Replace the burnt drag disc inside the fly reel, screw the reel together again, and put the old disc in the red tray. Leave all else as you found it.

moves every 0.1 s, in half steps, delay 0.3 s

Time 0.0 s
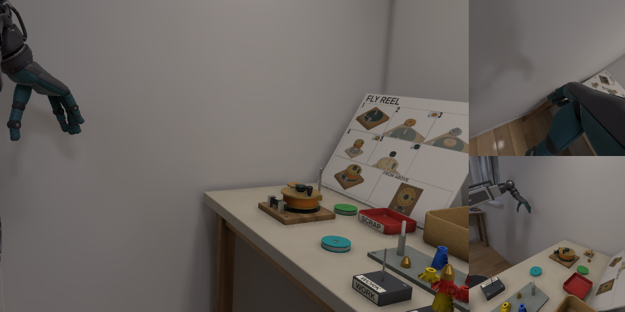C511 R406533459500600501552499585093t515490622i521603619m504605623r487605619l472601598e403493411

R502500501
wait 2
R504500500e500500500
Re503498499
Re500498500
Re500498500
Re498496499
Re498496499
Re499494497
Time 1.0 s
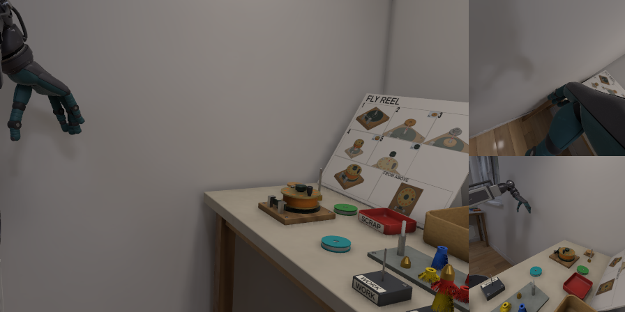C511 R407533459500600501552499585093t515490622i521603619m504605623r487605619l472601598e403492411

Re498496499
R502500501e501494498
Re501494498
Re501494498
Re499492497
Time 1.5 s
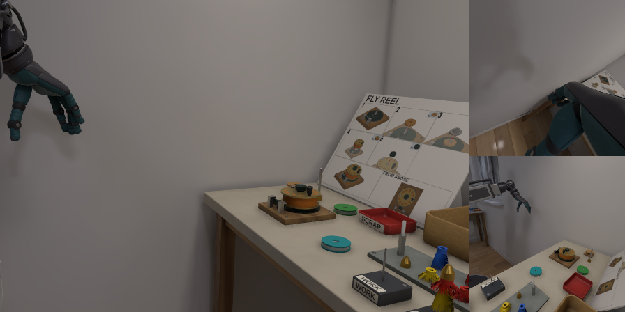C511 R407533459500600501552499585093t515490622i521603619m504605623r487605619l472601598e403491410

Re499492497
Re501492498
R504500500e501492498
Re501492498
Re501490498
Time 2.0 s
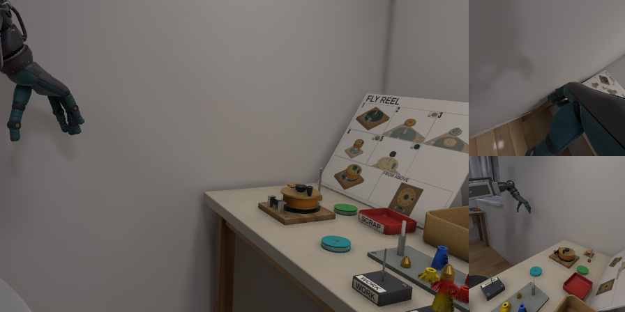C511 R406533459500600501552499585093t515490622i521603619m504605623r487605619l472601598e403489410

Re499490497
Re499490497
Re498490499
R503498499e498490499
Re500490500
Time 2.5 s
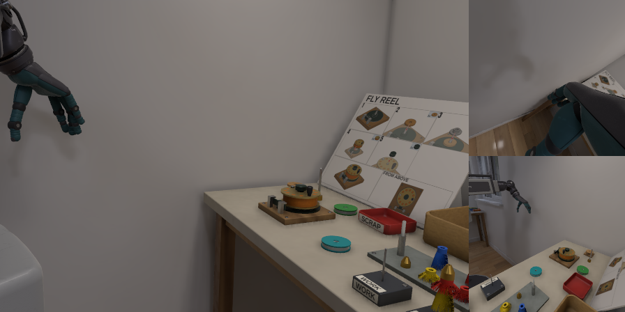C511 R407534459500600501552499585093t515490622i521603619m504605623r487605619l472601598e404487409

Re499492502
Re500492500
Re497494501
Re499494502
R502498501
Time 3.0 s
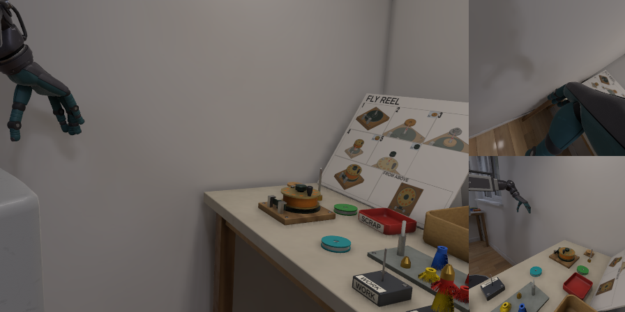C511 R407534459500600501552499585093t515490622i521603619m504605623r487605619l472601598e404485409

R503496502e499494502
Re500496500
hold
R503498499
hold
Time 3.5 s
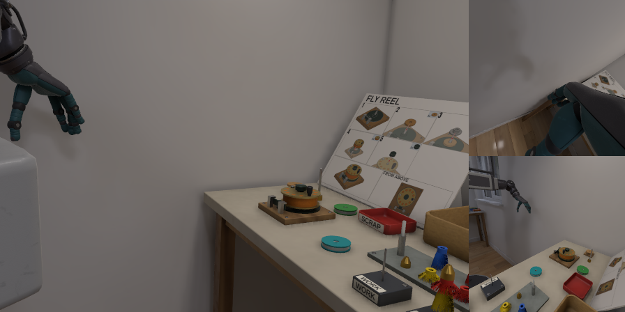C511 R407533459500600501552499585093t515490622i521603619m504605623r487605619l472601598e404483409

hold
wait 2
Ri501500500r500493502l500499501
Ri502500500m501500500r500469502l501484506
Rm502500500r502439484l505455503
Rm502500500r503437461l508440484
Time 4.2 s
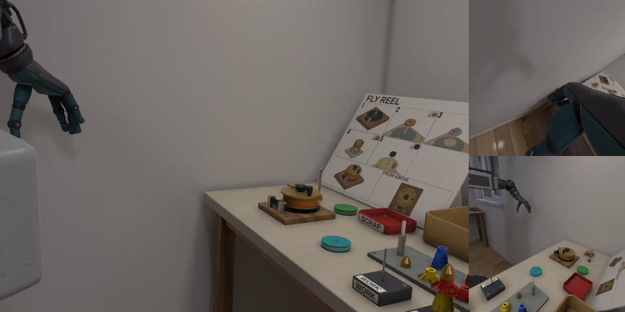C511 R407533459500600501552499585093t515490622i521603619m504605623r487605620l472601598e404483409

Ri501500500r501459458l508452470
Rr501486476l505475473
Rr501497494l503492483
Rr501499497l503497492
R508500502t500504500i500497501m500497500r501499496l502498495
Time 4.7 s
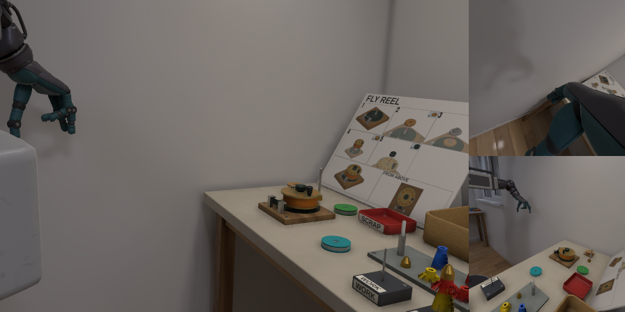C511 R407533459500600501552499585093t515490622i524603619m506605623r490532582l479536580e404483409

R519500504t500507500i500494502m500493500l501499498
R539500509497502501500t500510500i500492503m500490500r500500498
R562500513497504501500t500510500i500492502m500489500
R582502519500508500500t500511500i500491502m500489500
R597502521500512500500t500511500i500490501m500489500
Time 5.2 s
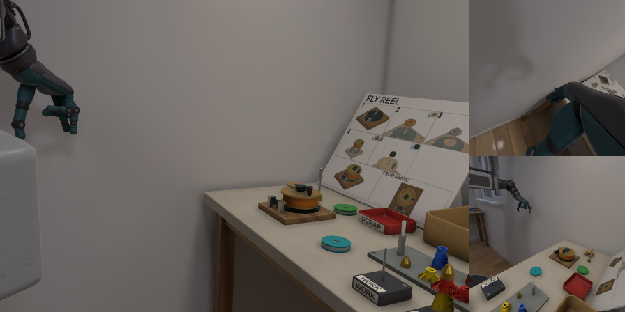C511 R409533460500600500552500585090t515495622i524599621m506600623r492531579l482532571e405483409

R606502521500516500500t500510500i500490501m500489500
R608502522501522498500t500508500i500490500m500489500
R607502524501526498500t500506500i500490500m500489500
R605502523501528498500t500505500i500489500m500495500
R603502522501530498500t500505500i500495500m500495500
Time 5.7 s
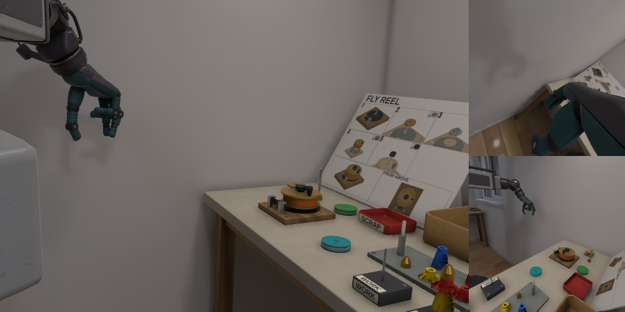C511 R432534464499600500561501579058t515511622i524584623m506583623r491531579l482532571e421483414

R603502522501532498500t500506500i500496500m500497500
R603502522500534500500t500501499i500497499m500496499r500500499
R602502521498534499500t501518495i499487498m500488496r500499496l501500497
R599502522499534497500t500498500i500499500m500499500r500500499l501500500
R599502522501536498500t500499501i500503501l500500501
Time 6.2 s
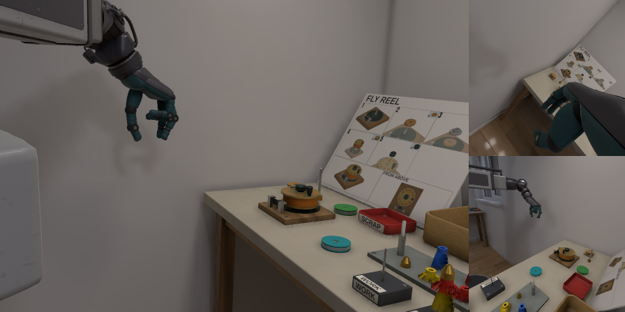C511 R463535470499600500582501558038t515520622i524573623m506573623r491531579l482532571e441484426

R601502523501536498500t499495502
R601502523499534497500
R602504521499534497500
R603506522501532498500
R603510522500530500500
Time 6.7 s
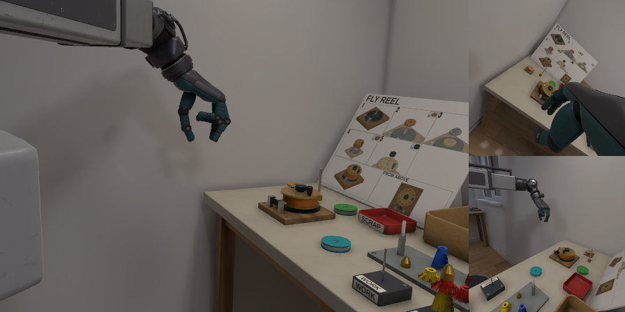C511 R489535476499600500596501530035t515522622i524572623m506571623r491531578l481532571e459484439

R602514521500528500500
R603520522499526497500
R605522523499524497500
R602524521501520498500
R595526520501514498500
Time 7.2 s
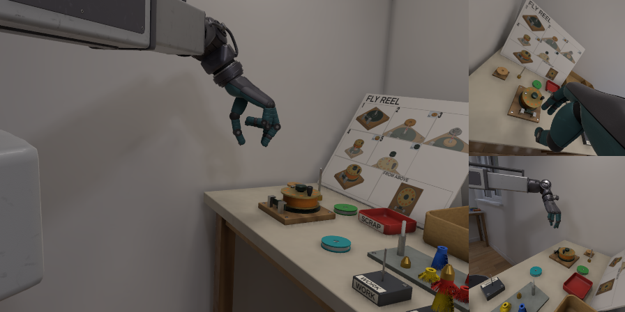C511 R516538481499600500600501503034t515523622i524572623m506571623r491531578l481532571e481487453

R582524519500508500500
R564518515500506500500
R543512507
R526506504
R515504502
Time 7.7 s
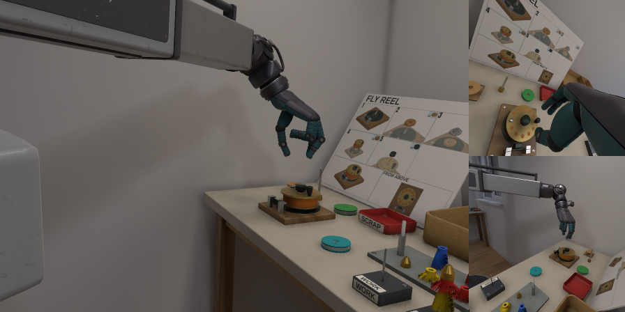C511 R537544486499600499600501491034t515523622i524572623m506572623r491531578l481532571e498492461

hold
hold
hold
hold
hold
hold
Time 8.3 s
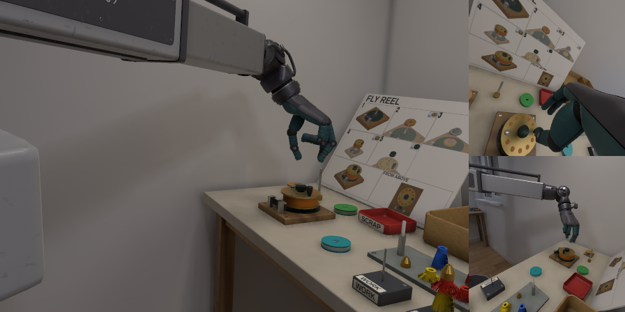C511 R542546486500600500600500490034t515523622i524572623m506571623r491531578l481532571e504494463

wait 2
R504500498 B501501500
hold
R503500495 B502502500
R503498490 B502503500
R505500491 B503504500
R504500489 B503505500
R505500487 B504505500
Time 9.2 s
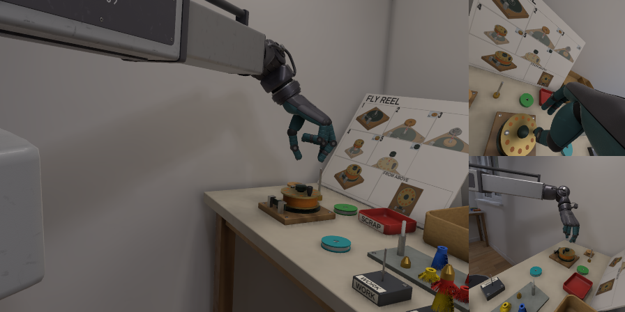C511 R543546486500600500600500490034t515523622i524572623m506571623r491531578l481532571e504494463

R506500485 B505506500
R508500486 B506506500
R507500484 B506507500
R507500481 B506508500
R508500479 B507509500
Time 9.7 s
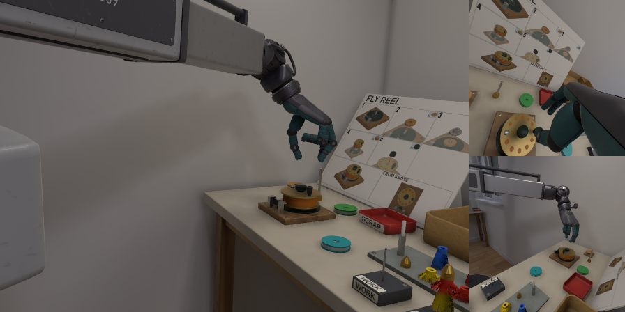C511 R543546486500600500600500490034t515523622i524572623m506571623r491531578l481532571e504494463

R509500477 B507509500
R512500477 B508510500
R510500476 B508510500
R510500476 B509511500
R512500472 B509511500
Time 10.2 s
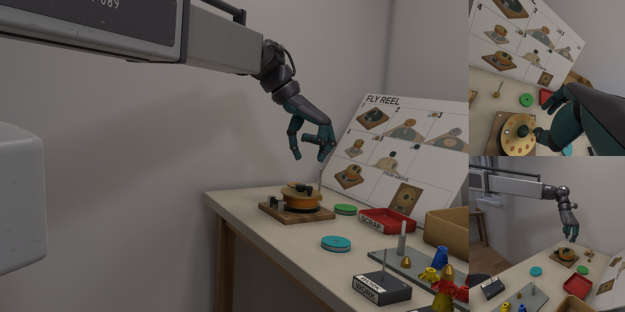C511 R542545486500600500600500490034t515523622i524572623m506571623r491531578l481532571e503493463

R512500472 B509512500
R513500470 B510512500
R511500469 B510512500
R513500470 B510512500
R511500469 B510513500
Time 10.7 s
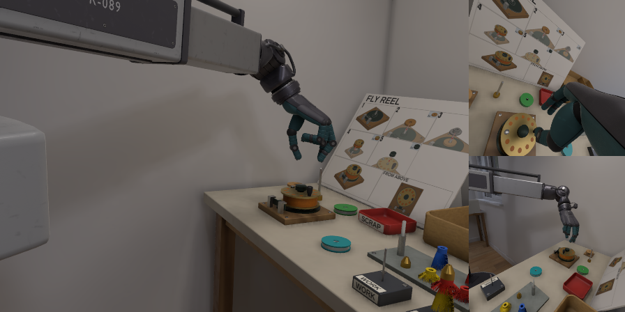C511 R542545486500600500600500490034t515523622i524572623m506571623r491531578l481532571e502493463

R511500469 B511514500
R512500468 B511514500
R514500469 B511513500
R513500466 B511514499
R513500466 B511514499
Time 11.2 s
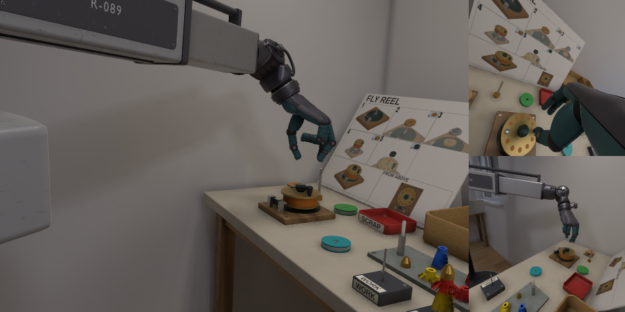C511 R542545486500600500600500490034t515523622i524572623m506571623r491531578l481532571e501493464

R512500468 B511514500
R512502468 B511514500
R513502466 B511514500
R513500466 B511513500
R512500468 B511513500
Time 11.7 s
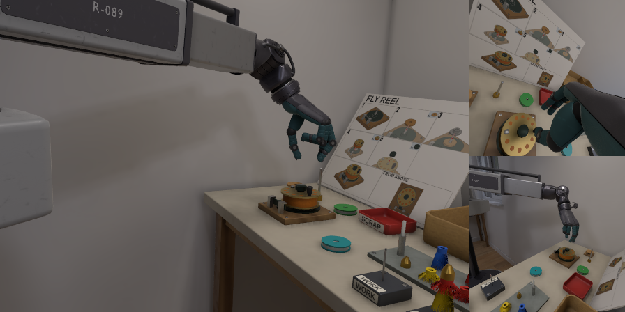C511 R542545486500600500600500490034t515523622i524572623m506571623r491531578l481532571e500493464

R514500469 B511514500
R514500469 B511514500
R511500469 B511513500
R511500469 B510512500
R513500470 B510512500
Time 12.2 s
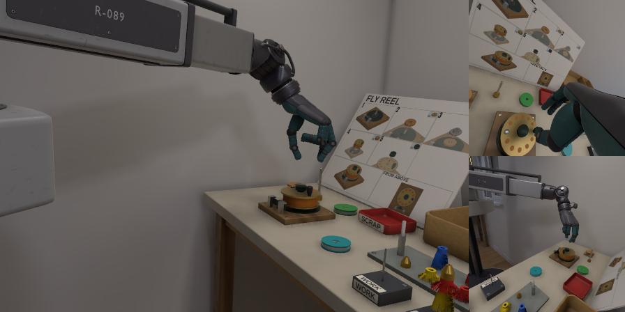C511 R542545486500600500600500490034t515523622i524572623m506571623r491531578l481532571e499493465

R512500472 B510512500
R511502474 B509512500
R510502476 B509511500
R509500473 B509511500
R510500476 B508510500
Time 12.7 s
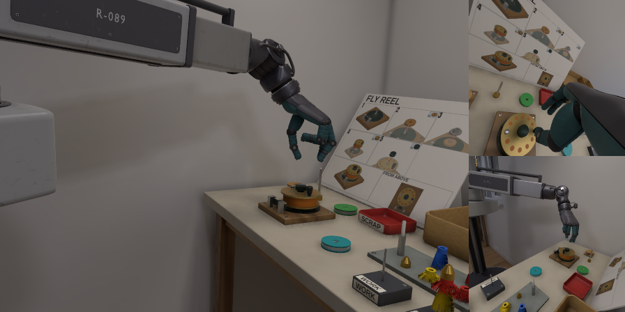C511 R542546486500600500600500490034t515523622i524572623m506571623r491531578l481532571e498493466

R509500477 B507509500
R508500479 B507509500
R509500480 B507509500
R507500483 B506508500
R506500485 B506507500
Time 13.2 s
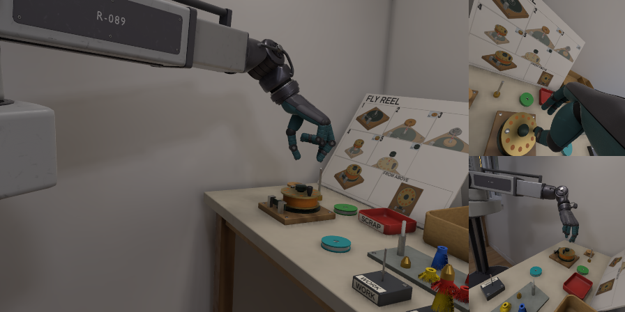C511 R542545486500600500600500490034t515523622i524572623m506571623r491531578l481532571e498493466

R506500485 B505506500
R507500488 B504505500
R505500487 B504505500
R504500489 B504504500
R504502493 B503504500
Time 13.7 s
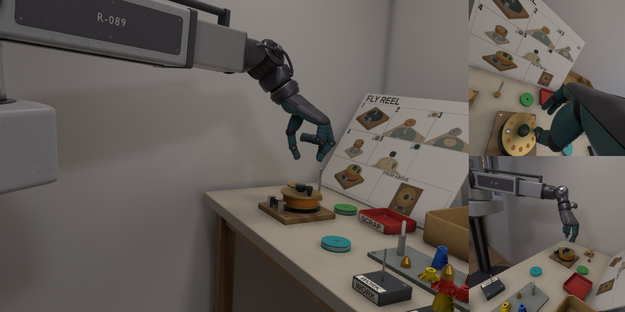C511 R542545486500600500600500490034t515523622i524572623m506571623r491531578l481532571e497493467

R504500493 B502503500
hold
R501500498 B501501500
hold
hold
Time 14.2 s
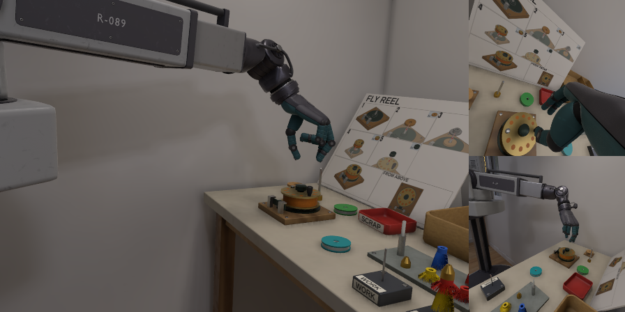C511 R542545486500600500600500490034t515523622i524572623m506571623r491531578l481532571e497493467

R502500501
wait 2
R502502501
R498512503
R494524506
R490546508
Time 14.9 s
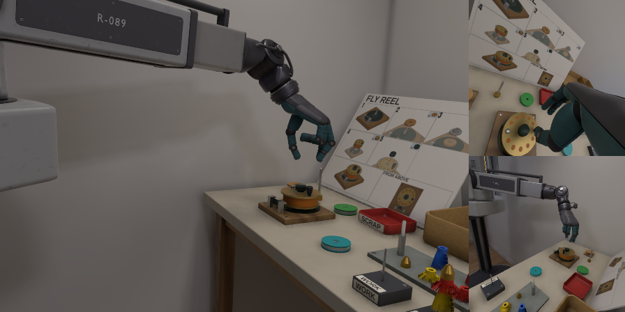C511 R542545486500600500600500490034t515523622i524572623m506571623r491531578l481532571e497493467

R488562509
R490564508
R497552505
R499534502
R500522500
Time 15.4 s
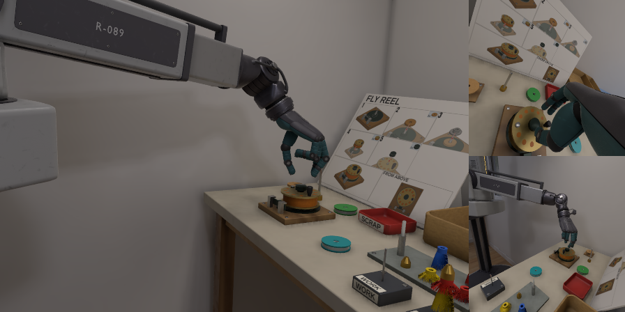C511 R539558488500600500600500490034t515523622i524572623m506571623r491531578l481532571e495503469

hold
R502504501
hold
hold
hold
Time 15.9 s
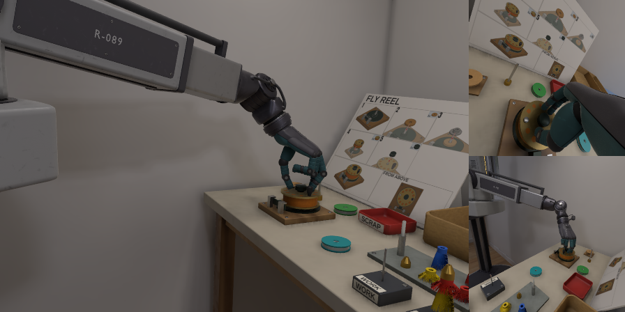C511 R539563488500600500600500490034t515523622i524572623m506571623r491531578l481532571e495508469

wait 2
Rt500504500i500495500m500497500
R500502500500498500500t500506500i500493500m500495500
Ri500493500
R498502499500496500500t500505500i500493499m500495500
Rt500504500i500493499m500495500
R500500500500496500500t500504500i500499500m501500500
Rt500505498i499497499m500497498
R500500500500496500500t502518493i498490498m500490496r500499496l501500497
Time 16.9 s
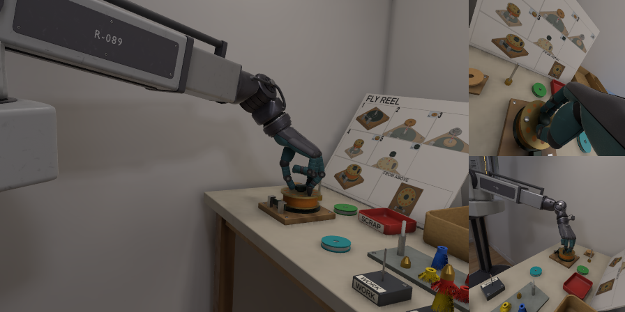C511 R539564488500600500600500492021t515529622i524564623m506566623r491531578l481532571e494508469

R500500500500486500500t503528487i497483495m499484493l502499496
R500500500500474500500t504531484i497481494m499482492r500499496
R500500500500456500500t503531485i497481494r500499496l502500496
R500500500502440501500t502530485r500499496l502500496
R500500500502430501500i498480494m500484493r500499496l501500496
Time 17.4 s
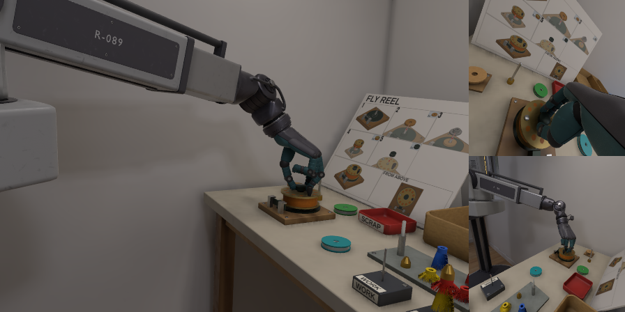C511 R539564488500600500600500500017t516532621i523563623m506565622r492531575l482531567e494508466

R501500498502424501500t499529485i498481494r500499496l501499496
R501500498502422501500
R500498500502422501500t494528487i497483495m500483493r500499496l501500497
R500498500502422501500
R500498500502422501500t493528486i496484495r500499496l500500498
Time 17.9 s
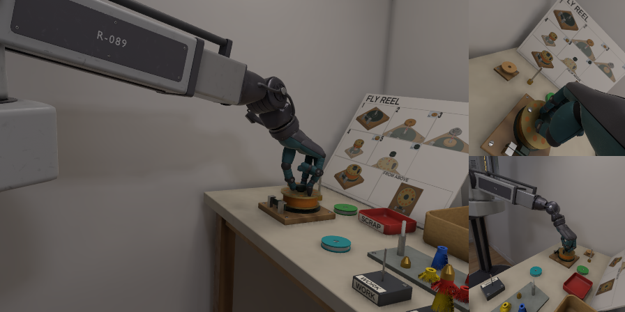C511 R539564488500600500584500555014t522534620i525561623m506564622r492529570l483530561e500508453

R503498499502428501500t497529485i496488496m499482492r500500496l500500498
R504500500502434501500
R506498501502450501500
R506498501501466503500
Rt502531485i498490497r500501498
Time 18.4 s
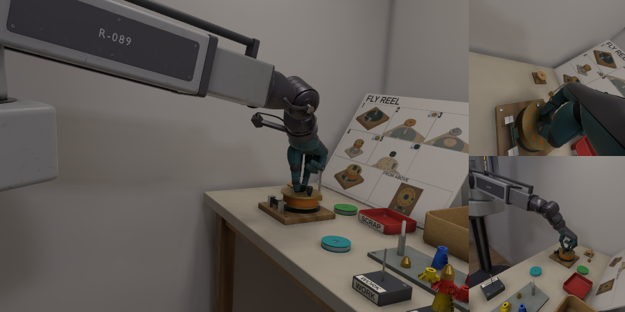C511 R538564488501600500537500593014t515532621i524558622m507565623r492528566l483530558e511508447

R508498502500494500500
hold
hold
Rt501524490i499493498m498486494
Rt500509497i500497499m499495498r500500499
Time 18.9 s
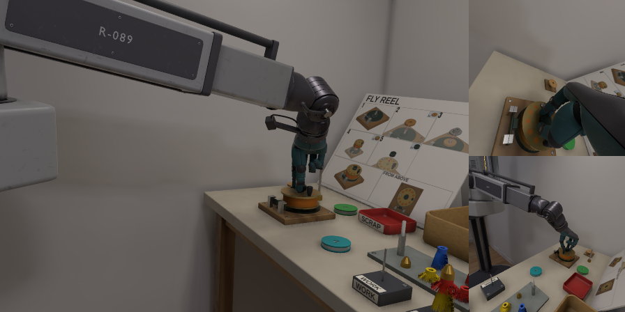C511 R538564488501600500510500600015t515532621i523558622m507564623r492529564l483530557e518508447

Rt500499500i500501500m501500500r500499500
R506498501m501501500r499500500
R506494501t499500500i499501500m501501500r500501500
R504488500t499500499m500501500r500501500
R503478502t499499499i499502500m500503500
R502472501t499496499i499507500m500506500r500500503l500500502
R502474501t500493500i500513500m499509500r499499506l500501508
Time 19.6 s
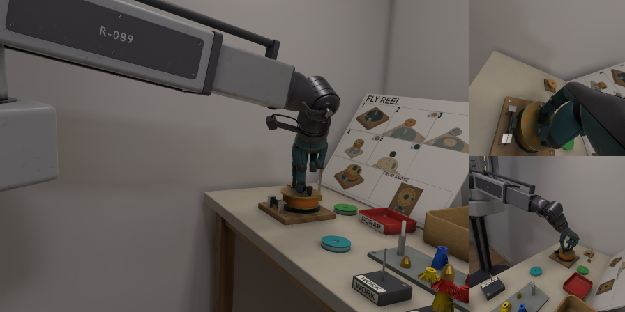C511 R539563488501600500510500600020t516528622i524560622m508566623r492529565l483530557e518508447

R502480501t500492501i500512500m499509500r499499506l500500507
R501488503i500507500m499505500r499500506l499501509
Rt500498500i500503499m499501500
Rm500498500r500501503l500501505
Rr500501502
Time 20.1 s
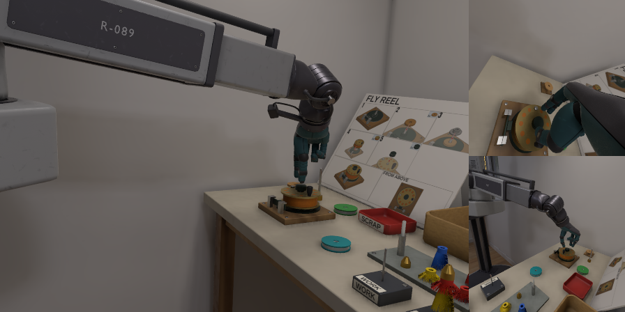C511 R539557488501600500510500599039t515521622i523574624m507576623r492528572l483531563e519502447

Rm500499500r500501502
Rt500496501i500504500m499497499r500501501l500501501
Rt500487502i498514500m498486494r500501501l500501501
Rt500478502i495522498m499472482
Rt500475500i493523496m500469473l500500502
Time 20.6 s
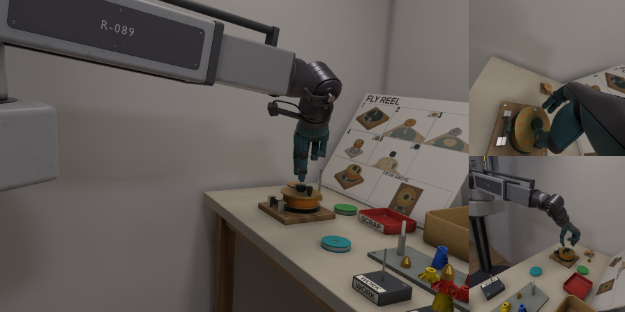C511 R539557488501600500510500599041t515520622i523576623m506574623r492530577l482531569e519502447

Rt500481498i496515496m499478475l500500502
Ri496508497
Rm501497491
Rt500499500m501497494
R502500501500504500500t500502500i499499500
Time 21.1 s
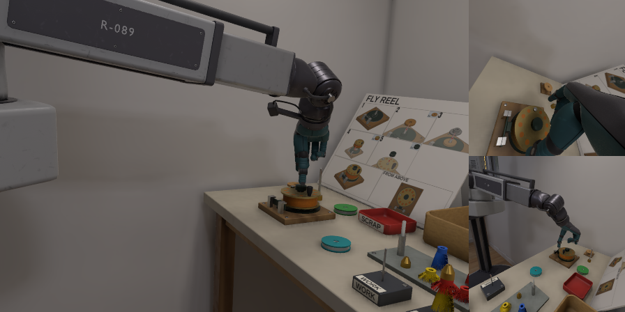C511 R539557488501600500510500599065t515491622i517603619m505539593r492531578l482532570e518502447

R502500501499520502500t500506500i499496501
R500500500499542502500t500509500i499493502
R500502500500572500500t500511500i500491503
R500502500498594499500t500511500
R500500500498602499500t500511500i500495501
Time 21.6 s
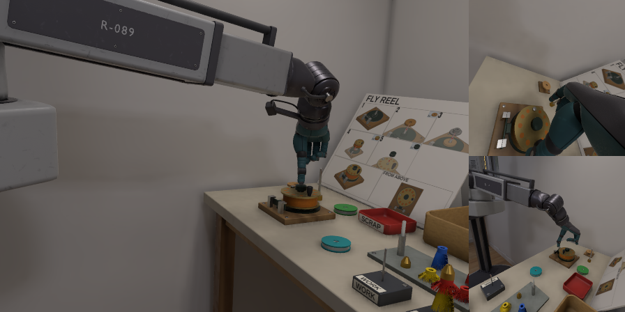C511 R539557488500600500520500598060t515494622i515601619m506536587r492531578l482532570e517502447

R501498503499604497500t500511500i500494501
R501498503498604496500t500508500i500492501
R501498503498606496500t500506500i500493501
R503498502498608496500t500504500i500492501
R503498502498612496500t500504500i500491500
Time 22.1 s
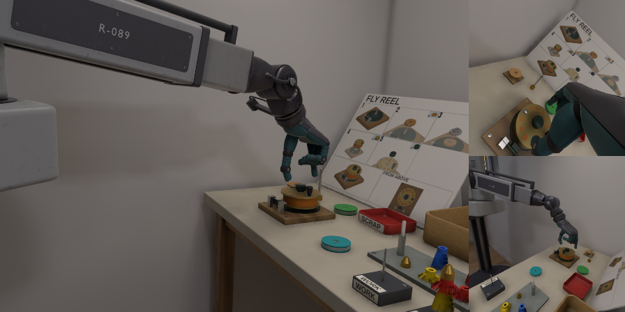C511 R539557488498600500591502541036t515512622i515588622m506536587r492531578l482532570e497502457

R502498501497612498500t500504500i500492500
R501500503497612498500t500505500
R501500503496612500500t500506500i500495500
R501500503496612500500t500505500i500495500
R502500501497612501500t500499500
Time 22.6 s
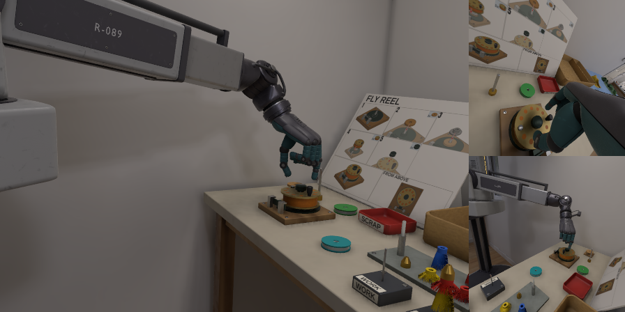C511 R539556488500600502589501454024t515518622i515577623m506536587r492531578l482532570e496502475

R502500501496612502500t500500499
R502498501498604503500t500501499i500501500
R502498501499590502500t501511498i501492499m500499497r500500498l501500499
R502504501499566502500t500500501i499501500m500500499r499500500l501501500
R502510501499538502500t500504500i500497500r500500499
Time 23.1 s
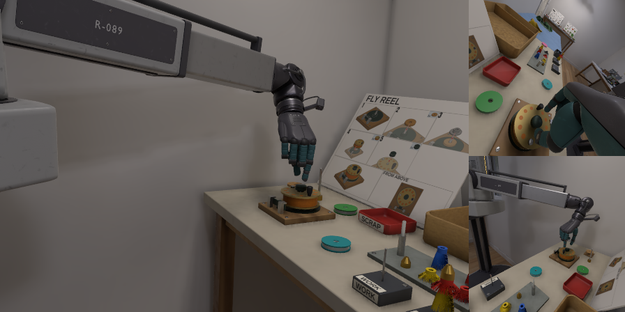C511 R539557488501600501499501400018t515522621i516572623m506536587r492531578l482532571e518503497

R500518500499516502500t501515496i501485497m500499498r500499497l501500498
R500524500t500498500i500501500m500501501r501500500l500500501
R502524501501500503500r500500501
R502520501m500501502
R500514500
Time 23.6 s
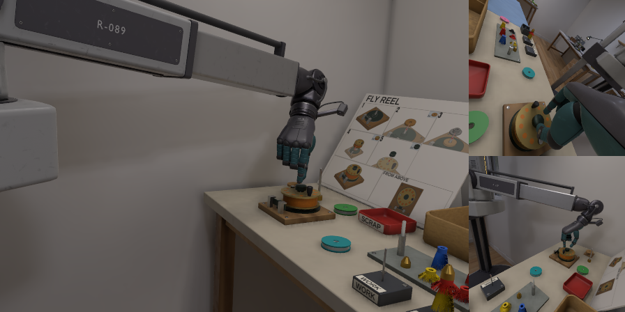C511 R539560488501600500467500406000t516534620i516561621m506535585r492531577l482532569e527506498

hold
R500502500
hold
hold
Ri500503500
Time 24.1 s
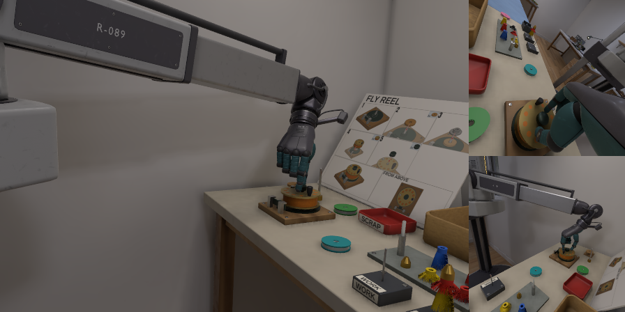C511 R539563488500600500467500406016t515523622i515571623m506537587r491531578l481532571e527509498

Rt500504500i500499500
R500500500500498500500t500507500i500495500
R502500501498496499500t500510500i500491499
R501502503498496499500t500504500i500492499
R500502500500496500500t500499500i500501500
R500500500500494500500t501504499i501497500m500499499r500500498l501500499
R502500501500480500500t501510497i501491499m500498496r500499496l502499497
R502500501500458500500t501515495i502487497l502499496
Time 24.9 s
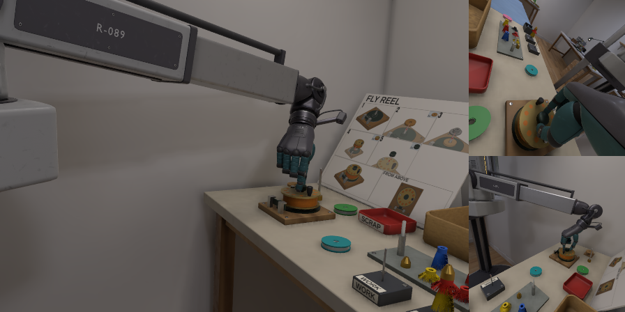C511 R539564488500600499469500405007t515530622i515567622m506536587r491531578l481532571e527509498

R500500500502430501500t501512496i502486497m500498496r500499496l502499496
R500500500502406501500t500514495i502484496m500498496r500499496l502499496
R500500500500394500500t501514496m500498496r500499496l501499496
R500500500501392498500m500499496r500499496l501499496
R500500500501394498500m500499496r500499496l501500496
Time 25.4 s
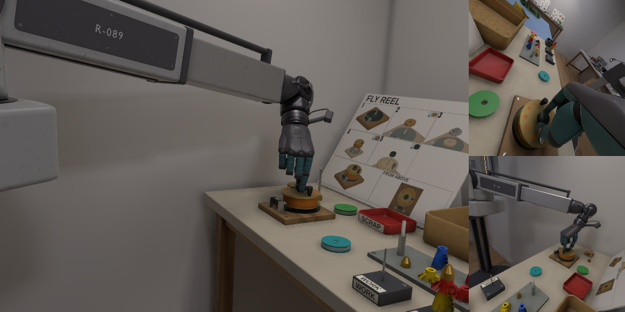C511 R539564488499600500508500400004t515531621i515566623m506534583r492530574l483531566e519509498

R502500501501394498500m500499496r500499496
R502502501503392499500m500499496r500499496
R502502501502392501500t502515495m500499496r500499496l500500498
R500502500502392501500
R499502502503394499500t503515495i502485497m500500497r500500496l500501499
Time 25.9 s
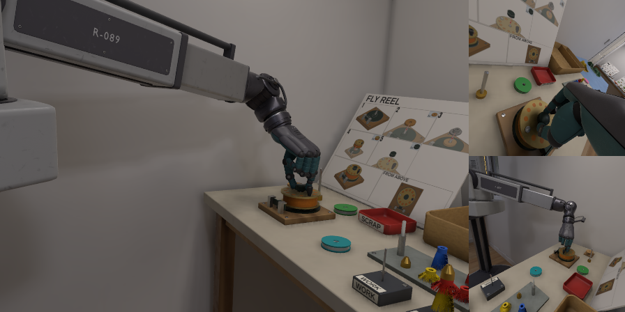C511 R539563488499600499587500451003t514531622i515566623m507532577r492529569l484530560e499508483

R499502502504398500500
R501502503503400502500t503514495m500500497l500501499
R501502503503402502500
R501502503503402502500
R501500503502404501500t504515495m500501499r500501498
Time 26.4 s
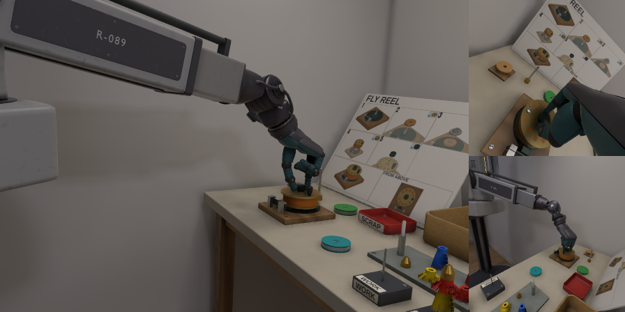C511 R539563488500600499590501544003t514532622i515566623m507532572r492528565l483531557e496507459

R501500503502408501500
R500500504503426502500
R498500503503452502500
R498500503502476501500
R499500502499490502500
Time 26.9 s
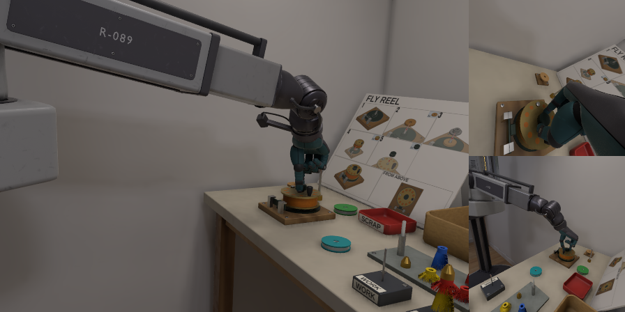C511 R539563488501600499527501596004t514530622i515564623m507533570r492529564l483531556e513508447

hold
hold
R498500503500502500500t502512496i501492498
R498498503500504500500t500504499i500498500
R498492503499506502500t500499500i500501500r500499500
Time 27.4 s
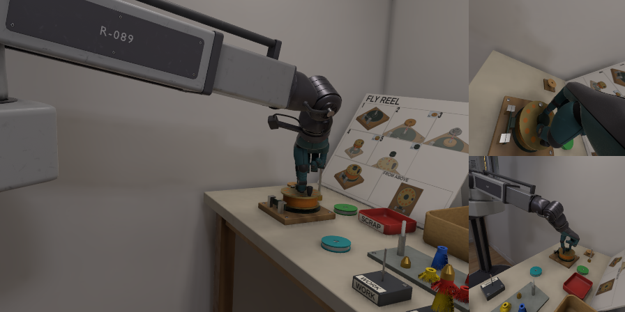C511 R539563488500600500510500599004t514529622i515564622m507533570r492529564l483531556e519508447

R499486502499510502500r500499500
R500478500500522500500t501500500i500501500r500500499
R500476500498540499500i500501500r500501500
R500484500498568499500t501498499i500504500m500500503r500501504l500500502
R500496500498592499500t501496499i500506500m500501510r499500506l500500508
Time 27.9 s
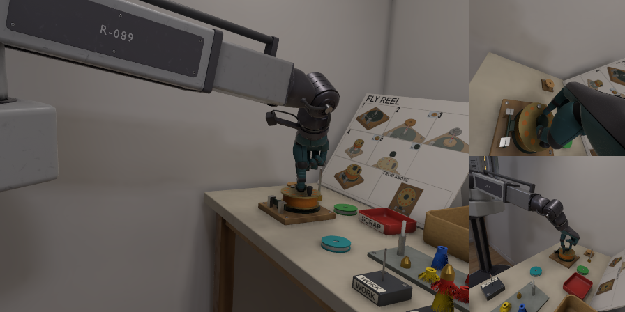C511 R539560488500600500519500598007t514527622i515565623m507533570r492528564l483531556e517506447

R500500500498602499500m500501507r499499506l500500506
R501500503499600497500m500502510r499501504l500501509
R501500503498600496500m500502505r500501503l500501505
R502500501498604496500m500503505r500501503l500501505
R503500502498608496500m499501503r500501503l500501504
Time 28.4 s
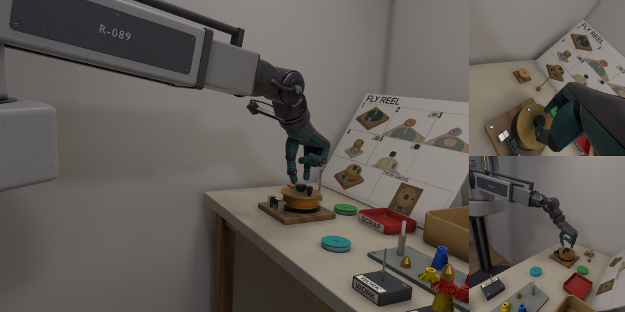C511 R539558488499600500582501557014t515524622i516571623m507534579r492529571l483531563e500503453

R503500502497610498500m499501503r500501503l500501502
R502500501497612498500l500501502
R502500501497612498500m500500502r500501502l500501502
R502498501497614498500l500500502
R502498501496612500500m500500501
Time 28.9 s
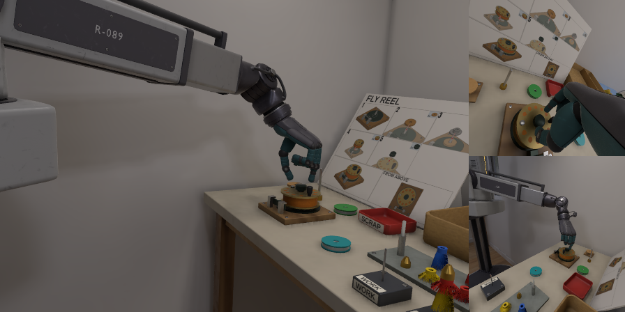C511 R539558488499600501596501473015t515524621i516571623m506536585r492531577l482532568e495504470

R502500501496612502500l500500501
R502500501496612502500l500500501
R502500501497604501500
R502500501497590501500
R502504501498566503500
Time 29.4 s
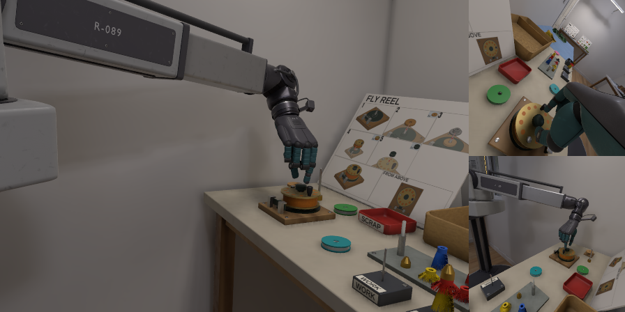C511 R539558488500600501528501404015t515523621i516571623m506536587r492532578l482532570e509504493

R502512501498538503500
R503520499499518502500
R500522500
R500516500
R500510500
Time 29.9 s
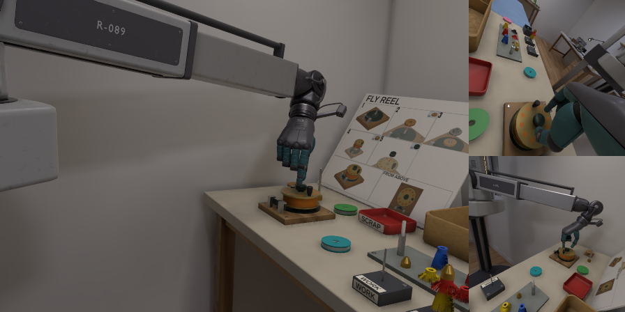C511 R539560488500600500468500405015t515523621i516571623m506536587r492532579l482532571e526506498

hold
hold
hold
R502500501500498500500t500502500
R502500501500496500500t500506500i500497500
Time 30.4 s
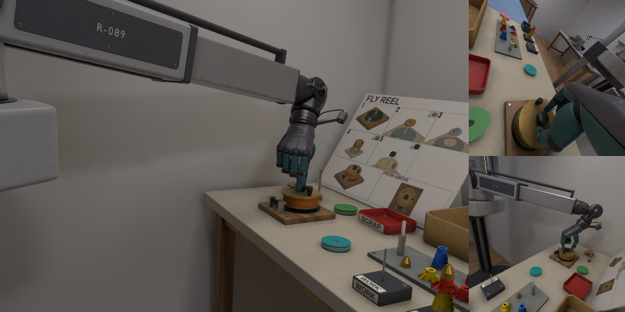C511 R539563488500600500467500406015t515523621i516571623m506536587r492532579l482532571e527509498

R500502500500496500500t500509501i500493500
Rt500504501i500492500
R502500501500496500500t500503500i500497500
R502500501500494500500t500503499r500500499
R502500501500478500500t501509497i501493499m500499497r500499496l501500498
R502500501500458500500t501514495i502486497m500498496l501499496
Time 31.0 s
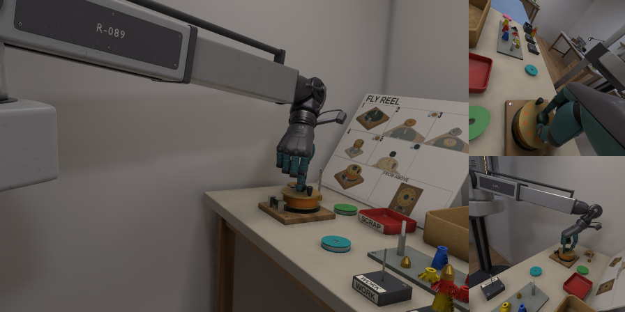C511 R539563488500600500469500405007t515529623i515567623m506536587r492532579l482532571e527509498

R500500500500430500500i502485497m501498496r500499496l502499496
R500500500502408501500t501515495i502483496m501498496r500499496l502499496
R500498500500396500500m500498496r500499496l502500496
R501500498501392498500m500499496r500499496l501499496
R502500501501392498500m500499496r500499496l501499496
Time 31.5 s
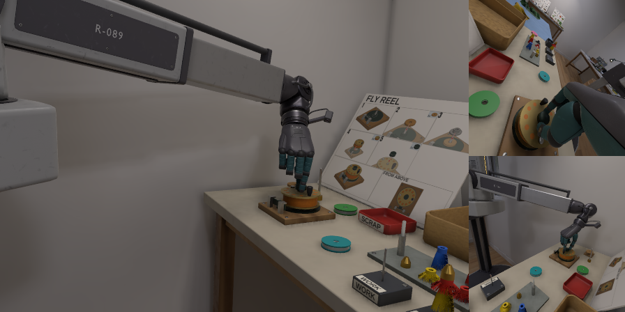C511 R539563488499600500518500402003t515532621i515566623m507534582r492530574l483531566e514509496

R502500501503392499500m500499496r500499496l500499496
R502500501503392499500m500499496r500499496
R500500500503394499500i502485497m500499496r500499496
R500500500503394499500m500499496r500499496l500501498
R502502501502392501500
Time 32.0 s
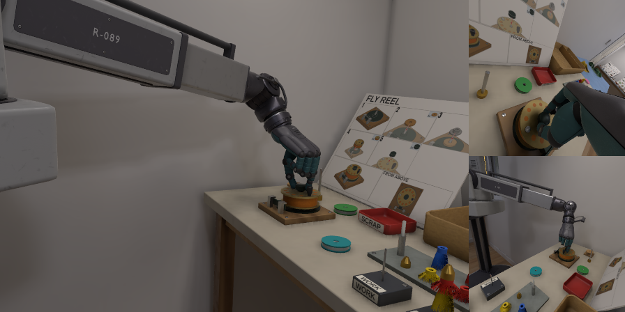C511 R539563488499600500592501461003t514531622i515566623m507532576r492529569l483530559e496508477

R501502503502396501500m500500497r500500497
R499500502503400502500
R499500502503402502500
R501500503503402502500
R501500503503404502500t504516495m500501499r499501498
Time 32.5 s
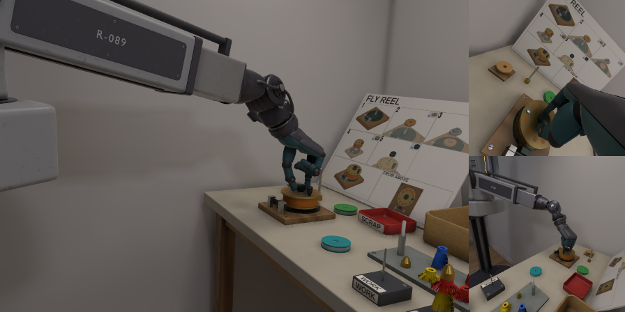C511 R539563488499600499585501552003t514531622i515565623m507532571r492528565l483531557e499507455

R501500503503408502500
R499500502503428502500
R499500502502452501500
R498500503502476501500
hold
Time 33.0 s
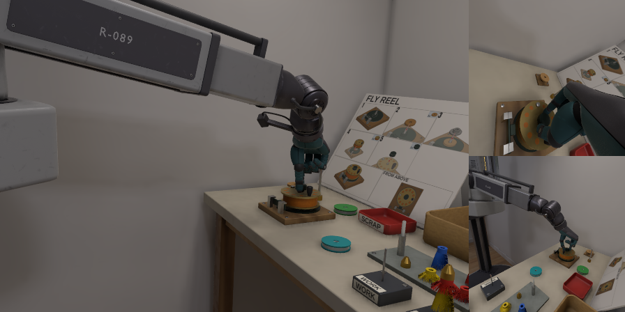C511 R539563488500600500521500598004t514530622i515564622m507533570r492529564l483531557e516508447

R499500502500498500500t503518494i501489498
hold
Rt503517494
R499500502499502502500t502508498i501495499r500500499
Rt499500500i500501500r500500499l500499500
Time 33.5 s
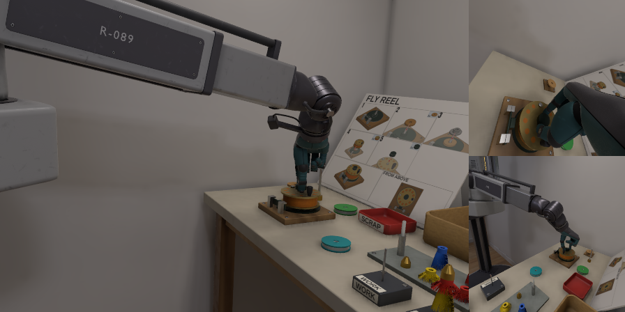C511 R539563488501600500510500600004t514529623i516563622m507533570r492529564l483531557e519508447

R499494502500504500500t500499500r499500500l499500500
R499488502500508500500r499500500l500501500
R499482502500518500500t501500499i500501500r500501500l501501500
R502476501498532499500t500499499r501500500l501500500
R502482501497556501500t500495500i499505501m500500503r500500502l500500502
R500494500497584501500i499506500m500502505r500500503l500500507
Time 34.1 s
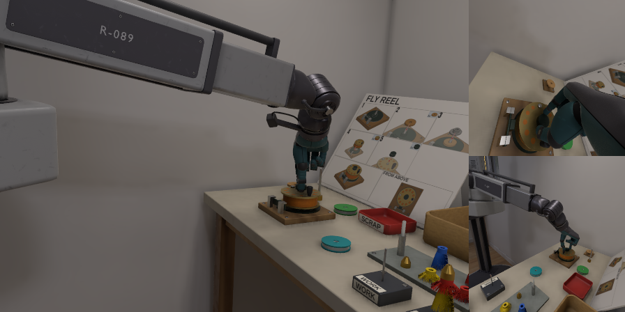C511 R539561488500600500514500599007t514527623i516565622m507533570r491529565l482531556e517506447

R500500500498600499500t501497500m500502508r500499506l501499508
R499500502499600497500m499502511r500502508l500500506
R501500503499600497500i500501500r499502506l500500506
R502500501498602496500m500501504r499502505l500500504
R502500501498606496500m500501503l500502506
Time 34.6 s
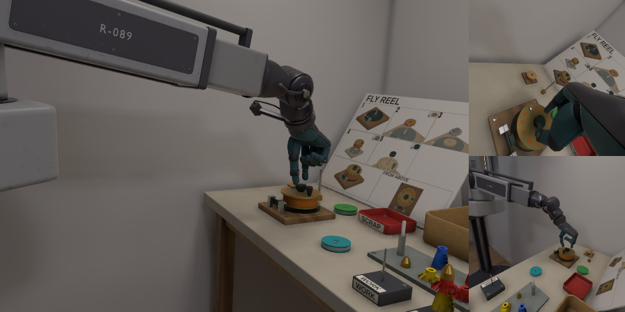C511 R539558488498600500572501569015t515523622i515571623m507534577r492529570l482530563e501503452

R503500502498610496500m500501503r500501503l500502504
R503500502497612498500l500501502
R502498501497614498500m500501502l500501502
R502498501496614500500
R502500501496612500500
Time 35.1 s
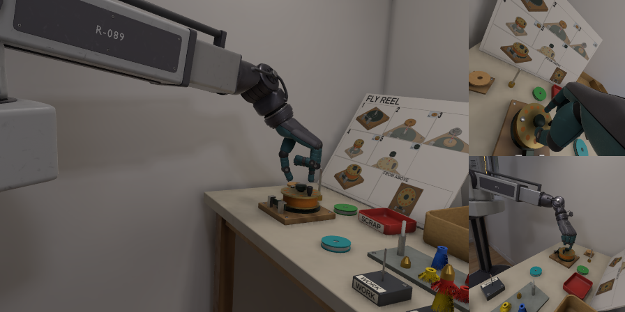C511 R539558488499600501600501492016t515523622i515571623m506536585r491531577l482532569e494503468

R501500503496612500500
R501500503497612501500
R502500501496608502500
R502500501498596503500
R502502501498576503500
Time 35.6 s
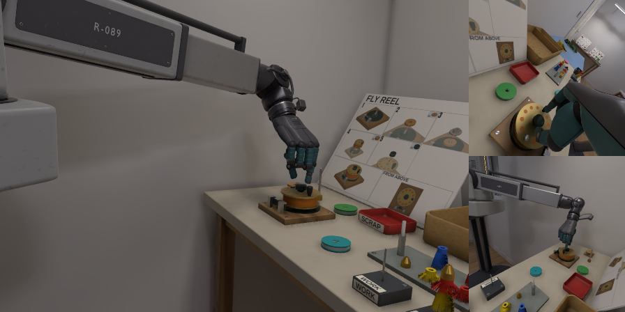C511 R539558488501600501535501406016t515523622i515571623m506537586r491532579l482532571e511504495

R502510501498548503500
R503518499499524502500
R501520498
R500518500
R500512500
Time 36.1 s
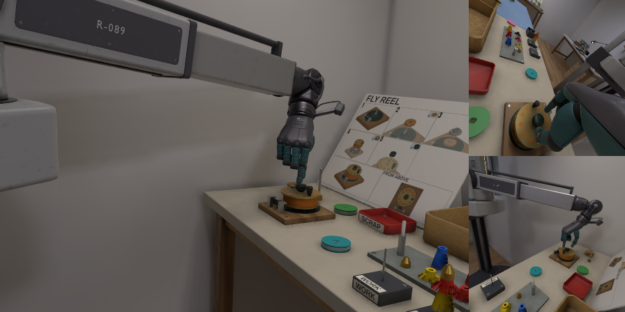C511 R539560488500600500469500405016t515523622i515571623m506537586r491532579l482532571e527506498

R500506500
hold
hold
R502500501t500501500i500498500
Rt500504500i501492499
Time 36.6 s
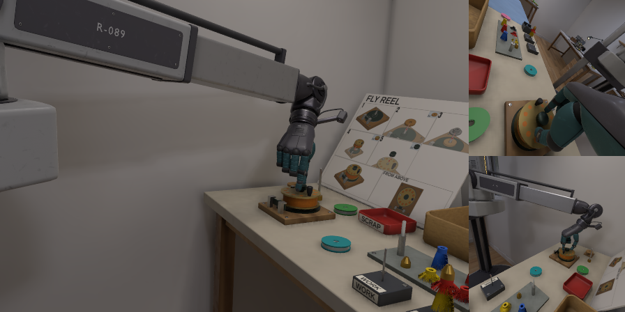C511 R539563488500600500467500406016t515523622i515571623m506537586r491532579l482532571e527509498

R502502501500498500500t500508500i501491499
Rt500505500i501494499
R499502502500496500500t500505500i500501500
R501500503t500501499i500501500
R502500501500494500500t501506498i501494499m500499499r500499498l501500499
R502500501500478500500t501510497i502487498m500498496r500499496l501499496
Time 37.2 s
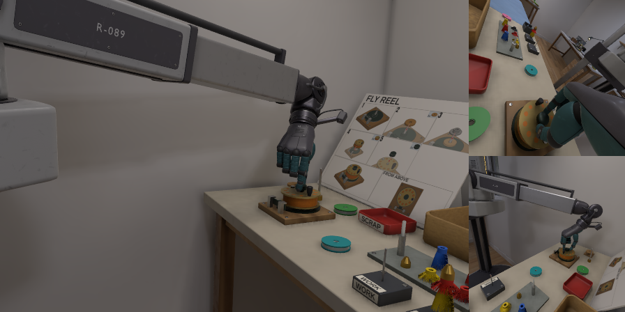C511 R539563488500600500469500405008t515529622i515567623m506537586r491532579l482532571e527509498

R500500500500458500500i502489498l502499496
R500500500502430501500i501489498m500498496r500499496l502499496
R502500501502408501500t500510497i501488498m500498496r500499496l502500496
R500500500500394500500t500512496i501486497m500498496r500499496l501499496
R500500500501392498500i502485497m500499496r500499496l501499496
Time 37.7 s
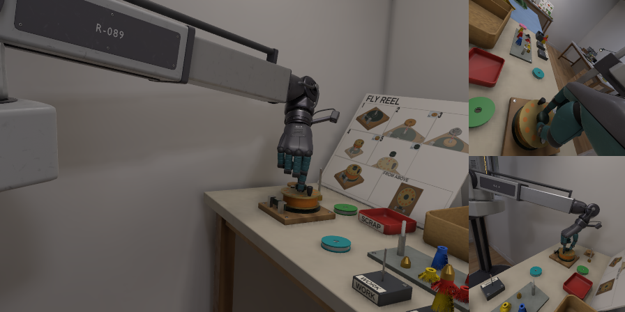C511 R539563488500600500491500400005t516531621i516567623m506535583r491531575l483531567e523509498

R500500500501392498500m500499496r500499496l500499496
R502500501501392498500m500499496r500499496
R502502501501392498500m500499496r500499496l500500498
R502502501503392499500m500499496r500499496l501501498
R500500500502392501500
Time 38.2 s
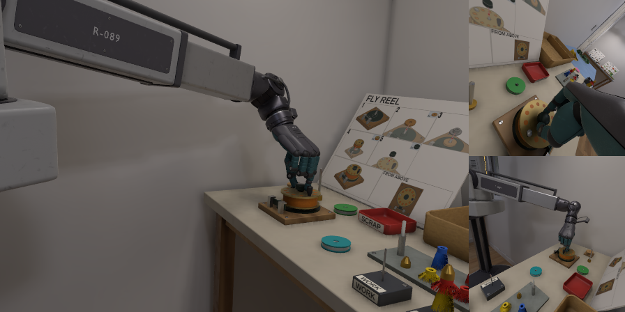C511 R539563488499600500576501435003t515532621i515566623m507533577r492529570l483530560e502508487

R500502500503392502500t502513495m500500497r500500496l500501499
R500502500504396500500
R500500500504400500500
R501500503504402500500t502512496m500500498r500501497
R501500503503400502500
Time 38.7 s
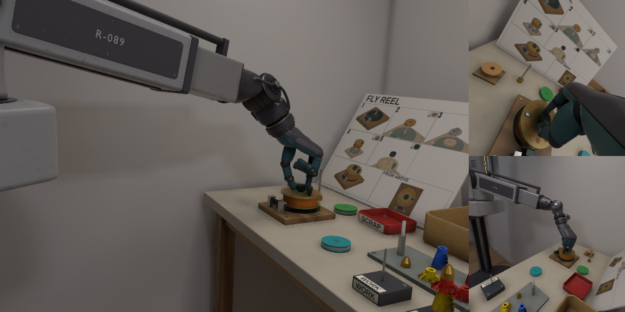C511 R539563488499600499593501536003t515531621i515566623m507532572r492528565l483531557e497507459

R501500503503404502500
R501500503503408502500
R501500503503426502500
R502500504503452502500
R501500503502476504500t502514495i502489497
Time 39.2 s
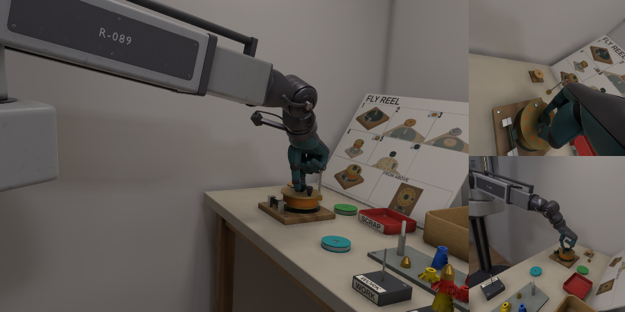C511 R539563488501600499533501594003t515530621i515565623m507532570r492529564l483531556e512507448

hold
hold
hold
Rt501514496i501490498
R500498504t500507498i500495499r500500499
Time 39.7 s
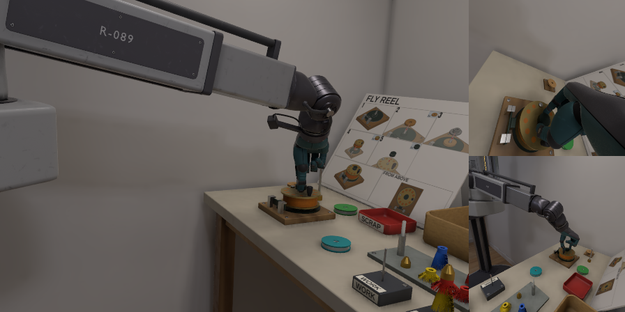C511 R539563488500600500510500599004t516530621i516564622m507532570r492529564l483531556e519508447

R500496504500502500500t500499500i501500500r500500499l500500499
R501492503500506500500i500501500r499500500l499500500
R501486503500510500500r499500500l500500501
R502480501500522500500t500501499i499501500r500500501l500500501
R500478500499540502500t500500499i500502500r501500500l501500500
R500486500499570502500t500496500i500503500m500500504r500500503l500500502
R500496500498592499500i500504501m500501507l500500508
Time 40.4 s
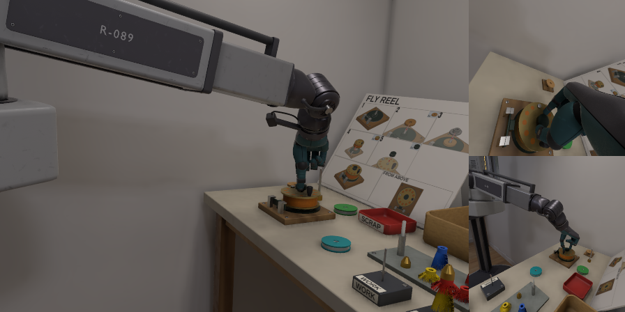C511 R539561488500600500516500599006t516527622i516565622m507532570r492529564l482531556e517505447

R500500500498600499500m500500509r499501509l500500510
R499500502499600497500i499503500m500503510l500500506
R501500503498602496500t499499501m500502506r500502505l501500505
R502500501498604496500i500501500m500502504r500501503l501501504
R503500502497608498500m500501503r500501503
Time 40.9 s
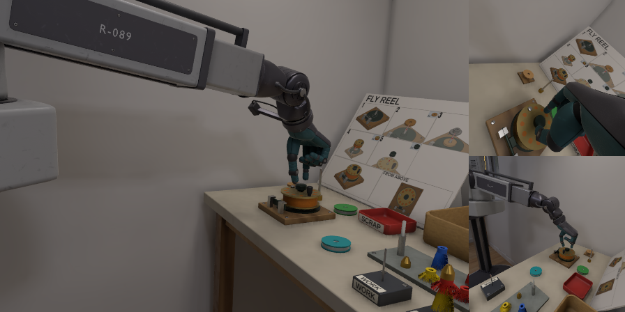C511 R539558488498600500571501571012t516524621i516570623m507532577r492529569l482531563e503503451

R502500501497612498500r500501503
R502500501497612498500m499501503l500501502
R502500501497612498500m499501502l500501502
R502500501496612500500
R502500501497614501500m500501501
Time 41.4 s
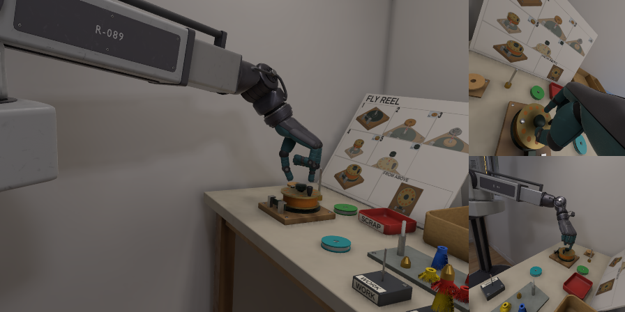C511 R539558488499600501596501473015t515523622i515571623m507535585r492531577l482532569e496504475

R502500501497614501500l500500501
R502500501496614502500
R501500503496604502500
R502500501498588503500
R503504499498564503500
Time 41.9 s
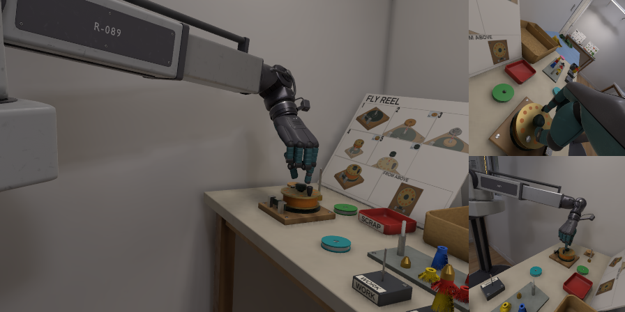C511 R539558488501600502537501407016t515523622i515571623m506536587r492532578l482532570e509504493

R500512500498538503500
R500518500499518502500
R500520500
R502516501
R500510500
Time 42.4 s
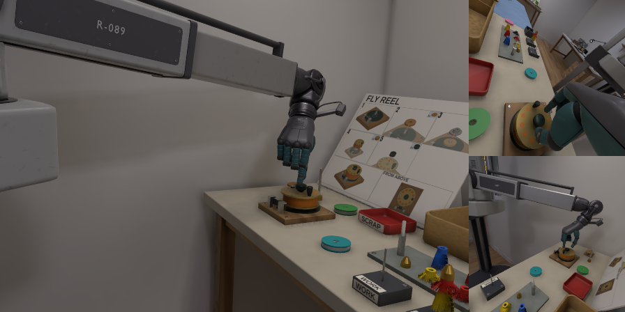C511 R539559488500600500469500405016t515523622i515571623m506536587r492532578l482532570e526506498

R500504500
hold
hold
R500500500502498501500t500505500i500494500
R500500500502496501500t500506499i500493499
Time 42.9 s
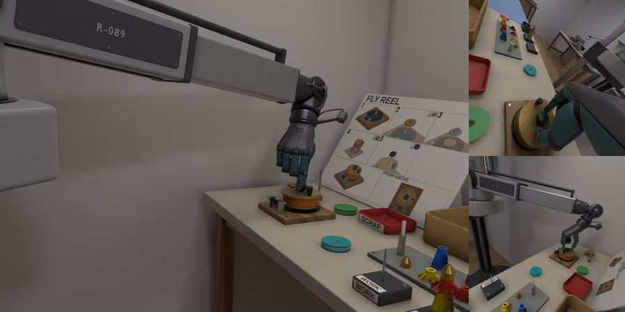C511 R539563488500600500467500406016t515523622i515571623m506536587r492532578l482532570e527509498

R502502501500496500500t500506499
R502502501t500505500i499500500
R502500501500498500500i500502500
R502500501500494500500t500499500i500501500
R500500500500478500500t501505498i501494499m500499498r500499498l500500499
R500500500500458500500t502510496i502488498m500498496r500499496l501499497
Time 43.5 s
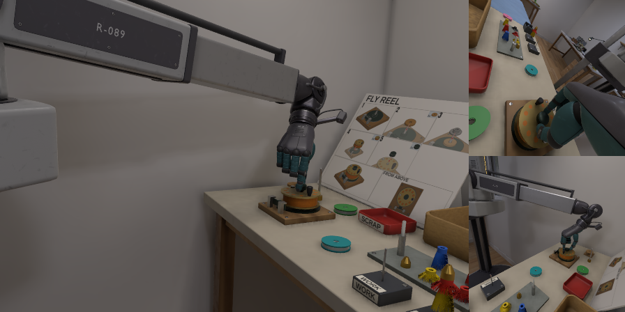C511 R539563488500600500469500405008t515529622i515568623m506537587r492532578l482532570e527509498

R500500500500430500500t502516495i503483497m500498496l502499496
R500500500500406500500i502484497m500498496r500499496l502499496
R500500500501396498500t500514496m501498496r500499496l502500496
R502500501501394498500m501498496r500499496l501499496
R502500501501392498500t501514495m500499496r500499496l501499496
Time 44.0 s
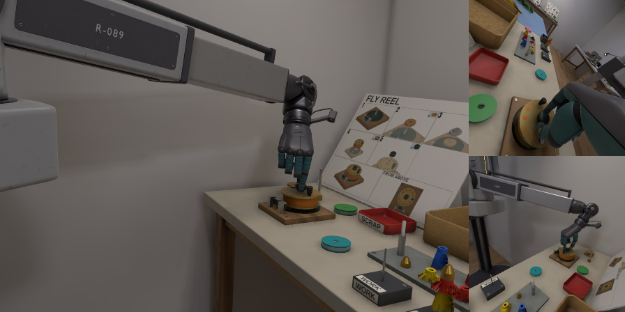C511 R539563488499600500508500400004t516532621i516567623m506535583r492531575l483531567e514509496

R502500501502392501500t502515495m500499496r500499496l501499496
R500500500503392499500m500499496r500499496
R501502503503392499500i502486497m500499496r500499496l500500498
R501502503503392499500m500499496r500499496
R499502502504392500500
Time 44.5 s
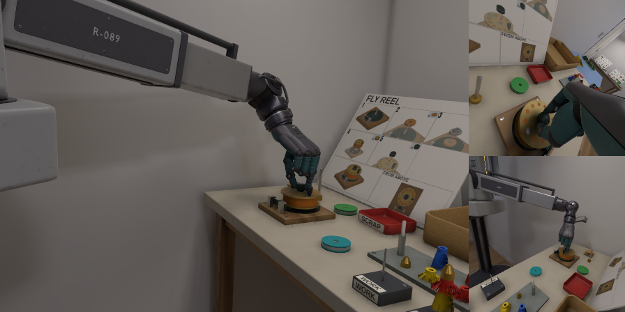C511 R539563488499600499587501451003t514531622i515565623m507533577r492529570l484530560e496508477

R499502502504396500500m500500497r500500496l500501499
R499502502502400501500
R501502503502402501500
R501500503503402502500t504515495m500501498r499501498l501501500
R501500503503404502500
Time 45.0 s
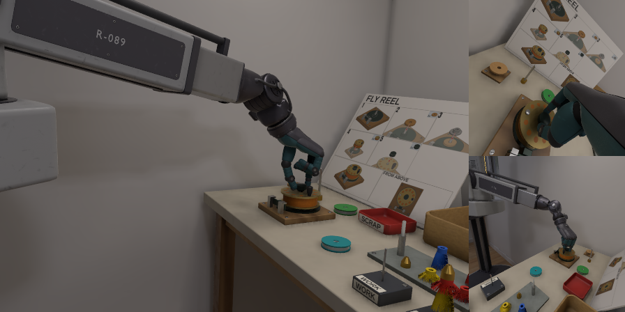C511 R539563488500600499590501544003t514531622i515565623m507532572r492528566l483530558e499507455

R501500503503408502500
R501500503503426502500
R499500502502452501500i502489497
R498500503502476501500
hold
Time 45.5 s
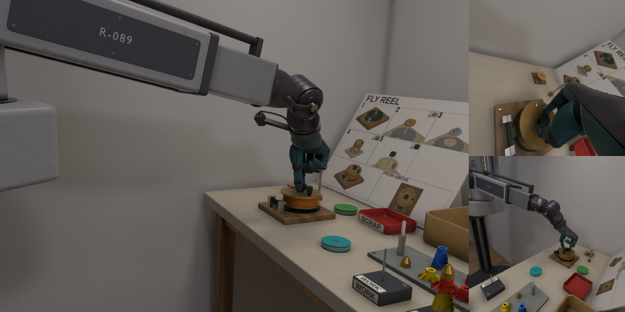C511 R539563488500600499533501594004t514530622i515564622m507533570r492529564l483531557e513507447

hold
hold
Rt502512496i501492498r500500499
R498498503499502502500t500504499i500498500l500499500
R498492503499506502500t500499500i500501500r499500500l499500500
R499486502500510500500r499500500l500501500
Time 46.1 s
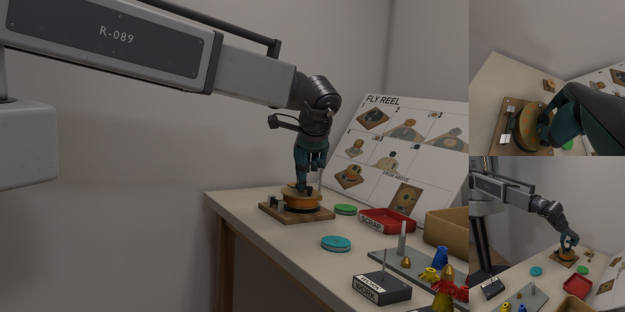C511 R539563488500600501511499599004t515529622i516564622m507533570r492529564l483531557e519508447

R501480503498522499500t501500500i500501500r500500501l501501500
R502478501498540499500i500502500r501500500l501500500
R500486500497568501500t500496500i500505501m500500504r500500503l501499504
R500496500497592501500i500506500m500501506l500500508
R500500500498600499500i499505500m500502511r499501509l500500506
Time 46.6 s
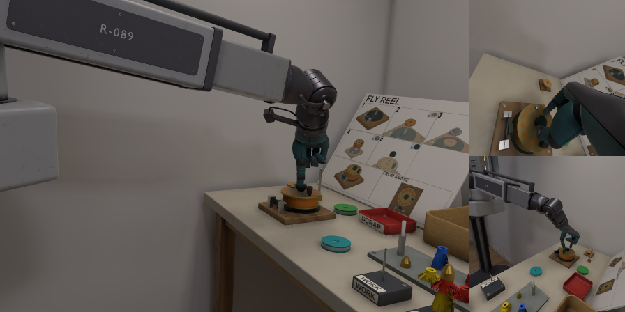C511 R539559488500600500527500596007t515527623i516565622m507533570r492529565l483532556e514504447

R500500500499600497500i499502500m500501506l500501508
R502500501498602496500m499500507r500502506l500501505
R502500501498604496500m499501506r500501503l499502504
R502500501498608496500r500501503l500501502
R502500501497610498500l500500504
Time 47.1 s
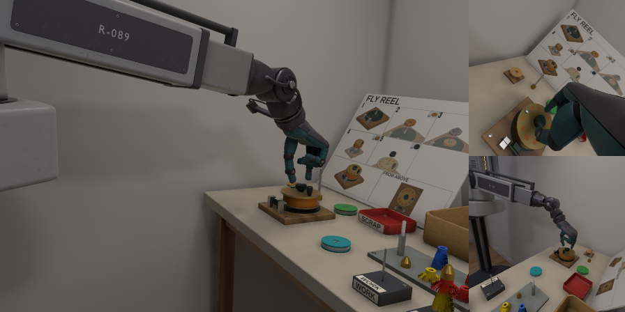C511 R539558488498600501587501549014t515524622i515572623m507534580r491530574l482531565e500503453

R503500502497612498500m500502502
R503500502497614498500
R502500501496614500500m500501501
R501498503495612501500
R501498503496612502500
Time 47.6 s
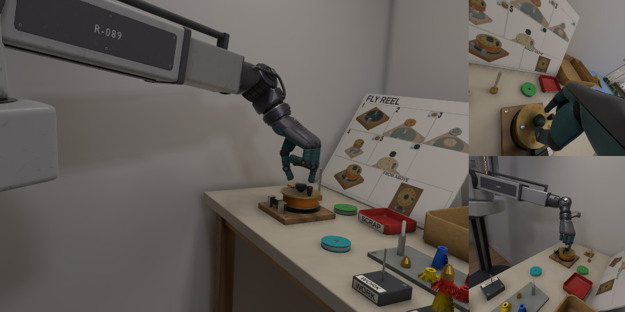C511 R539558488500600502584501445015t515524622i515571623m506536586r491531578l482532570e498504480

R502500501497612501500
R502500501496604502500
R502500501496590502500
R503504499496566502500
R501512498499538502500
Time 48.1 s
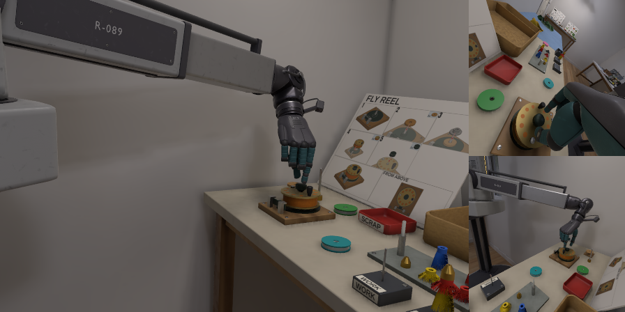C511 R539558489501600501500501400015t515524622i515571623m506536587r491531578l482532570e518504497

R501518498499516502500
R500518500499506502500
R502514501
R502510501
hold
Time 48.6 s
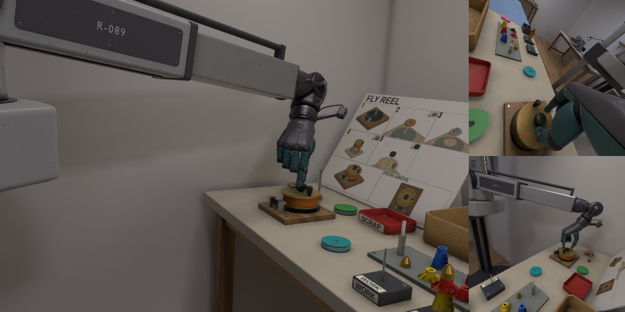C511 R539561488500600500467500406015t515524622i515571623m506536587r491531578l482532570e527508498

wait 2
R500500500500498500500t500505500i500496500
Rt500506500i500494500
R500502500500496500500t500506500
Rt500506500i500499500
R500500500500496500500t500503499i500496500
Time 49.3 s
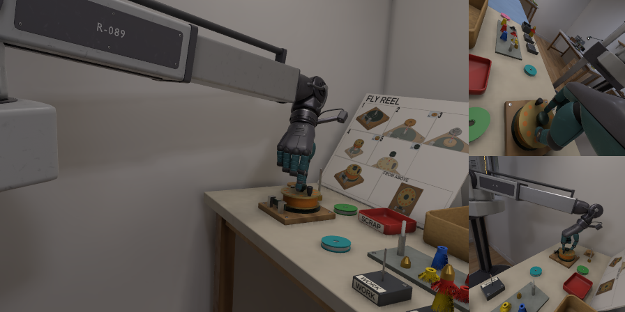C511 R539563488500600500467500406014t515524622i515571623m506536587r491531578l482532570e527509498

R500500500500494500500t501508497i501491499m500499498r500499497l501500499
R500500500502478501500t501513495i502485497m500498496r500499496l501499496
R502500501502458501500t501515495i502484497m500498496r500499496l502499496
R502500501501430498500t501515495i503483496m500498496r500499496l502499496
R502500501501408498500m501498496r500499496l502500496
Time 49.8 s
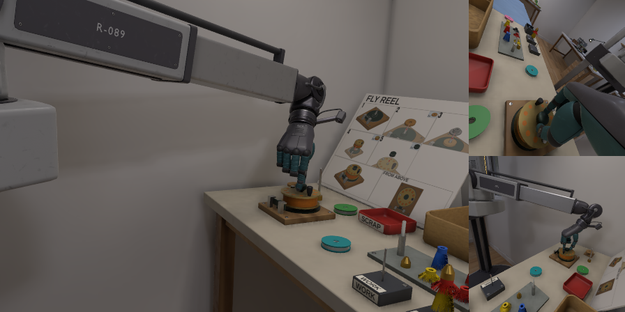C511 R539563488500600500471500404006t515530622i515566623m506536586r491531578l482532570e526509498

R500500500500394500500m501499496r500499496l501499496
R502500501500392500500i502483496m500499496r500499496l501499496
R502500501501392498500m500499496r500499496l500500497
R502500501503392499500m500499496r500499496
R500500500503392499500m500499496r500499496l500500498
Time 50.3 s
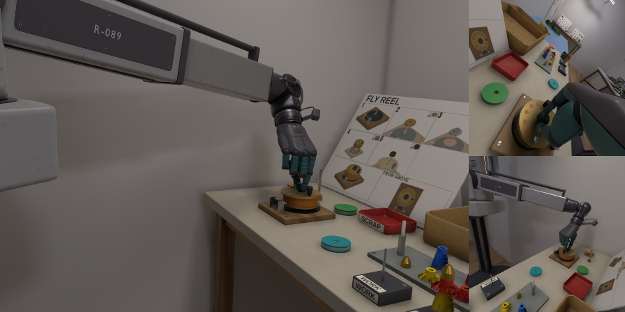C511 R539563488499600500545500411003t515531622i516566623m507533579r492529572l484530562e506508491

R499500502503392499500m500499496r500499496l500500498
R501500503503392499500
R501502503503392499500m500500497r500500497l501501499
R499500502504396500500
R499500502504400500500
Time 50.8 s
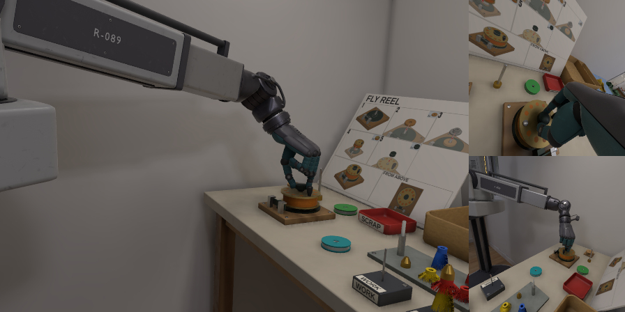C511 R539563488499600499599501489003t514531622i515566623m507532573r492528567l483530558e495507467

R499500502503402502500t504514495m500501498r500501498
R501500503502402501500
R501500503504404500500
R501500503503408502500
R501500503502426501500
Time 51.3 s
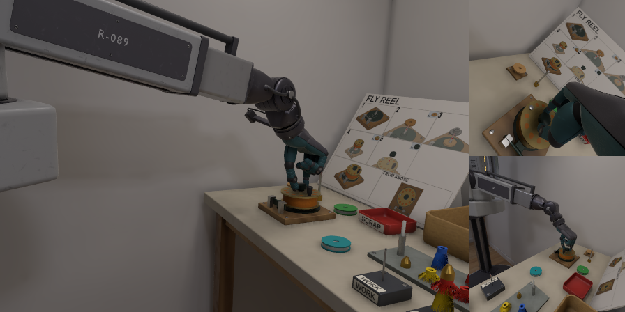C511 R539563488500600499569501573003t514531622i515566623m507533570r492528565l484531557e505507450

R501500503502452501500
R498500503502476501500
Ri502486497r499500498
hold
hold
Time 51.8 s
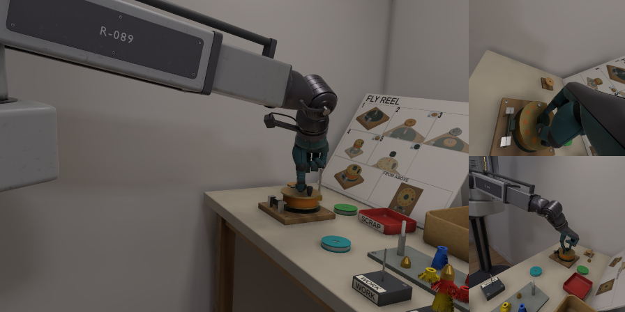C511 R539563488500600500512500599004t515529622i515564622m507533570r492529565l484531557e519508447

Ri502488497
R499498502t501508498i501494499r500500499
R499496502499502502500t500501500i500501500r501500500l501500500
R499492502499506502500t500499500r501500500l501500500
R499486502500510500500r499500500l500500501
R499480502500522500500t501500499i500501500r499500500l499500500
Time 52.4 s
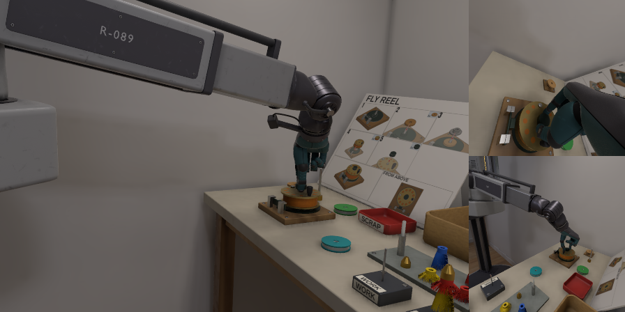C511 R539563488500600500510500599005t515529622i516564622m507533570r492529565l483531557e519507447

R500480500498534499500t500499499
R500486500498528499500t500495500i499506501m500500505r500500503l500500505
R500496500500522500500i500507500m500501506r500501506l500500505
R502502501500548500500t500498500m500502511l500501509
R502502501498582499500m500501505l500500505
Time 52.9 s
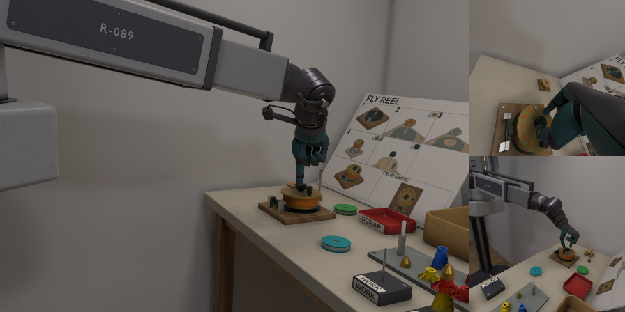C511 R539559488500600500526500597007t515527622i516565623m507533570r492529565l483531556e515504447

R500500500498600499500m499500507r500501503l500500506
R500500500498602499500m499502507r499501503l500500505
R502500501498604496500m500501503r499501503
R502500501498608496500m500501503r499501503
R503498502497614498500m500501502r500501503l500501502
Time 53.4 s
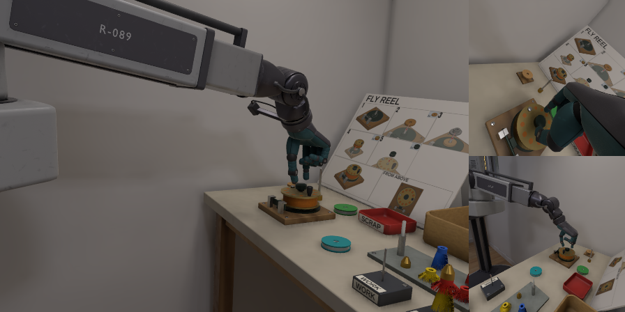C511 R539558488498600501579501562014t515524622i516572623m506534582r492530573l482531566e499503453

R503498502497618498500
R502498504497620498500r500500501l500501502
R501500503497622498500
R502500501496622500500
R502500501496620502500
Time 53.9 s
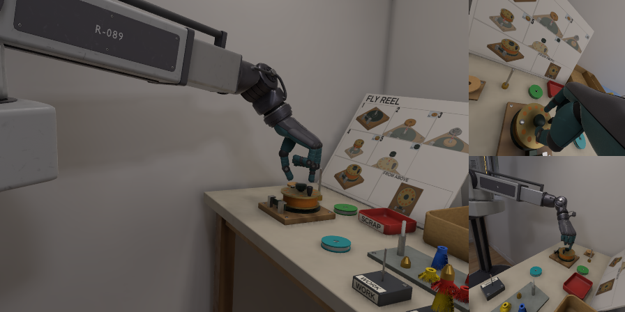C511 R539558488499600501597501477015t515524622i516572623m506536586r491531578l482531569e495503472

R502500501496614502500
R502498501496598502500
R501502503496576502500
R500510500498546503500
R500516500499522502500
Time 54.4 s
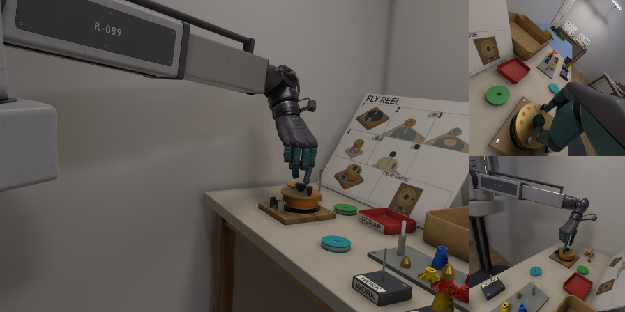C511 R539558488501600501525501403015t515524622i516572623m506536587r491531579l482532570e512504494

R500518500499508502500
R500516500
R500510500
R502504501
R502502501
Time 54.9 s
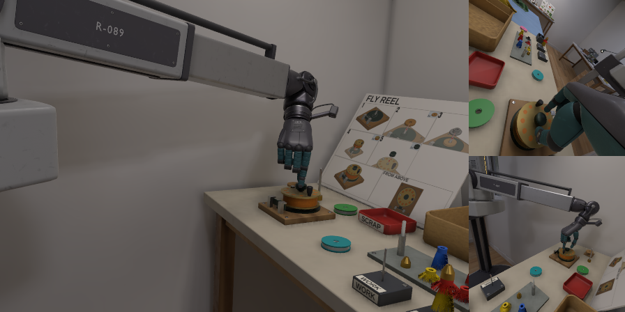C511 R539561488501600500486500401015t515524622i516572623m506536587r491531579l481532570e522507498

hold
hold
R501500498502498501500i500495499
Rt500504500i500491499
R500500500500498500500t500508500i500493499
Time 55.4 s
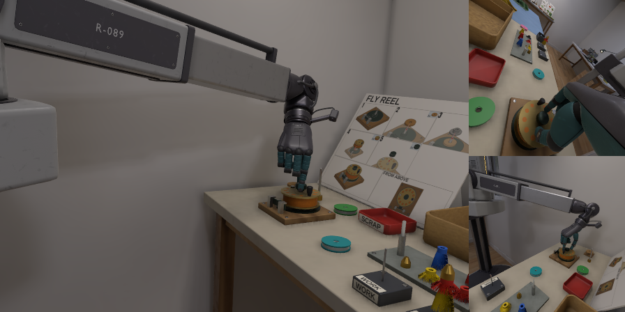C511 R539563488500600500486500401015t515524622i516572623m506536587r491531579l481532570e522508498

R502500501500496500500t500504500i500501500
R502500501500496500500t500502499i500498500m500500499r500500498l501500500
R502500501500494500500t501505498i501492499m500499496r500499496l501500497
R500500500500478500500t501511496i502486497m500498496l502499496
R500500500500456500500m500498496r500499496
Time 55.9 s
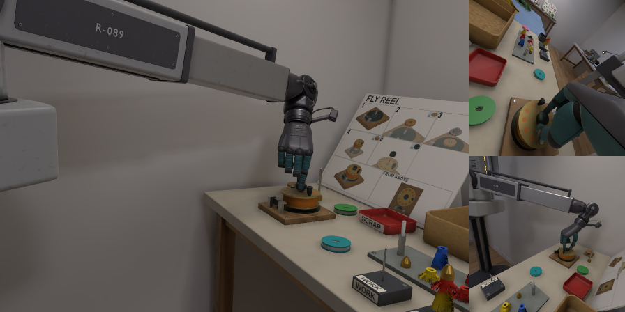C511 R539563488500600500489500401008t515529622i515568623m506536587r491531578l482532570e522508498

R500500500500426500500t501513496i502484496m500498496r500499496l502500496
R502500501501400498500m500498496r500499496l502500496
R502498501501386498500m500499496r500499496l501500496
R499498502501384498500m500499496r500499496l501499496
R502500501501384498500m500499496r500499496l500499496
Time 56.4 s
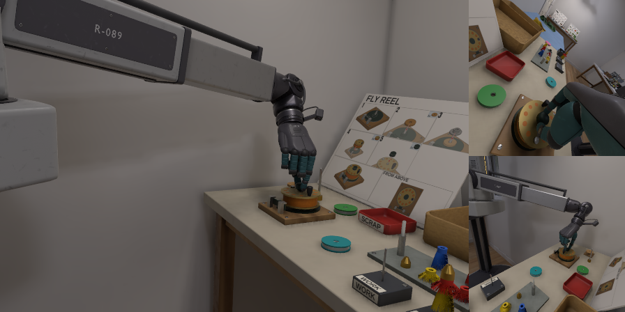C511 R539563488499600500530500405004t516531621i515565622m506534581r491530574l483531565e514508496

R502500501503384499500m500499496r500499496l500500497
R499500502503384499500m501499496r500499496
R499500502503386499500t502513496m501499496r500500496l500501498
R499500502503392499500
R499500502503396502500m500500497r500500497
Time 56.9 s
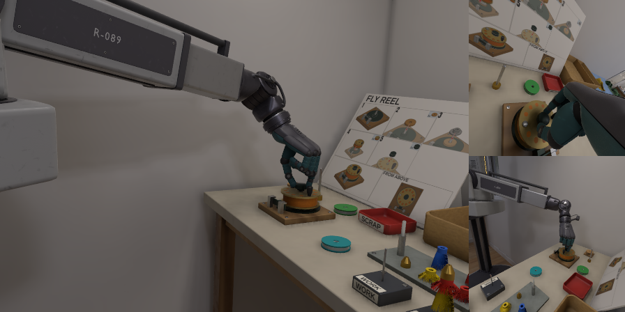C511 R539563488499600499599501489003t515531621i515565622m507532575r492528568l483530558e495507470

R499500502503400502500
R501500503504404500500r500500497
R501500503504404500500
R501500503503404502500
R501500503503416502500
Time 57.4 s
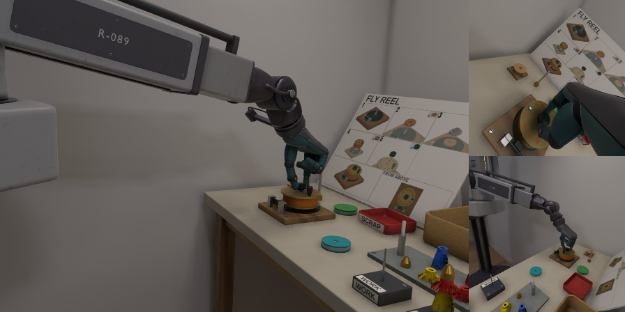C511 R539562488500600499574501567003t514531621i515566623m507532571r492528565l483531556e500507453

R501500503503440502500
R499498502502466501500
R499496502t504514495i502487497
R499494502
hold
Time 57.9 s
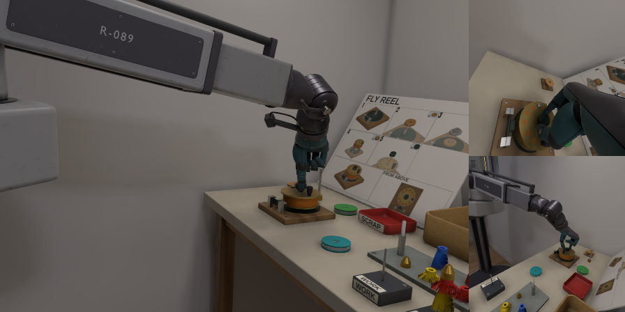C511 R539562488500600500511500599004t514529621i516564622m507532571r492528564l483531556e518507447

hold
hold
hold
R502490501
R502480501
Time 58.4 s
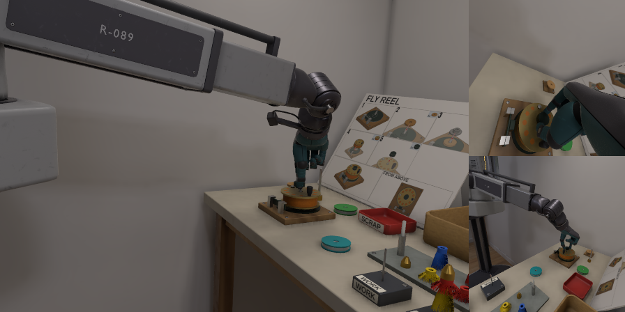C511 R539561488500600500510500599003t516530621i515565623m507532570r492528564l483531556e519507447

R499468506
R494464518500498500500
R488476537
R481494556500496500500
R476508576500494500500t500509498i501490498m500501499
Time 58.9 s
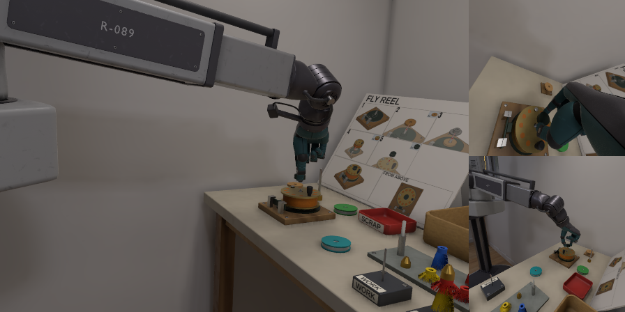C511 R538555490500600501510499599003t516530621i515565623m507532570r492528564l483531556e518502448

R471514588500492500500t500505499i501494499m500501500r500501499l501500501
R472528583500492500500m500501502l501500502
R475542569500492500500t500507498i501493499
R484560546t500509497i501491498m500500501
R493568528502496501500t500511497i501489498m500500499
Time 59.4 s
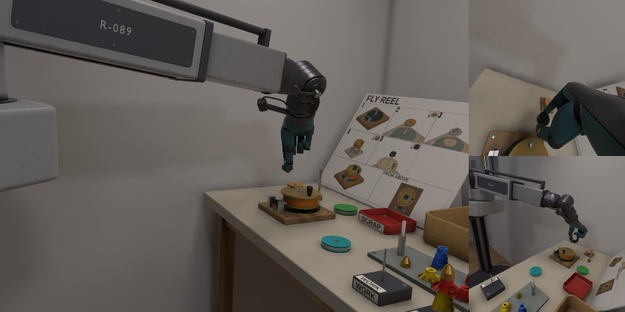C511 R533556507500600500505500600005t516530621i515565623m507533570r492529564l483531556e516502461

R497564512t501512496i502488497l500500501
R500550504t501514496i502486497
R500532500
R501520498t500510497i501491498m500499499r500500498l501500500
R501512498t500505498i501494499
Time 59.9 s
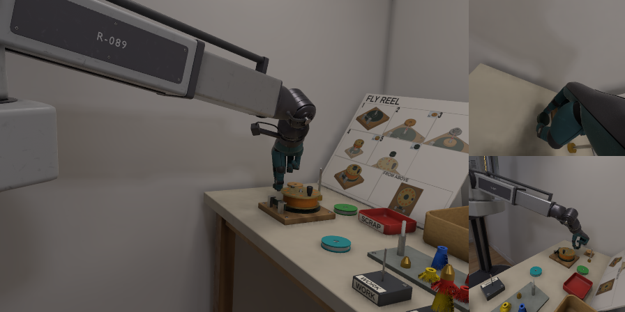C511 R530572516499600500501500600004t516530621i515565623m507533571r492529565l483531557e515515472

R500508500m500500501r500500499l501500502
Ri501494499m499500503r499500500
Rl500500503
hold
hold
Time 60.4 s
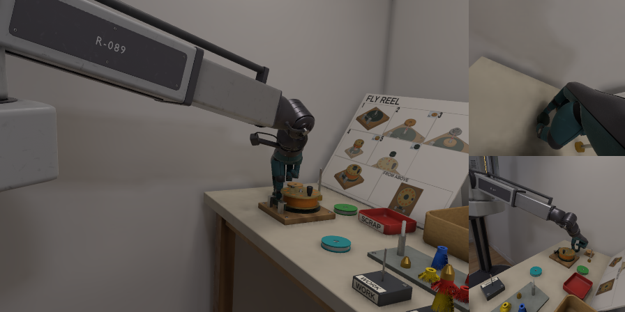C511 R530576516500600500501500600005t515529621i515565623m507533571r492529565l483531557e515520472

Rt500503500i500497500r500500499l501500501
R502500501500498500500t500500501i499500500r500500499l500500499
R502500501500500500500t500499500i500501500
hold
R500498500t500499499i500501500l501500500
R500496500500498500500i500501500
R500490500t500495500i500505500r500500501l501500501
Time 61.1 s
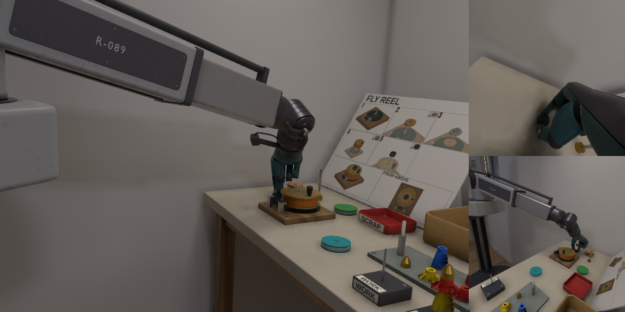C511 R530576516500600500501500600007t515528622i515566623m507532573r492529565l482531557e515520472

R502480501t500492500i500509500m500501507r500500505l500500505
R502460501t500489501i500512500m500502507r500499506l500499507
R501442498t500488501i500513500m500501505r499502508l500501507
R502434492t500487500i500512499m500501503l500501504
R506434485t500488500i500512499m500501503r500502505l500501502
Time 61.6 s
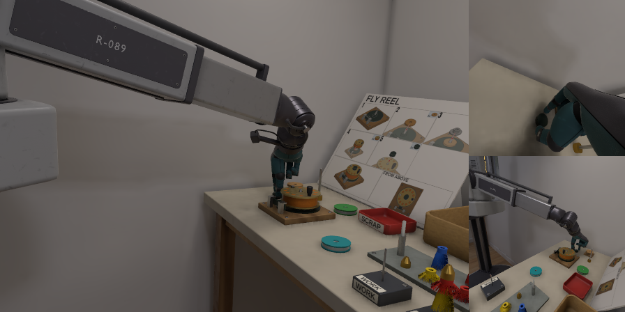C511 R530574516500600500500500600013t515524621i515571623m507533575r492529567l483531558e515518472

R512450468t500488500i500511498m500502504r500501503l500501502
R517470447500502500500t500488500i500511498m500502506r500501503l500501506
R521488429t500488500i500510498
R526500418t500489500i500510497
R525504422
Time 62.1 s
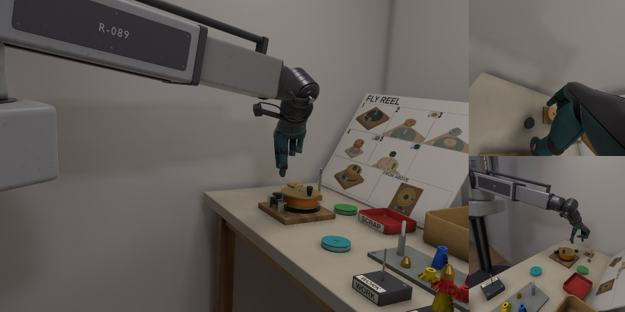C511 R531559512500600500500500600043t515505622i515590622m507535582r491531576l482531565e515504468

R523504434
R517502452
R510502467
R505502484
hold
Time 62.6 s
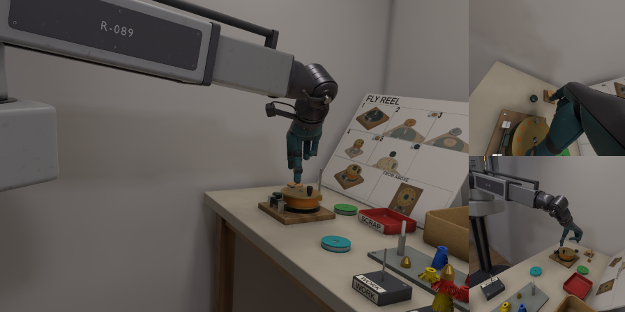C511 R537557491500600501501499600065t515490622i515603619m507536587r491532579l482532570e520503449

R502500501
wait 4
Ri502500500m499506511r500501505l500501502
Ri504500501m498525529r498511525l498505514
Ri505500500m497548534r496534540l494523530
Rm499553524r496560535l490551530
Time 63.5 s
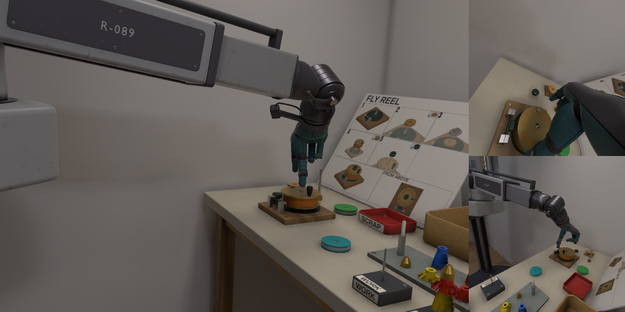C511 R538558488500600500501500600065t515490622i515603618m507536587r491532579l482532570e520503447

Ri502500500m500541509r498561516l491558516
Rm500525500r500538502l496543501
Rm500513499r501518497l499523494
Rr500507498l500510495
R502506501
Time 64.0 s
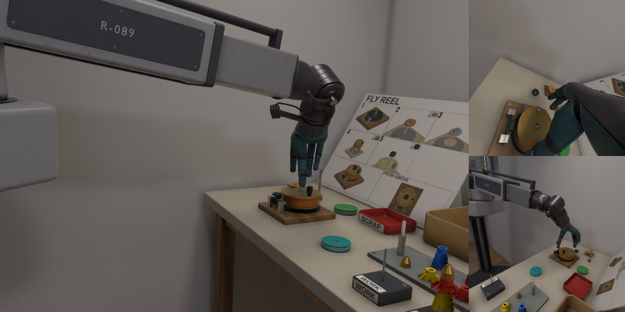C511 R538558488500600500501500600093t515490622i521604619m504592624r487587623l473578606e520503447

R503514499
R501528498
R501544498
R501548498
R503538499
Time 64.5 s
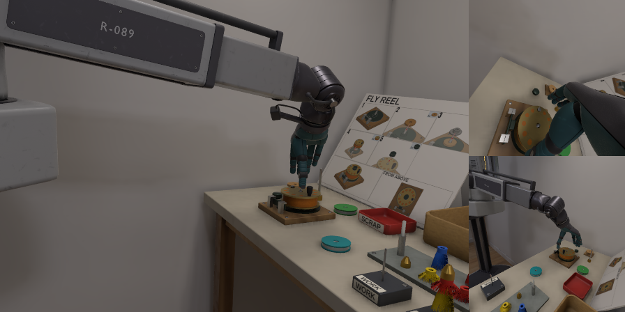C511 R538559488500600500501500600093t515490622i521604619m504605623r487605619l471601599e520504447

R502528501
R501518503
R499510502
hold
hold
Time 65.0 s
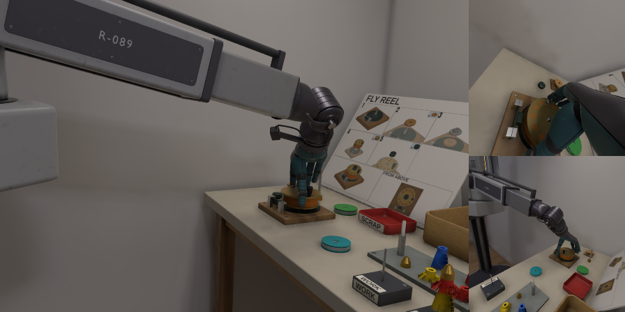C511 R538569488500600500501500600093t515490622i521604619m504605623r487605619l471601599e521514447

hold
Rt500503500i500497501m500497500r500496500l500498501
Rt500507500i500494502m500493500r500493500l501495503
Rt500510500i500491503m500490500r500490500l501493504
Rt500511500i500501500m500489500r500489500l500493503
Rt500510500m500489500r500490500l500493503
Rt500501500i500497501m500502500r500499500l500499501
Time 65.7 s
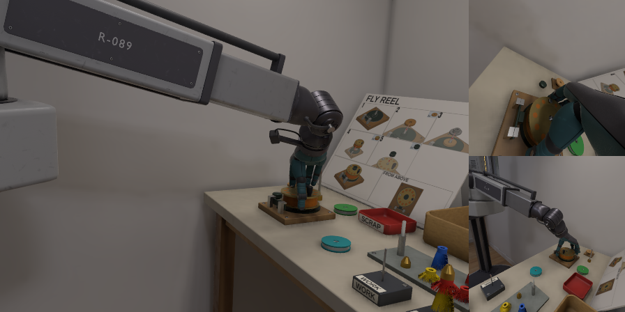C511 R538570488500600500501500600091t515495622i521601620m504600623r487600619l472598600e521514447

Rt500506501i500493502m500501500
Rt500512501i500490503m500498501
R502494501t500513501i499493502m500495501r500499500
R503486499t500514500i499492502m500493500l500499500
R503470499500502500500i499492502
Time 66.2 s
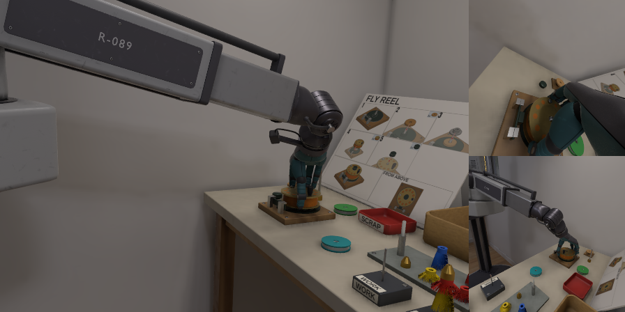C511 R538570488500600500501500600082t515501622i522599620m504596623r487593620l472593603e521514447

R500450500r500498500
R496442502t499513500m501496500
R490448508
R480462518
R461480530
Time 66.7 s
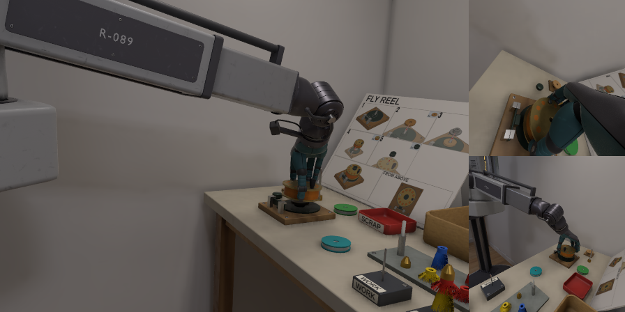C511 R538562488500600500502500600078t515503622i521597621m504594623r487592619l472592603e520506447

R443494545
R427502557
R419504561
R417506562
R424514557
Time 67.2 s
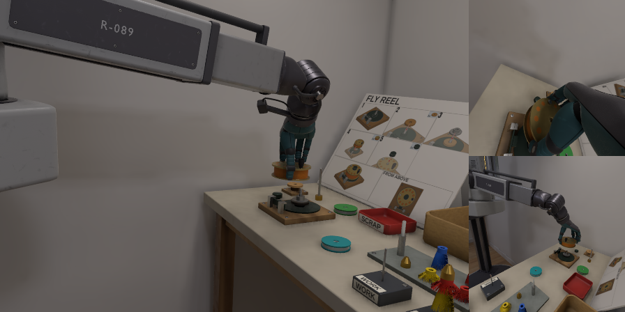C511 R530556494500600500502500600078t515503622i521597621m504594623r487591619l472592603e513502452

R440526546
R457542533
R475562518
R489564510
R498556503500500500500t501514500i499495501m500496500
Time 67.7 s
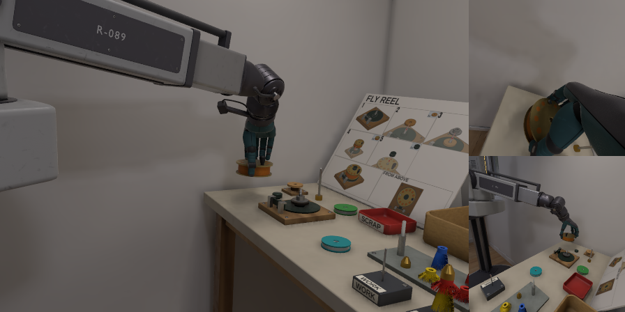C511 R510559509500600500502500600078t515503622i521597621m504594623r487591619l472592603e496504464

R500540500
R501526498
R501514498
R502508501
R502504501
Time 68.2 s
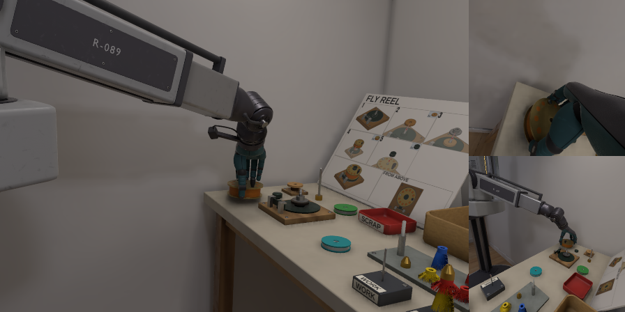C511 R506574512500600500502500600078t515503622i521597621m504594623r487591619l472592603e493518466

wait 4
R502502501
hold
hold
Rt500510500i499496501m500497500l500499501
Rt500503500i500499500m500499500l500500501
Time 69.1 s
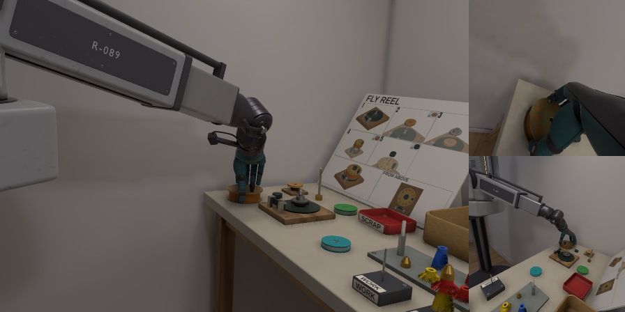C511 R506576512500600500502500600078t515503622i521598621m504594623r487591619l472592603e493519466

Rt500499500i500501500m500501500r500501500
Rl500502499
Ri500501500m500501500r500502500l500503498
Rt500499500m500501500r500502500l500504498
Rt500498500i500503499m500503500r500504500
Rt500492500i500505498m500508500r500506500l500503498
Rt500488500m500509500r500512500l500504498
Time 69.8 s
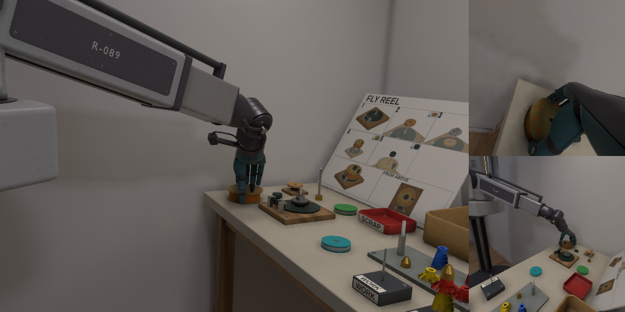C511 R507576512500600500502500600082t515500622i521600620m504595623r487593619l472595602e493519466

Rt500492500i500502500l500504498
Rl500504498
hold
hold
R502494501
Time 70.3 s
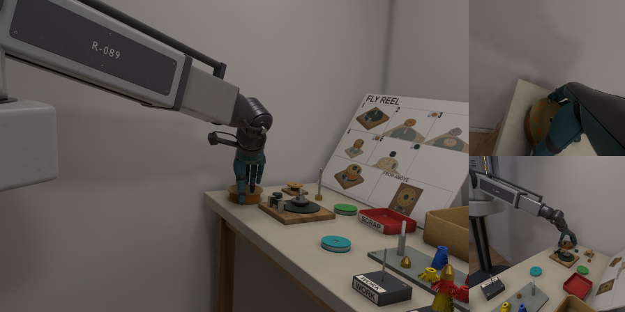C511 R507576512500600500502500600093t515490622i521604619m504605623r487606620l472601599e493519466

R502486501
R503470499
R502458501
R500454500499500502500
R502454501
R503464499
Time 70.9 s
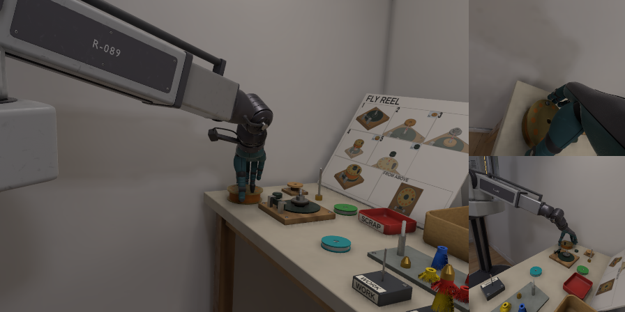C511 R507572512500600500502500600093t515490622i521604619m504605623r487606619l472601599e493514466

R502474501
hold
R500496500
hold
R502500501
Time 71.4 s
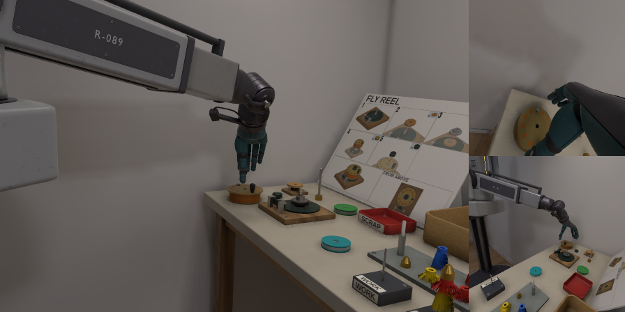C511 R507562512500600500502500600093t515490622i521604619m504605623r487606619l472601599e493507466

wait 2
Rm500499500r500501500
Ri498500500m500488501r500493502l500499501
Ri496500500m501459493r500467502l501484506
Ri495500500m501445481r502439485l504457504
Rm502449469r504437461l508440484
Rm504472475l508451470
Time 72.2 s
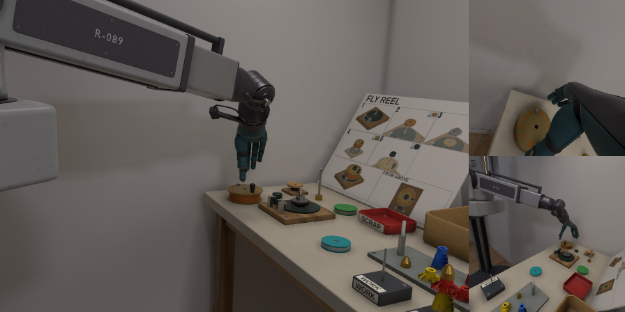C511 R507562512500600500502500600093t515490622i521604619m504602623r487605620l472601599e493507466

Rr502485472l506473469
Rm500495492r501497492l503491483
Rm500497493r500499497
R507498497t500504500i499497501r500499497l502499497
R515496490t500507500i499493502l501500498
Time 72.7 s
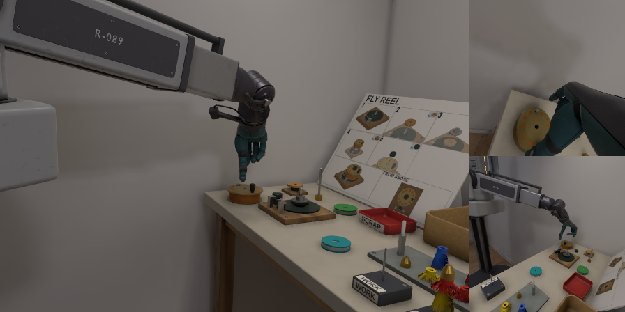C511 R507562512500600500502500600067t515490622i516604618m506539593r491532582l480534575e493507466

R530494481t500510500i499491503r500500497
R550492467t500510500i500490503
R568492452t500510500i500491502
R583494442t500510500i500490502
R588498438t500510499i500490501
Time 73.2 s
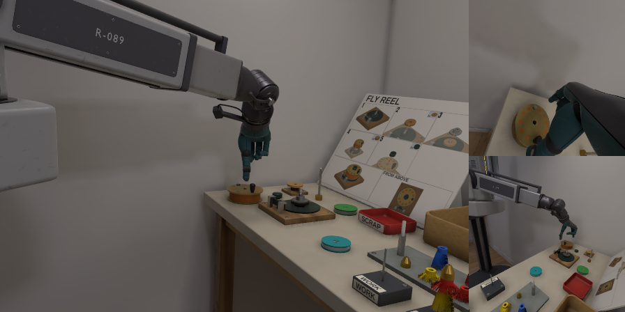C511 R510561510500600500502500600056t515496622i515598620m506536587r491531579l482532571e496506464

R587500440t500508500i500495501
R575502449t500504500
R556504461t500501500i500495500m500500499r500500498l501500500
R536506475t500494500i500499500m500501500r500500499
R520508486t500498500i500499500m500500501
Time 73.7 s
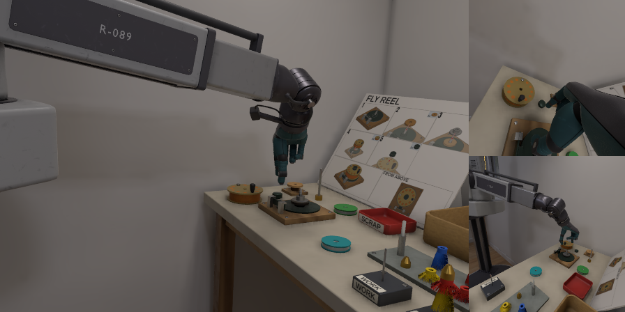C511 R532560493499600500502500600033t515512622i515583623m506536587r491532579l482532570e517505450

R511506493t500502500m500500501l500500501
R505504499t500506499i500494500m500499499l501500500
Rt500502500i499500500m500500499l500500501
Rt500501500
Rm500500501
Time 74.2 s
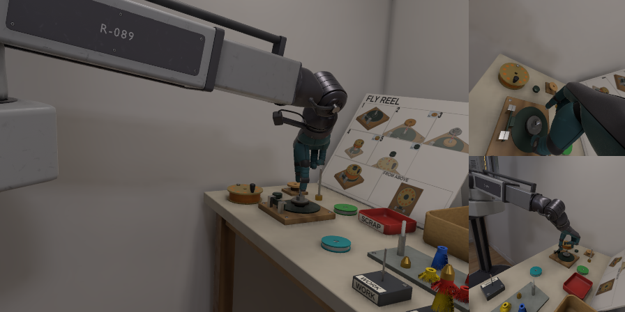C511 R539561488499600500502500600034t515511622i516582623m506536587r491532578l482532570e522506447

hold
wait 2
R500508500501498498500
R500518500
R500532500
R502540501
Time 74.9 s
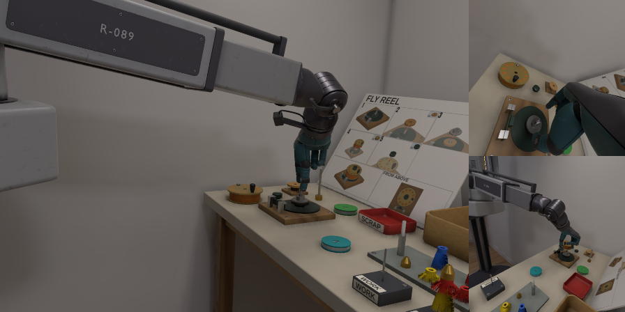C511 R540561488500600500502500600030t515514622i515582623m506536587r491532578l481532571e522506447

R502536501
R502528501
R500518500
R500512500
hold
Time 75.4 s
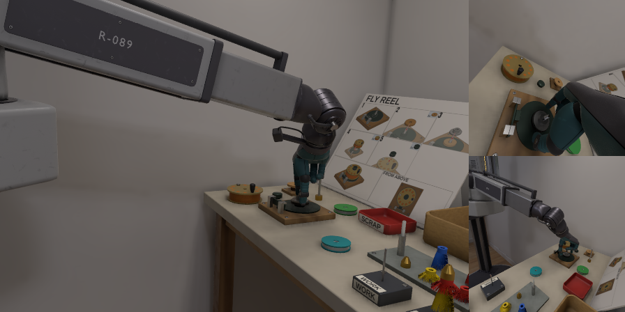C511 R540570488500600500501500600030t515514622i515582623m506536587r491532578l481532571e522514447

hold
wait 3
R501500503
hold
hold
hold
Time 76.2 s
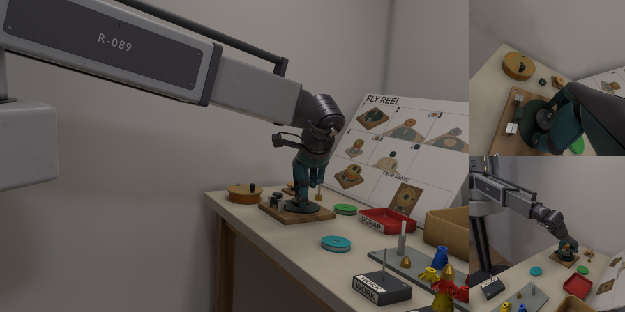C511 R540572488500600500501500600030t515514622i515582623m506536587r491532578l481532571e522515447

R500500500t500504500
Rt500507500i500496500
Rt500510500i500493500
Rt500508500i500491500
Ri500492500
Rt500492500i500492500
Rt500497499i501493499m500500499l501501500
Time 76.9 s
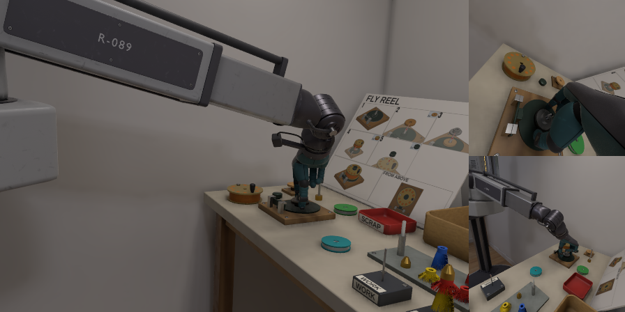C511 R539572488500600500501500600020t515521622i515577623m506536587r491532578l481532571e522515447

Rt500504498i501490499m500499497r500499496l501500498
Rt501510498i502486498m500498496l502499496
Rm500498496r500499496
R500494500t501510498i502484497m500498496r500499496l502500496
R500484500m500498496r500499496l502500496
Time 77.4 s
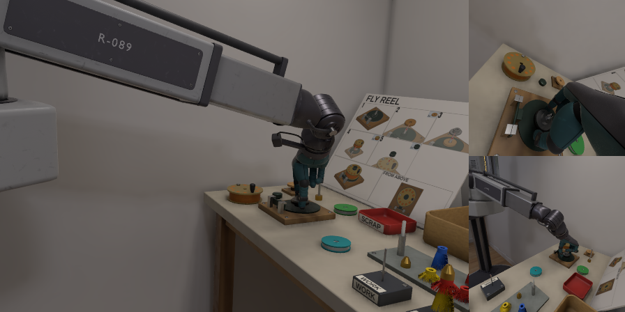C511 R539572488500600500501500600020t515519622i515572623m506536586r491532578l482532570e522515447

R501466498m500499496r500499496l501500496
R499446497t501511498i502485498m500499496r500499496l501499496
R504440493m500499496r500499496l501499496
R512452484499500502500m500499496r500499496
R524470468i501487498m500499496r500499496l500500498
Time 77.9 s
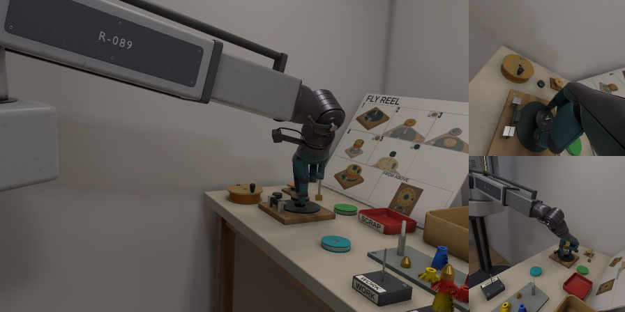C511 R539569488500600500501500600017t515520622i515570623m506533580r492530572l483531563e522513447

R539490446i501489498m500499496r500500496
R551502430
R559510421m500500497r500500496l500501499
R554522428
R543540444
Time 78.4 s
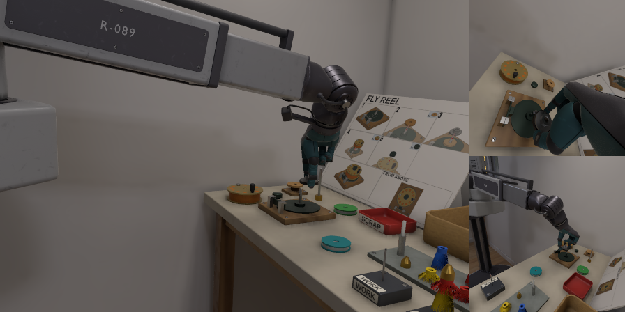C511 R545558479500600500501500600017t515518622i515567623m507532573r492529567l483530558e528504438

R526556464t500513497m500501498
R512564484
R504556498
R501540503
R499526502
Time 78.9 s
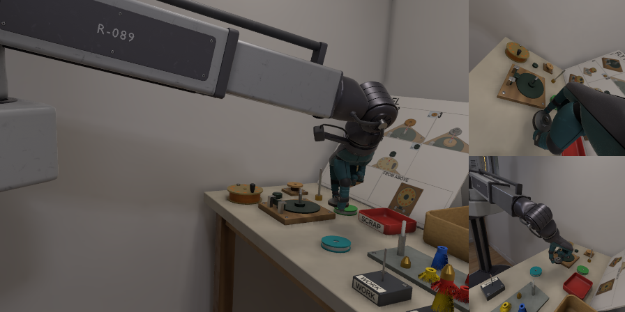C511 R556566464500600500501500600017t515517622i515567623m507532571r492528564l483531556e536511428

R500514500
R500506500
hold
R501502503
hold
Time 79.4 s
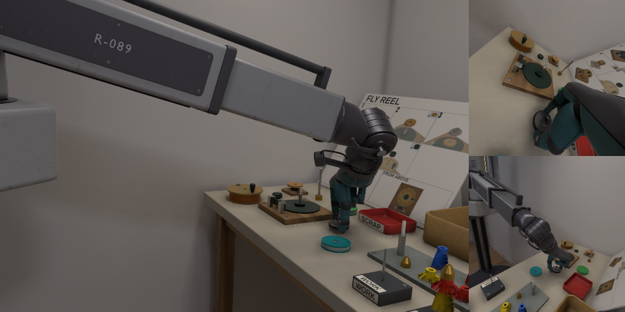C511 R556576463500600500501500600018t515517622i515567623m507533570r492528564l483531556e537519427

hold
Rt501507499i501495499
R500500500500498500500t500501500i500501500r500500499
Rt500499500r500499500
R500498500500502500500r499500500
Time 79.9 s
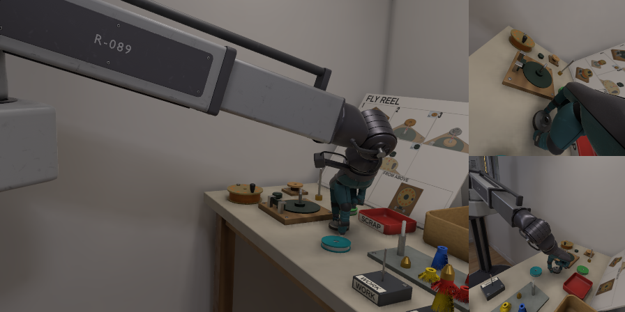C511 R556577464500600500501500600018t515517622i515568623m507533570r492528564l483531556e537520427

R501498503500502500500t500498500i500499500r500501500
R501498503500498500500i500501500r500501500
R502490501t500496500i500507500m500502505r500501504l500501504
R500482500500500500500i500509500m500501510r500501507l500500508
R498474499t500499500m500500510r500501505l500501510
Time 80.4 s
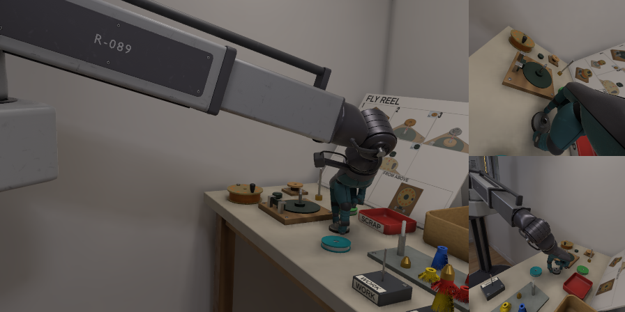C511 R556576464500600500501500600021t515515622i515569623m507533570r492529565l483531557e537519427

R499470497500502500500t500501500m500502509r500501503l500500505
R502476497t500503500r499501503l500500502
R501484498t500503500m499502504r499501503l500501502
R500492500t500503500m499501503
Rr500501503l500501502
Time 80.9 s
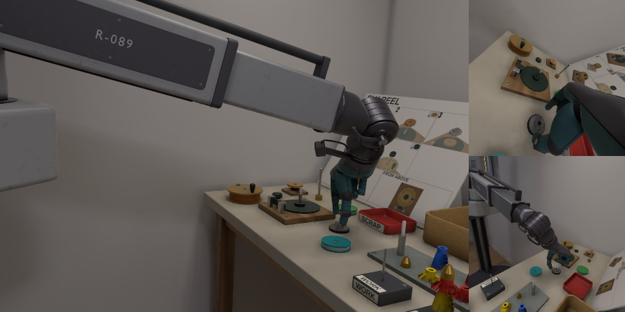C511 R556571463500600500501500600028t515514622i515578623m507534582r492530572l482531565e536515427

Rm500501502l500501502
R502500501r500500502
Rl500500503
Rm500500501r500500501
Rl500500501
Rl500500501
R500502500i500498500
R500508500t500504500i500495500
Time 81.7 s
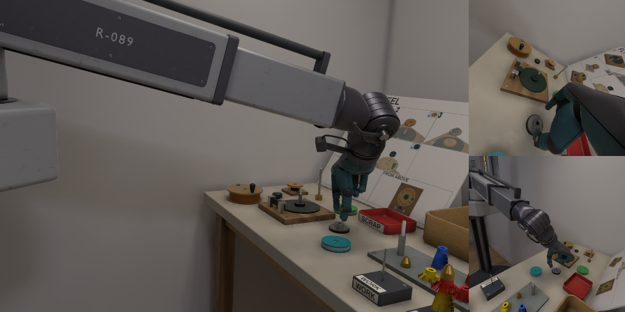C511 R556569463500600500501500600025t515517622i515578623m506536587r491531578l482532570e536513426

R500516500
R500524500i500495500
R501526498t500503500i500495500
R500520500t500503500
R502512501t500504500
R501506503t500502499i500496499l501500500
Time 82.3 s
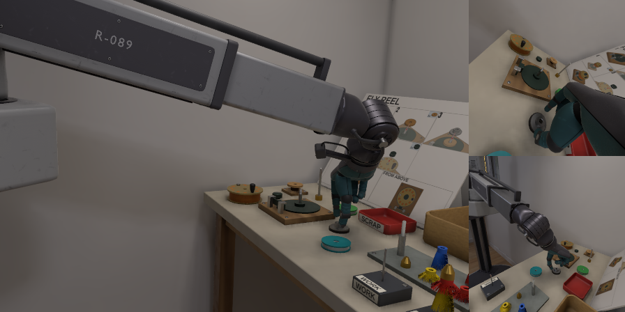C511 R556573462500600500501500600019t515521622i515573623m506536587r491531578l481532570e537516426

Rt500507498i500492499m500499497r500499497l501500498
Rt500502500i500501500m501500500r500500499l501500501
R500500500m500500501l500500501
Ri500502500r500500501
Rt500502501i500497500
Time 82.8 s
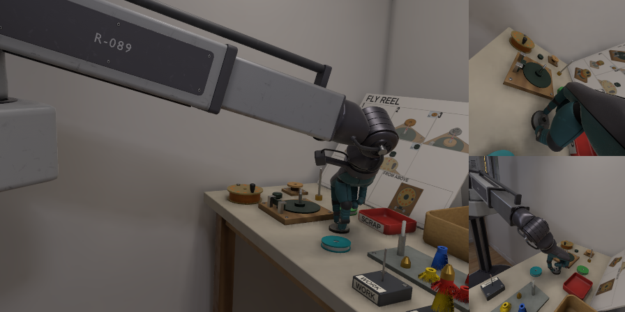C511 R556575462500600500501500600009t515527621i515565622m506536586r491531577l482532569e537518426

Rt500505500i500497500
Rt500505500
Rt499505500i500497500
Rt500505500i501495499
Rt500505500
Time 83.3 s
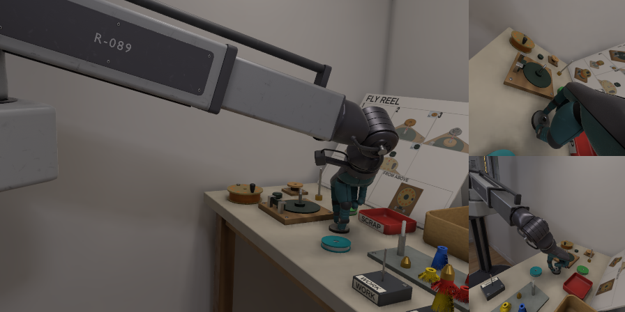C511 R556575462500600500501500600007t515529622i515566623m506536587r491531578l482532570e537518426

Rt500502499i500499500
Rt500507497i500495499m500500498r500500498l501500499
Rt501511496i501490498m500498496r500499496l502499496
Rt502512496i502487497m500498496
Rm500498496r500499496l502499496
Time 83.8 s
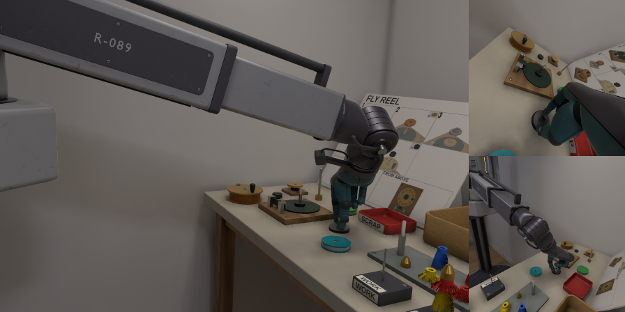C511 R556575462500600500501500600003t515532622i516564622m506536587r491531578l482532570e537518426

Rm500498496r500499496l502499496
Ri501489498m500498496r500499496l501499496
Rm501499496r500499496l501499496
R502500501m501499496r500499496
R502490501m500499496r500499496l500500498
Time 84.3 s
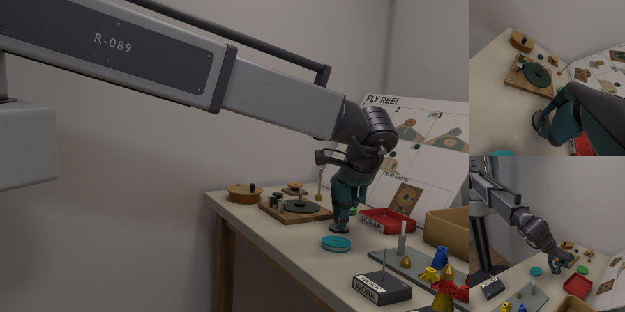C511 R556575462500600500501500600001t515532622i516563622m506533580r492530573l484530563e537518426

R500478500m500499496r500499496l500501498
R499454502i501491498m500499496r500499496
R501434503m500500497r500500496l500501498
R499418509
R497414517t503514495m500501498r500500497
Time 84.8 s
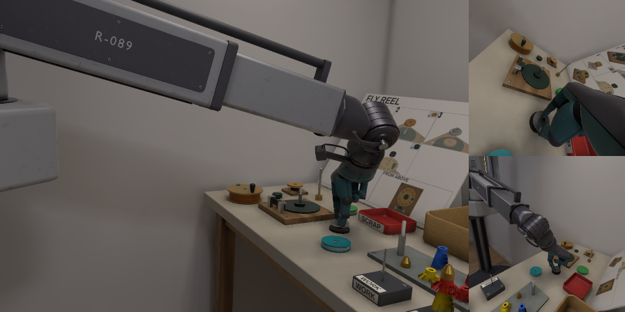C511 R556570462500600500501500600000t514531622i516561622m507532574r492528568l483530559e536514426

R493428535
R489450554m500501498r500500497
R486472578
R482488596
R479498606
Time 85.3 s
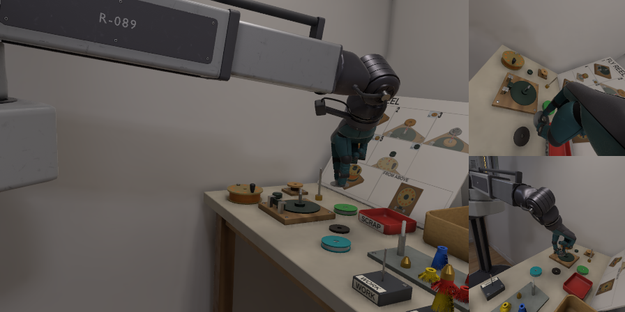C511 R555551469500600500501500600001t515531622i516561622m507532571r492528565l483531557e535498432

R478500608
R478500608
R478500608
R478502608
R479502606
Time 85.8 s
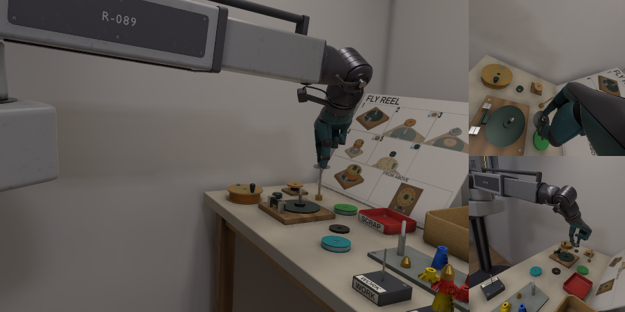C511 R550549496500600499501501600001t515531622i516561622m507533570r492528564l483531557e532497455

R481502603
R482504594
R485518577
R489534554
R494544529
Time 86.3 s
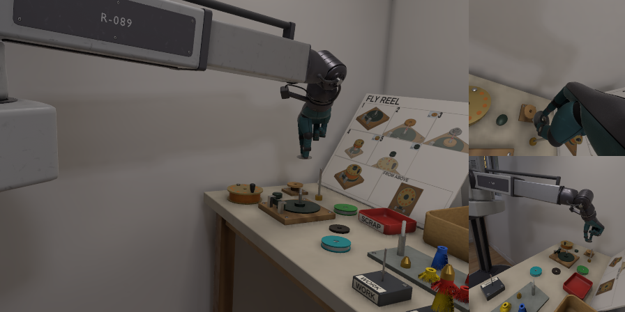C511 R544550523500600499501501600001t515531622i516561622m507533570r492528564l483531557e529497479

R497548512
R501538503
R500524500
R501512498
hold
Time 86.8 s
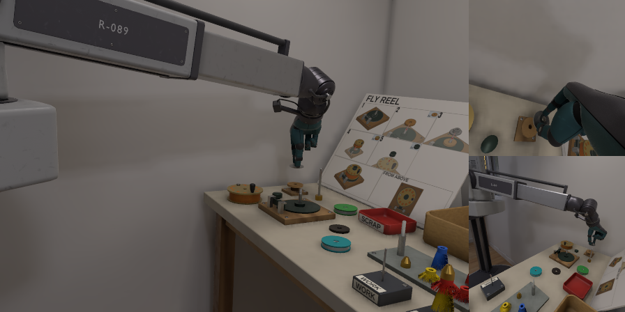C511 R543560531500600500501500600001t515531622i516561622m507533570r492528564l483531557e528505486

hold
R500500500
hold
hold
Rt504514495i501492498m500500499l501500500
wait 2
R501508498
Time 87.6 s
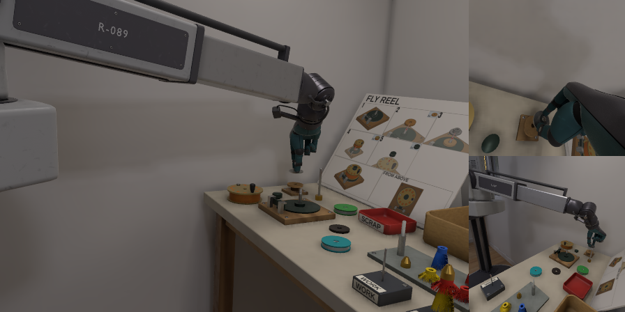C511 R543562531500600500501500600001t515531622i516561622m507533570r492528564l483531557e528508486

R501516498
R501526498
R499530497
R499526497
R500518500
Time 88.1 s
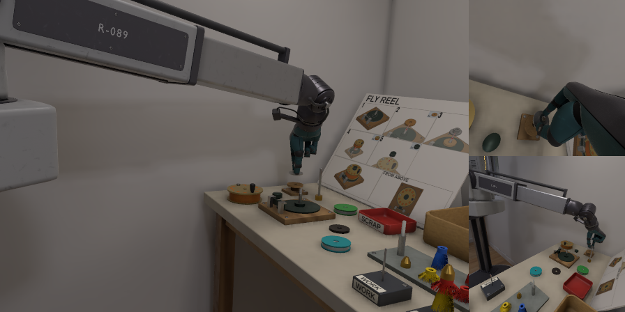C511 R543564531500600500501500600001t516531622i516561622m507533570r492528564l483531556e528509486

R502512501
R500508500
hold
hold
hold
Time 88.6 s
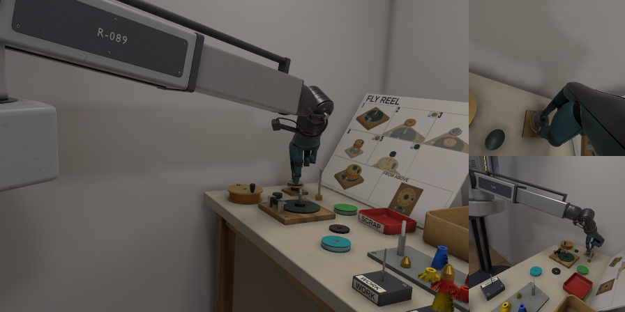C511 R543570530500600500501500600001t516531622i516561622m507533570r492528564l483531556e528514486

hold
Rt501508497i500496499r500500499
Rt499500500i500501500r500500499
Rt500499500r499500500
R502498501t500498500r499500500
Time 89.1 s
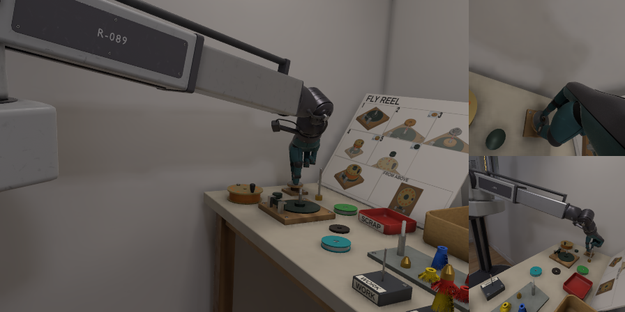C511 R543570530500600500501500600001t516531622i516561622m507533570r492528564l483531556e528515486

Ri500501500r500500499
R500498500t501498500r500500499
R500498500t500495500i499505501m500500501r500500501l500500501
R500496500t500493500i499508501m500502505r500501506l499500505
Rt499492500i499510501m500501510l500499507
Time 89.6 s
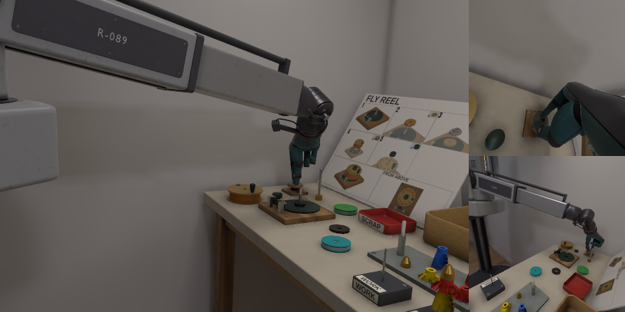C511 R543570530500600500501500600004t516529622i516563622m507533570r492528564l483531556e528514486

Rt500491499i500511500m499502512r499503507l500501507
Rt500490500i500511500m499501507r499502508l500501506
R502502501t500493500l500501505
R502506501m500501503l500501502
R500512500r500501502l500501505
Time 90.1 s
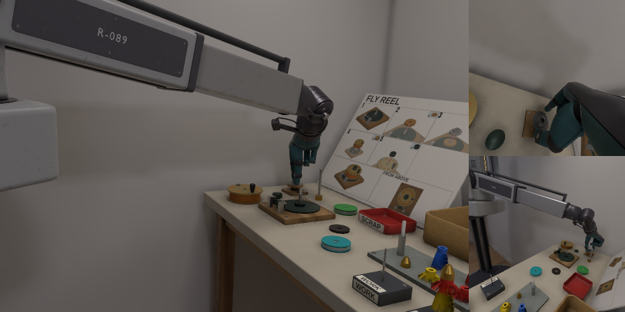C511 R543569530500600500501500600021t515519622i515576623m506534581r492530572l483531563e528514486

R500514500m500501503
R500516500m500501503
R500514500
R500510500
hold
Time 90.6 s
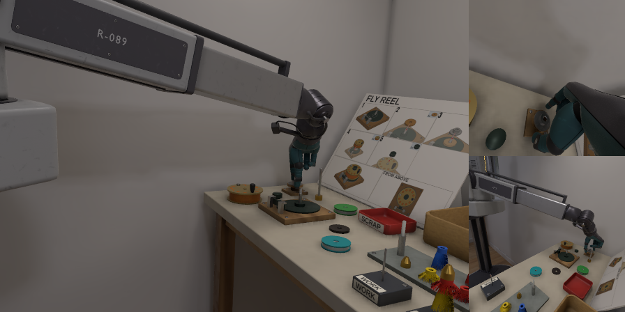C511 R543572530500600500501500600030t515514622i515581623m506536585r491532578l482532570e528516486

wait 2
Rt500503500
Rt500507500i500496500
Rt500510500i500493500
Rt500509500i500492500
Ri500492500
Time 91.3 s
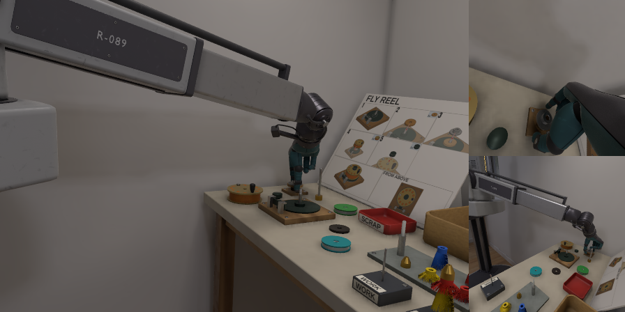C511 R543573530500600500501500600029t515515622i515581623m506536587r491532579l482532570e528518486

Rt500496500i500496500
Rt500497499i501492499m500500499r500499498l500501500
Rt500503498i501488499m500498496r500499496l501500497
Rt501510497i501488498l501499496
Rt501512497i501491498m500498496r500499496
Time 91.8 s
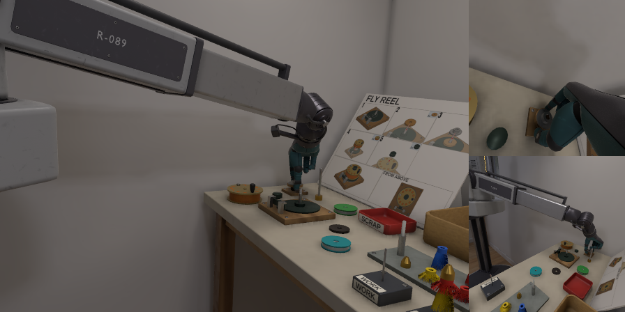C511 R543573530500600500501500600020t515520623i515574623m506536587r491532579l482532570e528518486

R500494500500502500500t501515497i501488498m500498496r500499496l501499496
R500486500m500498496r500499496l501500496
R500470500m500499496r500499496l501500496
R502450501t501512498i502486498m500499496r500499496l501500496
R500434496m500499496r500499496l501500496
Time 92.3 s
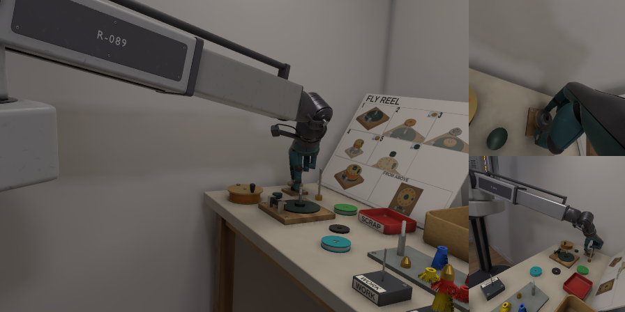C511 R543572530500600500502500600017t515520622i515570623m506533580r492530573l483531564e527516486

R500430488m500499496r500499496
R498440471m500499496r500499496l500500497
R498458452m500499496r500500496
R496478432
R495494414m500500497r500500497
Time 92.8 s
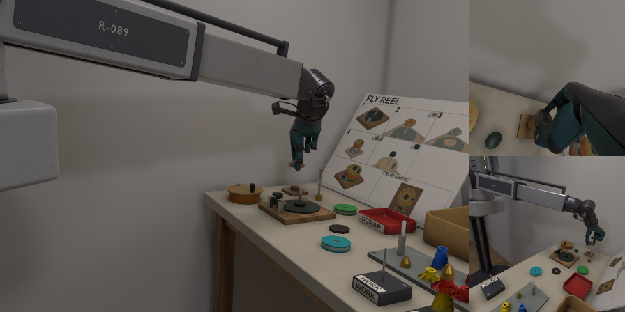C511 R542557527500600500502500600016t515519622i515570623m507532575r492529568l484531558e527503483

R493502403
R493504398
R493506403
R494510413
R497518431
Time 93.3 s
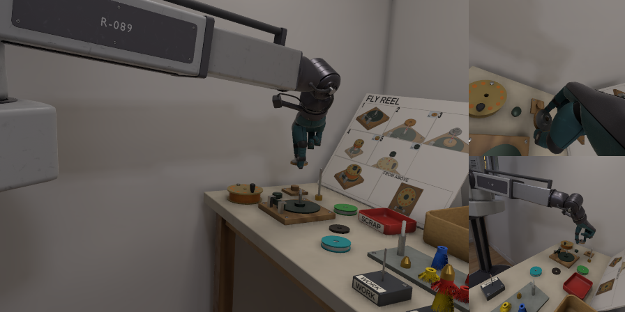C511 R540554505500600501502499600016t515519622i515570623m507532571r492528565l483531556e523501462

R499530455
R499532478
R501524491
R501514498
R502508501
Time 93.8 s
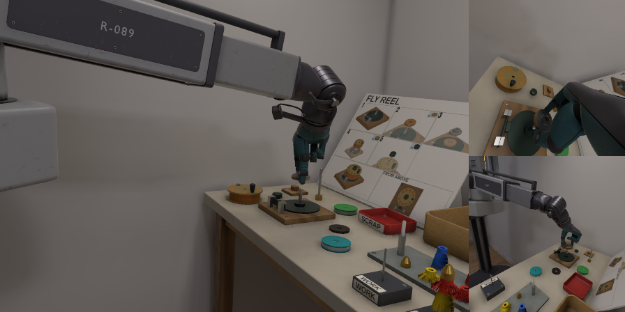C511 R539560489500600500502500600016t515519622i515570623m507532571r492528565l483531556e521505448

hold
hold
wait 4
R502502501
R502504501
R502508501
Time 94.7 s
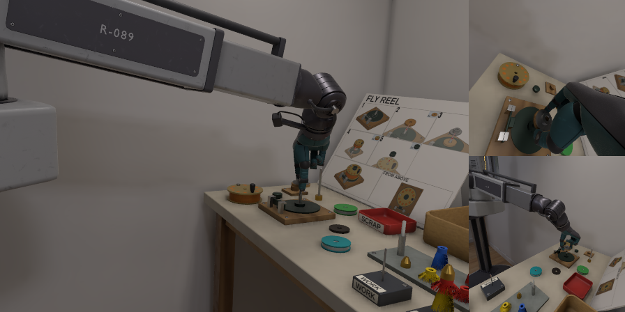C511 R539562488500600500502500600016t515519622i515570623m507532571r492528565l483531556e521507448

R500510500
R500514500
R502514501
R502514501
R500512500
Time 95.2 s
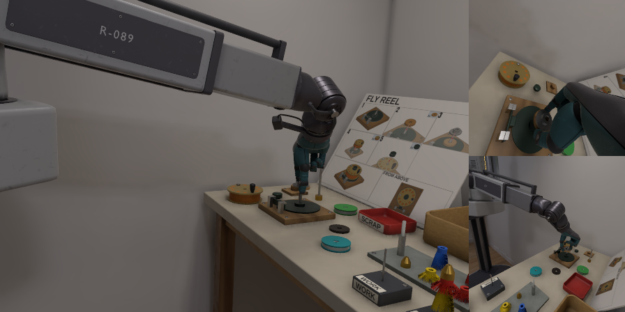C511 R539564488500600500502500600016t515519622i515570623m507532571r492528565l483531556e521509447

R499508502
R501504503
R499502502
R500502500
R501502498
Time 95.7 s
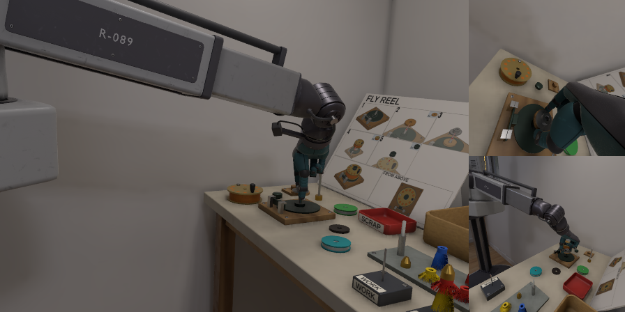C511 R539567488500600500502500600016t515519622i515570623m507532571r492528565l483531556e522511448

hold
R502502501
hold
R502504501
R499504502
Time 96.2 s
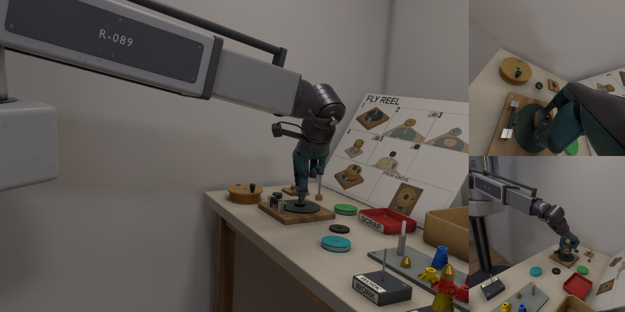C511 R539567488500600500502500600016t515520622i515570623m507532571r492528565l483531556e521511447

R499506502
R500508500
R502512501
R502514501
R500514500t500512497m500501499r500501498
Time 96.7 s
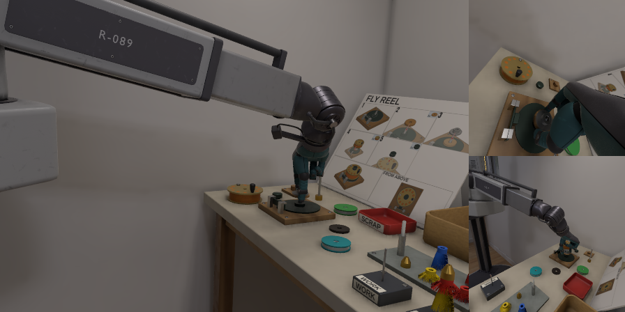C511 R539568488500600500502500600016t515520622i515570623m507532571r492528565l483531556e521512448

R500512500
R502508501
R501506503
hold
R500500500
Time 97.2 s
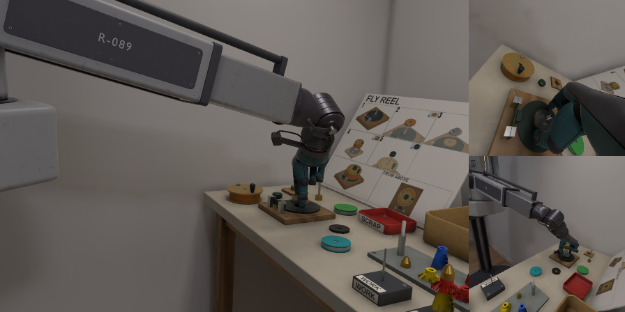C511 R539572488500600500502500600017t515520622i515570623m507533570r492529564l483531556e522515448

hold
hold
R502500501500498500500t500510499i501490499
Rt500503500i500497500r500500499
Rt500499500i500501500r500500501
Rr499500500
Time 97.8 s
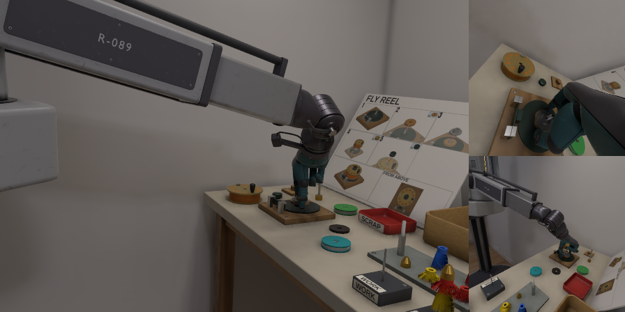C511 R539572488500600500502500600017t515520622i515570623m507533570r492529564l483531556e522516448

R500498500t500499500i500501500r500500499
R499496502500498500500t500499500i500501500r500500499
R499488502t500497500i500503500
R499476502t500494500i500508500m500500504r500500503l500500503
R498456503t500492500i500511500m500501505r499501507l500500505
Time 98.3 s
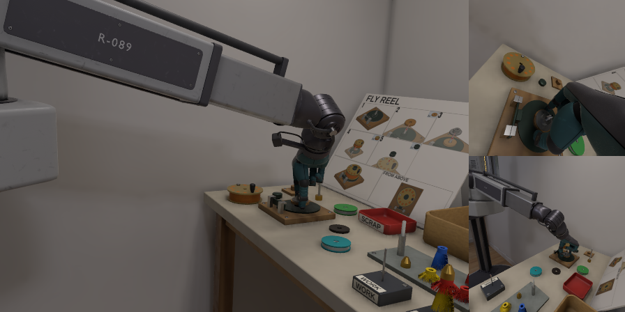C511 R539572488500600500501500600020t515517622i515572623m507533570r492529565l483531556e522515448

R491440507t500490500i500512499m500502511r499501505l499501510
R476444516t500490500i500511499m500501506l500500506
R458460531t500489500i500511499m500501504r500501503l500500503
R436482546500502500500t500489500i500511498m499502507r500501503l500500505
R420496557t500489500i500510498r500501503
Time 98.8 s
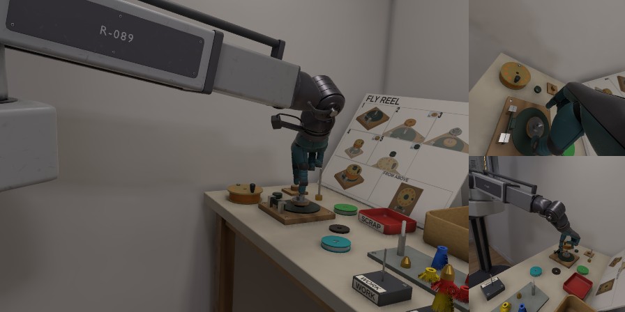C511 R537560490500600500500500600039t515506622i515586623m507534579r492530571l482531564e519505449

R408502564500502500500t501491499i501510497m500502506r500501503
R410504565t501494500i501507498r500500502l500501502
R421512555r500500502l501501502
R437520544t500499500
R460526528l500501502
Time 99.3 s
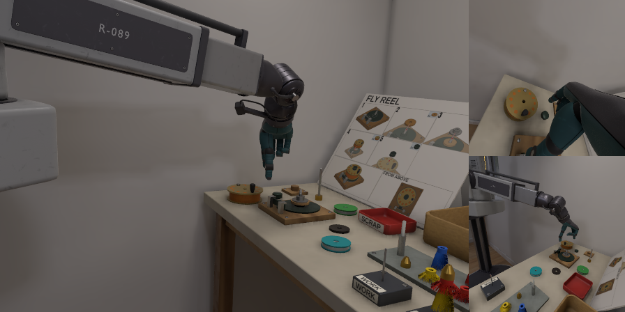C511 R518558503500600500502500600062t515492622i516600620m506536586r492531576l482531568e505503458

R483528513
R497518505l500501501
hold
hold
hold
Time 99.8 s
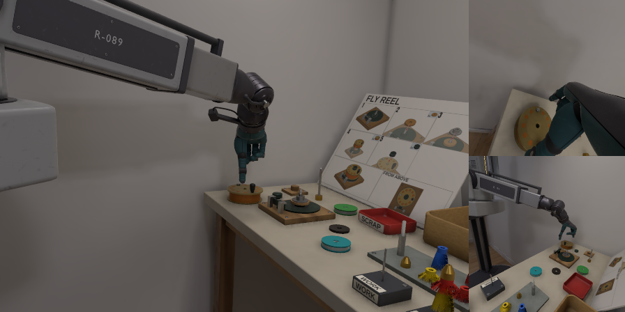C511 R506564512500600500502500600065t515490622i516603619m507536587r492531578l482532571e493508466

Rm500500501
Ri501501500m499505509r499501503l500500501
Ri503501500m498525528r498508523l499504513
Ri505501500m497548534r496536542l494523531
Ri504500500m499554525r496561538l491554531
Rm500543510r498559519l491562514
Rm500525501r500537502
Rm500512499r501517497l500519494
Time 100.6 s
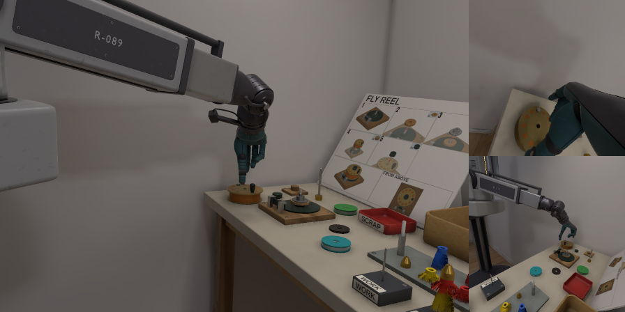C511 R507564512500600500502500600077t515490622i519604619m504559614r490540602l480537586e493508466

Rr500510497l500508496
R500506500r500506498l500503498
R503514499500502500500l500502499
R504528500
R505542499
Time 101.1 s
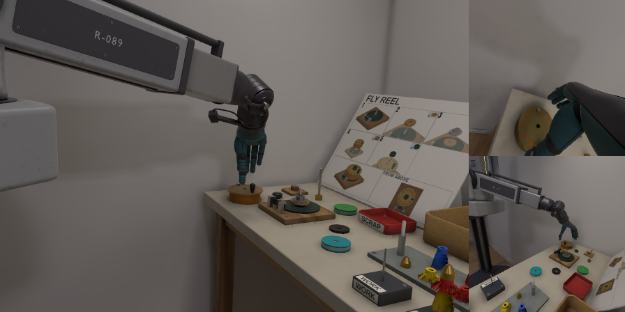C511 R507564512500600500502500600093t515490622i521603619m504605623r488604620l472600599e493508466

R504546498
R503538499
R502526501
R500518500
R500510500
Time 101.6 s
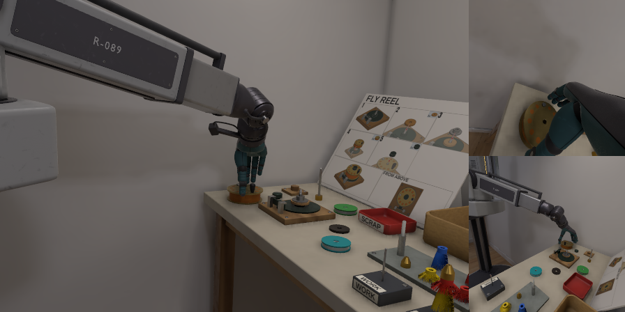C511 R507572511500600500503500600093t515490622i521603619m504605623r488605619l472601599e493515466

hold
R502500501
hold
hold
Rt500504500i500497501m500496500r500496500l500498501
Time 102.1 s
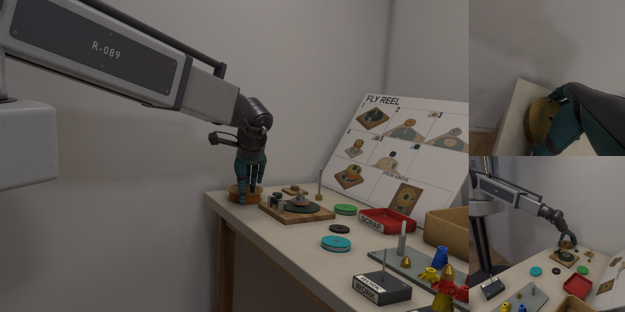C511 R507576511500600500503500600093t515490622i521603619m504605623r488605619l472601599e493519466

Rt500508500i500494502m500493500r500493500l500495503
Rt500510500i500491503m500490500r500490500l500493503
Rt500511500i500492502m500489500r500489500l500493503
Rt500509500i500504499m500495500r500494500l500496502
Rt500505501i500503499m500501500r500501500l500501500
Rt500509501i500498500m500501500
Rt500511501i500492502m500498500
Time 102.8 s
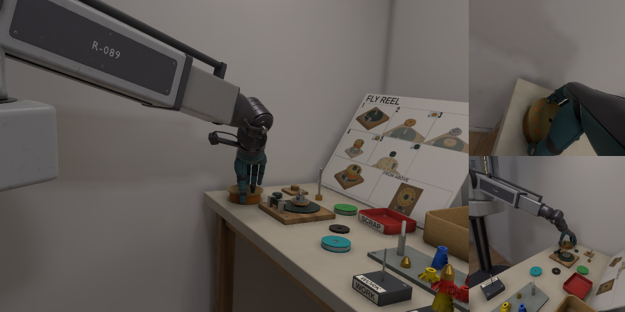C511 R507576511500600500503500600080t515501622i521598621m504593623r488592619l472593603e493518466

R502496501m500496500
R502486501t500516499i499487503m500488500r500497500l500498501
R502468501r500494500l500495502
R500448500t500516499m500490500r500493500l500494502
R505436496t500518499i499491502m501494500
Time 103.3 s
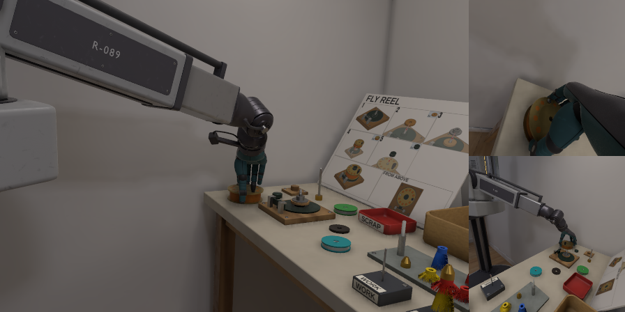C511 R507575511500600500503500600078t515503622i522598621m504595623r488596620l472595602e493518466

R514432492
R527442481499504502500
R543460470499506502500
R559478459500508500500
R573492448500512500500
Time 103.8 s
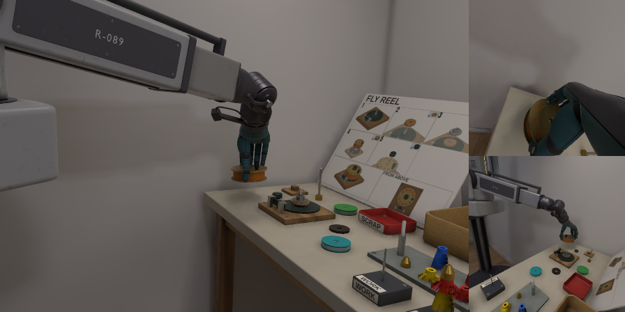C511 R510559509500600500504500600076t515502622i521595621m504591623r488590619l472588604e495505464

R580496443500514500500
R580498443500512500500
R572502450498508499500
R557508459498506499500
R539512474
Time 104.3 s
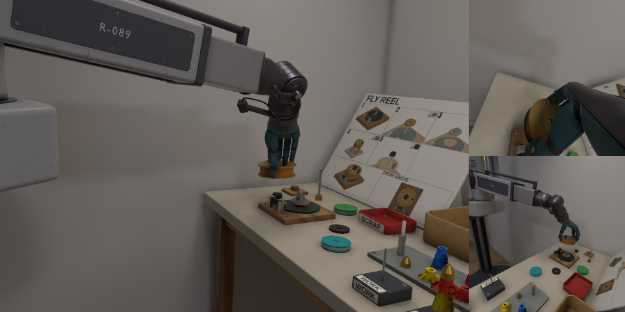C511 R528556496499600501514499599076t515502622i521595621m504591623r488590619l472588604e509502452

R520516486
R508514495
R503508499
hold
hold
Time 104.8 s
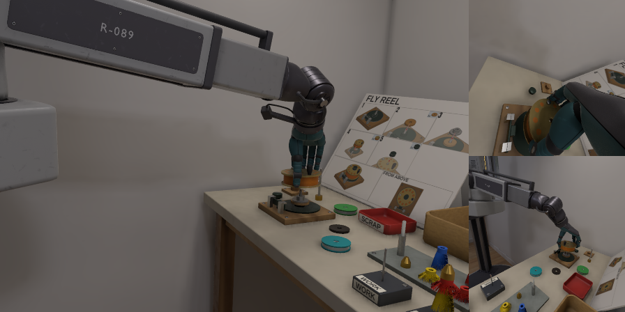C511 R537559489500600500516500599076t515502622i521595621m504591623r488590619l472588604e515504447

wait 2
R502506501505498503500
R503512499509496508500
R503518499506496506500
R503520499
R500524500
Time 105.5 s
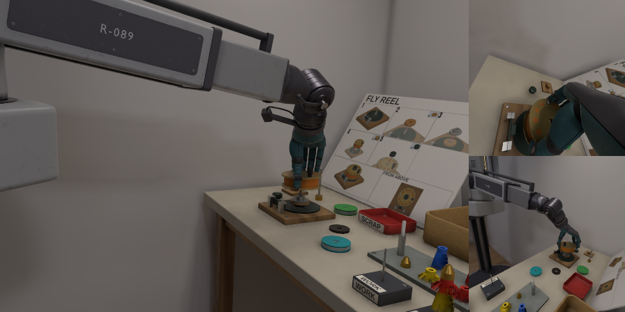C511 R537561489498600502515498599076t515502622i521595621m504591623r488590619l472588604e517507446

R500526500
R501526503
R501522503
R500516500
R500510500
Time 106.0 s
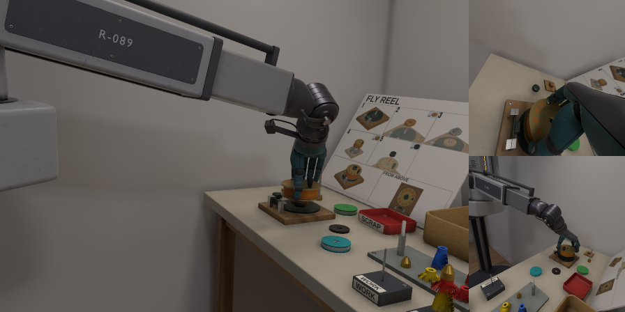C511 R537567489497600504514497599076t515502622i521595621m504591623r488590619l472588604e518513446

R502506501
hold
hold
R500500500502500501500t500514500i499494501m500496500
Rt500505500i500498500m500499500r500499500
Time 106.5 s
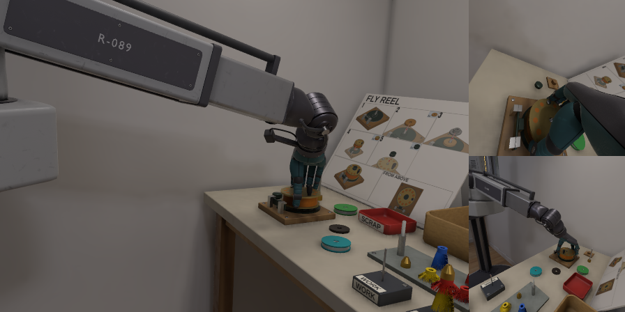C511 R537570489497600504514497599076t515503622i521595621m504591623r488590619l472588604e518515446

Rt500499500i500501500m500501500r500501500
Rl500501500
Rt500499500r500501500
Rt500499500i500501500m500501500r500501500l500502499
Rt500497500i500502499m500503500r500503500l500503499
Rt500493500i500506498m500509500r500509500l500507497
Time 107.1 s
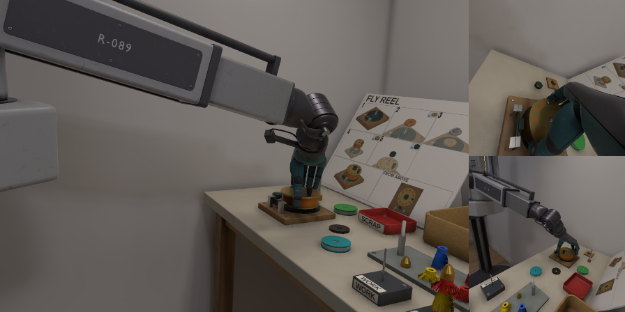C511 R537570489496600505514496599080t516501622i521597621m504593623r487591619l472589604e518515445

Rt500489500i500506498m500511500r500510501l500509496
Rt500492500i500504499r500511500l500508496
hold
hold
R502498501l500501499
R502490501498500499500t500501500
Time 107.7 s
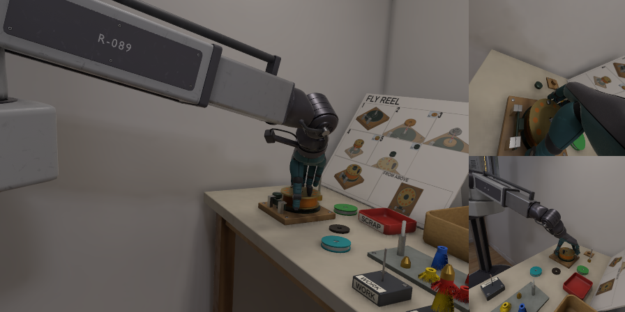C511 R537570489496600505514496599093t515490622i521604619m504604623r487604620l472600600e518515446

R501476503
R499456502495500497500
R499444502494500494500
R499446502494500494500
R502462501
R502480501
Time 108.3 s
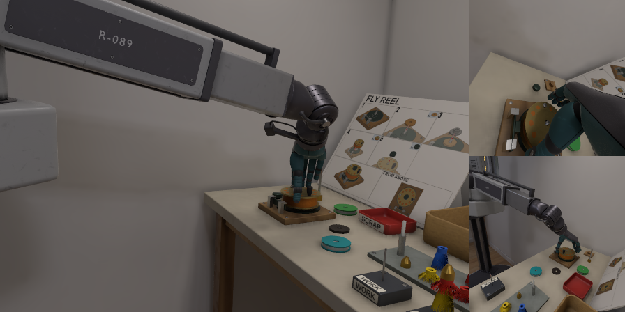C511 R537565489497600503514498599093t515490622i521604619m504605623r487606620l472601599e518510446

hold
hold
hold
Rm500499500
Ri498500500m500488501r500493502l500499500
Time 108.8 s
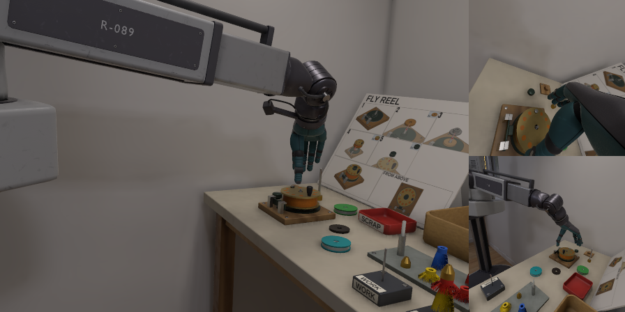C511 R537556489500600500514500599093t515490622i521604619m504605623r487606620l472601599e516502447

Ri496500500m501458493r500467502l501484506
Ri495500500m501445481r501444487l505457503
Rm502449469r503439466l509440483
Rm504472474r504459458l509450469
Rm502488482l506474473
Rm500495490r501495487l503493487
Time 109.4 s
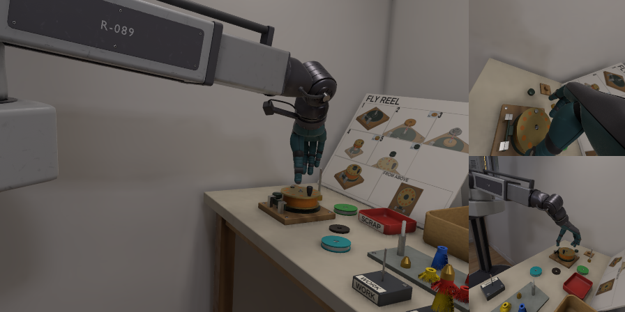C511 R537556489500600500514500599071t515490622i517604619m504549607r488550609l475559602e516502447

Rr500499495
R499500506t499504500i499497501l502499495
R495496516t500507500i499494502m500500499
R490494536498498499500t500510500i500491503
R483494560t500510500i500490503
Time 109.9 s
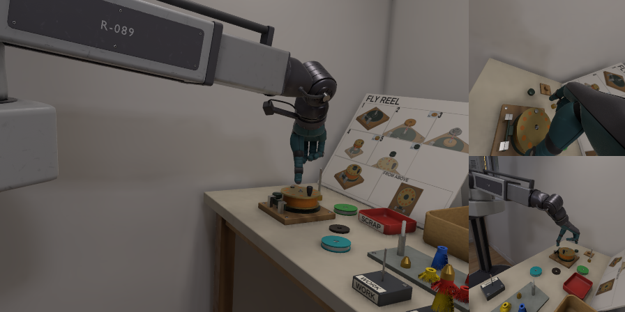C511 R537556489500600500514500599064t515491622i516603619m506536587r491532579l481533575e516502447

R479498578500498500500t500511500i500489502
R475504590t500511500i500489502
R476518583500496500500t500510500i500490501
R480538565t500507500i500491501
R488550544t500506500i500491500
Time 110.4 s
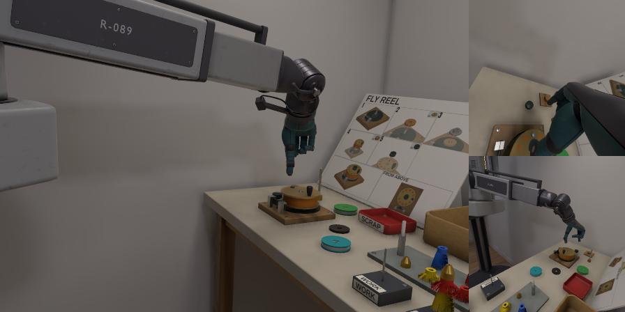C511 R533555503500600500513500599043t515505622i515589622m506536587r491532578l481532571e514501458

R494550522t500504500i500495500
R497542510t500505500i500495500
R499528502t500506500i499498500
R502516501t500497500i499498500
Rt500503499i500491499m500499499r500499498l501500498
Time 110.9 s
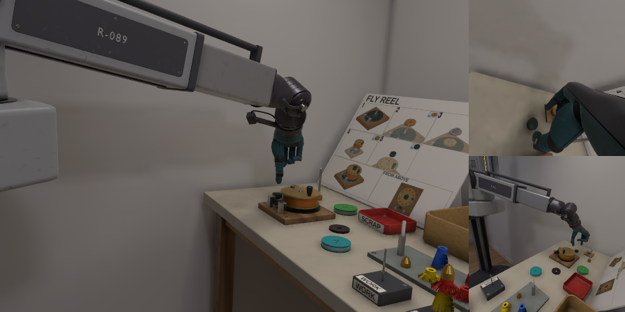C511 R530566516500600499511501599026t515516622i516577623m506536587r491532578l481532571e512509471

Rt500498500i500498500m500500501r500499500l501500500
Rt500503500m500500501
R500500500t500501500i500501500
Rt500508498i500493499m500500498r500500498l501500499
Rt500503500i500501500m500500499r500500499l501500500
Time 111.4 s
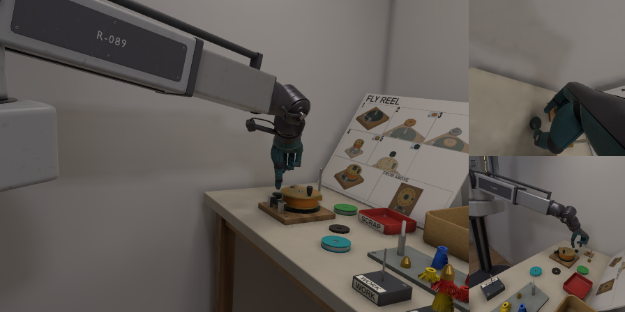C511 R530569516500600500511500599020t515518622i515571623m506536587r491531578l481532570e512513472

hold
Rm500500501
R500506500
R500516500502498501500
R500526500
R500532500
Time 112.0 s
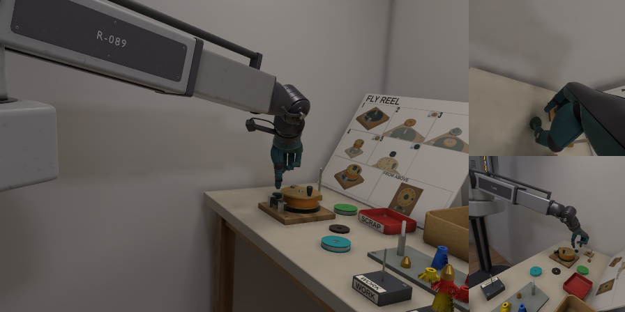C511 R530569516500600500511500599017t515522622i515572623m506536586r491531578l482532570e512513471

R500530500
R500522500
R502512501
hold
hold
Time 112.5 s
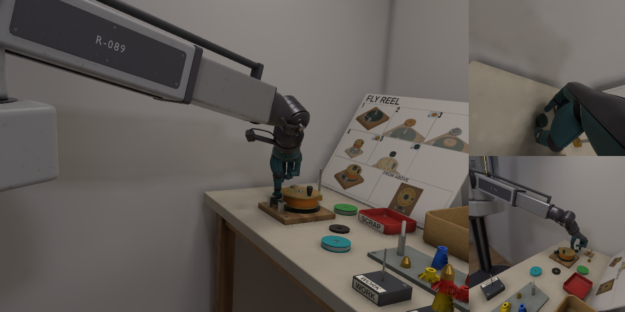C511 R529575516500600500510500599017t515522622i515573623m506536587r491531578l482532570e512519471

R500500500
hold
Rt500504500i500496500
Rt500508500i500493500
hold
Ri501494499
Rt500504500i501495499
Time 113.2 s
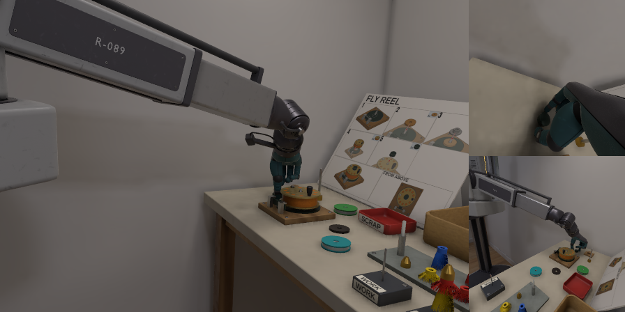C511 R529577516500600500510500599013t515525622i515569623m506536587r491531578l482532570e512520471

Rt500505498i500495499m500500499
Rt501511496i501490498m500499496r500499496l501500497
Rt502516494i502485497m500498496l502499496
R500496500t501514495m500498496r500499496
R500486500m500498496r500499496l502500496
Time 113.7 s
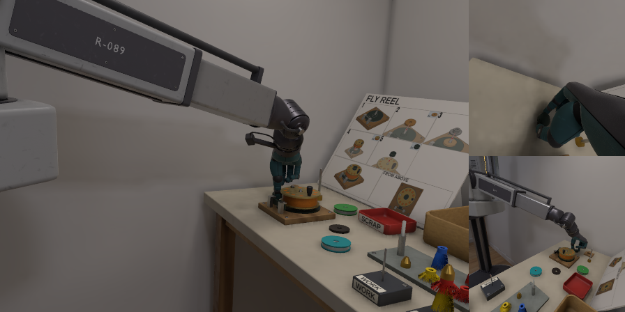C511 R529577516500600500510500599006t515530622i515565622m506536586r491531577l482532570e512520471

R502470501m500498496r500499496l502500496
R502452501498502499500m500499496r500499496l501500496
R502436497m500499496r500499496l501500496
R503428490m501499496r500499496l501500496
R511434478m501499496r500499496l501500496
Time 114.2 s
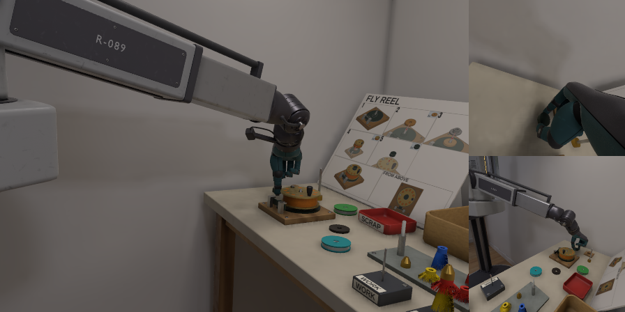C511 R529572516500600500510500599004t515530622i516564623m506533580r492529572l483531563e512517471

R516450461t502515495m500499496r500500496
R523470442
R530486422m500500497r500500497l500500499
R532496414
R529500420
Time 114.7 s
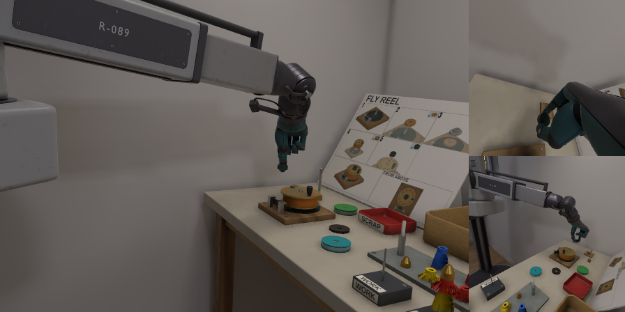C511 R532556507500600500511500599003t515530622i516564622m507532573r492528567l483531558e513502464

R523508437m500501498r500501498
R517520459
R512524477499500502500
R505520491
R502514497
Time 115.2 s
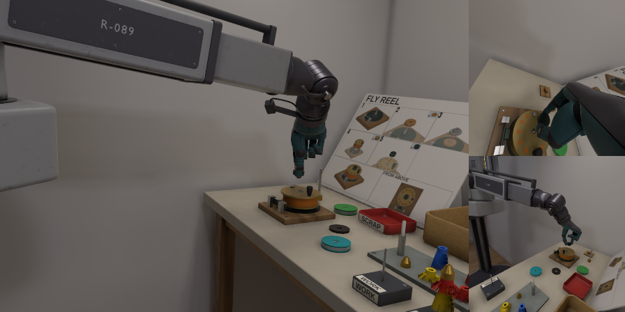C511 R538556490500600500511500599004t516530622i516564622m507532571r492528565l483531557e517502449

R500508500
hold
hold
hold
hold
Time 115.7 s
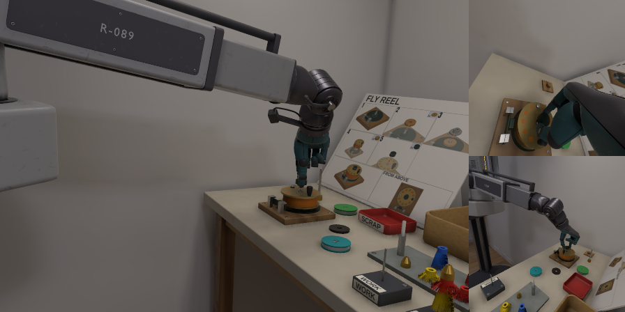C511 R539560488500600500511500599004t516530622i516564623m507533570r492529565l483531557e519505447

R498502499
R496506495
R494510494
R496510495
R497510498
R500508500500502500500
R499504502500518500500
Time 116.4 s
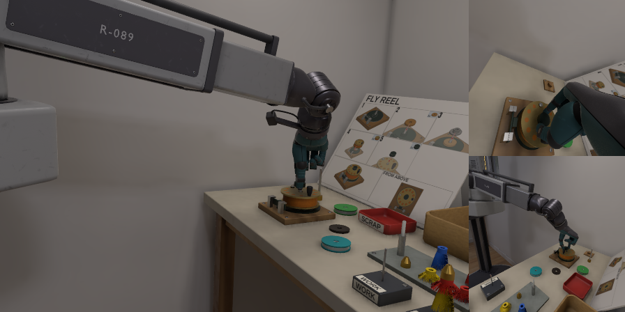C511 R538562486500600500511500599004t516530622i516564623m507533570r492529565l483531557e518507446

R500504504500540500500
R499504506498570499500
R499504506498592499500
R499502506499598497500
R500502507499596497500
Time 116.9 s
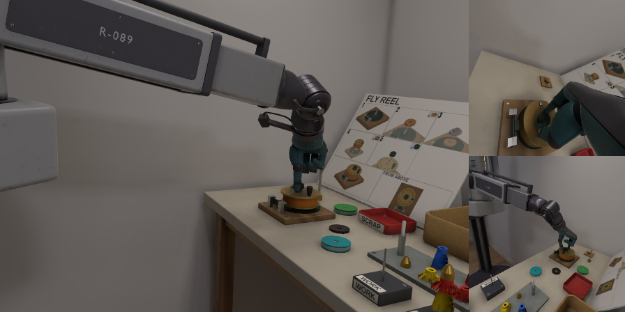C511 R538563487499600500539501592004t516529622i516564622m507533570r492529565l483531557e510507446

R502502508499598497500
R505502508497602498500
R507502509497606498500
R508502507498608496500
R509502505498608496500t502514496r500500498
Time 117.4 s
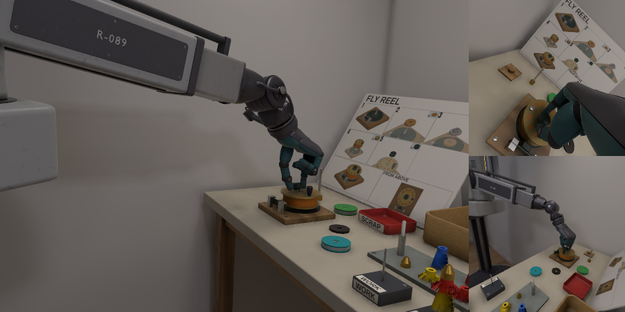C511 R537563488499600501596501528004t516529622i516564622m507533570r492529565l483531557e495507460

R509502505497610498500
R509502505497610501500
R508502502497610501500
R507502500497610501500
R507502500497610501500
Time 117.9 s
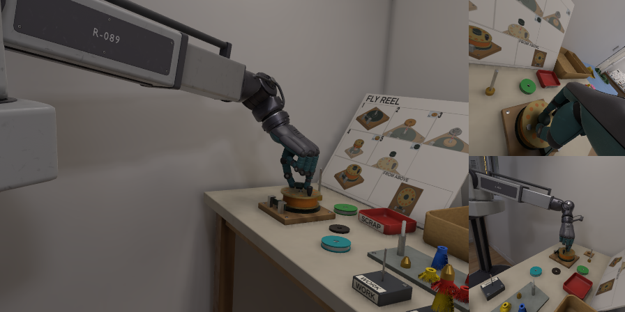C511 R539563490500600501582500443004t516529622i516564622m507533570r492529564l483531556e497508480

R507500500496604502500
R507500497498596503500
R507500497499578502500
R504500498499552502500t501515495
R503500499499526502500
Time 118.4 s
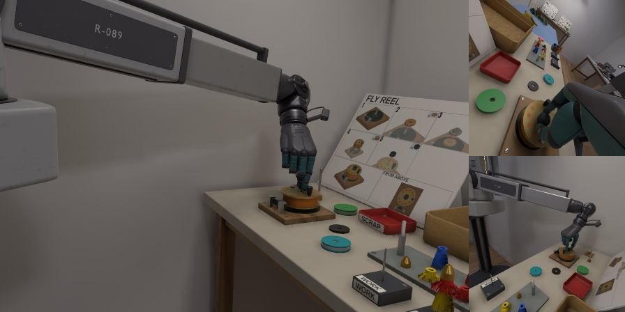C511 R541563489501600500492500400004t516529622i516563622m507533570r492529564l483531556e522509499

R500500500499510502500
hold
hold
Rt501512496i501491498
R502498501502498501500t500504499i500497499r500500499
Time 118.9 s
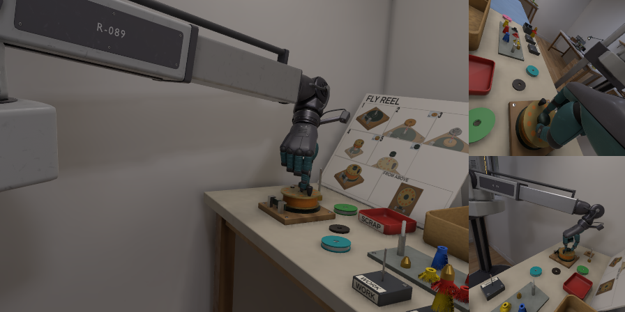C511 R541563489501600500467500406004t516529622i516563622m507533570r492529564l483531556e529509499

R502492501502494501500t500499500i500501500r500500501
R500486500500490500500r499500500
R493480496500478500500t500499500r500500499
R488478493500460500500t500499500i500501500r500500499
R491484495500430500500t500497500i500502501
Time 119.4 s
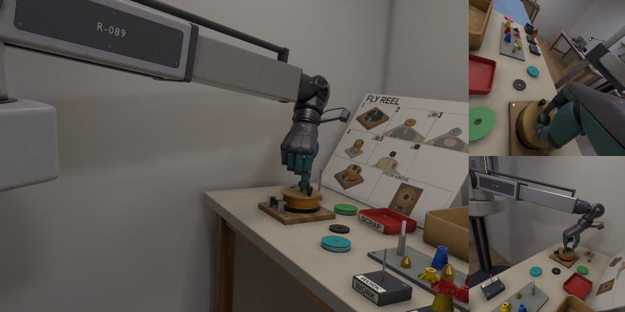C511 R541561489500600500471500404007t516527622i516565623m507533570r492529565l483531556e528507498

R497494498500404500500t500494500i500507501m500500504r500500503l500500503
R500500500500392500500t499496500i499506500m500501506r500499505l500500505
R501500498500388500500t499499500i499503500m499502511r499502509l500501510
R500500500501388498500m500501506r499502507l500501506
R500500500501388498500t500501500m500500507r499501504
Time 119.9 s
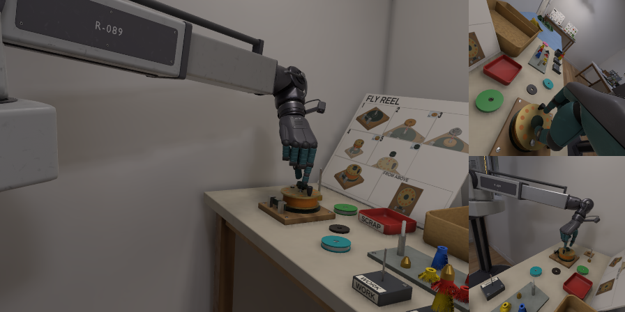C511 R539558488499600500537501407015t516523622i516571623m507533573r492528567l483531559e510504493

R500502500501388498500m500501506r500501503l500500502
R500500500503388499500r500501503l500500502
R500500500503388499500l500501502
R500502500503388499500m499501502r500501502l500501505
R503504499503394502500m500501502
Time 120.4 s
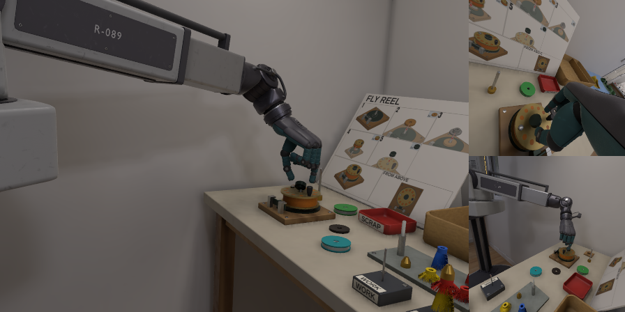C511 R539558488499600499599501483015t515523622i515572623m507535585r492530576l483531566e495504471

R503506499503400502500m500501501l500501502
R502510501504402500500l500500501
R502514501504400500500
R503514502503404502500l500500501
R503512502503414502500
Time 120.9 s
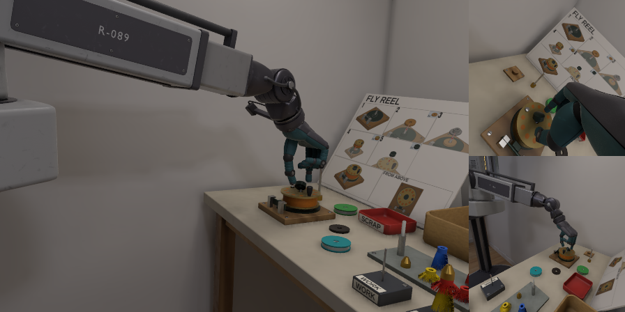C511 R539559488500600498577501564015t515523622i515571623m506536587r492532578l482532570e500504454

R503508502503436502500
R502506501502462504500
R502502501502484504500
hold
hold
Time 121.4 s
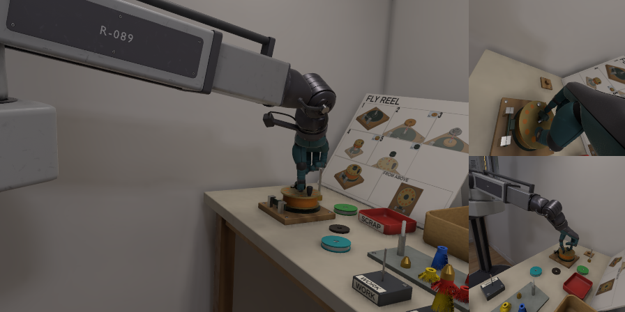C511 R539562488501600499515500599016t515523622i515571623m506536587r492532578l482532570e516507447

R500502500500500500500
hold
hold
hold
Rt500504500i500498500
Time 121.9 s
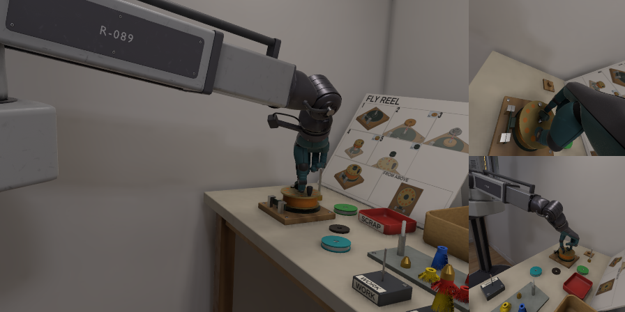C511 R539563488500600500511500599016t515523622i515572623m506536587r492532578l482532570e519508446

R501502503499502502500t500505500
R501502503499504502500t500505500
Rt500504500
R500502500500504500500t500504500
R502502501500506500500t500504500
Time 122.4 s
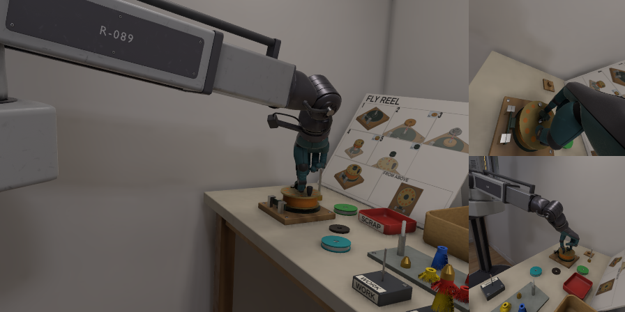C511 R539563488500600500512500599011t515528622i515571623m506536587r492532578l482532570e519508447

R502500501500522500500t500501499i501494499
R500500500498542499500t500505498i501489499m500499498r500499498l500500499
R500500500498568499500t500505498i501488499m500498496r500499496l501499497
R501502498498590499500m500498496l501499496
R499502497498598499500m500498496r500499496l501499496
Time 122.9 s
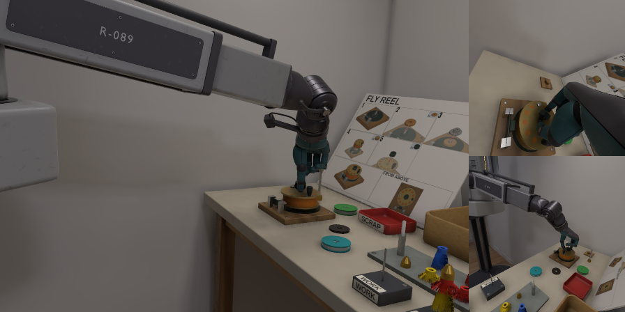C511 R539563488499600500529500596005t515532621i515569623m506536586r492531578l482532570e515508447

R497502498498598499500i501491499m500499496r500499496l501500497
R497502498497600498500r500499496l501500498
R499502497498602496500m500500497r500499496
R498502499498604496500r500500497
R497502501497606498500
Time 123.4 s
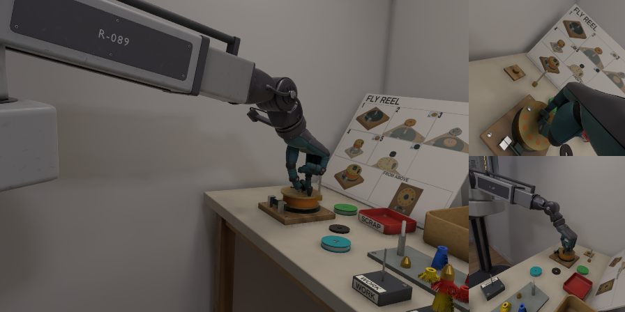C511 R540563488498600500591501541000t515537620i515568623m507534580r492530573l483531564e498507456

R499500502497610498500t500504499i501491498m500500499
R499500502496610500500t501506499i502490498m500500498r500500497l501500499
R499500502497608501500t501507498i502489498m500499497r500500496l501500498
R501500503497608501500t501508497i502488497m500499497r500499496l501500498
R501500503497608501500t501510497i502486497m500499496r500499496l501500498
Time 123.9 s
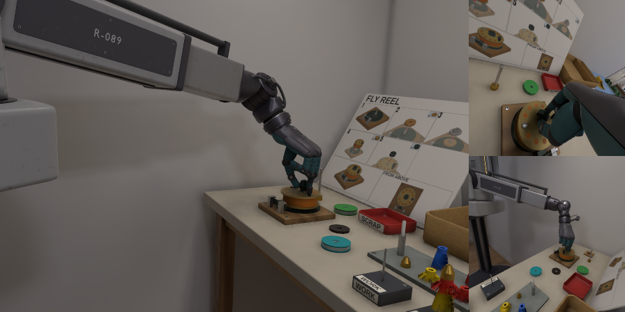C511 R539563488500600501590500457000t515536620i516564622m507534578r492530571l483531563e496508474

R498500503496608502500t501512496i502485496r499499496l500500498
R498500503496602502500i502484496m500500496l500500498
R501500503499594502500t501510496i501485496r500500497l500500498
R501500503499574502500t501508497i501487497r500500497
R501500503498548503500t501506498i502490498m500500499
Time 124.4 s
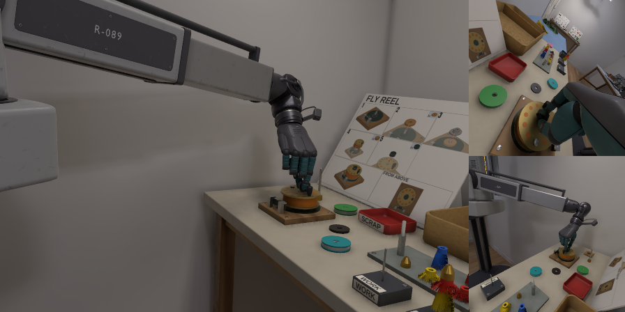C511 R539563487501600500506500400000t516538621i516563622m507533573r492529566l483531559e517509496

R501500503499524502500t501505498i501491498
Rt501504498i501493498
R501500503501502503500t500503499i500494499m500500501r500501500l501500502
Rm500500503r499501501l501500503
R501500503t501507498i502490498
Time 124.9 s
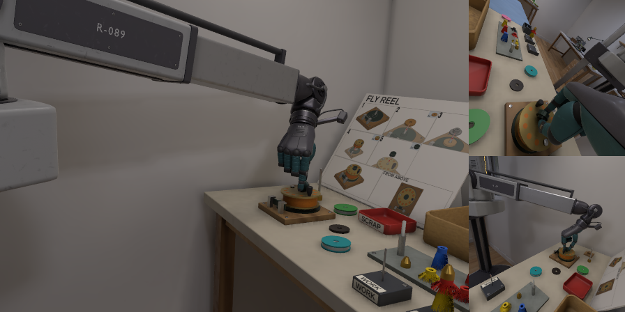C511 R539563487501600499467500406000t516537621i516563622m507533571r492528564l483531557e527509497

Rt501503499i501495499m500500501r500500499l500500501
R501500503500498500500t501500500i500500499m500500498l500500498
R501494503500496500500t500499500i499501500
R499488502500494500500t500498500
R500482500500484500500i500501500
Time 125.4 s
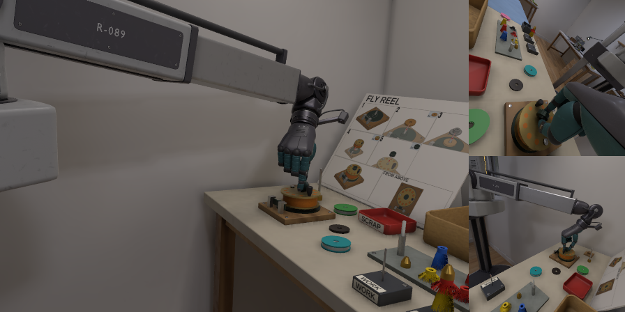C511 R539563488500600499467499405000t516537621i516565622m507533573r492529566l482530558e528509498

R500478500500468500500t500498500
R500482500502442501500t500492500i500506500m500501503r500500503l500500504
R500492500502414501500t500490501i500507501m500501510r500499506l500500505
R501498498500396500500t499491501m500501506r499501509l500501509
R500500500501388498500i499501500m500500507l500501506
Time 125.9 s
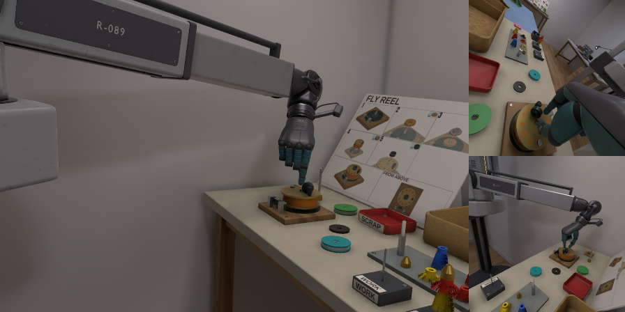C511 R539559488500600500485500401000t516534621i515566622m507533571r492529565l482530557e524506498

R500500500501388498500m500501506
R500500500501388498500i500499500r500501503l500501502
R501502498501388498500t500499500r500501503l500501502
R501502498503388499500m499501503r500501503l500501502
R500500500502388501500m499501502l500501504
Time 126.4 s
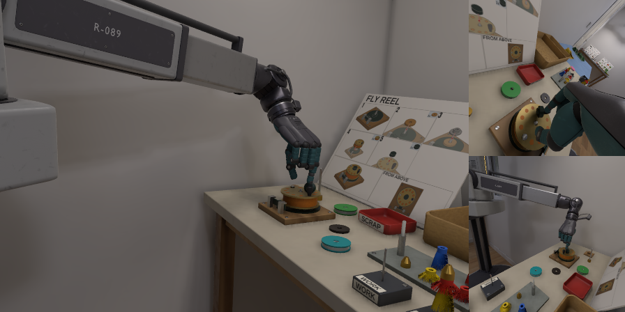C511 R539558488499600500572500431014t515524622i515571623m507534583r491530574l482531566e503504488

R500500500502388501500m500502502
R500502500504390500500
R500506500504398500500m500501501
R503510499504400500500
R503514499503400502500
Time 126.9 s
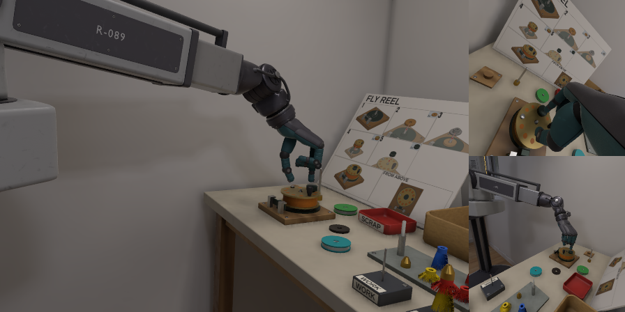C511 R539558488499600498597501526015t515524622i515571623m506536586r491531578l482532570e495503463

R504514500505402503500
R503512502505412503500
R503510502503426502500
R502506501503452502500
R502504501503476502500
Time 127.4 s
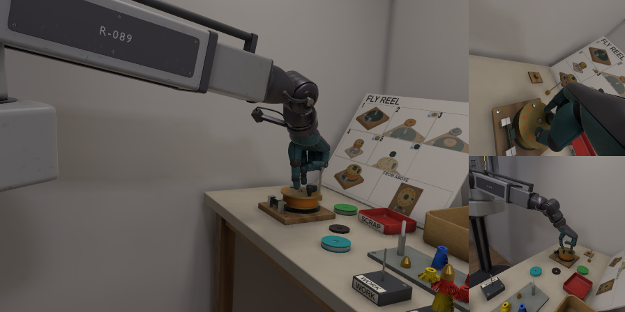C511 R539562488500600499534501594015t515524622i515571623m506536587r491531578l482533570e512506447

R500502500501492503500
hold
hold
R502500501500500500500i500499500
Rt500504500i500492499
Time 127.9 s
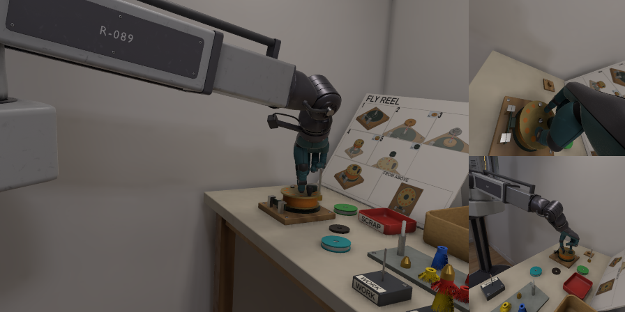C511 R539563488500600500511500599015t515524622i515571623m506536587r491531578l482533570e519508447

R502502501500502500500t500505500i500492499
R502502501500504500500t500505500
Rt500504500
R500500500500502500500t500504500
R500500500500506500500t500504500
R502502501500522500500t500502499i500502500
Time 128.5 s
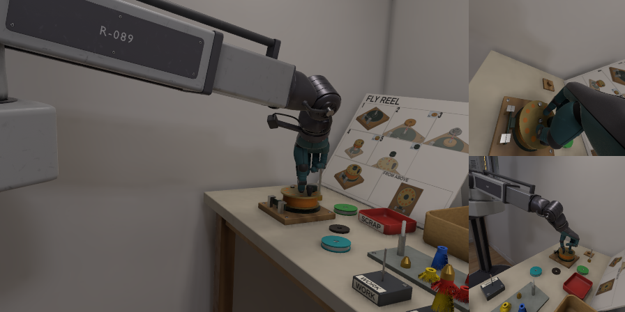C511 R539563488500600500513500599007t515528622i516564622m506536587r491531578l482533570e519508447

R501502503500542500500t501506498i501496500m500499498r500500498l501499499
R499502502498568499500t500502500i500502500m500499500r499500500l501500501
R500500500498590499500i500501500m500500501r499500500
R500500500498600499500t499499501i500499500m500501501r500500501
R499500502499600497500t500503499i501494499m500500499r500500499l501500500
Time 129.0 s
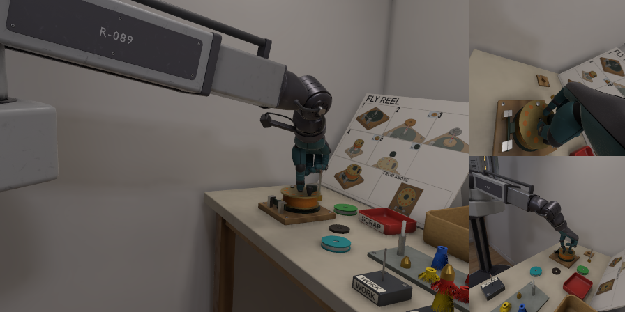C511 R539563488499600500541501591000t516535621i516562622m506536586r491531577l482532570e511508447

R501500503499600497500t499500500i499502500m500500499r500500499
R502500501498602496500t500499500i500501500
R502500501498604496500t500498501i500501500m500500501l500500501
R502498501498608496500
R503498502497608498500i500499500
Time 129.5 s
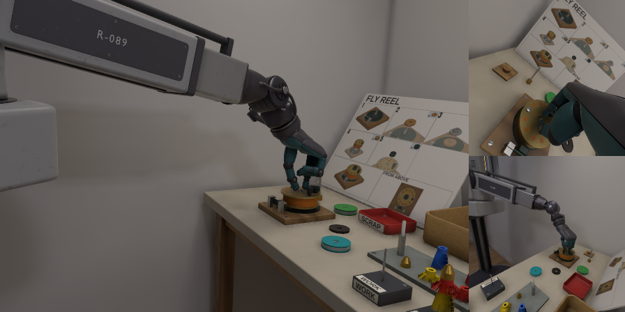C511 R539563488499600501597501524000t515535621i516563622m506536586r491531578l482532570e496507460

R503500502496608500500
R501500503497608501500
R501500503497608501500l501501500
R502500501497608501500
R502500501497608501500
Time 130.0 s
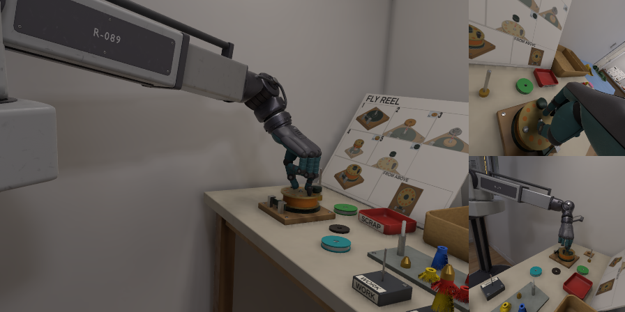C511 R539563488500600501574501433001t515533622i516562622m506536587r491531578l481532570e500508484

R499500502496602502500
R499500502498596503500
R502498501498574503500
R502498501498548503500
R502500501499524502500
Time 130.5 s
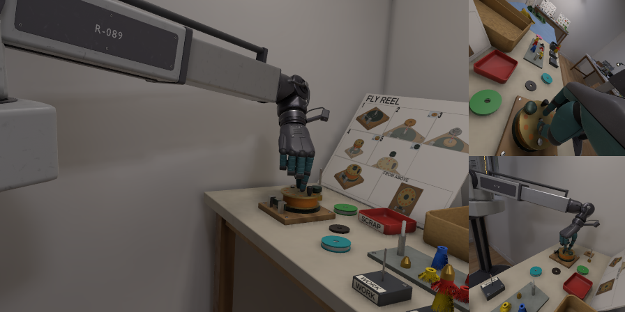C511 R539563488501600501489501401001t515533622i516562622m506536587r491531578l482532570e521509497

R500500500
hold
hold
Rt500499500i500501500
Rt500495500i499504501
R502498501500498500500t500492500i499508501
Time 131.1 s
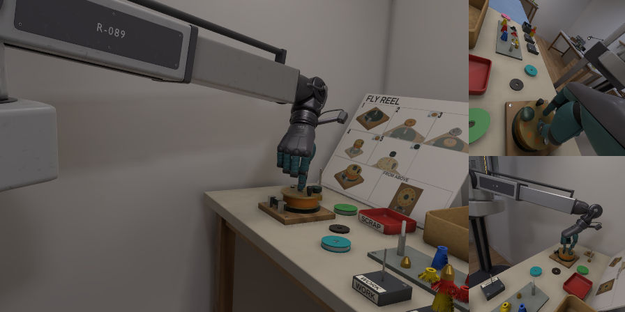C511 R539563488500600500467500405001t515533622i516562622m506536587r491531578l482532570e527509497

R502492501500496500500t500492500i499508501
R500486500500492500500t500494500
R500480500500478500500i500503500
R500476500500460500500
R500484500500430500500
R501494498500404500500
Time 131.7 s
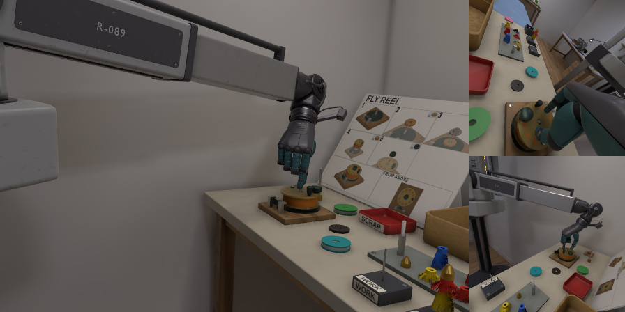C511 R539560488500600500475500403015t515524622i515571623m506536587r491531578l482532570e525507498

R500500500500390500500
R500500500500388500500
R500500500500388500500
R500502500503388499500
R500502500503388499500
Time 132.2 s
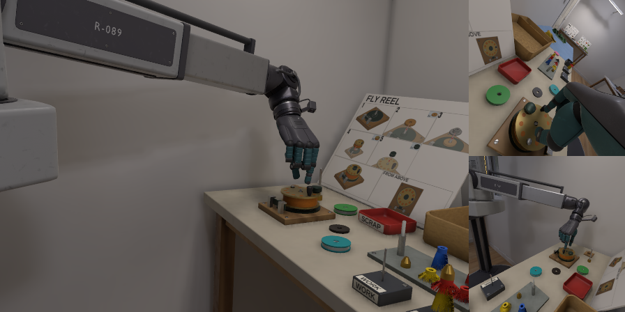C511 R539558488499600500546500411015t515524622i515571623m506536587r491531578l482532570e510504493

R500500500503388499500
R500500500503388499500
R501502498503390499500
R501504498504394500500
R503508499504398500500
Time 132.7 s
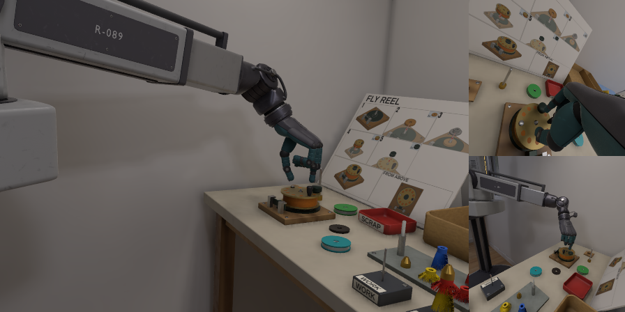C511 R539558488499600499600501494015t515523622i515571623m506536587r491531578l482532570e495504471

R502512501503400502500
R502514501503400502500
R502514501505404503500
R503512502505416503500
R503508502503436502500
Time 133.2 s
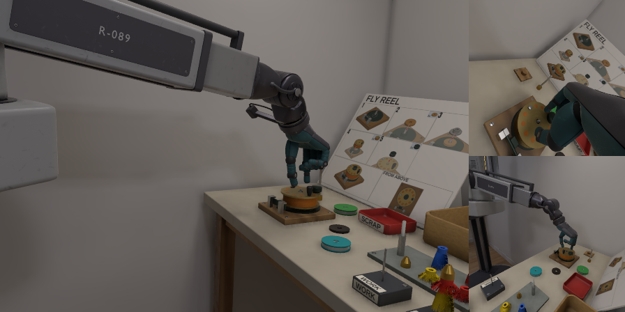C511 R539561488500600498556502583015t515523622i515571623m506536587r491531578l482532570e506505449

R502506501503464502500
R502502501502484501500
hold
R502500501
hold
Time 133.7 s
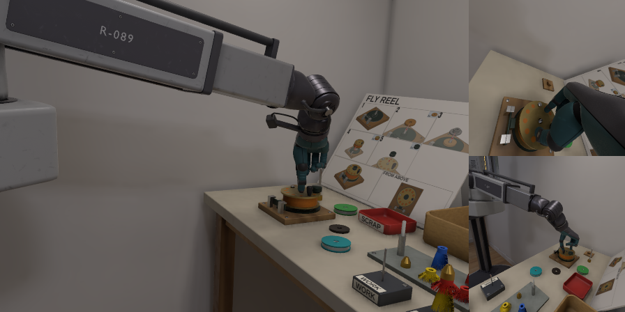C511 R539563488500600500512500599015t515523622i515571623m506536587r491531578l482532570e518508447

hold
R500502500t500505500i500493499
R500502500499502502500t500506500i500491499
R500502500499504502500t500506500i500493499
Rt500505500i500498500
R501502503500504500500t500505500i500499500
R502500501500506500500
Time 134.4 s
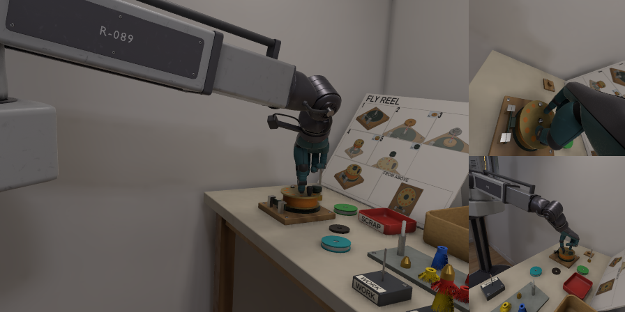C511 R539563488500600500512500599008t515528622i515565622m506536587r491531578l482532570e519508447

R500500500500522500500t500501499i500501500
R500500500500542500500t501506498i501495499m500500498r500500499l501500500
R500502500500568500500t500501500i500499500m500501500r501500500l500500501
R500502500498590499500t500504499i500495499m500500499r500500499l501500500
R499500502498598499500t500507497i501492498m500499497r500499496l501500497
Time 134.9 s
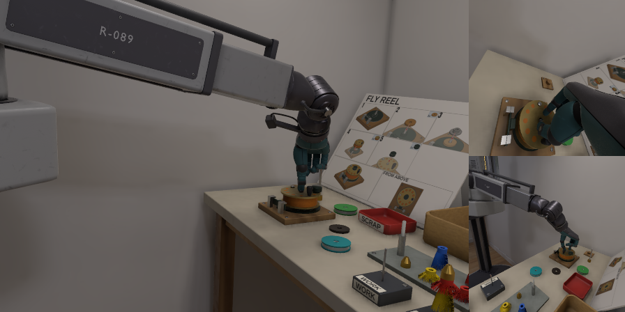C511 R539563488499600500524500597002t515533622i516563622m506536587r491531578l482532570e515508447

R501500503499598497500t500498500i500501500m500500501r499500500l500500501
R501500503498600496500m500500501r500500501
R501500503497602498500l500501502
R503498502497604498500t500497501
R503500502497606498500
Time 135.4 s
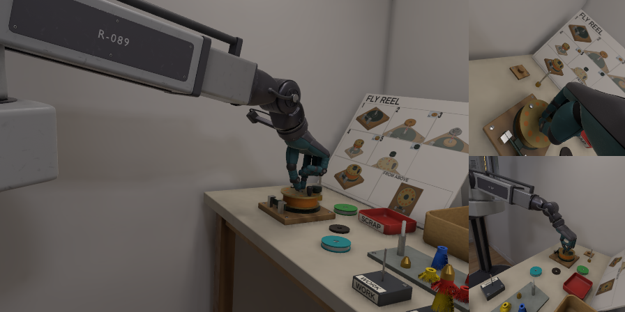C511 R539563487498600500582501557000t516539620i517556621m506536585r491531576l482532568e500508453

R502500501497608498500
R502500501497608498500
R502498501496608500500
R501500503496608500500
R501500503496608500500
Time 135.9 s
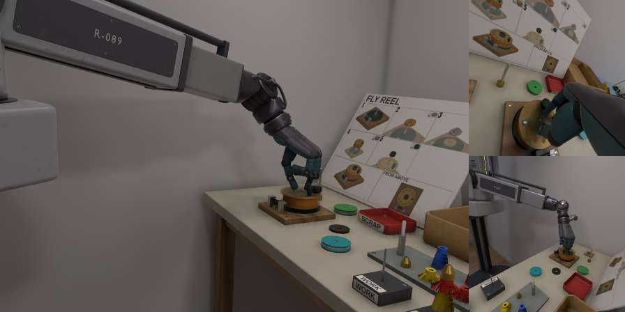C511 R539563488499600502590502457001t515533622i516562622m506536586r491531579l482533570e498508479

R501500503496608502500
R502500501498604503500
R502500501498596503500
R500498500496574502500
R500498500498546503500
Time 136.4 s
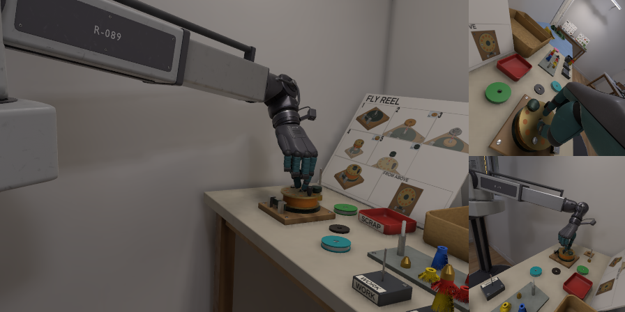C511 R539563488501600501515501401001t515533622i516562622m506536586r491531579l482533570e517509496

R502500501499524502500
hold
hold
hold
hold
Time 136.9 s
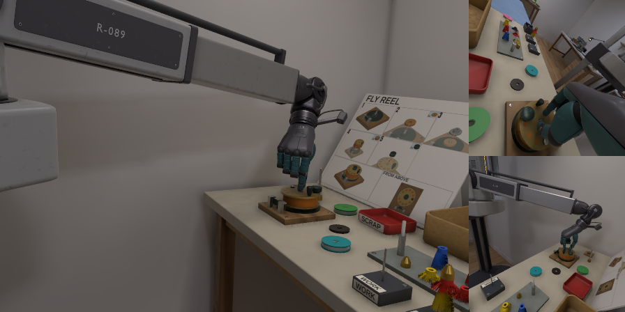C511 R539563488500600500467500406001t515533622i516562622m506536586r491531579l482533570e527509498

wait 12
R500498500t500494500i499507501
R500496500502498501500t500490500i499510501
R500492500502496501500
R500486500500490500500
R500480500500478500500
R502476501500460500500
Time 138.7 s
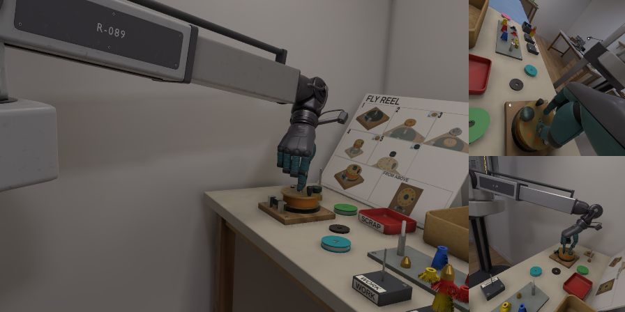C511 R539563488500600500468500405008t515528622i515567623m506536586r491531579l482533570e527509497

R502484501500430500500
R501494498500404500500
R498500499501392498500
R500500500501388498500
R500500500501388498500
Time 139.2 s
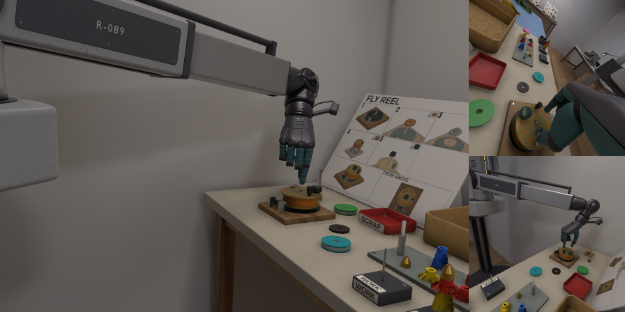C511 R539558488499600500498500400016t515523622i515571623m506536586r491531579l482533570e520505497

R500502500503388499500
R501502498503388499500
R501500498503388499500
R500500500503386499500
R500502500503388499500
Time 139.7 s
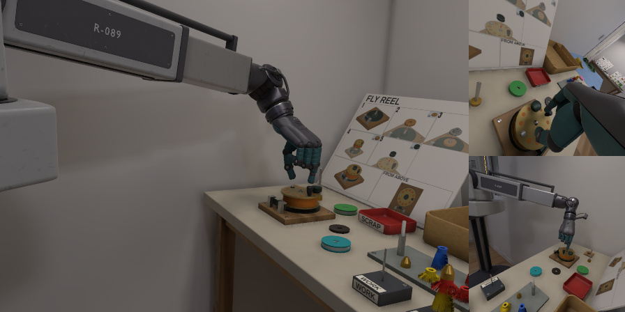C511 R539558488499600500584501445016t515523622i515571623m506536586r491531579l482533570e499504481

R500504500504394500500
R503508499504398500500
R503512499504400500500
R502514501503400502500
R502514501503406502500
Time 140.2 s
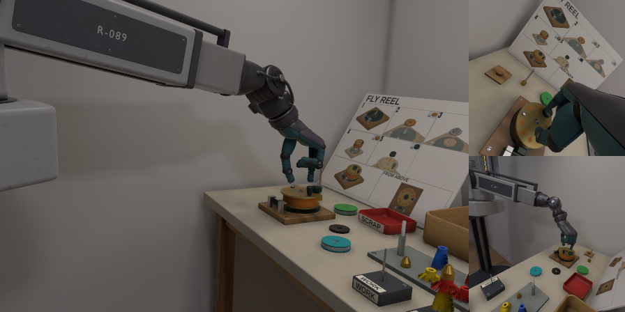C511 R539559488499600499591502542016t515523622i515571623m506536586r491531579l482533570e497504457

R503512502505414503500
R503510502505436503500
R502506501503462502500
R500502500502484501500
hold
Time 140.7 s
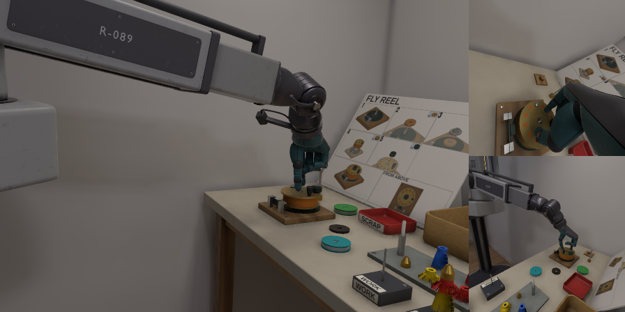C511 R539562488500600499522501598016t515523622i515571623m506536586r491531579l482533570e517507447

R502500501
hold
hold
R502502501t500503500i500497500
R502502501499502502500t500507501i500495500
Rt500510500i500495499
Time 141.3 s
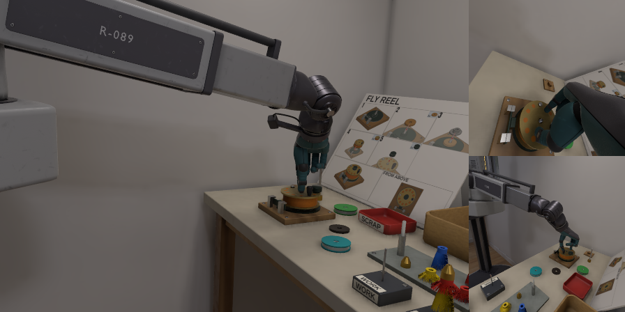C511 R539563488500600500511500599016t515523622i515571623m506536586r491531579l482533570e519508446

R499502502500504500500t500504500i501494499
Rt500504500
R500500500500506500500i500501500
R502500501500522500500
R502500501498542499500
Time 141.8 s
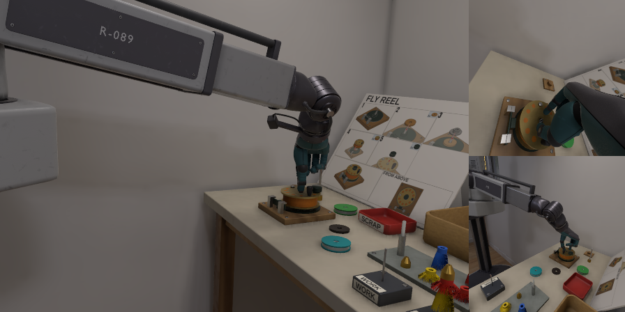C511 R539563488499600500513500599004t515531622i516564622m506536586r491531579l482533570e518508447

R500502500498568499500
R500502500498590499500
R500500500498598499500t500505498i500501500r500500499l501500500
R501500503499600497500t500501500i500505501
R501500503498600496500i500501501l500500501
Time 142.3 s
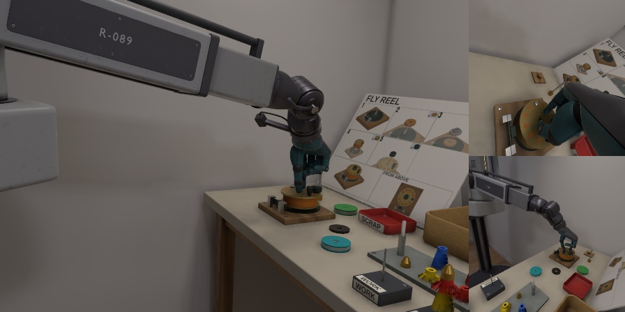C511 R539564487499600500557501582003t515533622i515566622m506536586r491531579l482533570e507508448

R501500503498602496500i500499500
R502498501497604498500i500494499l500500501
R503498502497606498500
R503500502497608498500i500499500
R502500501497608498500
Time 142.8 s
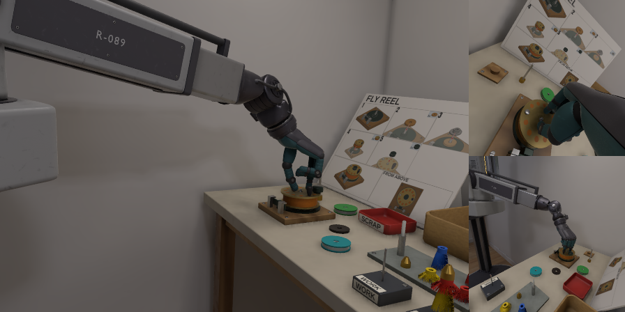C511 R539564488499600501599501514003t515534622i516567623m506536586r491531578l482533570e496508460

R502500501496608500500
R501500503496608500500i500498500
R501500503496608500500
R499500502496608502500t500501499i500501500
R502500501498604503500t501507498i501495499m500500499r500499498l501500499
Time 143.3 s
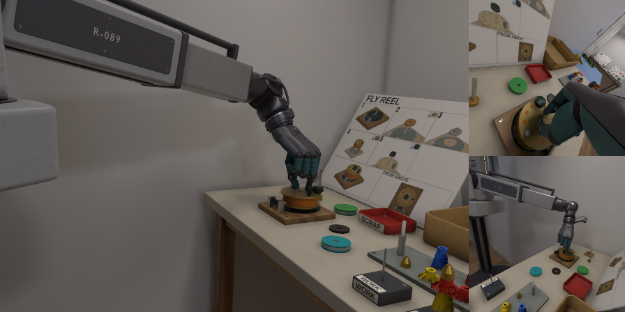C511 R539564488500600501560501420002t515534622i516565623m506536586r491531578l482532571e504509488

R502498501498596503500t500499500i500498500m500500501r500500499l501500500
R502498501496574502500r499500500
R502500501499546502500t499496501m500500501r500500501l500500501
R502500501499524502500
hold
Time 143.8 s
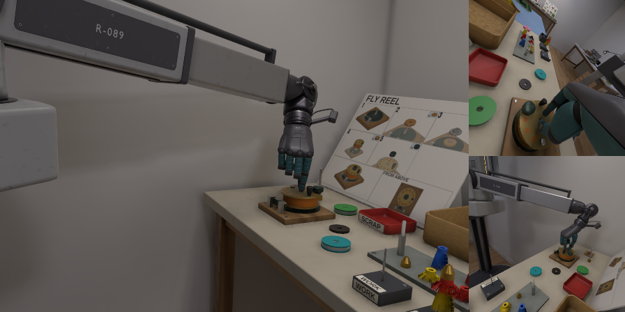C511 R539563488500600500477500403000t515535622i516561622m506536587r491531578l482532570e524509498

Rr500500499
R500500500
hold
Rt500497500i500503501
R500498500500498500500t500493500i499507501
R500494500500496500500t500491500i499509501
R500488500500494500500t500493500
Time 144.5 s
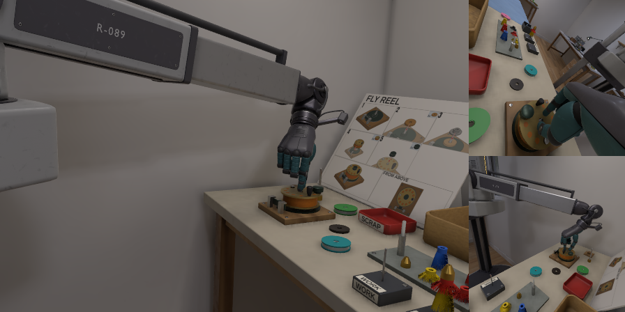C511 R539564488500600499467499406001t515533622i516562622m506536587r491531578l482532570e528509498

R502482501502484501500i500504500
R502476501502468501500
R500480500500442500500
R500490500500414500500
R501498498500396500500
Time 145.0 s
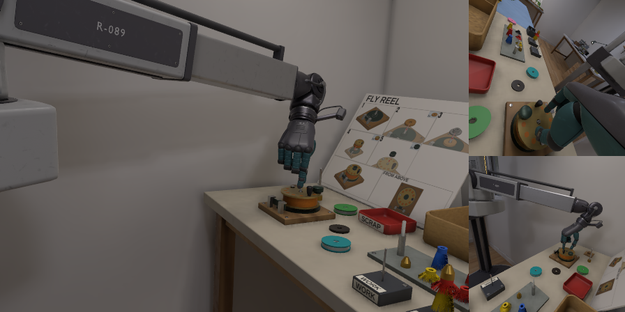C511 R539560488499600500476500403015t515524622i515571623m506536587r491531578l482532570e526507498

R500500500501388498500
R500500500503388499500
R500500500503388499500
R501502498501388498500
R501502498501388498500
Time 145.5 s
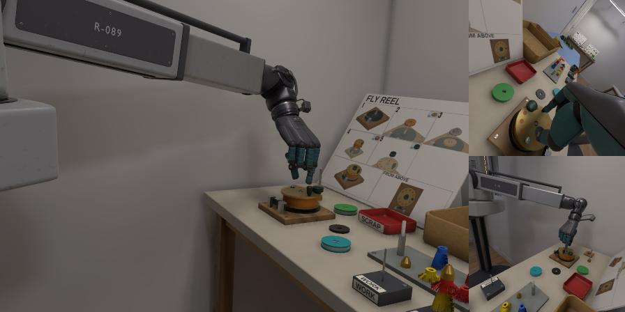C511 R539558488499600500565501424015t515524622i515572623m506536587r491531578l482532570e503504488

R500500500503388499500
R500500500504388500500
R500502500504390500500
R500506500504398500500
R501510498504400500500
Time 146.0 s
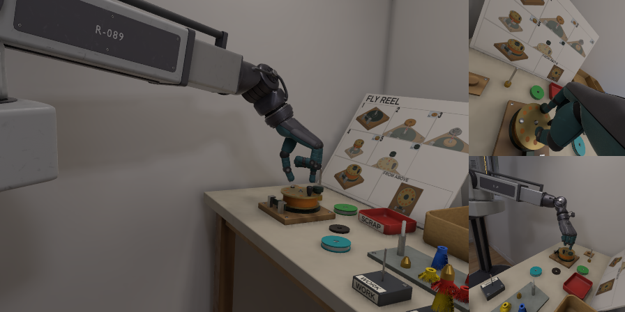C511 R539558488499600499600501506015t515524622i515572623m506536587r491531578l482532570e495504468

R503516499503400502500
R504516500503402502500
R503514502505410503500
R502510501505426503500
R502506501503452502500
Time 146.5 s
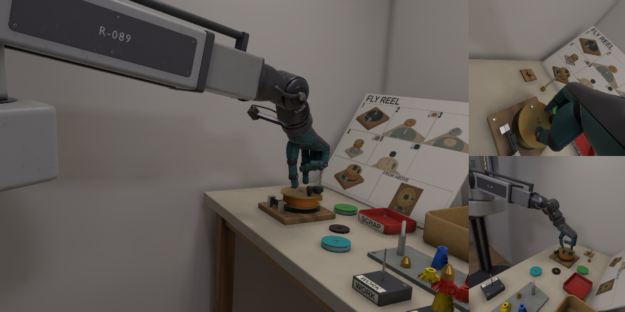C511 R539561488500600498555502583015t515524622i515572623m506536587r491531578l482532570e505505450

R502504501502476501500
hold
hold
Rt500502500i500498500
Rt500505500i500493499
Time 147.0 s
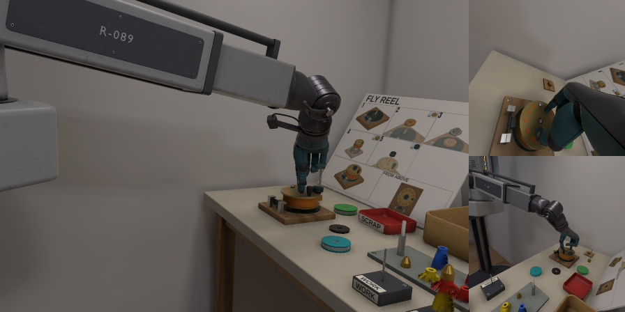C511 R539563488500600500511500599015t515524622i515572623m506536587r491531578l482532570e519508447

R502502501501502503500t500506500i500492499
R502502501499504502500t500505500
R499502502500504500500t500505500i500499500
R499500502t500504500
R502500501500506500500i500499500
R502500501500522500500
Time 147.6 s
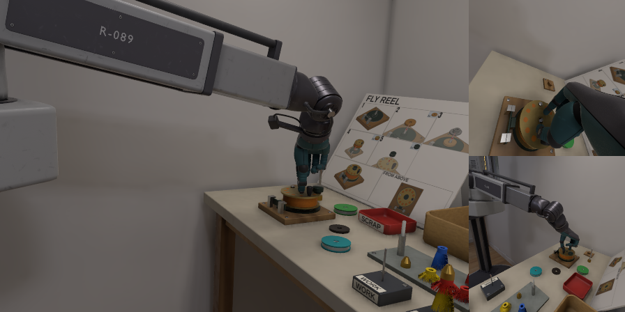C511 R539563488499600500513500599005t515530622i516564622m506536587r491531578l482532570e519508447

R500502500500542500500i500498500
R500502500498568499500t500504499i500498500m500500499
R500502500498590499500t500501500i500499500
R500500500498600499500i500499500
R501498503498600499500t500498500
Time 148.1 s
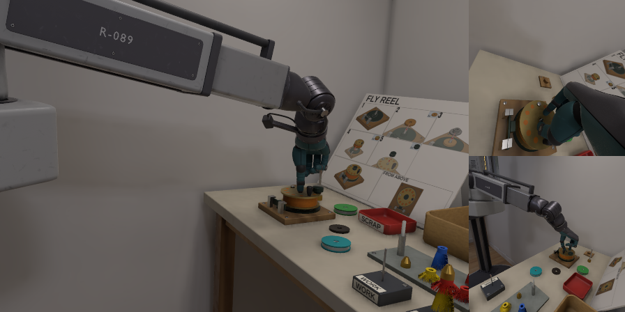C511 R539564488499600500528500596002t515533622i516563622m506536587r491531578l482532570e515508446

R501498503498600496500t500499500
R501500503498602496500
R502500501497604498500
R503500502497606498500
R503500502495608497500
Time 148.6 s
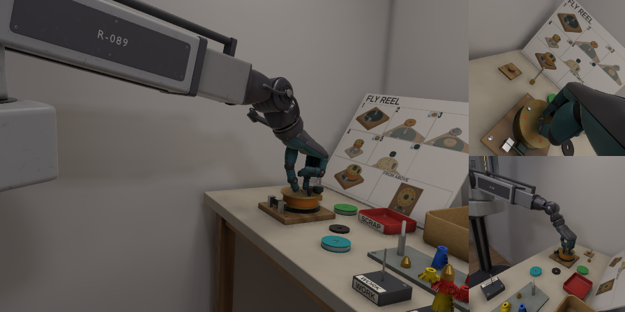C511 R539564488498600501595501532000t515534622i516562622m506536586r491531578l482532570e496508460

R502500501495608497500
R501498503496608500500
R501498503497608501500
R501500503497608501500
R502500501496608502500
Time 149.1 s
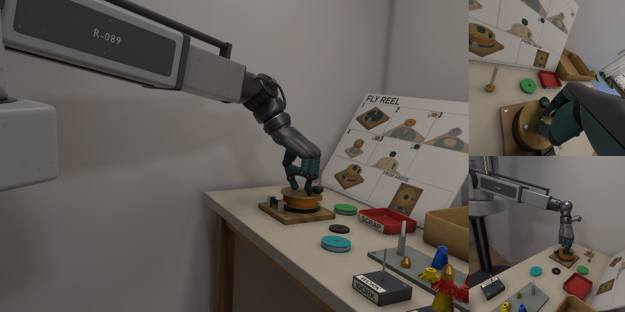C511 R539564488500600501580501441000t515534622i516562622m506536586r491531578l482532570e500508484

R502500501496604502500
R502500501496596502500
R502500501498574503500
R502498501498546503500
R500498500499524502500
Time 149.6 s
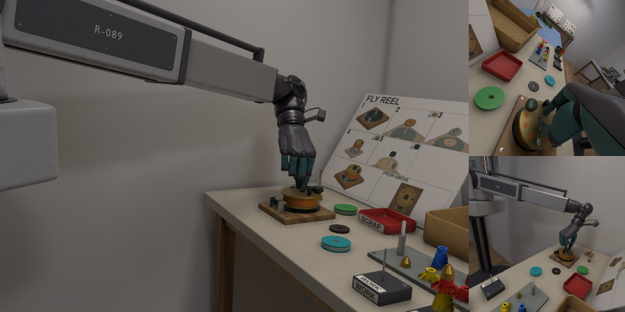C511 R539564488501600501506501400000t515534622i516562622m506536586r491531578l482532570e517509496

hold
hold
hold
Rt500496500i499504500
R502498501502498501500t500493500i499507501
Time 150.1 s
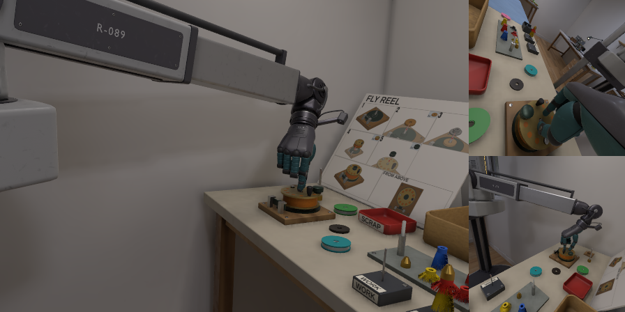C511 R539564488500600500467500406000t515534622i516562622m506536586r491531578l482532570e527509498

R502492501502496501500t500490500i499509501
R500486500500490500500t500493500
R500478500500478500500
R500474500500460500500
R500482500500430500500
R501494498500404500500
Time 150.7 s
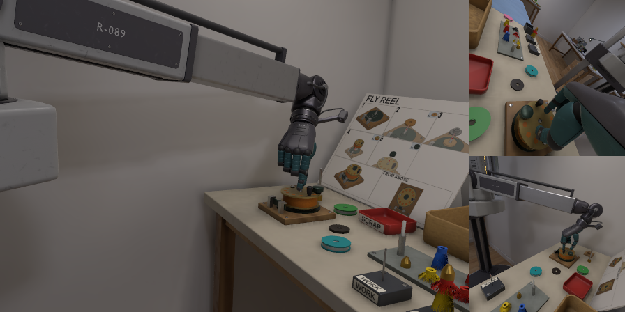C511 R539562488499600500471500404014t515525622i515570623m506536586r491531578l482532570e527508497

R500500500500392500500
R500500500501388498500
R500500500503388499500
R500502500503388499500
R501502498503388499500
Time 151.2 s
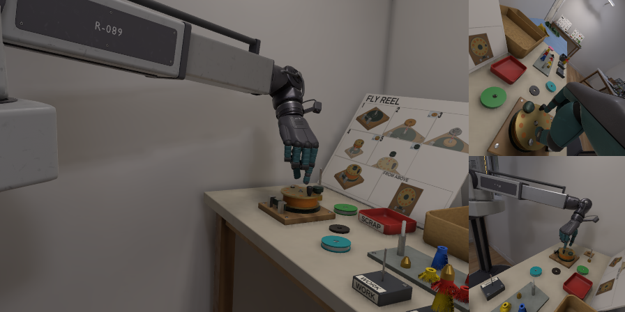C511 R539558488498600500537500407015t515524622i515571623m506536586r491531578l482532570e510504493

R500500500503388499500
R500500500503388499500
R500502500504388500500
R501504498504394500500
R503508499504400500500
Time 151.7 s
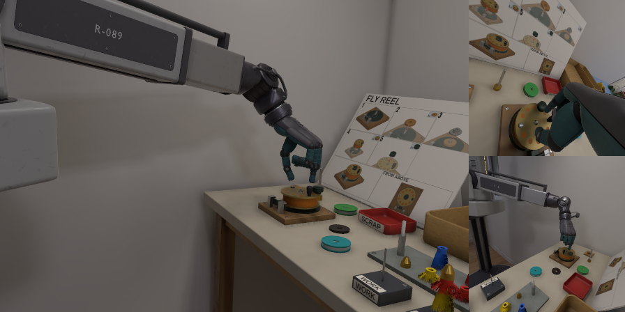C511 R539558488498600499599502483015t515524622i515571623m506536586r491531578l482532570e495503471

R502514501504400500500
R502516501504398500500
R502516501506404501500
R502512501505416503500
R502510501503436502500
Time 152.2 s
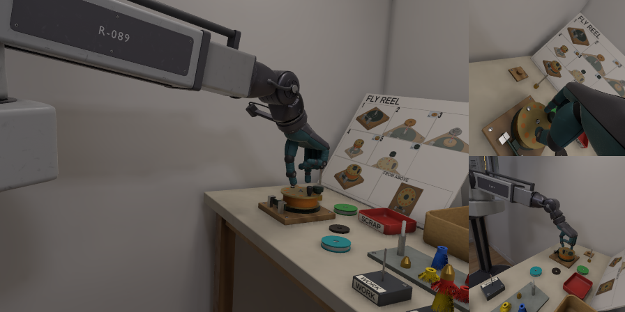C511 R539561488500600498564502577015t515524622i515571623m506536586r491531578l482532570e506505449

R502506501503462502500
R502502501501484503500
hold
hold
hold
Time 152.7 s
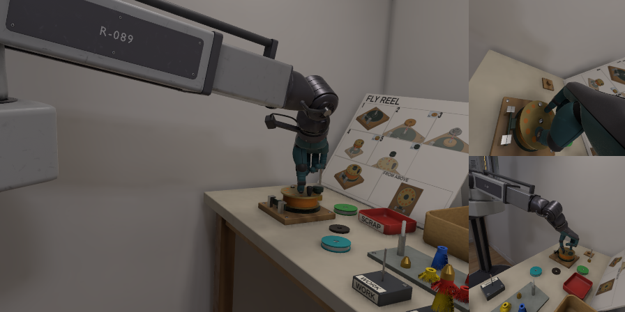C511 R539563488500600500513500599015t515524622i515571623m506536586r491531578l482532570e518508447

R502502501t500504500i501493499
R502504501500502500500t500506500i501491499
Ri501494499
R500502500500504500500t500505500i500499500
R500502500t500504500
R500502500500504500500t500504500
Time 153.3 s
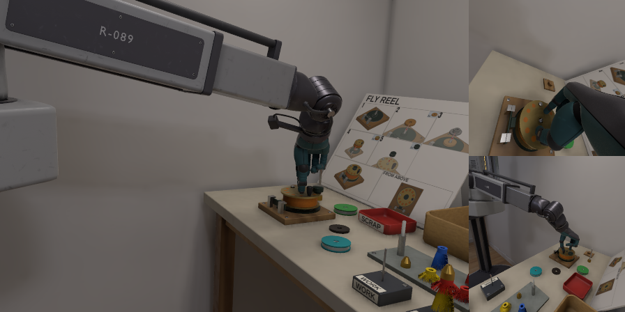C511 R539564488500600500512500599007t515528622i516564622m506536586r491531578l482532570e519508447

Ri500499500
R500500500500504500500i500498500
R500500500500514500500i500497500
R500500500500528500500t501509497i501493498m500500499r500500499l501500499
R500500500500546500500t502519493i503483495m500498496r500499496l501499497
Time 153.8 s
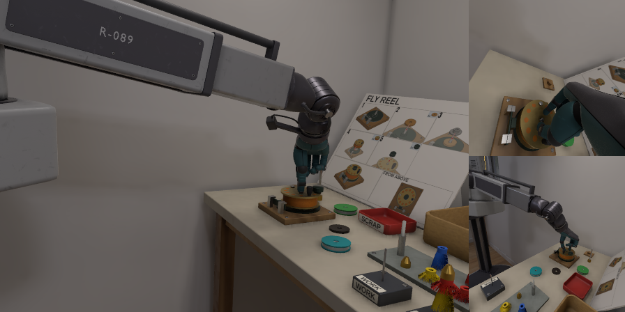C511 R539564488500600500515500599003t515533622i516564623m506536586r491531578l482532570e518508446

R500502500498560499500t500498500i500501500m500500501r500500499l500500501
R499502502498570499500r500500501
R499500502498578499500t499492503l500501502
R501500503498580499500
R501500503498580499500
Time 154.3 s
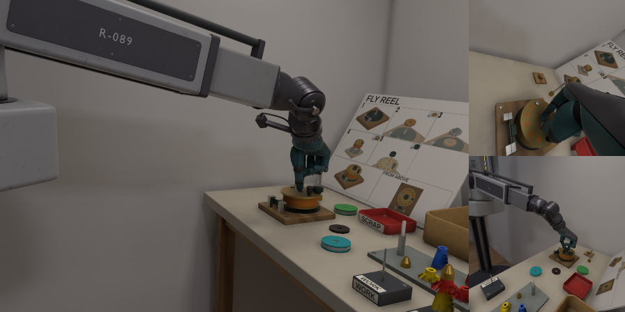C511 R539564487499600500545500589000t516542619i517554620m506536585r491531576l482531569e510508447

R501500503499580497500
R501500503498580496500
R501500503497580498500
R503500502497580498500t501499500
R503500502497580498500
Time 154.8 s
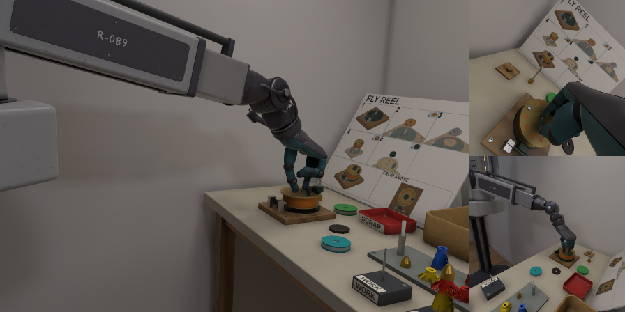C511 R539564487498600501592501539000t515534622i516561622m506536587r491531578l482532570e497508456

R501500503498580499500
R501500503497580501500
R502500501497578501500
R502500501497574501500
R501500503497566501500
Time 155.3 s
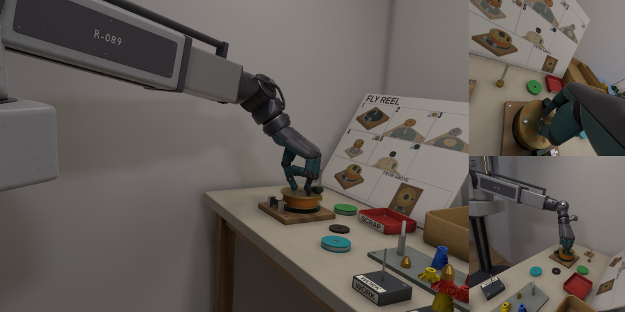C511 R539564488500600501595501468000t516533622i516561622m506536587r491531578l482532570e495508474

R501500503497550501500
R502500501497534501500
R502500501499518502500
hold
hold
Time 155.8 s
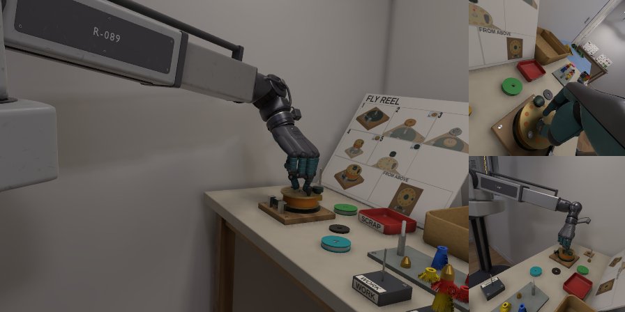C511 R539564488500600501557500418001t516533622i516561622m506536587r491531578l482532570e505509490

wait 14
Rt499498500i499503501
R500500500500502500500t499493500i499508501
Rt499491500i499509501
R502500501500500500500
R502498501500496500500
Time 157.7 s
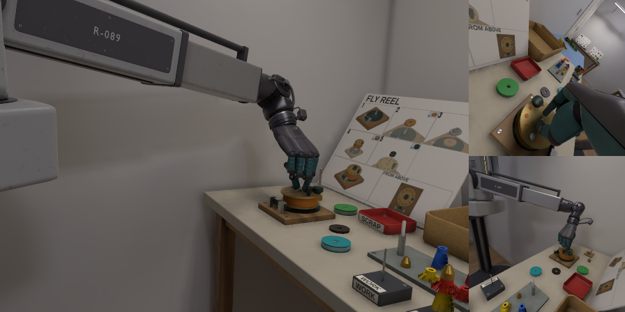C511 R539564488500600500552501415003t515532622i516563622m506536587r491531578l482532570e506509491

R500492500500498500500
R501484498t501499500
R503476499
R503474499499496502500
R501482498500468500500
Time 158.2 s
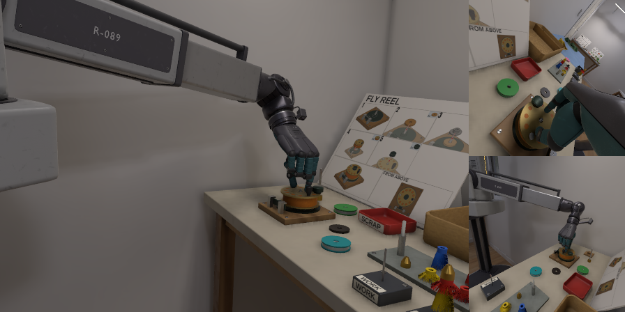C511 R539563488500600501553501415014t514524622i515571623m506536587r491531578l482532570e505507490

R501494498500438500500
R501500498500420500500
R502502501500414500500
R500510500501422498500
R500518500503436499500
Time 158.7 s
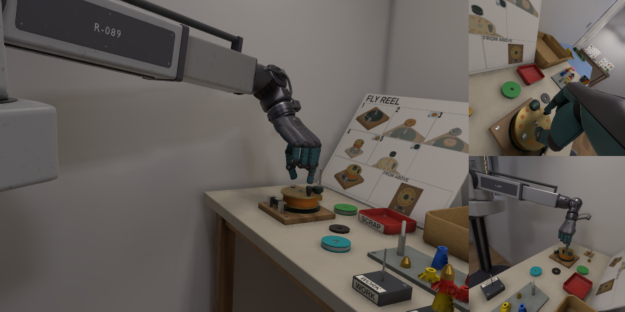C511 R539558488499600500570501429015t515524622i515571623m506536587r491531578l482532570e501504486

R500522500503460499500
R500522500503480499500
R502516501500492500500
hold
hold
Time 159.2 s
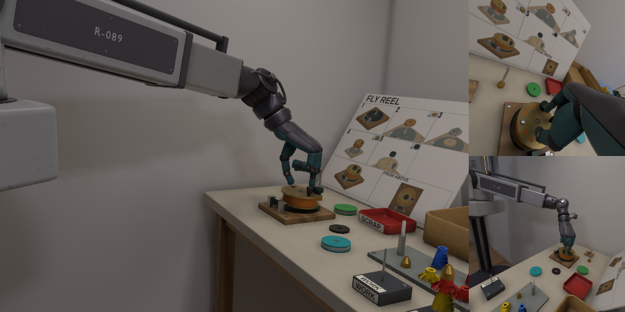C511 R539561488499600500598501482015t515524622i515571623m506536587r491531578l482532570e495506471

hold
hold
hold
hold
R500502500t500501500i500497500
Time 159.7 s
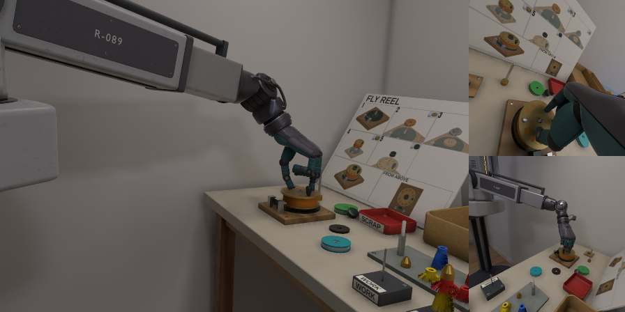C511 R539563488499600500599501485015t515524622i515571623m506536587r491531578l482532570e495508470

R500504500501502498500t500504500i501492499
R500504500501504498500t500505500i501492499
R502502501500504500500t500505500
R502500501500504500500t500504500i500499500
R500500500t500504500i500501500
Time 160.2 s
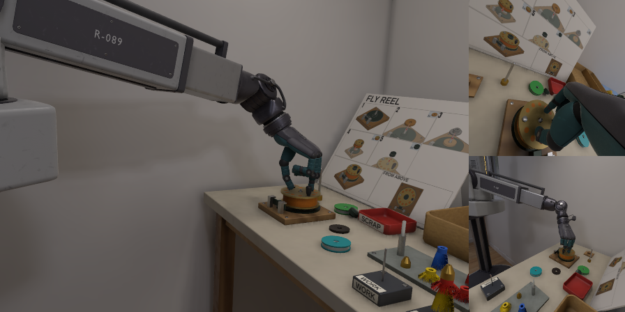C511 R539564488500600500599500484010t515526622i515566623m506536587r491531578l482532570e494508470

R499502502500502500500t500504500i500501500
R499502502500506500500i500499500
R499500502500512500500i500501500
R502500501499522502500
R502500501499538502500i500498500
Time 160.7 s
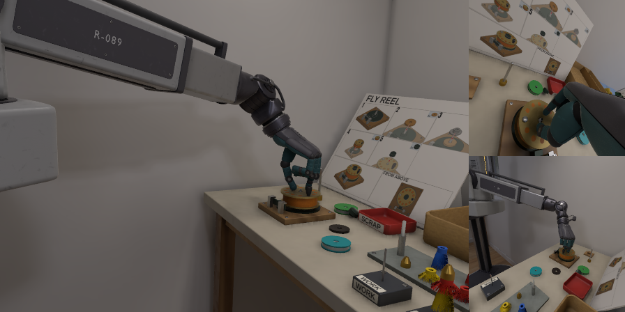C511 R539564488500600500598500482004t515531622i516564622m506536587r491531578l482532570e494508471

R502500501500550500500t501509497i501493499m500500499r500500498l501500499
R502500501500554500500t502522491i503479494m500498496r500499496l501499497
R502500501498552499500t504532483i506467486r500499496l502499496
R501500503498542499500t499492503i499506501m500501501r500500501l500500502
R501500503499528502500i499509502m500501502l500501502
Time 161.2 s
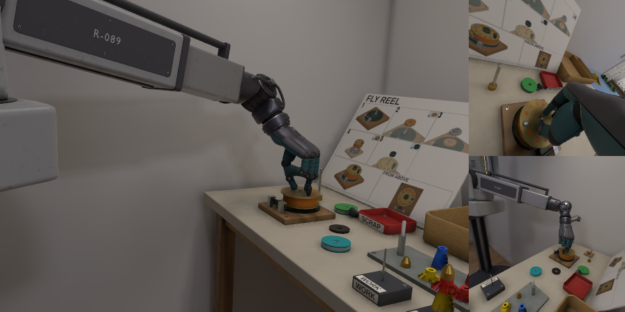C511 R539564488500600501588500452000t516538621i516559622m506536587r491531578l482532570e497509480

R502500501499514502500t499490503i499509502
Rl500501502
hold
Rl500500501
R502498501t500498500i500501500
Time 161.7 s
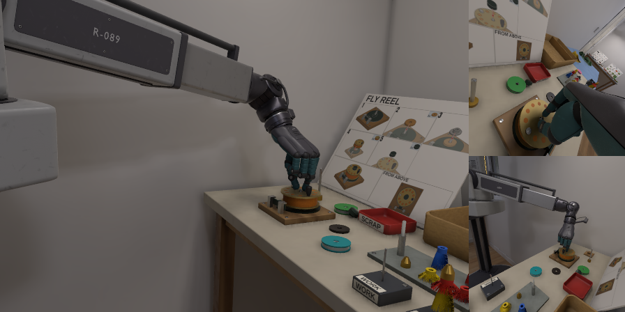C511 R539564488500600500571500430000t515534622i516562622m506537587r491531578l482532569e501509486

R502490501t500494500i499505500
R503478499t500491501i499508501
R505466499500496500500t500491500i499508500
R510458499499488502500
R526464499498476503500
R541478497497462505500t500499500i500501500
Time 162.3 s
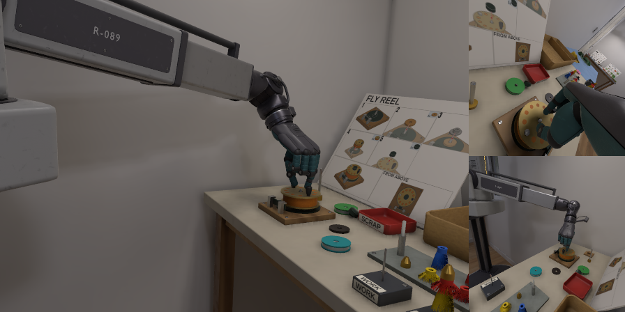C511 R539561488500600500571500430008t515528622i515567623m506537587r491531578l482532570e501507486

R550492495498448508500
R552498494497436510500
R551502496498430511500
R551504496500428512500
R550504495500428512500
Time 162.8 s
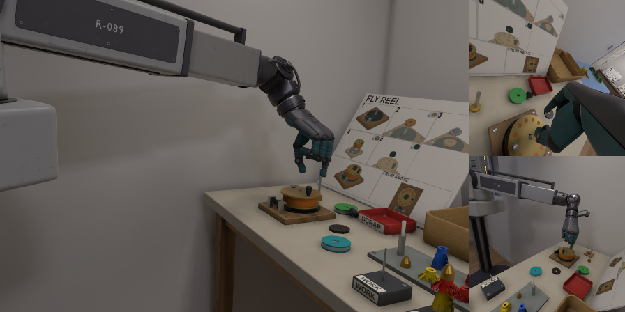C511 R547554487496600497587502452017t515523622i515572623m506537587r491531578l482532570e506500480

R549504496502428513500
R549508496502428515500
R550514495504432516500
R547526495505438515500
R539538497506446513500
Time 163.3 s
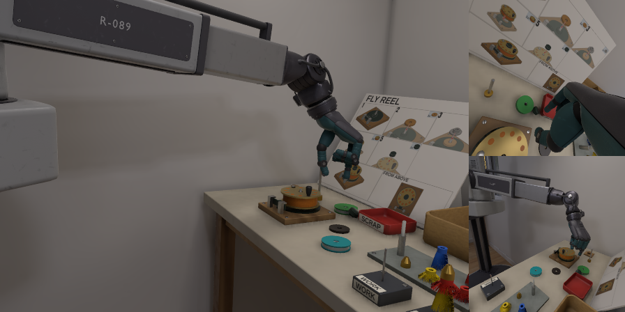C511 R561555485488599490597514520017t515523622i515572623m506537587r491531578l482532570e523498464

R523544500504464509500
R512542500504480505500
R504532500
R500522500
R499510502500500500500
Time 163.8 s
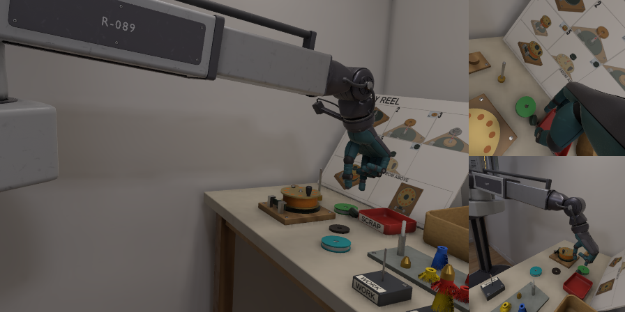C511 R570562484483597485577522560017t515523622i515572623m506537587r491531578l482532570e538503459

hold
R500500500
hold
hold
hold
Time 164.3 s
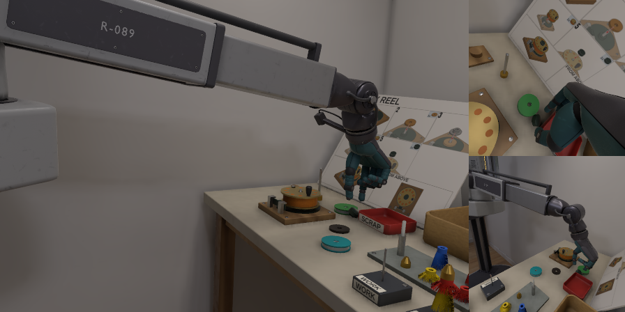C511 R570567484483598486575522563017t515523622i515572623m506537587r491531578l482532570e539508458

hold
R501508503497500501500
R501516503
R501526503
R502532501
R502530501
R500522500
R500516500
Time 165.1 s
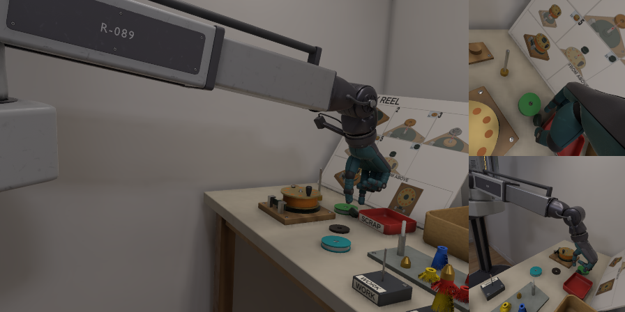C511 R570570484482597485574523563017t515523622i515572623m506537587r491531578l482532570e539510458

R500510500
R500506500
hold
hold
Rt500504500i501493499
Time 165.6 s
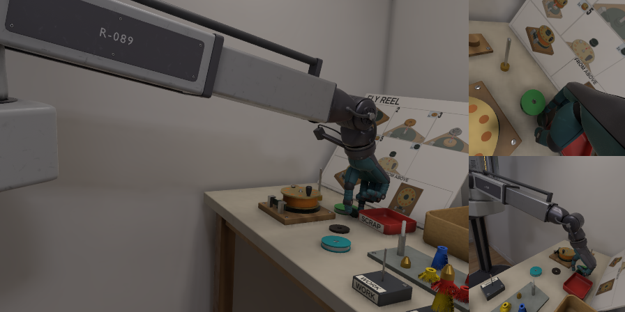C511 R570575484483597485575523563017t515523622i515572623m506537587r491531578l482532570e540515458

Rt500507500i501491499
Rt500510500i501492499
Rt500504500i500498500
Rt500501499i500501500
Rt500505498i500496499m500499498r500499497l501500498
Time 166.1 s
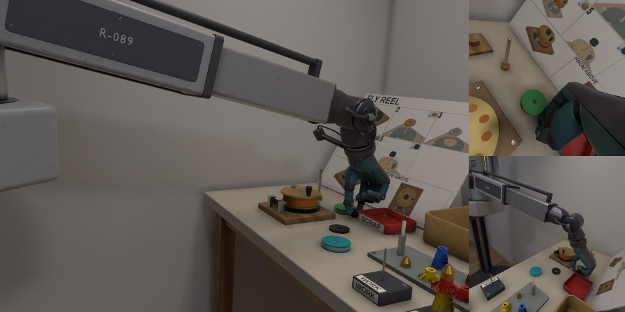C511 R570576484483597485575523563009t515527622i516565623m506537587r491531578l482532570e540515458

Rt501510496i501491498m500498496r500499496l502499496
Rt501510497i501490498m500498496r500499496
Rm500498496r500499496l502499496
Rm500498496r500499496l502499496
Ri502490498m500498496r500499496l501499496
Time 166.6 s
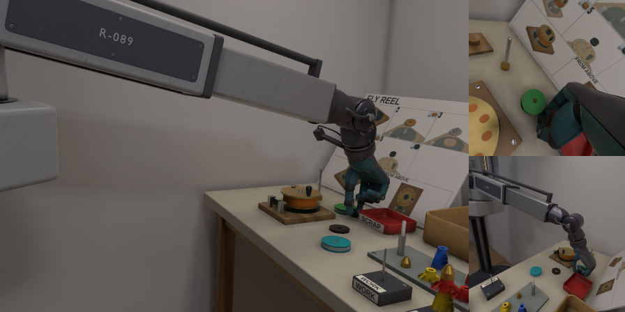C511 R570576484483597485575523563006t515529621i515565622m506535584r492530576l482531568e540515458

Rt501509497m500499496r500499496l501499496
Rm501499496r500499496l501500497
R500498500i501490498m501499496r500499496l501500497
R498492496m500499496r500499496
R499478495m500499496r500499496l500501498
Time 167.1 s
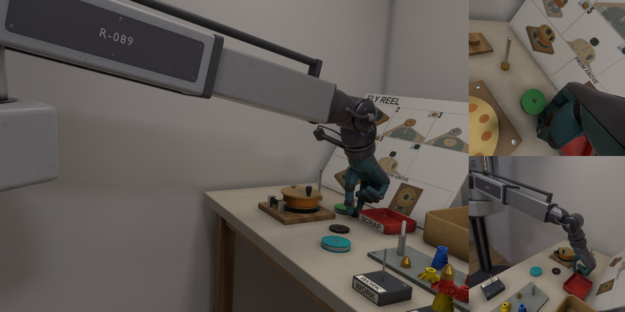C511 R570576484483597485575523563005t515529621i516565622m506533579r492529571l484530561e540515458

R498460496
R492454493498500499500m500500497r500500497l500501499
R480458486498500496500
R462472473494498490500
R444486457491496480500m500500498r500501498
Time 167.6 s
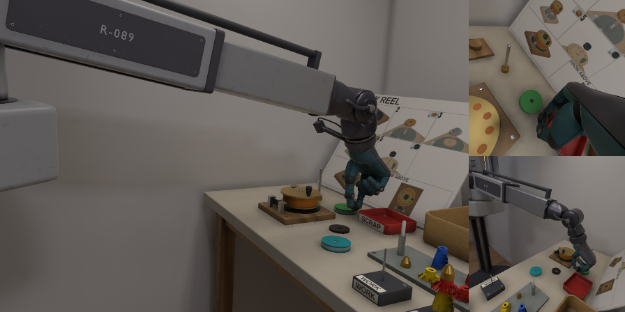C511 R570570483483597485575523563004t515529621i516565622m507532573r492528566l484531557e539511457

R429496447485496470500
R417500439481496461500
R414502437479496457500
R417500437479494457500
R426506444480496463500
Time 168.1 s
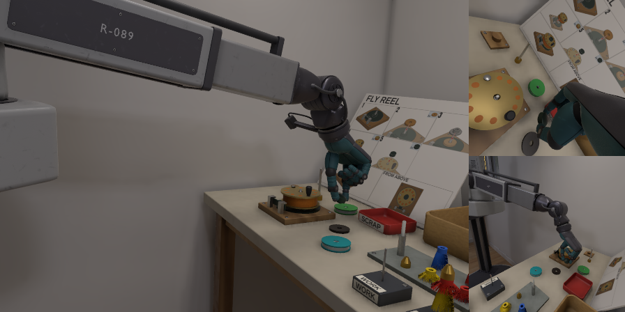C511 R557565472500597477577515563004t515529621i516565622m507532570r492528565l483531557e521506451

R440512455486496473500
R460522469491498483500
R478530482493500491500
R489530491
R497524498498500499500
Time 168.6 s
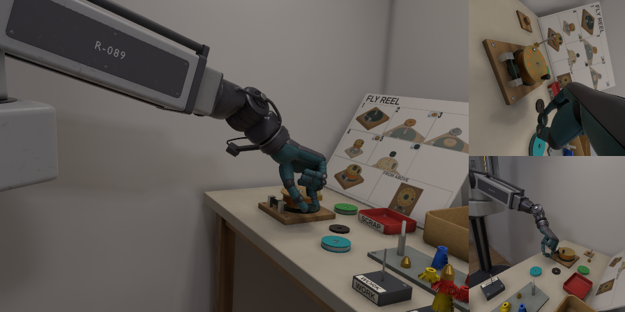C511 R538566458532587463576499565004t515529621i516564622m507532570r492529565l483531557e486512441

R500514500
hold
R502502501
hold
hold
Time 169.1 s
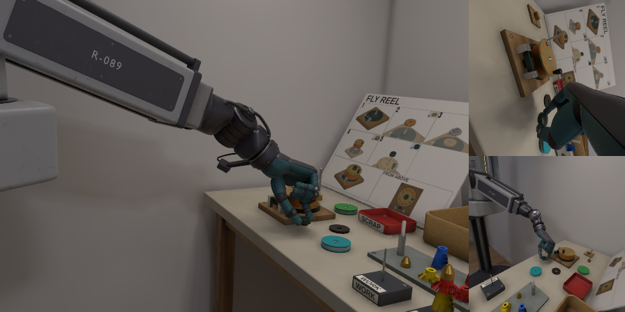C511 R536572456534586461576499565004t515529621i516564622m507532570r492529565l483531557e482518439

hold
R499508502
R499516502
R502518501
R502516501
R502514501
R502510501
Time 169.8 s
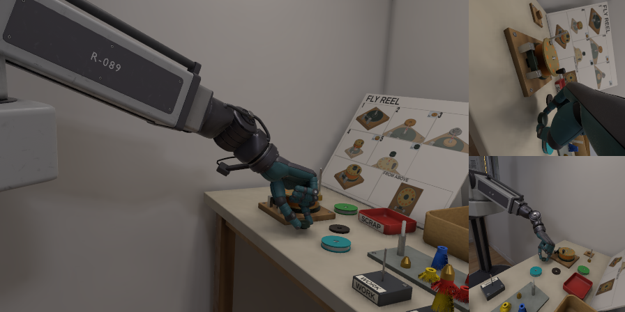C511 R536574456534586461576499565004t515529621i516564622m507532570r492529565l483531557e482520440

R502506501
hold
hold
hold
R502500501500498500500t500504499i501495499
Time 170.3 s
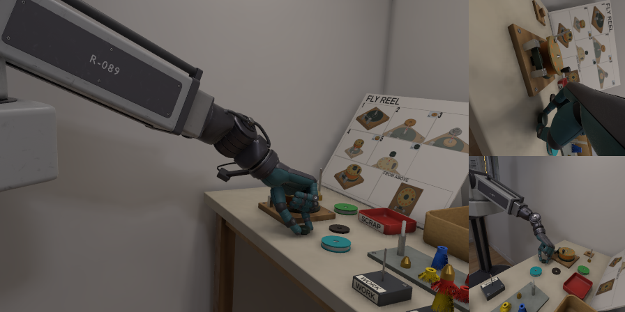C511 R536577456534586461576499565004t515529621i516564622m507532570r492529565l483531557e482522440

Rt501500500i500501500r500500501
Rt500499500r500500501
R500500500r500500499
R500500500502494508500t500499500i500501500r500500499
R500500500503484518500t500499500
R504500498506470529500t500496500i500504500
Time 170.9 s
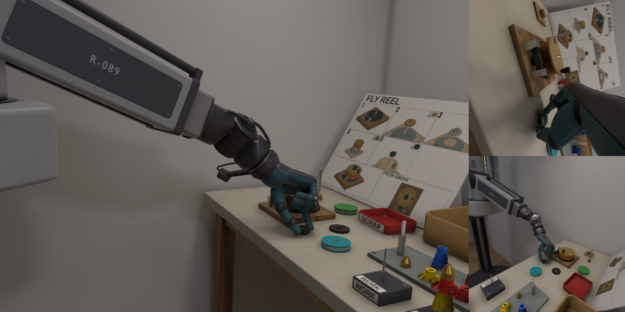C511 R536577456535586462576499565007t516528621i516566623m507532570r492528566l484531557e482522439

R505498496511460537500t500497500i500503500
R505498496518450541500t500497500i500503500m500500501r499500500
R505500499521444543500r499500500
R505500499524442538500r500501500
R505500499525446533500r501500500
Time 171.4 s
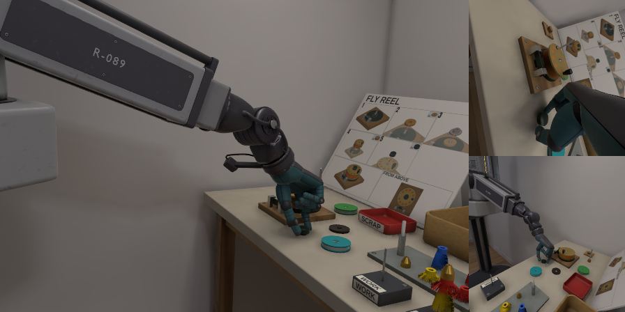C511 R536576455520595476553510584012t515524621i515569622m507532570r492528566l484531557e494516430

R505500499522460525500
R504500500516474516500t500499500i500501500m500502505r500500504l500499505
R502500501508486510500i500502500m500501506r499501507l499500508
Rm499503511r499501505l499500506
Rt500499501m499502509r499501503l499502506
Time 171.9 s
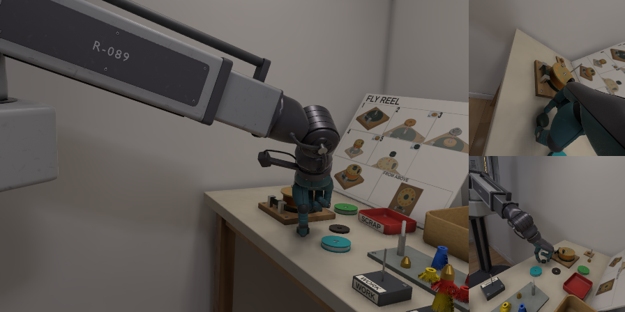C511 R536576455503600498515502599013t515524621i516570623m507532571r493529566l484531557e511517420

Ri500501501m499502505r499501503l500501506
Rm500501503l500501506
Rm500501503r500501503
Rr500501502
Rm500501502l500501502
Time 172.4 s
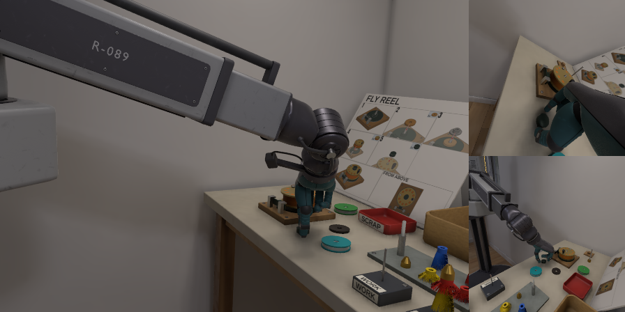C511 R536576455500600500511500599017t515522622i516573623m506535583r491530576l482531568e515518419

hold
Rm500500501
Rm500500501
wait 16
R501502498t500503500i500492500
R499504497t500507500i500490499
R499502497t500510500
Rt500505500i500495500
Rt500502499
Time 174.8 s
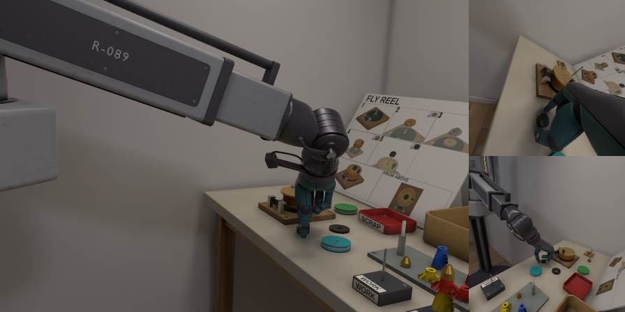C511 R536576455500600500511500599014t515524622i516569623m506536587r491532578l482532570e515519418

Rt500506497i501491498m500499498r500499498l501500499
Rt501513495i502486497m500498496r500499496l501499496
Rt501515495i502485496m500498496l502499496
Rt502515495m500498496r500499496l502499496
Rt502516495i503485496m500498496r500499496l502500496
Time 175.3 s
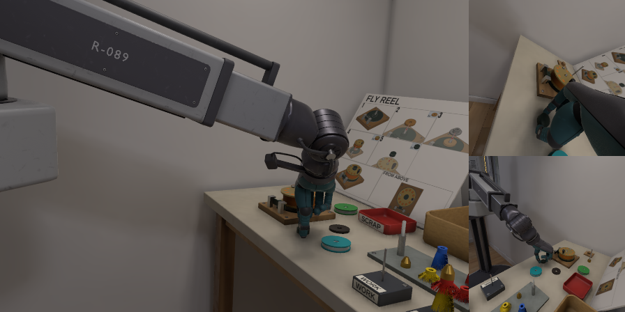C511 R536577454500600500511500599008t515527622i516564622m506536587r491531578l482532570e515518418

Rm500499496r500499496l501499496
R501490503i502485496m500499496r500499496l501499496
R501478503m501499496r500499496l500499496
R500456500m501499496r500499496
R499438502m500499496r500499496
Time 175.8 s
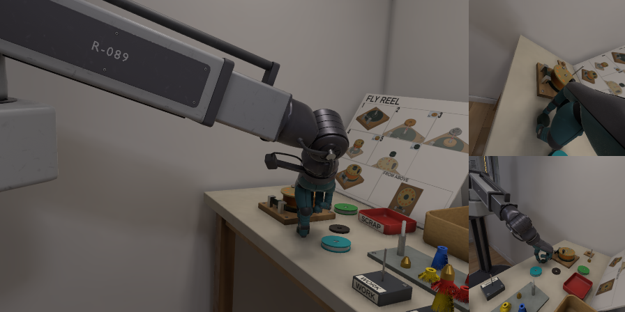C511 R536577454500600500511500599005t515528622i517563622m506533580r492530572l484531563e515518418

R502426508m500499496r500499496l500501498
R503428518
R504446537m500500497r500500497
R505466559
R509484582
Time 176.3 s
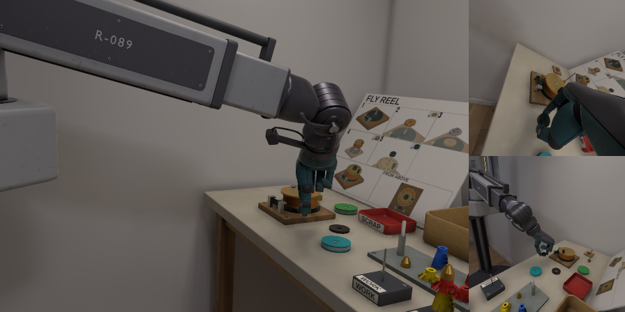C511 R536562456500600500511500599004t515528622i516563622m507532574r492528567l483530558e514504419

R510496597m500501498r500501498
R509500598
R509504591
R506514569
R504524544
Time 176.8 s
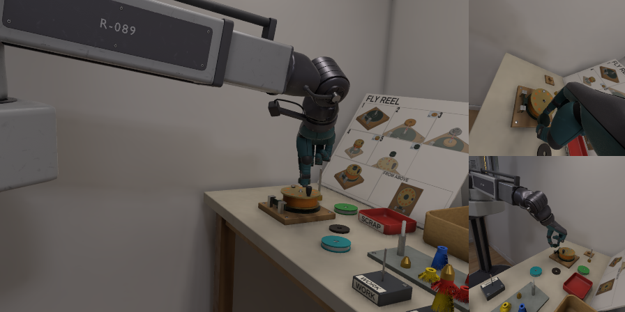C511 R538555472500600499511501599004t515528622i516563622m507532571r492528565l483531557e517501433

R501526522
R501520510
R502512501
hold
hold
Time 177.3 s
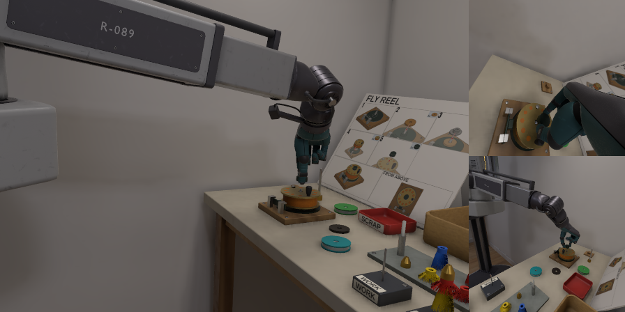C511 R539559488499600500511500599004t515528622i516563622m507533570r492529565l483531557e519505447

hold
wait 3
R499504502498502499500
R498508503498506499500
R499510502500508500500
R501510503500508500500
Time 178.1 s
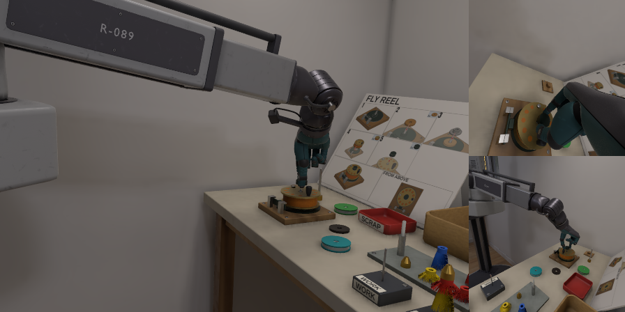C511 R539560488500600500511500599004t515528622i516563622m507533570r492529565l483531557e519506447

R502508501
R500506500500504500500
R500504500500520500500
R500502500500540500500
R500502500498568499500
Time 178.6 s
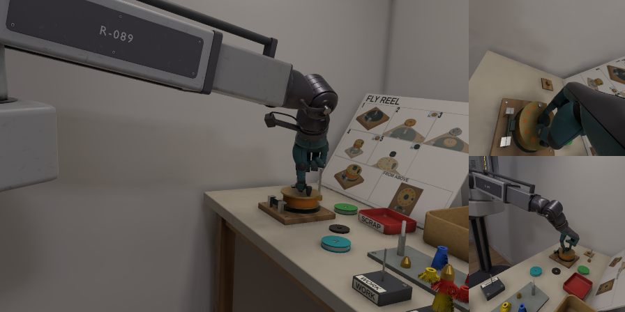C511 R539563488500600500516500599004t515529622i516563622m507533570r492529565l483531557e517507447

R502502501498590499500t503514496r500500498
R501502498498598499500
R501502498499598497500
R503502499498602496500
R503502499498606496500
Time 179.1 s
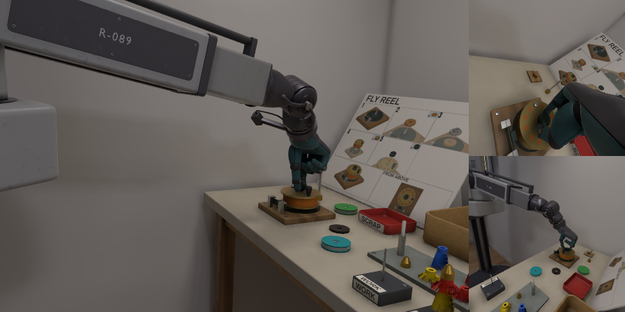C511 R539563488499600500566501575004t515529621i515564622m507533570r492529564l483531557e503507451

R503502499498608496500
R503502499497608498500
R503502499497608498500
R501500498497608498500
R501500498498608499500
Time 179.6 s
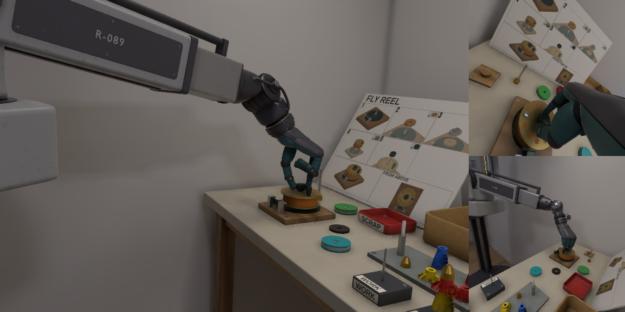C511 R539563488500600501600500492004t517529622i516564622m507533570r492529564l483531557e495508471

R500502500497608501500
R500500500497608501500
R500500500497608501500t500515495i503484496
R500500500497602501500
R502500501498594503500
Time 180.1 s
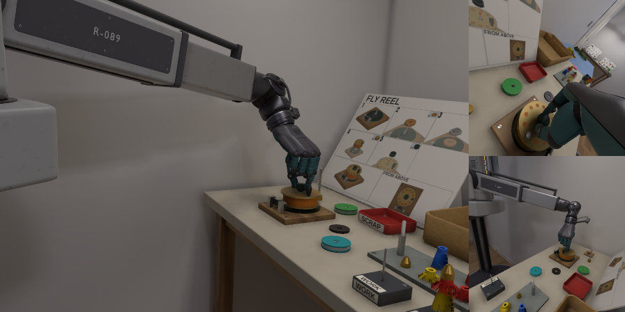C511 R539563488501600501549500413004t517529622i516563622m507533570r492529564l483531557e508509492

R502500501498570503500
R500500500499544502500
R500500500499522502500
hold
Rt504515495i501485496
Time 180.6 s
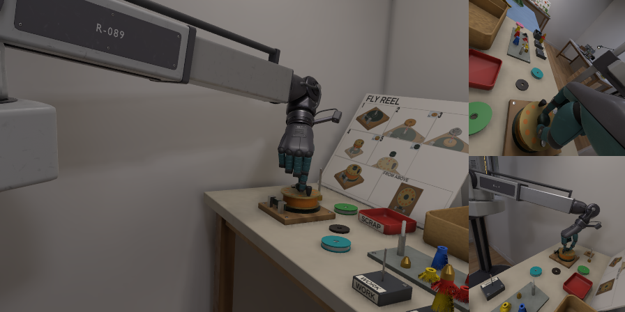C511 R539563487501600500477500403004t514529622i517563622m507533570r492529564l483531557e525509498

hold
Rt504514496i501486496
Rt501506499i501494499r500500499
R502498501t499500500i501500500r500500499
R502494501500496500500t499499500i501500500r499500500
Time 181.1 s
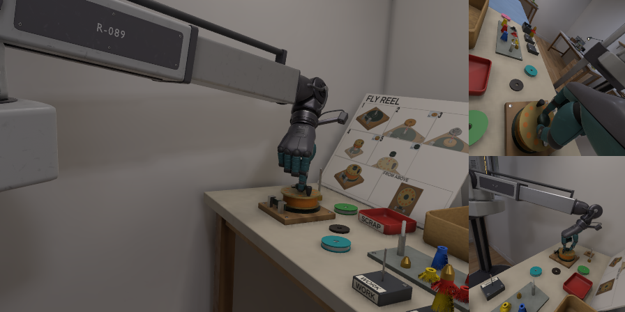C511 R539563487500600499467499405005t515528622i516562622m507533570r492529564l483531557e527509497

R500488500500494500500i501500500r499500500
R499480502500484500500t499499500i500501500r500500499
R499476502500470500500t500498499i500501500r500500499
R499482502500442500500t500495500i499506501m500500504r500500503l500500502
R502492501502412501500i499507500m500501510r500501507l500500506
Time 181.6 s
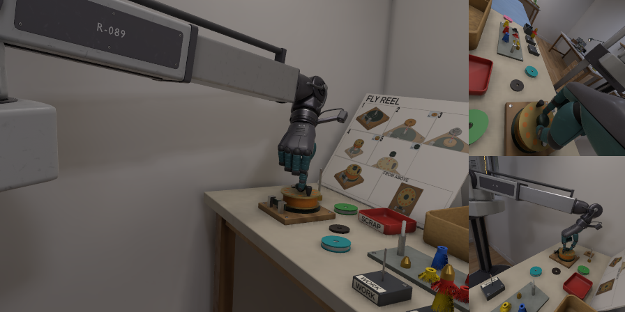C511 R539562487500600499470499405007t514526622i517564623m507533570r492529565l483531557e527508497

R500498500500396500500t501498500m500501511r500501505l500499507
R500500500500390500500t501501500i499502500m499502510r499500503l500501508
R500502500500390500500m499503507r499501503l500501504
R500502500501390498500m499502505r499501503l500501503
R500502500503390499500r500501503l500501502
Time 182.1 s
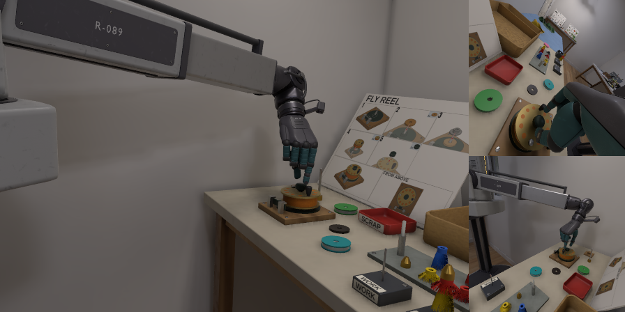C511 R539558488499600500529500404015t514522622i516571623m507533578r492529570l483530562e512505494

R501500498503388499500m500501502r500501503l500501502
R500500500503388499500r500501503l500501502
R500500500502390501500r500501503l500501502
R500504500502392501500l500501504
R500506500504396500500
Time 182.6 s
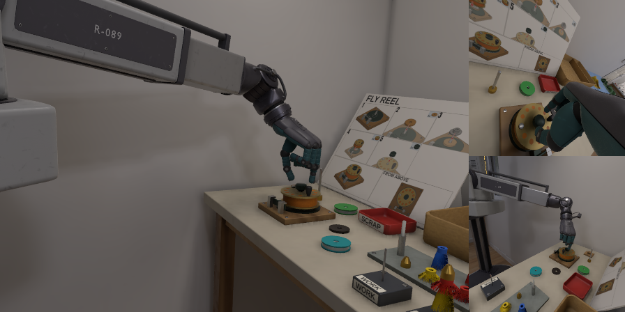C511 R539559488499600499597501474015t515524622i515571623m506536586r492531575l482532567e495504474

R501510498506400501500
R503514499503400502500
R504514500503404502500
R503512502503412502500
R502508501503432502500
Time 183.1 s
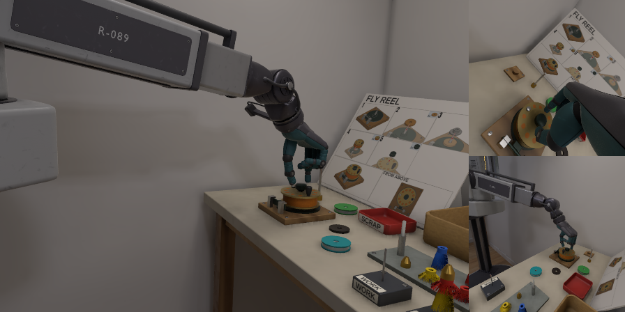C511 R539560488500600498571501571015t515524622i515571623m506536587r492532578l482533571e504505450

R502506501503458502500
R502504501502480504500
hold
hold
hold
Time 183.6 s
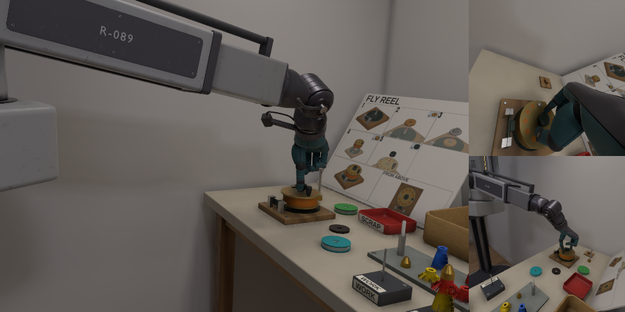C511 R539563488501600499520501598015t515524622i515571623m506536587r492532578l482533571e516507447

R502500501500502500500t500503500i500494499
Rt500505500i500492499
R500502500500504500500i500494499
Rt500504500i500503500
R500500500500504500500t500504500
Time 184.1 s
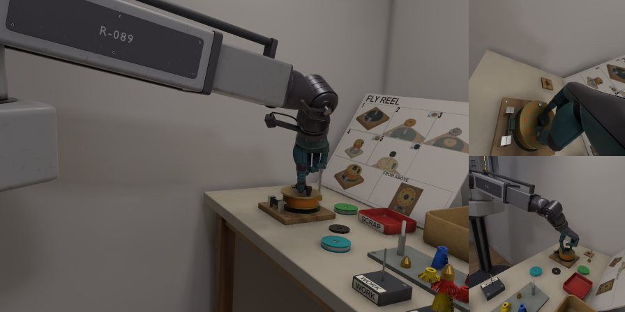C511 R539563488500600500517500599011t515526622i515567623m506536587r492532578l482533571e517507447

R502500501500506500500t500504500i500504500
R502500501500524500500t500502499i500499500l501500500
R502502501500546500500t501508497i501493499m500499497r500499497l501499498
R499502502498570499500t501513495i501487498m500498496r500499496l501499496
R499502502498590499500t502514495i502487497m500498496r500499496l502499496
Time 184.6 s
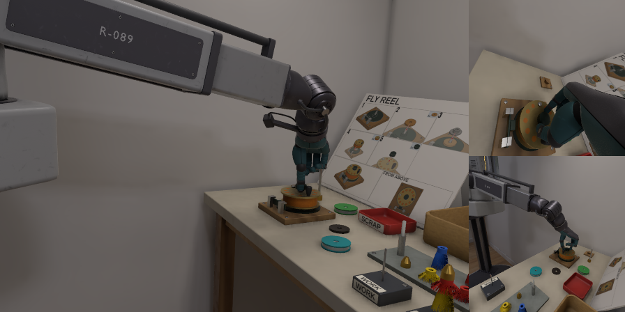C511 R539563487500600500526500597009t515530622i515569623m506537587r492532578l482533571e515508447

R499500502499598497500i501488498m500498496r500499496l502499496
R501500503499598497500m500498496r500499496l502500496
R502500501499598497500m501499496r500499496l501499496
R502500501497608498500i502488497m501499496r500499496l501499496
R502500501497616498500m500499496r500499496l500499496
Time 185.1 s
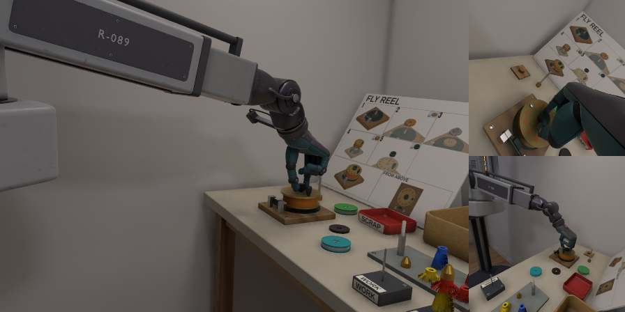C511 R539563487499600500581501559004t515532621i516567623m506534582r492530574l483531565e502507451

R503500502498622496500m500499496r500499496
R503498502497622498500m500499496r500499496l500500498
R503498502496620500500m500499496r500499496l501501498
R502498501496620500500
R502498501496620500500i501490498m500500497r500500497l500501499
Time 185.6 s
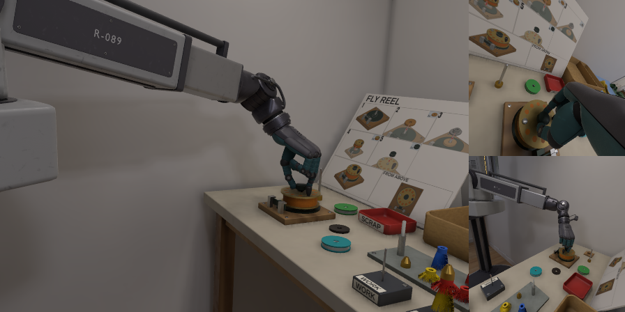C511 R539563488500600501593501462003t515531621i516565622m507533576r492529568l483530559e495508473

R503498499497620501500
R503498499497610501500
R503498499497596501500m500500498r500501498
R503498499498568503500
R503498499498540503500
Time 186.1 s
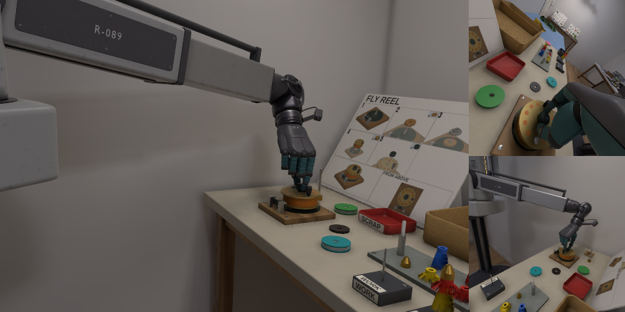C511 R539563488501600501510501401003t514531621i516565622m507532571r492528565l483531557e513509495

R501498498499518502500
R501498498t504514496
hold
hold
R501496498t503510497i500493499
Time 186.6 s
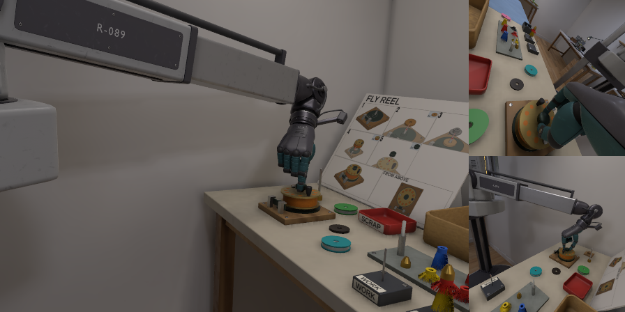C511 R539563488500600500467500406003t514531621i516565622m507532570r492529564l483531557e527509498

R501496498500498500500t501503499i500498500
R501490498500496500500t500499500i501500500r500499500
R501484498500492500500i501501500r500499500
R500478500499480502500i500501500r500500499
R500478500501462503500t500499500i500502500r500501500
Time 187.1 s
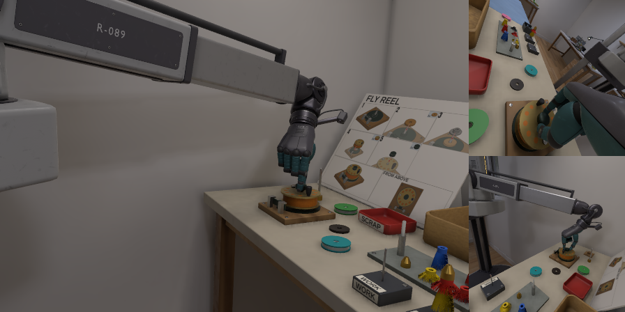C511 R539563488500600500468500405005t514529622i516566623m507532570r492529564l483531557e527508498

R500486500502432501500t500495500i499504500m500501507r500500503l500500505
R500494500501406498500i499504500m500501506r499501509
R500498500501394498500t501496500m499502511r499501508l500500509
R500500500500390500500m499502507l500500504
R500502500500390500500r499502505l499501508
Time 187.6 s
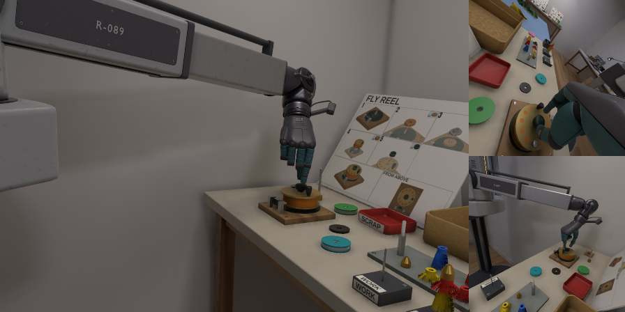C511 R539559488499600500506500400010t514526622i516569623m507532573r493529567l483531559e520505497

R500502500501390498500m500501503r500501503
R500500500501390498500m500501503r500501503
R500500500503388499500m500501503
R500500500503388499500m500501503
R501502498503390499500m500501503
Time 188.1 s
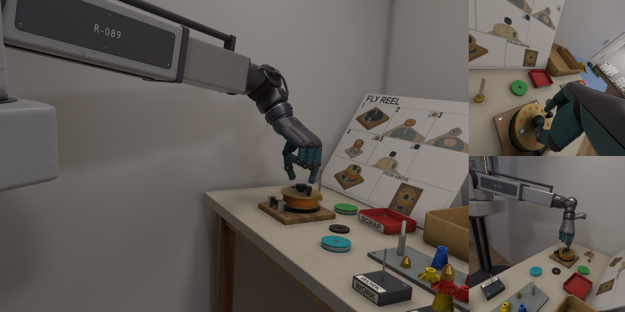C511 R539558488499600499587500451014t515524622i515571623m506535582r491531577l482532569e499504482

R500506500503394502500
R500508500503398502500
R503510499504400500500
R503514499504400500500
R503514502503406502500
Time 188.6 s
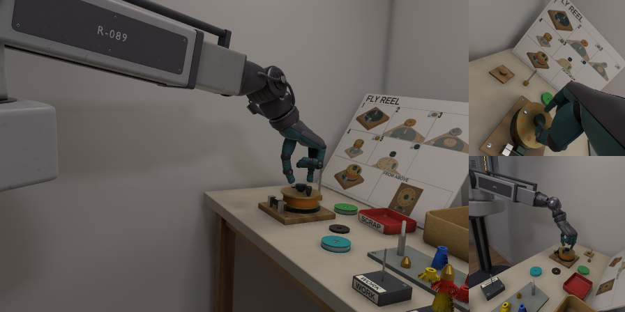C511 R539559488499600498588502547015t515524622i515571623m506536586r492531578l482532570e497504458

R503512502505418503500
R502508501505440503500
R502506501503466502500
R501502503501486503500
hold
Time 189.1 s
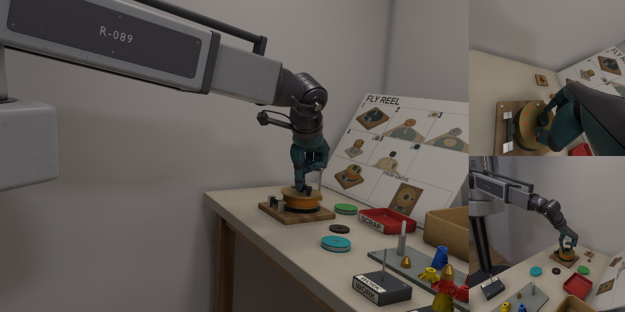C511 R539562488501600499527500596015t515524622i515571623m506536586r492531578l482532570e513507447

R502500501
R502502501500500500500
hold
R500500500i500502500
Rt500503500i500499500
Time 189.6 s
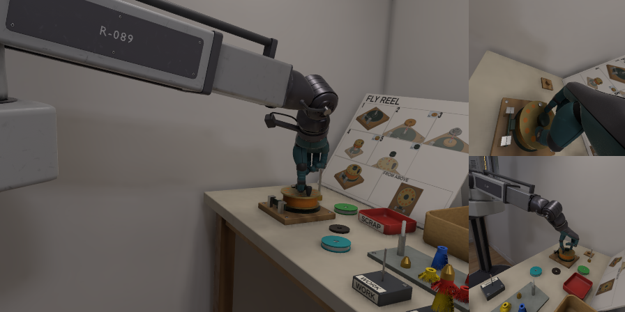C511 R539563488500600500517500599015t515524622i515571623m506536586r492531578l482532570e517508447

R500500500500502500500t500507500i500495500
Ri500491499
R502502501500504500500t500504500i500492499
Rt500501500i500502500
R502500501500504500500t500504499i500498500
R500500500500516500500t501510497i501492499m500499496r500499496l501500497
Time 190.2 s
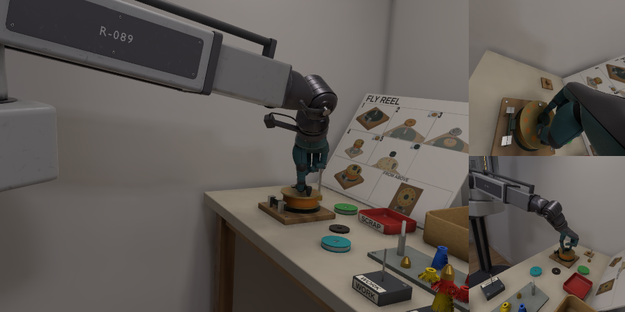C511 R539563488500600500518500598007t515529622i515567623m506536586r492531578l482532570e517508446

R499502502500536500500t501514495i502486497m500498496l502499496
R500502500500560500500m500498496r500499496
R500502500497582501500t502515495i502486497m500498496r500499496l502500496
R500502500498596499500m500498496r500499496l502500496
R502500501499598497500t503513496m500499496r500499496
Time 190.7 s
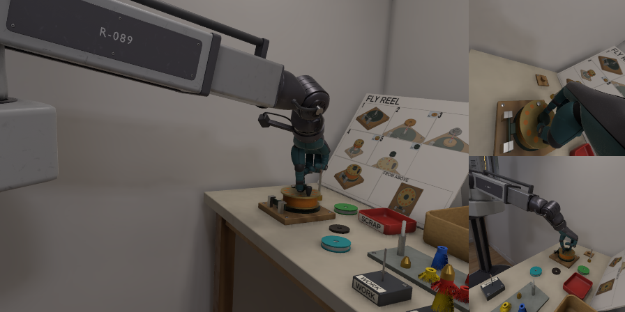C511 R539563488500600500537500593005t514531621i515565623m506535583r492530575l482531567e514508446

R502500501499598497500m500499496r500499496l501499496
R502502501497604498500t502513496m500499496r500499496
R502502501497614498500m500499496r500499496l500500497
R503500499497618498500m501499496r500499496
R503500499497620498500
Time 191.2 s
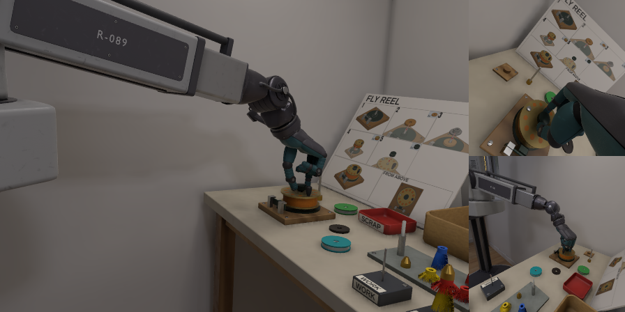C511 R539563488499600501597501524003t516531621i516566623m506533577r492529569l484530560e496507460

R503500499497622498500m500500497r500500497l500501499
R502500501496622500500
R502500501496620502500
R502500501496620502500t502516494i502488497m500501498r500501498
R500500500496614502500
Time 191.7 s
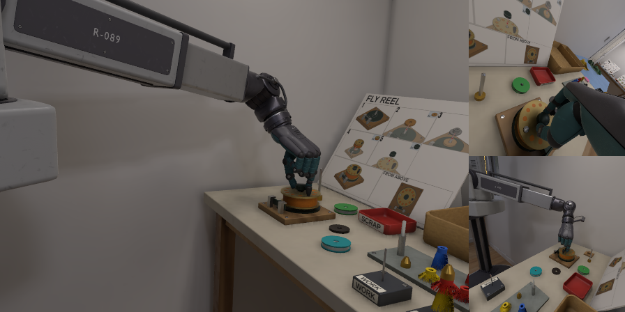C511 R539563488500600502574501433003t515530622i516564623m507532572r492528566l483531557e498508481

R502498501496604502500
R503498499497580501500
R501498498499550502500
R501498498501526503500
hold
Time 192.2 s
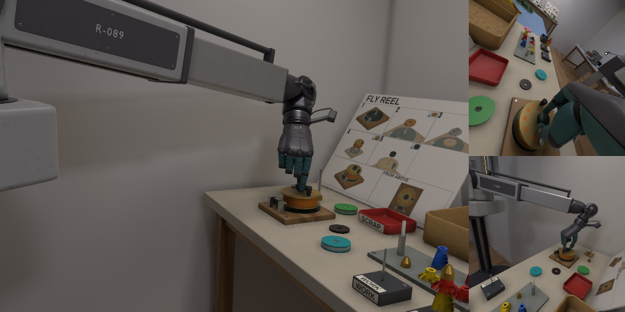C511 R539563488501600500483500401004t515531622i516565623m507533570r492529565l483531557e521509497

R501498498499502502500
hold
Rt503513496i501489498r499500498
Rt501506498i500495499r500500499
R501496498500498500500t500499500i500500499r501500500
R500492500500496500500i500501500r501500500
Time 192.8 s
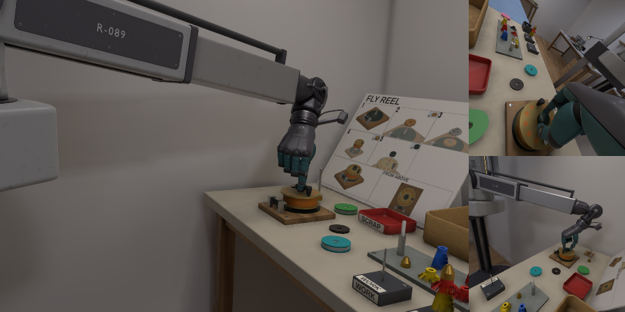C511 R539563488500600500467500406004t514530622i516565623m507533570r492529564l483531557e527509497

R500486500500494500500
R500480500500484500500t500500499i500501500r499500500
R500476500500468500500t500499500i500502500
R500482500500442500500t500495500i500504500m500500503r499500503l500500502
R500492500500414500500i499504500m500501510r499501506l500500508
R500500500500396500500t501496500m500501507l500500506
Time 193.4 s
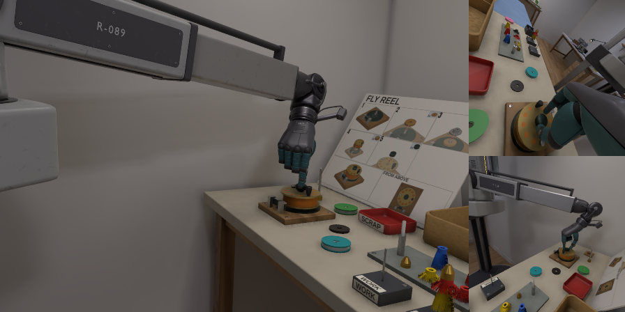C511 R539561488500600500473500404006t514529622i516566623m507533570r493529565l483531557e526507497

R500500500500390500500m499502509l499501508
R500500500500390500500m499502505r500501503l499501505
R500502500500390500500m500503505r500501503
R500502500503388499500m500501503r500501503l500501502
R501500498503388499500m500501503r500501503l501501502
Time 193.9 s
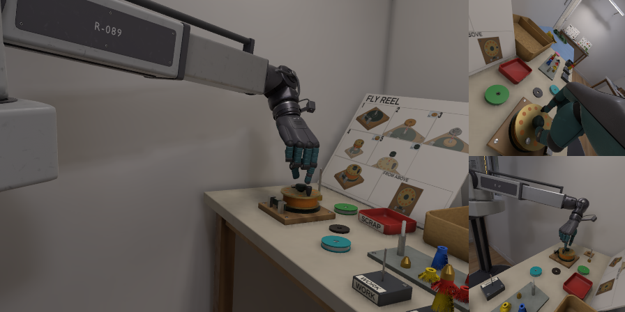C511 R539558488499600500556500417014t515524621i515571623m507534580r492530572l482531565e503504488

R500500500503388499500
R500502500503390499500m500500502r500500502
R500504500504392500500m500500502l500500501
R500506500504396500500l500500501
R503510499504398500500l500500502
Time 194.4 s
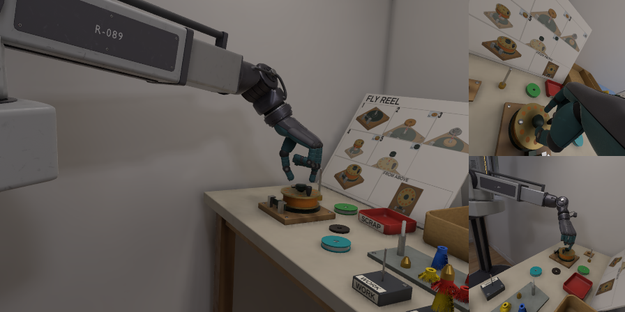C511 R539558488499600499600501504015t515523621i515571623m506536585r492531577l482533568e495503463

R503516499503400502500
R503516502503404502500
R503512502504414500500
R502508501503432502500
R502506501503458502500
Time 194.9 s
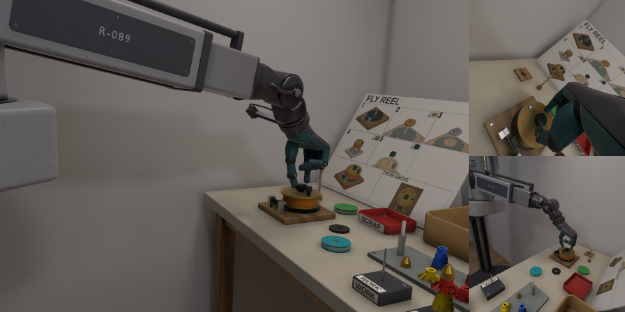C511 R539561487500600498563501577015t515523621i515571623m506536587r492531578l482532570e504505450

R502504501503480502500
hold
hold
R502502501499502502500i500503500
R502502501498504503500t500504500i500499500
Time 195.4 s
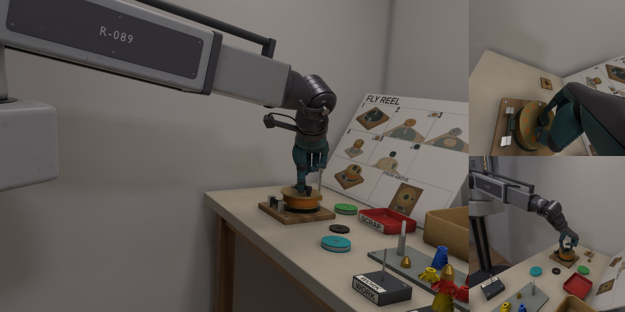C511 R539563488501600500517500599015t515523621i515571623m506536587r492531578l482532570e517508446

Rt500507500i500495500
R501500503500504500500t500510501i500491500
Rt500503501
R500500500500506500500t500499500i500499500
R500502500498524499500t501505497i501498499m500500498r500500499l501500500
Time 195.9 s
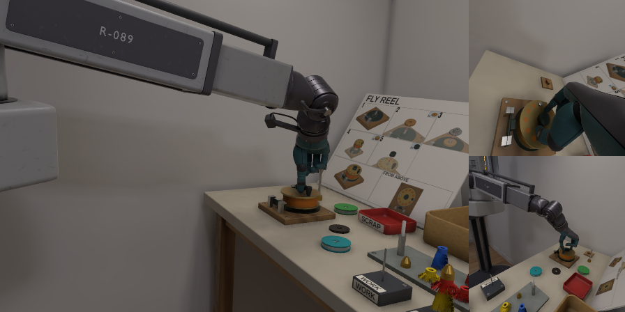C511 R539563488499600500518501598012t515527622i515570623m506536587r492531578l482532570e518508447

R500502500498546499500t501512495i501492498m500498496r500499496l501499496
R500502500498570499500t502514495i502488497m500498496
R502502501498590499500t502512496m500498496r500499496l501499496
R502500501498598499500i502488498m500498496r500499496l501500496
R502500501499598497500m500498496r500499496
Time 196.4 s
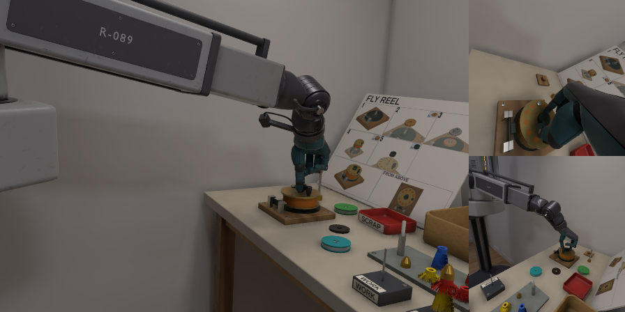C511 R539563488499600499542501591005t515531621i516566622m506535584r492531576l482532568e509508448

R502500501498598496500m500499496r500499496l501500496
R502500501497608498500i501488497m500499496r500499496l501500496
R502500501497616498500m500499496r500499496
R502500501495620497500m500499496r500499496l500500496
R502498501495622497500m500499496r500499496
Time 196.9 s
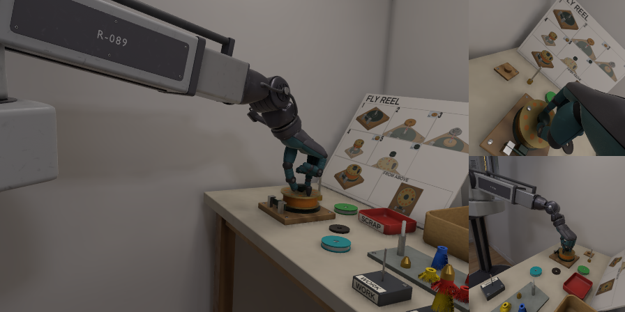C511 R539563488498600500594502535003t515531621i516566623m507533579r492529571l483531562e497507458

R502498501495622497500
R503498499496620500500t502513496i501490498m500500497r500500497
R502498501497620501500
R502498501497620501500
R502498501496612502500m500501498r499501498
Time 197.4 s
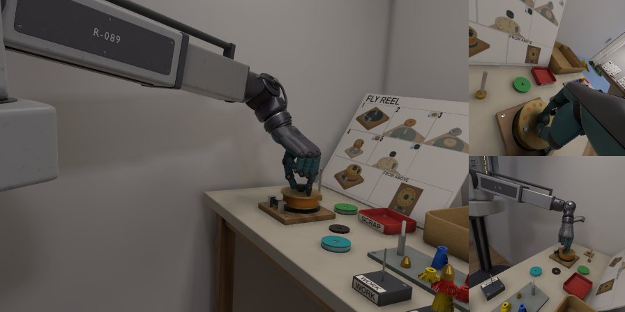C511 R539563488500600501568501427003t515530621i516565622m507531573r492528565l483531557e504509488

R503498499496596502500
R503498499496566502500t502514496i501488497
R501498498498540503500
R501498498499518502500
hold
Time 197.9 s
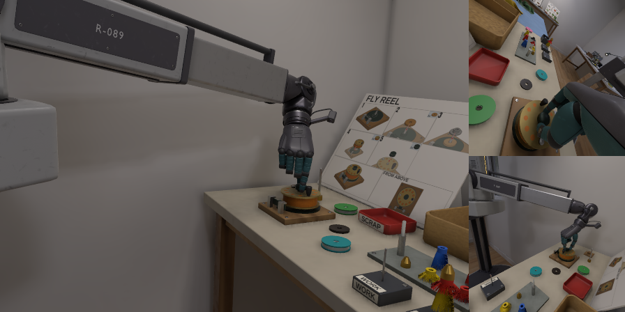C511 R539564488500600500484500401004t515530621i516565623m507532570r492528564l483531556e523509498

hold
Rt502510497i501492498
R500496500500498500500t500503499i500498499r500500499
R500490500500496500500t500499500i500501500r500499500
R500484500500492500500r499500500
R500476500499480502500t500499500i500501500r500501500
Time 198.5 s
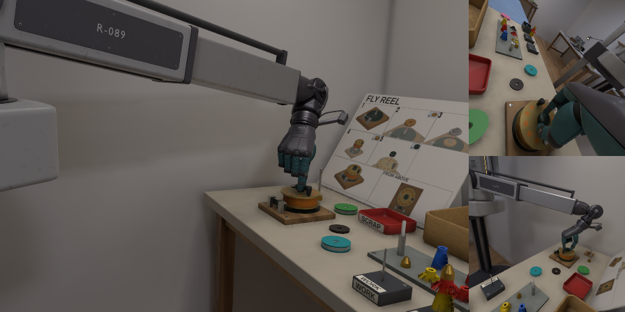C511 R539563488500600499467499405004t514530622i515566622m507533570r492528564l483531556e528509498

R500476500501462503500i500501500r500501500
R500484500502432501500t501495500i500504500m500502505r500501504l500500502
R501494498503406499500i500504501m500501510r500501507l500499506
R500500500500394500500m500500510r500501505l500500510
R500500500500390500500m500502509r500501503l500500508
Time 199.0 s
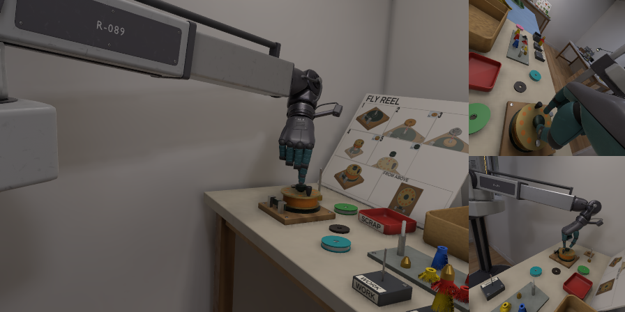C511 R539559488499600500488500401007t514528622i516567622m507533570r492529565l483531557e524506498

R500500500503390499500r500501503l500501507
R500502500503390499500m499503505r499501503l500501505
R500502500503390499500m499501504r499501503l500502505
R500500500503388499500r499501503l500501502
R500500500504388500500m500500502r500500502l500501502
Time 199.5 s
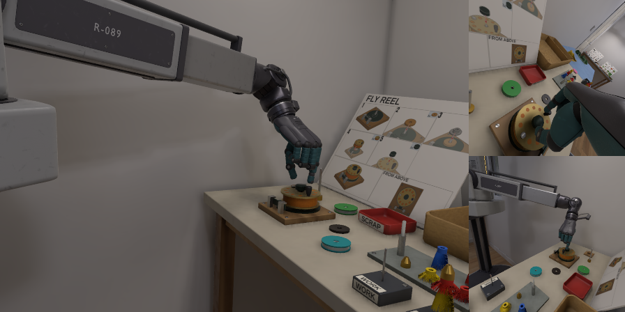C511 R539558488498600499575501434014t515524622i516571623m507535583r492530574l482531567e502504487

R501502498504390500500
R501504498504394500500
R502508501504398500500
R502514501503400502500
R503516499503400502500
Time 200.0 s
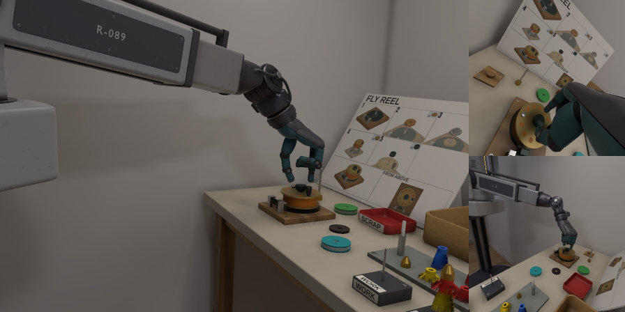C511 R539559488499600498596502529015t515524622i516571623m506536587r491531578l481532570e496503462

R503514502506406501500
R503512502505418503500
R502510501505440503500
R502506501503466502500
R502502501501486503500
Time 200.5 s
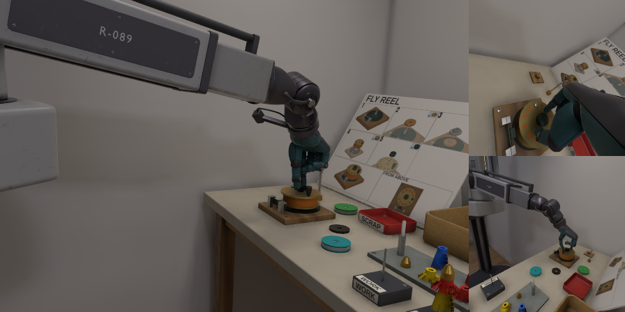C511 R539562488500600498533502595015t515524622i516571623m506536587r491531578l481532570e513507447

hold
hold
Ri500499500
R499502502503500499500t500503500i500493499
Rt500507500i500492499
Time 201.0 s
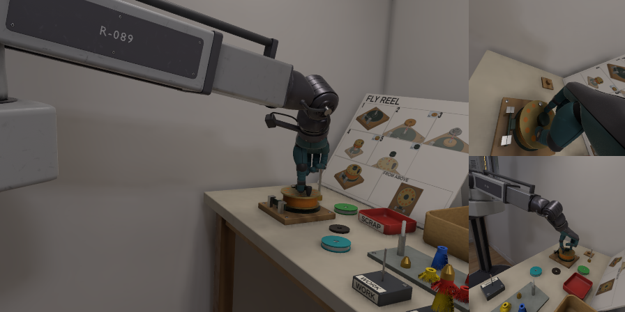C511 R539563488499600499517501599015t515524622i516571623m506536587r491531578l481532570e518508447

R502502501500502500500
R502502501500504500500t500504500i500502500
R502500501500504500500t500501500i500501500
R500500500500506500500t500506498i501494499m500500498r500499498l501500499
R502500501500524500500t501512496i502487498m500498496r500499496l502499496
R500502500500546500500t501514495i502486497m500498496
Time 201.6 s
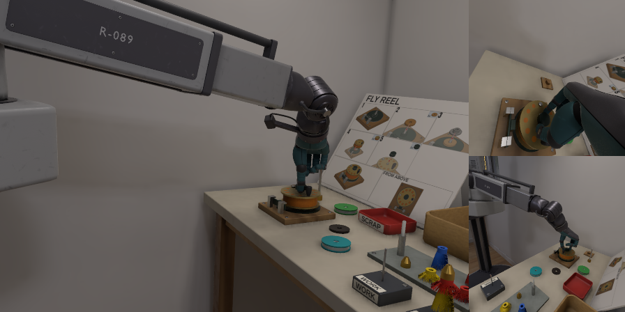C511 R539563488500600500519500598008t515529622i515567623m506536587r491531578l481532570e517508446

R500502500498568499500t501514495i501486497m500498496r500499496l502499496
R500502500498586499500t502515495i502485496m501498496r500499496l502500496
R500502500498594499500t502514496m501499496r500499496l501499496
R502500501498596499500m500499496r500499496l501499496
R502500501498598499500m500499496r500499496l500499496
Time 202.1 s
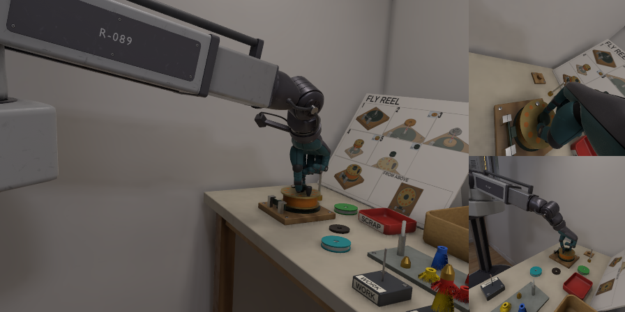C511 R539563488499600500548500588004t515531621i516565623m506534583r492530575l483531566e509508447

R503502499497606498500m500499496r500499496
R503500499497616498500m500499496r500499496
R502500501497620498500m500499496r500500496l500501499
R502500501497622498500
R502500501496622500500t503515495i501486497m500500497r500500497l501501499
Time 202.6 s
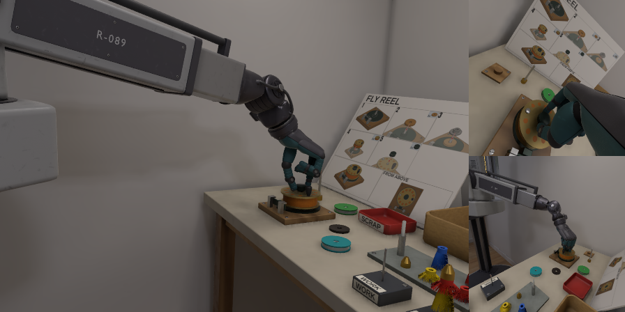C511 R539563488499600501600501508003t515531622i517565623m507532576r492528569l483530559e495508466

R503500499495620501500
R500500500496620502500m500501498r500500497
R500500500496620502500
R502500501496610502500
R502498501498598503500
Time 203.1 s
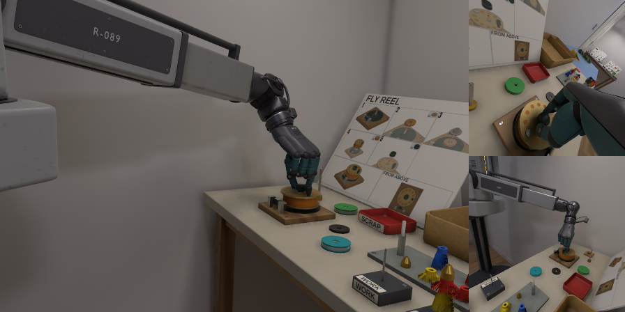C511 R539564488500600502552501415003t516530622i516564623m507532571r492528566l484531557e508509491

R500498500498570503500
R500498500498542503500
R502498501499520502500
hold
hold
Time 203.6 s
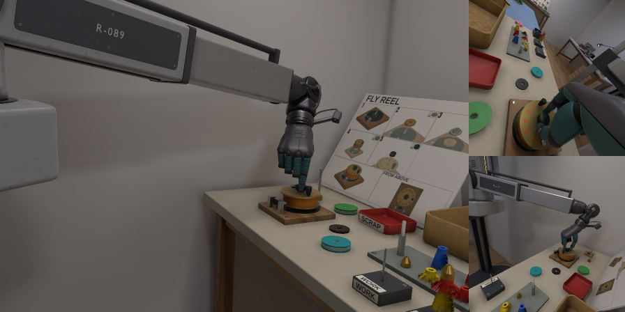C511 R539564488501600500472501404004t516530622i516564623m507532570r492528565l484531557e526509497

Rt502512497i501489498
R500496500499496502500t500504499i500496499r500500499
R500490500500494500500t500499500i500501500r501500500l501500500
R500484500500492500500r499500500l499500500
R500476500500480500500i500501500r499500500l499500500
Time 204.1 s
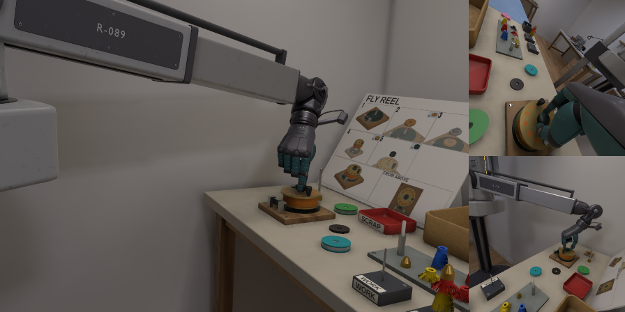C511 R539564488500600500467500405004t516530622i516565623m507532570r492528565l484531557e527509497

R500476500500462500500t500499499l500500501
R500484500502434501500t500496500i500504501m500502505r500500503l501499505
R501494498502408501500t500495500i500505500m500501510r500500505l500500509
R500500500500392500500m500501507r500502508l500500506
R500500500501390498500m499502509r500502506l500501504
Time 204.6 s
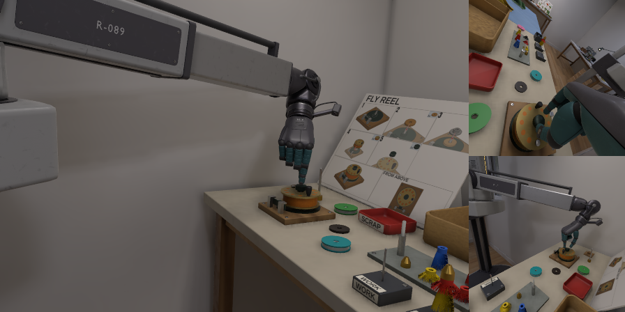C511 R539559488500600500489500401006t516528622i516566623m507533571r492528566l483531557e523505498

R500500500501390498500m499502508r500501503l500502507
R500502500501390498500r500501504l499502507
R500502500501390498500m500501503l500500503
R501500498503390499500m500501501l500501502
R500500500503388499500l500501502
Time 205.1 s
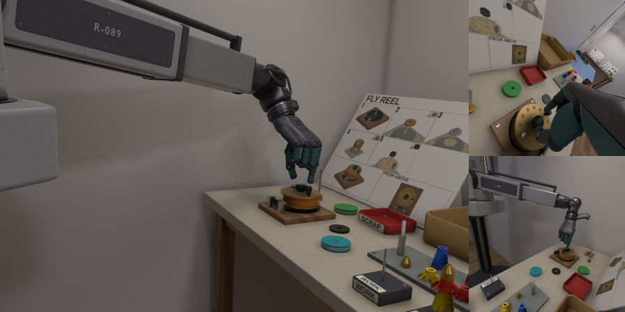C511 R539558488499600500576501435014t515524622i516571623m506535585r492530575l483531567e502504486

R500502500504390500500l500501502
R500506500504394500500
R501508498504398500500
R503512499504400500500
R503516499504400500500
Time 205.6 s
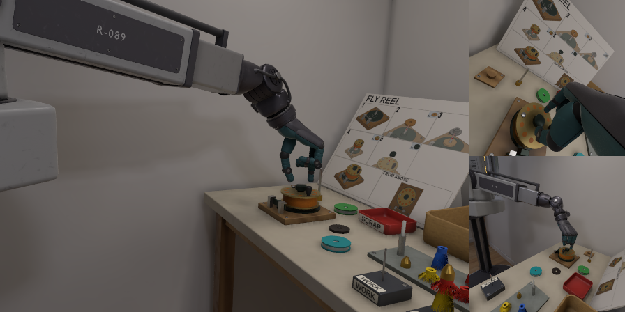C511 R539559488499600499596502529015t516524622i516571623m506536586r492531578l482532570e495503462

R503516502504406500500
R503514502503416502500
R502510501503440502500
R502506501503466502500
R502502501502486504500
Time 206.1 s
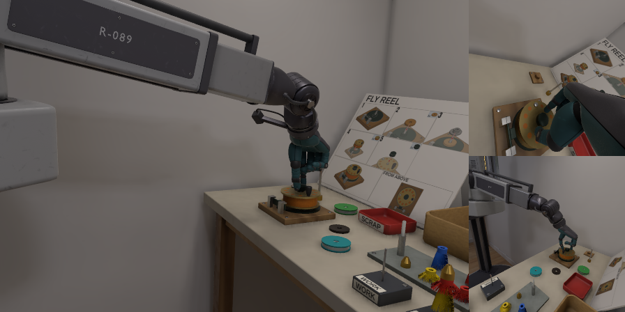C511 R539562488501600499538501592015t516524622i516571623m506536586r492531578l482532570e509506448

R502500501501496503500
hold
hold
R500502500t500502500i500494499
R500502500500502500500t499505500i500492499
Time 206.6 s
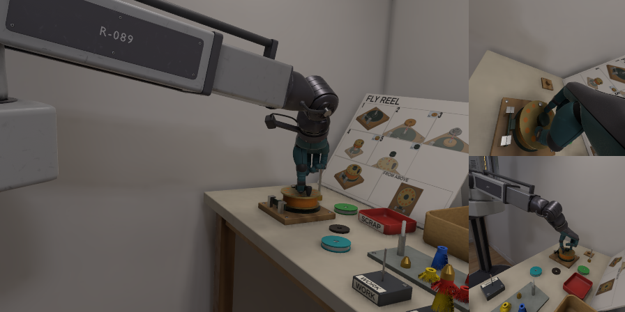C511 R539563488500600500517500599015t516524622i516571623m506536586r492531578l482532570e518508446

R502502501500504500500
R502502501500504500500t500504500i500502500
R500502500500504500500t500504500i500503500
R500500500500506500500t500502499i500498500
R501500503500520500500t501508498i501491499m500499497r500500497l501499498
R501502503499540502500t502513495i502485497m500498496r500499496l501499496
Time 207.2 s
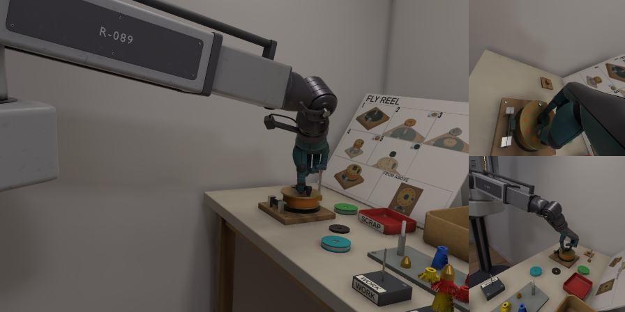C511 R539563488500600500519500598009t515528622i515567623m506536587r492531578l482532570e517508446

R500502500497566501500t502514495m500498496r500499496l502499496
R500502500498590499500t502516495i502485497m501498496r500499496l502499496
R500500500498600499500m501498496r500499496l501500496
R500500500498600499500t502514496m500499496r500499496l501499496
R502502501497600498500m500499496r500499496l501499496
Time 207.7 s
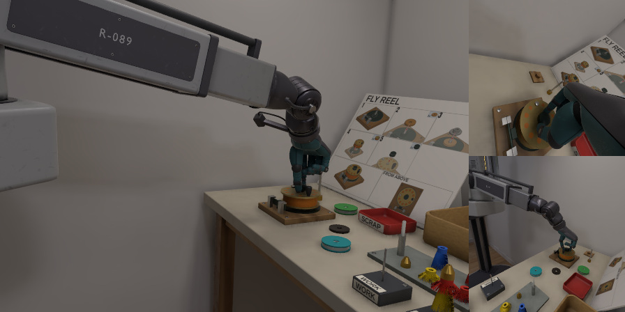C511 R539564488499600500561501579004t515531621i516565623m506534582r492530574l483531566e506508449

R500500500498602496500m500499496r500499496l501500496
R501500498498604496500t503515495m500499496r500499496
R501500498497604498500m500499496r500499496
R502500501496596500500t502515495m500499496r500500496l500500498
R502500501496586500500
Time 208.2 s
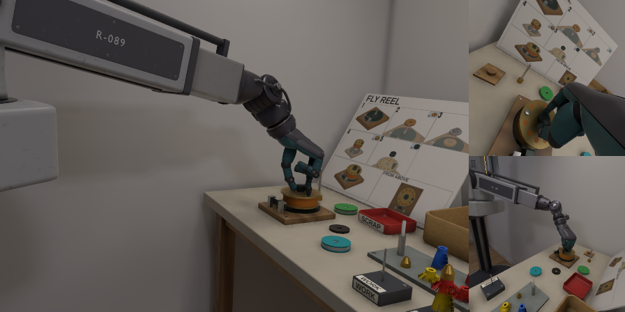C511 R539564488499600502600501500003t515530622i516564623m507532576r492528569l484531559e495508466

R500500500496564500500i501487497m500500497
R500500500497540501500r499500497
R500500500499518502500
hold
hold
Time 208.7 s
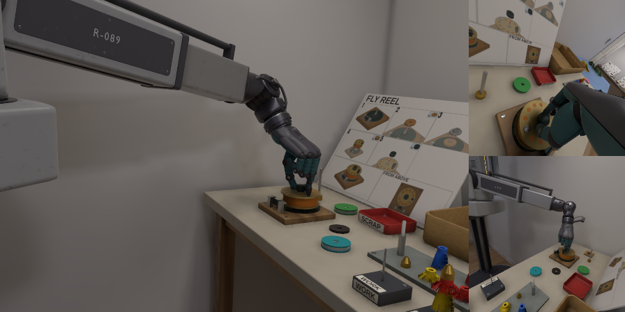C511 R539564488500600501579501438003t515530622i515564622m507532571r492528565l483531557e499509483

R500498500t501509498i501493499r500500499
R500498500498494499500t500501500i500499500r500501500
R500498500498478499500t500499500i500501500r500500501
R500498500500458500500r500500499
R500500500502430501500t500499499i500501500r500500499
R502502501502406501500r500500499
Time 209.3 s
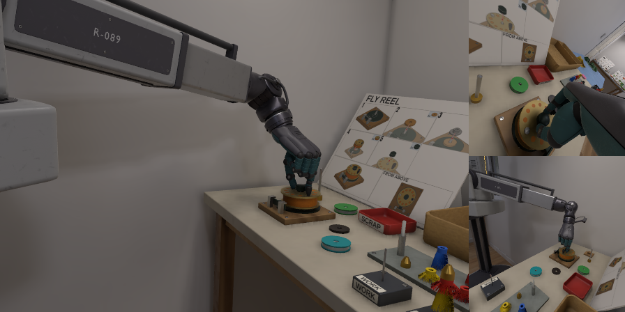C511 R539564488500600500580500439005t515528622i515565623m507532571r492528565l483531556e499508482

R500500500502394501500t500496499i500504500
R500500500503392499500t500495500i500506500m500502505r499501505l500500502
R500500500504396500500t500497500m500501506r500501506l499500508
R503500499504400500500i500502500m500503512r500500506l499500507
R503498499504402500500r500502507l499501509
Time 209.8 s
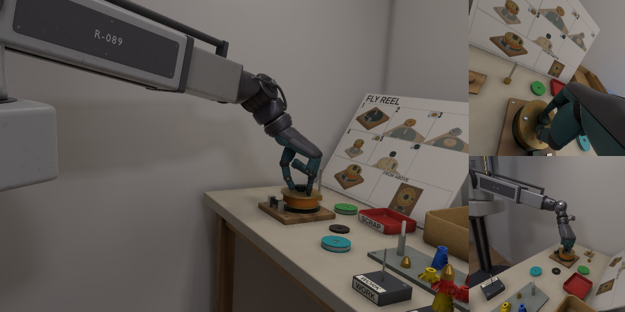C511 R539564488499600499600501500008t515527621i515567623m507532571r492528565l483530557e495508467

R503498499504402500500
R503498502504406500500m499501503r499502505l500502505
R503500502504414500500m499501503
R502500501503434502500l500501502
R502498501502462501500m500501502l500500502
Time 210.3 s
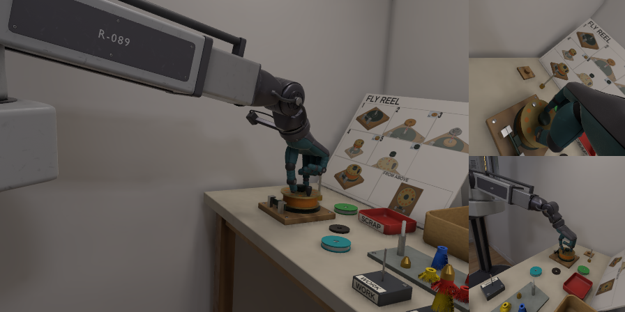C511 R539563488500600499562501579015t515524621i515572623m507535583r492530575l482531567e505508449

R502500501502484501500
hold
R502500501
hold
hold
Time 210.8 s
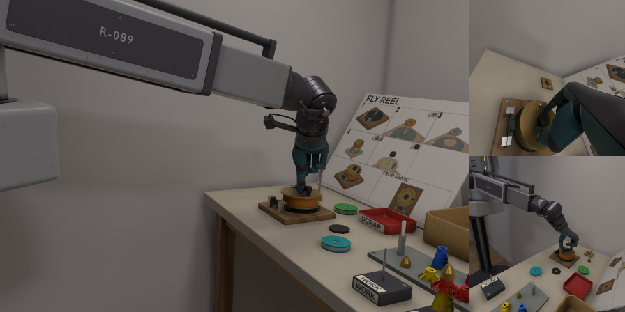C511 R539563488500600500517500599016t515524621i515572623m506536586r491531578l482532570e517508446

Rt500502501i500495500
R500502500t500506501i500494500
R500504500499502502500t500509500i500494499
R502502501497504501500t499505500i500495499
R502502501498504499500t500502500i500501500
R500500500500504500500t501513495i502486497m500499499r500500498l501500499
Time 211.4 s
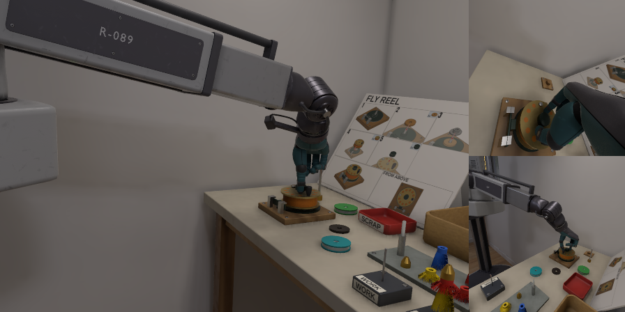C511 R539564488500600501517499599010t515527622i515567623m506536586r491531578l482532570e517508446

Rt503528487i505472491m500498496r501499496l501500497
R500502500500504500500t505537480i508460483l502499496
R500500500500514500500m500498496r500499496l502499496
R503500499500524500500i505462483m500498496r500499496l501499496
R503500499498540499500m500499496r500499496l501499496
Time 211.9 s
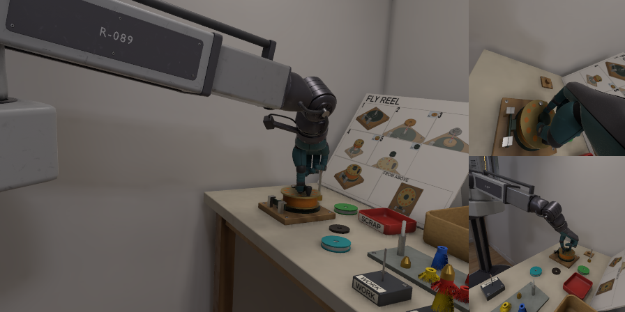C511 R539564488499600500520500598004t516532621i518565623m506535584r492531576l482532568e517508446

R503500499498556499500t504533482m501499496r500499496l501499496
R503500499498568499500t503533482m501499496r500499496l501500496
R504500498499572497500m500499496r500499496
R504500498499572497500m500499496r500499496l500500498
R504500498498572499500m500499496r500499496l500500498
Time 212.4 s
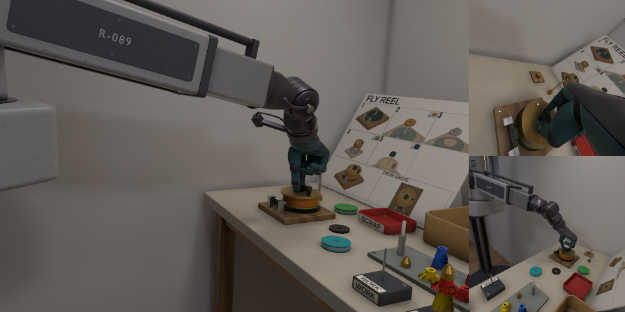C511 R539564488499600500558501582001t518533621i516565623m507533578r492529571l484530561e506508449

R504500498498570499500
R503500495497564498500t503533482m500500497r500500497l500501499
R503500495497548498500
R504500493498532499500
R504500493498518499500t508533482m500500498r500501498
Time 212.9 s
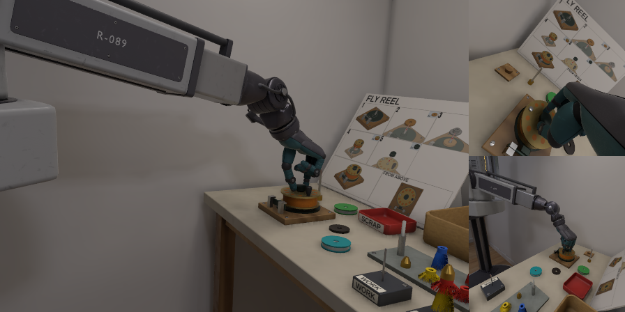C511 R539564489499600501594500533001t514533621i517565623m507532572r492528566l484530557e496508458

hold
R503500490
hold
Rt507527487i503471489r500500498
R503500490499500502500t502510497i501490498r500500499
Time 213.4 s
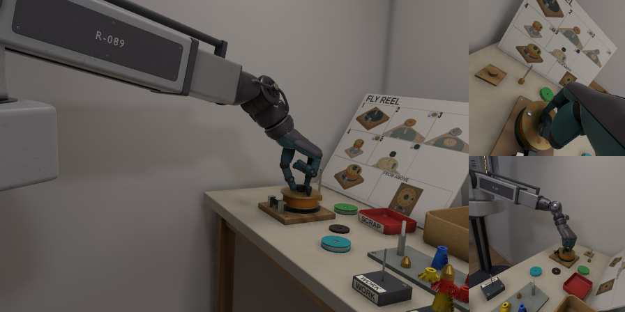C511 R539564489500600501598499519001t512532621i517564623m507532570r492529565l483531557e495508462

R504498493499498502500t499500500i499500500r500500501
Rt499499500i499500500r500500501
R503500495497498501500i499500500
Rt499501499i500501500r500500499
R502500501500498500500t499499499i500502500
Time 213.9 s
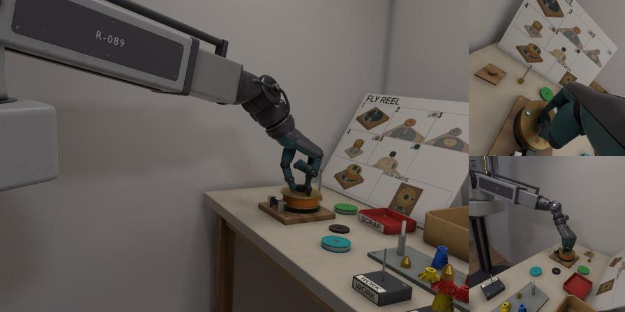C511 R539564488500600501598500520005t514529622i518566623m507532570r492529565l483531557e495508461

Ri500502500
Rt499499499
R500502500t502500501i498498500m499504517r499503512l499501514
R500502500500502500500t502503501i498497499
Rr499502510l499502511
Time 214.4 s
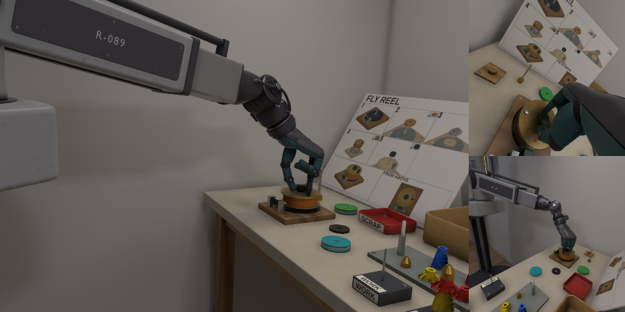C511 R539563488500600500598500521008t513527621i517568623m507532570r493529565l483531557e495508461

R502500501500504500500t501504500i499502500
R500500500t501506498i500496499
R500500500500504500500t503521492i503480495m500499497r500499496l501500498
R500502500500504500500t505533483i506466487m500498496l501499496
R501500503500512500500t506535481i507463484m500498496r500499496l502499496
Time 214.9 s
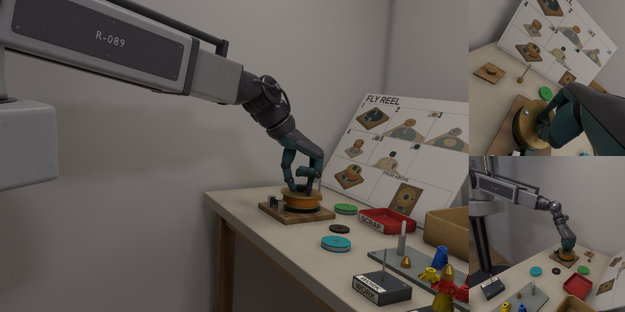C511 R539564488500600500598500519008t514529622i515567623m506536587r491531578l482532570e495508461

R501500503500522500500m500498496r500499496l502499496
R502500501500538500500t506534482m501498496r500499496l502500496
R502500501499552502500m501499496r500499496l501499496
R502500501497556501500m500499496r500499496l501499496
R500500500498554499500t511534481m500499496r500499496l500499496
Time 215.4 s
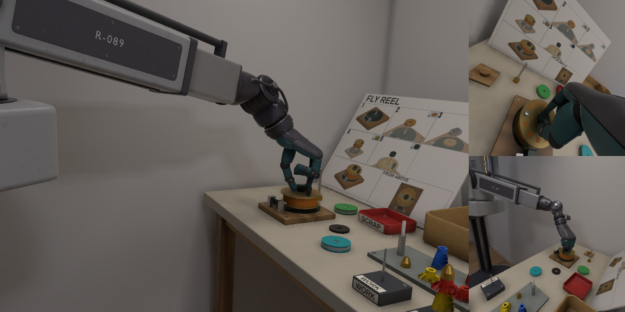C511 R539564488500600501600500507002t513532621i516565622m506534582r492530574l483531565e494508463

R498500499498544499500m500499496r500499496
R498498499499530502500t515534482m500499496r500499496
R501498503499514502500i506465485m500499496r500500496l500501499
hold
R501498505t514533482i506466485m500500497r500500497l500501499
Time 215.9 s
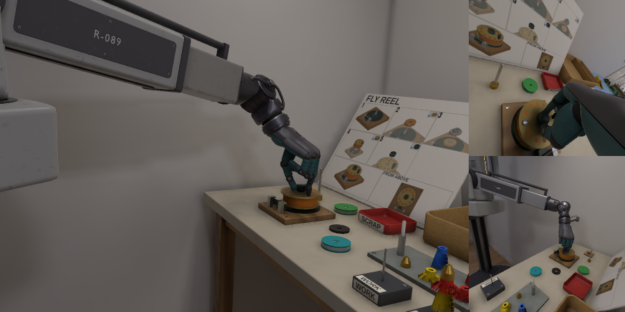C511 R539564487500600500592500461000t509534620i516564622m507532575r492528568l483530559e496509476

hold
Rt512526488i504474490r500500498
Rt504509497i501491498m500500501r500501500
R500498507500496500500t499500500i499500500r500500501
R502498508500498500500t500499500i499500500
R501498505i500500499
R501492503502500501500t501500500i500499500
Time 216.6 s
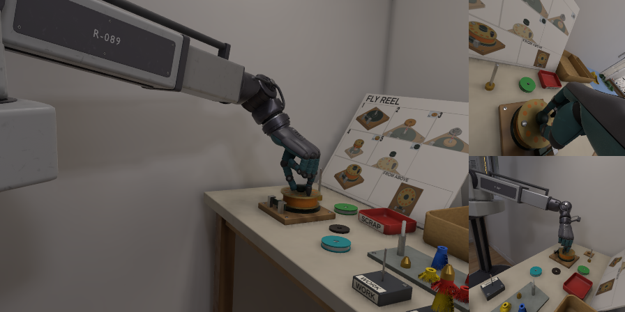C511 R539564487500600500591500459000t509533620i517564623m507532571r492529565l483531557e496509477

R502484501t501498500i500501500
R503472499t501498499i500501500
R503464499
R503468499t503496500i500502500m500501506r500500503l500500502
R502476501t504496501i499503500r500500505l500499506
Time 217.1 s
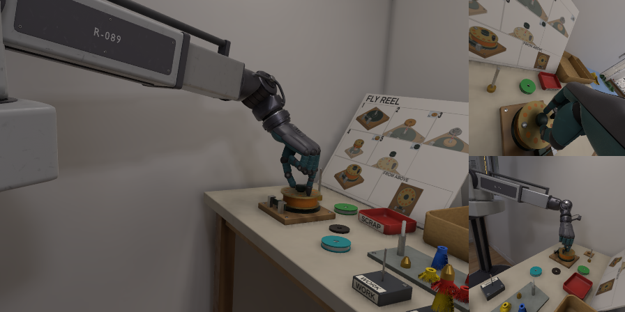C511 R539560488500600500592500460005t509530620i516567623m507532572r492528566l483531557e496505477

R502488501t504497502i499502500r499502508l499500510
R500496500t503499501m499503508r499502507l499501507
Rt502500501i500499500l500501504
Rr500501503l500501502
Rr500501502l500500504
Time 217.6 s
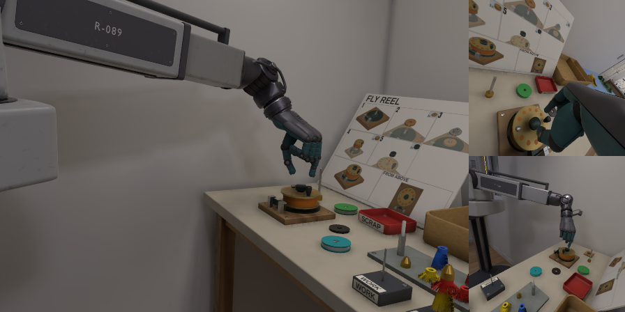C511 R539555488500600500592500460011t513525621i515570623m507533579r491530574l482531565e496501476

Rt501496501i500505500
Rt500486502i499517500m500500501
Rt500474502i499527498m500501502l500501501
Rt500470500i500528496m500501502l500501501
Rt501477498
Rl500501501
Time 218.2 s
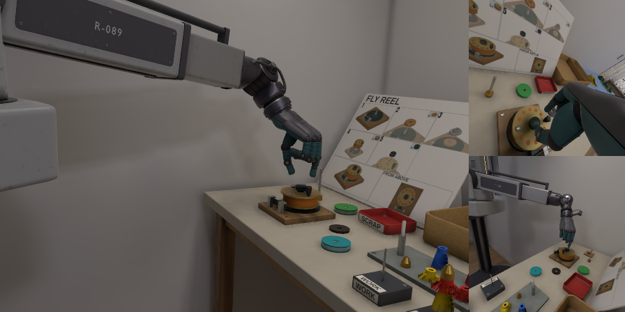C511 R539555488500600500592500460019t515521623i515575623m506535585r491531578l482531569e496501476

hold
hold
R506496494500498500500t500502500i500498501
R514492485500494500500t500506500i500495502
R520492475500480500500t500509500i500492502
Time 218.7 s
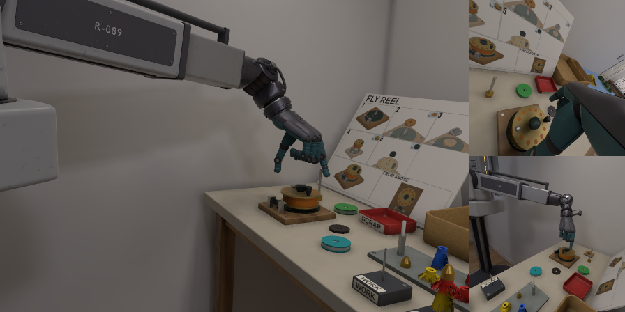C511 R539555488500600500592500460064t515490622i515603619m506536586r491531578l482532570e496501476

R524494468500462500500t500510500i500491503
R523496465500446500500t500509499i500491500
R526496464500436500500t500510493i500491494
R525498466502430501500t500511488i500492491
R521500468502426501500t500509487
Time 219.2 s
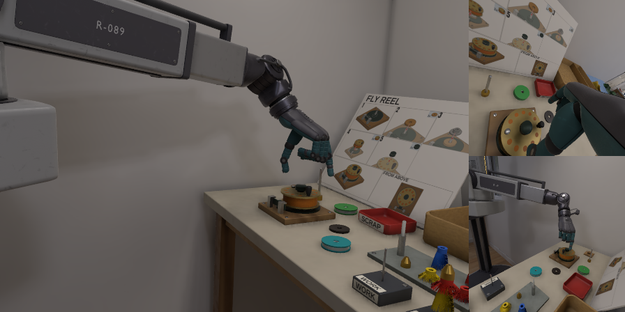C511 R543553483500600500597500474052t515498622i515595621m506536586r491531578l481532570e498500469

R520502470502426501500t499502496i500496493
R521502473502426501500t500503496i500496494
R521504473503426499500t500507498i500493499m500500499r500500499l501500500
R520506475503426499500t500501498i500500499m500500501r500501500l501500501
R520510475502426501500t500504500i501495499m500500499r500500499l501500500
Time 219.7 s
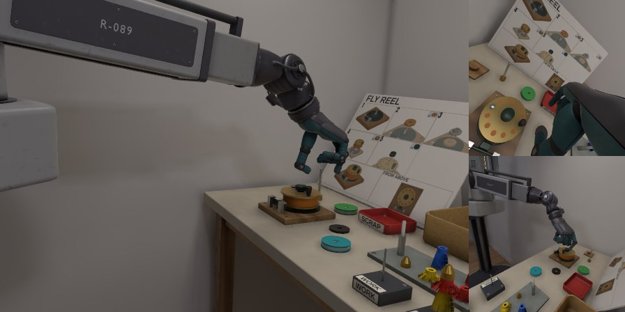C511 R549553473499600499591501542032t515512610i515583611m506536586r491531578l481532570e506499442

R520514475502426501500t501510499i502488495m500499496r500499496l501499497
R519522476503426502500t500500499i500500499m500501500r500499500l500500501
R517530480502428504500t500505498i500497499m500499499r500499498l501500499
R514540485501436503500t500496498i499506498m500501502r500501502l500501502
R509544489502450501500t500495500i499506500m500500502
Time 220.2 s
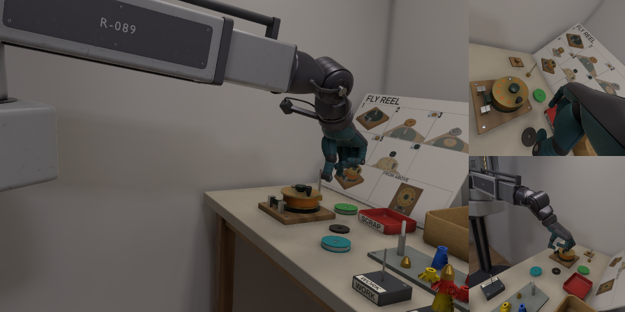C511 R553555466501600499551501586021t516519608i516575608m506536585r491531577l482532569e520501430

R504546493501470503500
R501540498499486502500
R502530501
R501518503
R501508503
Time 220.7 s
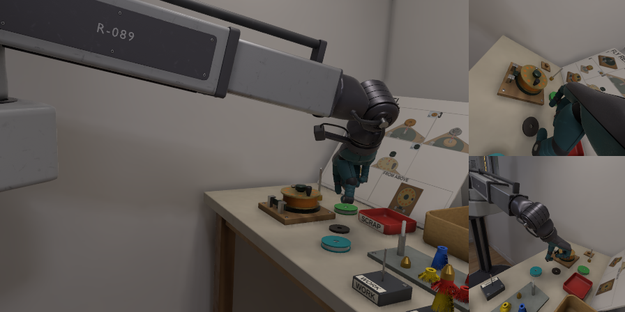C511 R556565462500600500503500600027t516517607i516580607m506536586r492532578l482532570e536510426

R499504502
R500502500
hold
hold
hold
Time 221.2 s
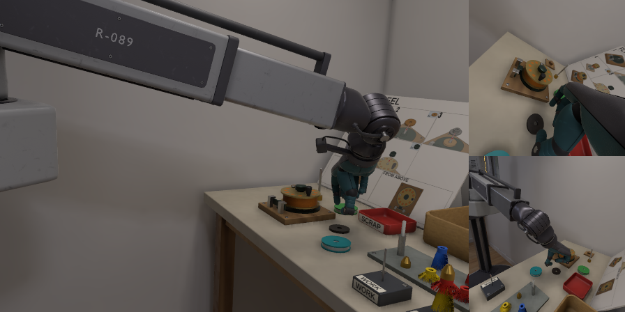C511 R556570462500600500501500600028t516515607i516581608m506536587r492532578l482533570e537514426

R502508501
R502518501
R502532501
R501542503
R499538502
R500528500
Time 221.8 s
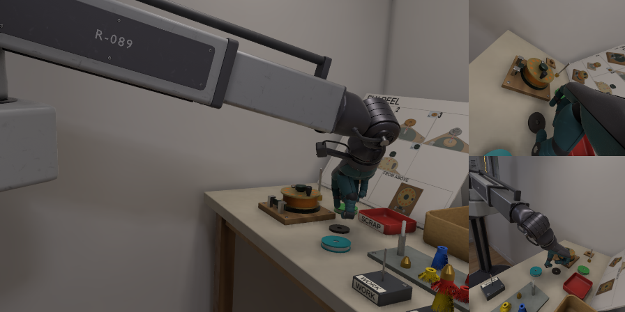C511 R557572462500600500501500600028t516515607i516581608m506536587r492532578l482533570e537515426

R500520500
R502512501
R501506503
hold
hold
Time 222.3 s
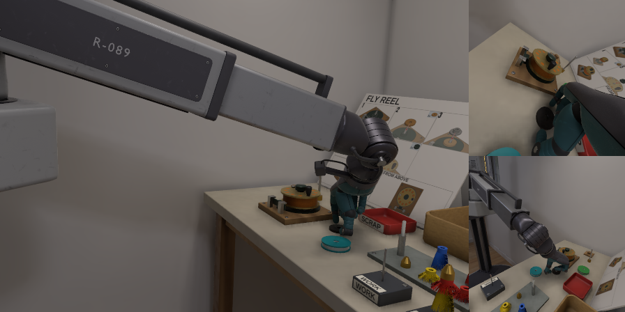C511 R557581462500600500501500600028t516515607i516581608m506536587r492532578l482533570e537523426

R500502500500500500500t501502499i501498498
Rt501505498i501495498
hold
Rt500504498i500496499
Rt500504499i500495500
Rt501504499i501495500
Rt501504499i501495500
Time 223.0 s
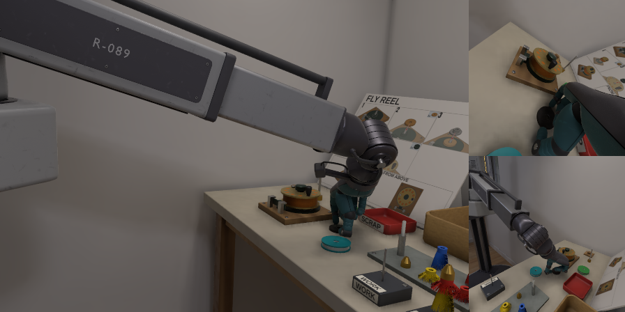C511 R557581462500600500501500600021t516520605i517576605m506536587r492532578l482533570e537523426

Rt500499500i500499500
Rt500502500i500497499m500500498r500499498l501500499
Rt500503499i501496498m500498496r500499496l501499496
Rt500504498i501495498m500498496
R501496503t500505498m500498496r500499496l501499496
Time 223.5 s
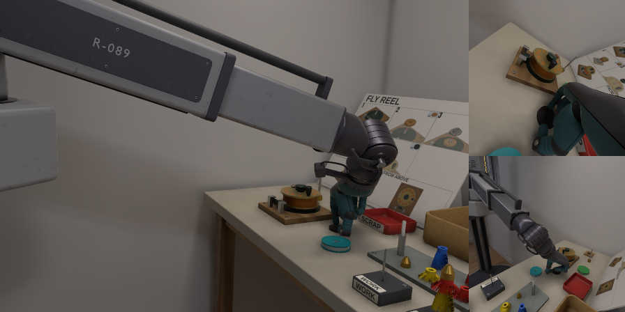C511 R557581462500600500501500600017t517522605i517572606m506536587r492532578l482533570e537523426

R501488503m500498496r500499496l501500496
R500482500t500504499m500499496r500499496l501500496
R500478500m501499496r500499496l501500496
R500464500m501499496r500499496l501500497
R502452504m500499496r500499496l501500497
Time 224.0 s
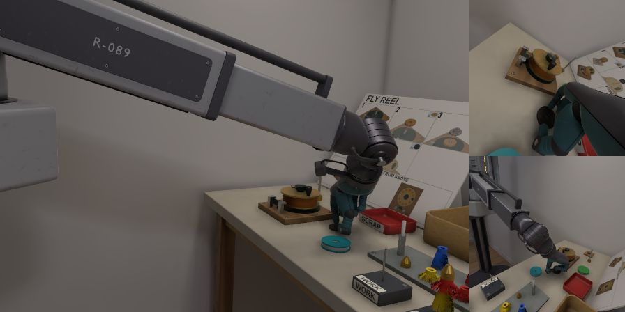C511 R557580462500600500501500600014t517523604i518571605m506533581r492530573l483531565e537522426

R510448506m500500497r500499496
R524454510497502501500
R550468518493504500500m500501498r500500497
R571484526490506501500
R587494533486506501500
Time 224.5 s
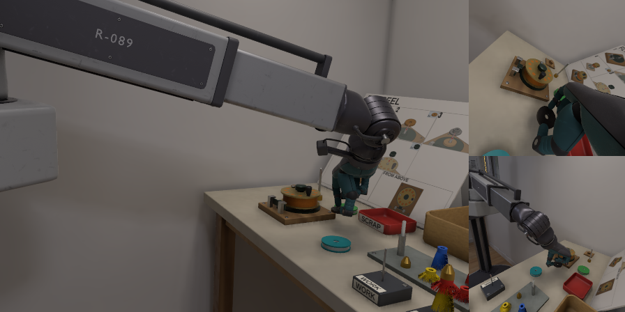C511 R558568462500600500502500600013t517523605i517571605m507532575r492529568l484531559e539511427

R591502535484506500500
R578510530488506500500t500504499i501494499m500500499r500501498
R558516520493504500500
R532518512497502498500
R513518505
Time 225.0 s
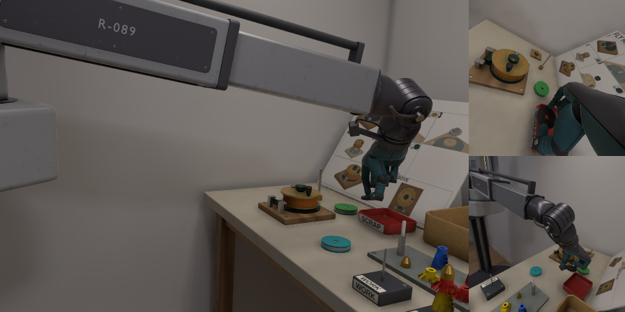C511 R576565468499599490506510599014t517524605i517571605m507533573r492529567l483531558e555508437

R503512502
hold
hold
hold
hold
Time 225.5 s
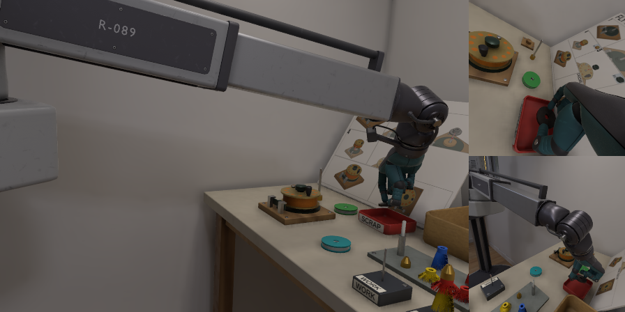C511 R584569471499599486508514599014t517523605i518571606m507533572r492529566l483531558e563511441

R497508501
R494518499
R494526499
R496532500
R498528499
R500520500
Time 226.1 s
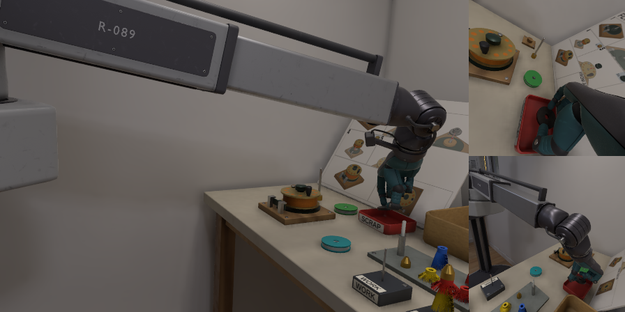C511 R583573471499599486508514599014t517523605i518571606m507533572r492529566l483531558e562514441

R500512500
R499508502
hold
hold
hold
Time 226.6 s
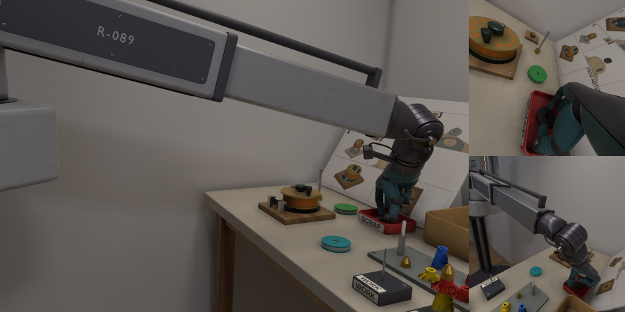C511 R583577470499599486508514599014t517523605i518571606m507533572r492529566l483531558e562518440

Rt500502500i500497499r500500499
R500500500499498502500t500499500i500501500r500500501l500500501
Rr499500500l499500500
R502498501500502500500t500499500r500500499l500500499
Rt499498501i499504500m500501505r500500503l500500502
R499496502500498500500t499495502i499507500m500502508r500500505l500499506
R499490502t498491503i498509502m500502509r500499506l500500506
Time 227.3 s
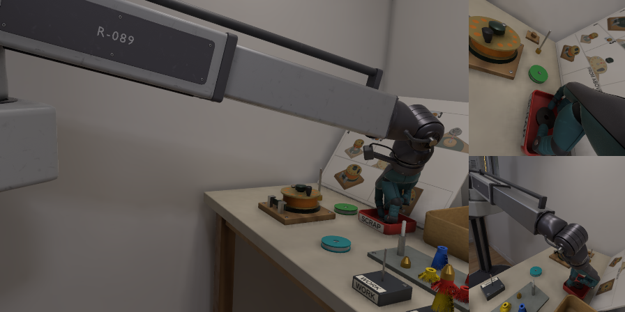C511 R583578470498599486507514599014t517523605i518571606m507533572r492529567l483531558e563519441

R499478502t499493502m499502508r499500505l500501508
R500460500m499501506l500501506
R500440500m500501504r499501503l500501506
R495418497505500499500m500501503r500501502
R486406492510502499500r500501502
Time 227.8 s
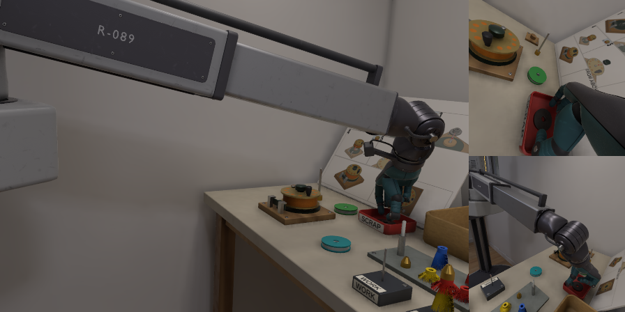C511 R583574471499599486507514599029t516514608i516581608m506535583r492529574l483531566e562514441

R478402487514502499500r500501501l500501502
R472406484514502499500
R471420483512500500500
R473434486509500501500
R482452492
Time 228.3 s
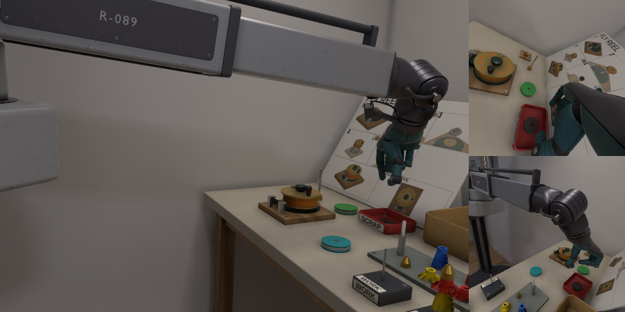C511 R580551469500600494508506599030t516514608i516581608m506536587r491531578l482532570e557495434

R488470493502500501500
R495484497
hold
hold
hold
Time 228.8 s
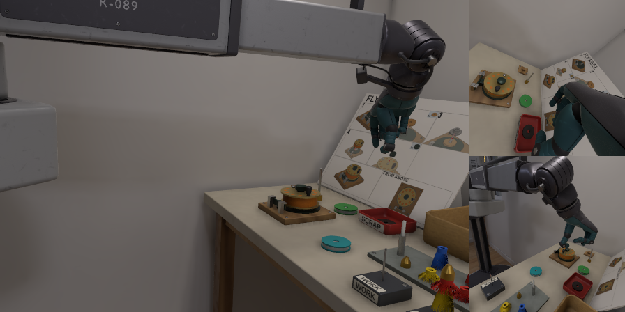C511 R574538466500600499508501600030t516514608i516581608m506536587r491531579l482532570e552487430

hold
hold
hold
hold
hold
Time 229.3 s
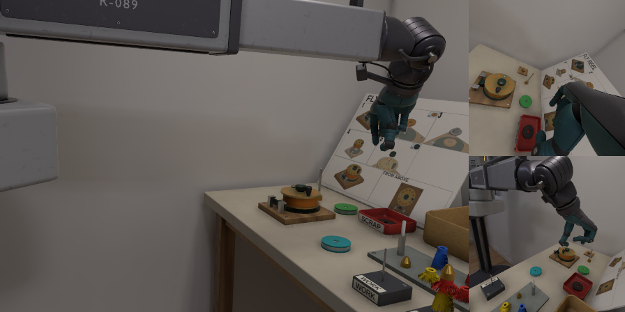C511 R574537466500600500508500600030t516514608i516581608m506536587r491531579l482532570e552486430

hold
hold
hold
hold
hold
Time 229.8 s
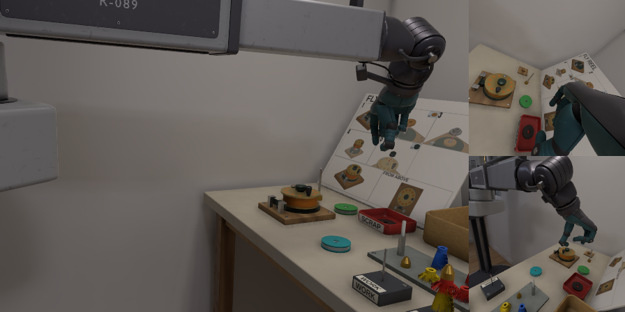C511 R574537466500600500508500600030t516514608i516581608m506536587r491531579l482532570e552486430

done
